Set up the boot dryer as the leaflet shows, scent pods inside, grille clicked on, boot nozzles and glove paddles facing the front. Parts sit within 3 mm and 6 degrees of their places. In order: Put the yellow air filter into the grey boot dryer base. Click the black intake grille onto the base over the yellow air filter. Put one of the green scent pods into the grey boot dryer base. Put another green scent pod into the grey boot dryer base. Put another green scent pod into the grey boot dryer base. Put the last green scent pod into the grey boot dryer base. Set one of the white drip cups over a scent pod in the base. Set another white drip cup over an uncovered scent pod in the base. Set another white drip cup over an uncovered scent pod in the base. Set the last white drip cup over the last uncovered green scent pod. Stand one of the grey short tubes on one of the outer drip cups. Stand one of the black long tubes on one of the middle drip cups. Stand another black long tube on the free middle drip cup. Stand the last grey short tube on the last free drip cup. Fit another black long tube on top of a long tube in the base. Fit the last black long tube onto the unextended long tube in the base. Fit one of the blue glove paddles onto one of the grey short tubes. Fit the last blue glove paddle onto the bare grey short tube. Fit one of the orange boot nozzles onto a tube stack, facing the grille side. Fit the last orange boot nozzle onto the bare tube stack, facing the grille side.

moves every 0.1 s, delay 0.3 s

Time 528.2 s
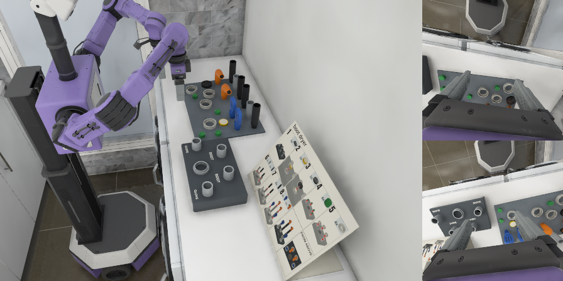C544 R472667497500600500481500598094e436632423 L445684559500600500481500598094e389636621

hold
R500497500 L500497500
R500491500e500491500 L500491500e500491500
R500483500e500482500 L500483500e500482500
R500475500e500475500 L499475500e500475500
R499470500e499473501 L499470500e499473499
R499470500e499474501 L500470500e499474499
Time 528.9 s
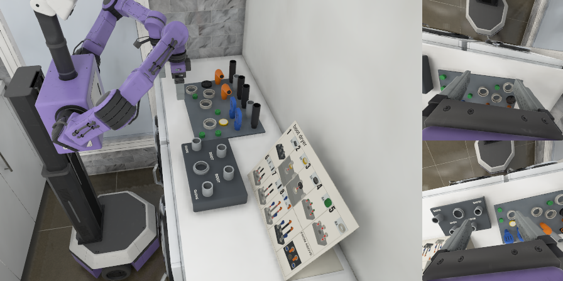C544 R472665497500600500481500598094e436631423 L445682559500600500481500598094e389635621

R500474500e499475501 L500474500e500476499
R500478500e500477500 L500478500e500477500
R500478500e500477500 L500478500e500477500
R500480500e501478499 L500480500e501478501
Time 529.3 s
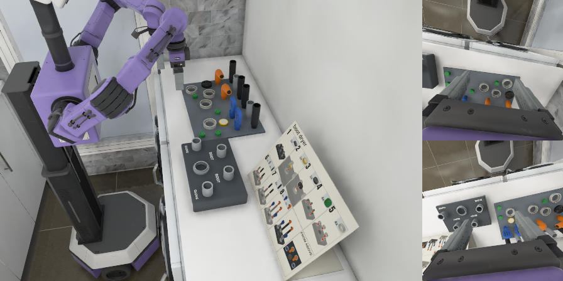C544 R471655497500600500481500598094e436621423 L445671559500600500481500598094e389625621

R500486500e502483498 L500486500e501482501
Le501491501
L500499500
hold
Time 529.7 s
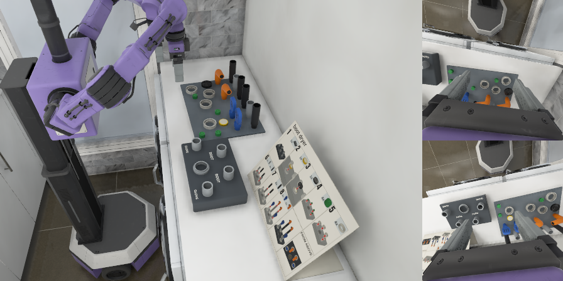C544 R472646497500600500481500598094e436611423 L445663559500600500481500598094e389615621

hold
hold
hold
B500500498
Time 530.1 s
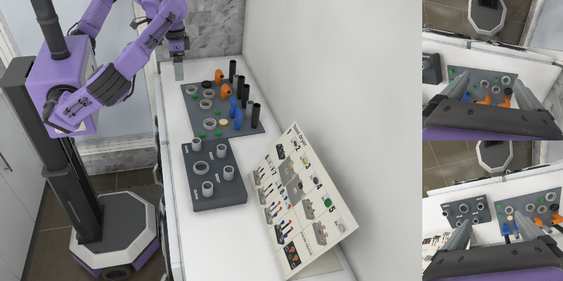C544 R472646497500600500481500598094e436610423 L445663559500600500481500598094e389615621

B499500493
B498500484
B496500475
R499499498 B495500467
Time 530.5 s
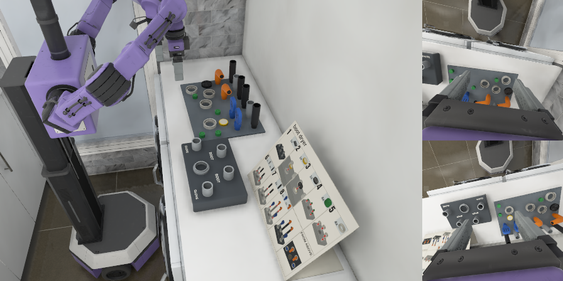C544 R471646496500600500482500598094e436610423 L445663559500600500481500598094e389615621

R499499497 L499499498 B494500459
B493500452
L500500499 B492500445
L500500499 B491500439
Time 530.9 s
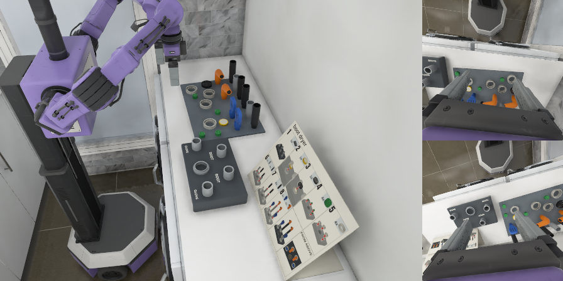C544 R468646485500600500491500600094e426610415 L448663550500600500491500600094e398615617

R499500499 B490501433
B489501429
L499499499 B488501425
B488501422
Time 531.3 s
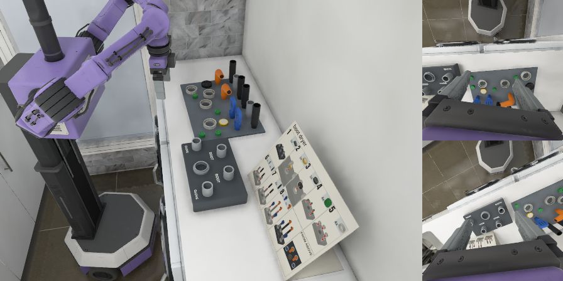C544 R459646464500600500509500600094e404610403 L452663532500600500509500600094e414615607

B488501419
B488501418
B488501417
B488501417
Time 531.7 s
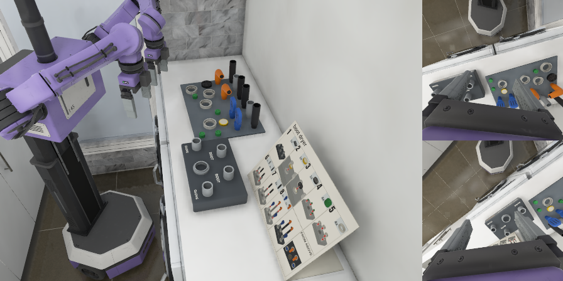C544 R442646440500600500532500595094e375610394 L450663508500600500532500595094e432614589

L499500500 B487501418
B487501420
B488501423
B489501427
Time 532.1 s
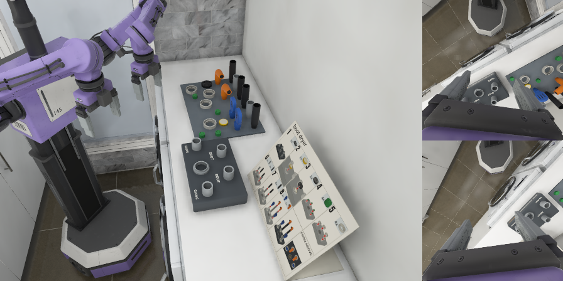C544 R418646420500600500555500584094e341610392 L443663484500600500555500584094e445614568

B490501431
B491501436
B492501442
B492501449
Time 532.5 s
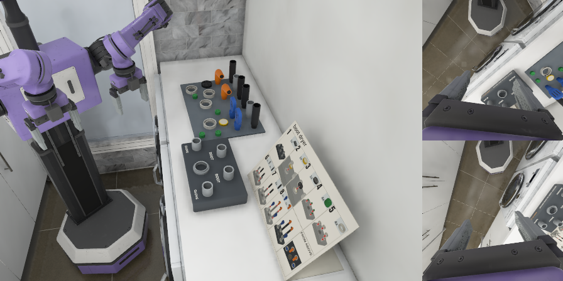C544 R393646408500600500572500570094e312610398 L431663464500600500572500570094e452614545

B493501456
L501500502 B494500463
R502500501 B496500470
B497500478
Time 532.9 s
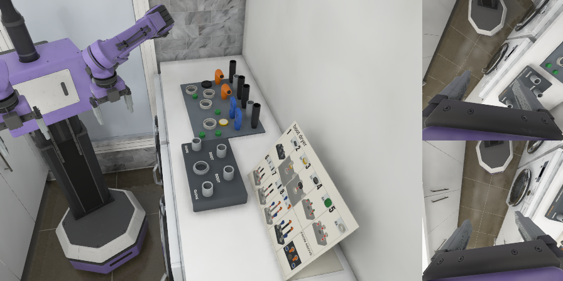C544 R374646403500600500582500557094e292610405 L420663452500600500582500557094e454614529

B498500487
L501500500 B500500495
B508500499
B521500500
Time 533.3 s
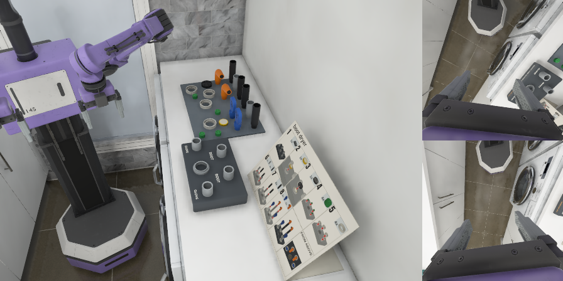C544 R366646402500600500586500552094e285610409 L415663448500600500586500552094e454615523

B534500500
B545500499
B554500498
B560500498
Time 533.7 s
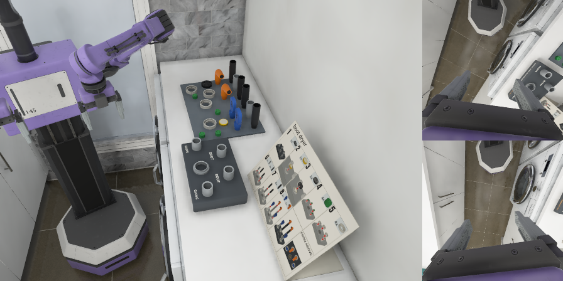C544 R369645397500600500586500551094e289610403 L419662443500600499586500551094e458615516

B562500499
B561500499
R500499502 B557500499
B550500499
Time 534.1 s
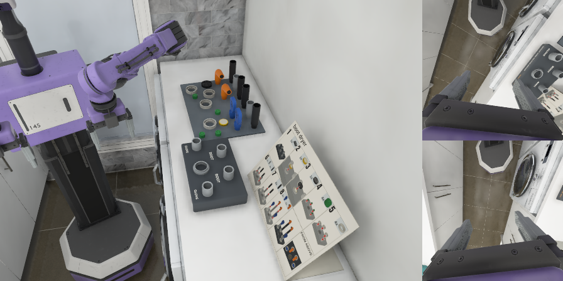C544 R381646376500600500586500551094e298610387 L431663422500600500586500551094e468615500

B540500499
B528500500
B515500500
B504500504
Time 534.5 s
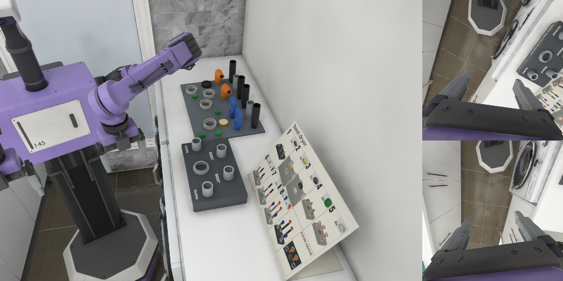C544 R394646354500600501586500551094e312610363 L444663400500600500586500551094e482615475

B499500516
B499500531
R502500501 L502500501 B500500545
B500500556
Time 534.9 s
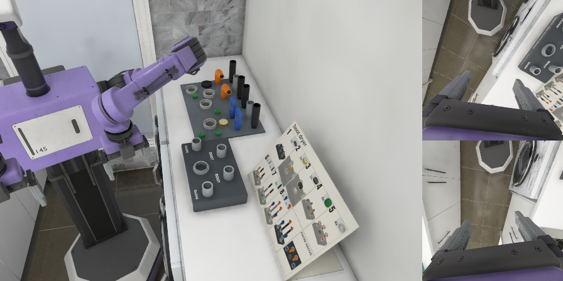C544 R396646352500600500585500552094e315610359 L446663399500600500585500552094e484615473

R504501499 L504501500 B500500566
B500500571
B500500573
R499499502 B500500572
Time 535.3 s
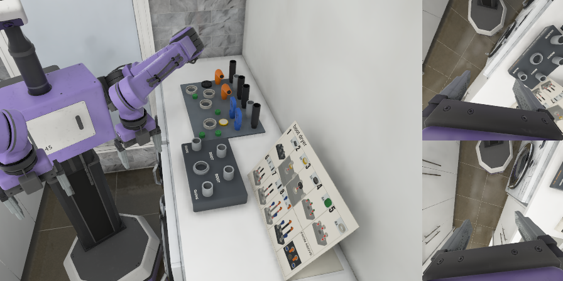C544 R412646357500600500578500563094e327610355 L454663410500600500578500563094e482615487

B500500569
L500500499 B500500562
B500500552
B499500540
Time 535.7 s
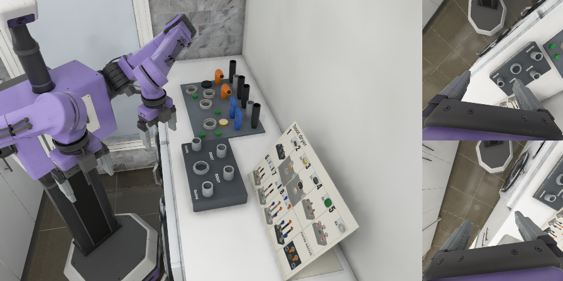C544 R436646373500600500560500580094e358610349 L464663435500600500560500580094e472615518

R498499499 B499500526
L498499499 B500500512
R498500498
R499501497 L500500497
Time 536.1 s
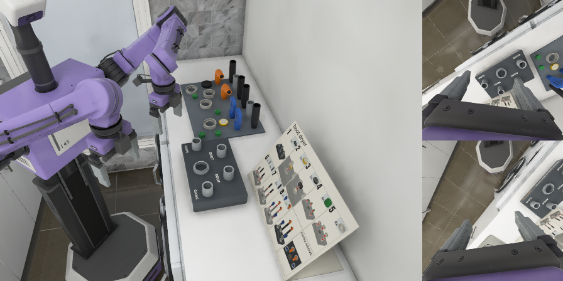C544 R446646383500600500550500587094e370610350 L467663447500600500550500587094e465615530

hold
hold
hold
hold
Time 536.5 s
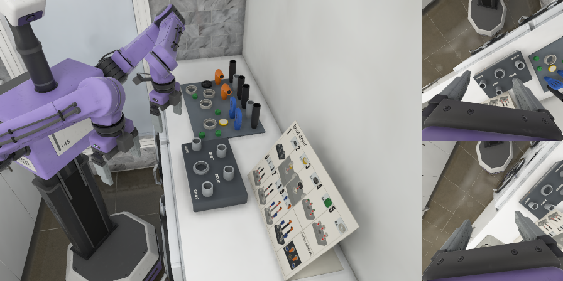C544 R447646383500600500549500587094e372610350 L467663448500600500549500587094e464615532

L501500499
L504501497499500499500
L508502495497499497500
L512504493495498495500
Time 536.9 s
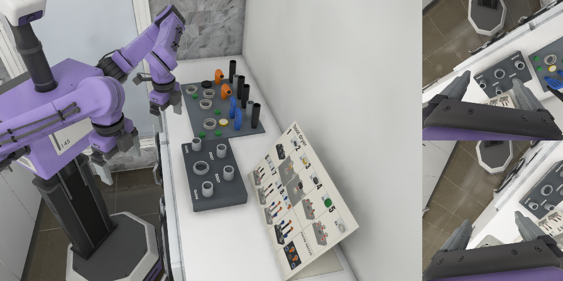C544 R447646383500600500549500587094e372610350 L467663448500600500549500587094e464615531

L517504491493498493500
L522505488492497492500e500502503
L526505485490497491500e500502503
L530504482488497489500e501503504
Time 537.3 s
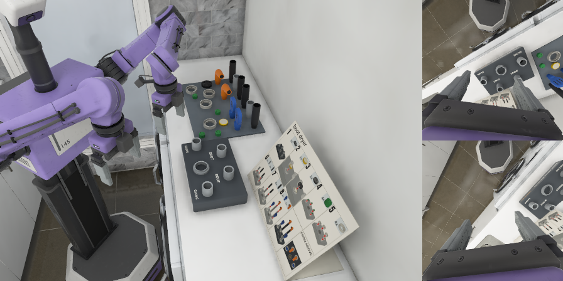C544 R447646383500600500549500587094e372610350 L470664446504600496548502588094e464615532

L532503479486497488500e502506505
L535502478484497487500e502507506
L537499476481497486500e502508507
L537496474479498486500e502508508
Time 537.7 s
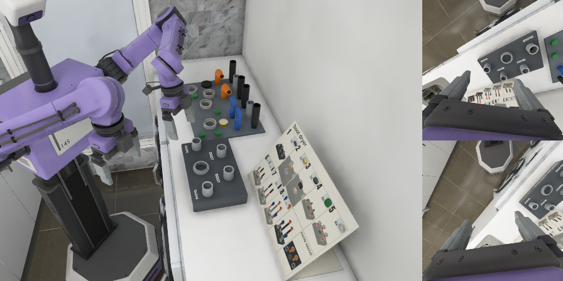C544 R447646383500600500549500587094e372610350 L481666440517597484545507589094e465616533

L536493473478499486500e502509508
L534489472476500486500e502510509
L531485472474502487500e502511510
L526479471472503487500e502512511
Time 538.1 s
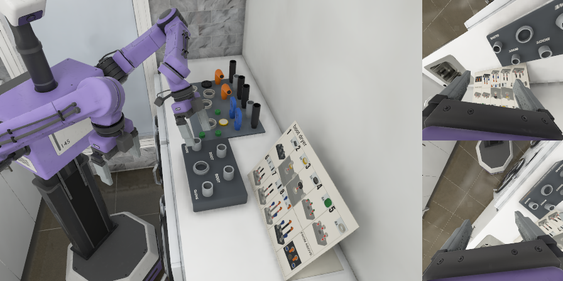C544 R447646383500600500549500587094e372610350 L496665430536584460545522587094e466620535

L521473473469505489500e501513512
L513466474467507491500e501514513
L504460478465509493500e501517515
L494454483464513496500e500518515
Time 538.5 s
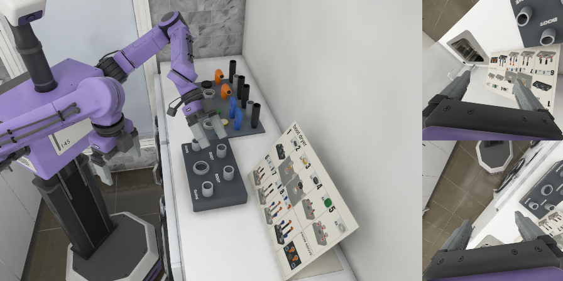C544 R447646383500600500549500587094e372610350 L507658419546559434552542574094e466624538

L484451489465517499500e499519517
L475452497468521502500e498520517
L467457505473524505500e497520518
L461467513479527506500e496521518
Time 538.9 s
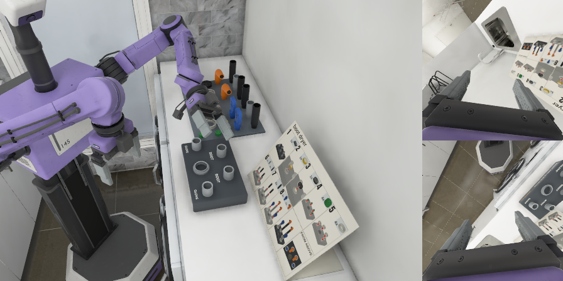C544 R447646383500600500549500587094e372610350 L507642412537521410564564541094e466629544

L457479519487529507500e495520518
L457493524495529506500e494520517
L459506528503528506500e493519517
L463521532511526506500e492519517
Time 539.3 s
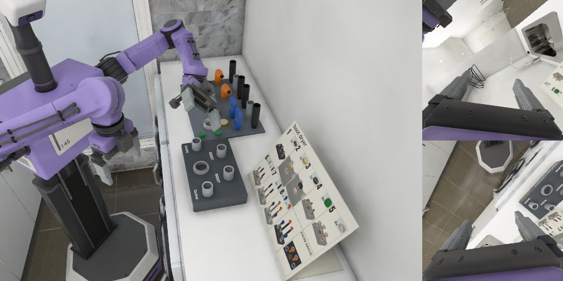C544 R447646383500600500549500587094e372610350 L493629416506494400566575500094e464636550

L469533536518522505500e491516515
L477544539525518504500e490516516
L486552542530513503500e490513514
L496559545534507503500e489513514
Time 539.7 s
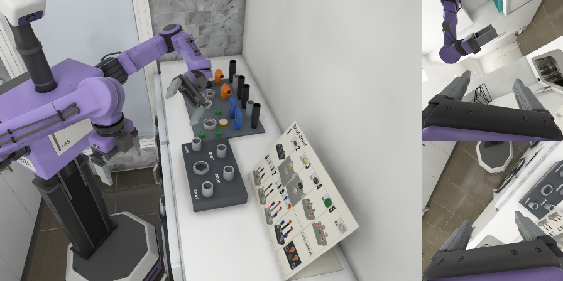C544 R447646383500600500549500587094e372610350 L479635427474503404557581487094e461643557

L505561549537501502500e489512513
L513561552539495501500
L521558556540490499500
L527554559539486498500
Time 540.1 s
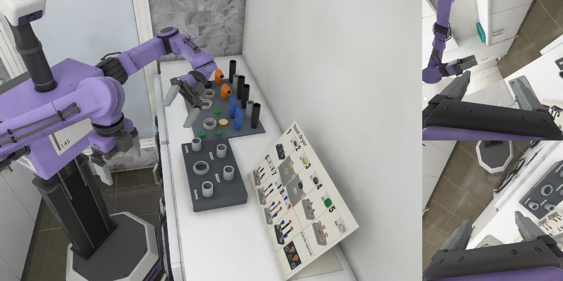C544 R447646383500600500549500587094e372610350 L476655443463539416553584515094e457649562

L531548561537482497500
L532541562535479496500
L533534562533477495500
L532527561530477493500
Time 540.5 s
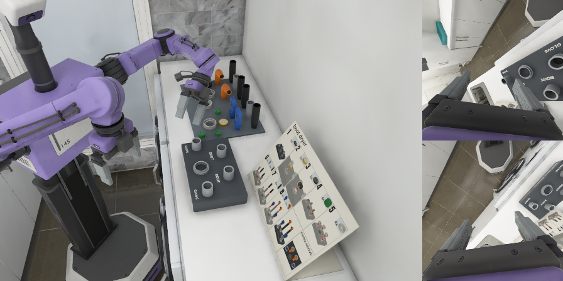C544 R447646383500600500549500587094e372610350 L484676465475575438546565560094e452652567

L530520559527477493500
L527514556524478492500
L524509551521479492500
Re499500500 L521506546518481492500e492500505
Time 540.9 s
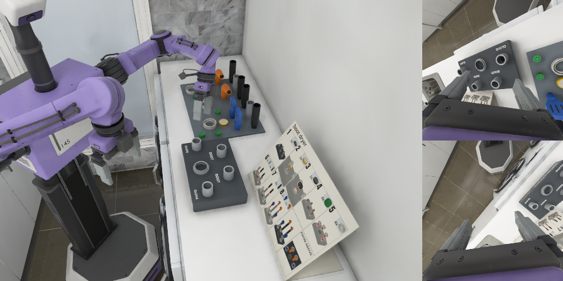C544 R447646383500600500549500587094e372610350 L496687488494594467526533591094e448655570

L517503539515483493500
L513501533513486494500
L510499525510490495500
L507499517507493496500
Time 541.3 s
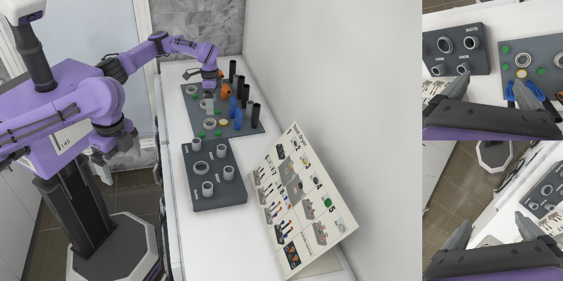C544 R447646383500600500549500587094e372610350 L503690505508599491504509600094e445655572

L504499510
L501499504502498499500
L500500501
hold
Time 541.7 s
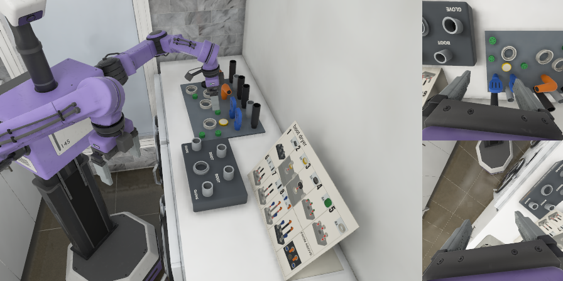C544 R447646383500600500549500587094e372610350 L506690513514599501494499600094e444656572

hold
hold
L503513506499498499466
L507526513499497499500
L511539519500495499500
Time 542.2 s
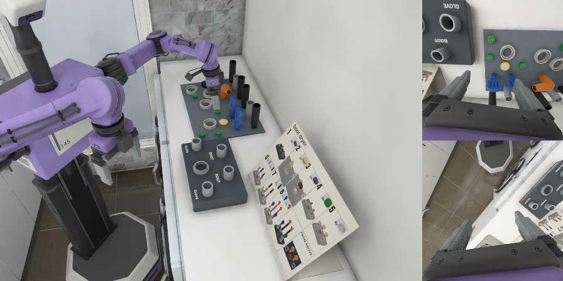C544 R447646383500600500549500587094e372610350 L506690513514599502493498600094e444656572

L513545522500495499500
L514548523499494498500
L514548523499494498500
L514548523500494498500
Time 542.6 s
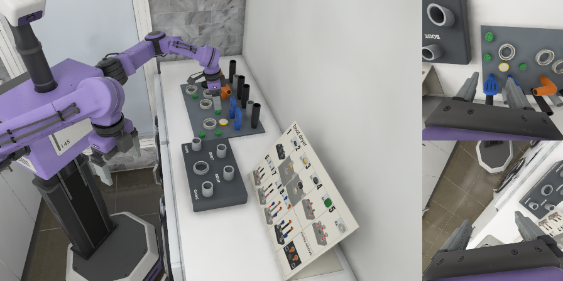C544 R447646383500600500549500587094e372610350 L509700518514599503489499599060e440658574

L513546522500495498500
L509531515500496498500
L504514507
hold
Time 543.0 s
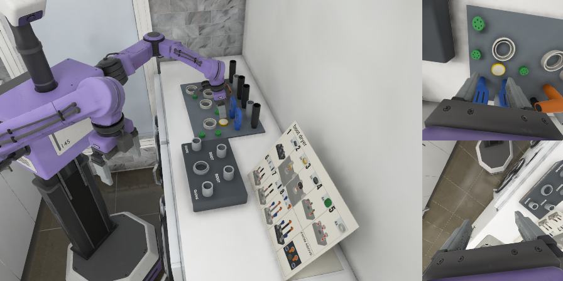C544 R447646383500600500549500587094e372610350 L514718527516599503481500598060e438659575

hold
hold
L500510500
L500520501
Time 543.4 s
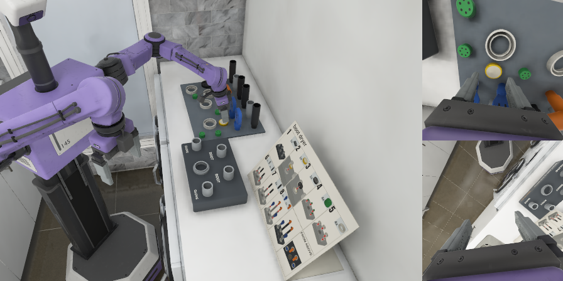C544 R447646383500600500549500587094e372610350 L516724530517598504478500598060e438659575

L499524501
L499520500
L499512500
L500505500
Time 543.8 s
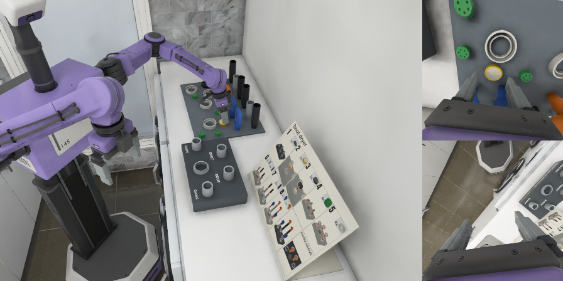C544 R447646383500600500549500587094e372610350 L516727530517598504478500598060e438659575

hold
hold
L500500500500500500460
L500500500500500500460
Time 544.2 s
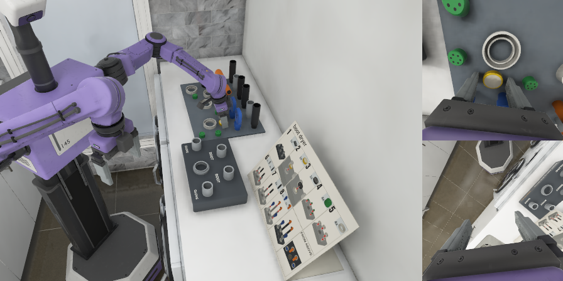C544 R447646383500600500549500587094e372610350 L515733530517598504478500598060e439659574

L500500500500500500460
L500500500500500500490
L500498500500500500490
L499492500500500500490
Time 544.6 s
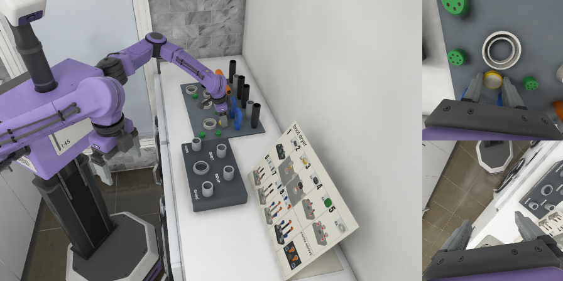C544 R447646383500600500549500587094e372610350 L516733530517598504479500598042e439659574

L499484498
L497478492
L495475482
L490474467
L486473453
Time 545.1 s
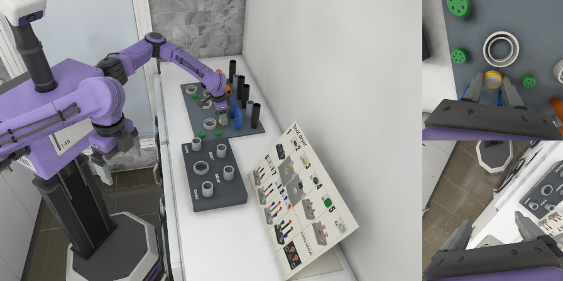C544 R447646383500600500549500587094e372610350 L515728529517598503479500598042e438659575

L483475445
L482478441
L481482441
L481484440
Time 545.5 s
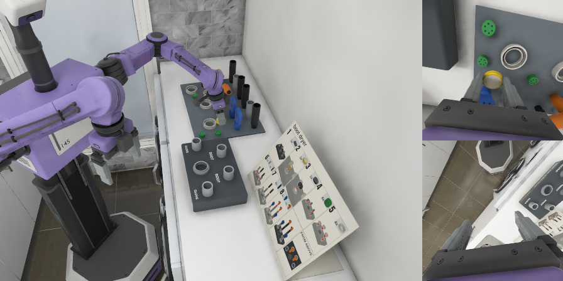C544 R447646383500600500549500587094e372610350 L512719516517598504478500598042e441658573

L481486440
L481489439
L480492439
L480494438e533487456
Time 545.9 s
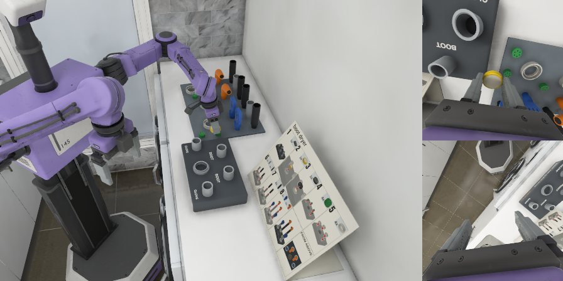C544 R447646383500600500549500587094e372610350 L504712491517598504478500598042e456653563

L481498438
L481504439
L483511446499501500500
L486516456e516500459
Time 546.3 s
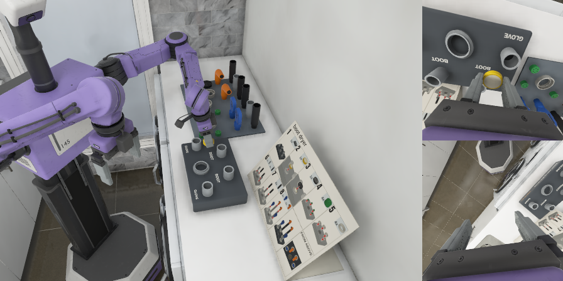C544 R447646383500600500549500587094e372610350 L498710471517598504478499598042e466648552

L492513473
hold
hold
L500500502
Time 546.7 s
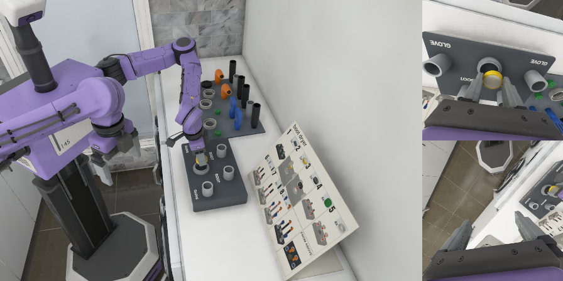C544 R447646383500600500549500587094e372610350 L493714451517598504479499598042e476645533

hold
hold
L500503499
L500505500
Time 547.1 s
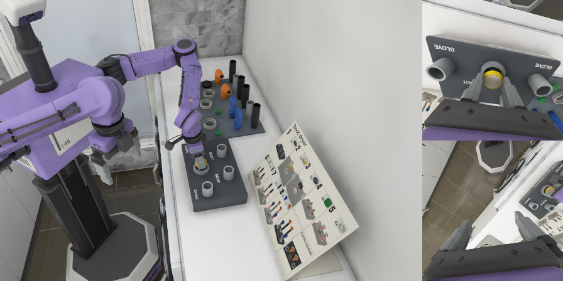C544 R447646383500600500549500587094e372610350 L492714450517598503479500598042e477646531

L500506501
L500506501
L500506501
L500507500
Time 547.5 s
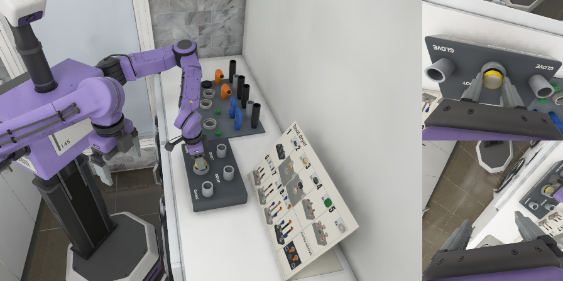C544 R447646383500600500549500587094e372610350 L492716450517598504479500598042e477647531

L500505500
hold
hold
L500500500500500500532
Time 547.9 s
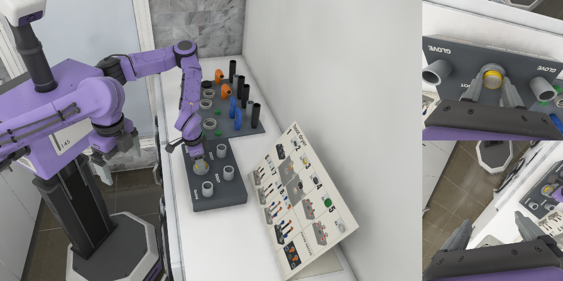C544 R447646383500600500549500587094e372610350 L492718450517598504479500598042e477647530

hold
hold
hold
L500498500
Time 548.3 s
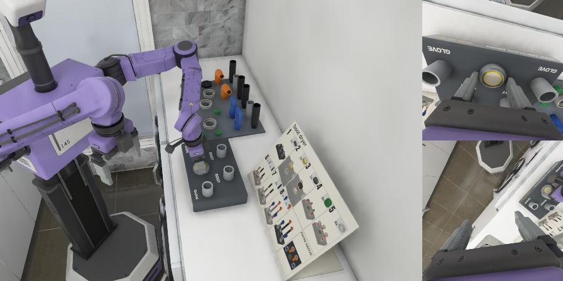C544 R447646383500600500549500587094e372610350 L492718450517598503479500598074e477647530

L500491500
L500484501
L500483503
L500486508
L500487521e492500524
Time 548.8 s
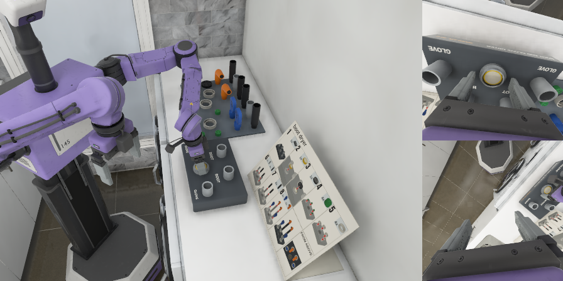C544 R447646383500600500549500587094e372610350 L492717450517598503479500598074e477646531

L501487536500500501500e486505538
L502489550
L502493558500499501500
L501497561
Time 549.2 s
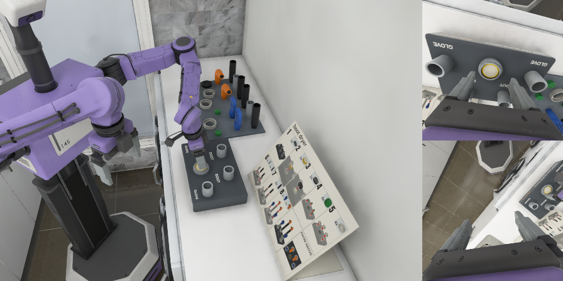C544 R447646383500600500549500587094e372610350 L492711455517598503479500598074e474646539

L501500561500500501500
L502502561
L502503562501500501500
L502504563
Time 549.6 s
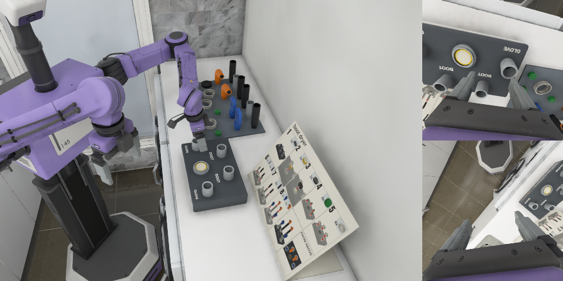C544 R447646383500600500549500587094e372610350 L493708476516599502479501598074e461650558

L501505562
L501505562501500502500e449519526
L502506562e450515521
L502506562e451515516
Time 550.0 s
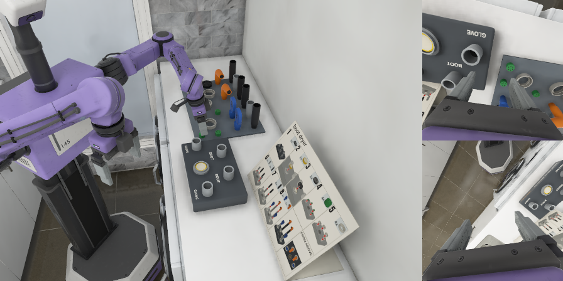C544 R447646383500600500549500587094e372610350 L493709496516599502479501598074e447656570

L502507562
L502507562
L502508563501499501500
L502508562
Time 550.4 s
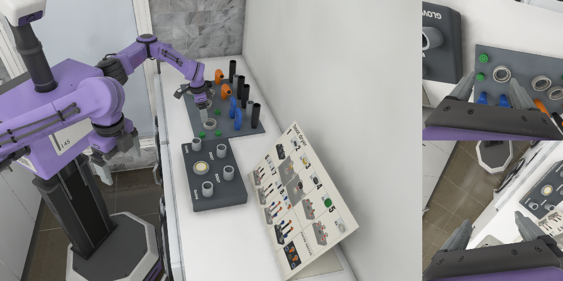C544 R447646383500600500549500587094e372610350 L493711522514599502479501598074e423665579

L502508562
L502508561500500501500e477514498
L502508561e483514497
L502509561500500501500e488512497
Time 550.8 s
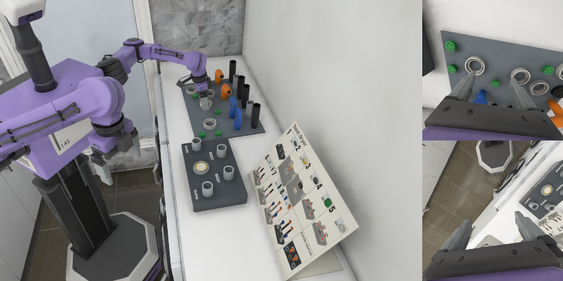C544 R447646383500600500549500587094e372610350 L493714542513599502479501598074e412669580

L501509561e492510497
L502509561501500501500e496508498
L502509561e501508498
L502509561e505507498
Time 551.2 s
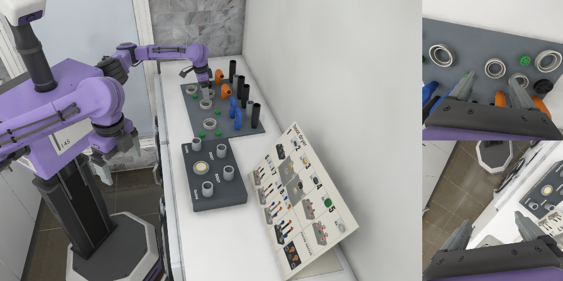C544 R447646383500600500549500587094e372610350 L494717565512599501479501598074e405673579

L502509560e508506498
L502510560501499501500e513503499
L502510555e516502499
L502506537
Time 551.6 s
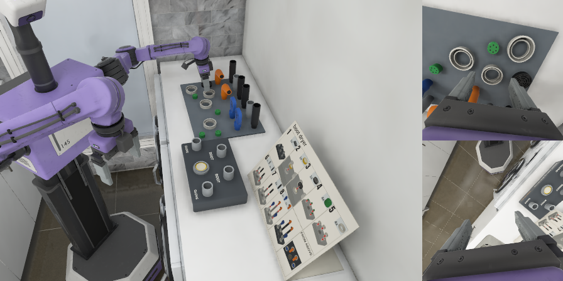C544 R447646383500600500549500587094e372610350 L494721588511599501479501598074e405677578

hold
L501499503
hold
hold
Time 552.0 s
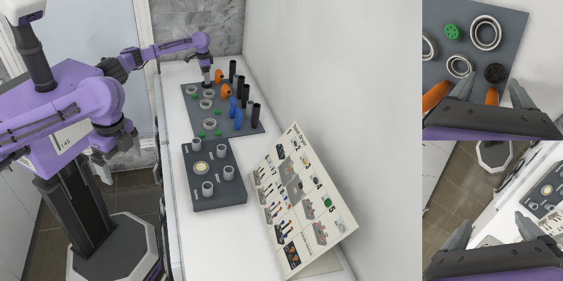C544 R447646383500600500549500587094e372610350 L494724609510600501478501598074e410677578

hold
L501502500
L501510500
L502518499
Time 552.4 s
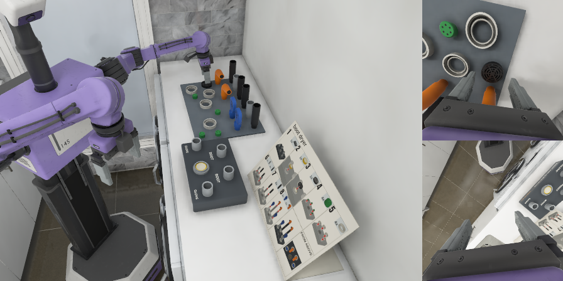C544 R447646383500600500549500587094e372610350 L494724609510599502478500598074e410677578

L501522499
L501521499
L500514500
hold
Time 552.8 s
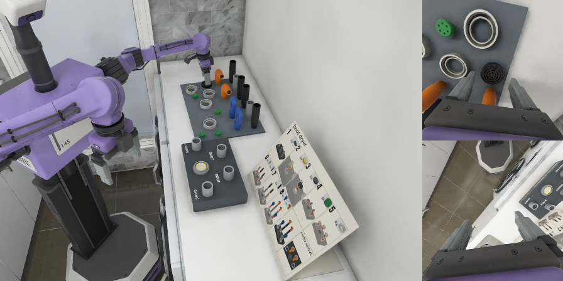C544 R447646383500600500549500587094e372610350 L494727609510599502478500598074e410678578

hold
hold
hold
hold
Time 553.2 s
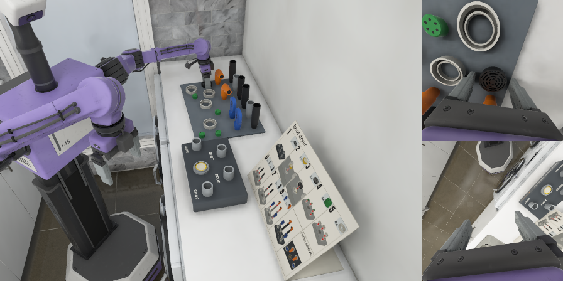C544 R447646383500600500549500587094e372610350 L495733609510599502478500598074e411679577

L500500500500500500460
L500500500500500500460
L500500500500500500460
L500500500500500500490
L500496500500500500490
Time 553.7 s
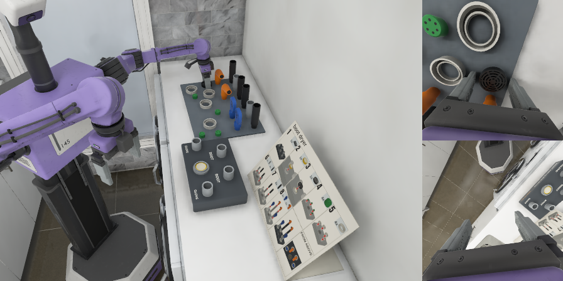C544 R447646383500600500549500587094e372610350 L495733609510599502478500598057e410679577

L500489500500500500490e499500500
L500484496e498499500
L499483490
L499482477
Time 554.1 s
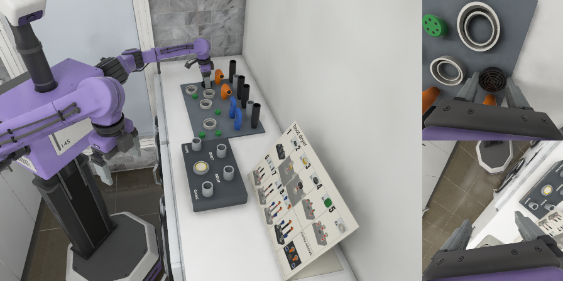C544 R447646383500600500549500587094e372610350 L495732609510599502478500598057e410679577

L498479461
L498478447e488494502
L497479439e491494502
L498482436
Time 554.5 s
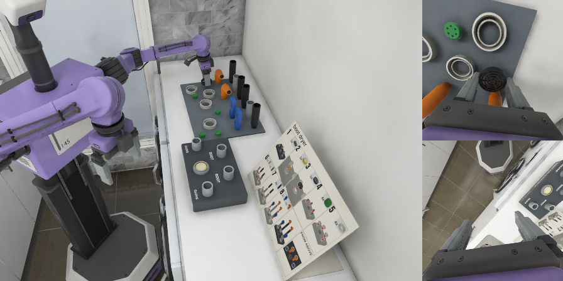C544 R447646383500600500549500587094e372610350 L495725601510599503478499598057e408677578

L498485436
L498486436
L497488435e508489503
L497488434499501500500e514490502
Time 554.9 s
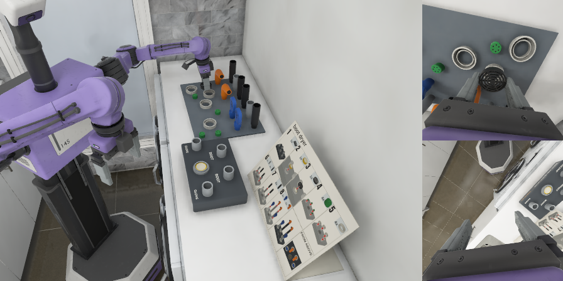C544 R447646383500600500549500587094e372610350 L494717578511599503478499598057e405674579

L498489434e519488502
L498490434e525486501
L498491434e531486499
L498492434
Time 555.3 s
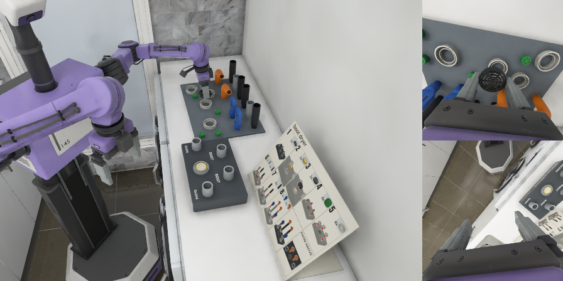C544 R447646383500600500549500587094e372610350 L494713557511599503479499598057e408671580

L498492434
L497493434
L497494434
L498495434
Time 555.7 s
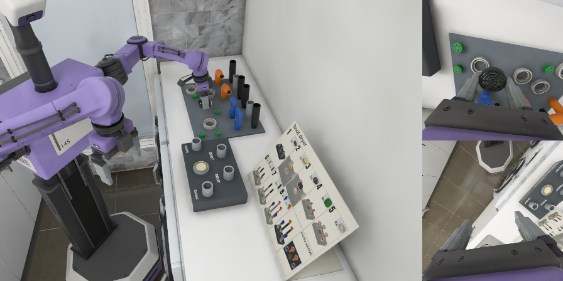C544 R447646383500600500549500587094e372610350 L494710529510599503479499598057e422664580

L498496434
L498497434
L498498434
L498500434
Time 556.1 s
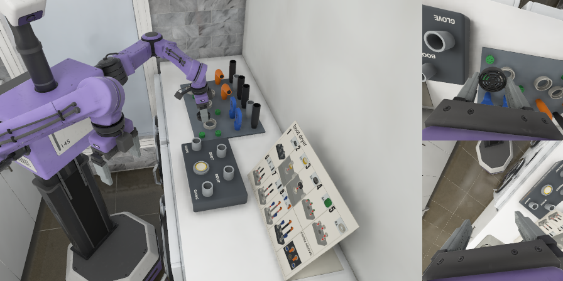C544 R447646383500600500549500587094e372610350 L493708505510599503479499598057e441658573

L498501433
L498504433
L498507434
L498512436e532493444
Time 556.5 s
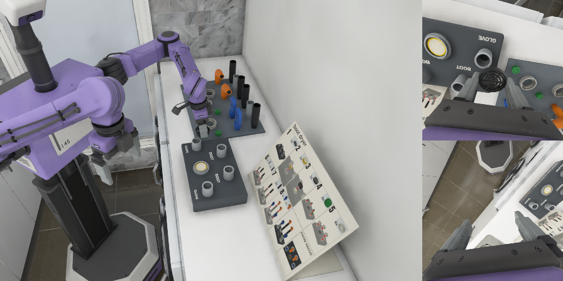C544 R447646383500600500549500587094e372610350 L493708481510599503479499598057e461651558

L498519440e526499446
L498519453e518503457
L499512474
hold
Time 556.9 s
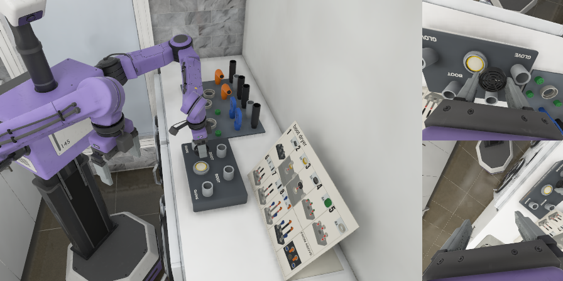C544 R447646383500600500549500587094e372610350 L493712457510599503479499598057e474647537

hold
hold
hold
L501501499
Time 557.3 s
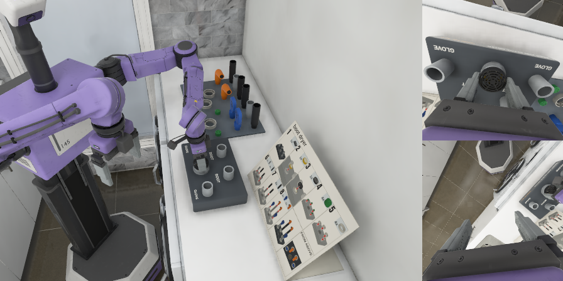C544 R447646383500600500549500587094e372610350 L492715450510599502479500598057e477648531

L501504499
L500506500
L500506501
L500506501499500499500
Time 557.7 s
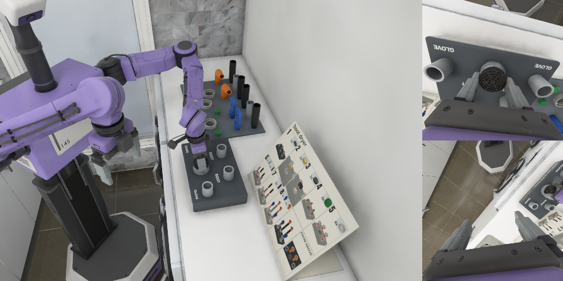C544 R447646383500600500549500587094e372610350 L493716450510599502479500598057e477648531

L500506500
L500507500
L500507500
L500507500
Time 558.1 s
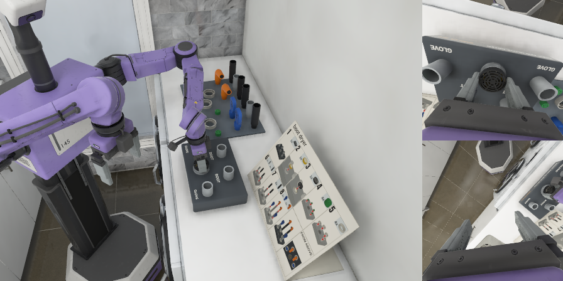C544 R447646383500600500549500587094e372610350 L493718450511599502479501598057e477649531

L500507500
L500509500
L500511500
L500514500
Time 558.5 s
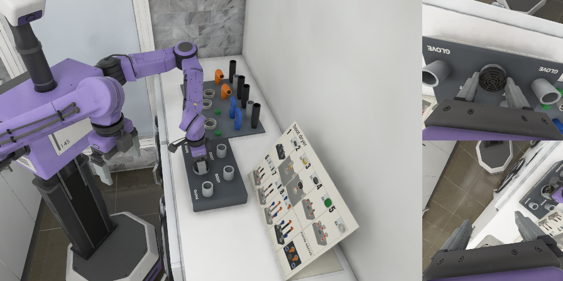C544 R446646383500600500549500587094e372610350 L493719450512599502479501598057e477649531

L500515500
L500516500
L500517500
L502501499500500500500
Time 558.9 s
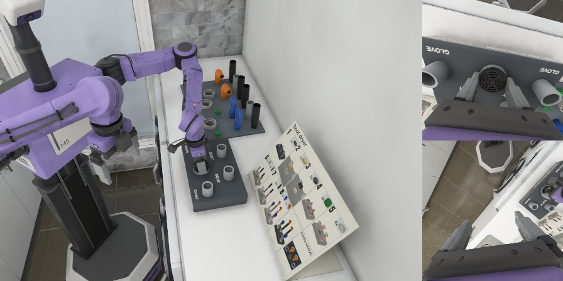C544 R446646383500600500549500587094e372610350 L493721450512599502479501598057e477650531

L501501500500499501500
hold
hold
hold
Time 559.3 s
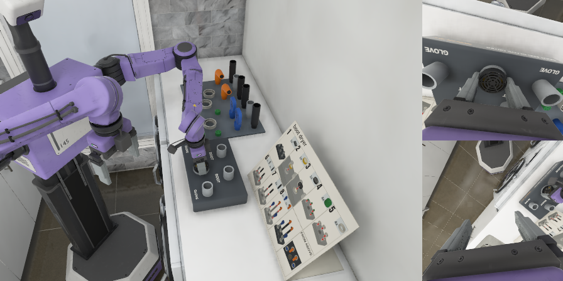C544 R446646383500600500549500587094e372610350 L493721450512599502479500598057e477649531

hold
L501500500
L501499500
hold
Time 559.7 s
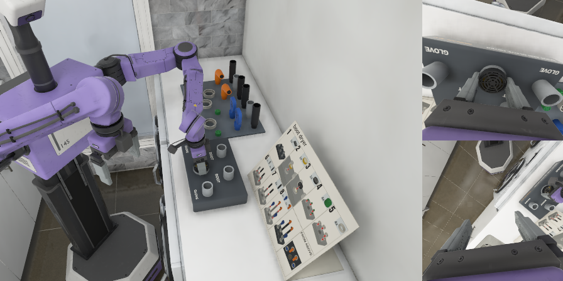C544 R446646383500600500549500587094e372610350 L493721450511599502479500598057e477649531

hold
L501499500500500500517
hold
hold
hold
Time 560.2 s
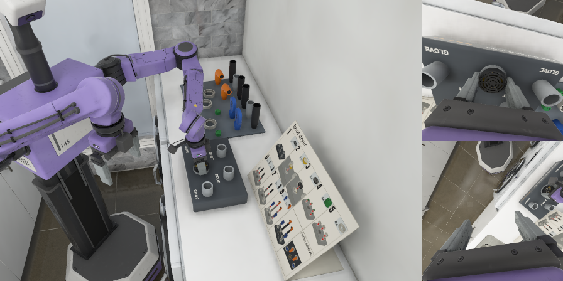C544 R447646383500600500549500587094e372610350 L493721450511599502479500598065e477649531

L499495500
L499487500
L500481501
L500479503
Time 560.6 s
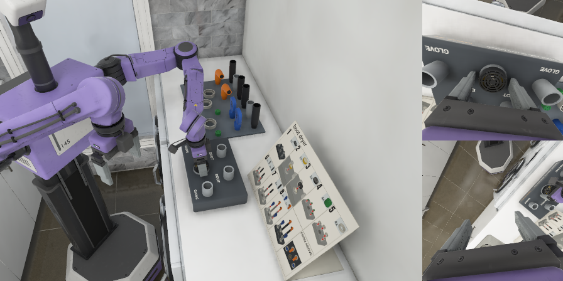C544 R447646383500600500549500587094e372610350 L493720450511599502479500598074e477649531

L500479512500499501500e495496514
L500478524499499502500
L500480538499500502500
L500484549500500503500
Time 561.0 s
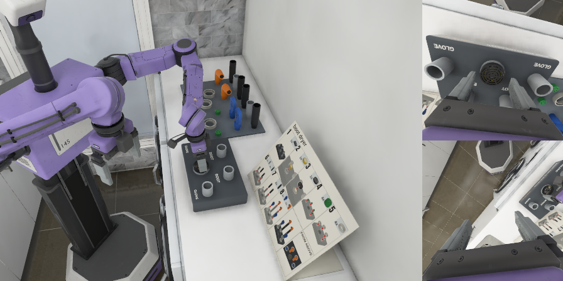C544 R447646383500600500549500587094e372610350 L493713452511599502479500598074e476646533

L499490556500500504500
L499496559500500504500
L500502559500500503500
L500508559501500503500
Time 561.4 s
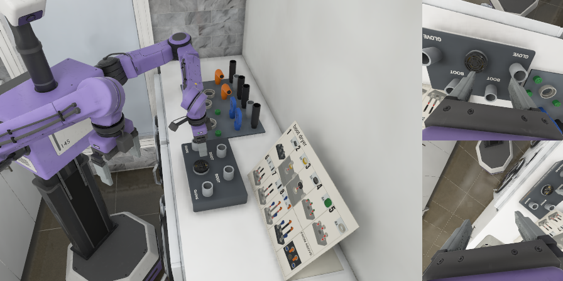C544 R447646383500600500549500587094e372610350 L493707466508600501478501598074e471646544

L500515557501500504500
L499522556500500504500
L499530550500500503500
L499539543500500502500
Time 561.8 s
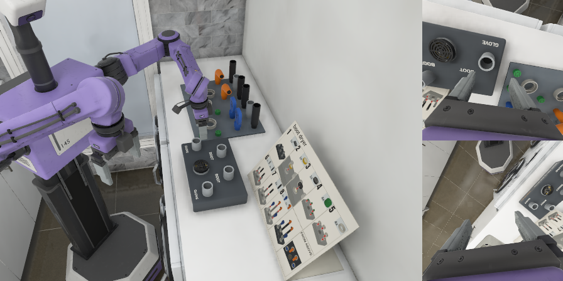C544 R447646383500600500549500587094e372610350 L492708490504600500479501598074e453653566

L500536530501500502500
L500522516
hold
hold
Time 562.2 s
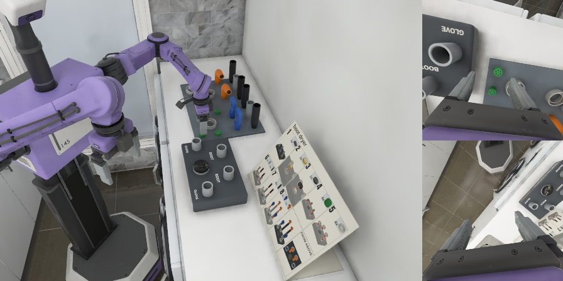C544 R447646383500600500549500587094e372610350 L491721506500600499478501598074e441659573

hold
hold
L499510500500500500469
L499519500501500500500
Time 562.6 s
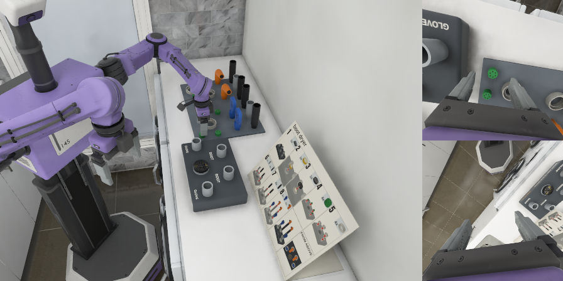C544 R447646383500600500549500587094e372610350 L491723508500600500478500598074e440659574

L500524500
L500521500
L500513500
hold
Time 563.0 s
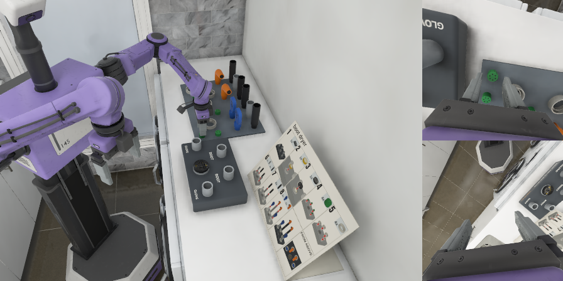C544 R447646383500600500549500587094e372610350 L491728508499600501478499598043e442659573

hold
hold
L500500500500500500460
L500500500500500500460
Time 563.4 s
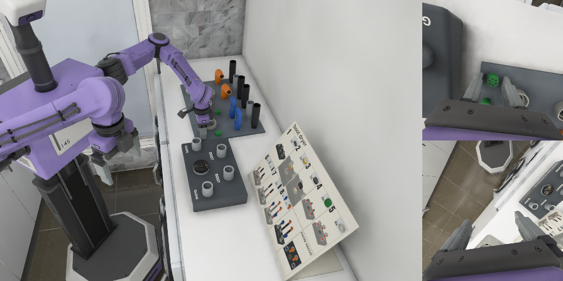C544 R447646383500600500549500587094e372610350 L491732508500600501478499598043e442659573

L500500500500500500466
hold
L500496500
L500488500
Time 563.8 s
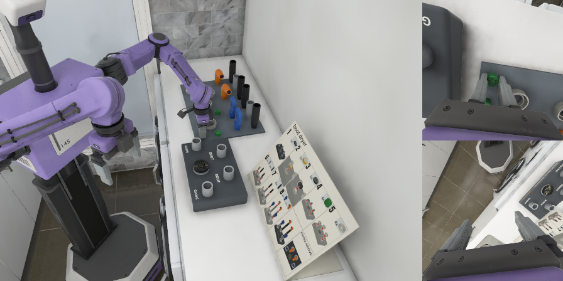C544 R447646383500600500549500587094e372610350 L491732508500600501478499598025e442659573

L500476496
L500465490
L501460480
L503460468
L504465457
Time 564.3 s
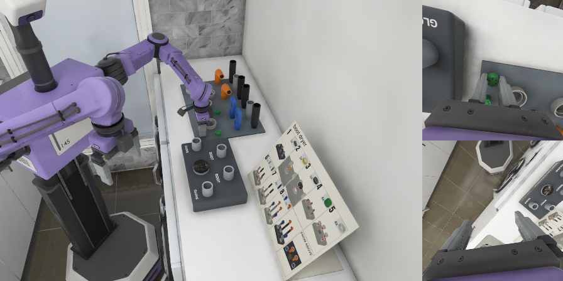C544 R447646383500600500549500587094e372610350 L491726507500600501478499598025e442659573

L504471450
L504477446e539481466
L504482444e538483460
L503487442
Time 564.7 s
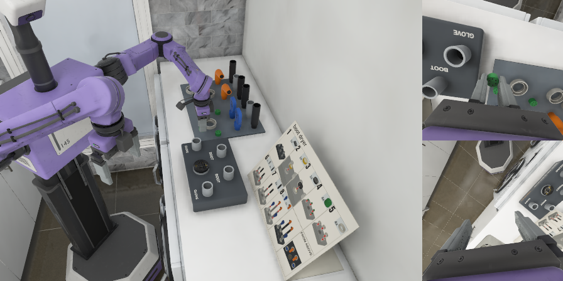C544 R446646383500600500549500587094e372610350 L492713497500600501478499598025e450655568

L504490441
L504493441
L504495441
L504498441e521493446
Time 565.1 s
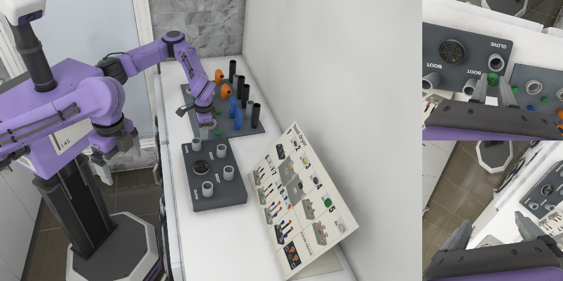C544 R447646383500600500549500587094e372610350 L494705473499600502478498598025e468646549

L505500441e517496446
L505503441e513499446
L505505441e509499444
L505508444e505502447
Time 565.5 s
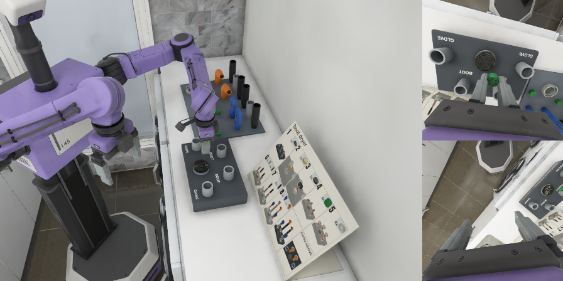C544 R447646383500600500549500587094e372610350 L496703454499600502478498598025e475643534

L504511448e502506450
L503510461e500508463
L502506480e499504482
Le500502495
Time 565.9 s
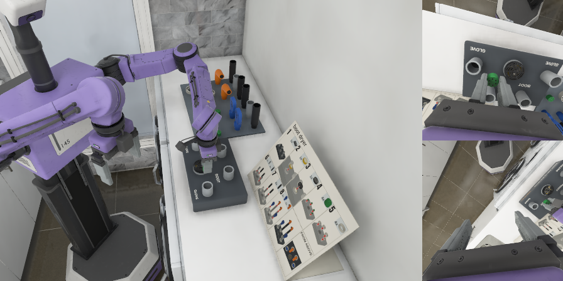C544 R447646383500600500549500587094e372610350 L498705430499600502478498598025e480643508

hold
hold
hold
hold
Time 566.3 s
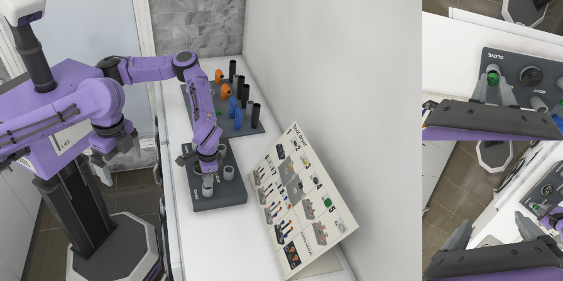C544 R447646383500600500549500587094e372610350 L499707422500600501478499598025e479644503

hold
L500502500
L500505500
L500507500500500501500
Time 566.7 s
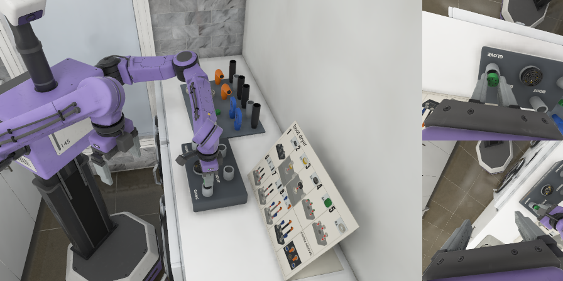C544 R447646383500600500549500587094e372610350 L499708422500600501478499598025e480644503

L500507500
L500506500
L500506500
L499506501
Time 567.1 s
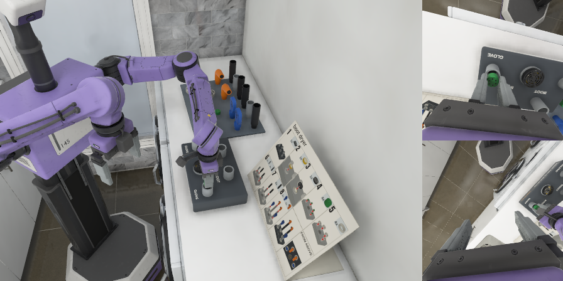C544 R447646383500600500549500587094e372610350 L499709422499600501478499598025e480645503

L499506501
hold
hold
hold
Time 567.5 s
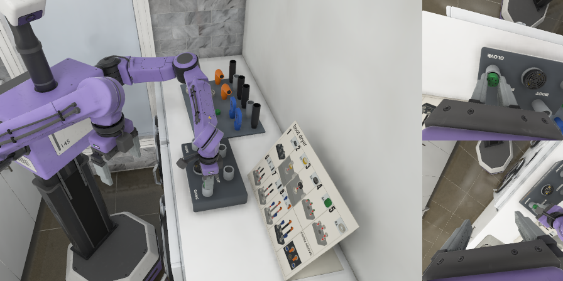C544 R446646383500600500549500587094e372610350 L499712422499600501478499598025e480646503

hold
L500499500500500500518
hold
hold
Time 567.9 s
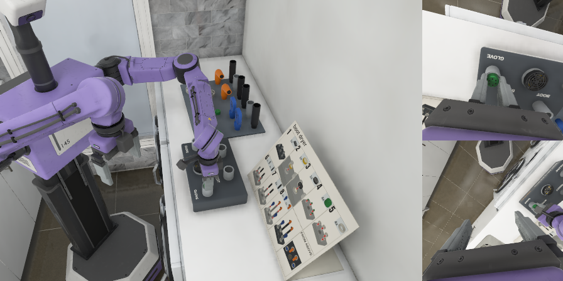C544 R447646383500600500549500587094e372610350 L499712422499600501478499598025e480646503

hold
hold
L500494500
L500486500
L500483502
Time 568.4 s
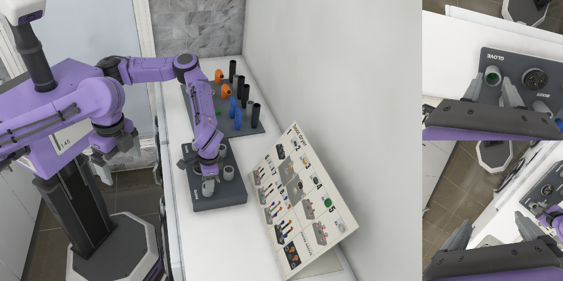C544 R447646383500600500549500587094e372610350 L499712422499600501478499598043e480646503

L500485506
L502488518e501498518
L505488532
L507491547
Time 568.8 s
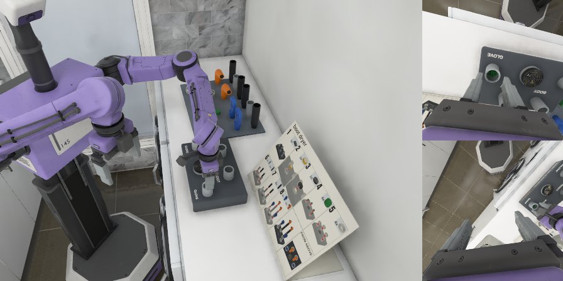C544 R447646383500600500549500587094e372610350 L499707423499600501478499598043e479643504

L508495557e496500554
L508500562500500500500e493506556
L508503563e489509556
L508506563
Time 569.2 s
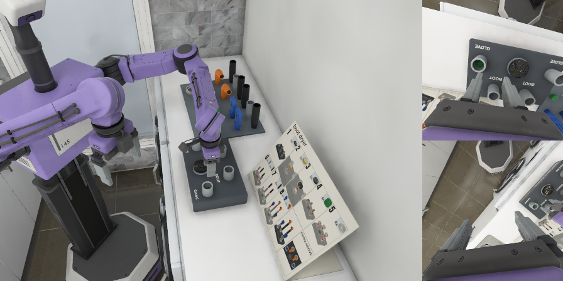C544 R447646383500600500549500587094e372610350 L501704438499600500478499598043e479642519

L508509563
L508511563501500500500
L508513562
L508514562
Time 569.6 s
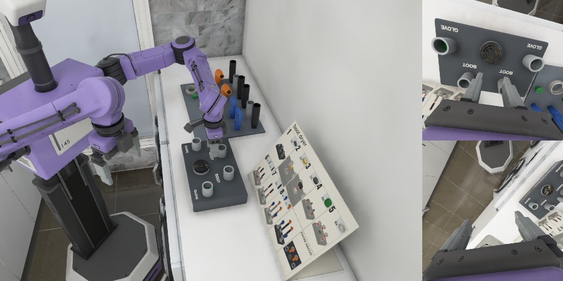C544 R447646383500600500549500587094e372610350 L504706462500600500478500598043e473646540

L508516561
L508518561
L507521560500500500500
L507525557
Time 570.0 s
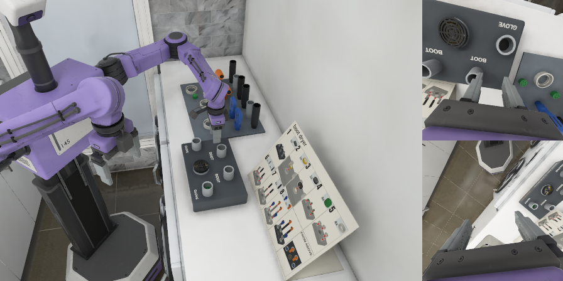C544 R447646383500600500549500587094e372610350 L506711485500600500478500598043e463650556

L507528552
L505522535
L502511517
hold
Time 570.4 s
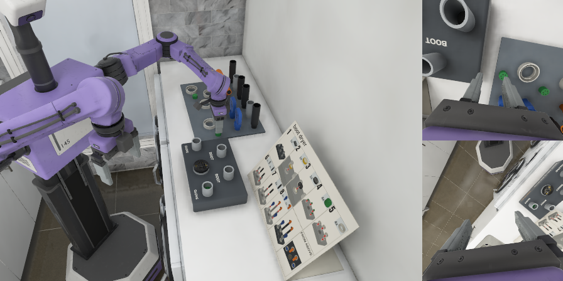C544 R447646383500600500549500587094e372610350 L508718504500600499479501598043e454654565

hold
hold
L500510500
L500521500501500500500
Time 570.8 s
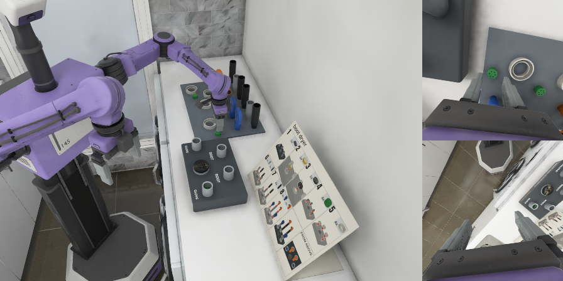C544 R447646383500600500549500587094e372610350 L509722511500600500478500598043e449656569

L500526500
L500521500
L500513500
hold
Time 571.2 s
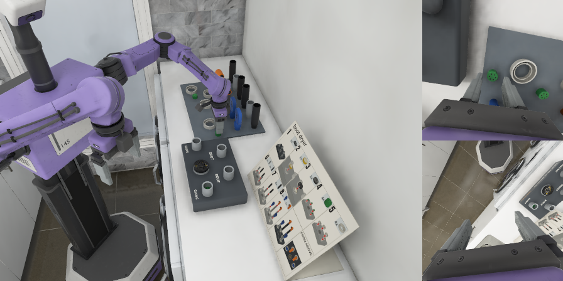C544 R447646383500600500549500587094e372610350 L509728511500600501478499598043e451656568

hold
hold
hold
L500500500500500500460
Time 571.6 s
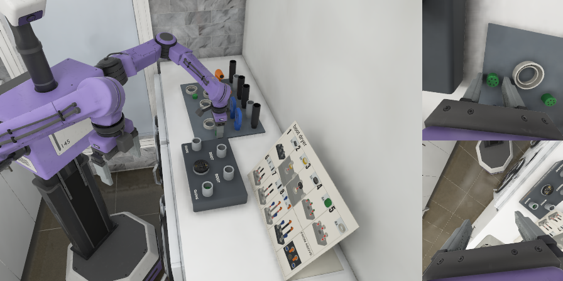C544 R447646383500600500549500587094e372610350 L509732511500600501478499598043e451656567

L500500500500500500460
L500500500500500500474
hold
L500498500
L500491500
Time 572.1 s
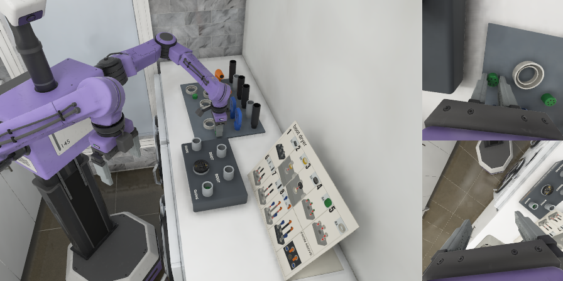C544 R447646383500600500549500587094e372610350 L509732511500600501478499598025e451656567

L500482498
L500472489
L501465478
L504463464
L506465454e527489476
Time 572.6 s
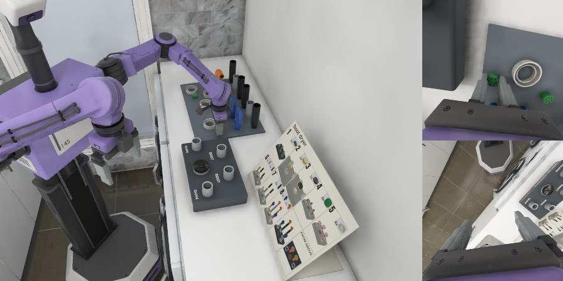C544 R447646383500600500549500587094e372610350 L509728510500600501478499598025e451656567

L506470446e531489469
L506474443
L506479441
L506482440
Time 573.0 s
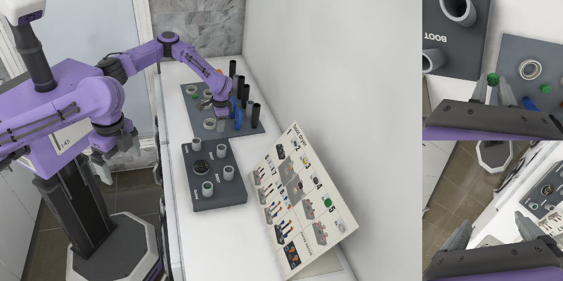C544 R447646383500600500549500587094e372610350 L511714497500600501478499598025e460652559

L506486439
L507490438e522490451
L507495438e520493446
L507500439e516498446
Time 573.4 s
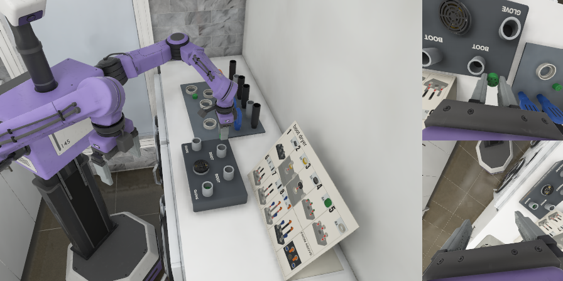C544 R447646383500600500549500587094e372610350 L513707477499600501478498598025e469648547

L506506443e512502448
L505510451
L503509469
L502505487
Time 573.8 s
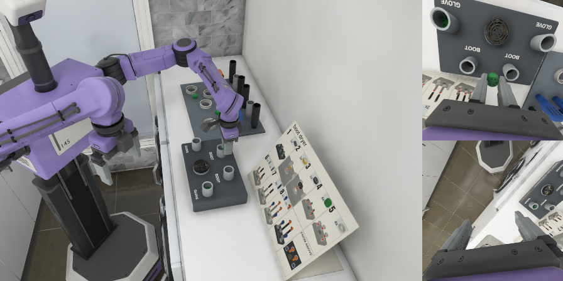C544 R447646383500600500549500587094e372610350 L517705451499600502478498598025e479645522

hold
hold
hold
hold
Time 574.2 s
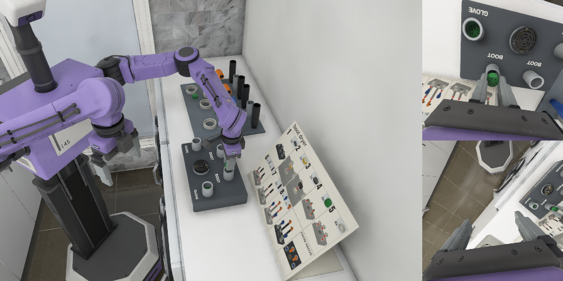C544 R447646383500600500549500587094e372610350 L518708440499600501479499598025e480646515

hold
L500501500
L500503500
L500505501
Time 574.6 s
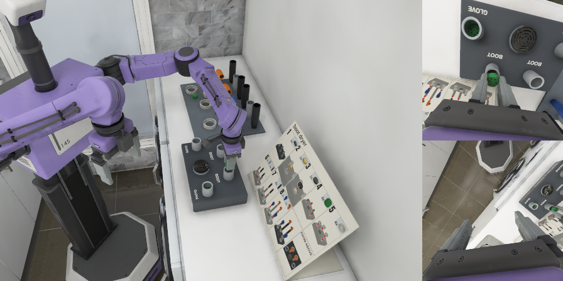C544 R447646383500600500549500587094e372610350 L518708441500600501478499598025e480646515

L500506501
L500507500
L500507500
L500507500
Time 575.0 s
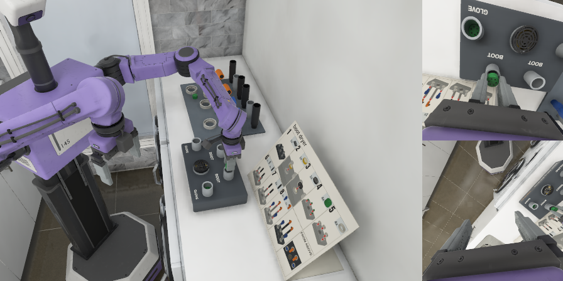C544 R447646383500600500549500587094e372610350 L518709441500600501478499598025e480646515

L500506500
L500504500
L500502500
hold
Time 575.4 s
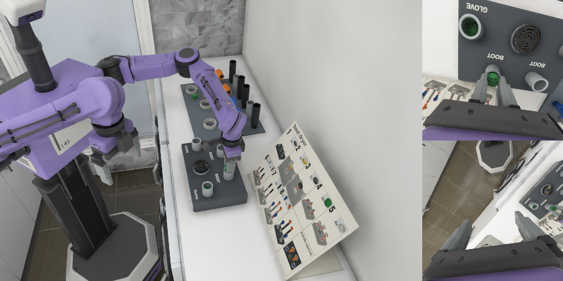C544 R447646383500600500549500587094e372610350 L518711441500600501479499598025e480647515

hold
L500500500500500500518
hold
L499499500
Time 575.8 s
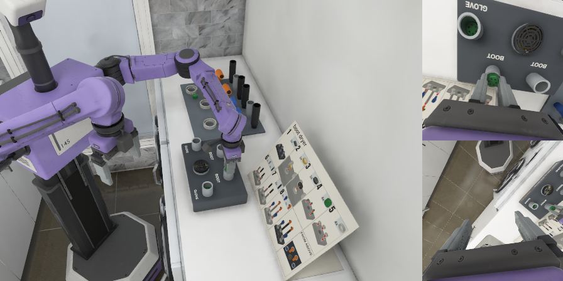C544 R447646383500600500549500587094e372610350 L518712441500600501478499598025e480647514

L499493500
L500486500
L500484502
L500486504
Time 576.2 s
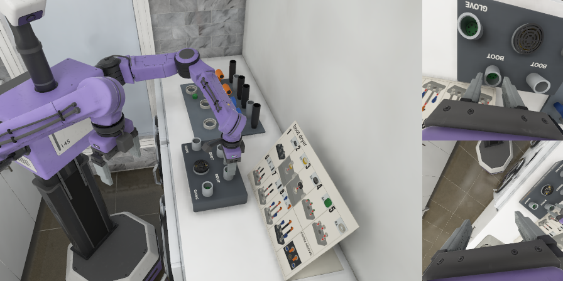C544 R447646383500600500549500587094e372610350 L518712441500600501478499598043e480647515

L499489513e499499513
L498490524500501500500
L497493540
L496497552500502500500
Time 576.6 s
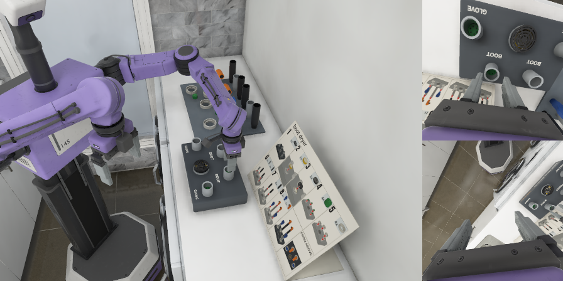C544 R447646383500600500549500587094e372610350 L518706443500600501479499598043e479645517

L496501559e486505552
L496504561500502501500e483509551
L496506560e480512549
L496508560501502501500
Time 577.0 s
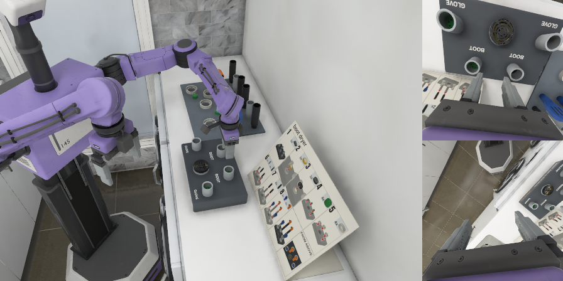C544 R447646383500600500549500587094e372610350 L516705460500600500480500598043e476645533

L496510560501502500500
L496511560
L495511560500501500500
L495512560
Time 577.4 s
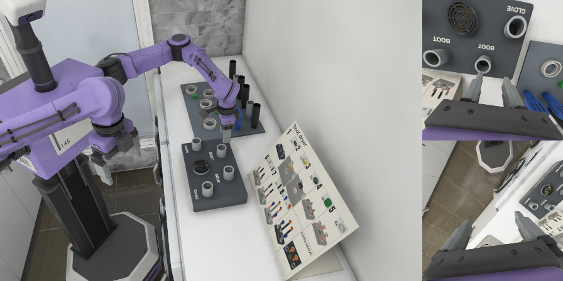C544 R447646383500600500549500587094e372610350 L515708482500600500483500599043e467649551

L495512560501502501500
L496513559501502501500
L496513559500502500500
L496514559500502500500
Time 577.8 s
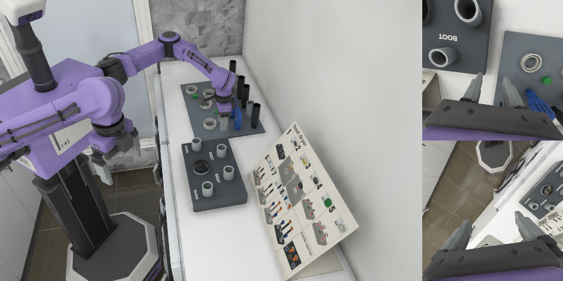C544 R447646383500600500549500587094e372610350 L512712505500600500484500599043e454654565

L496514559
L496514559501501500500
L496514558501501500500
L496514557501502500500
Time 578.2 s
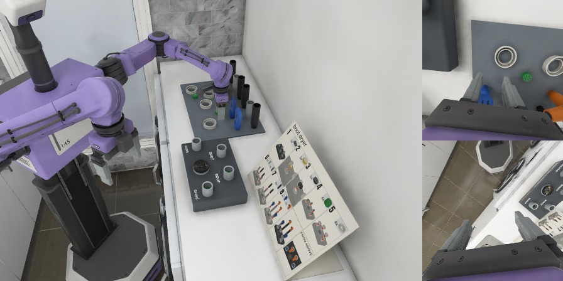C544 R447646383500600500549500587094e372610350 L511717527500600500487500599043e441658574

L497510541
L498505521
hold
L500500499
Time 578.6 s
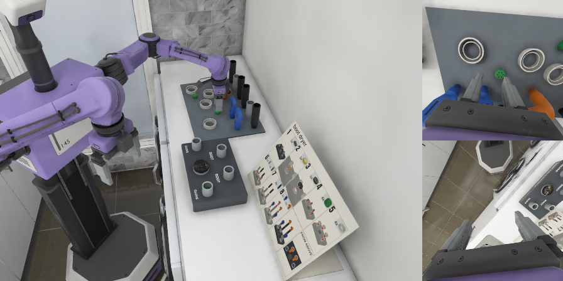C544 R447646383500600500549500587094e372610350 L509722546500600500489500599043e432661577

hold
hold
hold
L500511500
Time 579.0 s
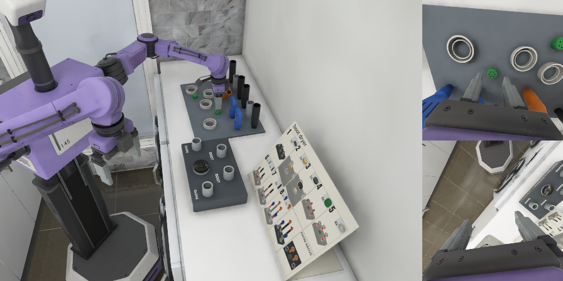C544 R447646383500600500549500587094e372610350 L509722548500600500489500599043e430662578

L501521499
L501525499
L500522500
L499513500
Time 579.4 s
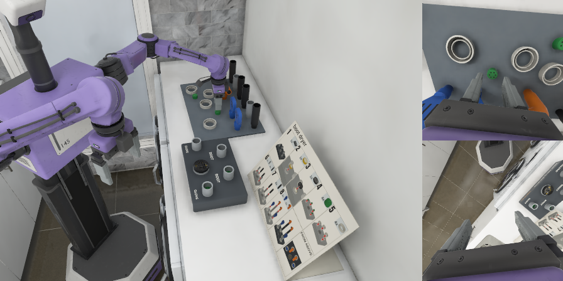C544 R447646383500600500549500587094e372610350 L509725548500600500489500599043e430661578

L499506500
hold
hold
hold
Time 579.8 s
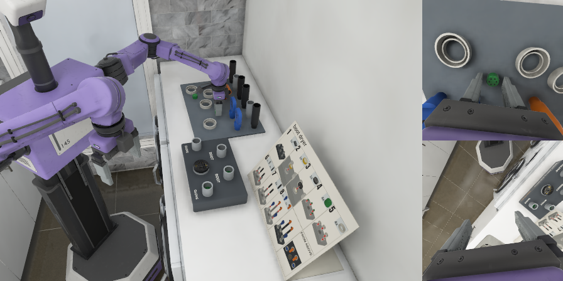C544 R447646383500600500549500587094e372610350 L509732548500600500489500599043e432662577

L500499500500500500460
L500499500500500500460
L500500500500500500465
L500500500
L500498500
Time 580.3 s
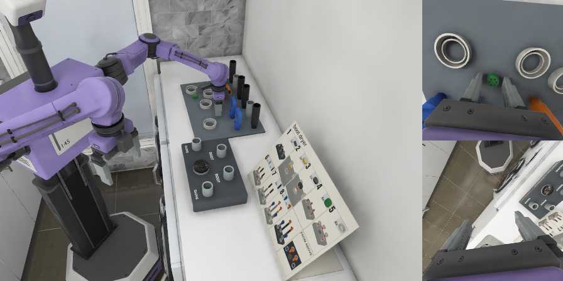C544 R447646383500600500549500587094e372610350 L509732548500600501489500599026e431662577

L500491500
L500483499
L500478496
L500477489
L500475474500499500500
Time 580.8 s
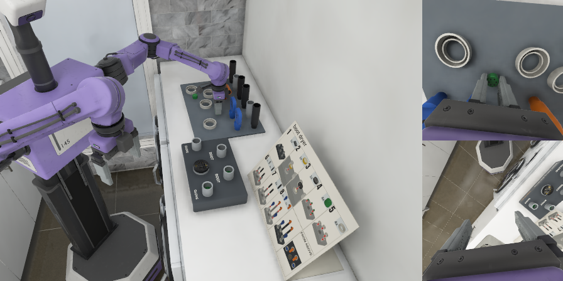C544 R447646383500600500549500587094e372610350 L509731548500600500489500599025e431662577

L501472458500498501500
L501473447500498501500
L501476441500498500500
L501480439500498500500
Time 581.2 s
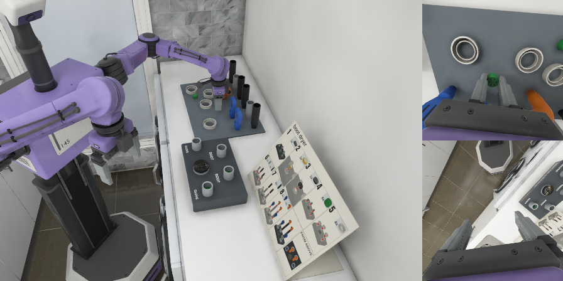C544 R447646383500600500549500587094e372610350 L509721542500600500488500599025e434660577

L501482439500498500500
L501484439499498500500
L501486438499498500500
L501488437499498500500
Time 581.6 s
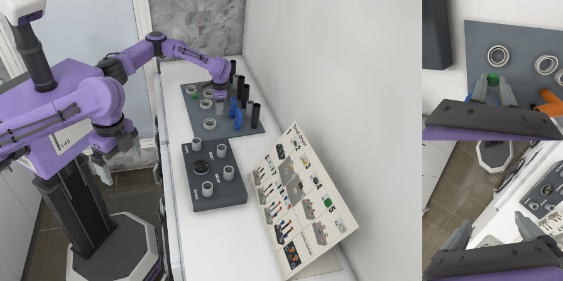C544 R447646383500600500549500587094e372610350 L510712520500600501485499599025e446656571

L501490437499497500500
L501493437e533490463
L501497438500498499500
L501503443500498499500
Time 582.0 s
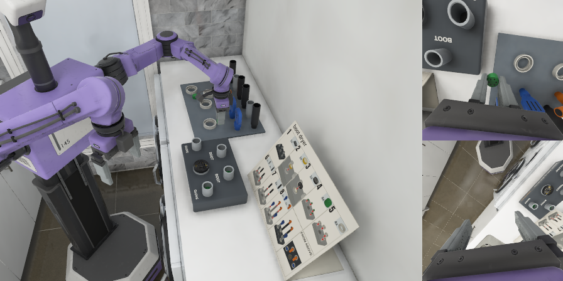C544 R447646383500600500549500587094e372610350 L511707497500600501483499598025e460651560

L501506452499498499500
L501506470
hold
hold
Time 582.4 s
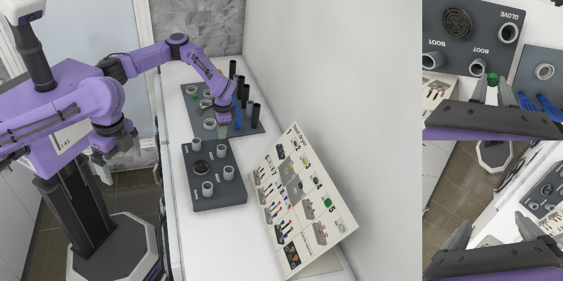C544 R447646383500600500549500587094e372610350 L512707474500600501479499598025e471648545

hold
hold
hold
L500502499
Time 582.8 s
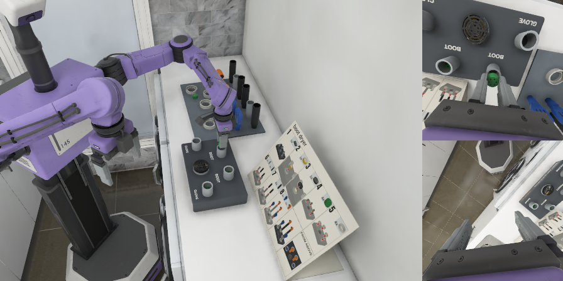C544 R447646383500600500549500587094e372610350 L512708469500600500479500598025e472648543

L499505500
L499506501
L499506501
L500506500
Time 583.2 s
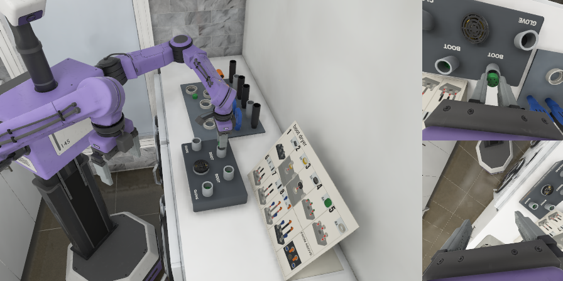C544 R447646383500600500549500587094e372610350 L512708469500600500479500598025e472648543

L500507500
L500507500
L500505500
L500503500
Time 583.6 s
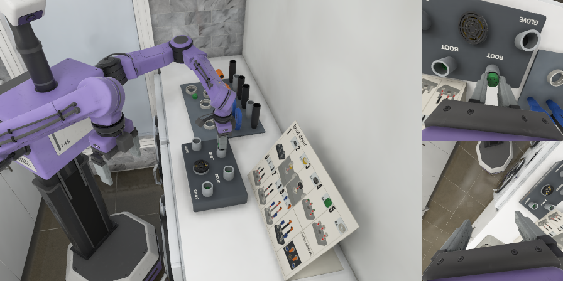C544 R447646383500600500549500587094e372610350 L512710469500600500479500598025e472648543

hold
hold
hold
L499500500500500500518
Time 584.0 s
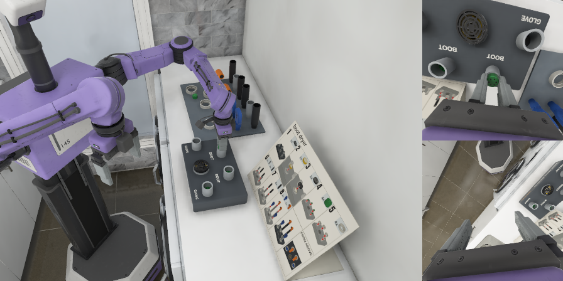C544 R447646383500600500549500587094e372610350 L512712469500600500479500598025e472649543

hold
hold
L500499500
L500496500
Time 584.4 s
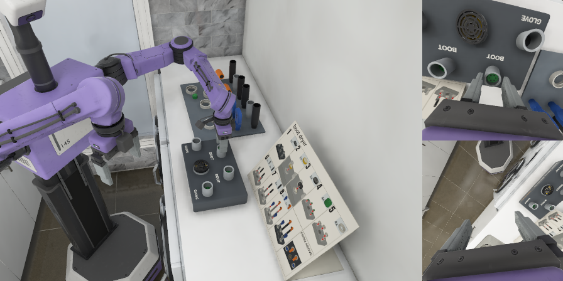C544 R447646383500600500549500587094e372610350 L512713469500600500479500598043e472649543

L500489500
L500484500e499500502
L499485502e499500502
L497489509500502501500
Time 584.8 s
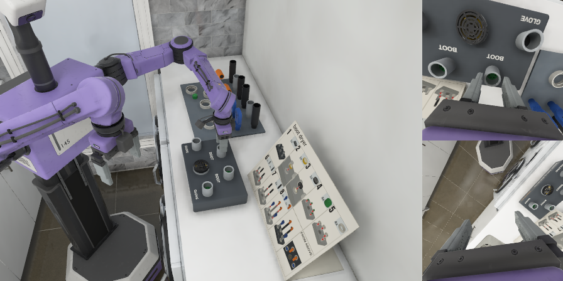C544 R447646383500600500549500587094e372610350 L512711469500600500479500598043e472648543

L494490522500505501500
L491491537500508500500
L487495550500510500500
L484499559500512500500
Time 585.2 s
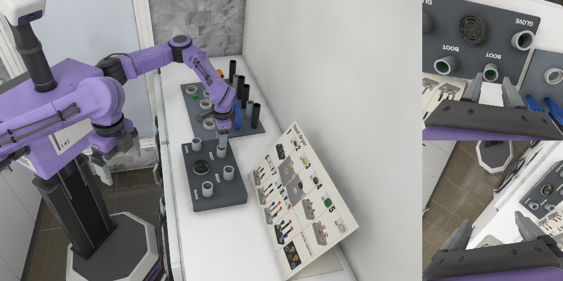C544 R447646383500600500549500587094e372610350 L511707471500600500481500598043e471648544

L483503562500513501500
L483506562501514501500
L483508561501513501500
L483509561501513500500
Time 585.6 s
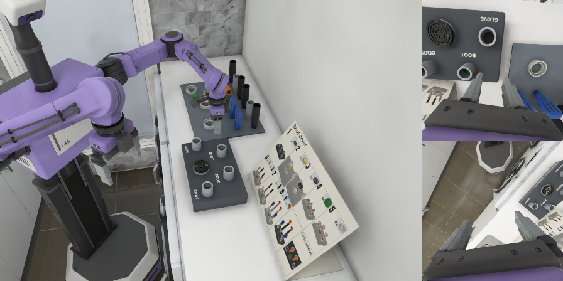C544 R447646383500600500549500587094e372610350 L505705493500600499496501600043e457652562

L483510561501513500500
L484511561501513500500
L484512561501513501500
L484512561501514501500
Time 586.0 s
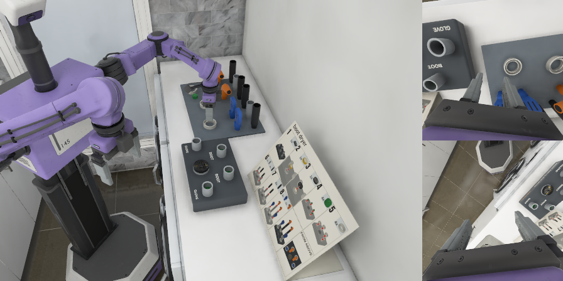C544 R447646383500600500549500587094e372610350 L499708515501600499513501599043e439658575

L483512561501514501500
L483513561501513500500
L483514562501513500500
L483514562501513500500
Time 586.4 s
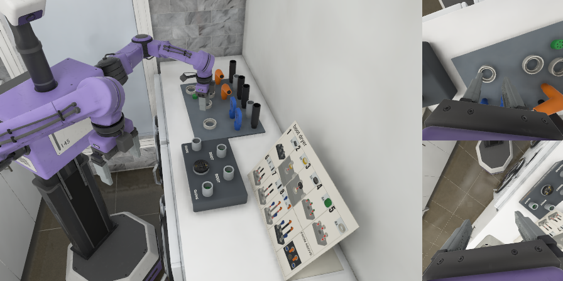C544 R447646383500600500549500587094e372610350 L492712538500600499531500595043e420665580

L484514561501513500500
L484515560501513501500
L484515560501513501500
L486513552500511500500
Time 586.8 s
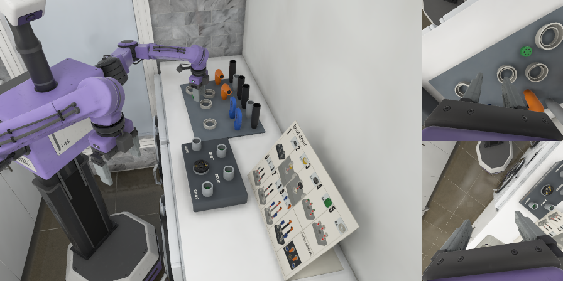C544 R447646383500600500549500587094e372610350 L485717560501600500546500589043e404672579

L491508532
L496503514501503500500
hold
hold
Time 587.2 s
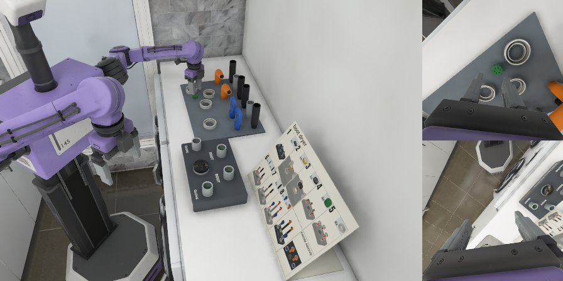C544 R447646383500600500549500587094e372610350 L480722579500600499558501582043e396677577

L500500499
L500504500
L500513500e500509497
L501521501501500500500e500513496
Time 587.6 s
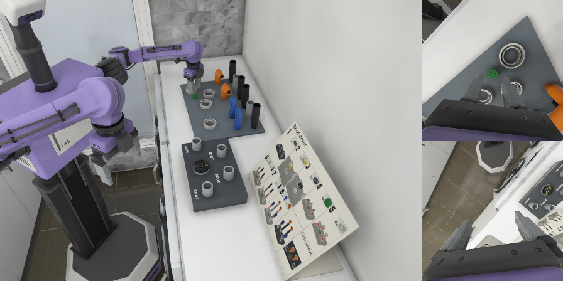C544 R447646383500600500549500587094e372610350 L480722580500600500559500581043e396677577

L501524500e500513495
L500519500e500510496
L500511500
hold
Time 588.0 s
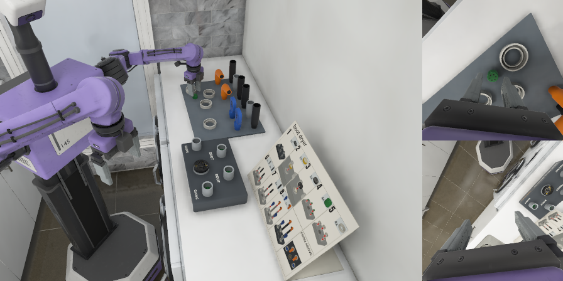C544 R447646383500600500549500587094e372610350 L480729580500600501559499581043e397680576

hold
hold
L500500500500500500460
L500500500500500500460
L500500500500500500468
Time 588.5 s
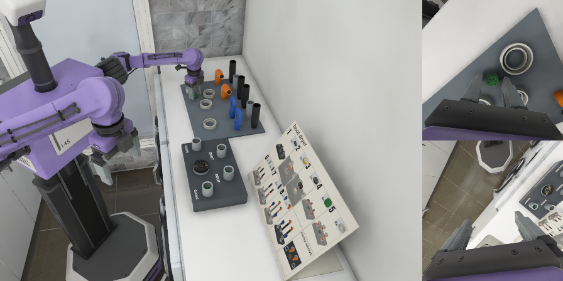C544 R447646383500600500549500587094e372610350 L480732580500600501559499581043e396682575

hold
L500499500
L500494499
L499487499
L500483495500499500500
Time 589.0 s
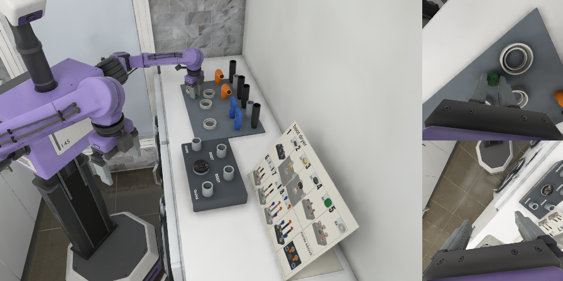C544 R447646383500600500549500587094e372610350 L480732580500600501559499581025e397682575

L500482490500497500500
L501480475500494500500
L502477460500491500500e507483506
L503477448500488500500e512481507
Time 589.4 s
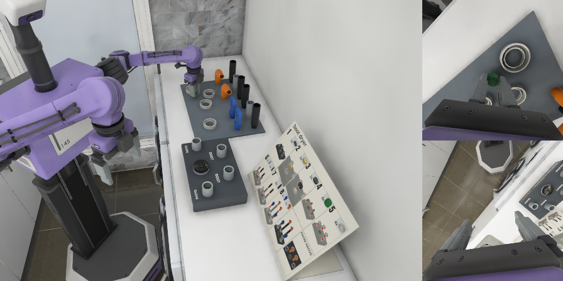C544 R447646383500600500549500587094e372610350 L480727579500600501558499581025e397679577

L503479442499487500500e516480507
L502482440499486501500e521479507
R500500500 L502484440499486501500e528479505
L503485440499485500500e532481503
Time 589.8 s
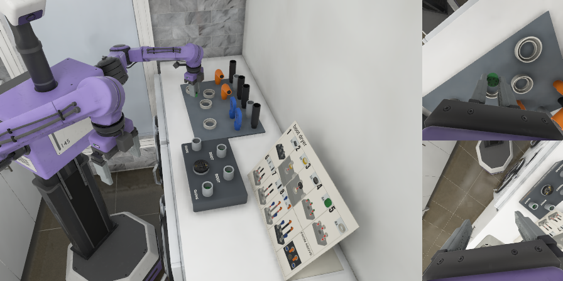C544 R447646383500600500549500587094e372610350 L481719564500600502548498588025e400672579

L503487439499485500500
L503487438499485500500
L503488438499486500500
L503489438499486500500
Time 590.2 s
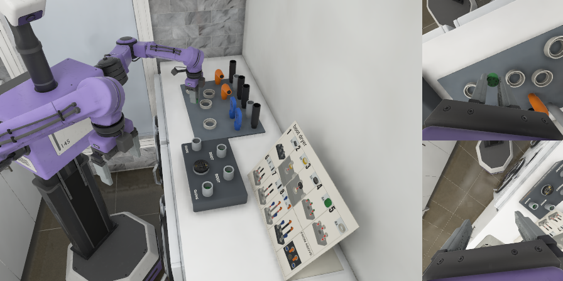C544 R447646383500600500549500587094e372610350 L483713542500600502530499595025e411664581

L503491438499485500500
L503491438499485500500
L503492438499485500500
L503493437499485499500
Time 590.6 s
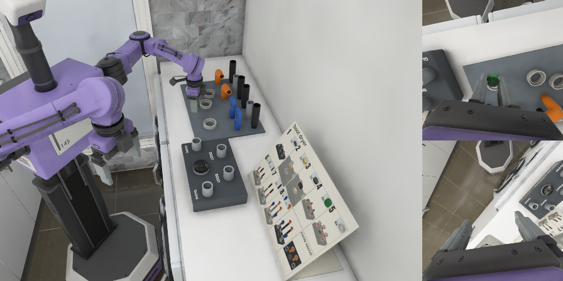C544 R447646383500600500549500587094e372610350 L484709519499600501512499599025e430658578

L503495438499486499500
L503498443499487499500
L503502450499488500500
L502504466499492500500
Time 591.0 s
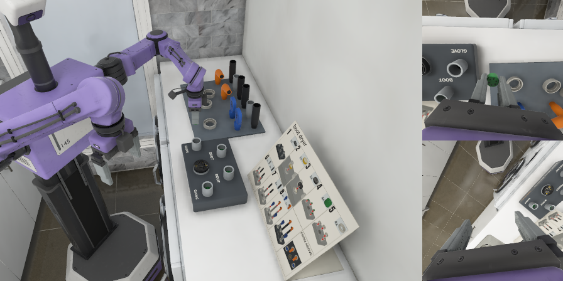C544 R447646383500600500549500587094e372610350 L486706495499600501492499600025e450654568

L502504483
L501503495
L500501500500499499500
hold
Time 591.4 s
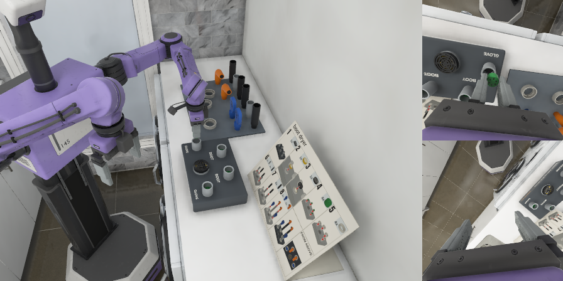C544 R447646383500600500549500587094e372610350 L487707479499600501480499598025e461652558

L500500500500500500500
L501500499
hold
hold
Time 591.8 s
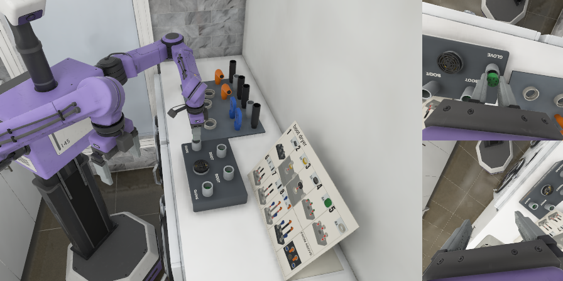C544 R447646383500600500549500587094e372610350 L487707479500600501479499598025e461652558

L499501500
L499504500
L500506500500500501500
L500507500
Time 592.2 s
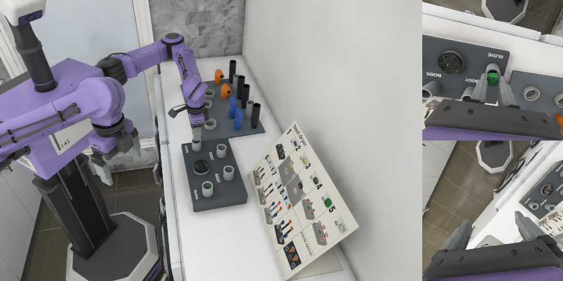C544 R447646383500600500549500587094e372610350 L487707478499600500479500598025e461652558

L500506500
L500506500
L500506500
L500506500
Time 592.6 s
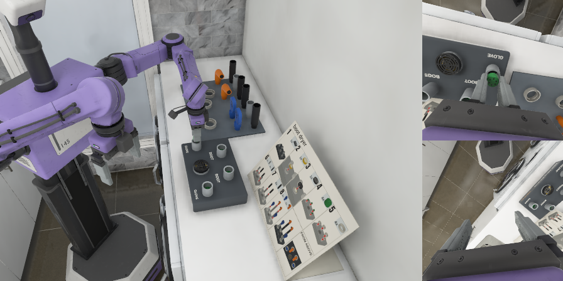C544 R447646383500600500549500587094e372610350 L487710478498600500479499598025e461653558

hold
hold
hold
L500500500500500500540
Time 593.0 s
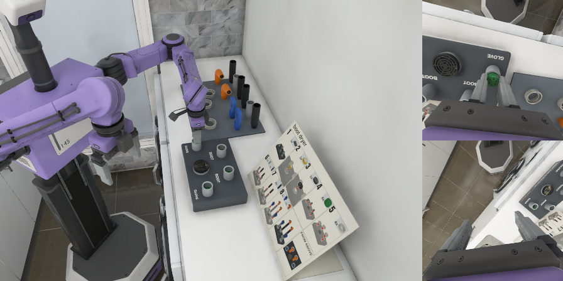C544 R447646383500600500549500587094e372610350 L487712478498600500479499598025e462653558

L500500500500500500540
L500500500500500500540
L499499499500500500512
hold
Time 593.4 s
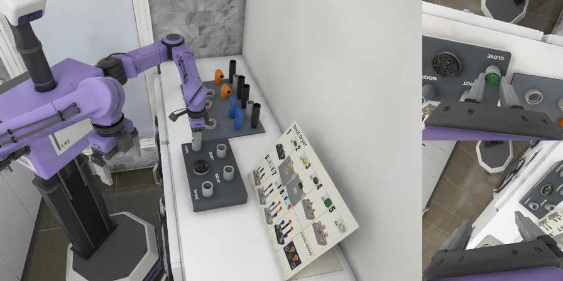C544 R447646383500600500549500587094e372610350 L487712478498600500479499598064e462653558

hold
L500499500
L500493500
L501486501
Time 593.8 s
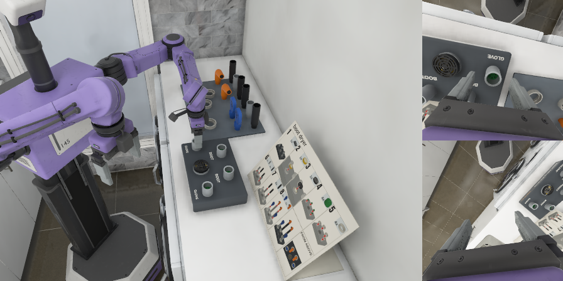C544 R447646383500600500549500587094e372610350 L487712478498600500479499598076e462653558

L502484501
L503486502
L509489506
L516491511
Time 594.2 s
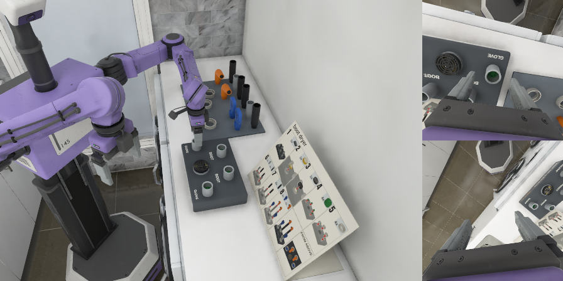C544 R447646383500600500549500587094e372610350 L487708478498600500479500598076e461652558

L527496520
L536503530
L537510540500500499500
L532516546
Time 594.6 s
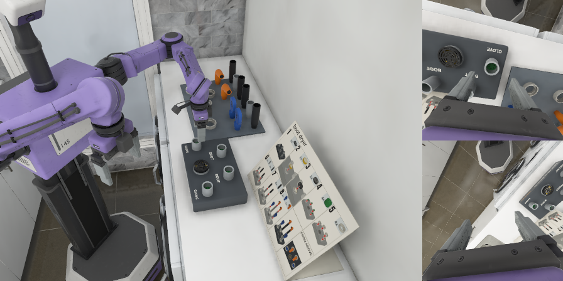C544 R447646383500600500549500587094e372610350 L493704482498600500479499598076e460652559

L523521550
L514523552
L503524552
L494524552
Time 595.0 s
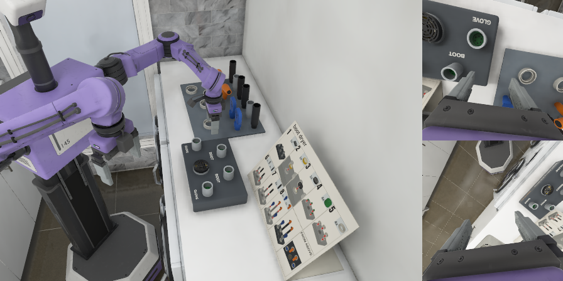C544 R447646383500600500549500587094e372610350 L504709496499600500479500598076e456653563

L486524552500500499500
L482522549e459503522
L485515533
L492507515
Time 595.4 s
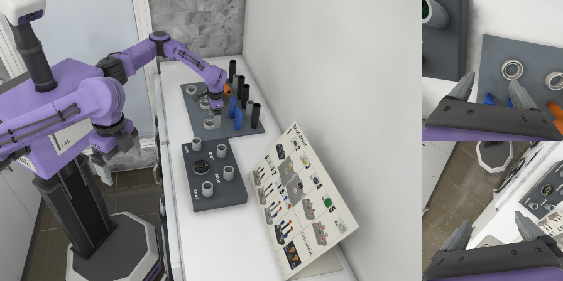C544 R447646383500600500549500587094e372610350 L503719518499600500479500598076e441657574

hold
hold
hold
L500510501
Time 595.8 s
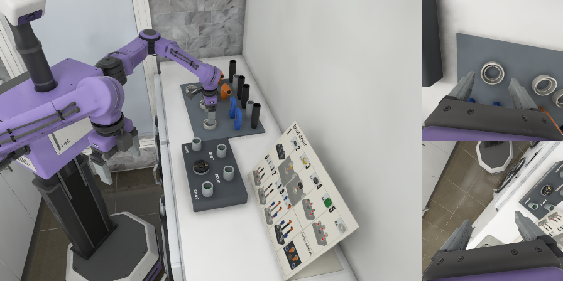C544 R446646383500600500549500587094e372610350 L499723527500600499479500598076e433657577

L500521501
L500527500
L500525500
L500516500
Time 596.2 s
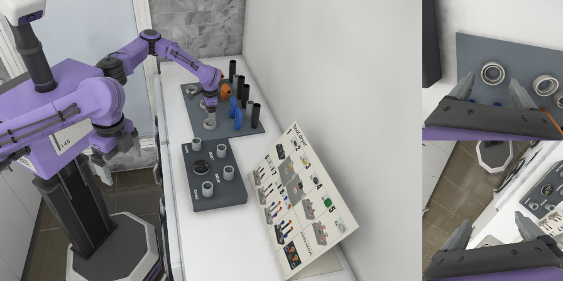C544 R447646383500600500549500587094e372610350 L500725527500600500479500598076e433657577

L500507500
hold
hold
hold
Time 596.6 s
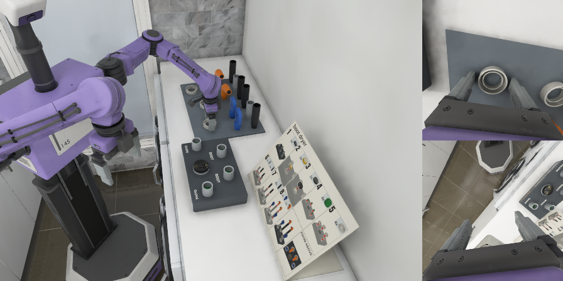C544 R447646383500600500549500587094e372610350 L500733527500600500479500598076e435657576

L500500500501500500460
L500500500501500500460
L500500500500500500460
L500500500500500500490
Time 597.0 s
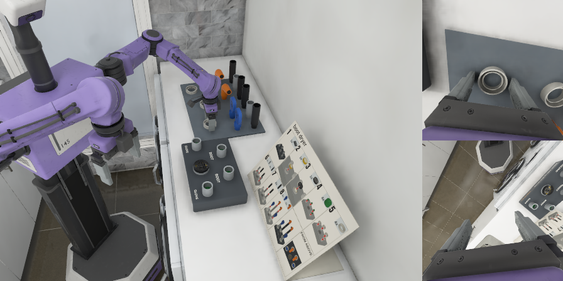C544 R447646383500600500549500587094e372610350 L500733527500600500479500598075e435657576

L500498500500500500490
L500491499500500500490
L500483497
L499475490
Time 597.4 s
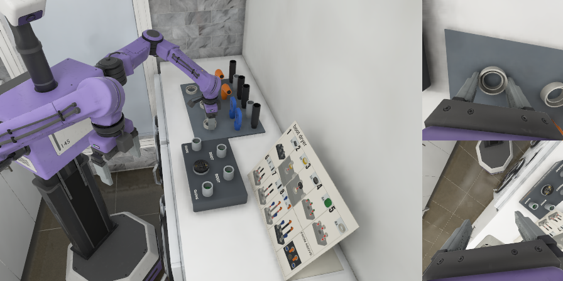C544 R447646383500600500549500587094e372610350 L500733527500600500479499598059e435657576

L499471480
L499469465
L499470453
L499474444
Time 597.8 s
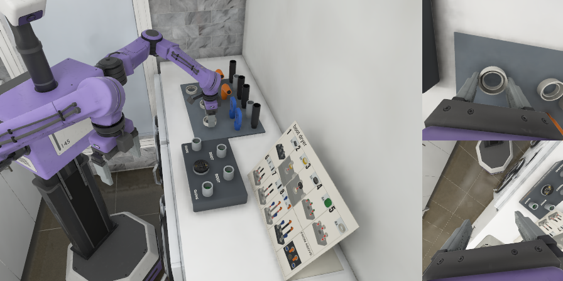C544 R447646383500600500549500587094e372610350 L500725523500600500479500598059e436657576

L499478441
L499481439
L498483439
L498486438
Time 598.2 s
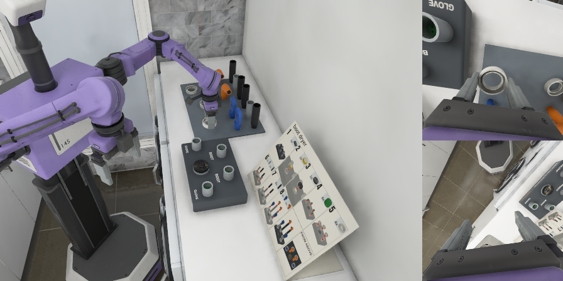C544 R447646383500600500549500587094e372610350 L500715504500600501479499598059e448656570

L498487438
L498489437e534493457
L498490437e531494453
L499493437e528493449
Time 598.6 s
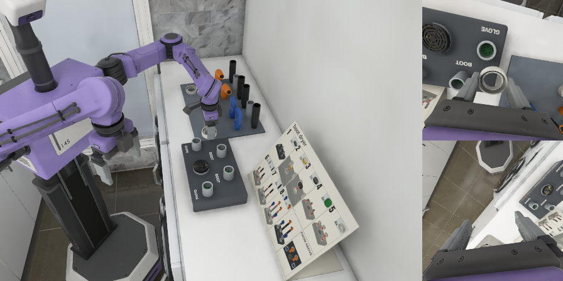C544 R447646383500600500549500587094e372610350 L500709481499600501479499598059e463652556

L499494437e524493447
L499496437499500499500e520494445
L498498437e516497443
L498501437e511498444
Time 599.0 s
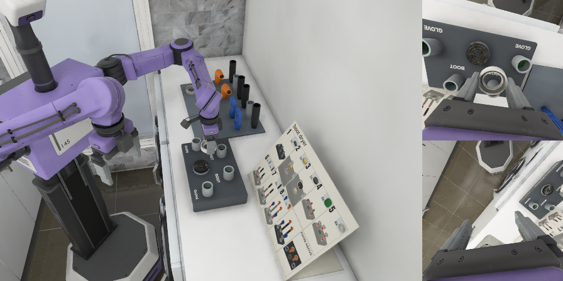C544 R447646383500600500549500587094e372610350 L500706457499600501479499598059e475649537

L499504438e507501442
L499508446e503504449
L499511457
L500509474
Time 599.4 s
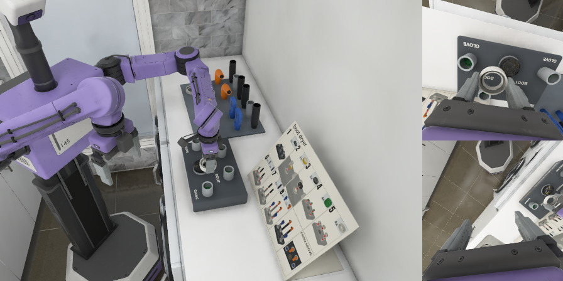C544 R447646383500600500549500587094e372610350 L499706434499600501479499598059e480648515

hold
hold
hold
hold
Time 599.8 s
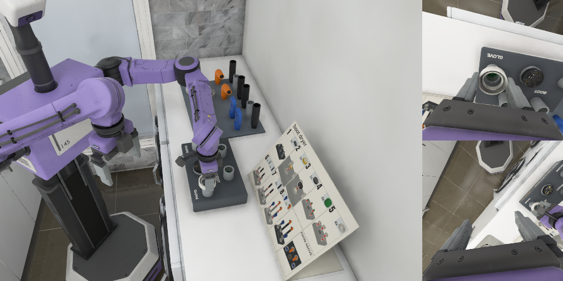C544 R447646383500600500549500587094e372610350 L499709422500600501479499598059e480650503

hold
hold
L500504500
L500507501
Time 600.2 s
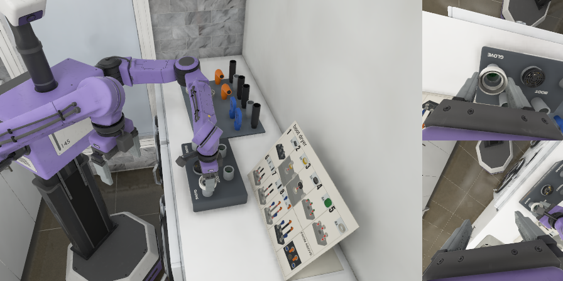C544 R447646383500600500549500587094e372610350 L499709422500600500479500598059e480650504

L500510501
L500511500
L500514500
L500517500
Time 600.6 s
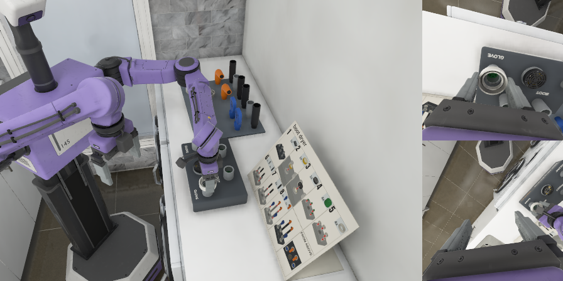C544 R447646383500600500549500587094e372610350 L499711422500600500479500598059e480650504

L500519500e501512500
L500518500
L500515500
L500512500
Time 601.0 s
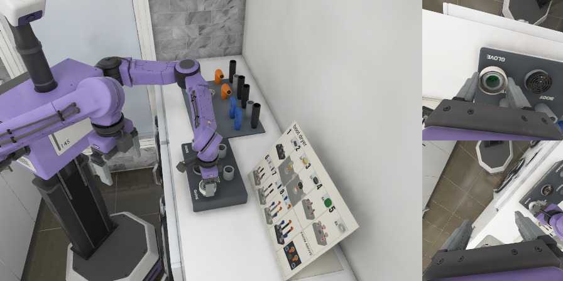C544 R447646383500600500549500587094e372610350 L499717422500600500479500598059e480653503

L500507500
hold
hold
hold
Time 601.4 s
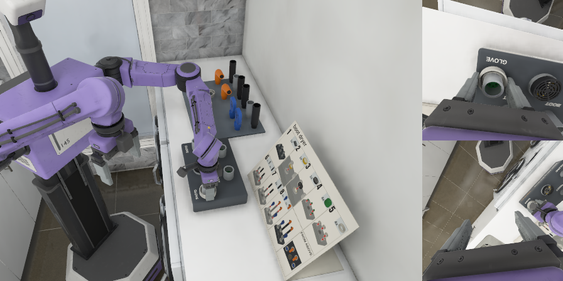C544 R447646383500600500549500587094e372610349 L499722422500600500479500598059e480656503

L500501500500500501517
hold
hold
hold
L500494500
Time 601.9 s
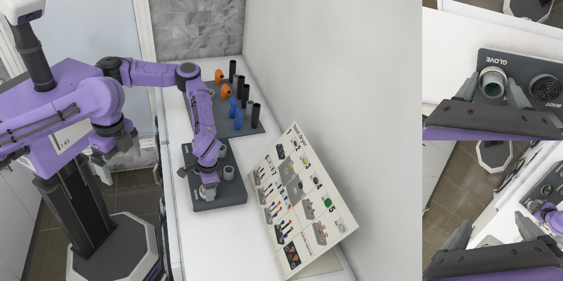C544 R447646383500600500549500587094e372610349 L499722422500600500479500598075e480656503

L500486500
L500477502
L499472505e500488508
L500471515e501490515
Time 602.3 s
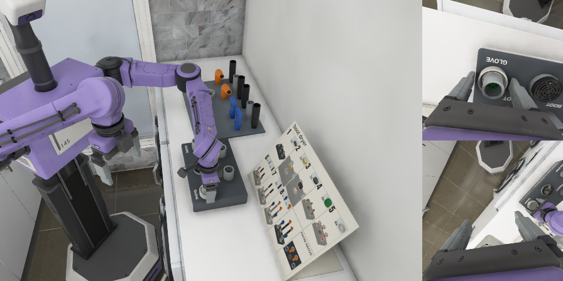C544 R447646383500600500549500587094e372610349 L499721422500600500479500598076e480655503

L500473529
L500478544
L499485556
L499491562e491498559
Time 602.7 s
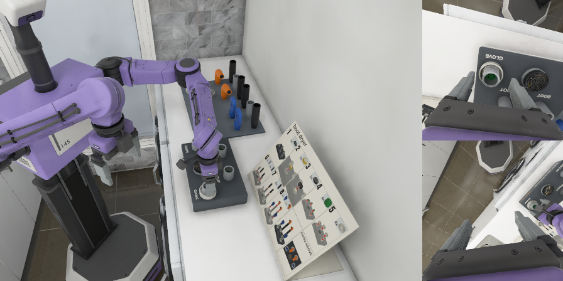C544 R447646383500600500549500587094e372610350 L499711425500600500479500598076e480650509

L498496565e486505562
L498500565
L499503565
L499505565
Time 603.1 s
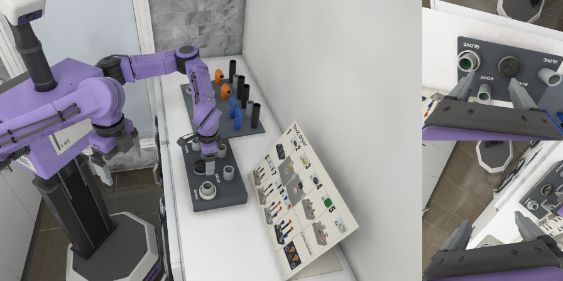C544 R447646383500600500549500587094e372610350 L499705446500600499479501598076e477649530

L499506565
L498507565
L498509565
L499510565
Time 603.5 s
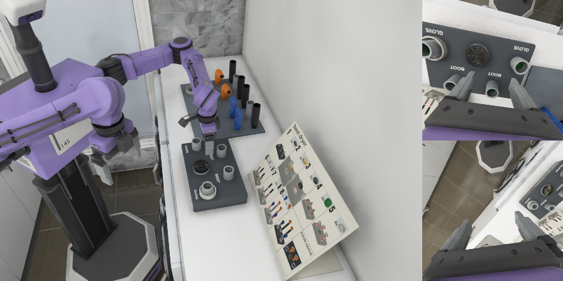C544 R447646383500600500549500587094e372610350 L498706470500600499479501598076e467651551

L499510565
L499510565
L499511565
L499512565e453506526
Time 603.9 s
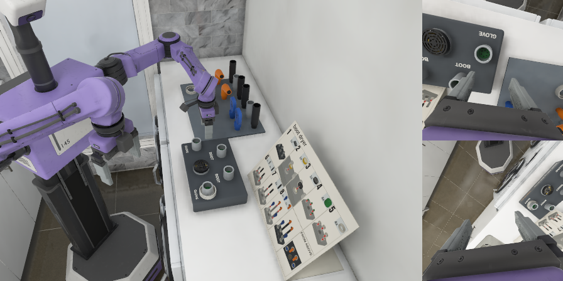C544 R447646383500600500549500587094e372610350 L497709494500600499479501598076e451655568

L499512565e454504521
L499513565
L498513564
L498513564
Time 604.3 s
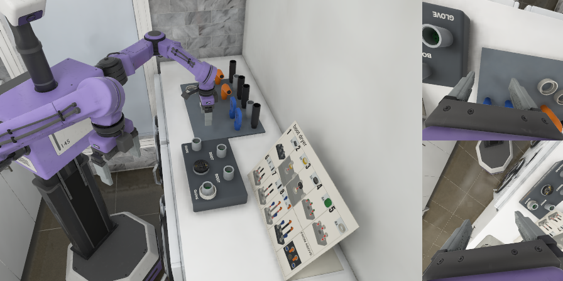C544 R447646383500600500549500587094e372610350 L496713518500600499479501598076e433658577

L499513564
L499513563
L499513563
L499510551
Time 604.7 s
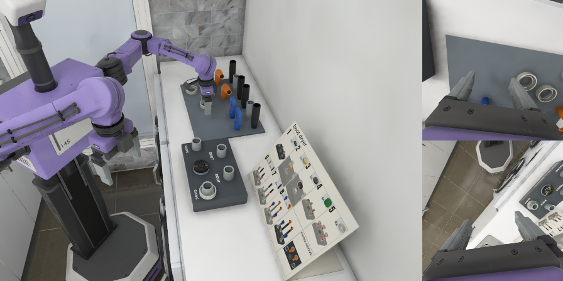C544 R447646383500600500549500587094e372610350 L495718542500600500479500598076e419660581

L499506529
hold
hold
hold
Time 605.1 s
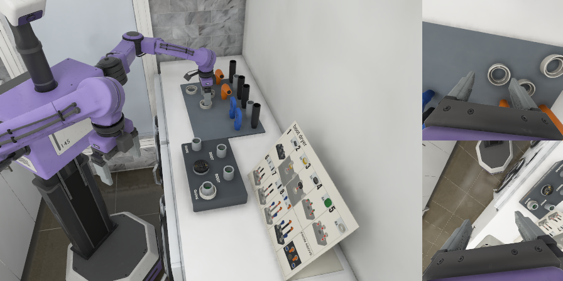C544 R447646383500600500549500587094e372610350 L494723563500600500479500598076e412662581

hold
L500511500
L501521500
L501527500
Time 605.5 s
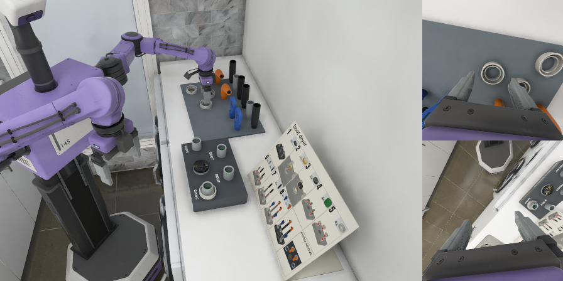C544 R447646383500600500549500587094e372610350 L494723564500600500479500598076e412662581

L501524500
L500516500e501507499
Le498505500
hold
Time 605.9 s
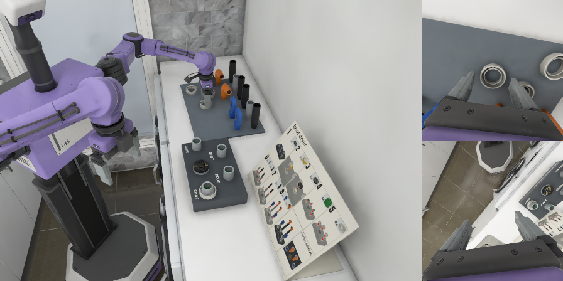C544 R447646383500600500549500587094e372610350 L494730564499600500479500598076e414663581

hold
hold
L500500500500500500460
L500500500500500500460
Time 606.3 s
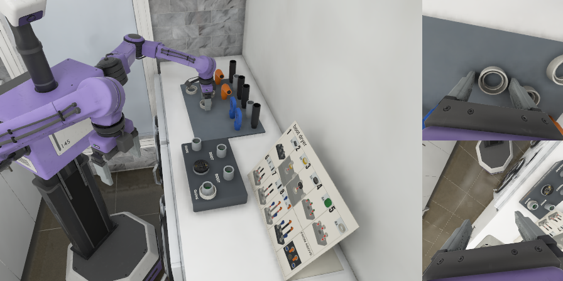C544 R447646383500600500549500587094e372611350 L494733564500600500479500598076e413664581

L500500500500500500460
L500500500500500500490
L500498500500500500490
L500493500500500500490
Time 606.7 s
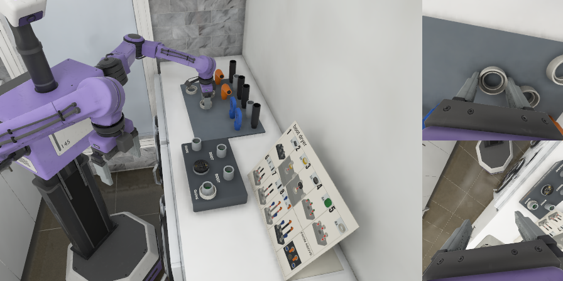C544 R447646383500600500549500587094e372611350 L494733564500600500479500598058e413664581

L500486499
L500484495
L502483488
L505481472
L508478457
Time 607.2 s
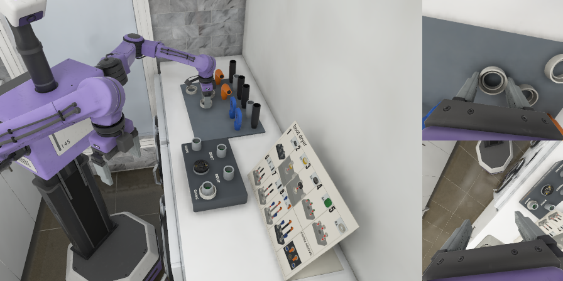C544 R447646383500600500549500587094e372611350 L494730564500600500479500598058e413663581

L509478446
L510481442500500500500
L510483440
L510485440
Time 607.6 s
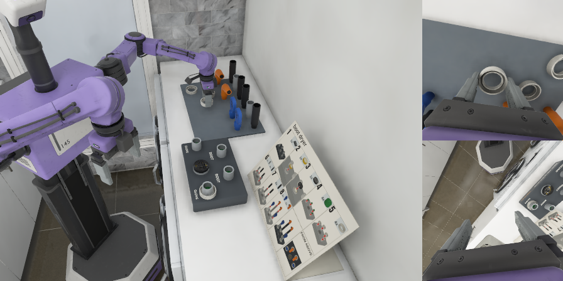C544 R447646383500600500549500587094e372611350 L497723553500600500479500598058e419660580

L510486440
L510488440
L510489440
L510489439
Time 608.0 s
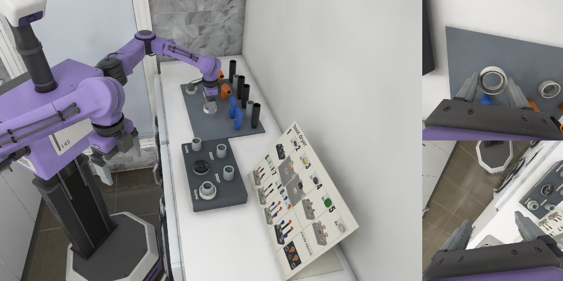C544 R447646383500600500549500587094e372611350 L501716530500600501479499598058e434658577

L510489439
L511490439
L511492439
L511493439
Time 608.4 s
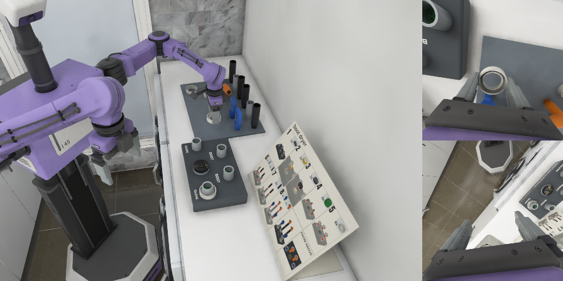C544 R447646383500600500549500587094e372611350 L505712508500600501479499598058e451655568

L510493439
L510493439
L511495439
L511496439
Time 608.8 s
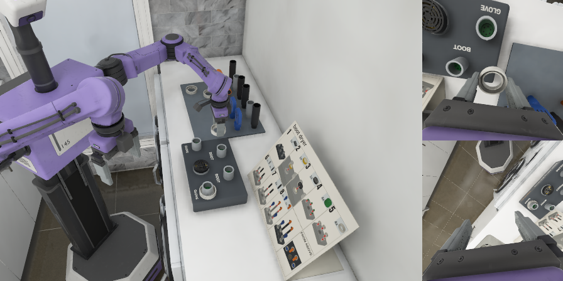C544 R447646383500600500549500587094e372611350 L509709488499600501479499598058e462653557

L511498439
L511500440e517497444
L510504445e512503449
L508507454
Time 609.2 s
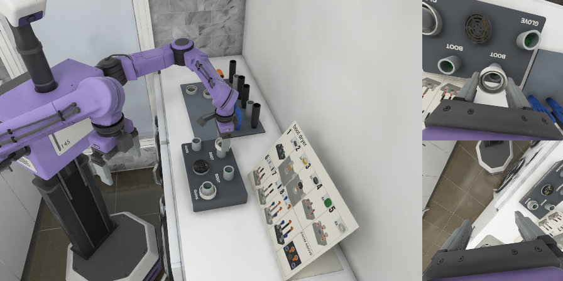C544 R447646383500600500549500587094e372611350 L514707462499600501479499598058e476649533

L505506471
hold
hold
hold
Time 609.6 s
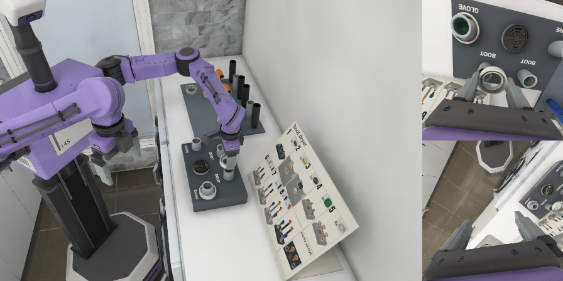C544 R447646383500600500549500587094e372610350 L518709442499600501479499598058e480649516

hold
L501500500
hold
L500502500
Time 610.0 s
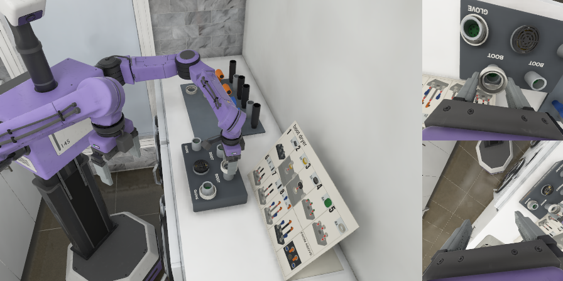C544 R447646383500600500549500587094e372610350 L518709441500600500479500598058e480649515

L500505501500500499500
L500508501
L500509500
L500512500
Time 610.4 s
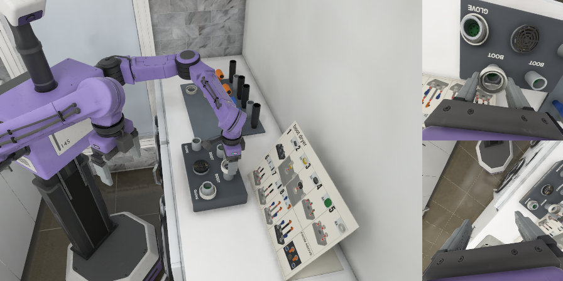C544 R447646383500600500549500587094e372610350 L518710441500600500479500598058e480650515

L500515500
L500520500
L501519500e500510501
L500517500e501512500
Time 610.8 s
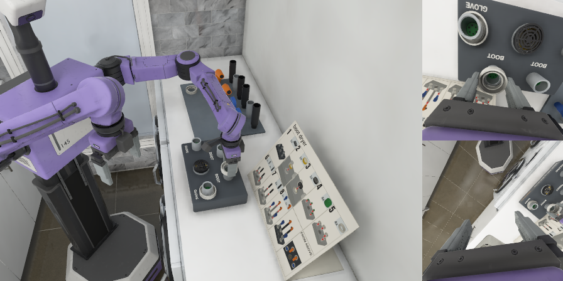C544 R447646383500600500549500587094e372610350 L518712441500600500479500598058e480650515

L500514500e500509501
L500509500
L501504500
hold
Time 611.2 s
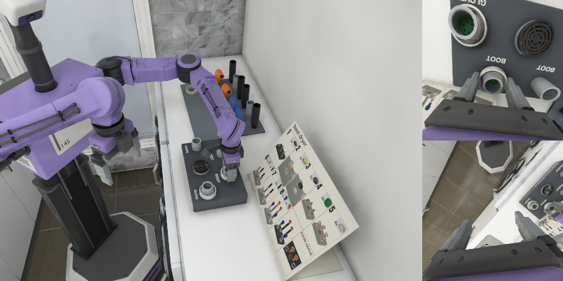C544 R447646383500600500549500587094e372610350 L518720441501600500479500598058e480655515

hold
hold
hold
L500500500500500500518
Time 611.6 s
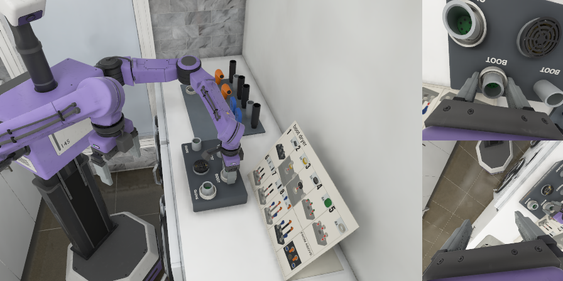C544 R446646383500600500549500587094e372610350 L518722441500600500479500598058e480655515

hold
hold
L500500500
L500495500
L500487500
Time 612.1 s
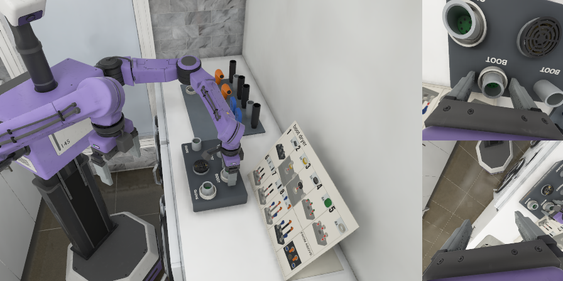C544 R447646383500600500549500587094e372610350 L518722441500600500479500598076e480655515

L500478502
L499473504
L498471514
L496472527e496489527
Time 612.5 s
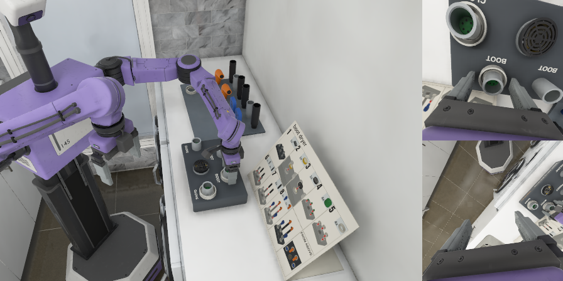C544 R447646383500600500549500587094e372610350 L518718441501600500479500598076e480653515

L495476541e493493539
L494482552e488498550
L493488559
L492493561
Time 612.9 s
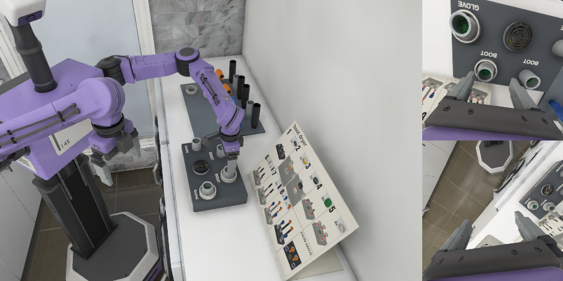C544 R447646383500600500549500587094e372610350 L517707449501600500479500598076e479649525

L492497562
L492500562
L492502562
L493504562
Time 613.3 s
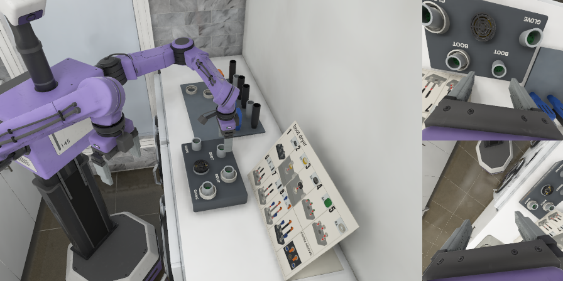C544 R447646383500600500549500587094e372610350 L514704472501600500479501598076e471649544

L493505562
L492506562
L492507562
L492508562
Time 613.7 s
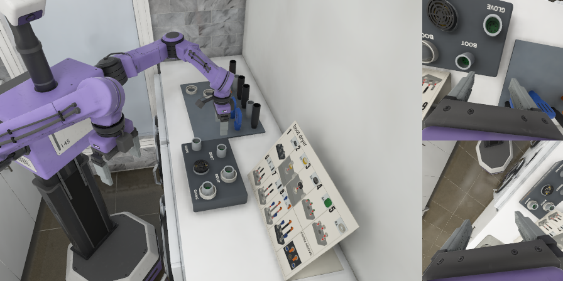C544 R447646383500600500549500587094e372610350 L511705495501600500479501598076e459652561

L492509562
L492509562
L493510561e462507519
L493511561
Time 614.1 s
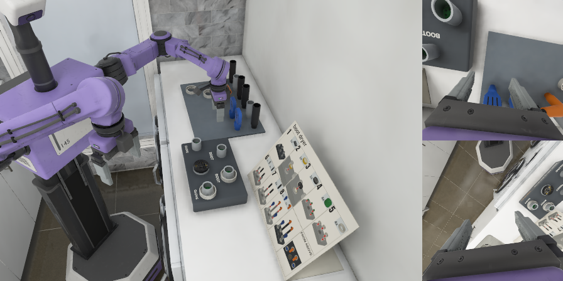C544 R447646383500600500549500587094e372610350 L507708517501600500479501598076e443656572

L493511561
L492511561
L492512561
L492512560
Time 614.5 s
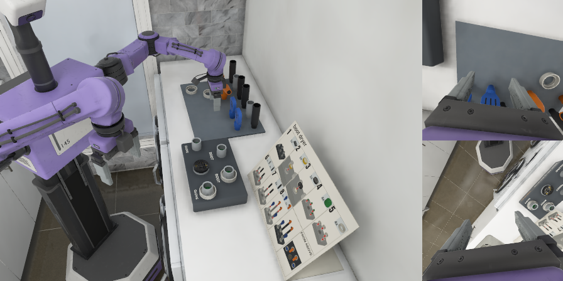C544 R447646383500600500549500587094e372610350 L504712540501600500479501598076e429659578

L493513559
L493514559
L493515559
L493517559
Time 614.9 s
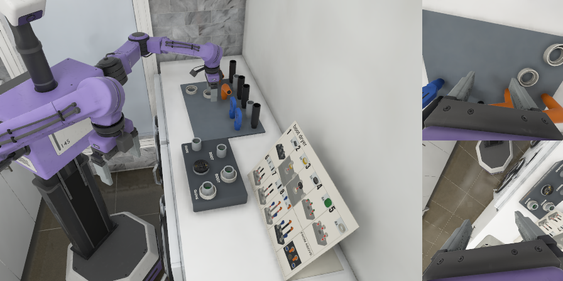C544 R447646383500600500549500587094e372610350 L501716563501600500479501598076e419662580

L494514547e494508500
L496508527e497508499
Le500504499
L500500500
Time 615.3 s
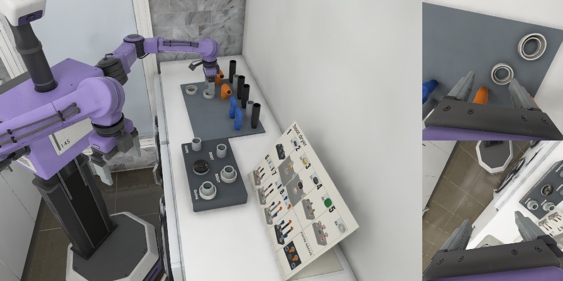C544 R447646383500600500549500587094e372610350 L498722584500600500479500598076e414665581

hold
hold
hold
L501511500
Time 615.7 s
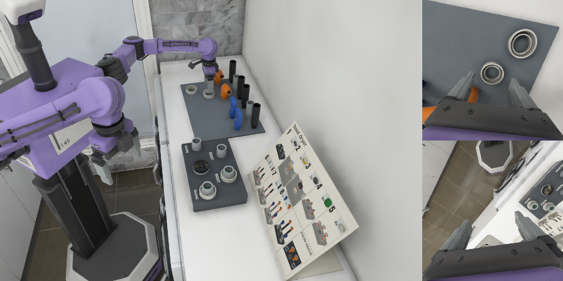C544 R447646383500600500549500587094e372610349 L498723586501600500479500598076e414666580

L501521500500500501500
L501527499
L501524500
L500516500
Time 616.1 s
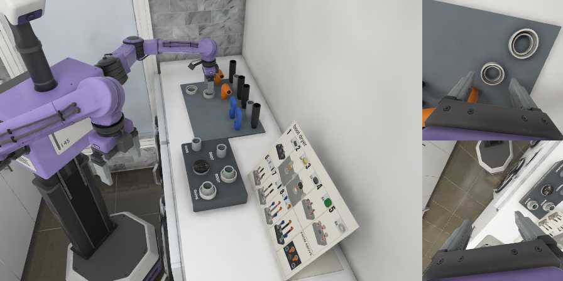C544 R447646383500600500549500587094e372610349 L498725586500600500479500598076e414666580

hold
hold
hold
hold
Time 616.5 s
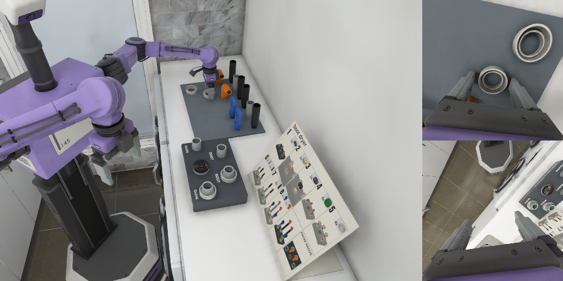C544 R447646383500600500549500587094e372610349 L498733586499600500479500598076e415667580

L500500500500500500460
L500500500500500500460
L500500500500500500460
L500500500500500500490
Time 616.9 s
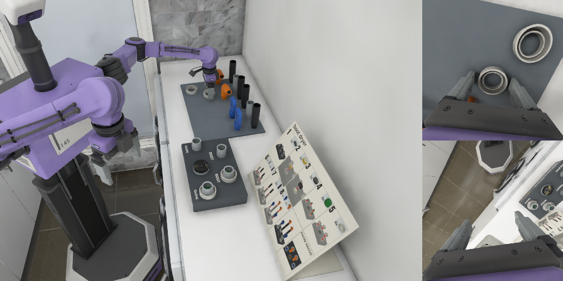C544 R447646383500600500549500587094e372610349 L498733586500600500479500598068e415667580

L500498499500500500490
L500490499500500500490
L500482499
L500480498
L500481493
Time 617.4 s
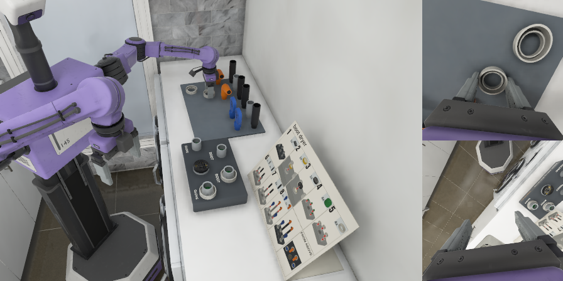C544 R447646383500600500549500587094e372610349 L498732586500600500479500598058e415667580

L502480478e501499500
L504477462e505497500
L506477448
L506479441500500500500
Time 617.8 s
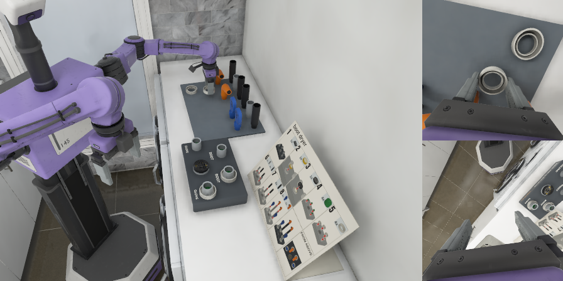C544 R447646383500600500549500587094e372610349 L498725583500600500479500598058e414665580

L506482437
L506485437
L506487437
L506488436
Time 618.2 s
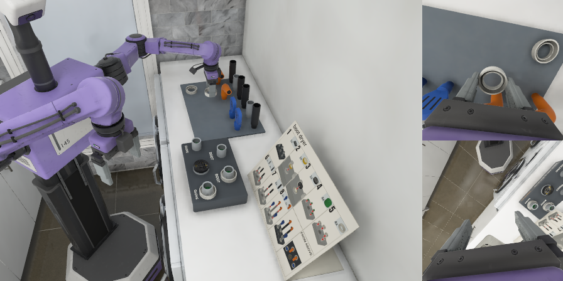C544 R447646383500600500549500587094e372610350 L501716562500600501479499598058e419662580

L506489435
L506490435
L506491436
L506492436
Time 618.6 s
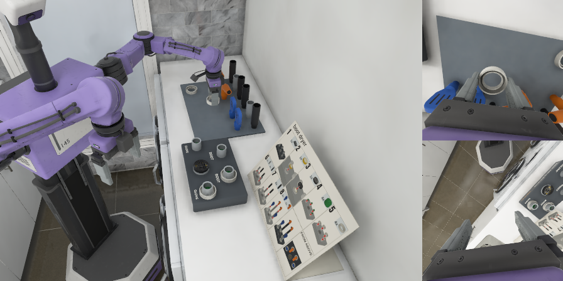C544 R447646383500600500549500587094e372610350 L504712539500600501479499598058e430659578

L506493436
L507493436
L507494436
L506495435
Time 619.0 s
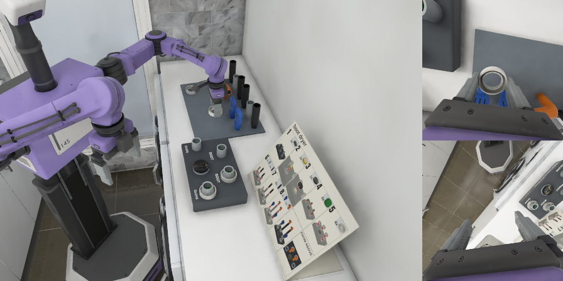C544 R447646383500600500549500587094e372610350 L507709515500600501479499598058e445655571

L506497435
L506499436
L507504438
L506507444e527497457
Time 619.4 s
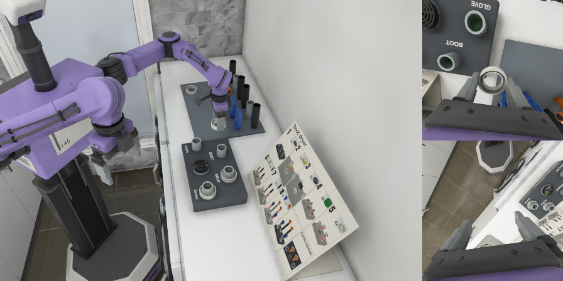C544 R447646383500600500549500587094e372610350 L510707490500600501479499598058e461652558

L504506463e517503471
L502503483e506503489
hold
hold
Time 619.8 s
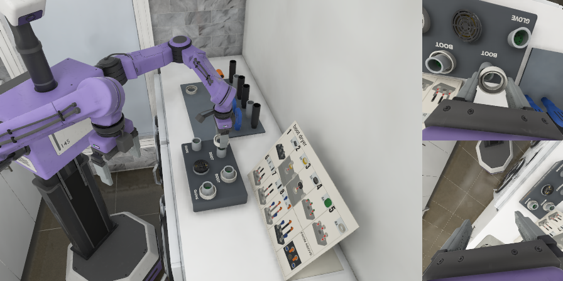C544 R447646383500600500549500587094e372610350 L512709470499600501479499598058e472650543

hold
hold
hold
hold
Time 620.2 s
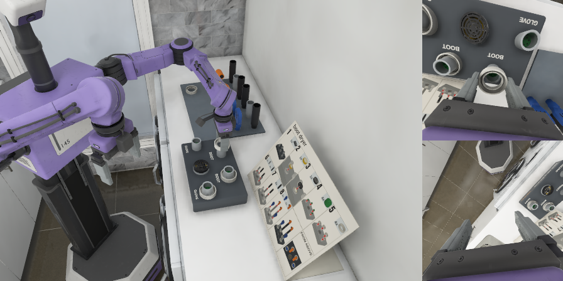C544 R447646383500600500549500587094e372610350 L512709469500600500479500598058e472650543

L500499500
hold
hold
hold
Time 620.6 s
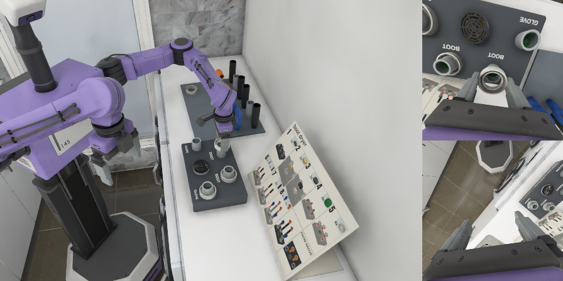C544 R447646383500600500549500587094e372610350 L512709469500600500479500598058e472650543

L500503499
L500506500
L499509500
L499511501
L500514500
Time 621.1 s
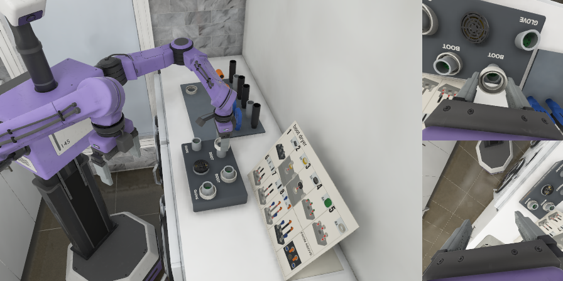C544 R447646383500600500549500587094e372610350 L512710469500600500479500598058e472650542

L500517500
L501520500
L501518500
L501515500
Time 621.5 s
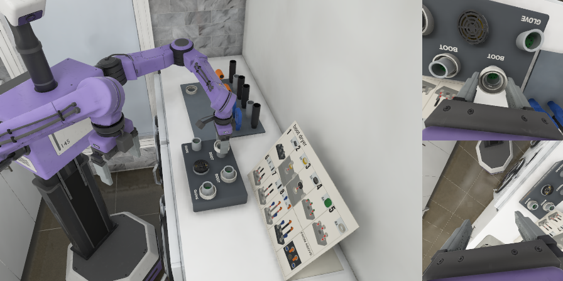C544 R446646383500600500549500587094e372610350 L512713469500600500479500598058e472651542

L500512500
L500507500
hold
L501501500
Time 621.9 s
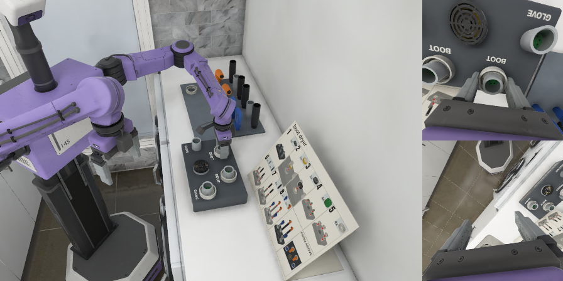C544 R446646383500600500549500587094e372610350 L512720469500600500479500598058e473653542

hold
hold
L500500500500500500518
hold
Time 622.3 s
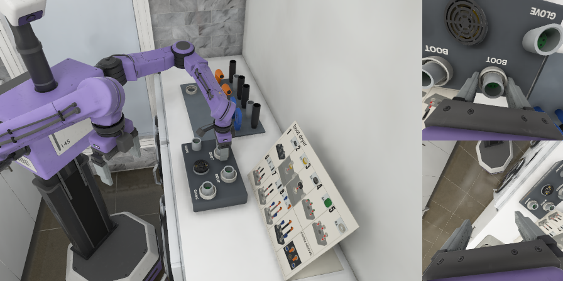C544 R447646383500600500549500587094e372610350 L512721469500600500479500598058e473654542

L500500500
hold
L500498500
L500490500
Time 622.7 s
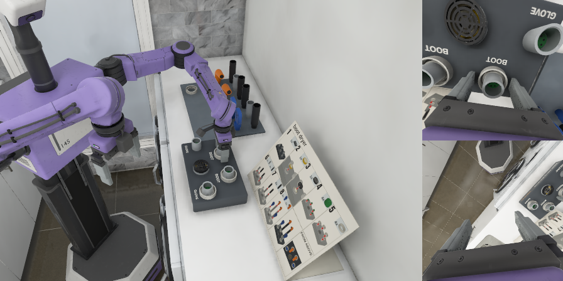C544 R447646383500600500549500587094e372610350 L512722469500600500479500598076e473654542

L500482500
L499474503e498496504
L497471509
L494471522
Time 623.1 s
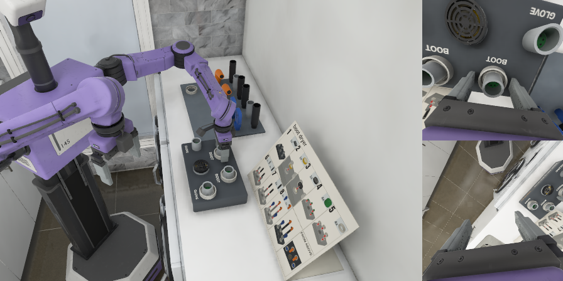C544 R447646383500600500549500587094e372610350 L512720469500600500479500598076e473653542

L490475536
L486482550
L484489558
L483495562
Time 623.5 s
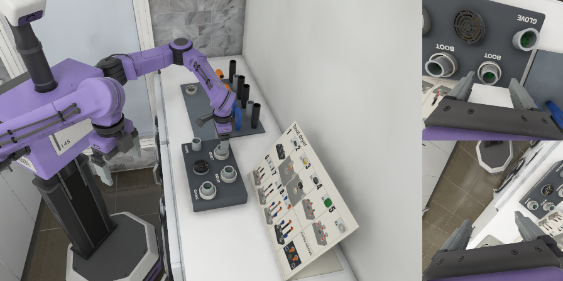C544 R447646383500600500549500587094e372610350 L511709474500600500479500598076e468651549

L482500563
L482504563
L482506563
L482507563
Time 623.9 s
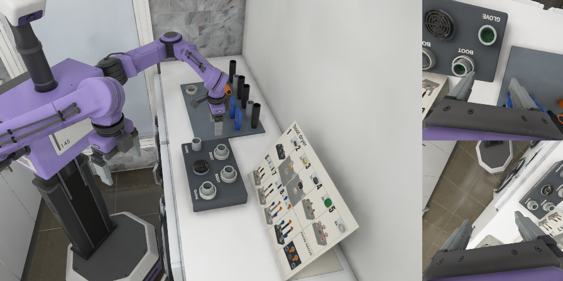C544 R447646383500600500549500587094e372610350 L505705495501600500479500598076e453653566

L482508563e446511525
L483510563
L483511563
L483511562
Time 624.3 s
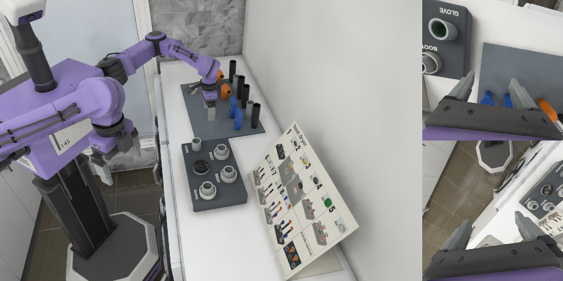C544 R447646383500600500549500587094e372610350 L498707516501600500479500598076e439658575

L482512562
L482513563
L483513562
L483513562e465517497
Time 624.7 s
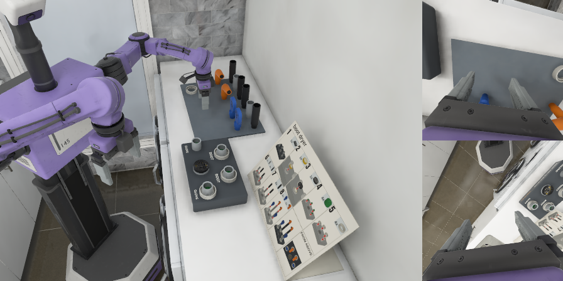C544 R447646383500600500549500587094e372610349 L491711542500600500479500598076e414663581

L483513562
L483514562
L483514561
L483515561e485515494
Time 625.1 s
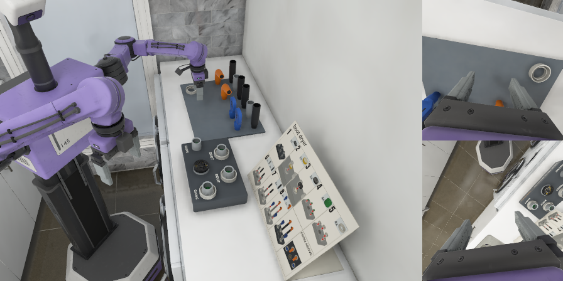C544 R447646383500600500549500587094e372610350 L484716565500600500479500598076e400669580

L484514557e489516494
L489510539
L495504518
hold
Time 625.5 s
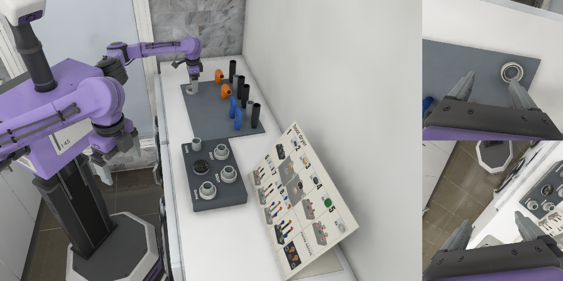C544 R447646383500600500549500587094e372610350 L477721587500600500479500598076e394675577

hold
hold
hold
L500500501
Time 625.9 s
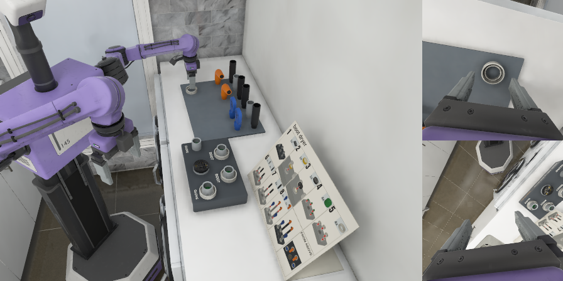C544 R447646383500600500549500587094e372610350 L475723595500600500479500598076e393676577

hold
hold
hold
L500510500
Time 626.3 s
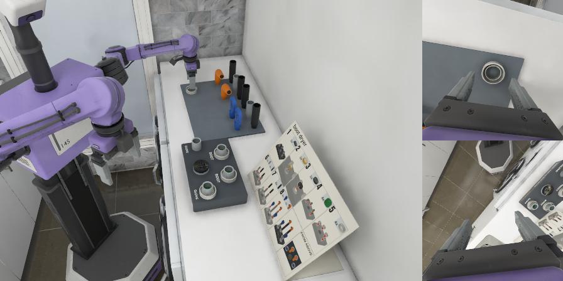C544 R447646383500600500549500587094e372610350 L475723595500600500479500598076e393676577

L500521501
L500527501e500515495
L500525500
L500516499
hold
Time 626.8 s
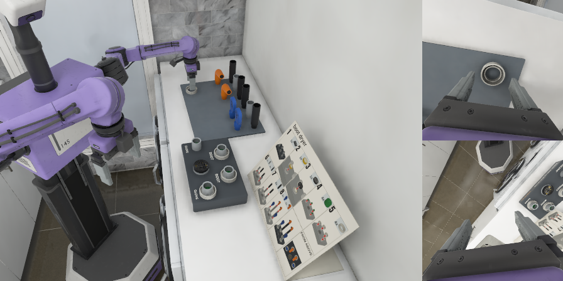C544 R447646383500600500549500587094e372610350 L475727595500600500479500598076e393678576

L500501500
hold
hold
L500500500500500500460
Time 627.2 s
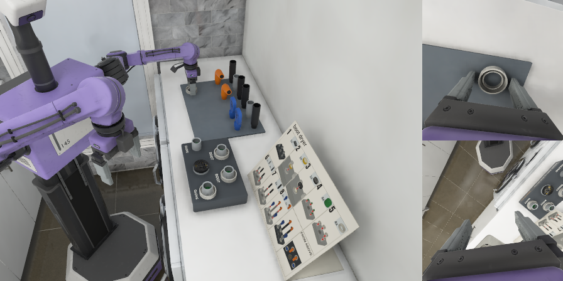C544 R447646383500600500549500587094e372610350 L475733595500600500479500598076e393681575

L500500500500500500460
L499500500500500500460
L499500500500500500490
L500499500500500500490
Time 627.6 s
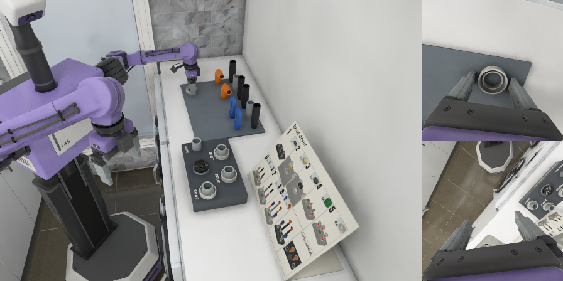C544 R447646383500600500549500587094e372610350 L475733595500600500479500598059e393681575

L500493500500500500490
L500486499
L500482494
L501481486
L503479470e499490503
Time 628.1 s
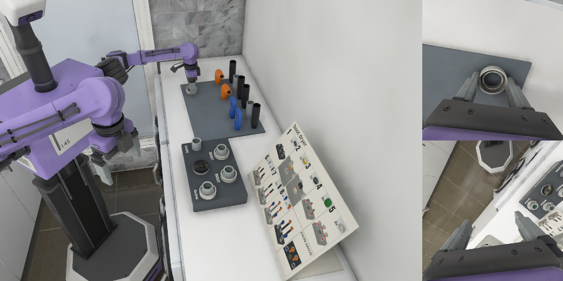C544 R447646383500600500549500587094e372610350 L475732595500600500479500598059e393679576

L504477456e500487504
L505478445e503485505
L505480441e506483506
L505483439e511484506
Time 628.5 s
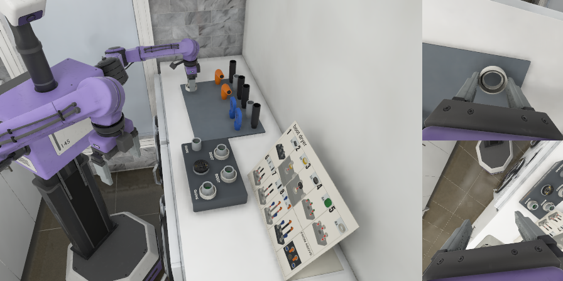C544 R447646383500600500549500587094e372610350 L476724588500600501479499598059e393675577

L505484438e516484506
L505486438e521485506
L505487438499500500500e527485505
L505489438e532486504
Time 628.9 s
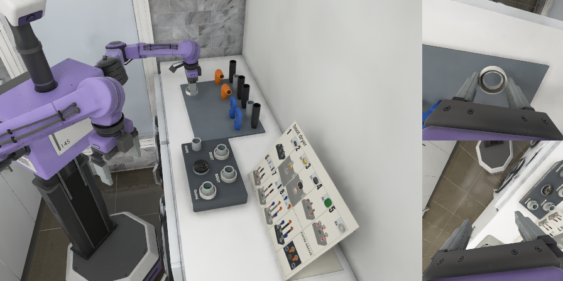C544 R447646383500600500549500587094e372610350 L478717566500600501479499598059e396669579

L505489437e538487502
L505490437
L505490437
L505492437
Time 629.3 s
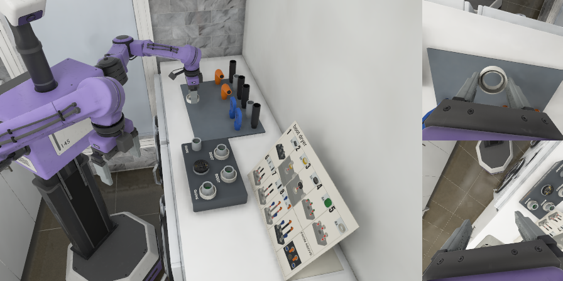C544 R447646383500600500549500587094e372610350 L480712543500600501479499598059e408663581

L506493437
L506494436
L506494436
L505496436
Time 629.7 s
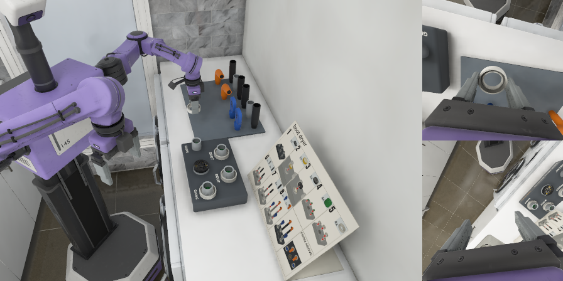C544 R447646383500600500549500587094e372610350 L482709523500600501479499598059e422660580

L505498437
L505503439
L505506445
L503505463499500499500
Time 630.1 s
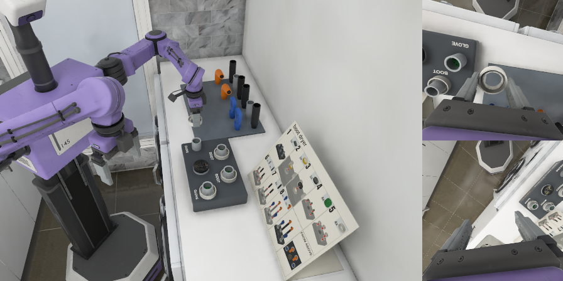C544 R447646383500600500549500587094e372610350 L485707496500600501479499598059e449655569

L502502483
hold
hold
hold
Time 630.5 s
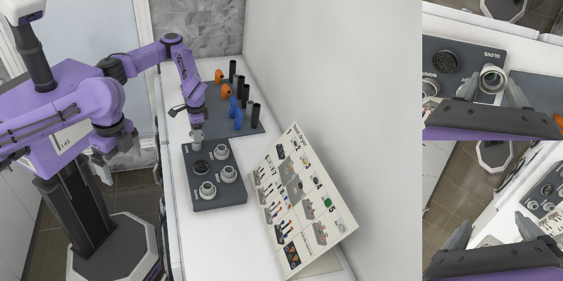C544 R447646383500600500549500587094e372610350 L487709479500600501479499598059e461653558

L501503500
L501507499
L500510500
L500511500
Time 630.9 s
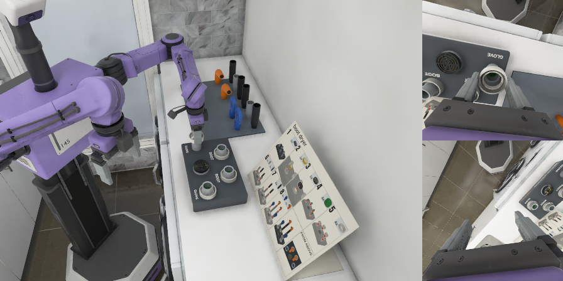C544 R447646383500600500549500587094e372610350 L487709479501600500479500598059e461653558

L500513501
L500516500
L500518500
L500518500
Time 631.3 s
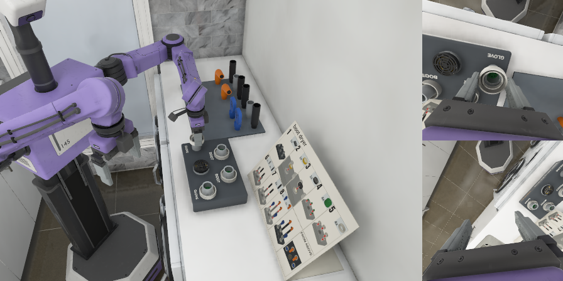C544 R447646383500600500549500587094e372610350 L487712478500600500479500598059e461653558

L500515500
L500511500
L500507500
hold
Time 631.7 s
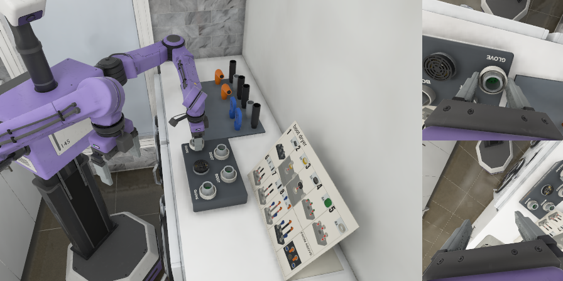C544 R447646383500600500549500587094e372610350 L487719478500600500479500598059e462655558

hold
L500500500500500499500
hold
hold
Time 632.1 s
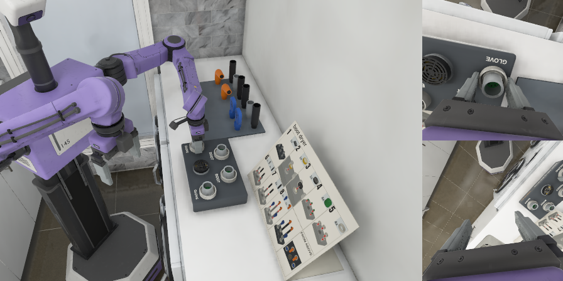C544 R447646383500600500549500587094e372610350 L487721479500600500479500598059e462655558

L500500500500500500517
hold
hold
hold
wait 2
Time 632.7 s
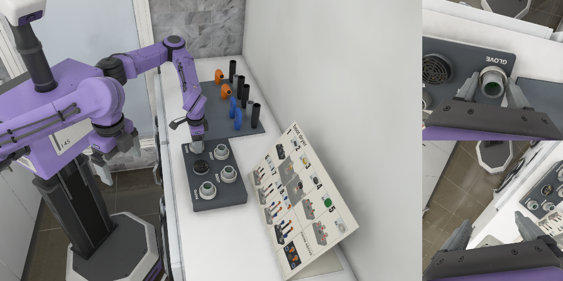C544 R447646383500600500549500587094e372610350 L487721479501600500479500598059e462655558

L500498500
L500490500
L500482500
L502477502
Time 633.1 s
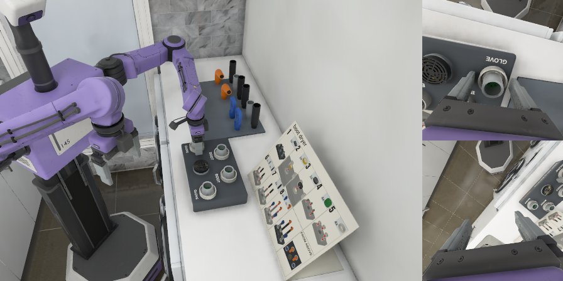C544 R447646383500600500549500587094e372610350 L487721479501600500479500598076e462655558

L505476506
L516475517
L528473529
L537475539
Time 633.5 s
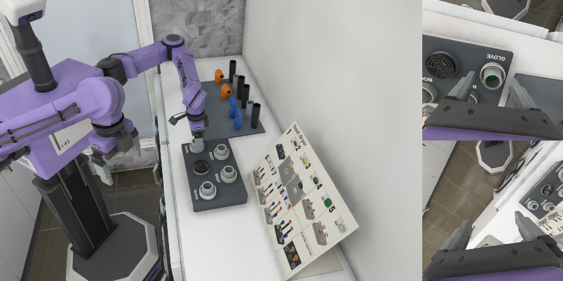C544 R447646383500600500549500587094e372610350 L488714479501600500479500598076e461653559

L541479543
L543484545
L544486546
L544489546
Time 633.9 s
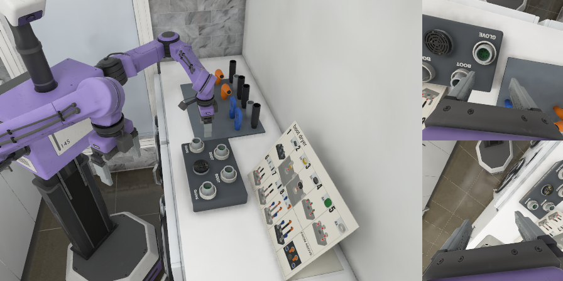C544 R447646383500600500549500587094e372610350 L500704492501600500479500598076e455653564

L544490547
L544493547501500500500
L544494547
L545496546
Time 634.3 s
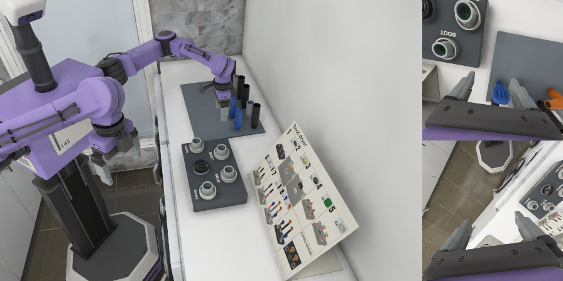C544 R447646383500600500549500587094e372610350 L516700510501600500479500598076e453653566

L545497547
L545500547500500500500e517499484
L543503545e519501481
L533507534
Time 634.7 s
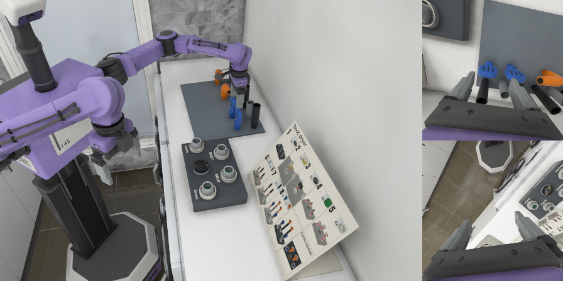C544 R447646383500600500549500587094e372610350 L532698528500600500479500598076e456652563

L522510521
L511516510
L504520503
L500517500
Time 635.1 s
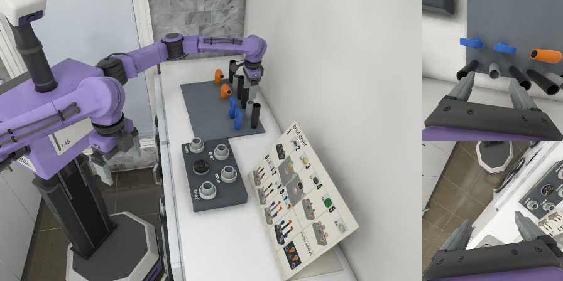C544 R447646383500600500549500587094e372610350 L545700542499600499479501598076e463652556

L500508500501500499500
L500502500
hold
hold
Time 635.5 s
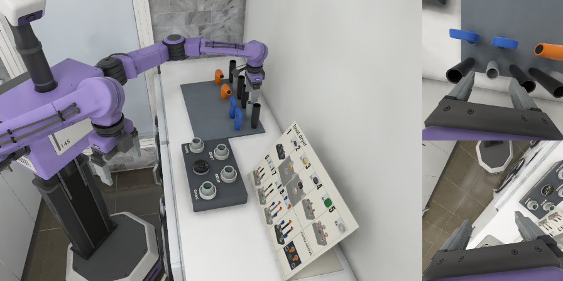C544 R447646383500600500549500587094e372610350 L546705543500600500479500598076e463653556

L500510500500500500475
L501522500
L501535500501500500500
L500540500
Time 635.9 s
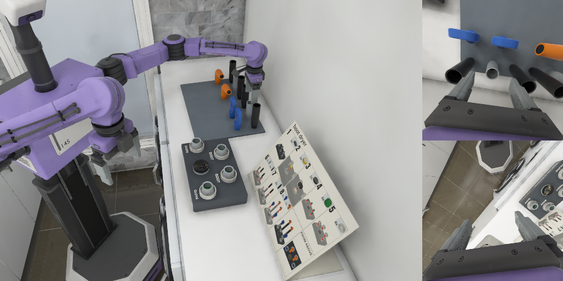C544 R447646383500600500549500587094e372610350 L546706543500600500479500598061e463653556

L500534500
L499523500
L500511499
hold
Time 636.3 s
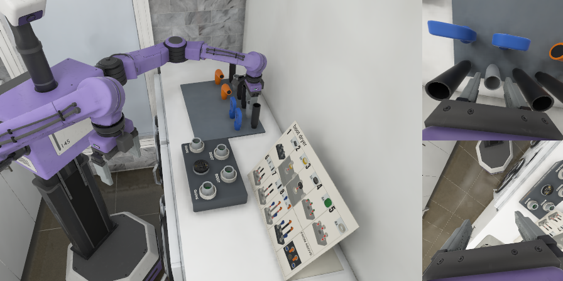C544 R447646383500600500549500587094e372610350 L546720543500600501479499598051e464656555

hold
hold
L500500500500500500460
L500500500500500500460
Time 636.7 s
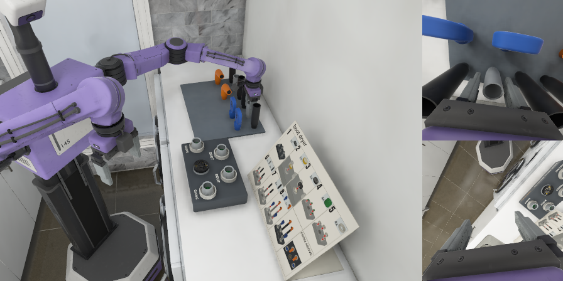C544 R447646383500600500549500587094e372610350 L546723543500600501479499598051e464656555

L499500500500500500461
hold
L500498500
L500490500
L500480500
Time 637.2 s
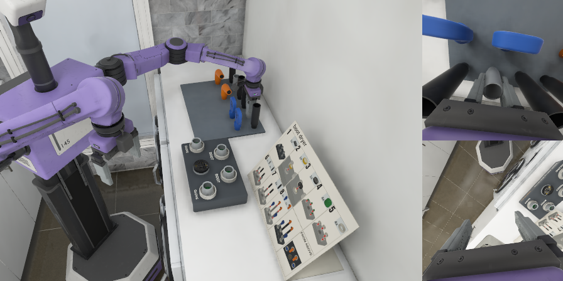C544 R447646383500600500549500587094e372610350 L546723543500600501479499598034e464656555

L499465500
L499453499
L497444493
L494442486e500491500
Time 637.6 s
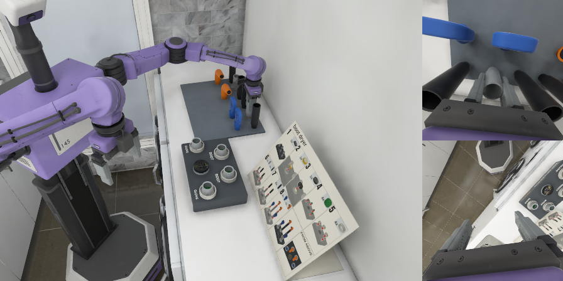C544 R447646383500600500549500587094e372610350 L546718543500600501479499598034e463655556

L490446475
L486452465
L482461455
L479470448
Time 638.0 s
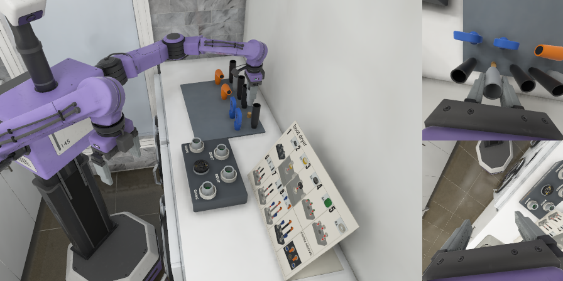C544 R447646383500600500549500587094e372610350 L545698539501600501479500598034e463651556

L477479444
L476486442
L475491441499500501500
L475495440e509496487
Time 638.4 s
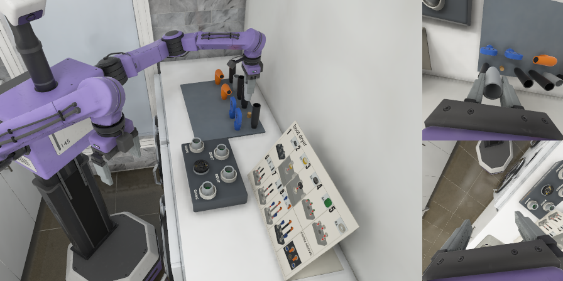C544 R447646383500600500549500587094e372610350 L540685525501600501479499598034e463648556

L475499440e511498484
L475502439
L475504440
L475505440
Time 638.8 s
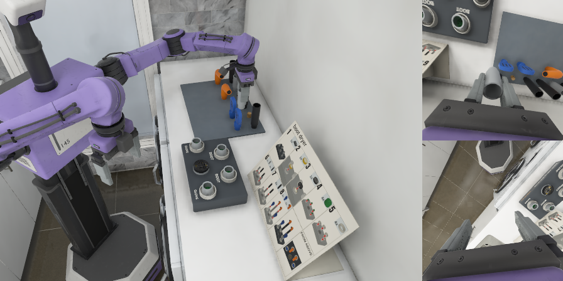C544 R447646383500600500549500587094e372610350 L531681504501600501479499598034e465645552

L475506441
L476508441e513495470
L476509441e513497467
L476511441e512498465
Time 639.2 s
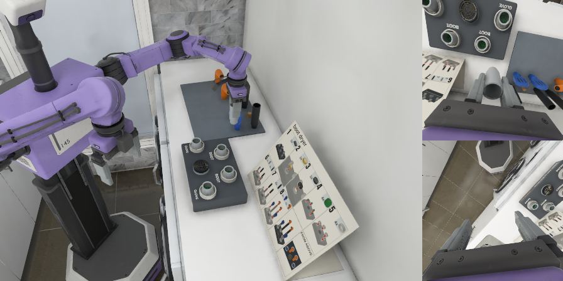C544 R447646383500600500549500587094e372610350 L521682478500600501479499598034e471642542

L476511442e511498463
L476512442e510500459
L476513442e508501457
L476514442499500499500e506502455
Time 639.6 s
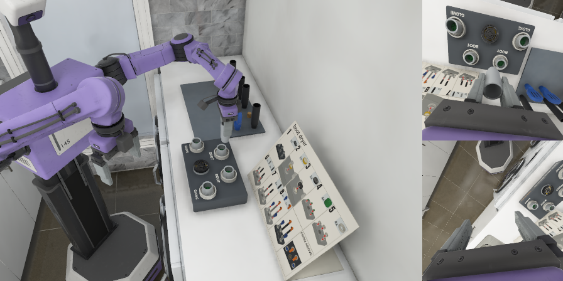C544 R447646383500600500549500587094e372610350 L514685459500600501479499598034e475641532

L476514442e503501454
L478513446e500501456
L485509463e499502469
hold
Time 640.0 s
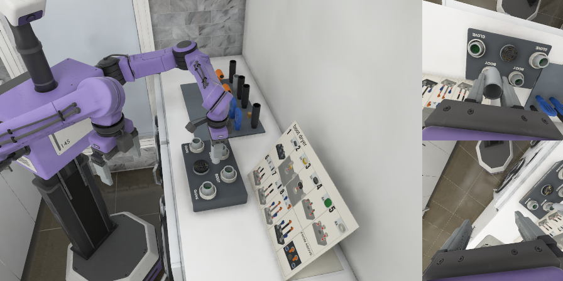C544 R447646383500600500549500587094e372610350 L504691434500600501479499598034e479641511

L499501497
hold
hold
hold
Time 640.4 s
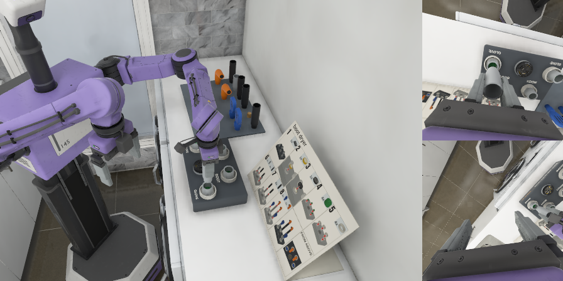C544 R447646382500600500549500587094e372610350 L499694422501600501479499598034e479642503

L499502499
L499504499
L500506500
L500506501
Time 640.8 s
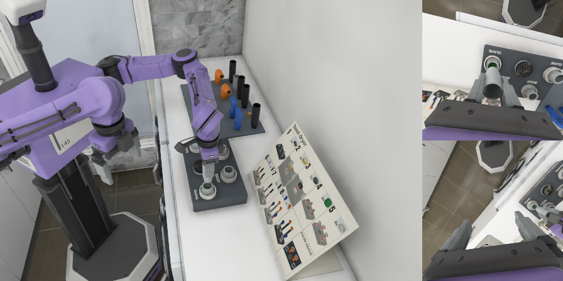C544 R447646383500600500549500587094e372610350 L500694422501600500479500598034e479642504

L500507501
L499507500
L499507500
L500506500
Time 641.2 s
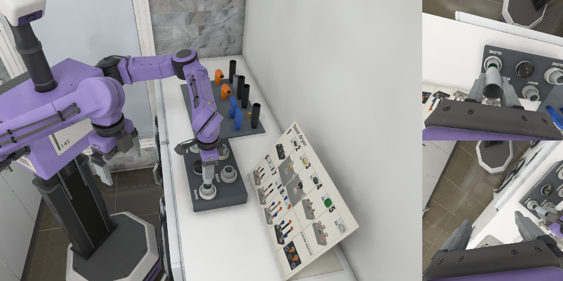C544 R447646383500600500549500587094e372610350 L500696422501600500479500598034e479643504

L500506501
L500506501
L500507500
L500506500
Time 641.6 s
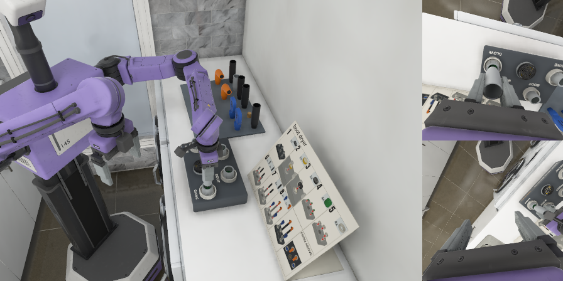C544 R447646383500600500549500587094e372610350 L499699422501600500479500598034e480644504

L500506500
L500506500
L500507500
L500507500
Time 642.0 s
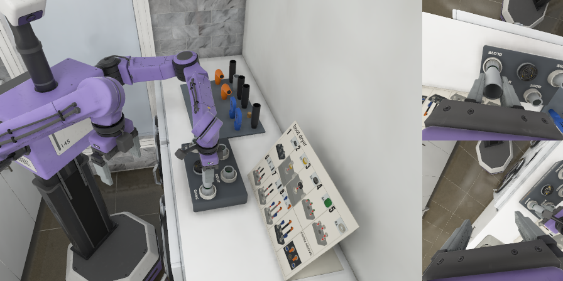C544 R447646383500600500549500587094e372610350 L499701422501600500479500598034e480645504

L500507500e501507500
L500506500
L500506500
L500506500
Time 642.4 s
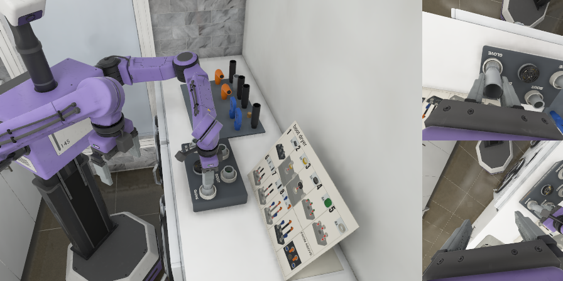C544 R447646383500600500549500587094e372610350 L499704422501600500479500598034e480646504

L500506500
L500504500
hold
hold
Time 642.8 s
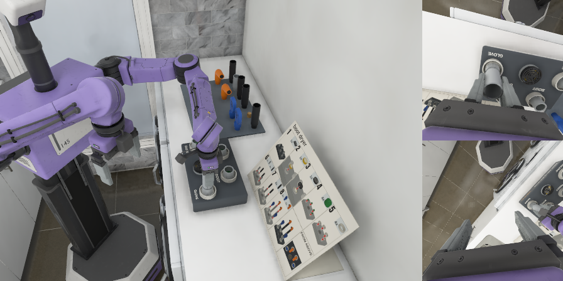C544 R447646383500600500549500587094e372610350 L499706422501600500479500598034e480648504

L500500500
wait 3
L500500500500500500517
hold
hold
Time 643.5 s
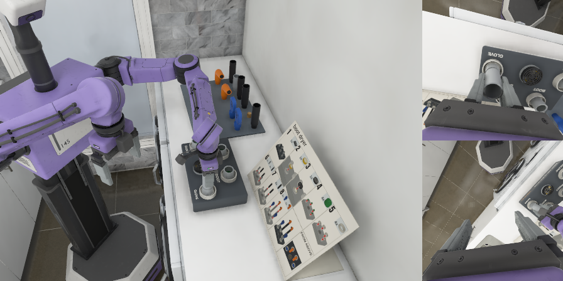C544 R447646383500600500549500587094e372610350 L499706422501600500479500598034e480647504

hold
L500499500
L500492500
L500483501
L500470501
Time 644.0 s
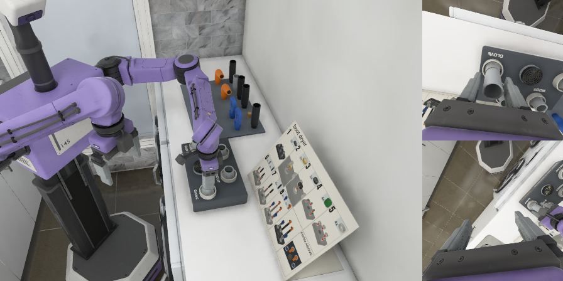C544 R447646383500600500549500587094e372610350 L499706422501600500479500598051e480647504

L500462501e497482501
L500467503e498487503
L501479509500500499500
L505486526
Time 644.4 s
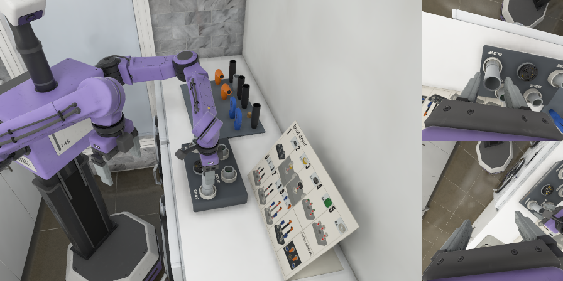C544 R447646383500600500549500587094e372610350 L500697423501600500479500598051e479642504

L508488544501500498500e499495540
L510489558501500497500e496498554
L511492564501500497500e493502557
L511494565501500497500e489505558
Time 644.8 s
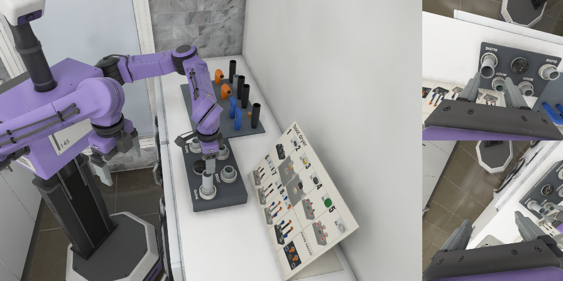C544 R447646383500600500549500587094e372610349 L501690431502600500479500598051e479639512

L511496565501500497500e486507554
L512498565502500497500e482509553
L512498565502500497500e479511550
L512499565502500497500
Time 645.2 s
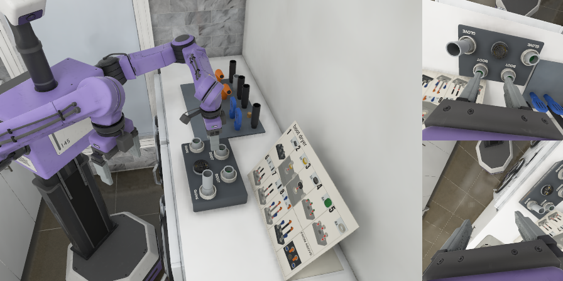C544 R447646383500600500549500587094e372610350 L504687455507600500479501598051e475641534

L511499565501500497500
L511500565501500497500
L511500566502500497500
L512501566502500497500
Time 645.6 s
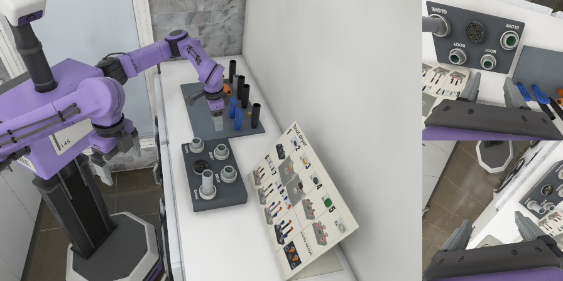C544 R447646383500600500549500587094e372610350 L508687479511599502479501598051e465645552

L512501565502500496500
L512502565502499496500
L512502565501499496500
L512502565501500497500
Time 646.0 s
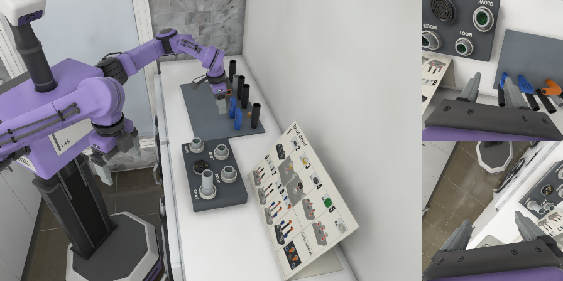C544 R447646383500600500549500587094e372610350 L512687503516599503479501598051e453651566

L511502565501500497500e469513518
L511503565502500497500e472511514
L512503566502500496500e473511512
L512503565502500496500
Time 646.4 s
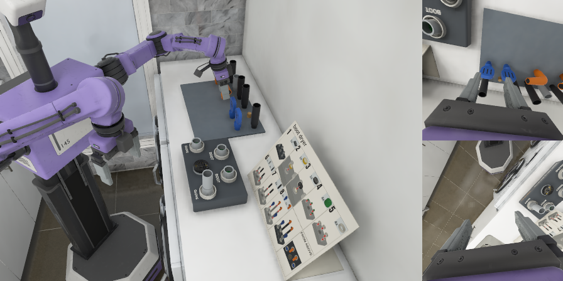C544 R447646383500600500549500587094e372610350 L516687524520598503479501598051e443656572

L512503565501500496500
L511503565501500496500
L511504564501500496500
L511504564502500496500
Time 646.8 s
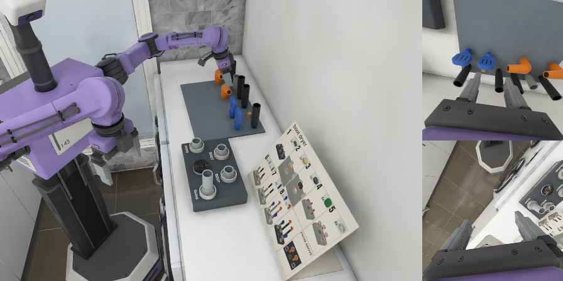C544 R447646383500600500549500587094e372610350 L520689552525597505479500598051e432661577

L512504564502499496500
L512504564501499496500
L512505565501500496500
L512506565501500496500
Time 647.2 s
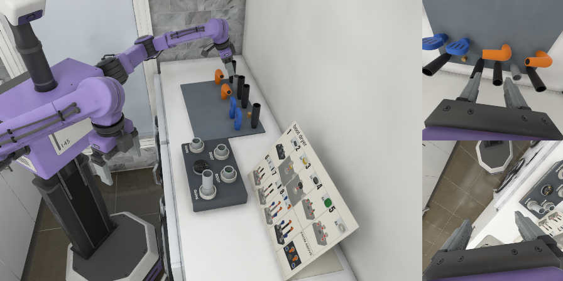C544 R447646383500600500549500587094e372610349 L524690576529595506479500598051e428664578

L512507564502500496500
L512508563502500496500
L511510561502499496500
L508507543
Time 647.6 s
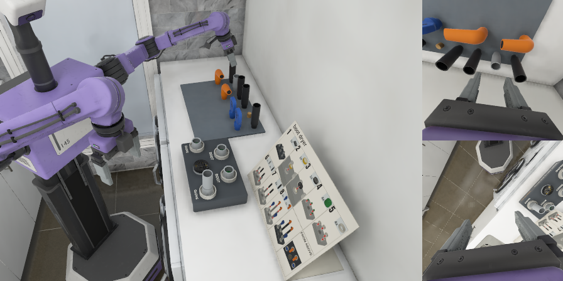C544 R447646383500600500549500587094e372610349 L528692600533594506479501598051e431664577

hold
hold
L500498499
L500498500501500499500
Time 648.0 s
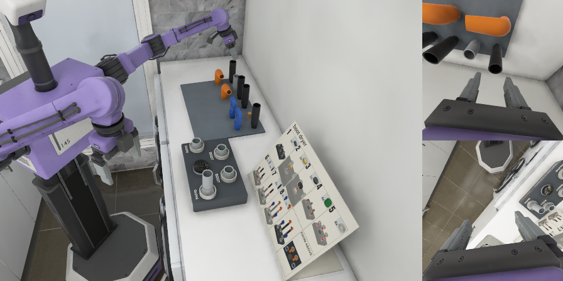C544 R447646383500600500549500587094e372610349 L530696617536593507479501598051e437661575

L500499500
hold
hold
L501511500
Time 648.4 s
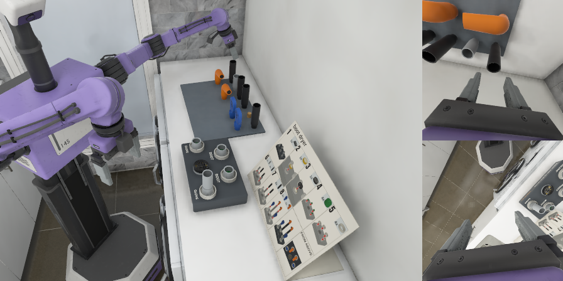C544 R447646383500600500549500587094e372610350 L530695617537593508479500598051e437661575

L502523500
L502538500
L501545500
L500539500
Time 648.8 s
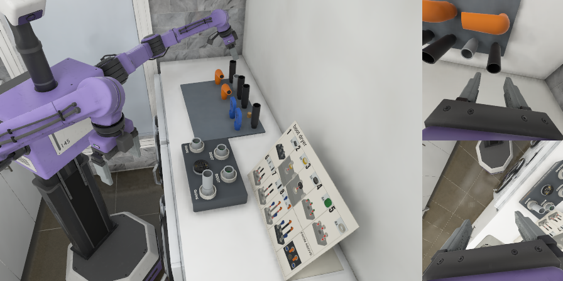C544 R447646383500600500549500587094e372610350 L531699617537593508479500598051e436661575

L499526500
L499512499
hold
hold
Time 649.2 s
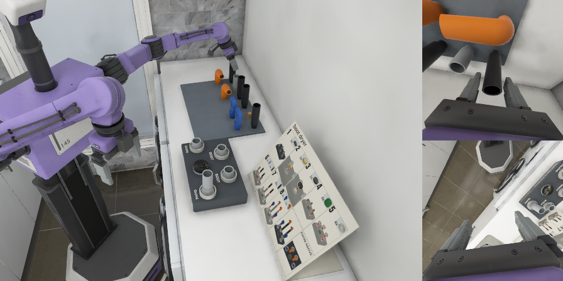C544 R447646383500600500549500587094e372610350 L531713617537593508479500598051e435663576

hold
hold
L500500500500500500460
L500500500500500500460
L500499500500500500460
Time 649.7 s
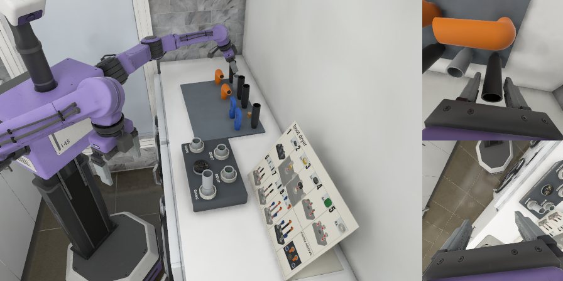C544 R447646383500600500549500587094e372610350 L531714617537593508479500598051e435663576

hold
L500495500
L500487500
L500474500
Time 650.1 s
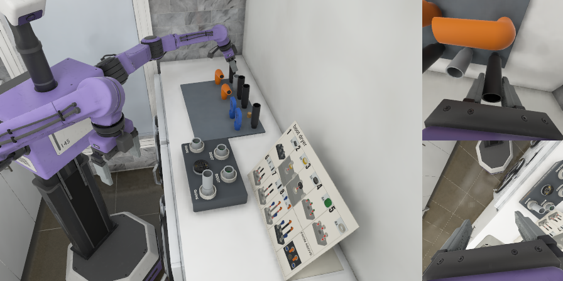C544 R447646383500600500549500587094e372610350 L531714617537593508479500598037e435663576

L500460499
L499451494
L499447485
L498451472
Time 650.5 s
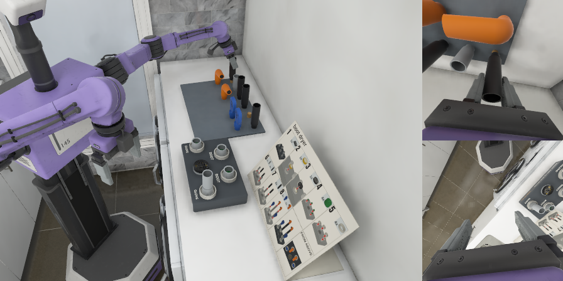C544 R447646383500600500549500587094e372610350 L531706617537593508479500598037e436662576

L497457460e495505501
L496466450e495505502
L495474444
L495481441
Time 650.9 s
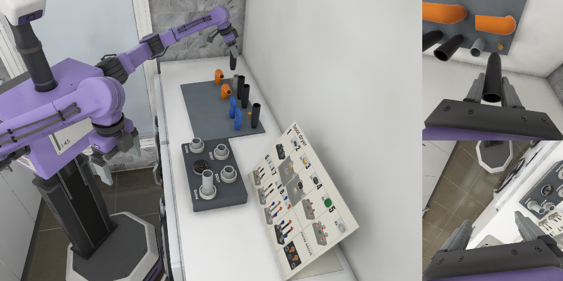C544 R447646383500600500549500587094e372610350 L530687608537592508479500598037e435662576

L495485439
L495489439
L495491438
L495494437
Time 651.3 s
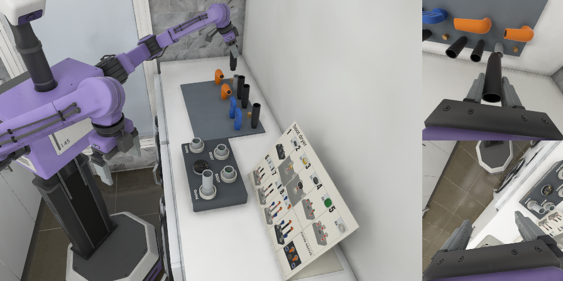C544 R447646383500600500549500587094e372610349 L529679587537592509478499598037e432663577

L495495437
L495497437
L495499437
L494500436
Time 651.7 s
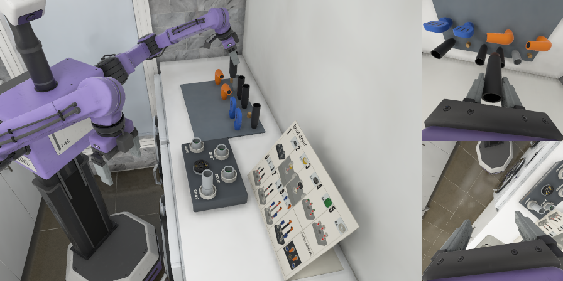C544 R447646383500600500549500587094e372610349 L528676567537592509478499598037e433662577

L494501437
L495501437
L495502437
L495502437
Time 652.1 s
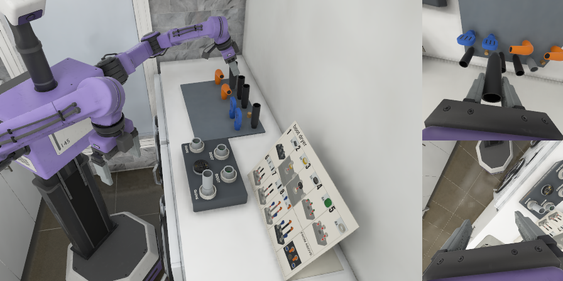C544 R447646383500600500549500587094e372610349 L526676541537593509478499598037e439657575

L494503438
L495504438
L495504438
L495505439
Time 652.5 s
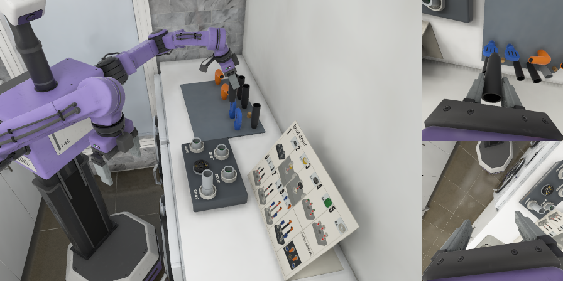C544 R447646383500600500549500587094e372610349 L525677518537593509478499598037e449653569

L495505439
L494506439
L494506438e527488463
L495506439e526490459
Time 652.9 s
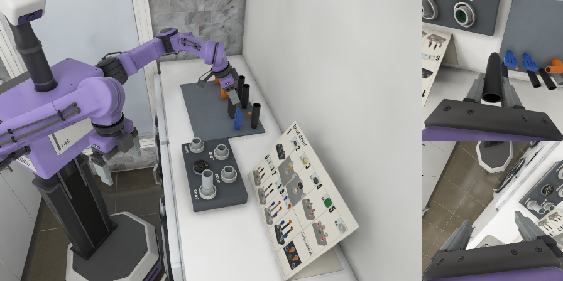C544 R447646383500600500549500587094e372610349 L524678497537593509478499598037e457648562

L495507439
L495507439
L495508438
L495508439e516495448
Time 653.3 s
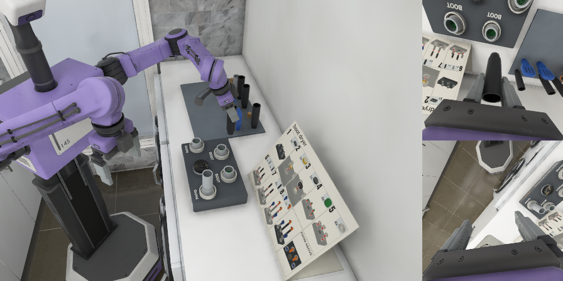C544 R447646383500600500549500587094e372610350 L522681471536593509478499598037e471642543

L495508439499501499500
L496507451
L498504472
hold
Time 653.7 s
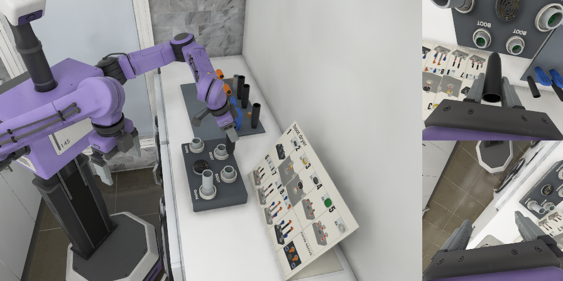C544 R447646383500600500549500587094e372610350 L521684448536593509478499598037e477639524

hold
hold
hold
L500501499
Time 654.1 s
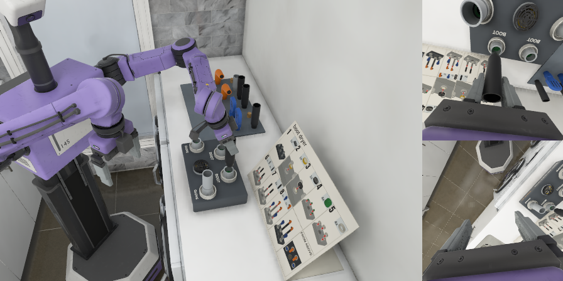C544 R447646383500600500549500587094e372610350 L520685441537592508479500598037e478638518

L500503499
L500505500
L500506501
L500506501
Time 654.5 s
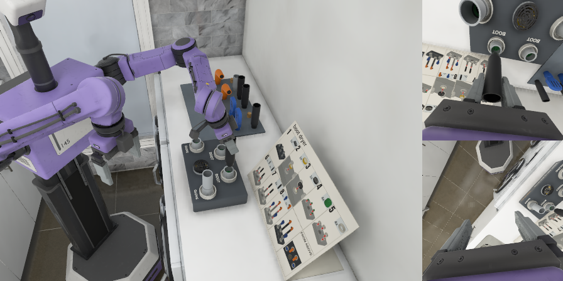C544 R447646383500600500549500587094e372610350 L521686441537593508479500598037e478638518

L499506500
L499507500
L499507500
L500507500
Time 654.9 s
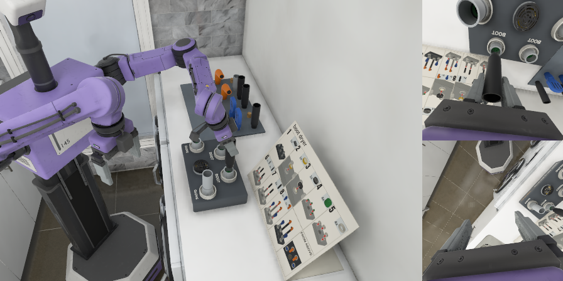C544 R447646383500600500549500587094e372610350 L521688441537593508479500598037e478639518

L500506500
L500506501e501505500
L500506500e501506501
L500506500
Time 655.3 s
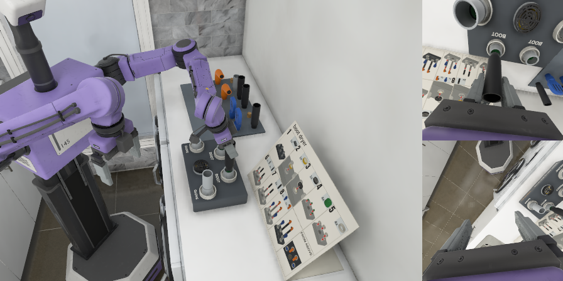C544 R447646383500600500549500587094e372610350 L520691441537593508479500598037e478640518

L500506500
L499506500
L499506500
L500507500
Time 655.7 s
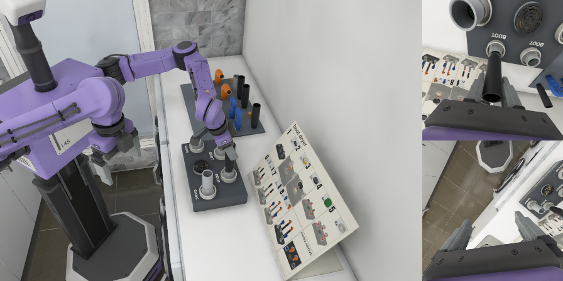C544 R447646383500600500549500587094e372610350 L521693441537593508479500598037e479642518

L500507500
L500507500
L500506500
L500506500
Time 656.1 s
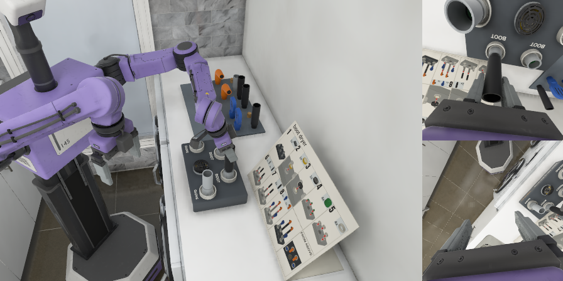C544 R447646383500600500549500587094e372610350 L520696441537592508479500598037e479643518

hold
hold
L500500500500500500514
hold
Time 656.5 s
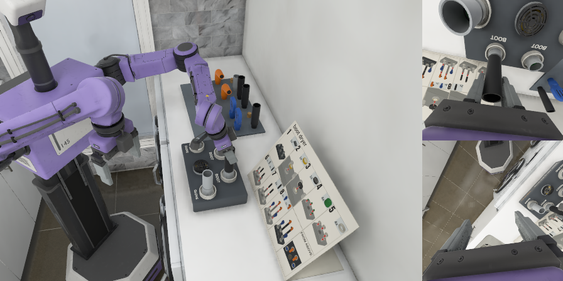C544 R447646383500600500549500587094e372610350 L520698441537592508479500598037e479643518

hold
hold
hold
L500494500
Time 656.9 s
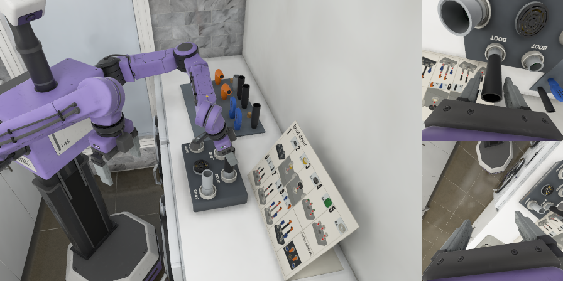C544 R447646383500600500549500587094e372610350 L520698441537592508479500598051e479643518

L500485500
L500471500e498489500
L499457500e497485499
L500458501e497485498
L500469502500500501500
L504482510500500502500
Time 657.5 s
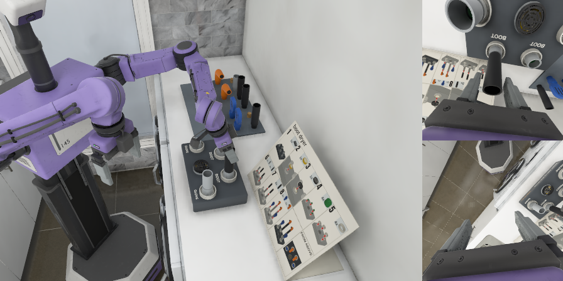C544 R447646383500600500549500587094e372610350 L521691441537592508479500598051e478640518

L508488520500500503500
L514493535499499505500e497504526
L518498548499499506500e495508534
L521503557499500507500e493512539
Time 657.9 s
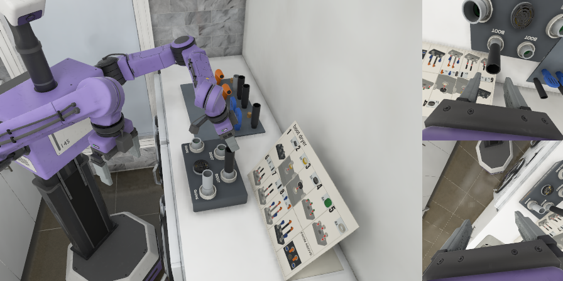C544 R446646383500600500549500587094e372610350 L521680443536593508479500598051e477636520

L523506559499500508500e491513537
L523509558499500508500e490513534
L522512557499500508500e490513530
L522513557499500507500e490512527
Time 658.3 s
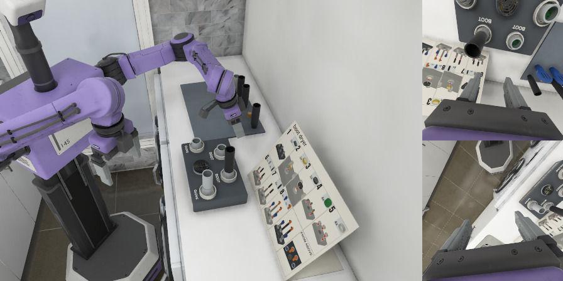C544 R447646383500600500549500587094e372610349 L527679458530595506479500598051e475639530

L522514558499500507500e490511523
L522515558499500508500e491509518
L522515557499500508500e492508514
L522516556499499507500e496508509
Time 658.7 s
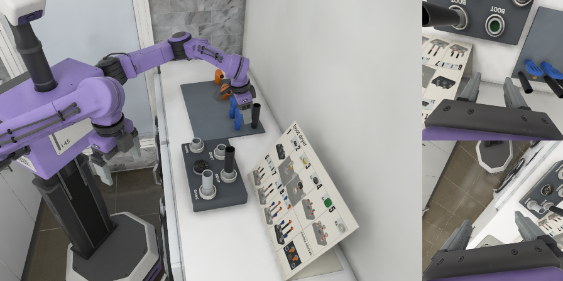C544 R447646383500600500549500587094e372610349 L535683480520598504479500598051e472644542

L522517556499499507500e497509506
L521518556499500507500
L521518556499500507500
L516514544499500505500
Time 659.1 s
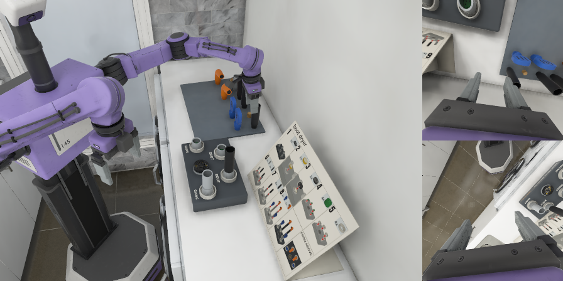C544 R447646383500600500549500587094e372610350 L544689505509600502479500598051e469648548

L509507524
hold
hold
hold
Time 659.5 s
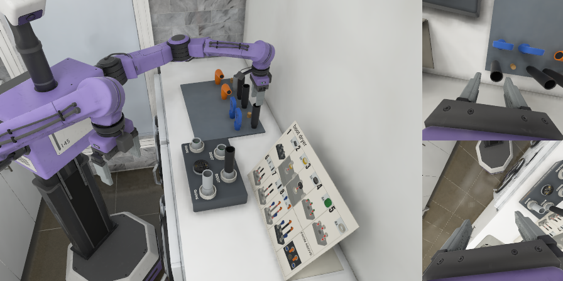C544 R447646383500600500549500587094e372610349 L550696524500600499479501598051e470649547

hold
L500511500
L500523499501500500500
L500538499
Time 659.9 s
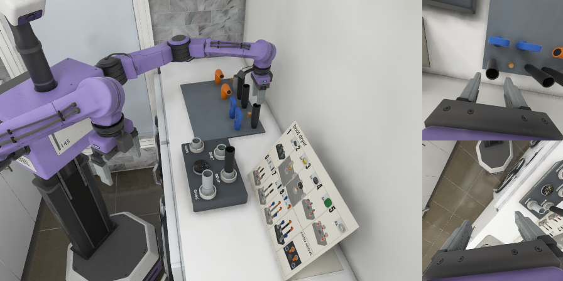C544 R447646383500600500549500587094e372610349 L550695524500600500479500598051e470649547

L500544499
L500539500
L500526500
L499512500
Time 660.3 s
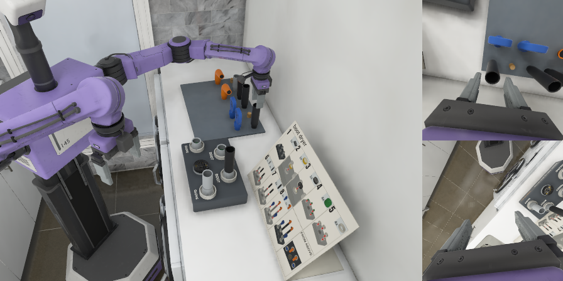C544 R447646383500600500549500587094e372610349 L550705524500600501479499598051e470652547

hold
hold
hold
hold
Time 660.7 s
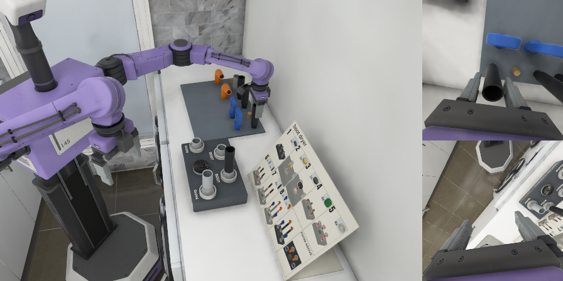C544 R447646383500600500549500587094e372610349 L551714524500600501479499598051e470654547

L501500500500500500460
L500500500500500500460
L500500500500500500460
L500500500500500500490
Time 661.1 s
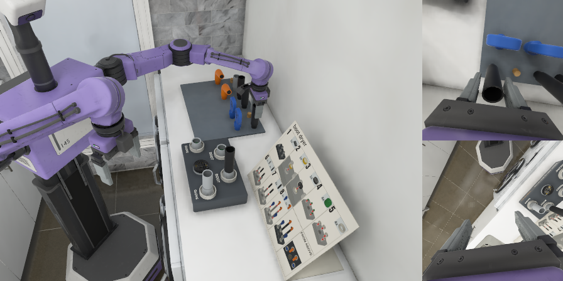C544 R447646383500600500549500587094e372610349 L550714524500600501479499598051e470654547

L500498500500500501490
L500491500500500501490
L500481499e498498501
L499468499e499496501
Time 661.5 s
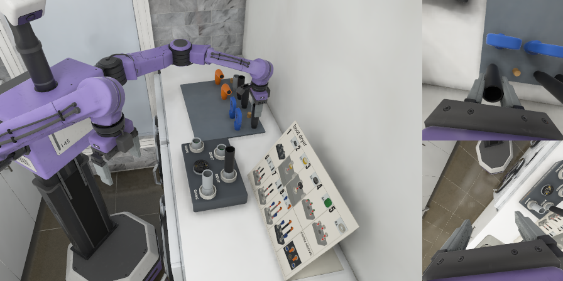C544 R447646383500600500549500587094e372610349 L550714524500600501479499598034e470654547

L498461499
L496462496
L492469489500500500500
L483473476
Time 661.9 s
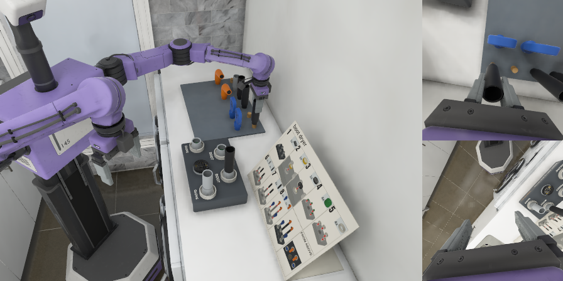C544 R447646383500600500549500587094e372610350 L550704524500600500479500598034e470652547

L474473464
L468474456
L465478453
L463482451e499494500
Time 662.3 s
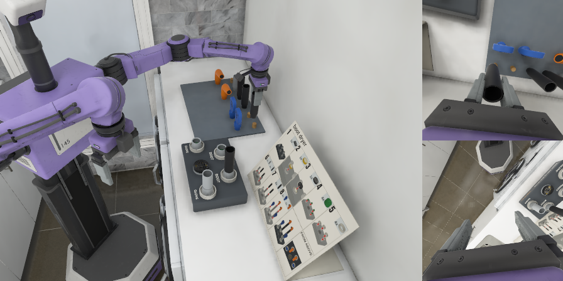C544 R447646383500600500549500587094e372610350 L545693516501600501479499598034e468648549

L463486450e501496497
L463489450
L464491449499500500500
L463494449
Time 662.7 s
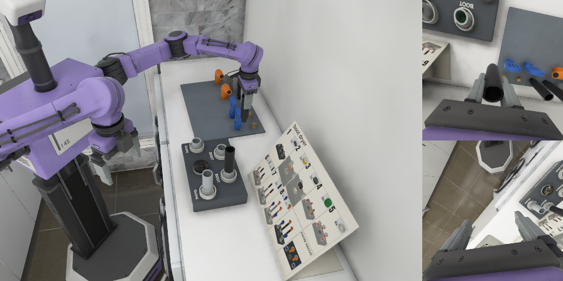C544 R447646383500600500549500587094e372610350 L532686498501600501479499598034e468646549

L463497450e507493486
L466503455e508497485
L473508463
L484508478
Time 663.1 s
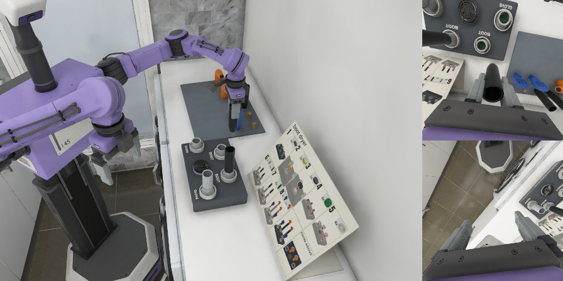C544 R447646383500600500549500587094e372610350 L519683479501600500479500598034e469643545

L493504491
hold
hold
hold
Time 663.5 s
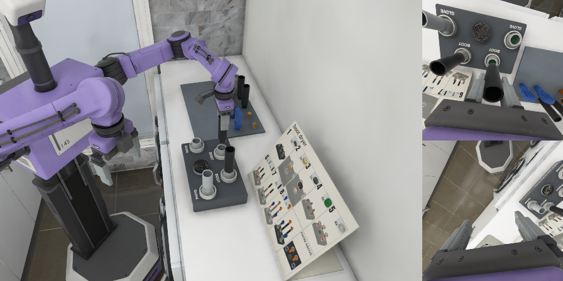C544 R447646383500600500549500587094e372610350 L512685469501600500479500598034e471642542

hold
L500502499
L500504500
L500506500
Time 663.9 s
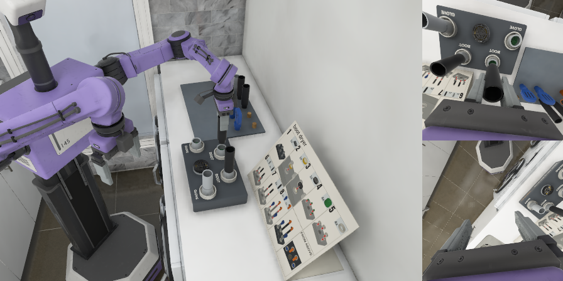C544 R447646383500600500549500587094e372610350 L512685469501600500479500598034e471642542

L500507501
L500507501
L500506500
L500506500
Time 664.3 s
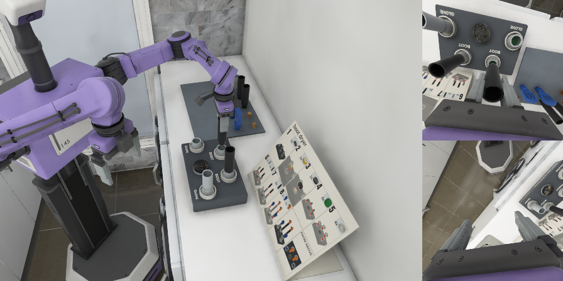C544 R447646383500600500549500587094e372610350 L512687469501600500479500598034e471643542

L500506500
L500506501
L499506500
L499507500
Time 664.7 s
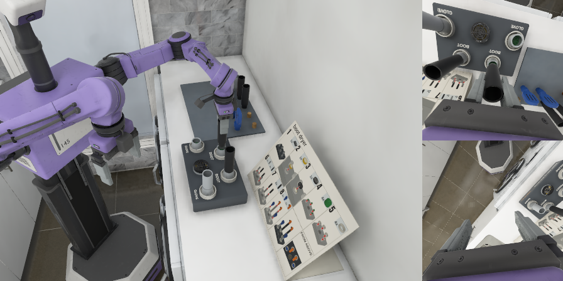C544 R447646383500600500549500587094e372610350 L512690469501600500479500598034e471644542

L499507500
L500506500
L500506500
L500506500
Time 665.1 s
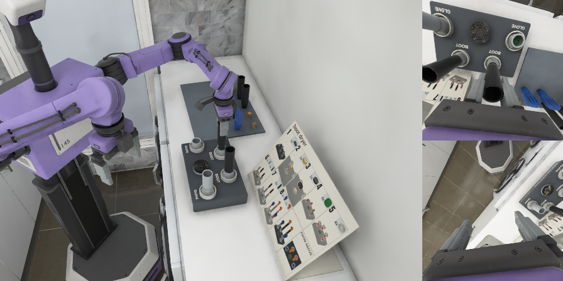C544 R447646383500600500549500587094e372610350 L512692469501600500479500598034e471644543

L500507500
L500506500
L500506500
L500506500
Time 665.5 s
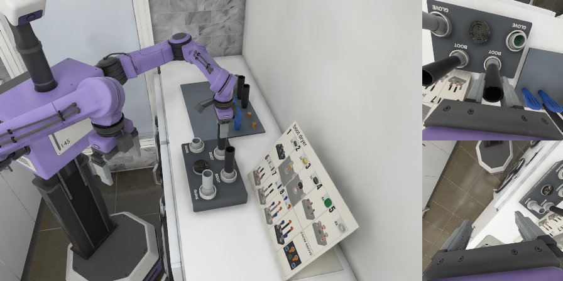C544 R447646383500600500549500587094e372610350 L512695469501600500479500598034e471645543

L500507500
L499506500
hold
hold
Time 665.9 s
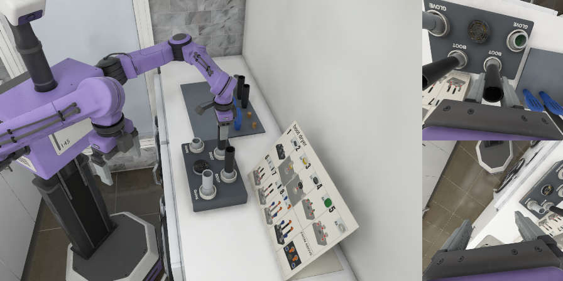C544 R447646383500600500549500587094e372610350 L512697469501600500479500598034e472646543

hold
L500500500
hold
hold
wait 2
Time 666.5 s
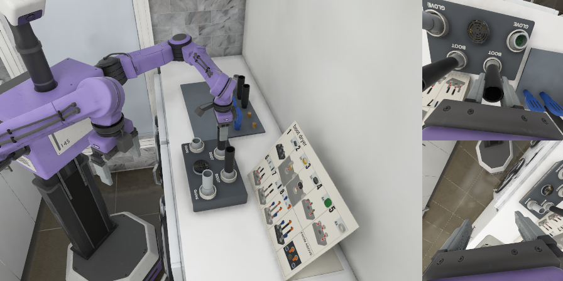C544 R447646383500600500549500587094e372610350 L512698469501600500479500598034e471646543

L500500500500500500517
hold
hold
hold
L500495500
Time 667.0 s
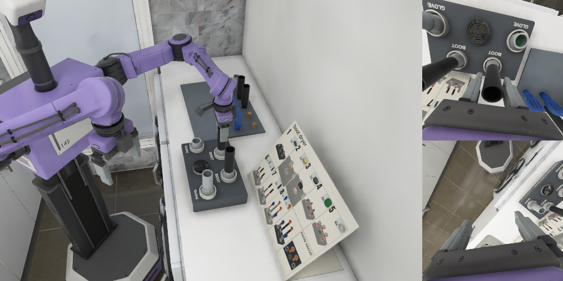C544 R447646383500600500549500587094e372610350 L512698469501600500479500598051e471646543

L500487500
L500475500
L500462500
L500460501
L500470502
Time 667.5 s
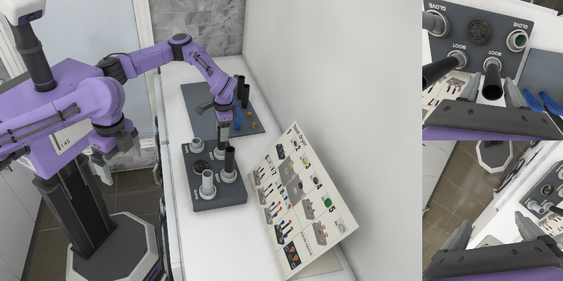C544 R447646383500600500549500587094e372610350 L512695469500600500479500598051e471644543

L501482510
L504487523501500499500e493502514
L508488539e488508524
L510490552501500498500
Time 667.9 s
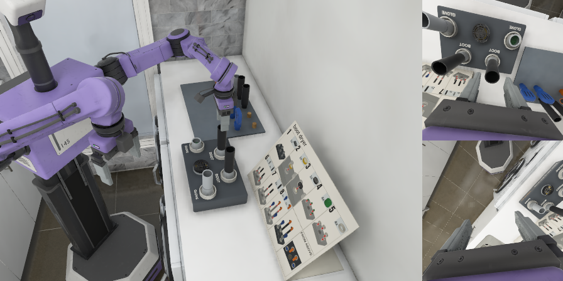C544 R447646383500600500549500587094e372610350 L512683470501600500479500598051e471640542

L511493559
L511496561501500498500
L511499561501500498500
L511501561501500498500
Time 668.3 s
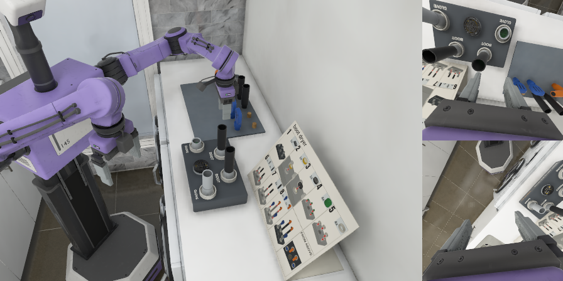C544 R447646383500600500549500587094e372610349 L515678485503600500479500598051e465643553

L512502562501500498500
L512504562501500498500
L511505562501500497500
L511507562
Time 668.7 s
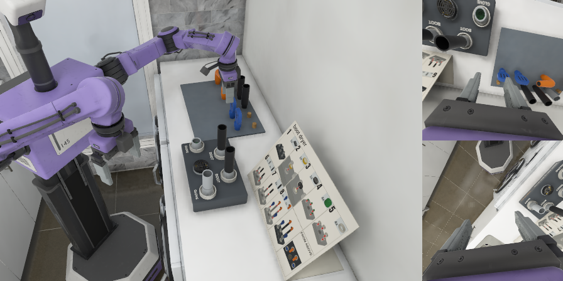C544 R447646383500600500549500587094e372610350 L518677505505600501479500598051e458647561

L511508561501500498500
L512509561501500498500
L512510561501500497500
L511512561
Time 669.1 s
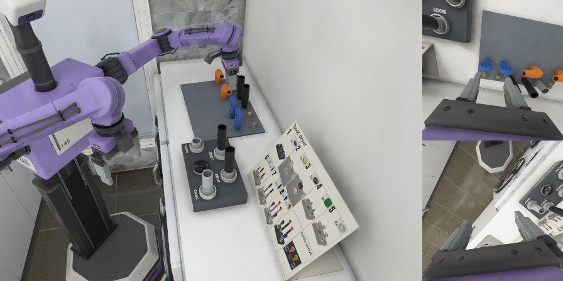C544 R447646383500600500549500587094e372610349 L522679528508600501479501598051e449652568

L511513560501499498500
L511514559501499497500
L511516559
L511519558502500497500
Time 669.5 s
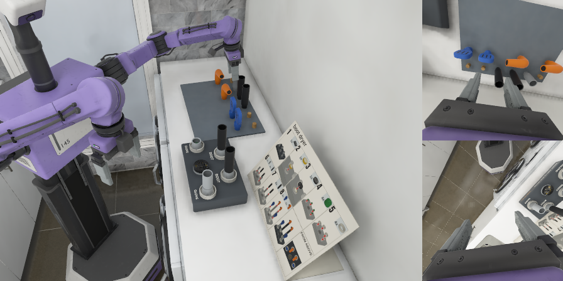C544 R447646383500600500549500587094e372610349 L526684554511599501479501598051e443657572

L511523557
L511526556501500497500
L511531553501500497500
L510537548501500497500
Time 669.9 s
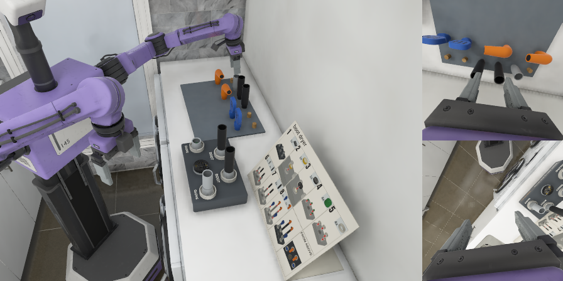C544 R447646383500600500549500587094e372610349 L530690576513599502479501598051e442658573

L507533536
L504519520
hold
hold
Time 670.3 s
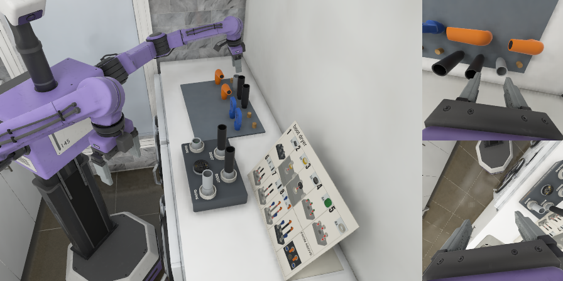C544 R447646383500600500549500587094e372610349 L533703595515599502479501598051e444658572

L500499499501500499500
hold
hold
hold
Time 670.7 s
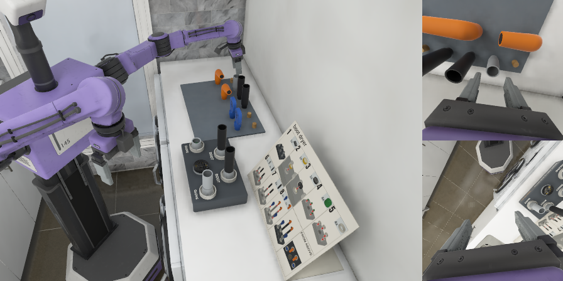C544 R447646383500600500549500587094e372610350 L533706598516599503479500598051e444658572

L501510500
L501522499
L500535499501500500500
L500540500
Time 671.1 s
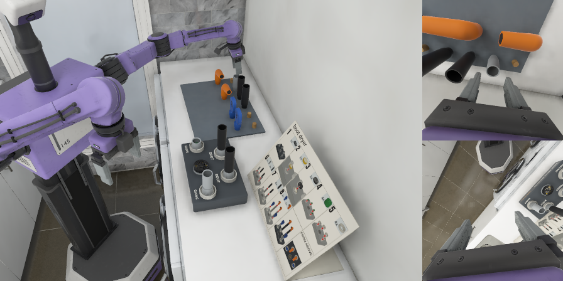C544 R447646383500600500549500587094e372610350 L534706598517598504479500598051e444658572

L500534500
L500523500
L500511500
hold
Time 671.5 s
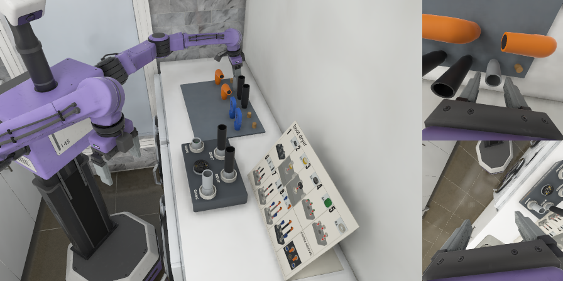C544 R447646383500600500549500587094e372610350 L534719598517599505479499598051e445658571

hold
hold
hold
L500500500500500500460
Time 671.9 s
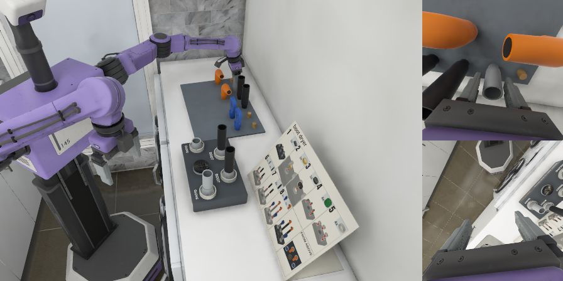C544 R447646383500600500549500587094e372610350 L534723598517598505479499598051e445658571

L500500500500500500460
L499499500500500500460
hold
L500495500
L500487500
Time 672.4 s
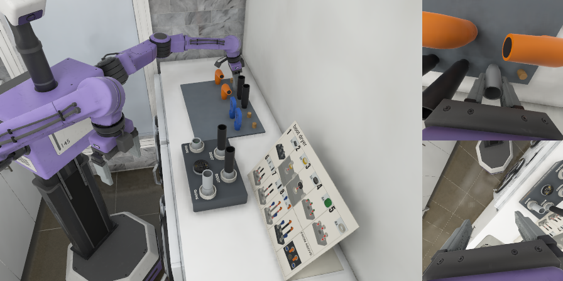C544 R447646383500600500549500587094e372610350 L534723598517598504479499598034e445658571

L500473499
L499460499
L496450497
L489445493
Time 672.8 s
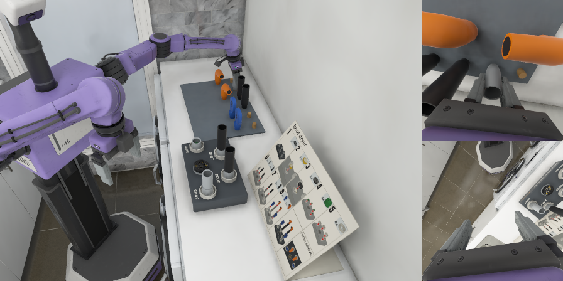C544 R447646383500600500549500587094e372610350 L534720598517598504479499598034e444659572

L480447487e484504509
L470452481e476506512
L461461476e471512512
L456468470e467512512
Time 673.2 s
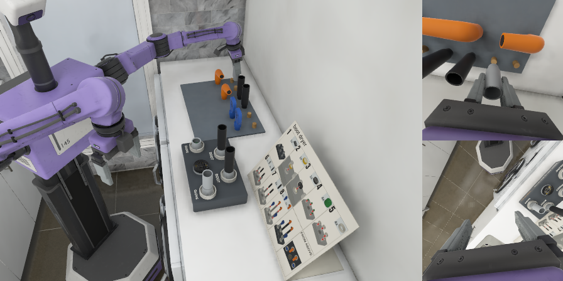C544 R447646383500600500549500587094e372610350 L532701596518598504479500598034e440659574

L454476465e467512510
L454483461
L455488458
L456492455
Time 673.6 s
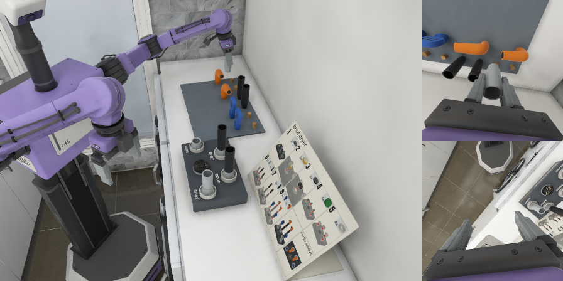C544 R447646383500600500549500587094e372610350 L518687587518598505479499598034e428664578

L459495452
L461497449
L465500446
L468503444e488495502
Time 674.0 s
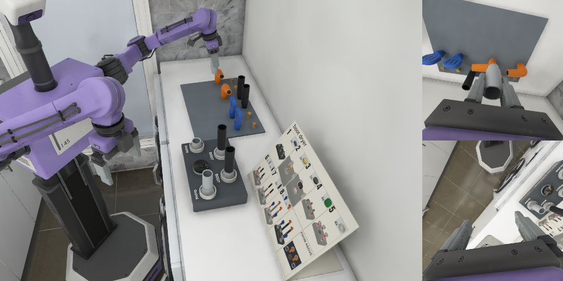C544 R447646383500600500549500587094e372610350 L503683573518598505479499598034e418665580

L473505443e497494501
L477506441498500501500e506494500
L481507439
L484508438
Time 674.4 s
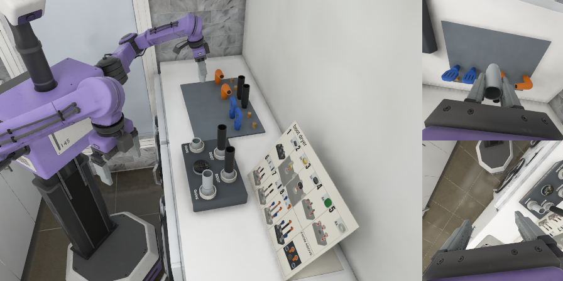C544 R447646383500600500549500587094e372610350 L491682554518598505479499598034e411663581

L488509438
L492510437
L497511437
L500512437
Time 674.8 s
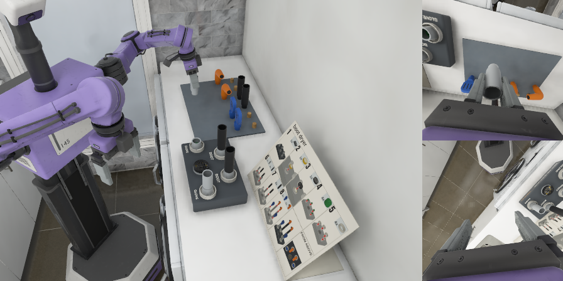C544 R447646383500600500549500587094e372610350 L483685529518598505478499598034e418659581

L503512437
L506512437
L509512437
L511512438
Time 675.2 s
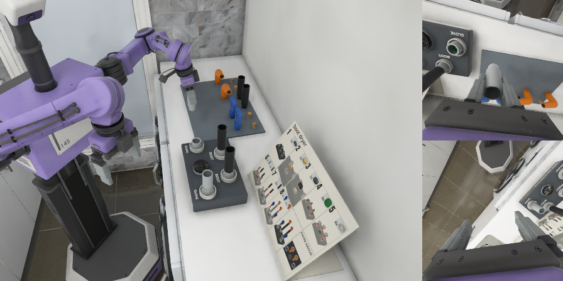C544 R447646383500600500549500587094e372610350 L483689506517598505478499598034e439654574

L510510450
L505505471
L501502490
L499500499
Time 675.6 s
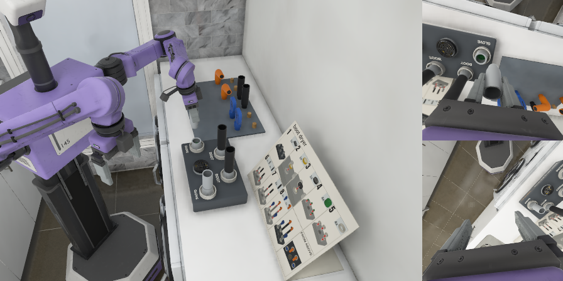C544 R447646383500600500549500587094e372610350 L487693483517598505479499598034e460652560

hold
hold
L500502499
L500504499
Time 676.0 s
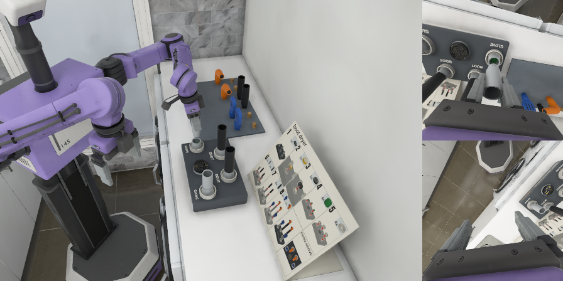C544 R447646383500600500549500587094e372610350 L488694479517598504479500598034e461652558

L499506500
L499506501
L500506501
L500506500
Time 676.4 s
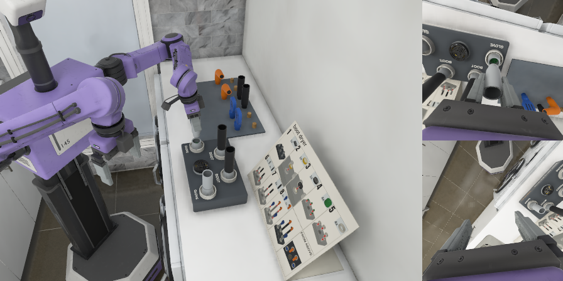C544 R447646383500600500549500587094e372610350 L488695478517598504479500598034e461652558

L500507499
L500507499
L499506500
L499506500
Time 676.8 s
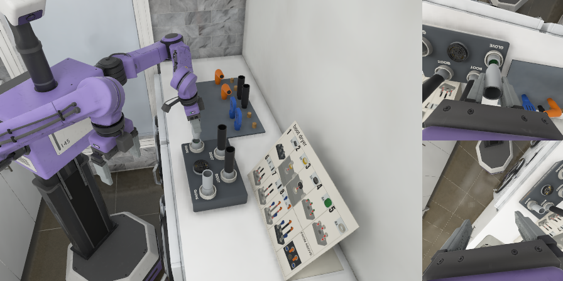C544 R447646383500600500549500587094e372610350 L488697479517598504479500598034e461653558

L499506501
L500507500
L500507500
L500506500
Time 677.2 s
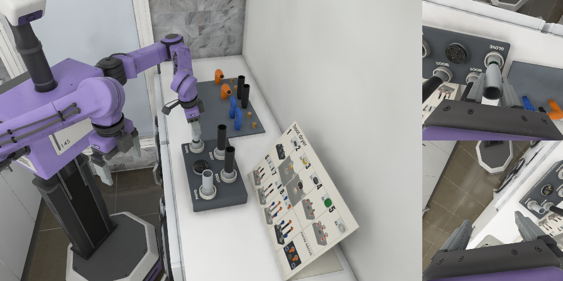C544 R447646383500600500549500587094e372610350 L488699478517598504479500598034e461653558

L500506500
L500506500
L500507500
L500507500
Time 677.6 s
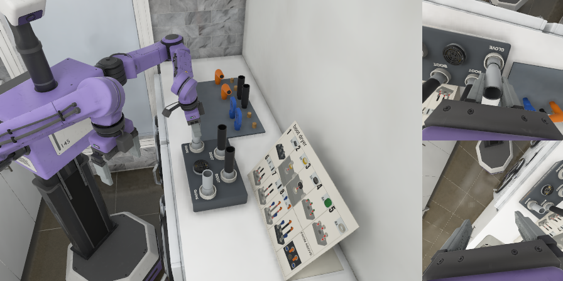C544 R447646383500600500549500587094e372610350 L488702479517598504479500598034e461654558

L500506500
L500506500
L500506500
L500505500
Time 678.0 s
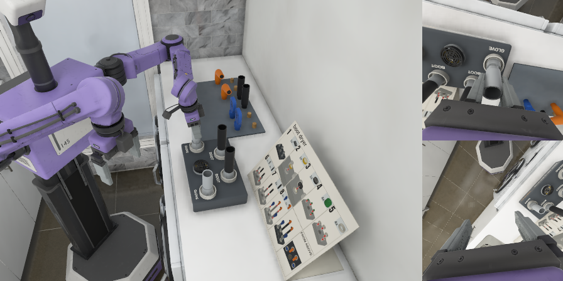C544 R447646383500600500549500587094e372610350 L488705479517598504479500598034e461654559

hold
hold
hold
L500500500
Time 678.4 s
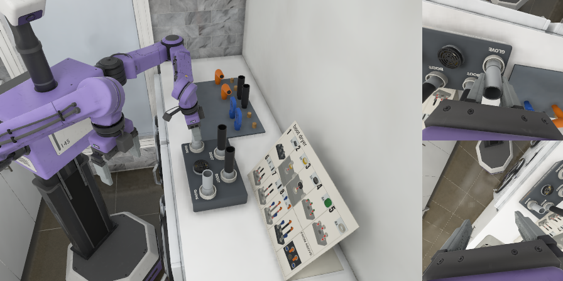C544 R446646383500600500549500587094e372610350 L488706479517598504479500598034e461655559

hold
hold
hold
L500500500500500500517
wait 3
L500498500
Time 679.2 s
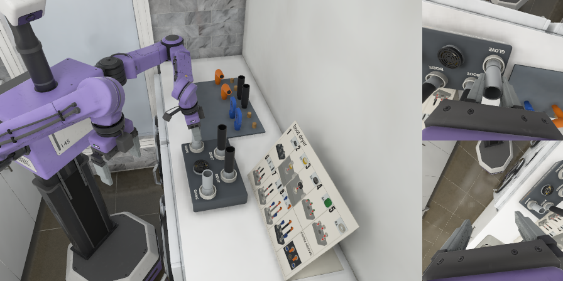C544 R447646383500600500549500587094e372610350 L488706479517598504479500598051e461655559

L500492500
L500482500
L499469500
L500461500
L502466501
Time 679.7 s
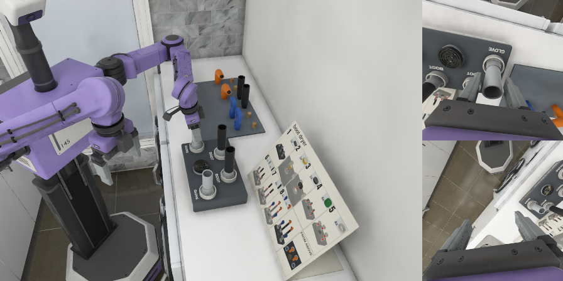C544 R447646383500600500549500587094e372610350 L488705479517598504479500598051e461654559

L506478503
L518485510500500501500
L530486519500500502500
L542488528499500502500
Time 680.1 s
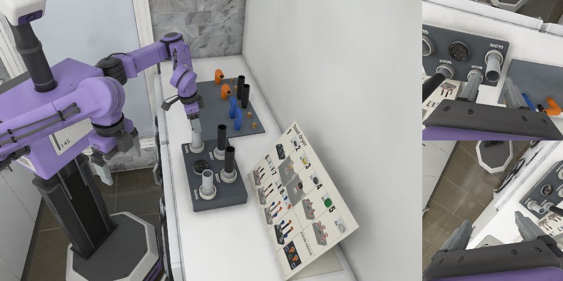C544 R447646383500600500549500587094e372610350 L488692479517598503479500598051e461651558

L546492534499500503500
L548496538
L547498540500500503500
L544500543
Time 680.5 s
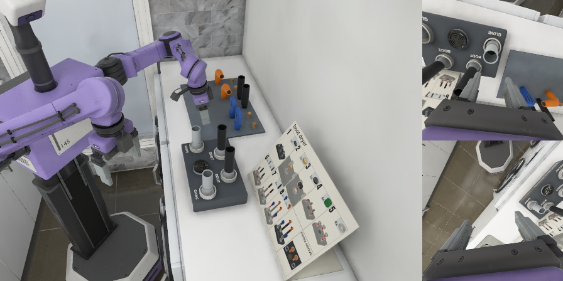C544 R447646383500600500549500587094e372610350 L500687487515599503479501598051e459651561

L542502545500500503500
L539504548500500502500
L536505550500500502500
L533506553500500502500
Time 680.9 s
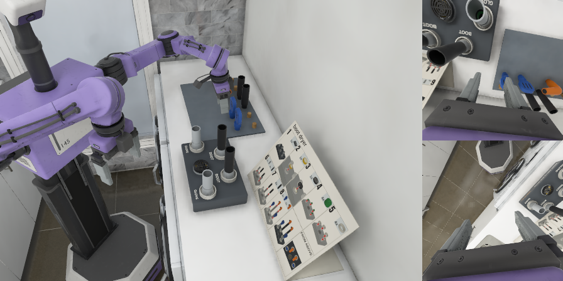C544 R447646383500600500549500587094e372610350 L515687500511599502479500598051e457651562

L530506554500500503500
L527508556500500503500
L523509557500500502500
L520510558500500502500e502504500
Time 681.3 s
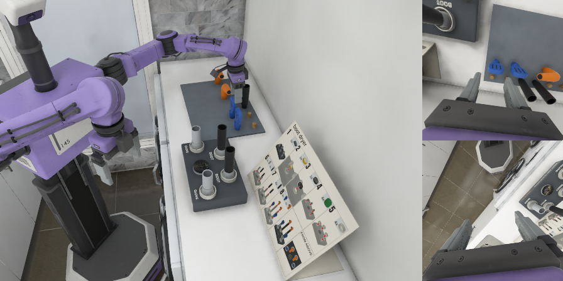C544 R447646383500600500549500587094e372610350 L530689521507600501479500598051e456652563

L517510559500500502500e503504498
L514512560500500502500e505503497
L511512556501500502500e506501496
L507509538e505501496
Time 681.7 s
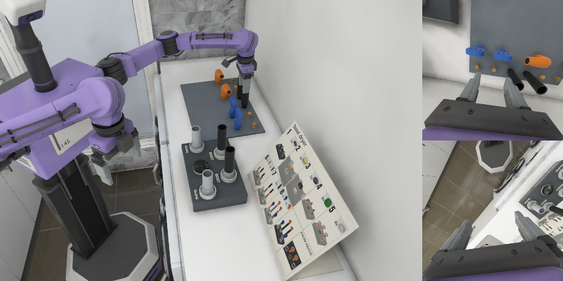C544 R447646383500600500549500587094e372610350 L537691540503600500479501598051e456652563

L503504518
hold
hold
hold
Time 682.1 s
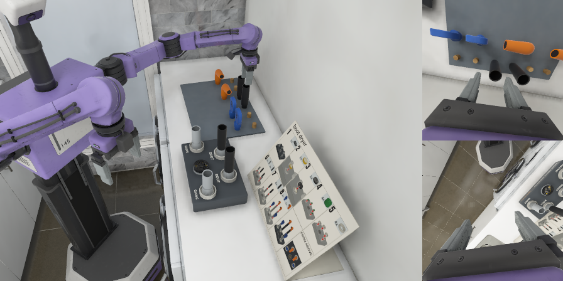C544 R447646383500600500549500587094e372610349 L541696561500600499479501598051e458653561

L500511499
L501523499
L501538499
L500545500
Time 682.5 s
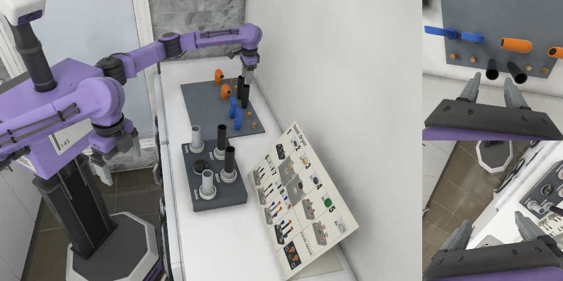C544 R447646383500600500549500587094e372610349 L541696561500600500479500598051e458653561

L500539500
L499525501
L500511500
L499504500
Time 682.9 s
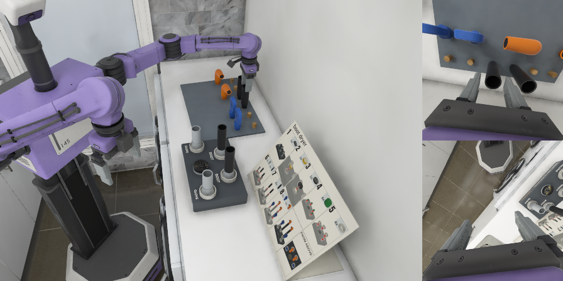C544 R447646383500600500549500587094e372610349 L542710561500600501479499598051e458655562

hold
hold
hold
L500499500500500500460
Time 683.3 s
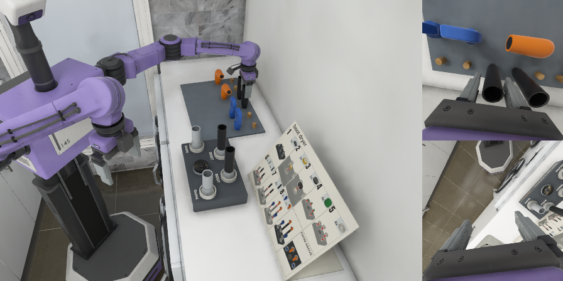C544 R447646383500600500549500587094e372610349 L542714561500600500479500598051e458656562

L500499500500500500460
L500499500500500500460
L500500500500500500490
L500499500500500500490
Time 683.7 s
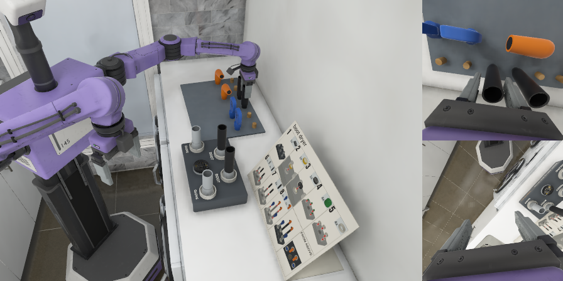C544 R447646383500600500549500587094e372610349 L542714561500600500479500598037e458656562

L500491500500500500490
L500481500
L500468499
L499460498
L498461492
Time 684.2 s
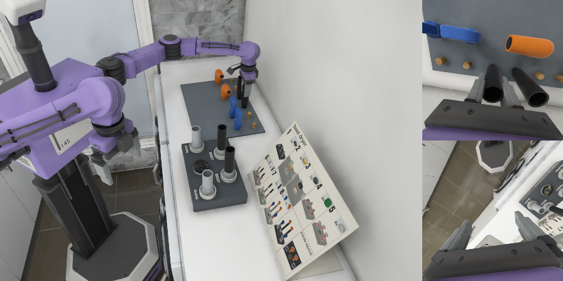C544 R447646383500600500549500587094e372610349 L542713561500600500479500598034e458655562

L496466484
L494468470
L491467458
L489467449
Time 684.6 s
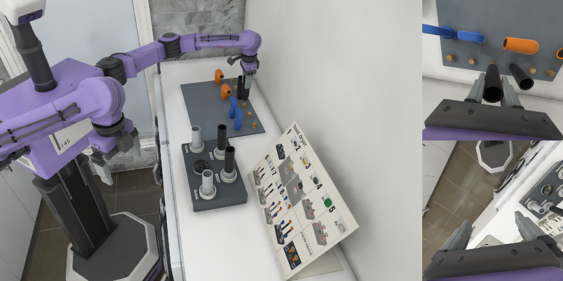C544 R447646383500600500549500587094e372610350 L541699559501600500479500598034e458653562

L488469446
L488472444e510496490
L488474443e510496488
L488476443e513495485
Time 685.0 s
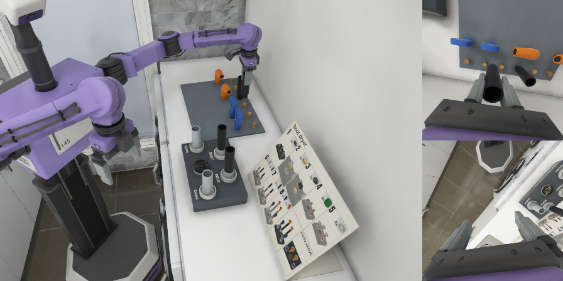C544 R447646383500600500549500587094e372610350 L539688546501600501479499598034e458651562

L488476443
L487477442
L487478441
L487479441
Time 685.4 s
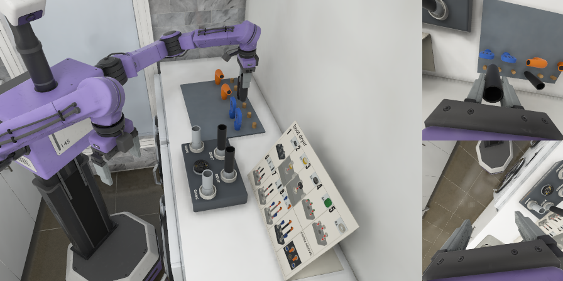C544 R447646383500600500549500587094e372610349 L534677523501600501479499598034e463649556

L487481442
L487482442e514486471
L487482442e513487469
L487483441e513486465
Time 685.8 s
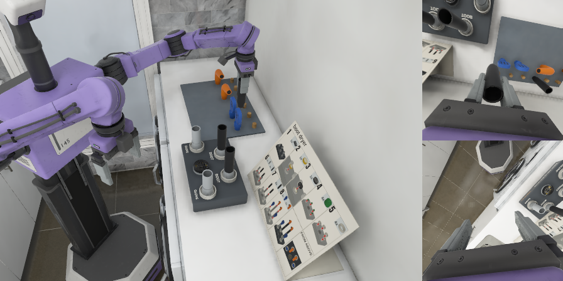C544 R447646383500600500549500587094e372610349 L530669501500600501479499598034e468643547

L487484441e511485464
L487486441e509486462
L487487440499500499500e508486459
L487490440e506488457
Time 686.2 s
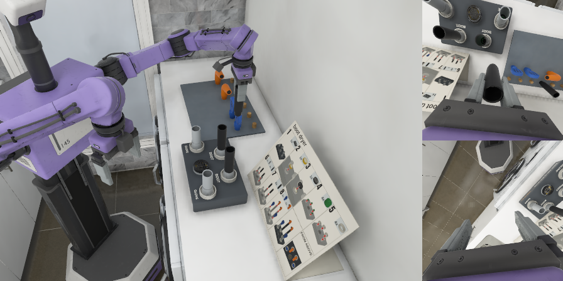C544 R447646383500600500549500587094e372610350 L526662479500600501479499598034e474637534

L487493440e504490456
L488500445e503495458
L489505452e502499463
L493506470
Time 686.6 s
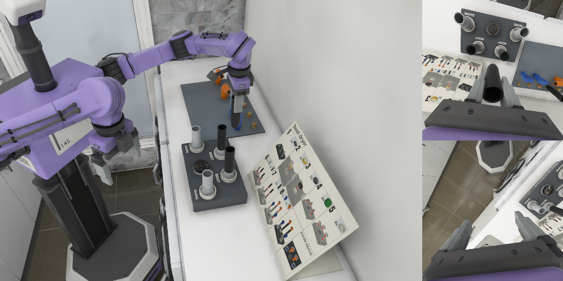C544 R447646383500600500549500587094e372610350 L522658459500600501479500598034e476633523

L497503487
hold
hold
hold
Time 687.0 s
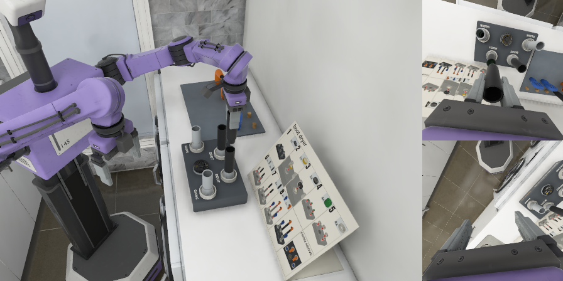C544 R447646383500600500549500587094e372610350 L518659440501600501479500598034e477632508

hold
L500502499
L500505500
L500506501
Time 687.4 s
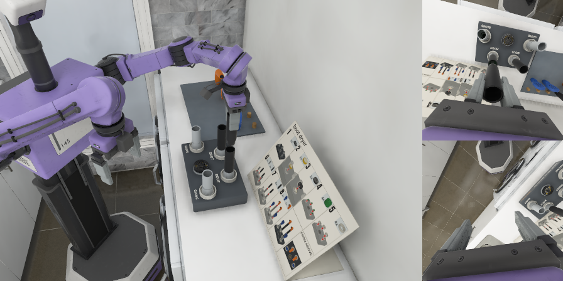C544 R447646383500600500549500587094e372610350 L518659441501600500479500598034e477632508

L500506501
L500506500
L499506500
L499506500
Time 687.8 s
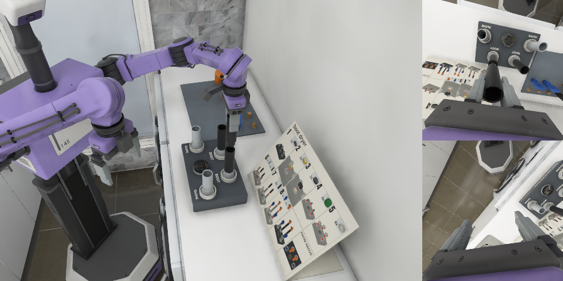C544 R447646383500600500549500587094e372610350 L518661441501600500479500598034e477633509

L499506500
L500507500
L500507501
L500507500
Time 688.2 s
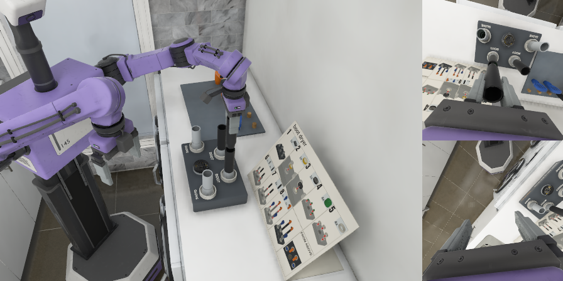C544 R447646383500600500549500587094e372610350 L518663441501600500479500598034e478634510

L500506500
L500506500
L500506500
L500506500
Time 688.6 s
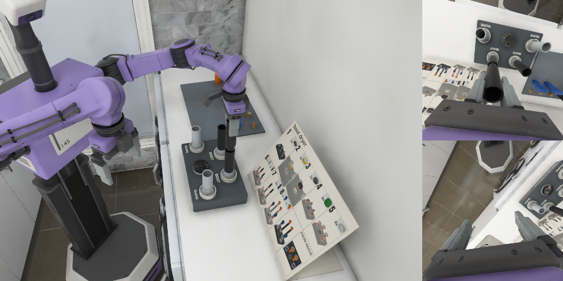C544 R447646383500600500549500587094e372610350 L518666441501600500479500598034e478636510

L499506500
L499507500
L500507500e502507500
L500506500
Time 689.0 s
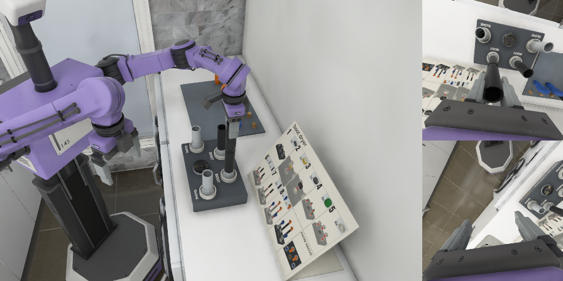C544 R447646383500600500549500587094e372610350 L518669441501600500479500598034e478637511

L500506500
L500506500
hold
hold
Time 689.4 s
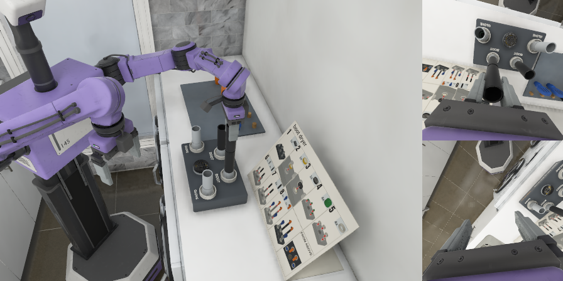C544 R447646383500600500549500587094e372610350 L518671441501600500479500598034e479639512

hold
L501500500
hold
hold
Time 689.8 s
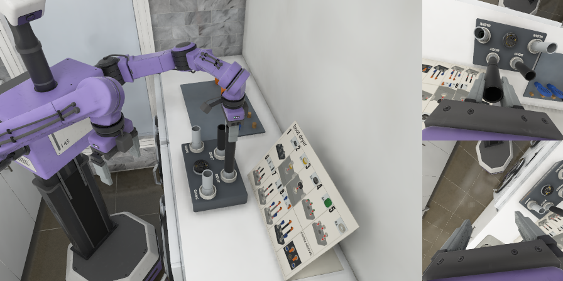C544 R446646383500600500549500587094e372610350 L518672441501600500479500598034e479639512

hold
hold
L500500500500500500517
hold
hold
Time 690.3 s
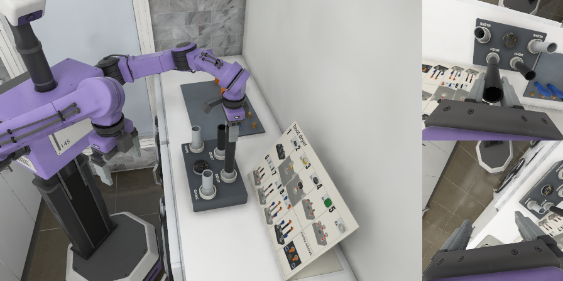C544 R447646383500600500549500587094e372610350 L518672441501600500479500598034e479639511

hold
L499496500
L499488500
L499475500
L500461500
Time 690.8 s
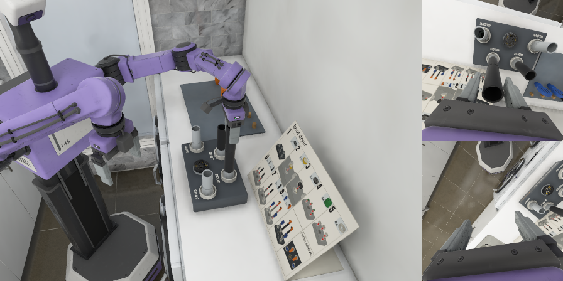C544 R447646383500600500549500587094e372610350 L518672441500600500479500598051e479639511

L500460501e494480490
L500471502
L500486506
L502493513
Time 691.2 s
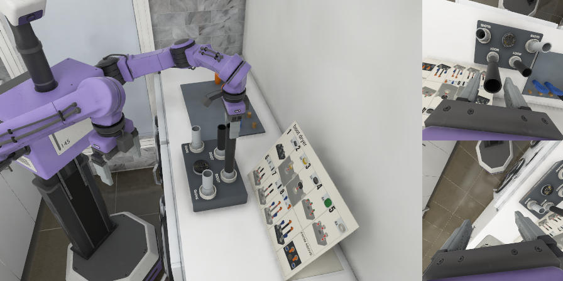C544 R447646383500600500549500587094e372610350 L518661441500600500479500598051e477632509

L505498527
L507503544
L509508556e499512547
L509513561e497517549
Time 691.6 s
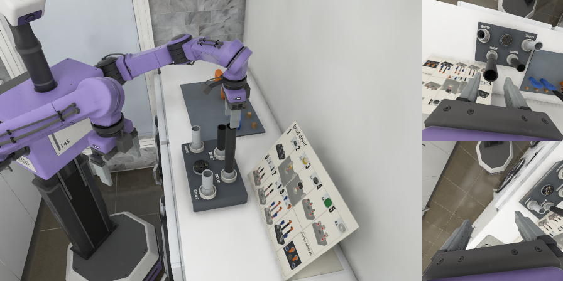C544 R447646383500600500549500587094e372610350 L519656444501600500479500598051e476630512

L510516561e494518547
L510517560e491518545
L509518559e489518542
L508519559e487519540
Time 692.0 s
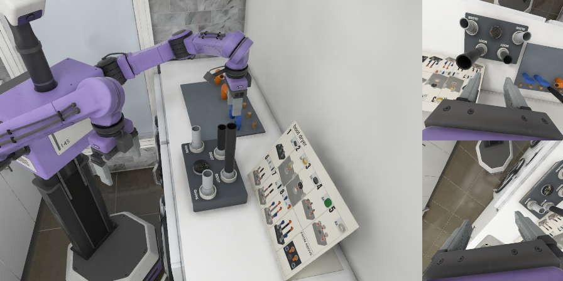C544 R447646383500600500549500587094e372610350 L521659464501600499479501598051e475635530

L509519560
L509519560
L509519559
L509520558
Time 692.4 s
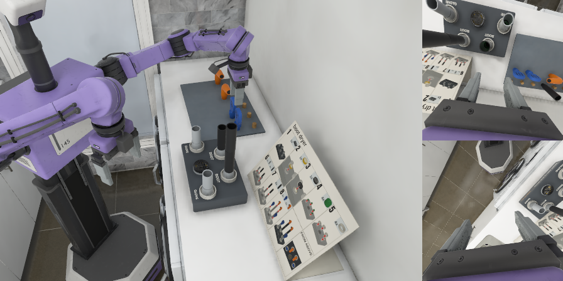C544 R447646383500600500549500587094e372610349 L524666486501600500479501598051e470642545

L509520558
L509520559
L509519559
L509520559
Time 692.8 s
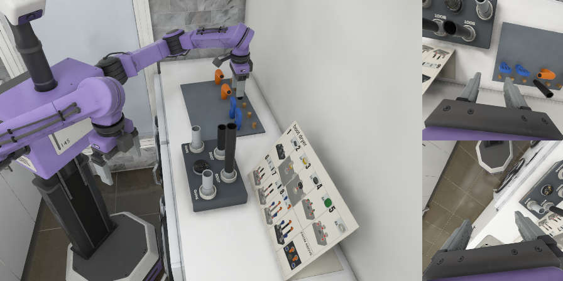C544 R447646383500600500549500587094e372610349 L528673509501600500479501598051e462647556

L509520558
L509520558
L509519558
L509519559
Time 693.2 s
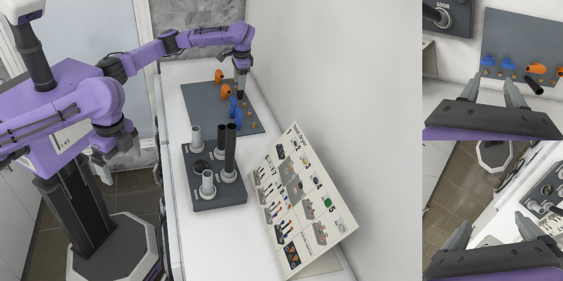C544 R447646383500600500549500587094e372610349 L531681531500600500479501598051e456650563

L509519559
L509519559
L509517559
L510516559
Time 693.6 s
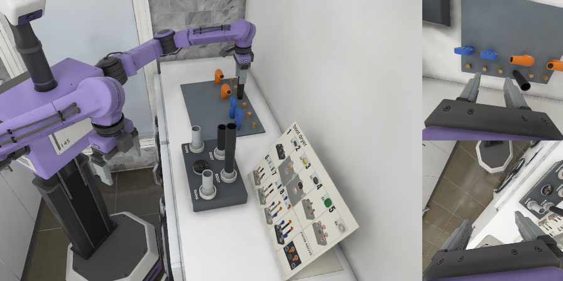C544 R447646383500600500549500587094e372610349 L534688553500600499479501598051e452652566

L508512548501500500500
L504506527
hold
hold
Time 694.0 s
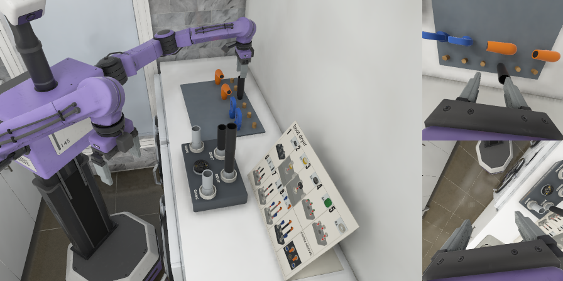C544 R447646383500600500549500587094e372610349 L536695575500600499479501598051e455652564

L500499498
hold
hold
hold
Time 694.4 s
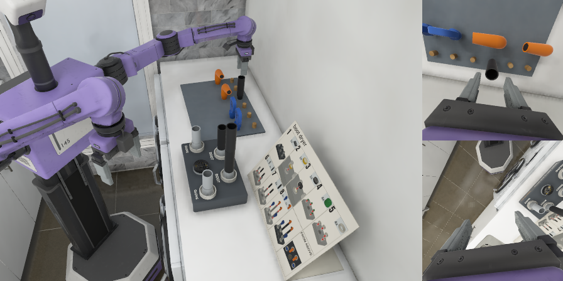C544 R447646383500600500549500587094e372610349 L537696580500600500479500598051e455652564

L501500500
hold
hold
hold
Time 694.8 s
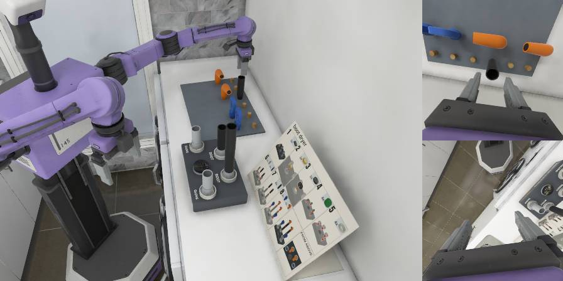C544 R447646383500600500549500587094e372610349 L537696580500600500479500598051e455652564

L500511499
L501523499
L501538499
L501545500
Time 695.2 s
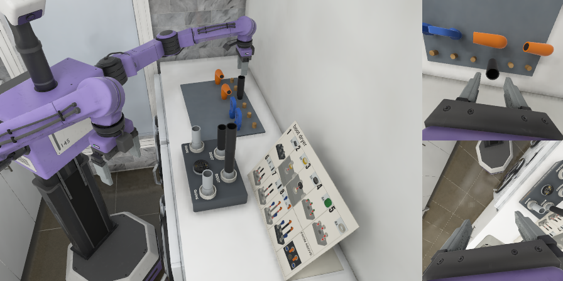C544 R447646383500600500549500587094e372610349 L537696580500600500479500598051e456652564

L500539500
L499526500
L499511500
hold
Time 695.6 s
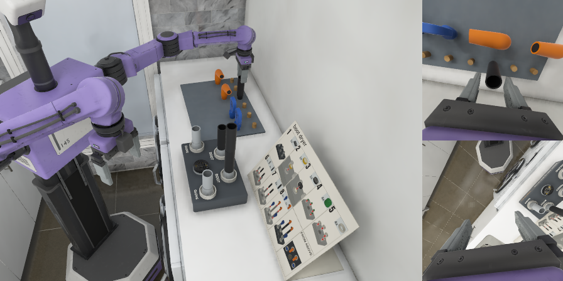C544 R447646383500600500549500587094e372610349 L538710579499600500479499598051e455654564

L500500500
hold
hold
L500500500500499500460
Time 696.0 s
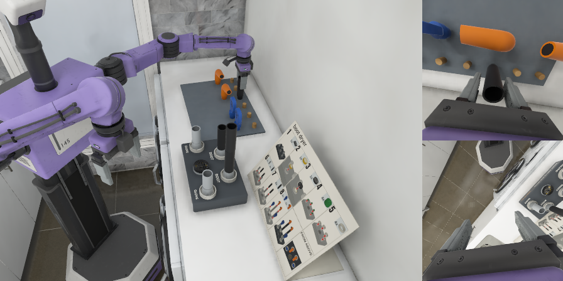C544 R447646383500600500549500587094e372610349 L537715579500600500479500598051e455655564

L500499500500499500460
L500499500500500500460
hold
L500498499
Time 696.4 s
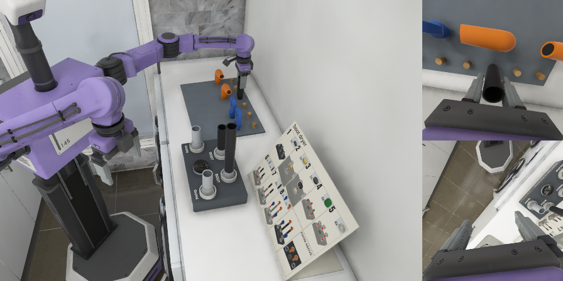C544 R447646383500600500549500587094e372610349 L538715579500600500478500598034e455655564

L500491499
L500481500
L499469500
L499461498
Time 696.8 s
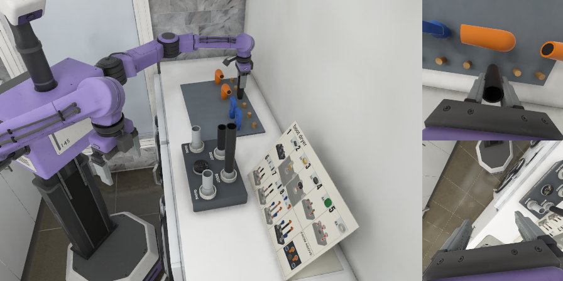C544 R447646383500600500549500587094e372610349 L538714579500600500479500598034e455655564

L497462492
L496466483
L493467470
L490466459
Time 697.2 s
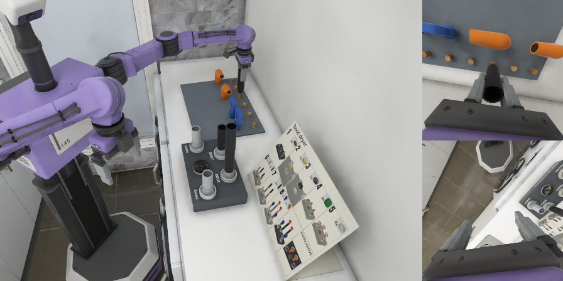C544 R447646383500600500549500587094e372610349 L537701578500600500479500598034e455653564

L487466452
L486468448
L486470446
L486472445
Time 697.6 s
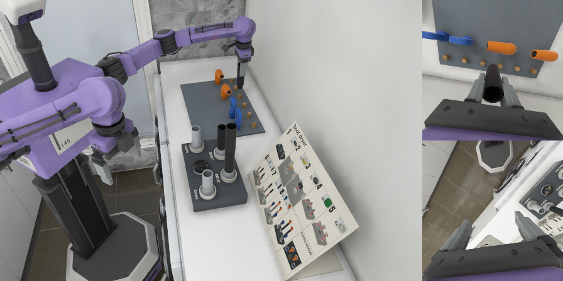C544 R447646383500600500549500587094e372610349 L534688565501600501479499598034e452652566

L486474444
L486475443
L486476442
L485477442
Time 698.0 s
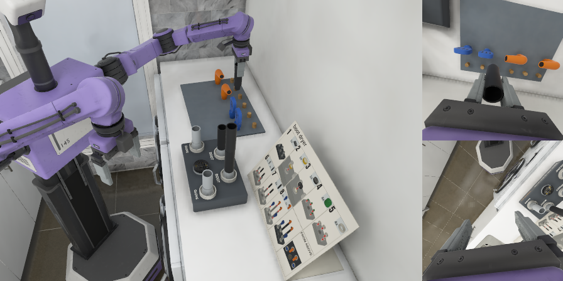C544 R447646383500600500549500587094e372610349 L530678545501600501479499598034e453650566

L485479442e515493485
L485480441e515491483
L485482441
L485482441499500500500
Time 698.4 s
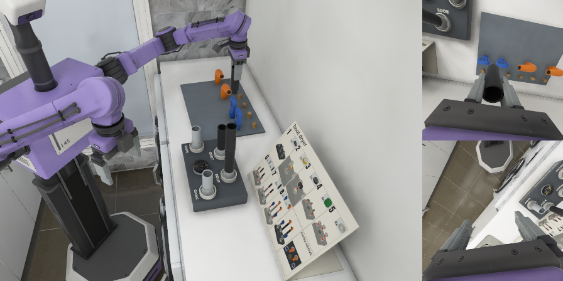C544 R447646383500600500549500587094e372610349 L525669524501600501479499598034e457647561

L485484441
L484486440
L484488440
L485491440
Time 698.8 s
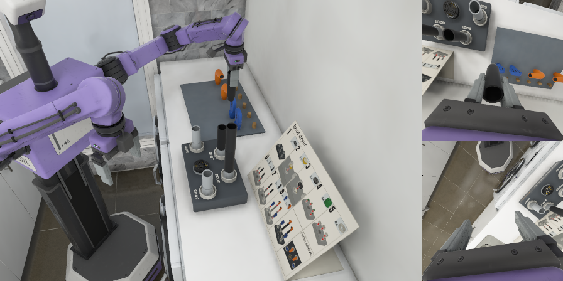C544 R447646383500600500549500587094e372610349 L520662501500600500479500598034e464641554

L485496440
L486501444
L490503462
L495502482
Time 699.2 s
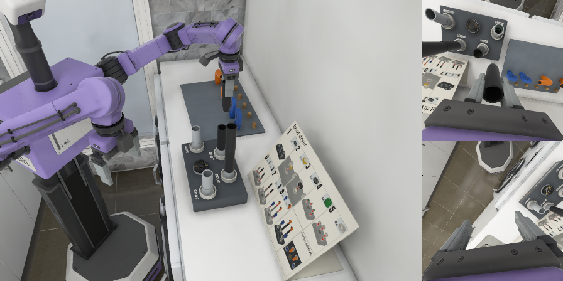C544 R447646383500600500549500587094e372610349 L515659479500600500479500598034e469634542

L499501497
hold
hold
hold
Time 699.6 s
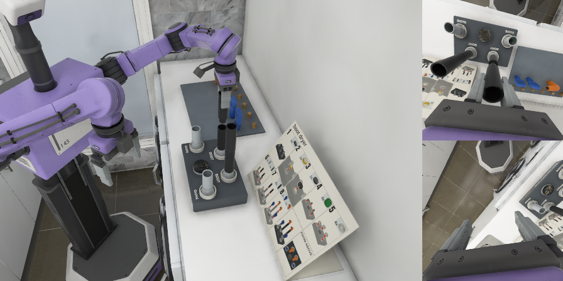C544 R447646383500600500549500587094e372610349 L512659469500600500479500598034e471632537

hold
L499499499
L499499499
hold
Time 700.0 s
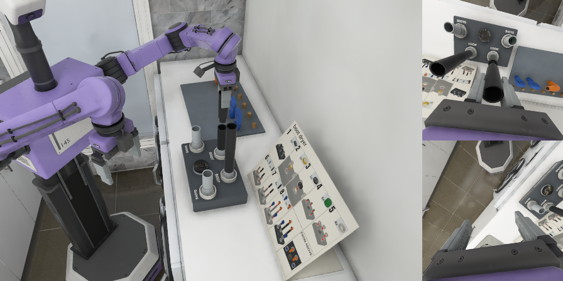C544 R447646383500600500549500587094e372610349 L512660469500600500479500598034e471632537

hold
hold
hold
L500501500
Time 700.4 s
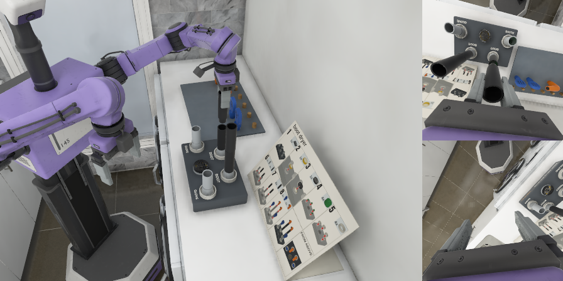C544 R447646383500600500549500587094e372610349 L512659469500600500479500598034e471632537

L500503500
L500505501e502506500
L500506500
L500507500
L500507500
L500506500
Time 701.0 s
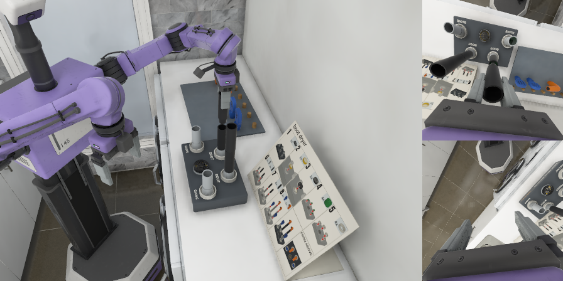C544 R447646383500600500549500587094e372610349 L512661469500600500479500598034e472634537

L499506500
L500506500
L500507501
L500506501
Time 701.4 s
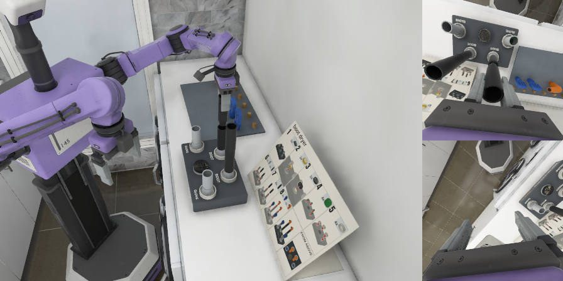C544 R447646383500600500549500587094e372610349 L512663469500600500479500598034e472635538

L500506500
L500506500
L500506500
L499506500
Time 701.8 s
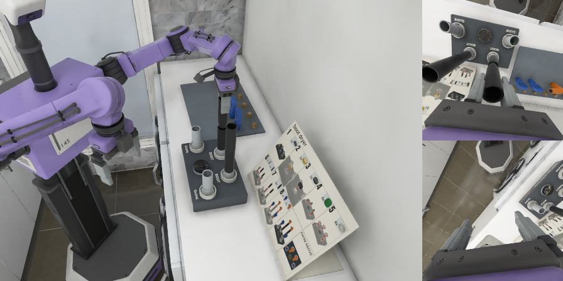C544 R447646383500600500549500587094e372610349 L512666469500600500479500598034e472636538

L499506500
L500507500
L500507500
L500507500
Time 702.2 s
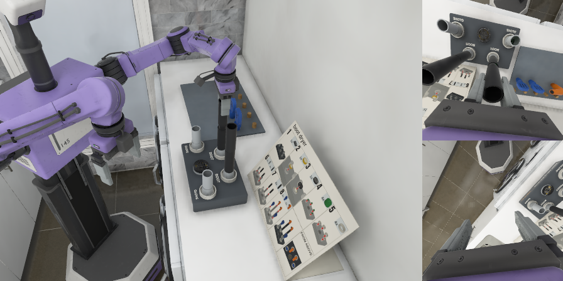C544 R447646383500600500549500587094e372610349 L512668469500600500479500598034e472637539

L500506500
L500506500
L500505500
hold
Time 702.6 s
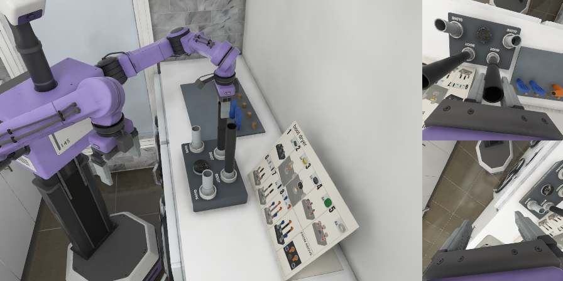C544 R447646383500600500549500587094e372610349 L512671469500600500479500598034e472638539

hold
hold
L501500500
hold
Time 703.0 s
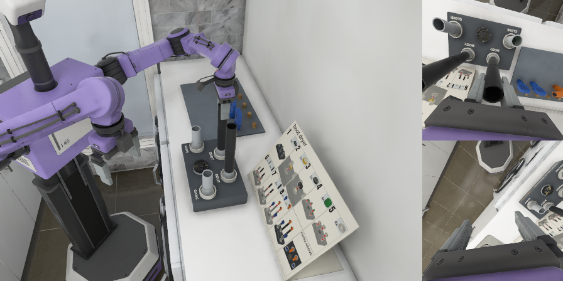C544 R446646383500600500549500587094e372610349 L512672469500600500479500598034e472638539

hold
hold
L500500500500500500533
hold
hold
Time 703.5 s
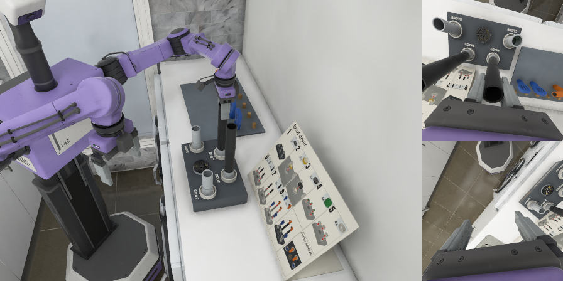C544 R447646383500600500549500587094e372610349 L512672469500600500479500598034e472638539

hold
L499499500
L499492500
L500483500
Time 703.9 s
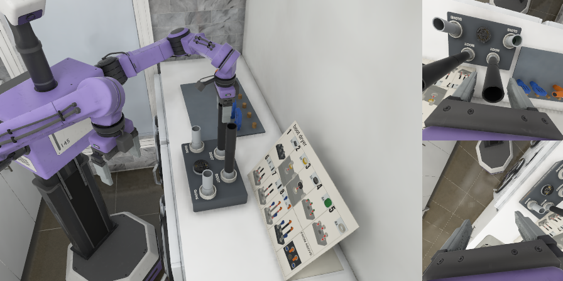C544 R447646383500600500549500587094e372610349 L513672469500600500479500598067e472638539

L501470503
L502462507
L504464513
L506474518e496492503
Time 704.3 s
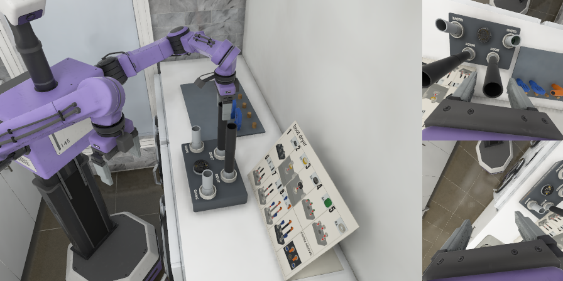C544 R447646383500600500549500587094e372610349 L513668469500600500479500598067e472637539

L510489528e496502511
L515501537500499500500e494509518
L518515545e492517525
L519525548
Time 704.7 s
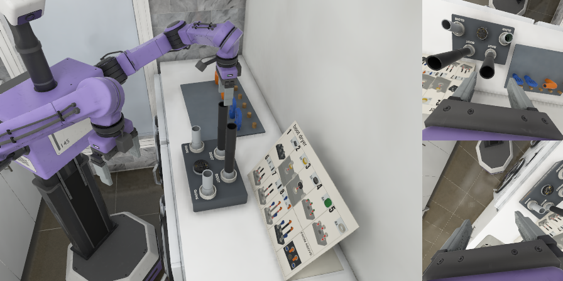C544 R446646383500600500549500587094e372610349 L514656474500600500479500598067e470631539

L518534548
L517538546
L516542543501499500500
L516544541
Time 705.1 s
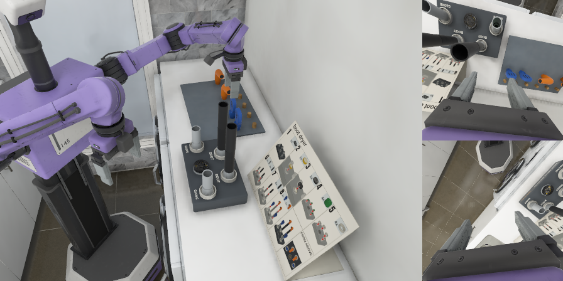C544 R447646383500600500549500587094e372610349 L521664493500600499478501598067e466639549

L515547539
L514549537
L512551534
L511551530
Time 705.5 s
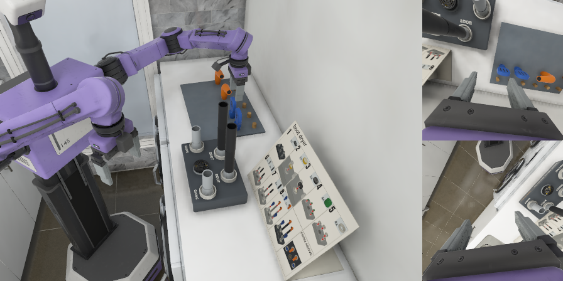C544 R447646383500600500549500587094e372610349 L527681509499600500477500597067e462647557

L507536519
L503517508
hold
hold
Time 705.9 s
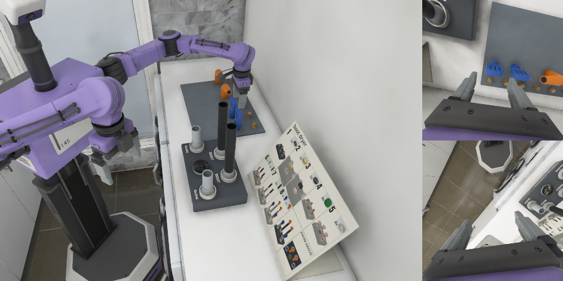C544 R447646383500600500549500587094e372610349 L531699520499600500477500597067e458651561

hold
hold
hold
L500500501
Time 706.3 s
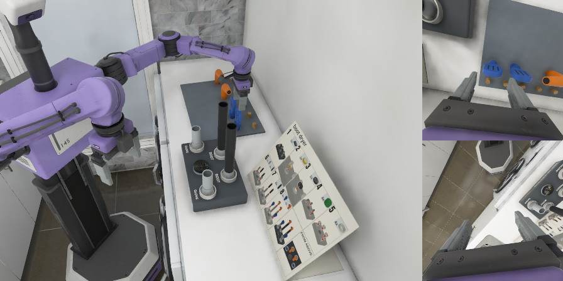C544 R447646383500600500549500587094e372610349 L531699521500600500477500597067e458651561

L500500501
hold
hold
L500510500
L500522501
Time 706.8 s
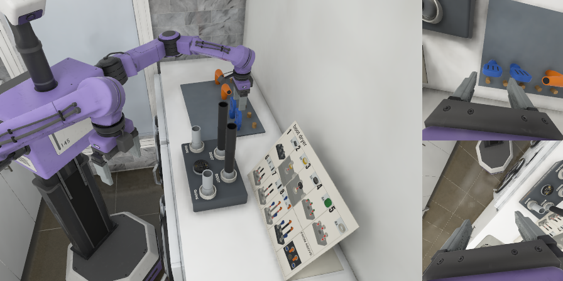C544 R447646383500600500549500587094e372610349 L531700521500600500477500597067e458651562

L500537501
L500544500
L500539500
L500526500
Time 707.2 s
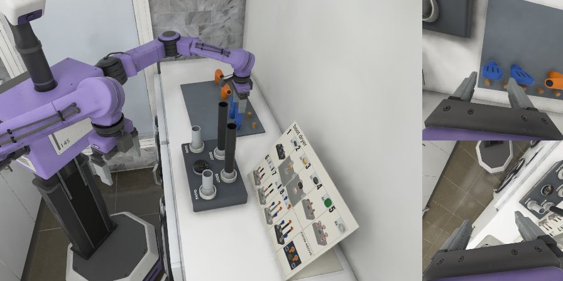C544 R447646383500600500549500587094e372610349 L531707521500600500477500597067e458652562

L500512500
hold
hold
L499500500
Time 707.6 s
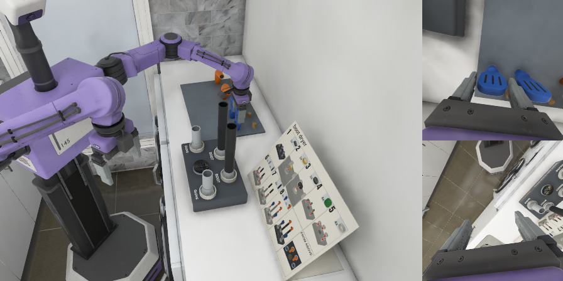C544 R447646383500600500549500587094e372610349 L531718521500600500477500597067e458654561

hold
L500500500500499500460
L500500500500499500460
L500500500500500500460
L500500500500500500490
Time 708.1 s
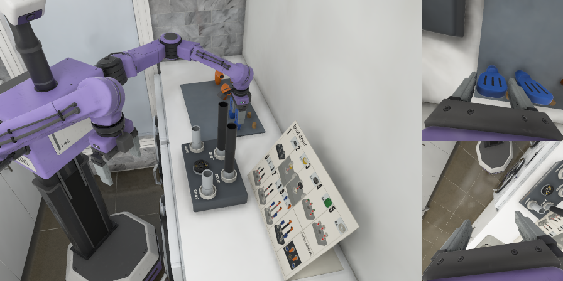C544 R447646383500600500549500587094e372610349 L531718521500600500477500597067e458654561

L500498500500500500490
L500491499500500500490
L500480499
L499467500
L497457499e498497503
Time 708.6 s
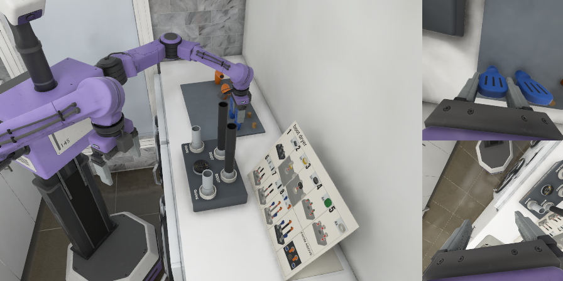C544 R447646383500600500549500587094e372610349 L531718521500600500476500597055e458654561

L490455495e496497504
L481458490e495498505
L470461483
L462463476
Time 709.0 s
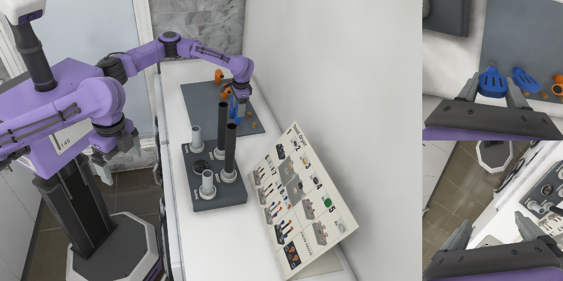C544 R447646383500600500549500587094e372610349 L530705521500600500477500597055e457652562

L456465470
L455468466
L456471463
L457474460
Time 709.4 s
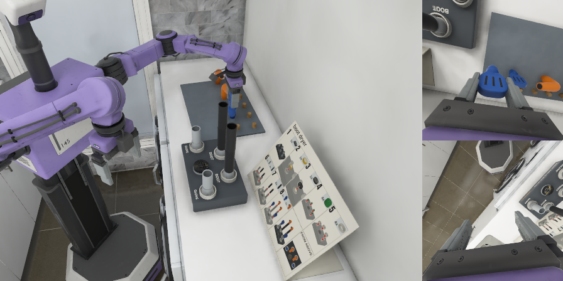C544 R447646383500600500549500587094e372610349 L521692515501600500477500597055e454652565

L460476456500501501500
L463478453
L467479448e521485477
L471481445e525484469
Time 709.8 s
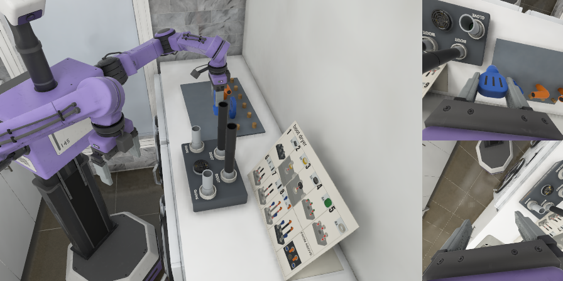C544 R447646383500600500549500587094e372610350 L503680500501600500477500597055e456649563

L477484442e526481463
L483486439499501501500e525479458
L490489437e524479451
L496491436e522482446
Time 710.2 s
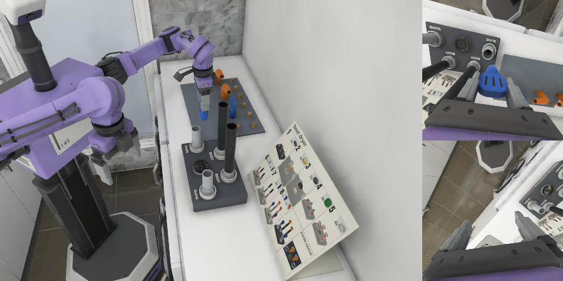C544 R447646383500600500549500587094e372610349 L493673483501600501477499597055e462644556

L502495436e519485443
L507498436e516491442
L511503436e513496440
L516506437e509501440
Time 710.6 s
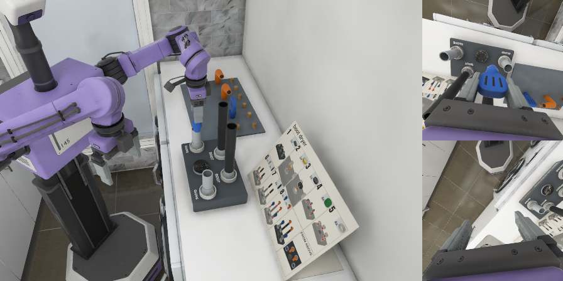C544 R447646383500600500549500587094e372610350 L490668457499600501478499598055e473635533

L519512440499501500500e505504440
L520515445e502510443
L514512463e500509463
L507507483
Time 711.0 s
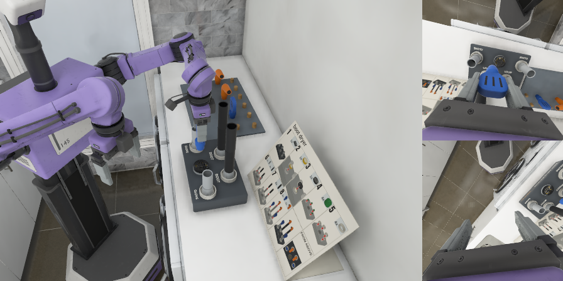C544 R447646383500600500549500587094e372610349 L495669434499600501478499598055e478634511

hold
hold
hold
hold
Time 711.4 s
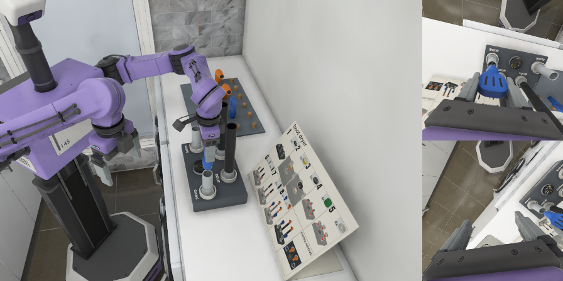C544 R447646382500600500549500587094e372610349 L500673422499600500479499598055e478636501

L500503498
L500505499
L499506500
L500506501
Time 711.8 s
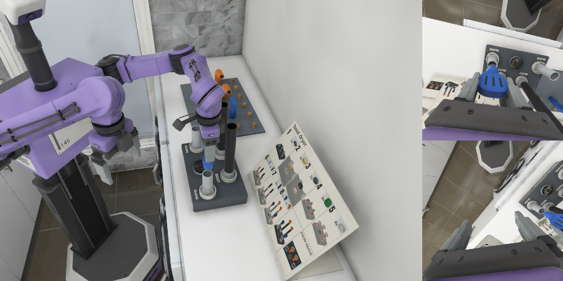C544 R447646383500600500549500587094e372610349 L500673422499600500479500598055e478636501

L500506501500499500500
L500506500
L499506500
L499507500501500499500
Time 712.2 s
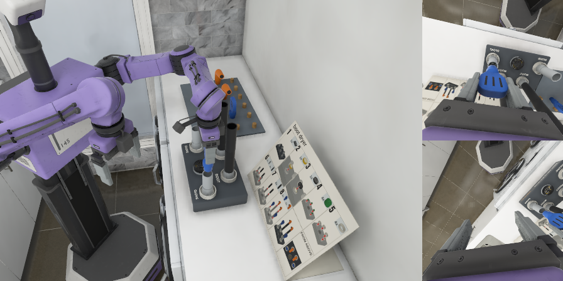C544 R447646383500600500549500587094e372610349 L500675422499600500479500598055e478637501

L499507500
L499506500
L500506500
L500506500
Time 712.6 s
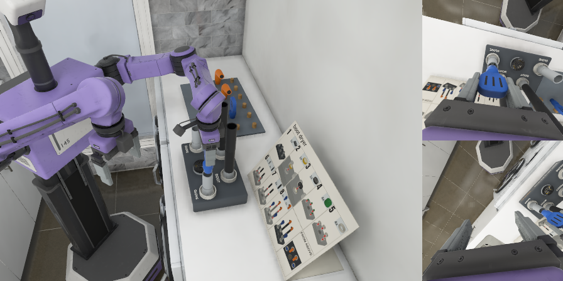C544 R447646383500600500549500587094e372610349 L500678422500600501478499598055e478638502

L500506500
L500506500
L500507500
L500507500
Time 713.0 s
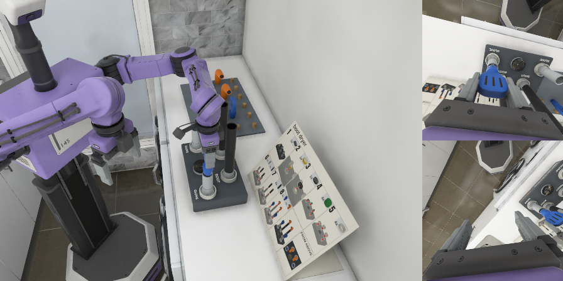C544 R447646383500600500549500587094e372610349 L500680422500600501478499598055e479639502

L500507500e501506501
L500506501e502507499
L500506501
L499506500
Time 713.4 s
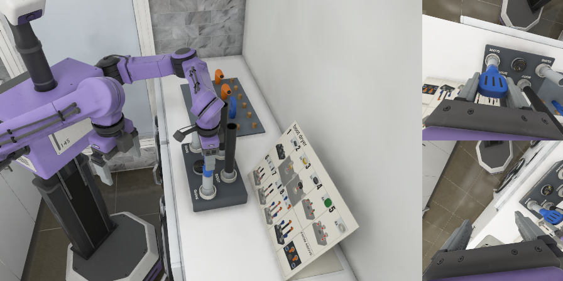C544 R447646383500600500549500587094e372610349 L500683422500600501478499598055e479640502

L500507500
L500505500
hold
hold
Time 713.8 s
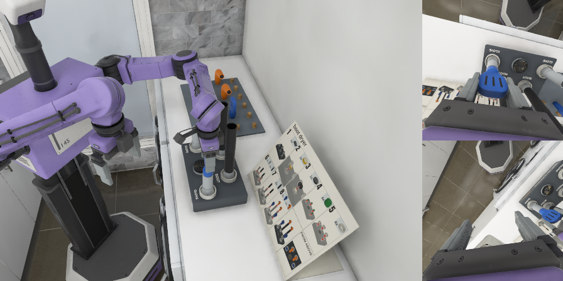C544 R447646383500600500549500587094e372610349 L499685422500600501478499598055e479642502

hold
L501500500
hold
hold
hold
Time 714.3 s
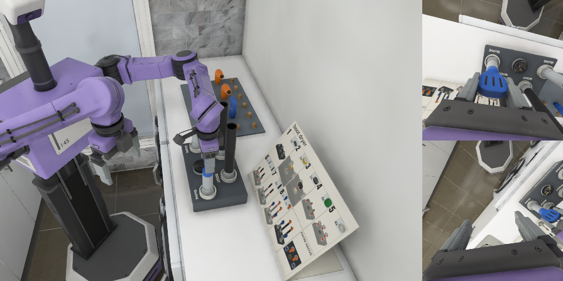C544 R446646383500600500549500587094e372610349 L499685422500600501478499598055e479642502

L500500500
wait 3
L500500500500500500517
hold
hold
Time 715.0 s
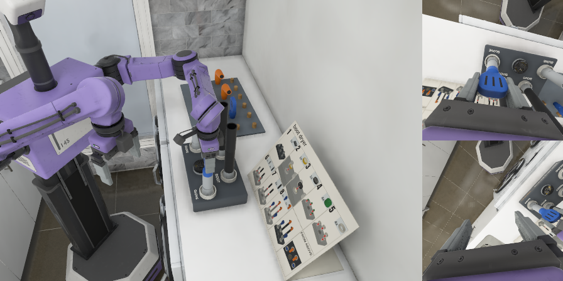C544 R447646383500600500549500587094e372610349 L499685422500600501478499598055e479642502

hold
hold
L500494500
L500486500
L500472500
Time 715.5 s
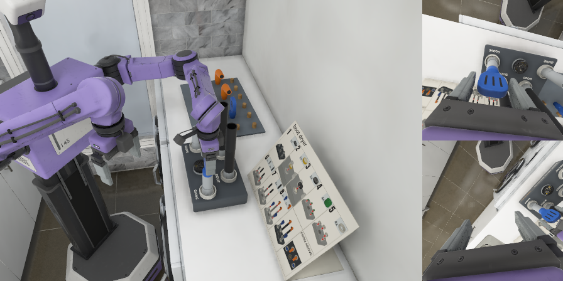C544 R447646383500600500549500587094e372610349 L499685422500600501478499598072e479642502

L500460500e495480494
L500459502
L500468505
L504474518
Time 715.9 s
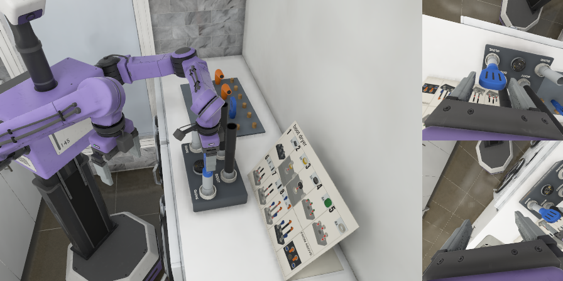C544 R447646383500600500549500587094e372610349 L500676422500600501478499598072e478637501

L509474534e499489526
L513474549e499491538
L514477556e497494544
L514481559e495496546
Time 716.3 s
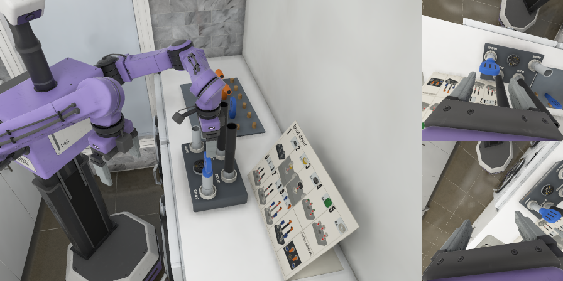C544 R447646383500600500549500587094e372610349 L501665428500600501478499598072e477631506

L514485560e493499546
L514489560e492502545
L515493560
L515497561
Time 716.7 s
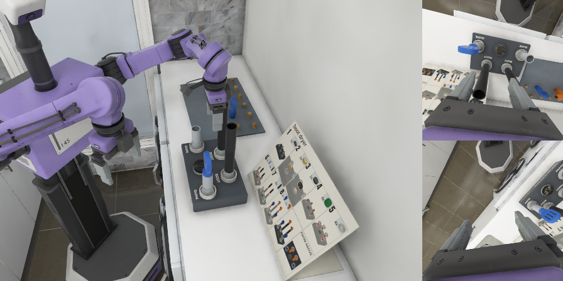C544 R447646383500600500549500587094e372610349 L505658447500600500478500598072e476630518

L515500562
L514503562
L514506561500499500500
L514510560
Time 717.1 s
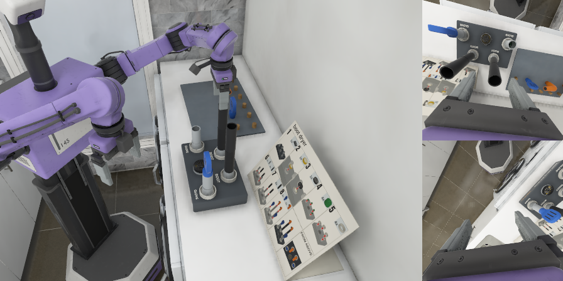C544 R447646383500600500549500587094e372610349 L511655472500600500478500598072e470632539

L515514559
L515519559
L514523557
L513528555
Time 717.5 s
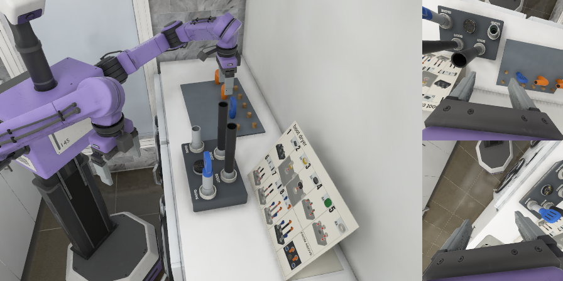C544 R447646383500600500549500587094e372610349 L516659495500600500477501597072e464637552

L512532553
L512536550
L511539547
L511543543
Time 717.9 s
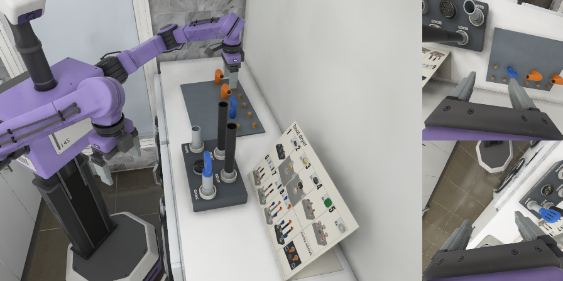C544 R447646383500600500549500587094e372610349 L520669516500600500478500597072e457645562

L510546539
L508550535
L507552532
L505540522
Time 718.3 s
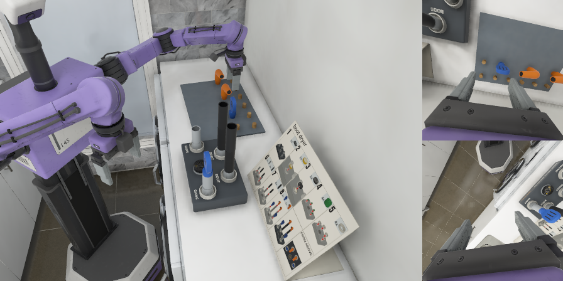C544 R447646383500600500549500587094e372610349 L524684533500600500477500597072e451651567

L502521511
L501505502
hold
hold
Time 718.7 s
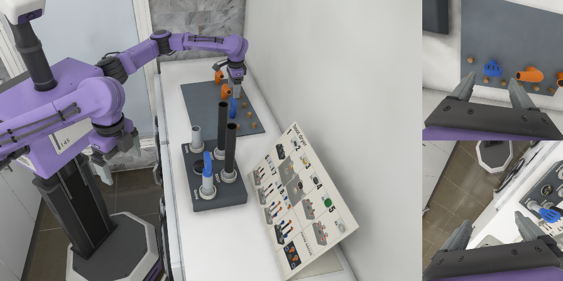C544 R447646383500600500549500587094e372610349 L526700542500600500477500597072e447654570

hold
hold
L500510500
L500522499500499500500
L500537499
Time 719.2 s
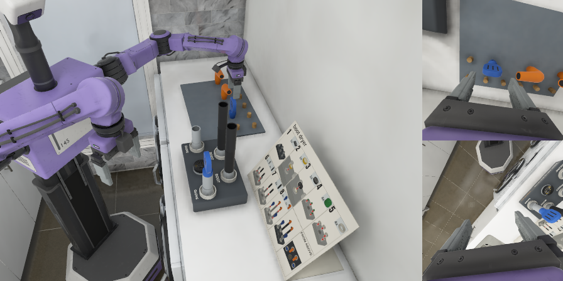C544 R447646383500600500549500587094e372610349 L526699542500600500477500597072e447654570

L500545499
L500539500
L499526500
L499512500
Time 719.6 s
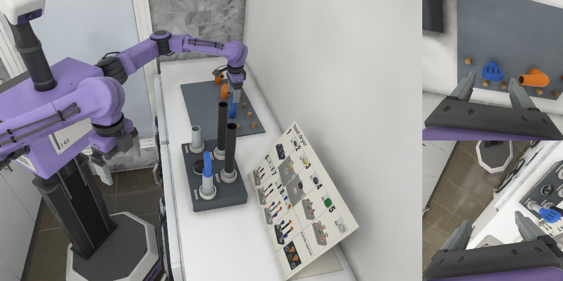C544 R447646383500600500549500587094e372610349 L526709541500600500477500597072e447655570

hold
hold
hold
hold
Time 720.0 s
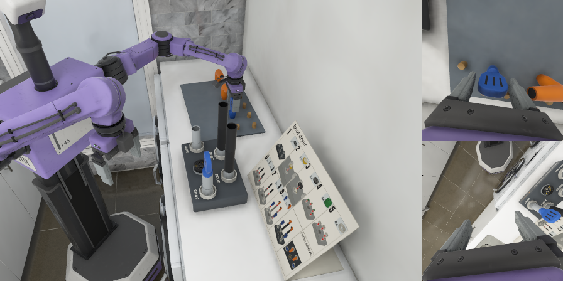C544 R447646383500600500549500587094e372610349 L526718541500600500477500597072e447656570

L500500500500500500460
L500500500500500500460
L500499500500500500460
L500499500500500500490
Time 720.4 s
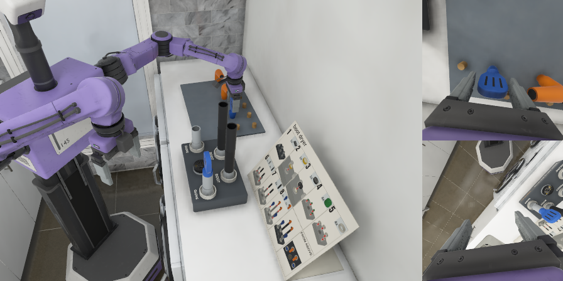C544 R447646383500600500549500587094e372610349 L526718541500600500477500597071e447656570

L500498500500500500490
L500492500500500500490
L500483500
L500470500
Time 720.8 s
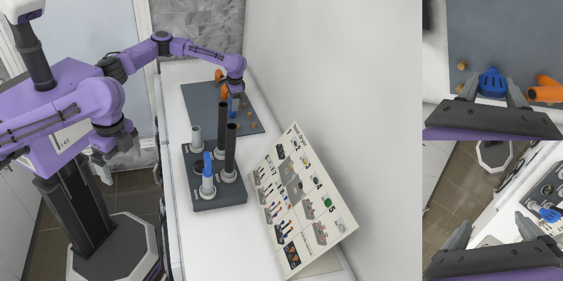C544 R447646383500600500549500587094e372610349 L526718541500600500477500597055e447656570

L499461499
L496460494
L491464487
L485465477
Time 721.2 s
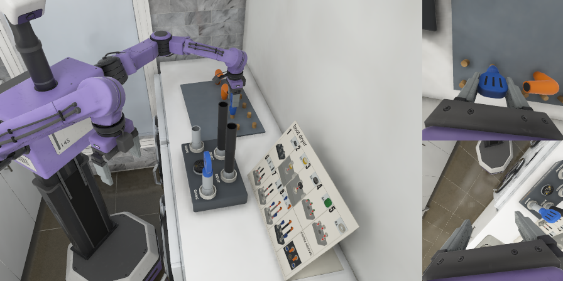C544 R447646383500600500549500587094e372610349 L526708541501600500476500597055e447655570

L480463468
L475465461500501501500
L472467458
L471470456
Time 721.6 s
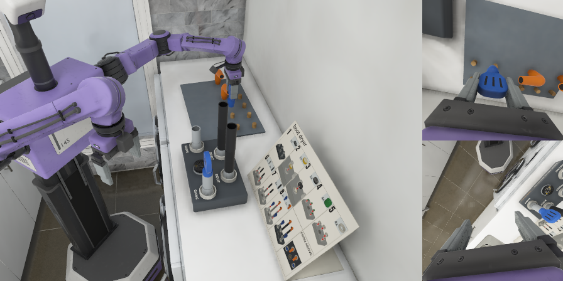C544 R447646383500600500549500587094e372610349 L522695534501600500476500597055e447654570

L471472455
L471475454
L470477453
L469479452e517491488
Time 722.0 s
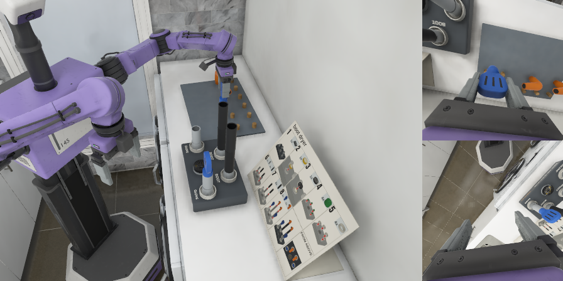C544 R447646383500600500549500587094e372610349 L511683518501600500477500597055e449652569

L468481452499501501500
L468486451
L468489450
L467495450
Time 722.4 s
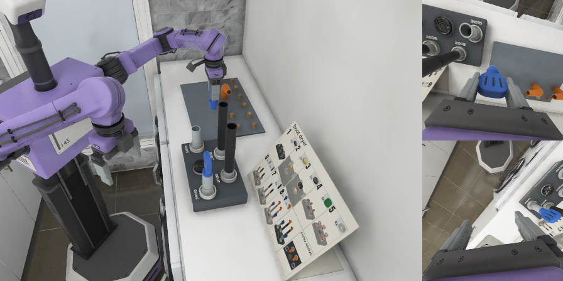C544 R447646383500600500549500587094e372610349 L502675503501600501477500597055e453649566

L469501453
L478503468500501501500
hold
hold
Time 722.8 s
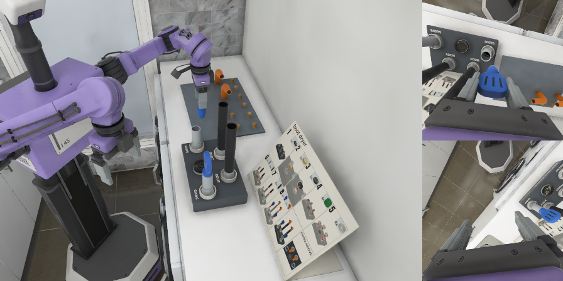C544 R447646383500600500549500587094e372610349 L489672482500600500478500598055e461643557

L500501500
hold
hold
L500502499
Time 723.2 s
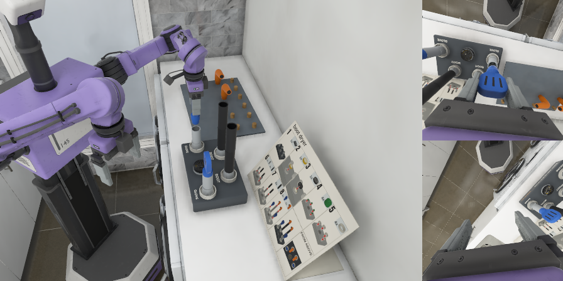C544 R447646383500600500549500587094e372610349 L487673478499600500479500598055e463642555

L500504500
L500506501
L500507501
L500507500
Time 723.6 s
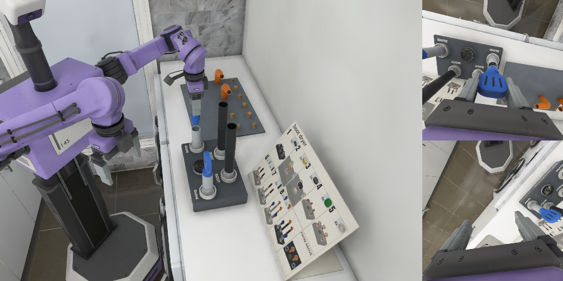C544 R447646383500600500549500587094e372610349 L487674478499600500479500598055e463642555

L500506500
L499506499
L500506500499499500500
L500507500
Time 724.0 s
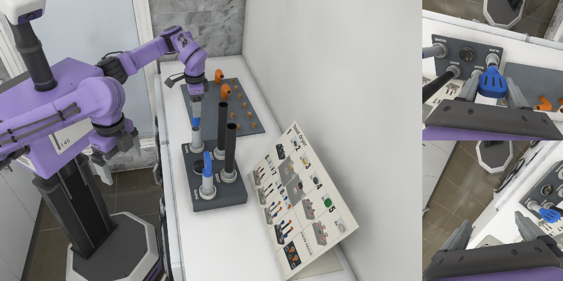C544 R447646383500600500549500587094e372610349 L487676478499600500479500598055e463643555

L500506500
L500506500
L500506500
L499507500
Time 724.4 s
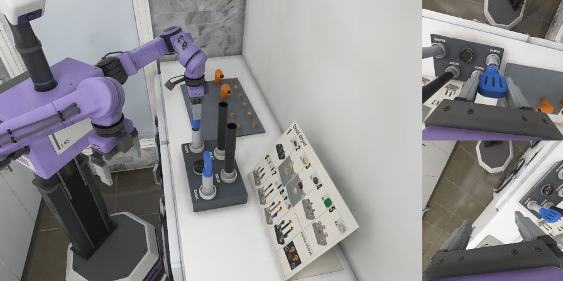C544 R447646383500600500549500587094e372610349 L487679478499600499478501598055e462644556

L499507500
L500506500
L500506500
L500506500
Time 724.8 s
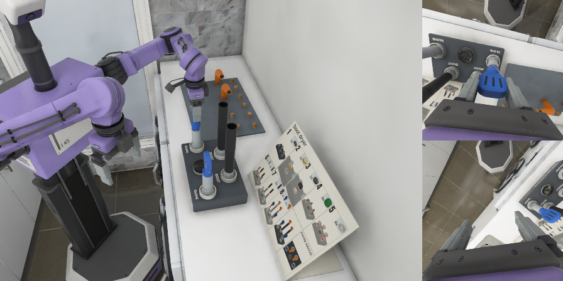C544 R447646383500600500549500587094e372610349 L487681478499600499478501598055e462645556

L500507500
L500506500
L500506500
L500506500
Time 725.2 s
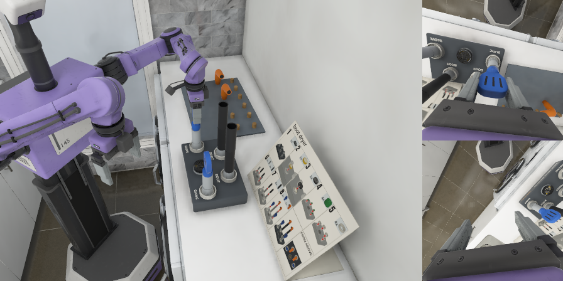C544 R447646383500600500549500587094e372610349 L487684478499600499478501598055e462646557

hold
hold
hold
L500502500
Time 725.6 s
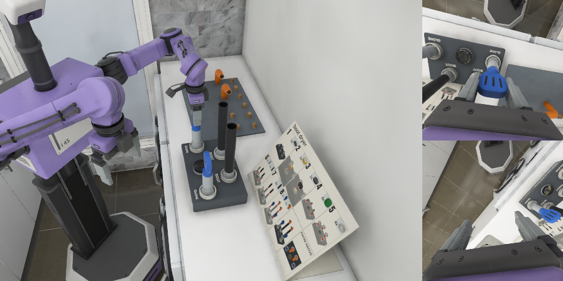C544 R447646383500600500549500587094e372610349 L487685478499600499478501598055e462646557

hold
L500500500500500500500
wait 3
L500500500500500500517
hold
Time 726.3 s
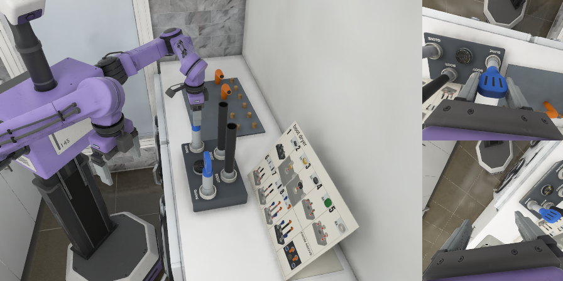C544 R447646383500600500549500587094e372610349 L487685478500600499478500598055e462646557

hold
hold
hold
L500494500
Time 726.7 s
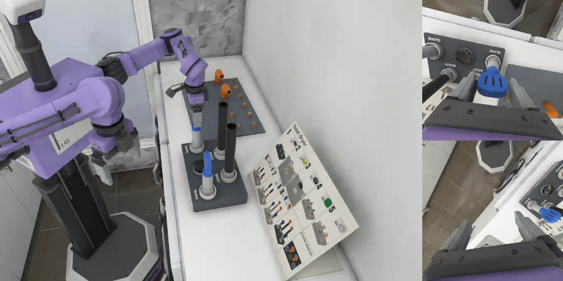C544 R447646383500600500549500587094e372610349 L487685478499600500478500598072e462646557

L499486500
L499472500500500501500
L500459500
L500461500
L501475501500499500500
L502488506500498500500
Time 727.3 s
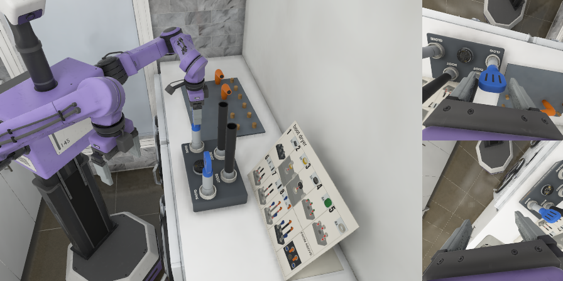C544 R447646383500600500549500587094e372610349 L487679478499600499478500598072e462643556

L504494511500495500500
L507498522500490500500
L510503534501484500500
L513508543501480500500
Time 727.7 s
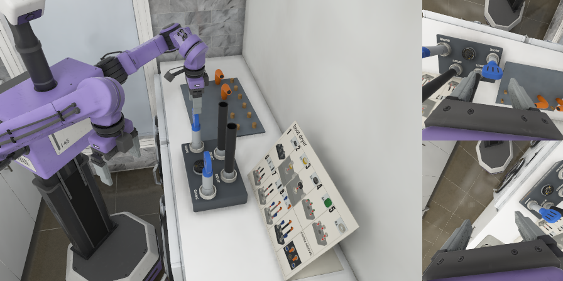C544 R447646383500600500549500587094e372610349 L488669479499600499476501597072e462641556

L515512546501479500500
L515515547500479500500
L515516547500479500500
L515517546501479500500
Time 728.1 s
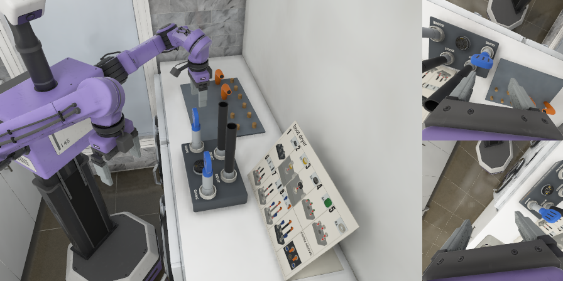C544 R447646383500600500549500587094e372610349 L491671492499600499457500590072e455646564

L515518546501478500500
L515519546501478500500
L515519546501478500500
L515519546501479499500e481511510
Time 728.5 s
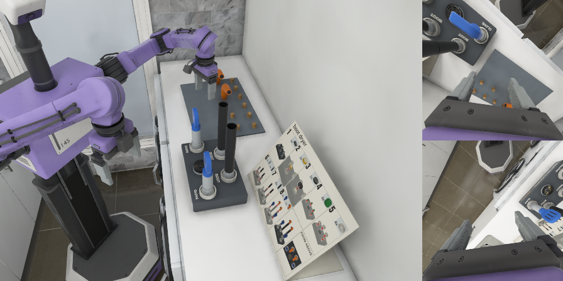C544 R447646383500600500549500587094e372610349 L497677510499600499434500575072e446654571

L515520547501479499500
L515520547501479500500
L515519546501479500500
L515519545501479500500
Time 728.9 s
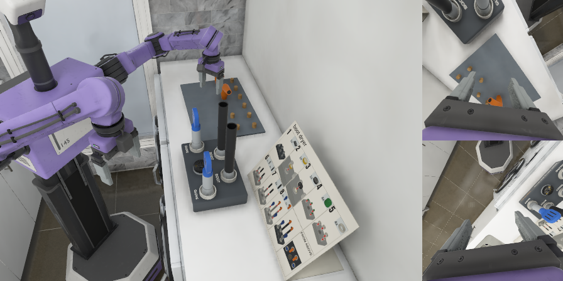C544 R447646383500600500549500587094e372610349 L502684527499600499416500554072e438659575

L515520546501479499500
L515520546501478499500
L515519546500478499500
L515519546500479499500
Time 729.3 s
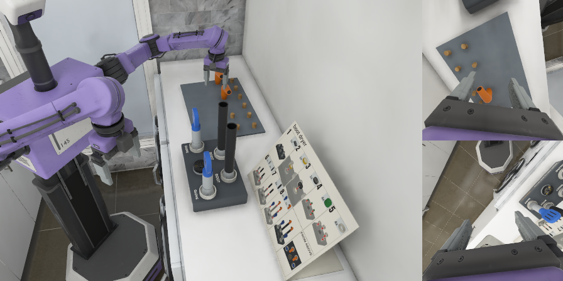C544 R447646383500600500549500587094e372610349 L507692545499600500404499528072e434662576

L515518546500479499500
L515518546501479499500
L516516545501479499500
L512512534501484499500
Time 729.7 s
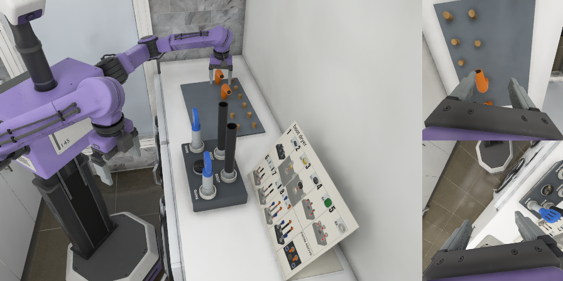C544 R447646383500600500549500587094e372610349 L512699562499600499400499500072e432664577

hold
L502500504
hold
hold
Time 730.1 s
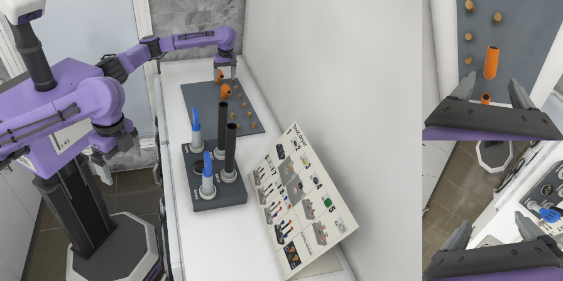C544 R447646383500600500549500587094e372610349 L517705578500600499403499476072e434663576

L500500499500500500500
hold
L501503500500500500479
L502512500e500505499
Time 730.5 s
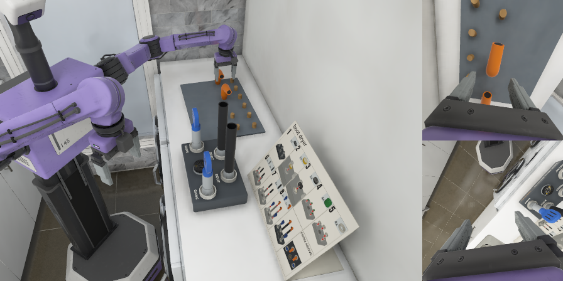C544 R447646383500600500549500587094e372610349 L517705578500600500403500476072e434663576

L502521500500501500500
L501528500
L500532501
L500533501
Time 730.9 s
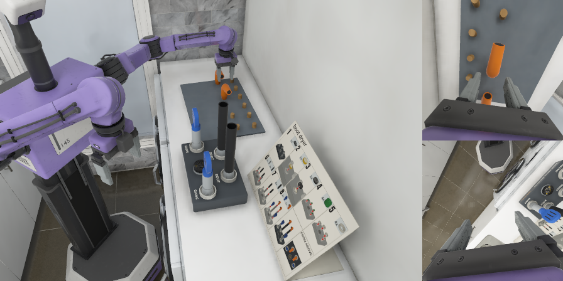C544 R447646383500600500549500587094e372610349 L518706578500600500403500476051e434663576

L499531500
L499525500
L499518500
L500509500
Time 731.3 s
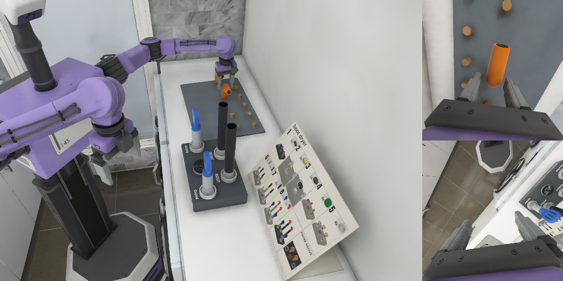C544 R447646383500600500549500587094e372610349 L518719578500600500403500477051e434665576

hold
hold
L500500500500500500460
L500500500500500500460
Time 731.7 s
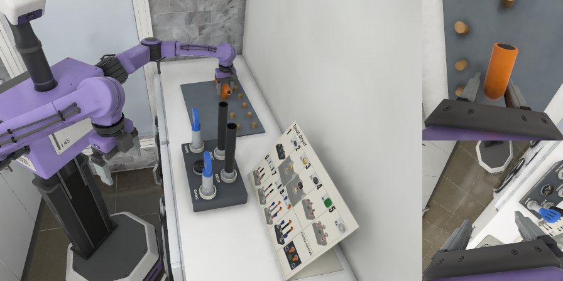C544 R447646383500600500549500587094e372610349 L518726578500600500403500477051e434665576

L500500500500500500490
L500500500500500500490
L500499500500500500490
L500493499
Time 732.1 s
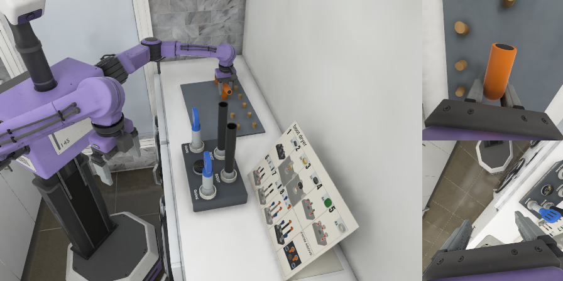C544 R447646383500600500549500587094e372610349 L518725578500600500403500477035e434665576

L500485499
L500473499
L500463499
L501462495500501500500
L503469489500504500500
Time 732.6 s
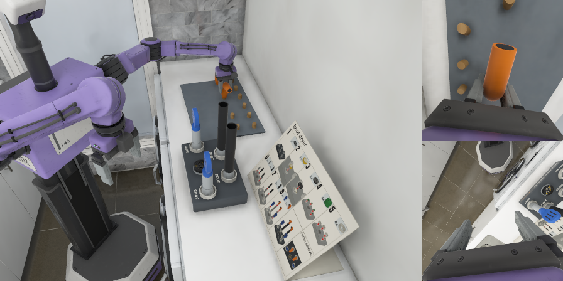C544 R447646383500600500549500587094e372610349 L518721578500600500403500477035e434665576

L507471476500508500500
L512469463500512501500
L514466453500515501500
L514466448500517501500
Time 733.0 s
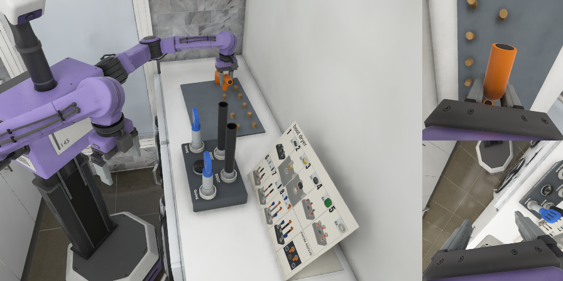C544 R447646383500600500549500587094e372610349 L519708574501600500402501481035e435663576

L512468447499518500500
L511469447499518500500
L509470447499518500500
L509470446499518501500
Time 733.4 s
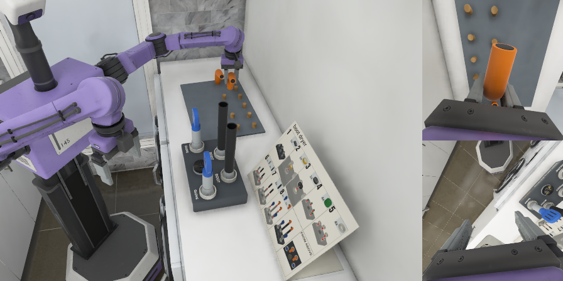C544 R447646383500600500549500587094e372610349 L525695556500600500400500502035e444657572

L507471445499518501500
L506471444499518500500
L504471444499518500500
L503471444499518500500
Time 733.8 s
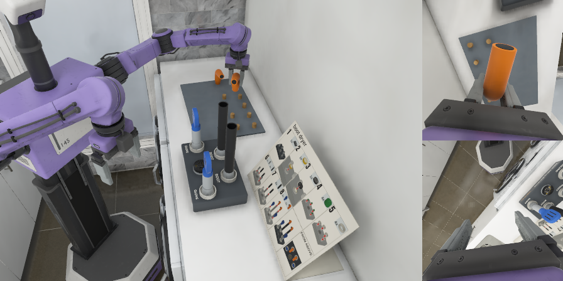C544 R447646383500600500549500587094e372610349 L528686538499600499403499523035e451652568

L501472444499518500500
L500473444499519500500
L498473444500519500500
L496473444500519500500
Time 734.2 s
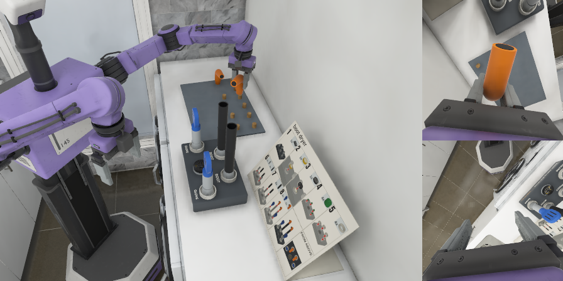C544 R447646383500600500549500587094e372610349 L530674514498600499412499548035e461641556

L494473443499519500500
L493474443499519501500e513482463
L492474444499519501500e512483460
L490475444499518500500e510484459
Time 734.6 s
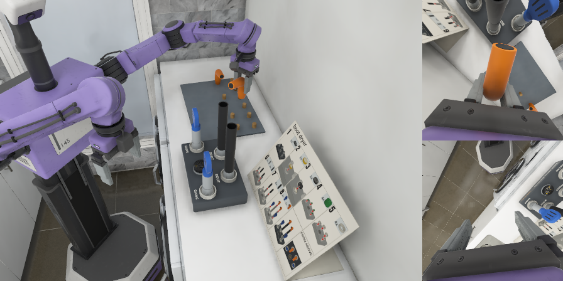C544 R447646383500600500549500587094e372610349 L529664493498600499427499568035e468632544

L489476444499518500500e506484459
L487476444499519500500e504484457
L485477443499519500500e502485455
L483478443499519500500e500487453
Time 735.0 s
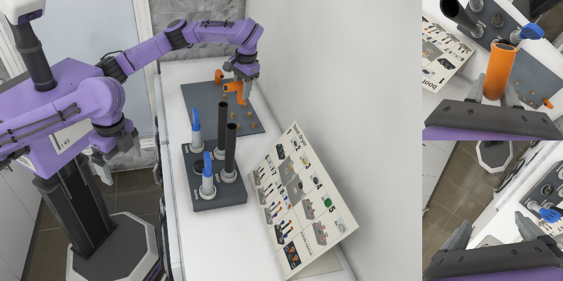C544 R447646383500600500549500587094e372610349 L527654472497600499445499584035e472626529

L482482446500518500500e498490454
L483485449500517500500
L487492462499513500500
L492497479499507500500
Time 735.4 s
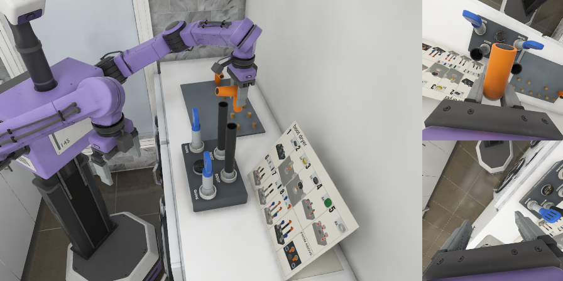C544 R447646383500600500549500587094e372610349 L521646451496600499468499595035e472621511

L497501494
hold
hold
L500500500
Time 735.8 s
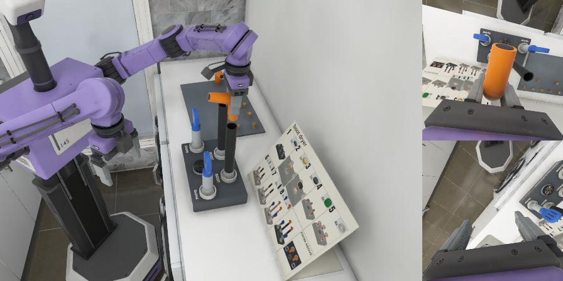C544 R447646383500600500549500587094e372610349 L518644440496600499479500598035e471619502

hold
hold
hold
L500500501
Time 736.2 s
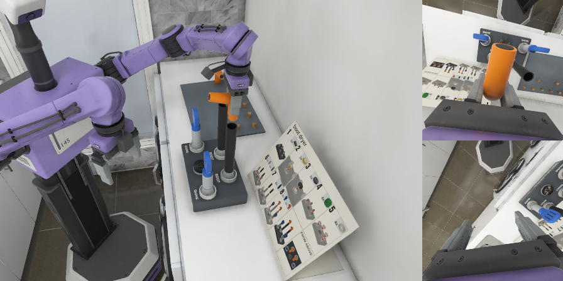C544 R447646383500600500549500587094e372610349 L518644440496600499479500598035e472620502

L500502501
L500505500
L500506500500501500500
L500506500
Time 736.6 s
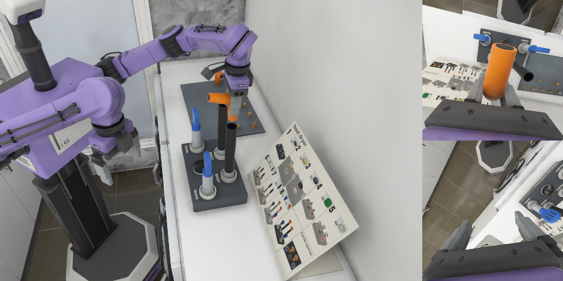C544 R447646383500600500549500587094e372610349 L518644440496600499479500598035e472620502

L499506500
L499507500
L499507500
L500506500
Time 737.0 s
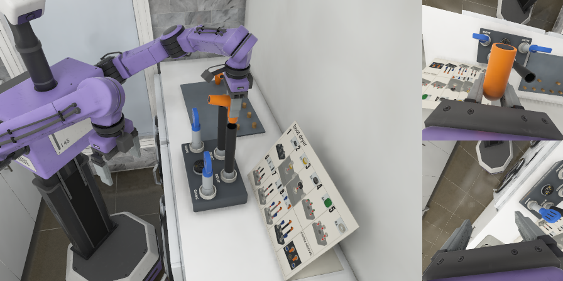C544 R447646383500600500549500587094e372610349 L518647440496600499480500598035e472621504

L500506500
L500506500
L500506500
L500506500
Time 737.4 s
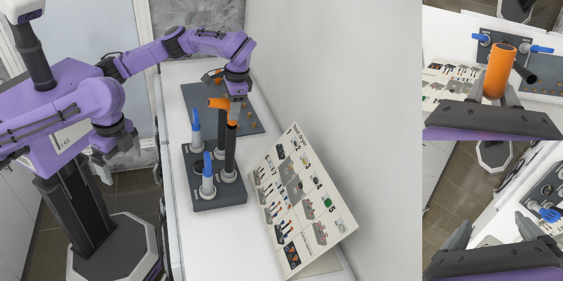C544 R447646383500600500549500587094e372610349 L518649440496600499480500598035e473622504

L499507500e503507502
L499507500
L500506500
L502505500500500501500
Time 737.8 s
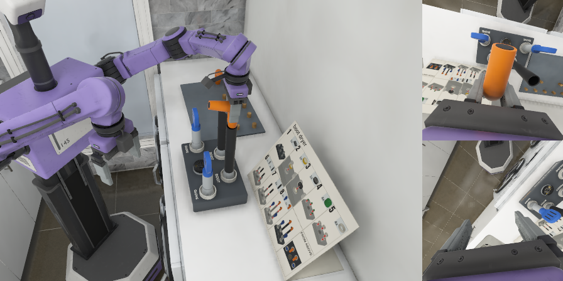C544 R447646383500600500549500587094e372610349 L518652440496600499480500598035e474623506

L502505501499500503500
L503505501499500504500
L503505501499500505500
L503505500
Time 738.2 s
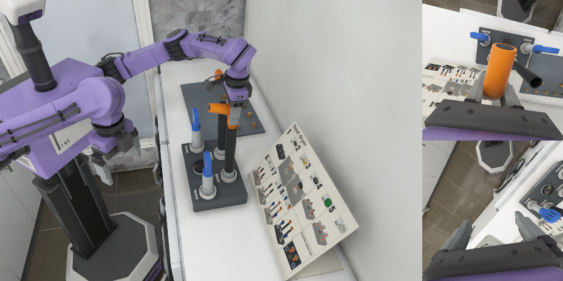C544 R447646383500600500549500587094e372610349 L518654440494600499480500598035e474625506

L502505500
L500505500
L498504500500500499500
L496503500501500497500
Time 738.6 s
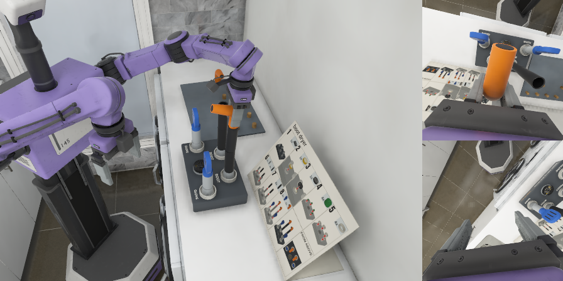C544 R447646383500600500549500587094e372610349 L519656441490599498480500598035e475626504

L496503500501500495500
L498503500501500496500
L499503500501500498500
hold
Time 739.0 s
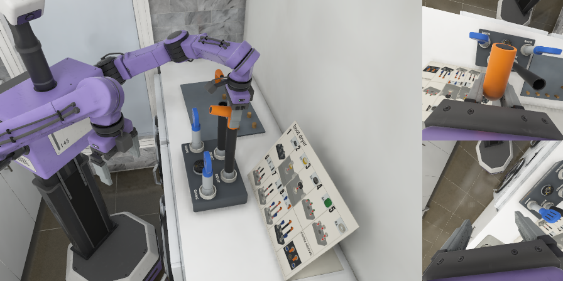C544 R446646383500600500549500587094e372610349 L518657440494600498480500598035e475626507

hold
L501502500500500500517
L501501500
hold
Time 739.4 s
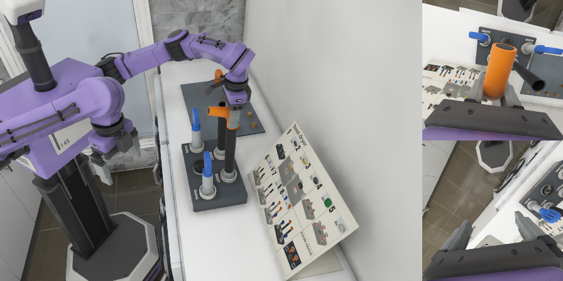C544 R446646383500600500549500587094e372610349 L517657440496600499480500598035e475626507

L500498500
hold
L499497500
L499490500
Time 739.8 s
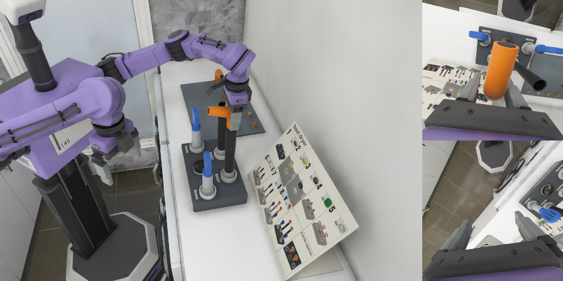C544 R447646383500600500549500587094e372610349 L518657440496600499480500598052e475626507

L500479500
L500464500e492483485
L499453500e487477479
L499457501e485476480
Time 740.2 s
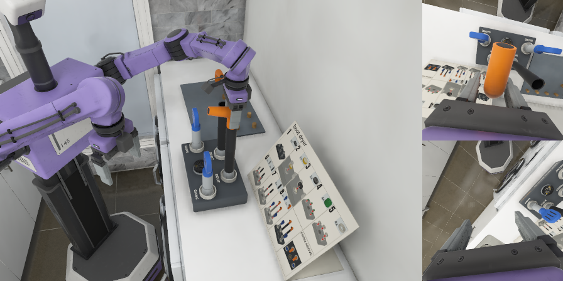C544 R447646383500600500549500587094e372610349 L518653440496600499480500598052e474624506

L500467503e485478484
L502481508501498500500e489485494
L505491517501496500500
L509502534500491500500
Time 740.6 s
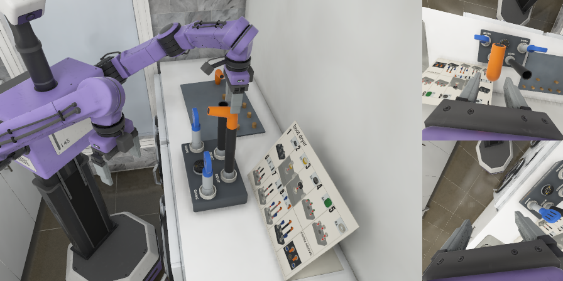C544 R447646383500600500549500587094e372610349 L518639440495600499480500598052e470618501

L512508550500486500500
L513514561500484500500e504506556
L512517563500484500500e502510556
L510519562501484500500e500514554
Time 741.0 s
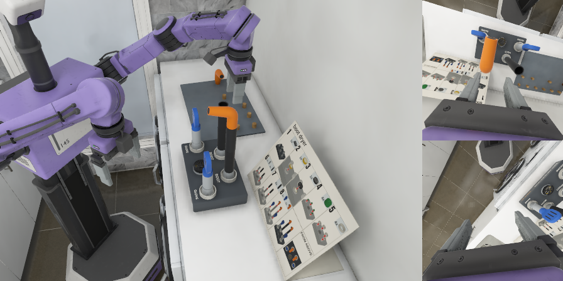C544 R447646383500600500549500587094e372610349 L520637451496600499470500595052e468613508

L509520560501484500500e496515551
L508521560501484500500e494517548
L507523560501484500500e492519545
L506523561501483500500e489520543
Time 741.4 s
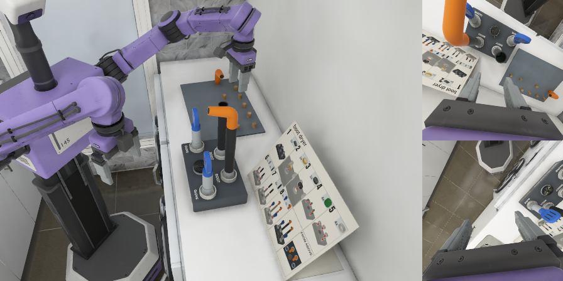C544 R447646383500600500549500587094e372610349 L524644475497600498450500587052e468618529

L505524561501483500500e488522540
L504524561501484500500e487524538
L503524560501484500500e486526535
L501525560501484500500
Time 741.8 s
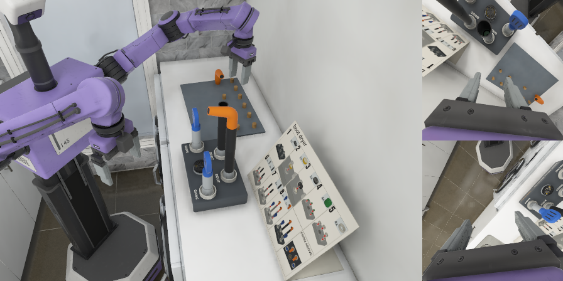C544 R447646383500600500549500587094e372610349 L526653498497600498433500574052e464626546

L500525559501484500500
L499525559501484500500
L498525560501484500500
L497526560501484500500
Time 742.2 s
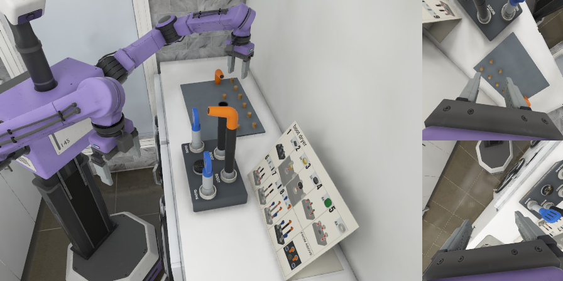C544 R447646383500600500549500587094e372610349 L526662520498600498419500558052e458636559

L496526560501484500500
L495526559501484500500
L493526559501484500500
L492526559501484500500
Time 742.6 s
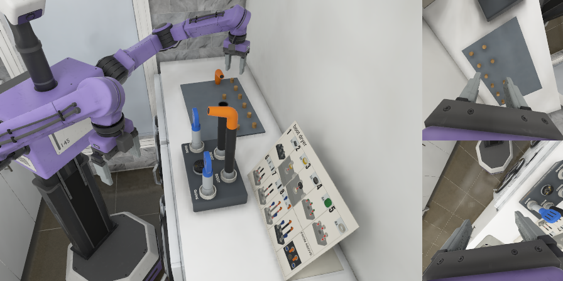C544 R447646383500600500549500587094e372610349 L525672543499600498408500540052e451648567

L491526560501484500500e483523510
L490527559502484500500e484517509
L489527560502484500500e484514508
L488526559502485500500e485517505
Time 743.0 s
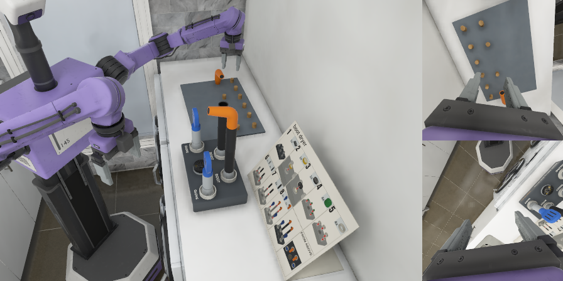C544 R447646383500600500549500587094e372610349 L522682565499600498402500520052e445659571

L488526559501485499500
L487527558501485499500
L486527558501484500500
L484528557501484500500
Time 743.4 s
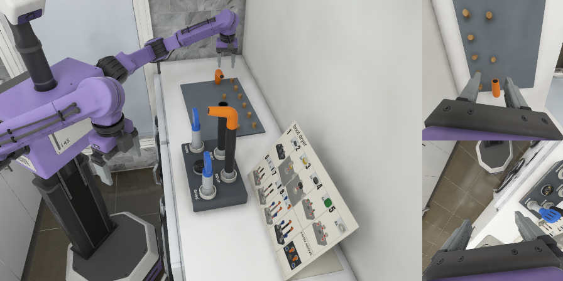C544 R447646383500600500549500587094e372610349 L517691584499600499400499503052e440664573

L484526553502486500500
L489518536502491499500
L495506517
L499499504501499499500
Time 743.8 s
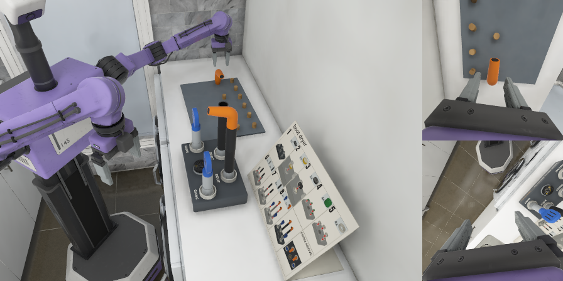C544 R447646383500600500549500587094e372610349 L512702605500600498402499482052e438669574

hold
hold
hold
hold
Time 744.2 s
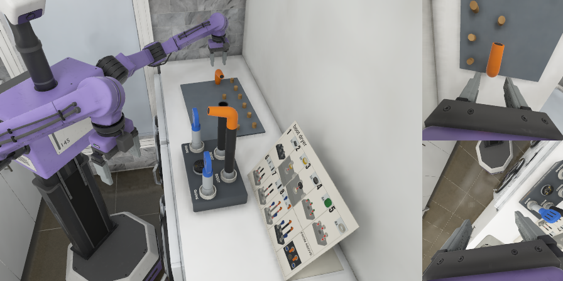C544 R447646383500600500549500587094e372610349 L509705612500600500403500476052e437670574

L501510500
L502520500
L501529500e499511498
L501531500
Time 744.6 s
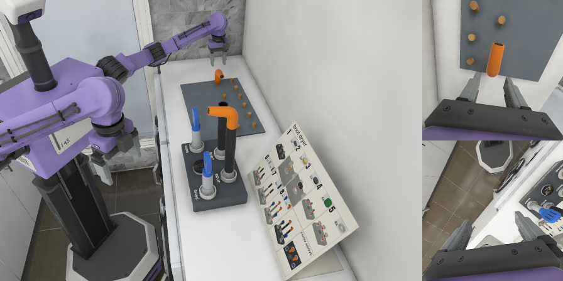C544 R447646383500600500549500587094e372610349 L509706612501600500403501476052e437670574

L500533500
L500532500e495504501
L499527500
L500519500
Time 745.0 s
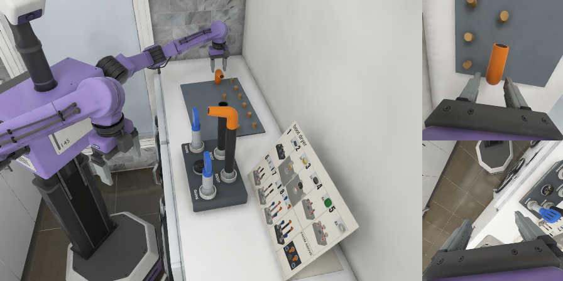C544 R447646383500600500549500587094e372610349 L510717612500600500403500476052e436674573

L500510500
hold
hold
hold
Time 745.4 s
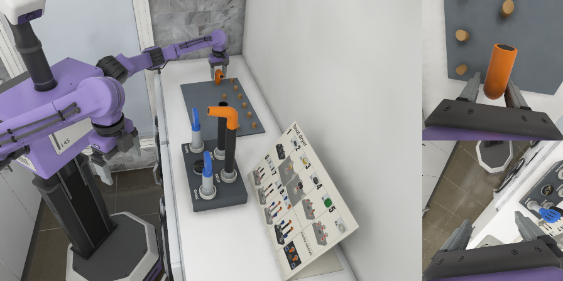C544 R447646383500600500549500587094e372610349 L510725612500600500403500476052e435674573

L500500500500500500460
L500500500500500500460
L500500500500500500465
hold
L500498500
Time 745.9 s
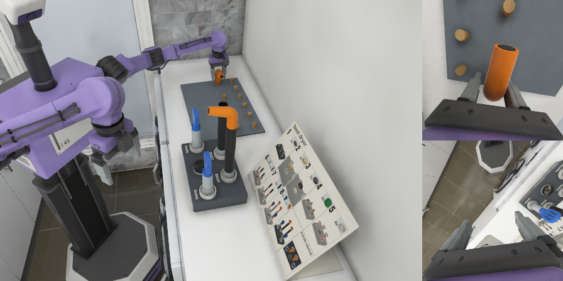C544 R447646383500600500549500587094e372610349 L510726612500600500403500476035e435674573

L500491500
L500481500
L500469499
L500462498
L503466494500502500500
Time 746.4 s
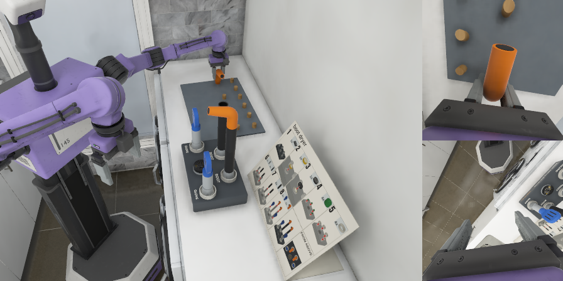C544 R447646383500600500549500587094e372610349 L510724612500600500403500476035e435673573

L508472488500504501500
L516474475500508501500
L523471464500512501500
L526469455500514500500
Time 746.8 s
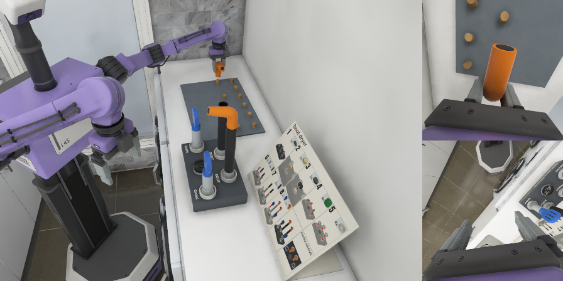C544 R447646383500600500549500587094e372610349 L510713611501600500403501477035e435670574

L526469451499515500500
L524470450499516500500
L523471449499516501500
L521471448499516500500
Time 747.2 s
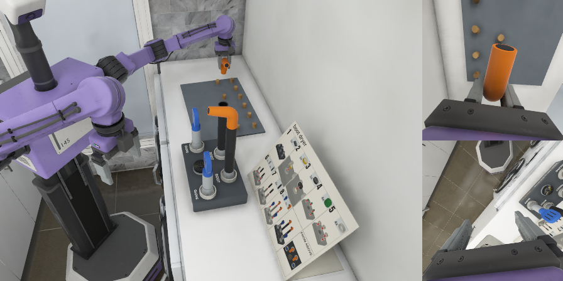C544 R447646383500600500549500587094e372610349 L519701597500600501400500493035e441663573

L519472447499517500500
L517472447499517500500
L514472446499517501500
L512472445499518501500
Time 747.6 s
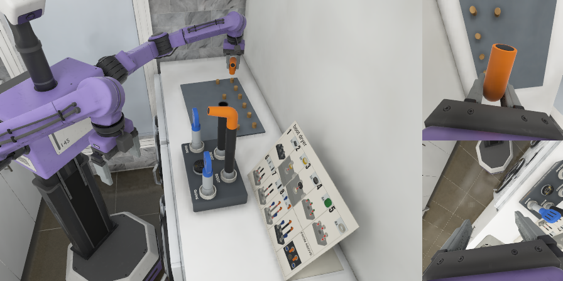C544 R447646383500600500549500587094e372610349 L527691581499600500401499511035e447656570

L509472444499518500500
L506472444498518500500
L503473444498518500500
L500473443499518500500
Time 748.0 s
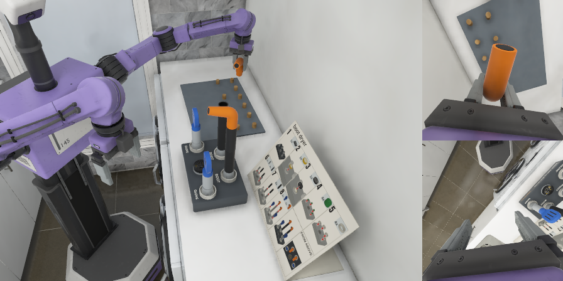C544 R447646383500600500549500587094e372610349 L534680558498600500407498536035e454645564

L498474443499518500500
L495474443499518500500
L492474444499518501500
L489475444499518501500
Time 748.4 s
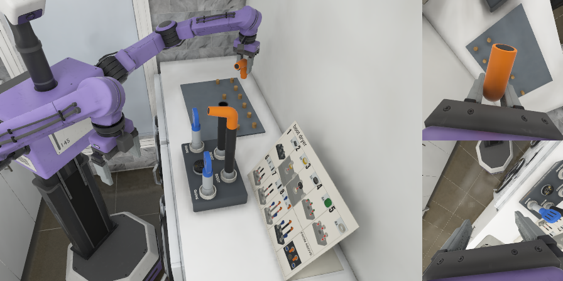C544 R447646383500600500549500587094e372610349 L535670537498600499418499557035e459637558

L486475444499518501500
L483476444499518500500
L481477445499517500500
L478478446499517500500e504484480
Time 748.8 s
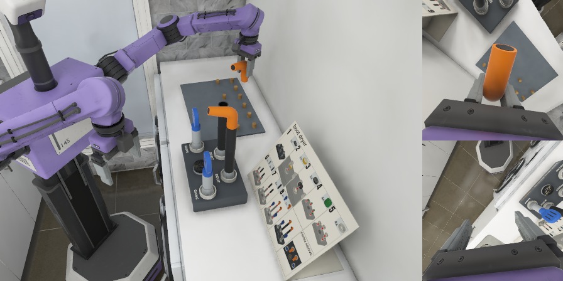C544 R447646383500600500549500587094e372610349 L533661518497600499431499572035e462631552

L476479447499517501500e504485479
L473480447499517501500e503485478
L471481448499517501500e502483478
L470484450499516500500e501485479
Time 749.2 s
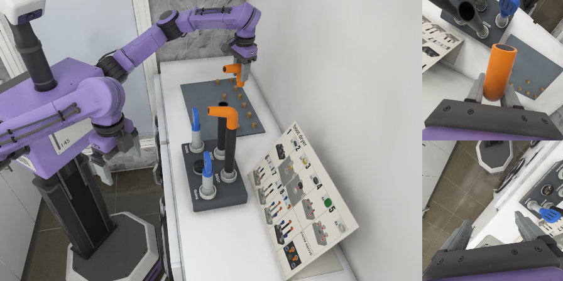C544 R447646383500600500549500587094e372610349 L526651495497600499452499588035e464622542

L470487454499515500500e501487480
L478494468500510500500e501493486
L488499483500506501500
hold
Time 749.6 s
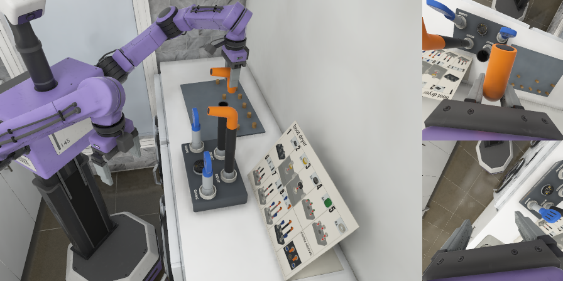C544 R447646383500600500549500587094e372610349 L517645478496600499470500595035e464617536

hold
hold
hold
hold
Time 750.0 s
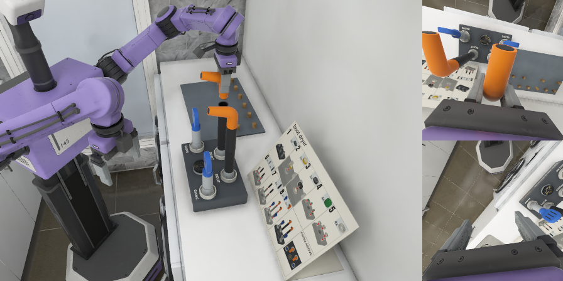C544 R447646383500600500549500587094e372610349 L511644469495600500479499598034e465616532

hold
hold
L500501500
L500503500
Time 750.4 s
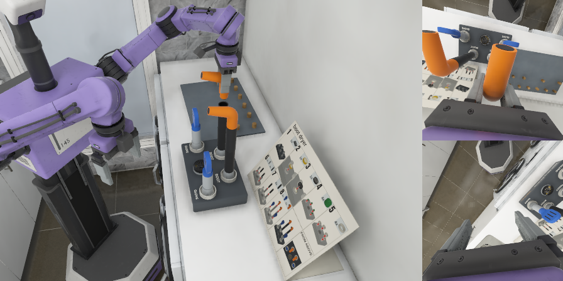C544 R447646383500600500549500587094e372610349 L511644469495600499479500598034e465616532

L500505500
L500506500
L500506500
L500507500
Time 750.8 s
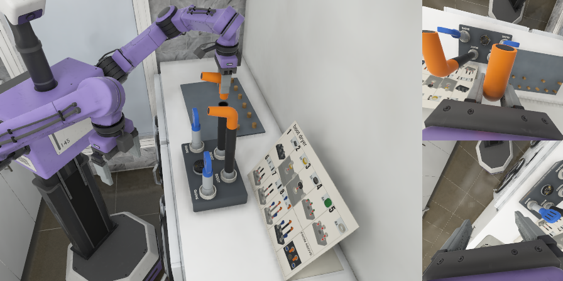C544 R447646383500600500549500587094e372610349 L511645469495600499479500598034e465616532

L499507500
L499506500
L500506500
L500506500500501500500
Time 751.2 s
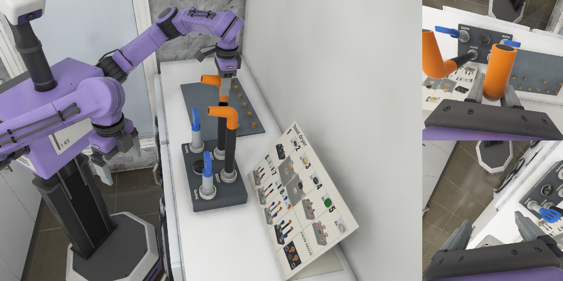C544 R447646383500600500549500587094e372610349 L511648469495600499479500598034e466617533

L500507500
L499506500
L500506500
L500506500
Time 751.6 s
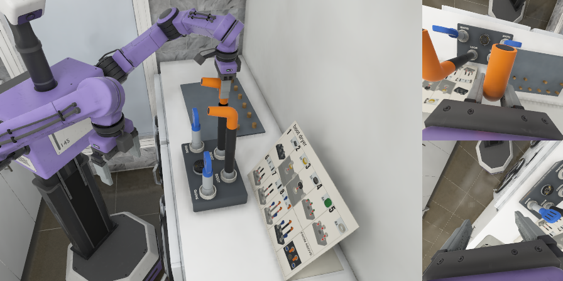C544 R447646383500600500549500587094e372610349 L511650469495600499480500598034e466618534

L500507500
L500506500
L501505500500500501500
L502505501499500503500
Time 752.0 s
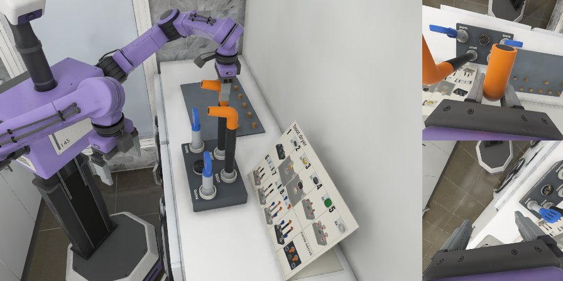C544 R447646383500600500549500587094e372610349 L511653469495600499480500598034e466619535

L503505501499500504500
L503505501499500505500
L503504500
L501505500
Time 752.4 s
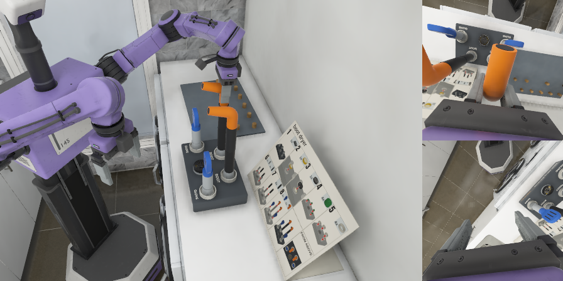C544 R447646383500600500549500587094e372610349 L512655469492600499480500598034e467620535

L500506500
L498504500500500498500
L496504500501500497500
L496504500501500495500
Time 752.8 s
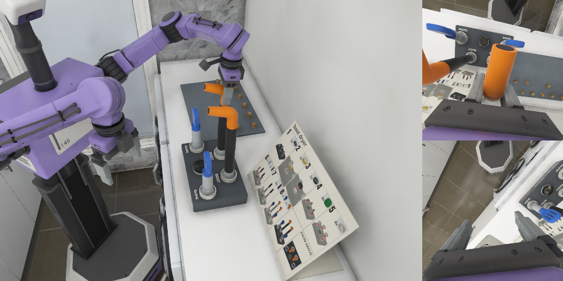C544 R447646383500600500549500587094e372610349 L513656469490599498480500598034e467621534

hold
hold
L500503500501500500500
Le502503499
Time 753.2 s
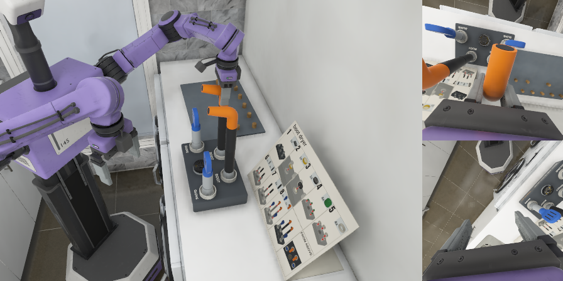C544 R446646383500600500549500587094e372610349 L511657469495600498480501598034e467621536

hold
L501503501
hold
L501503501501500501517
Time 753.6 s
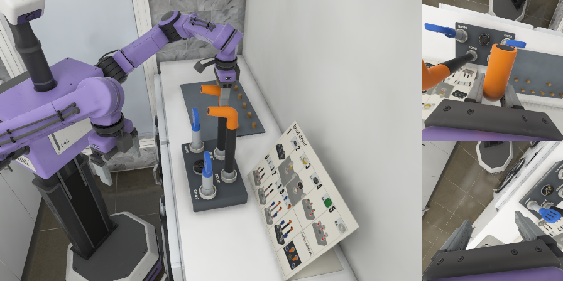C544 R446646383500600500549500587094e372610349 L511657469496600499480500598034e467622536

L501502501
hold
L500499500500500500500
L499498500
hold
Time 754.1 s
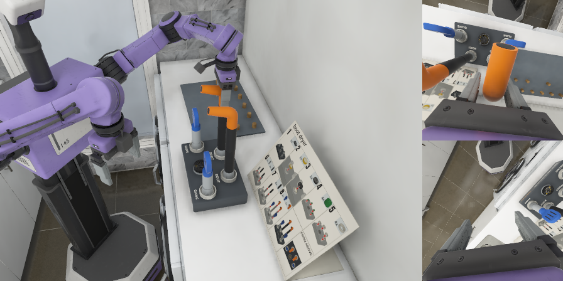C544 R447646383500600500549500587094e372610349 L511657469495600499480499598051e467622536

L499498500
L500493500
L500485500
L500474500
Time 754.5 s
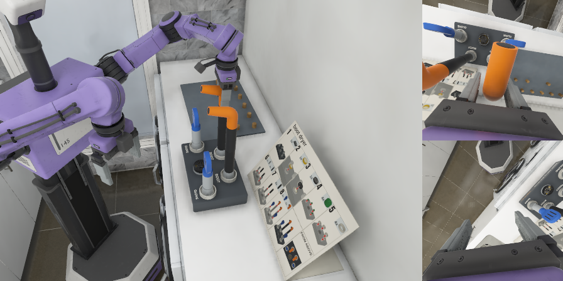C544 R447646383500600500549500587094e372610349 L511657469495600499480500598051e467622536

L499466500
L499462499e494483488
L499464499e495485488
L500476500e496490491
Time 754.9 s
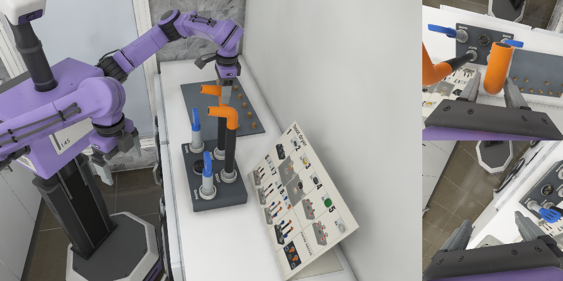C544 R447646383500600500549500587094e372610349 L512652469495600499480500598051e466619534

hold
hold
hold
hold
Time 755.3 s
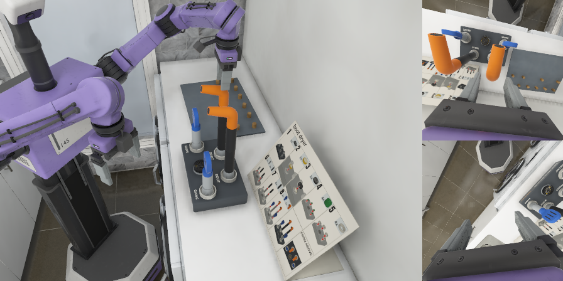C544 R447646383500600500549500587094e372610349 L511639469495600499480500598051e464613530

L500497501500500500540
L500494504500500500540
L501491515500500499538
L503490529
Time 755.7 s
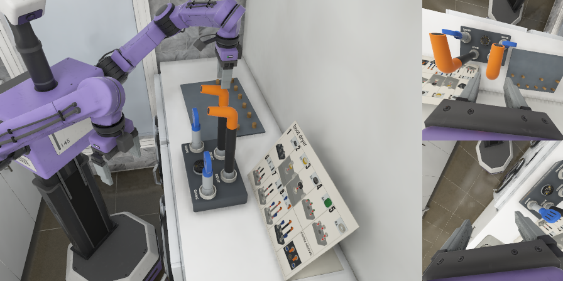C544 R447646383500600500549500587094e372610349 L511639469495600499480500598051e464613530

L505493545500500499500
L505498556500500499500e491511535
L506505561500500498500e491518540
L506511562e491523540
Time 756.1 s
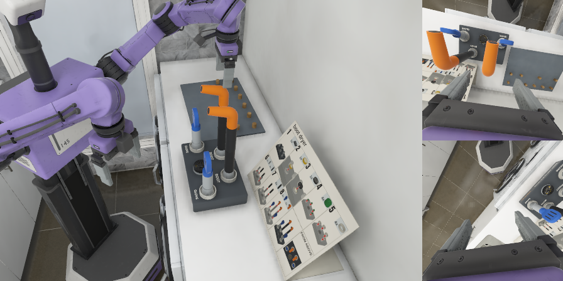C544 R447646383500600500549500587094e372610349 L512636476496600499480500598094e461613535

L506518559501500498500e491527537
L506525556e491531535
L506533551e491537533
L505537545501500499500e493538528
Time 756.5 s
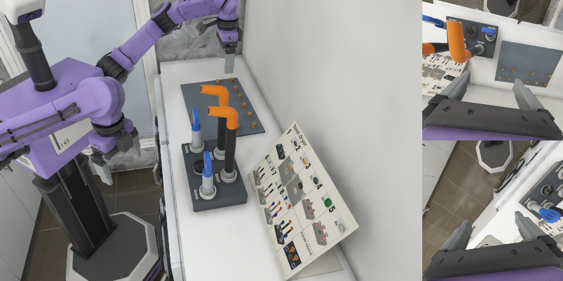C544 R447646383500600500549500587094e372610349 L514638498498600499480501598094e457621550

L503527529
L501513513
hold
hold
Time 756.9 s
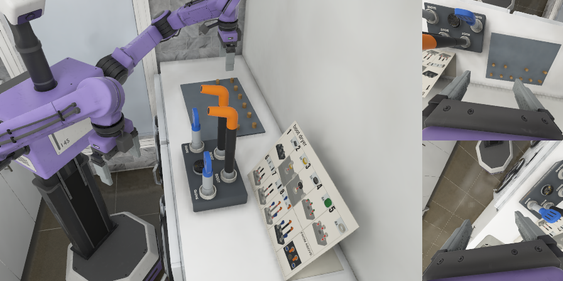C544 R447646383500600500549500587094e372610349 L515650517500600499480501598094e454634561

hold
hold
hold
L500500502
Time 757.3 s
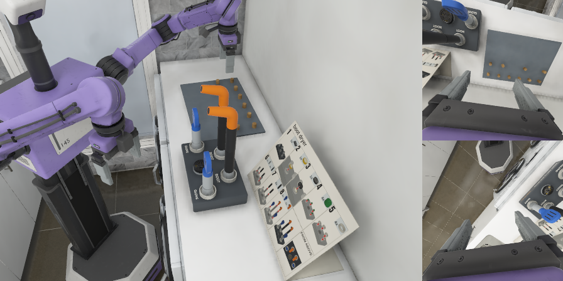C544 R447646383500600500549500587094e372610349 L515651518500600500480500598094e454635561

hold
hold
hold
L500500500
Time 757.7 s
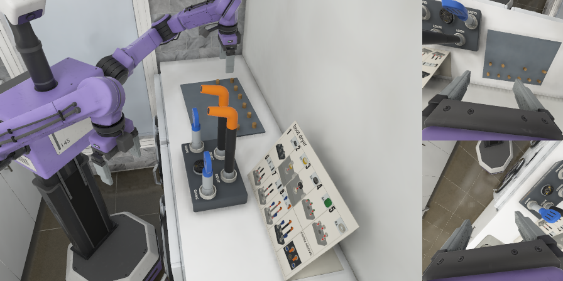C544 R447646383500600500549500587094e372610349 L515651519500600500480500598094e454635562

hold
hold
hold
hold
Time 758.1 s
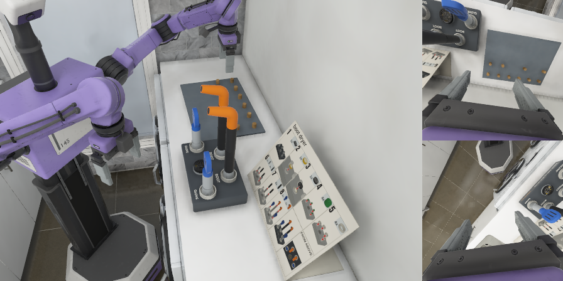C544 R447646383500600500549500587094e372610349 L515651519500600500480500598094e454635562

hold
hold
hold
hold
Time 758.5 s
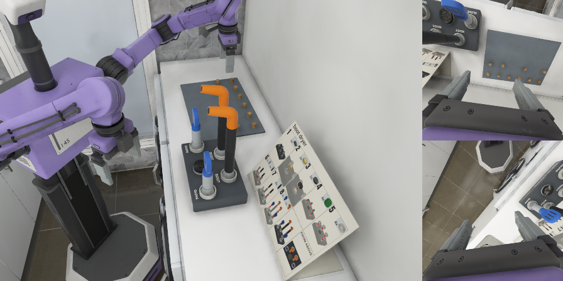C544 R447646383500600500549500587094e372610349 L515651519500600500480500598094e454635562

hold
hold
hold
hold
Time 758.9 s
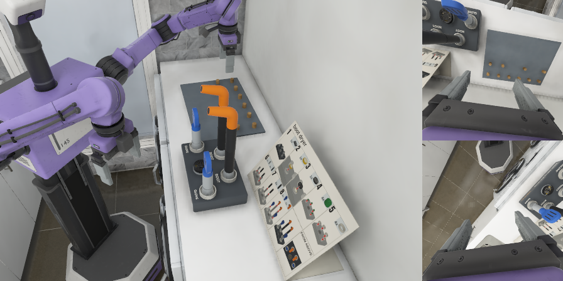C544 R447646383500600500549500587094e372610349 L515651519500600500480500598094e454635561

done
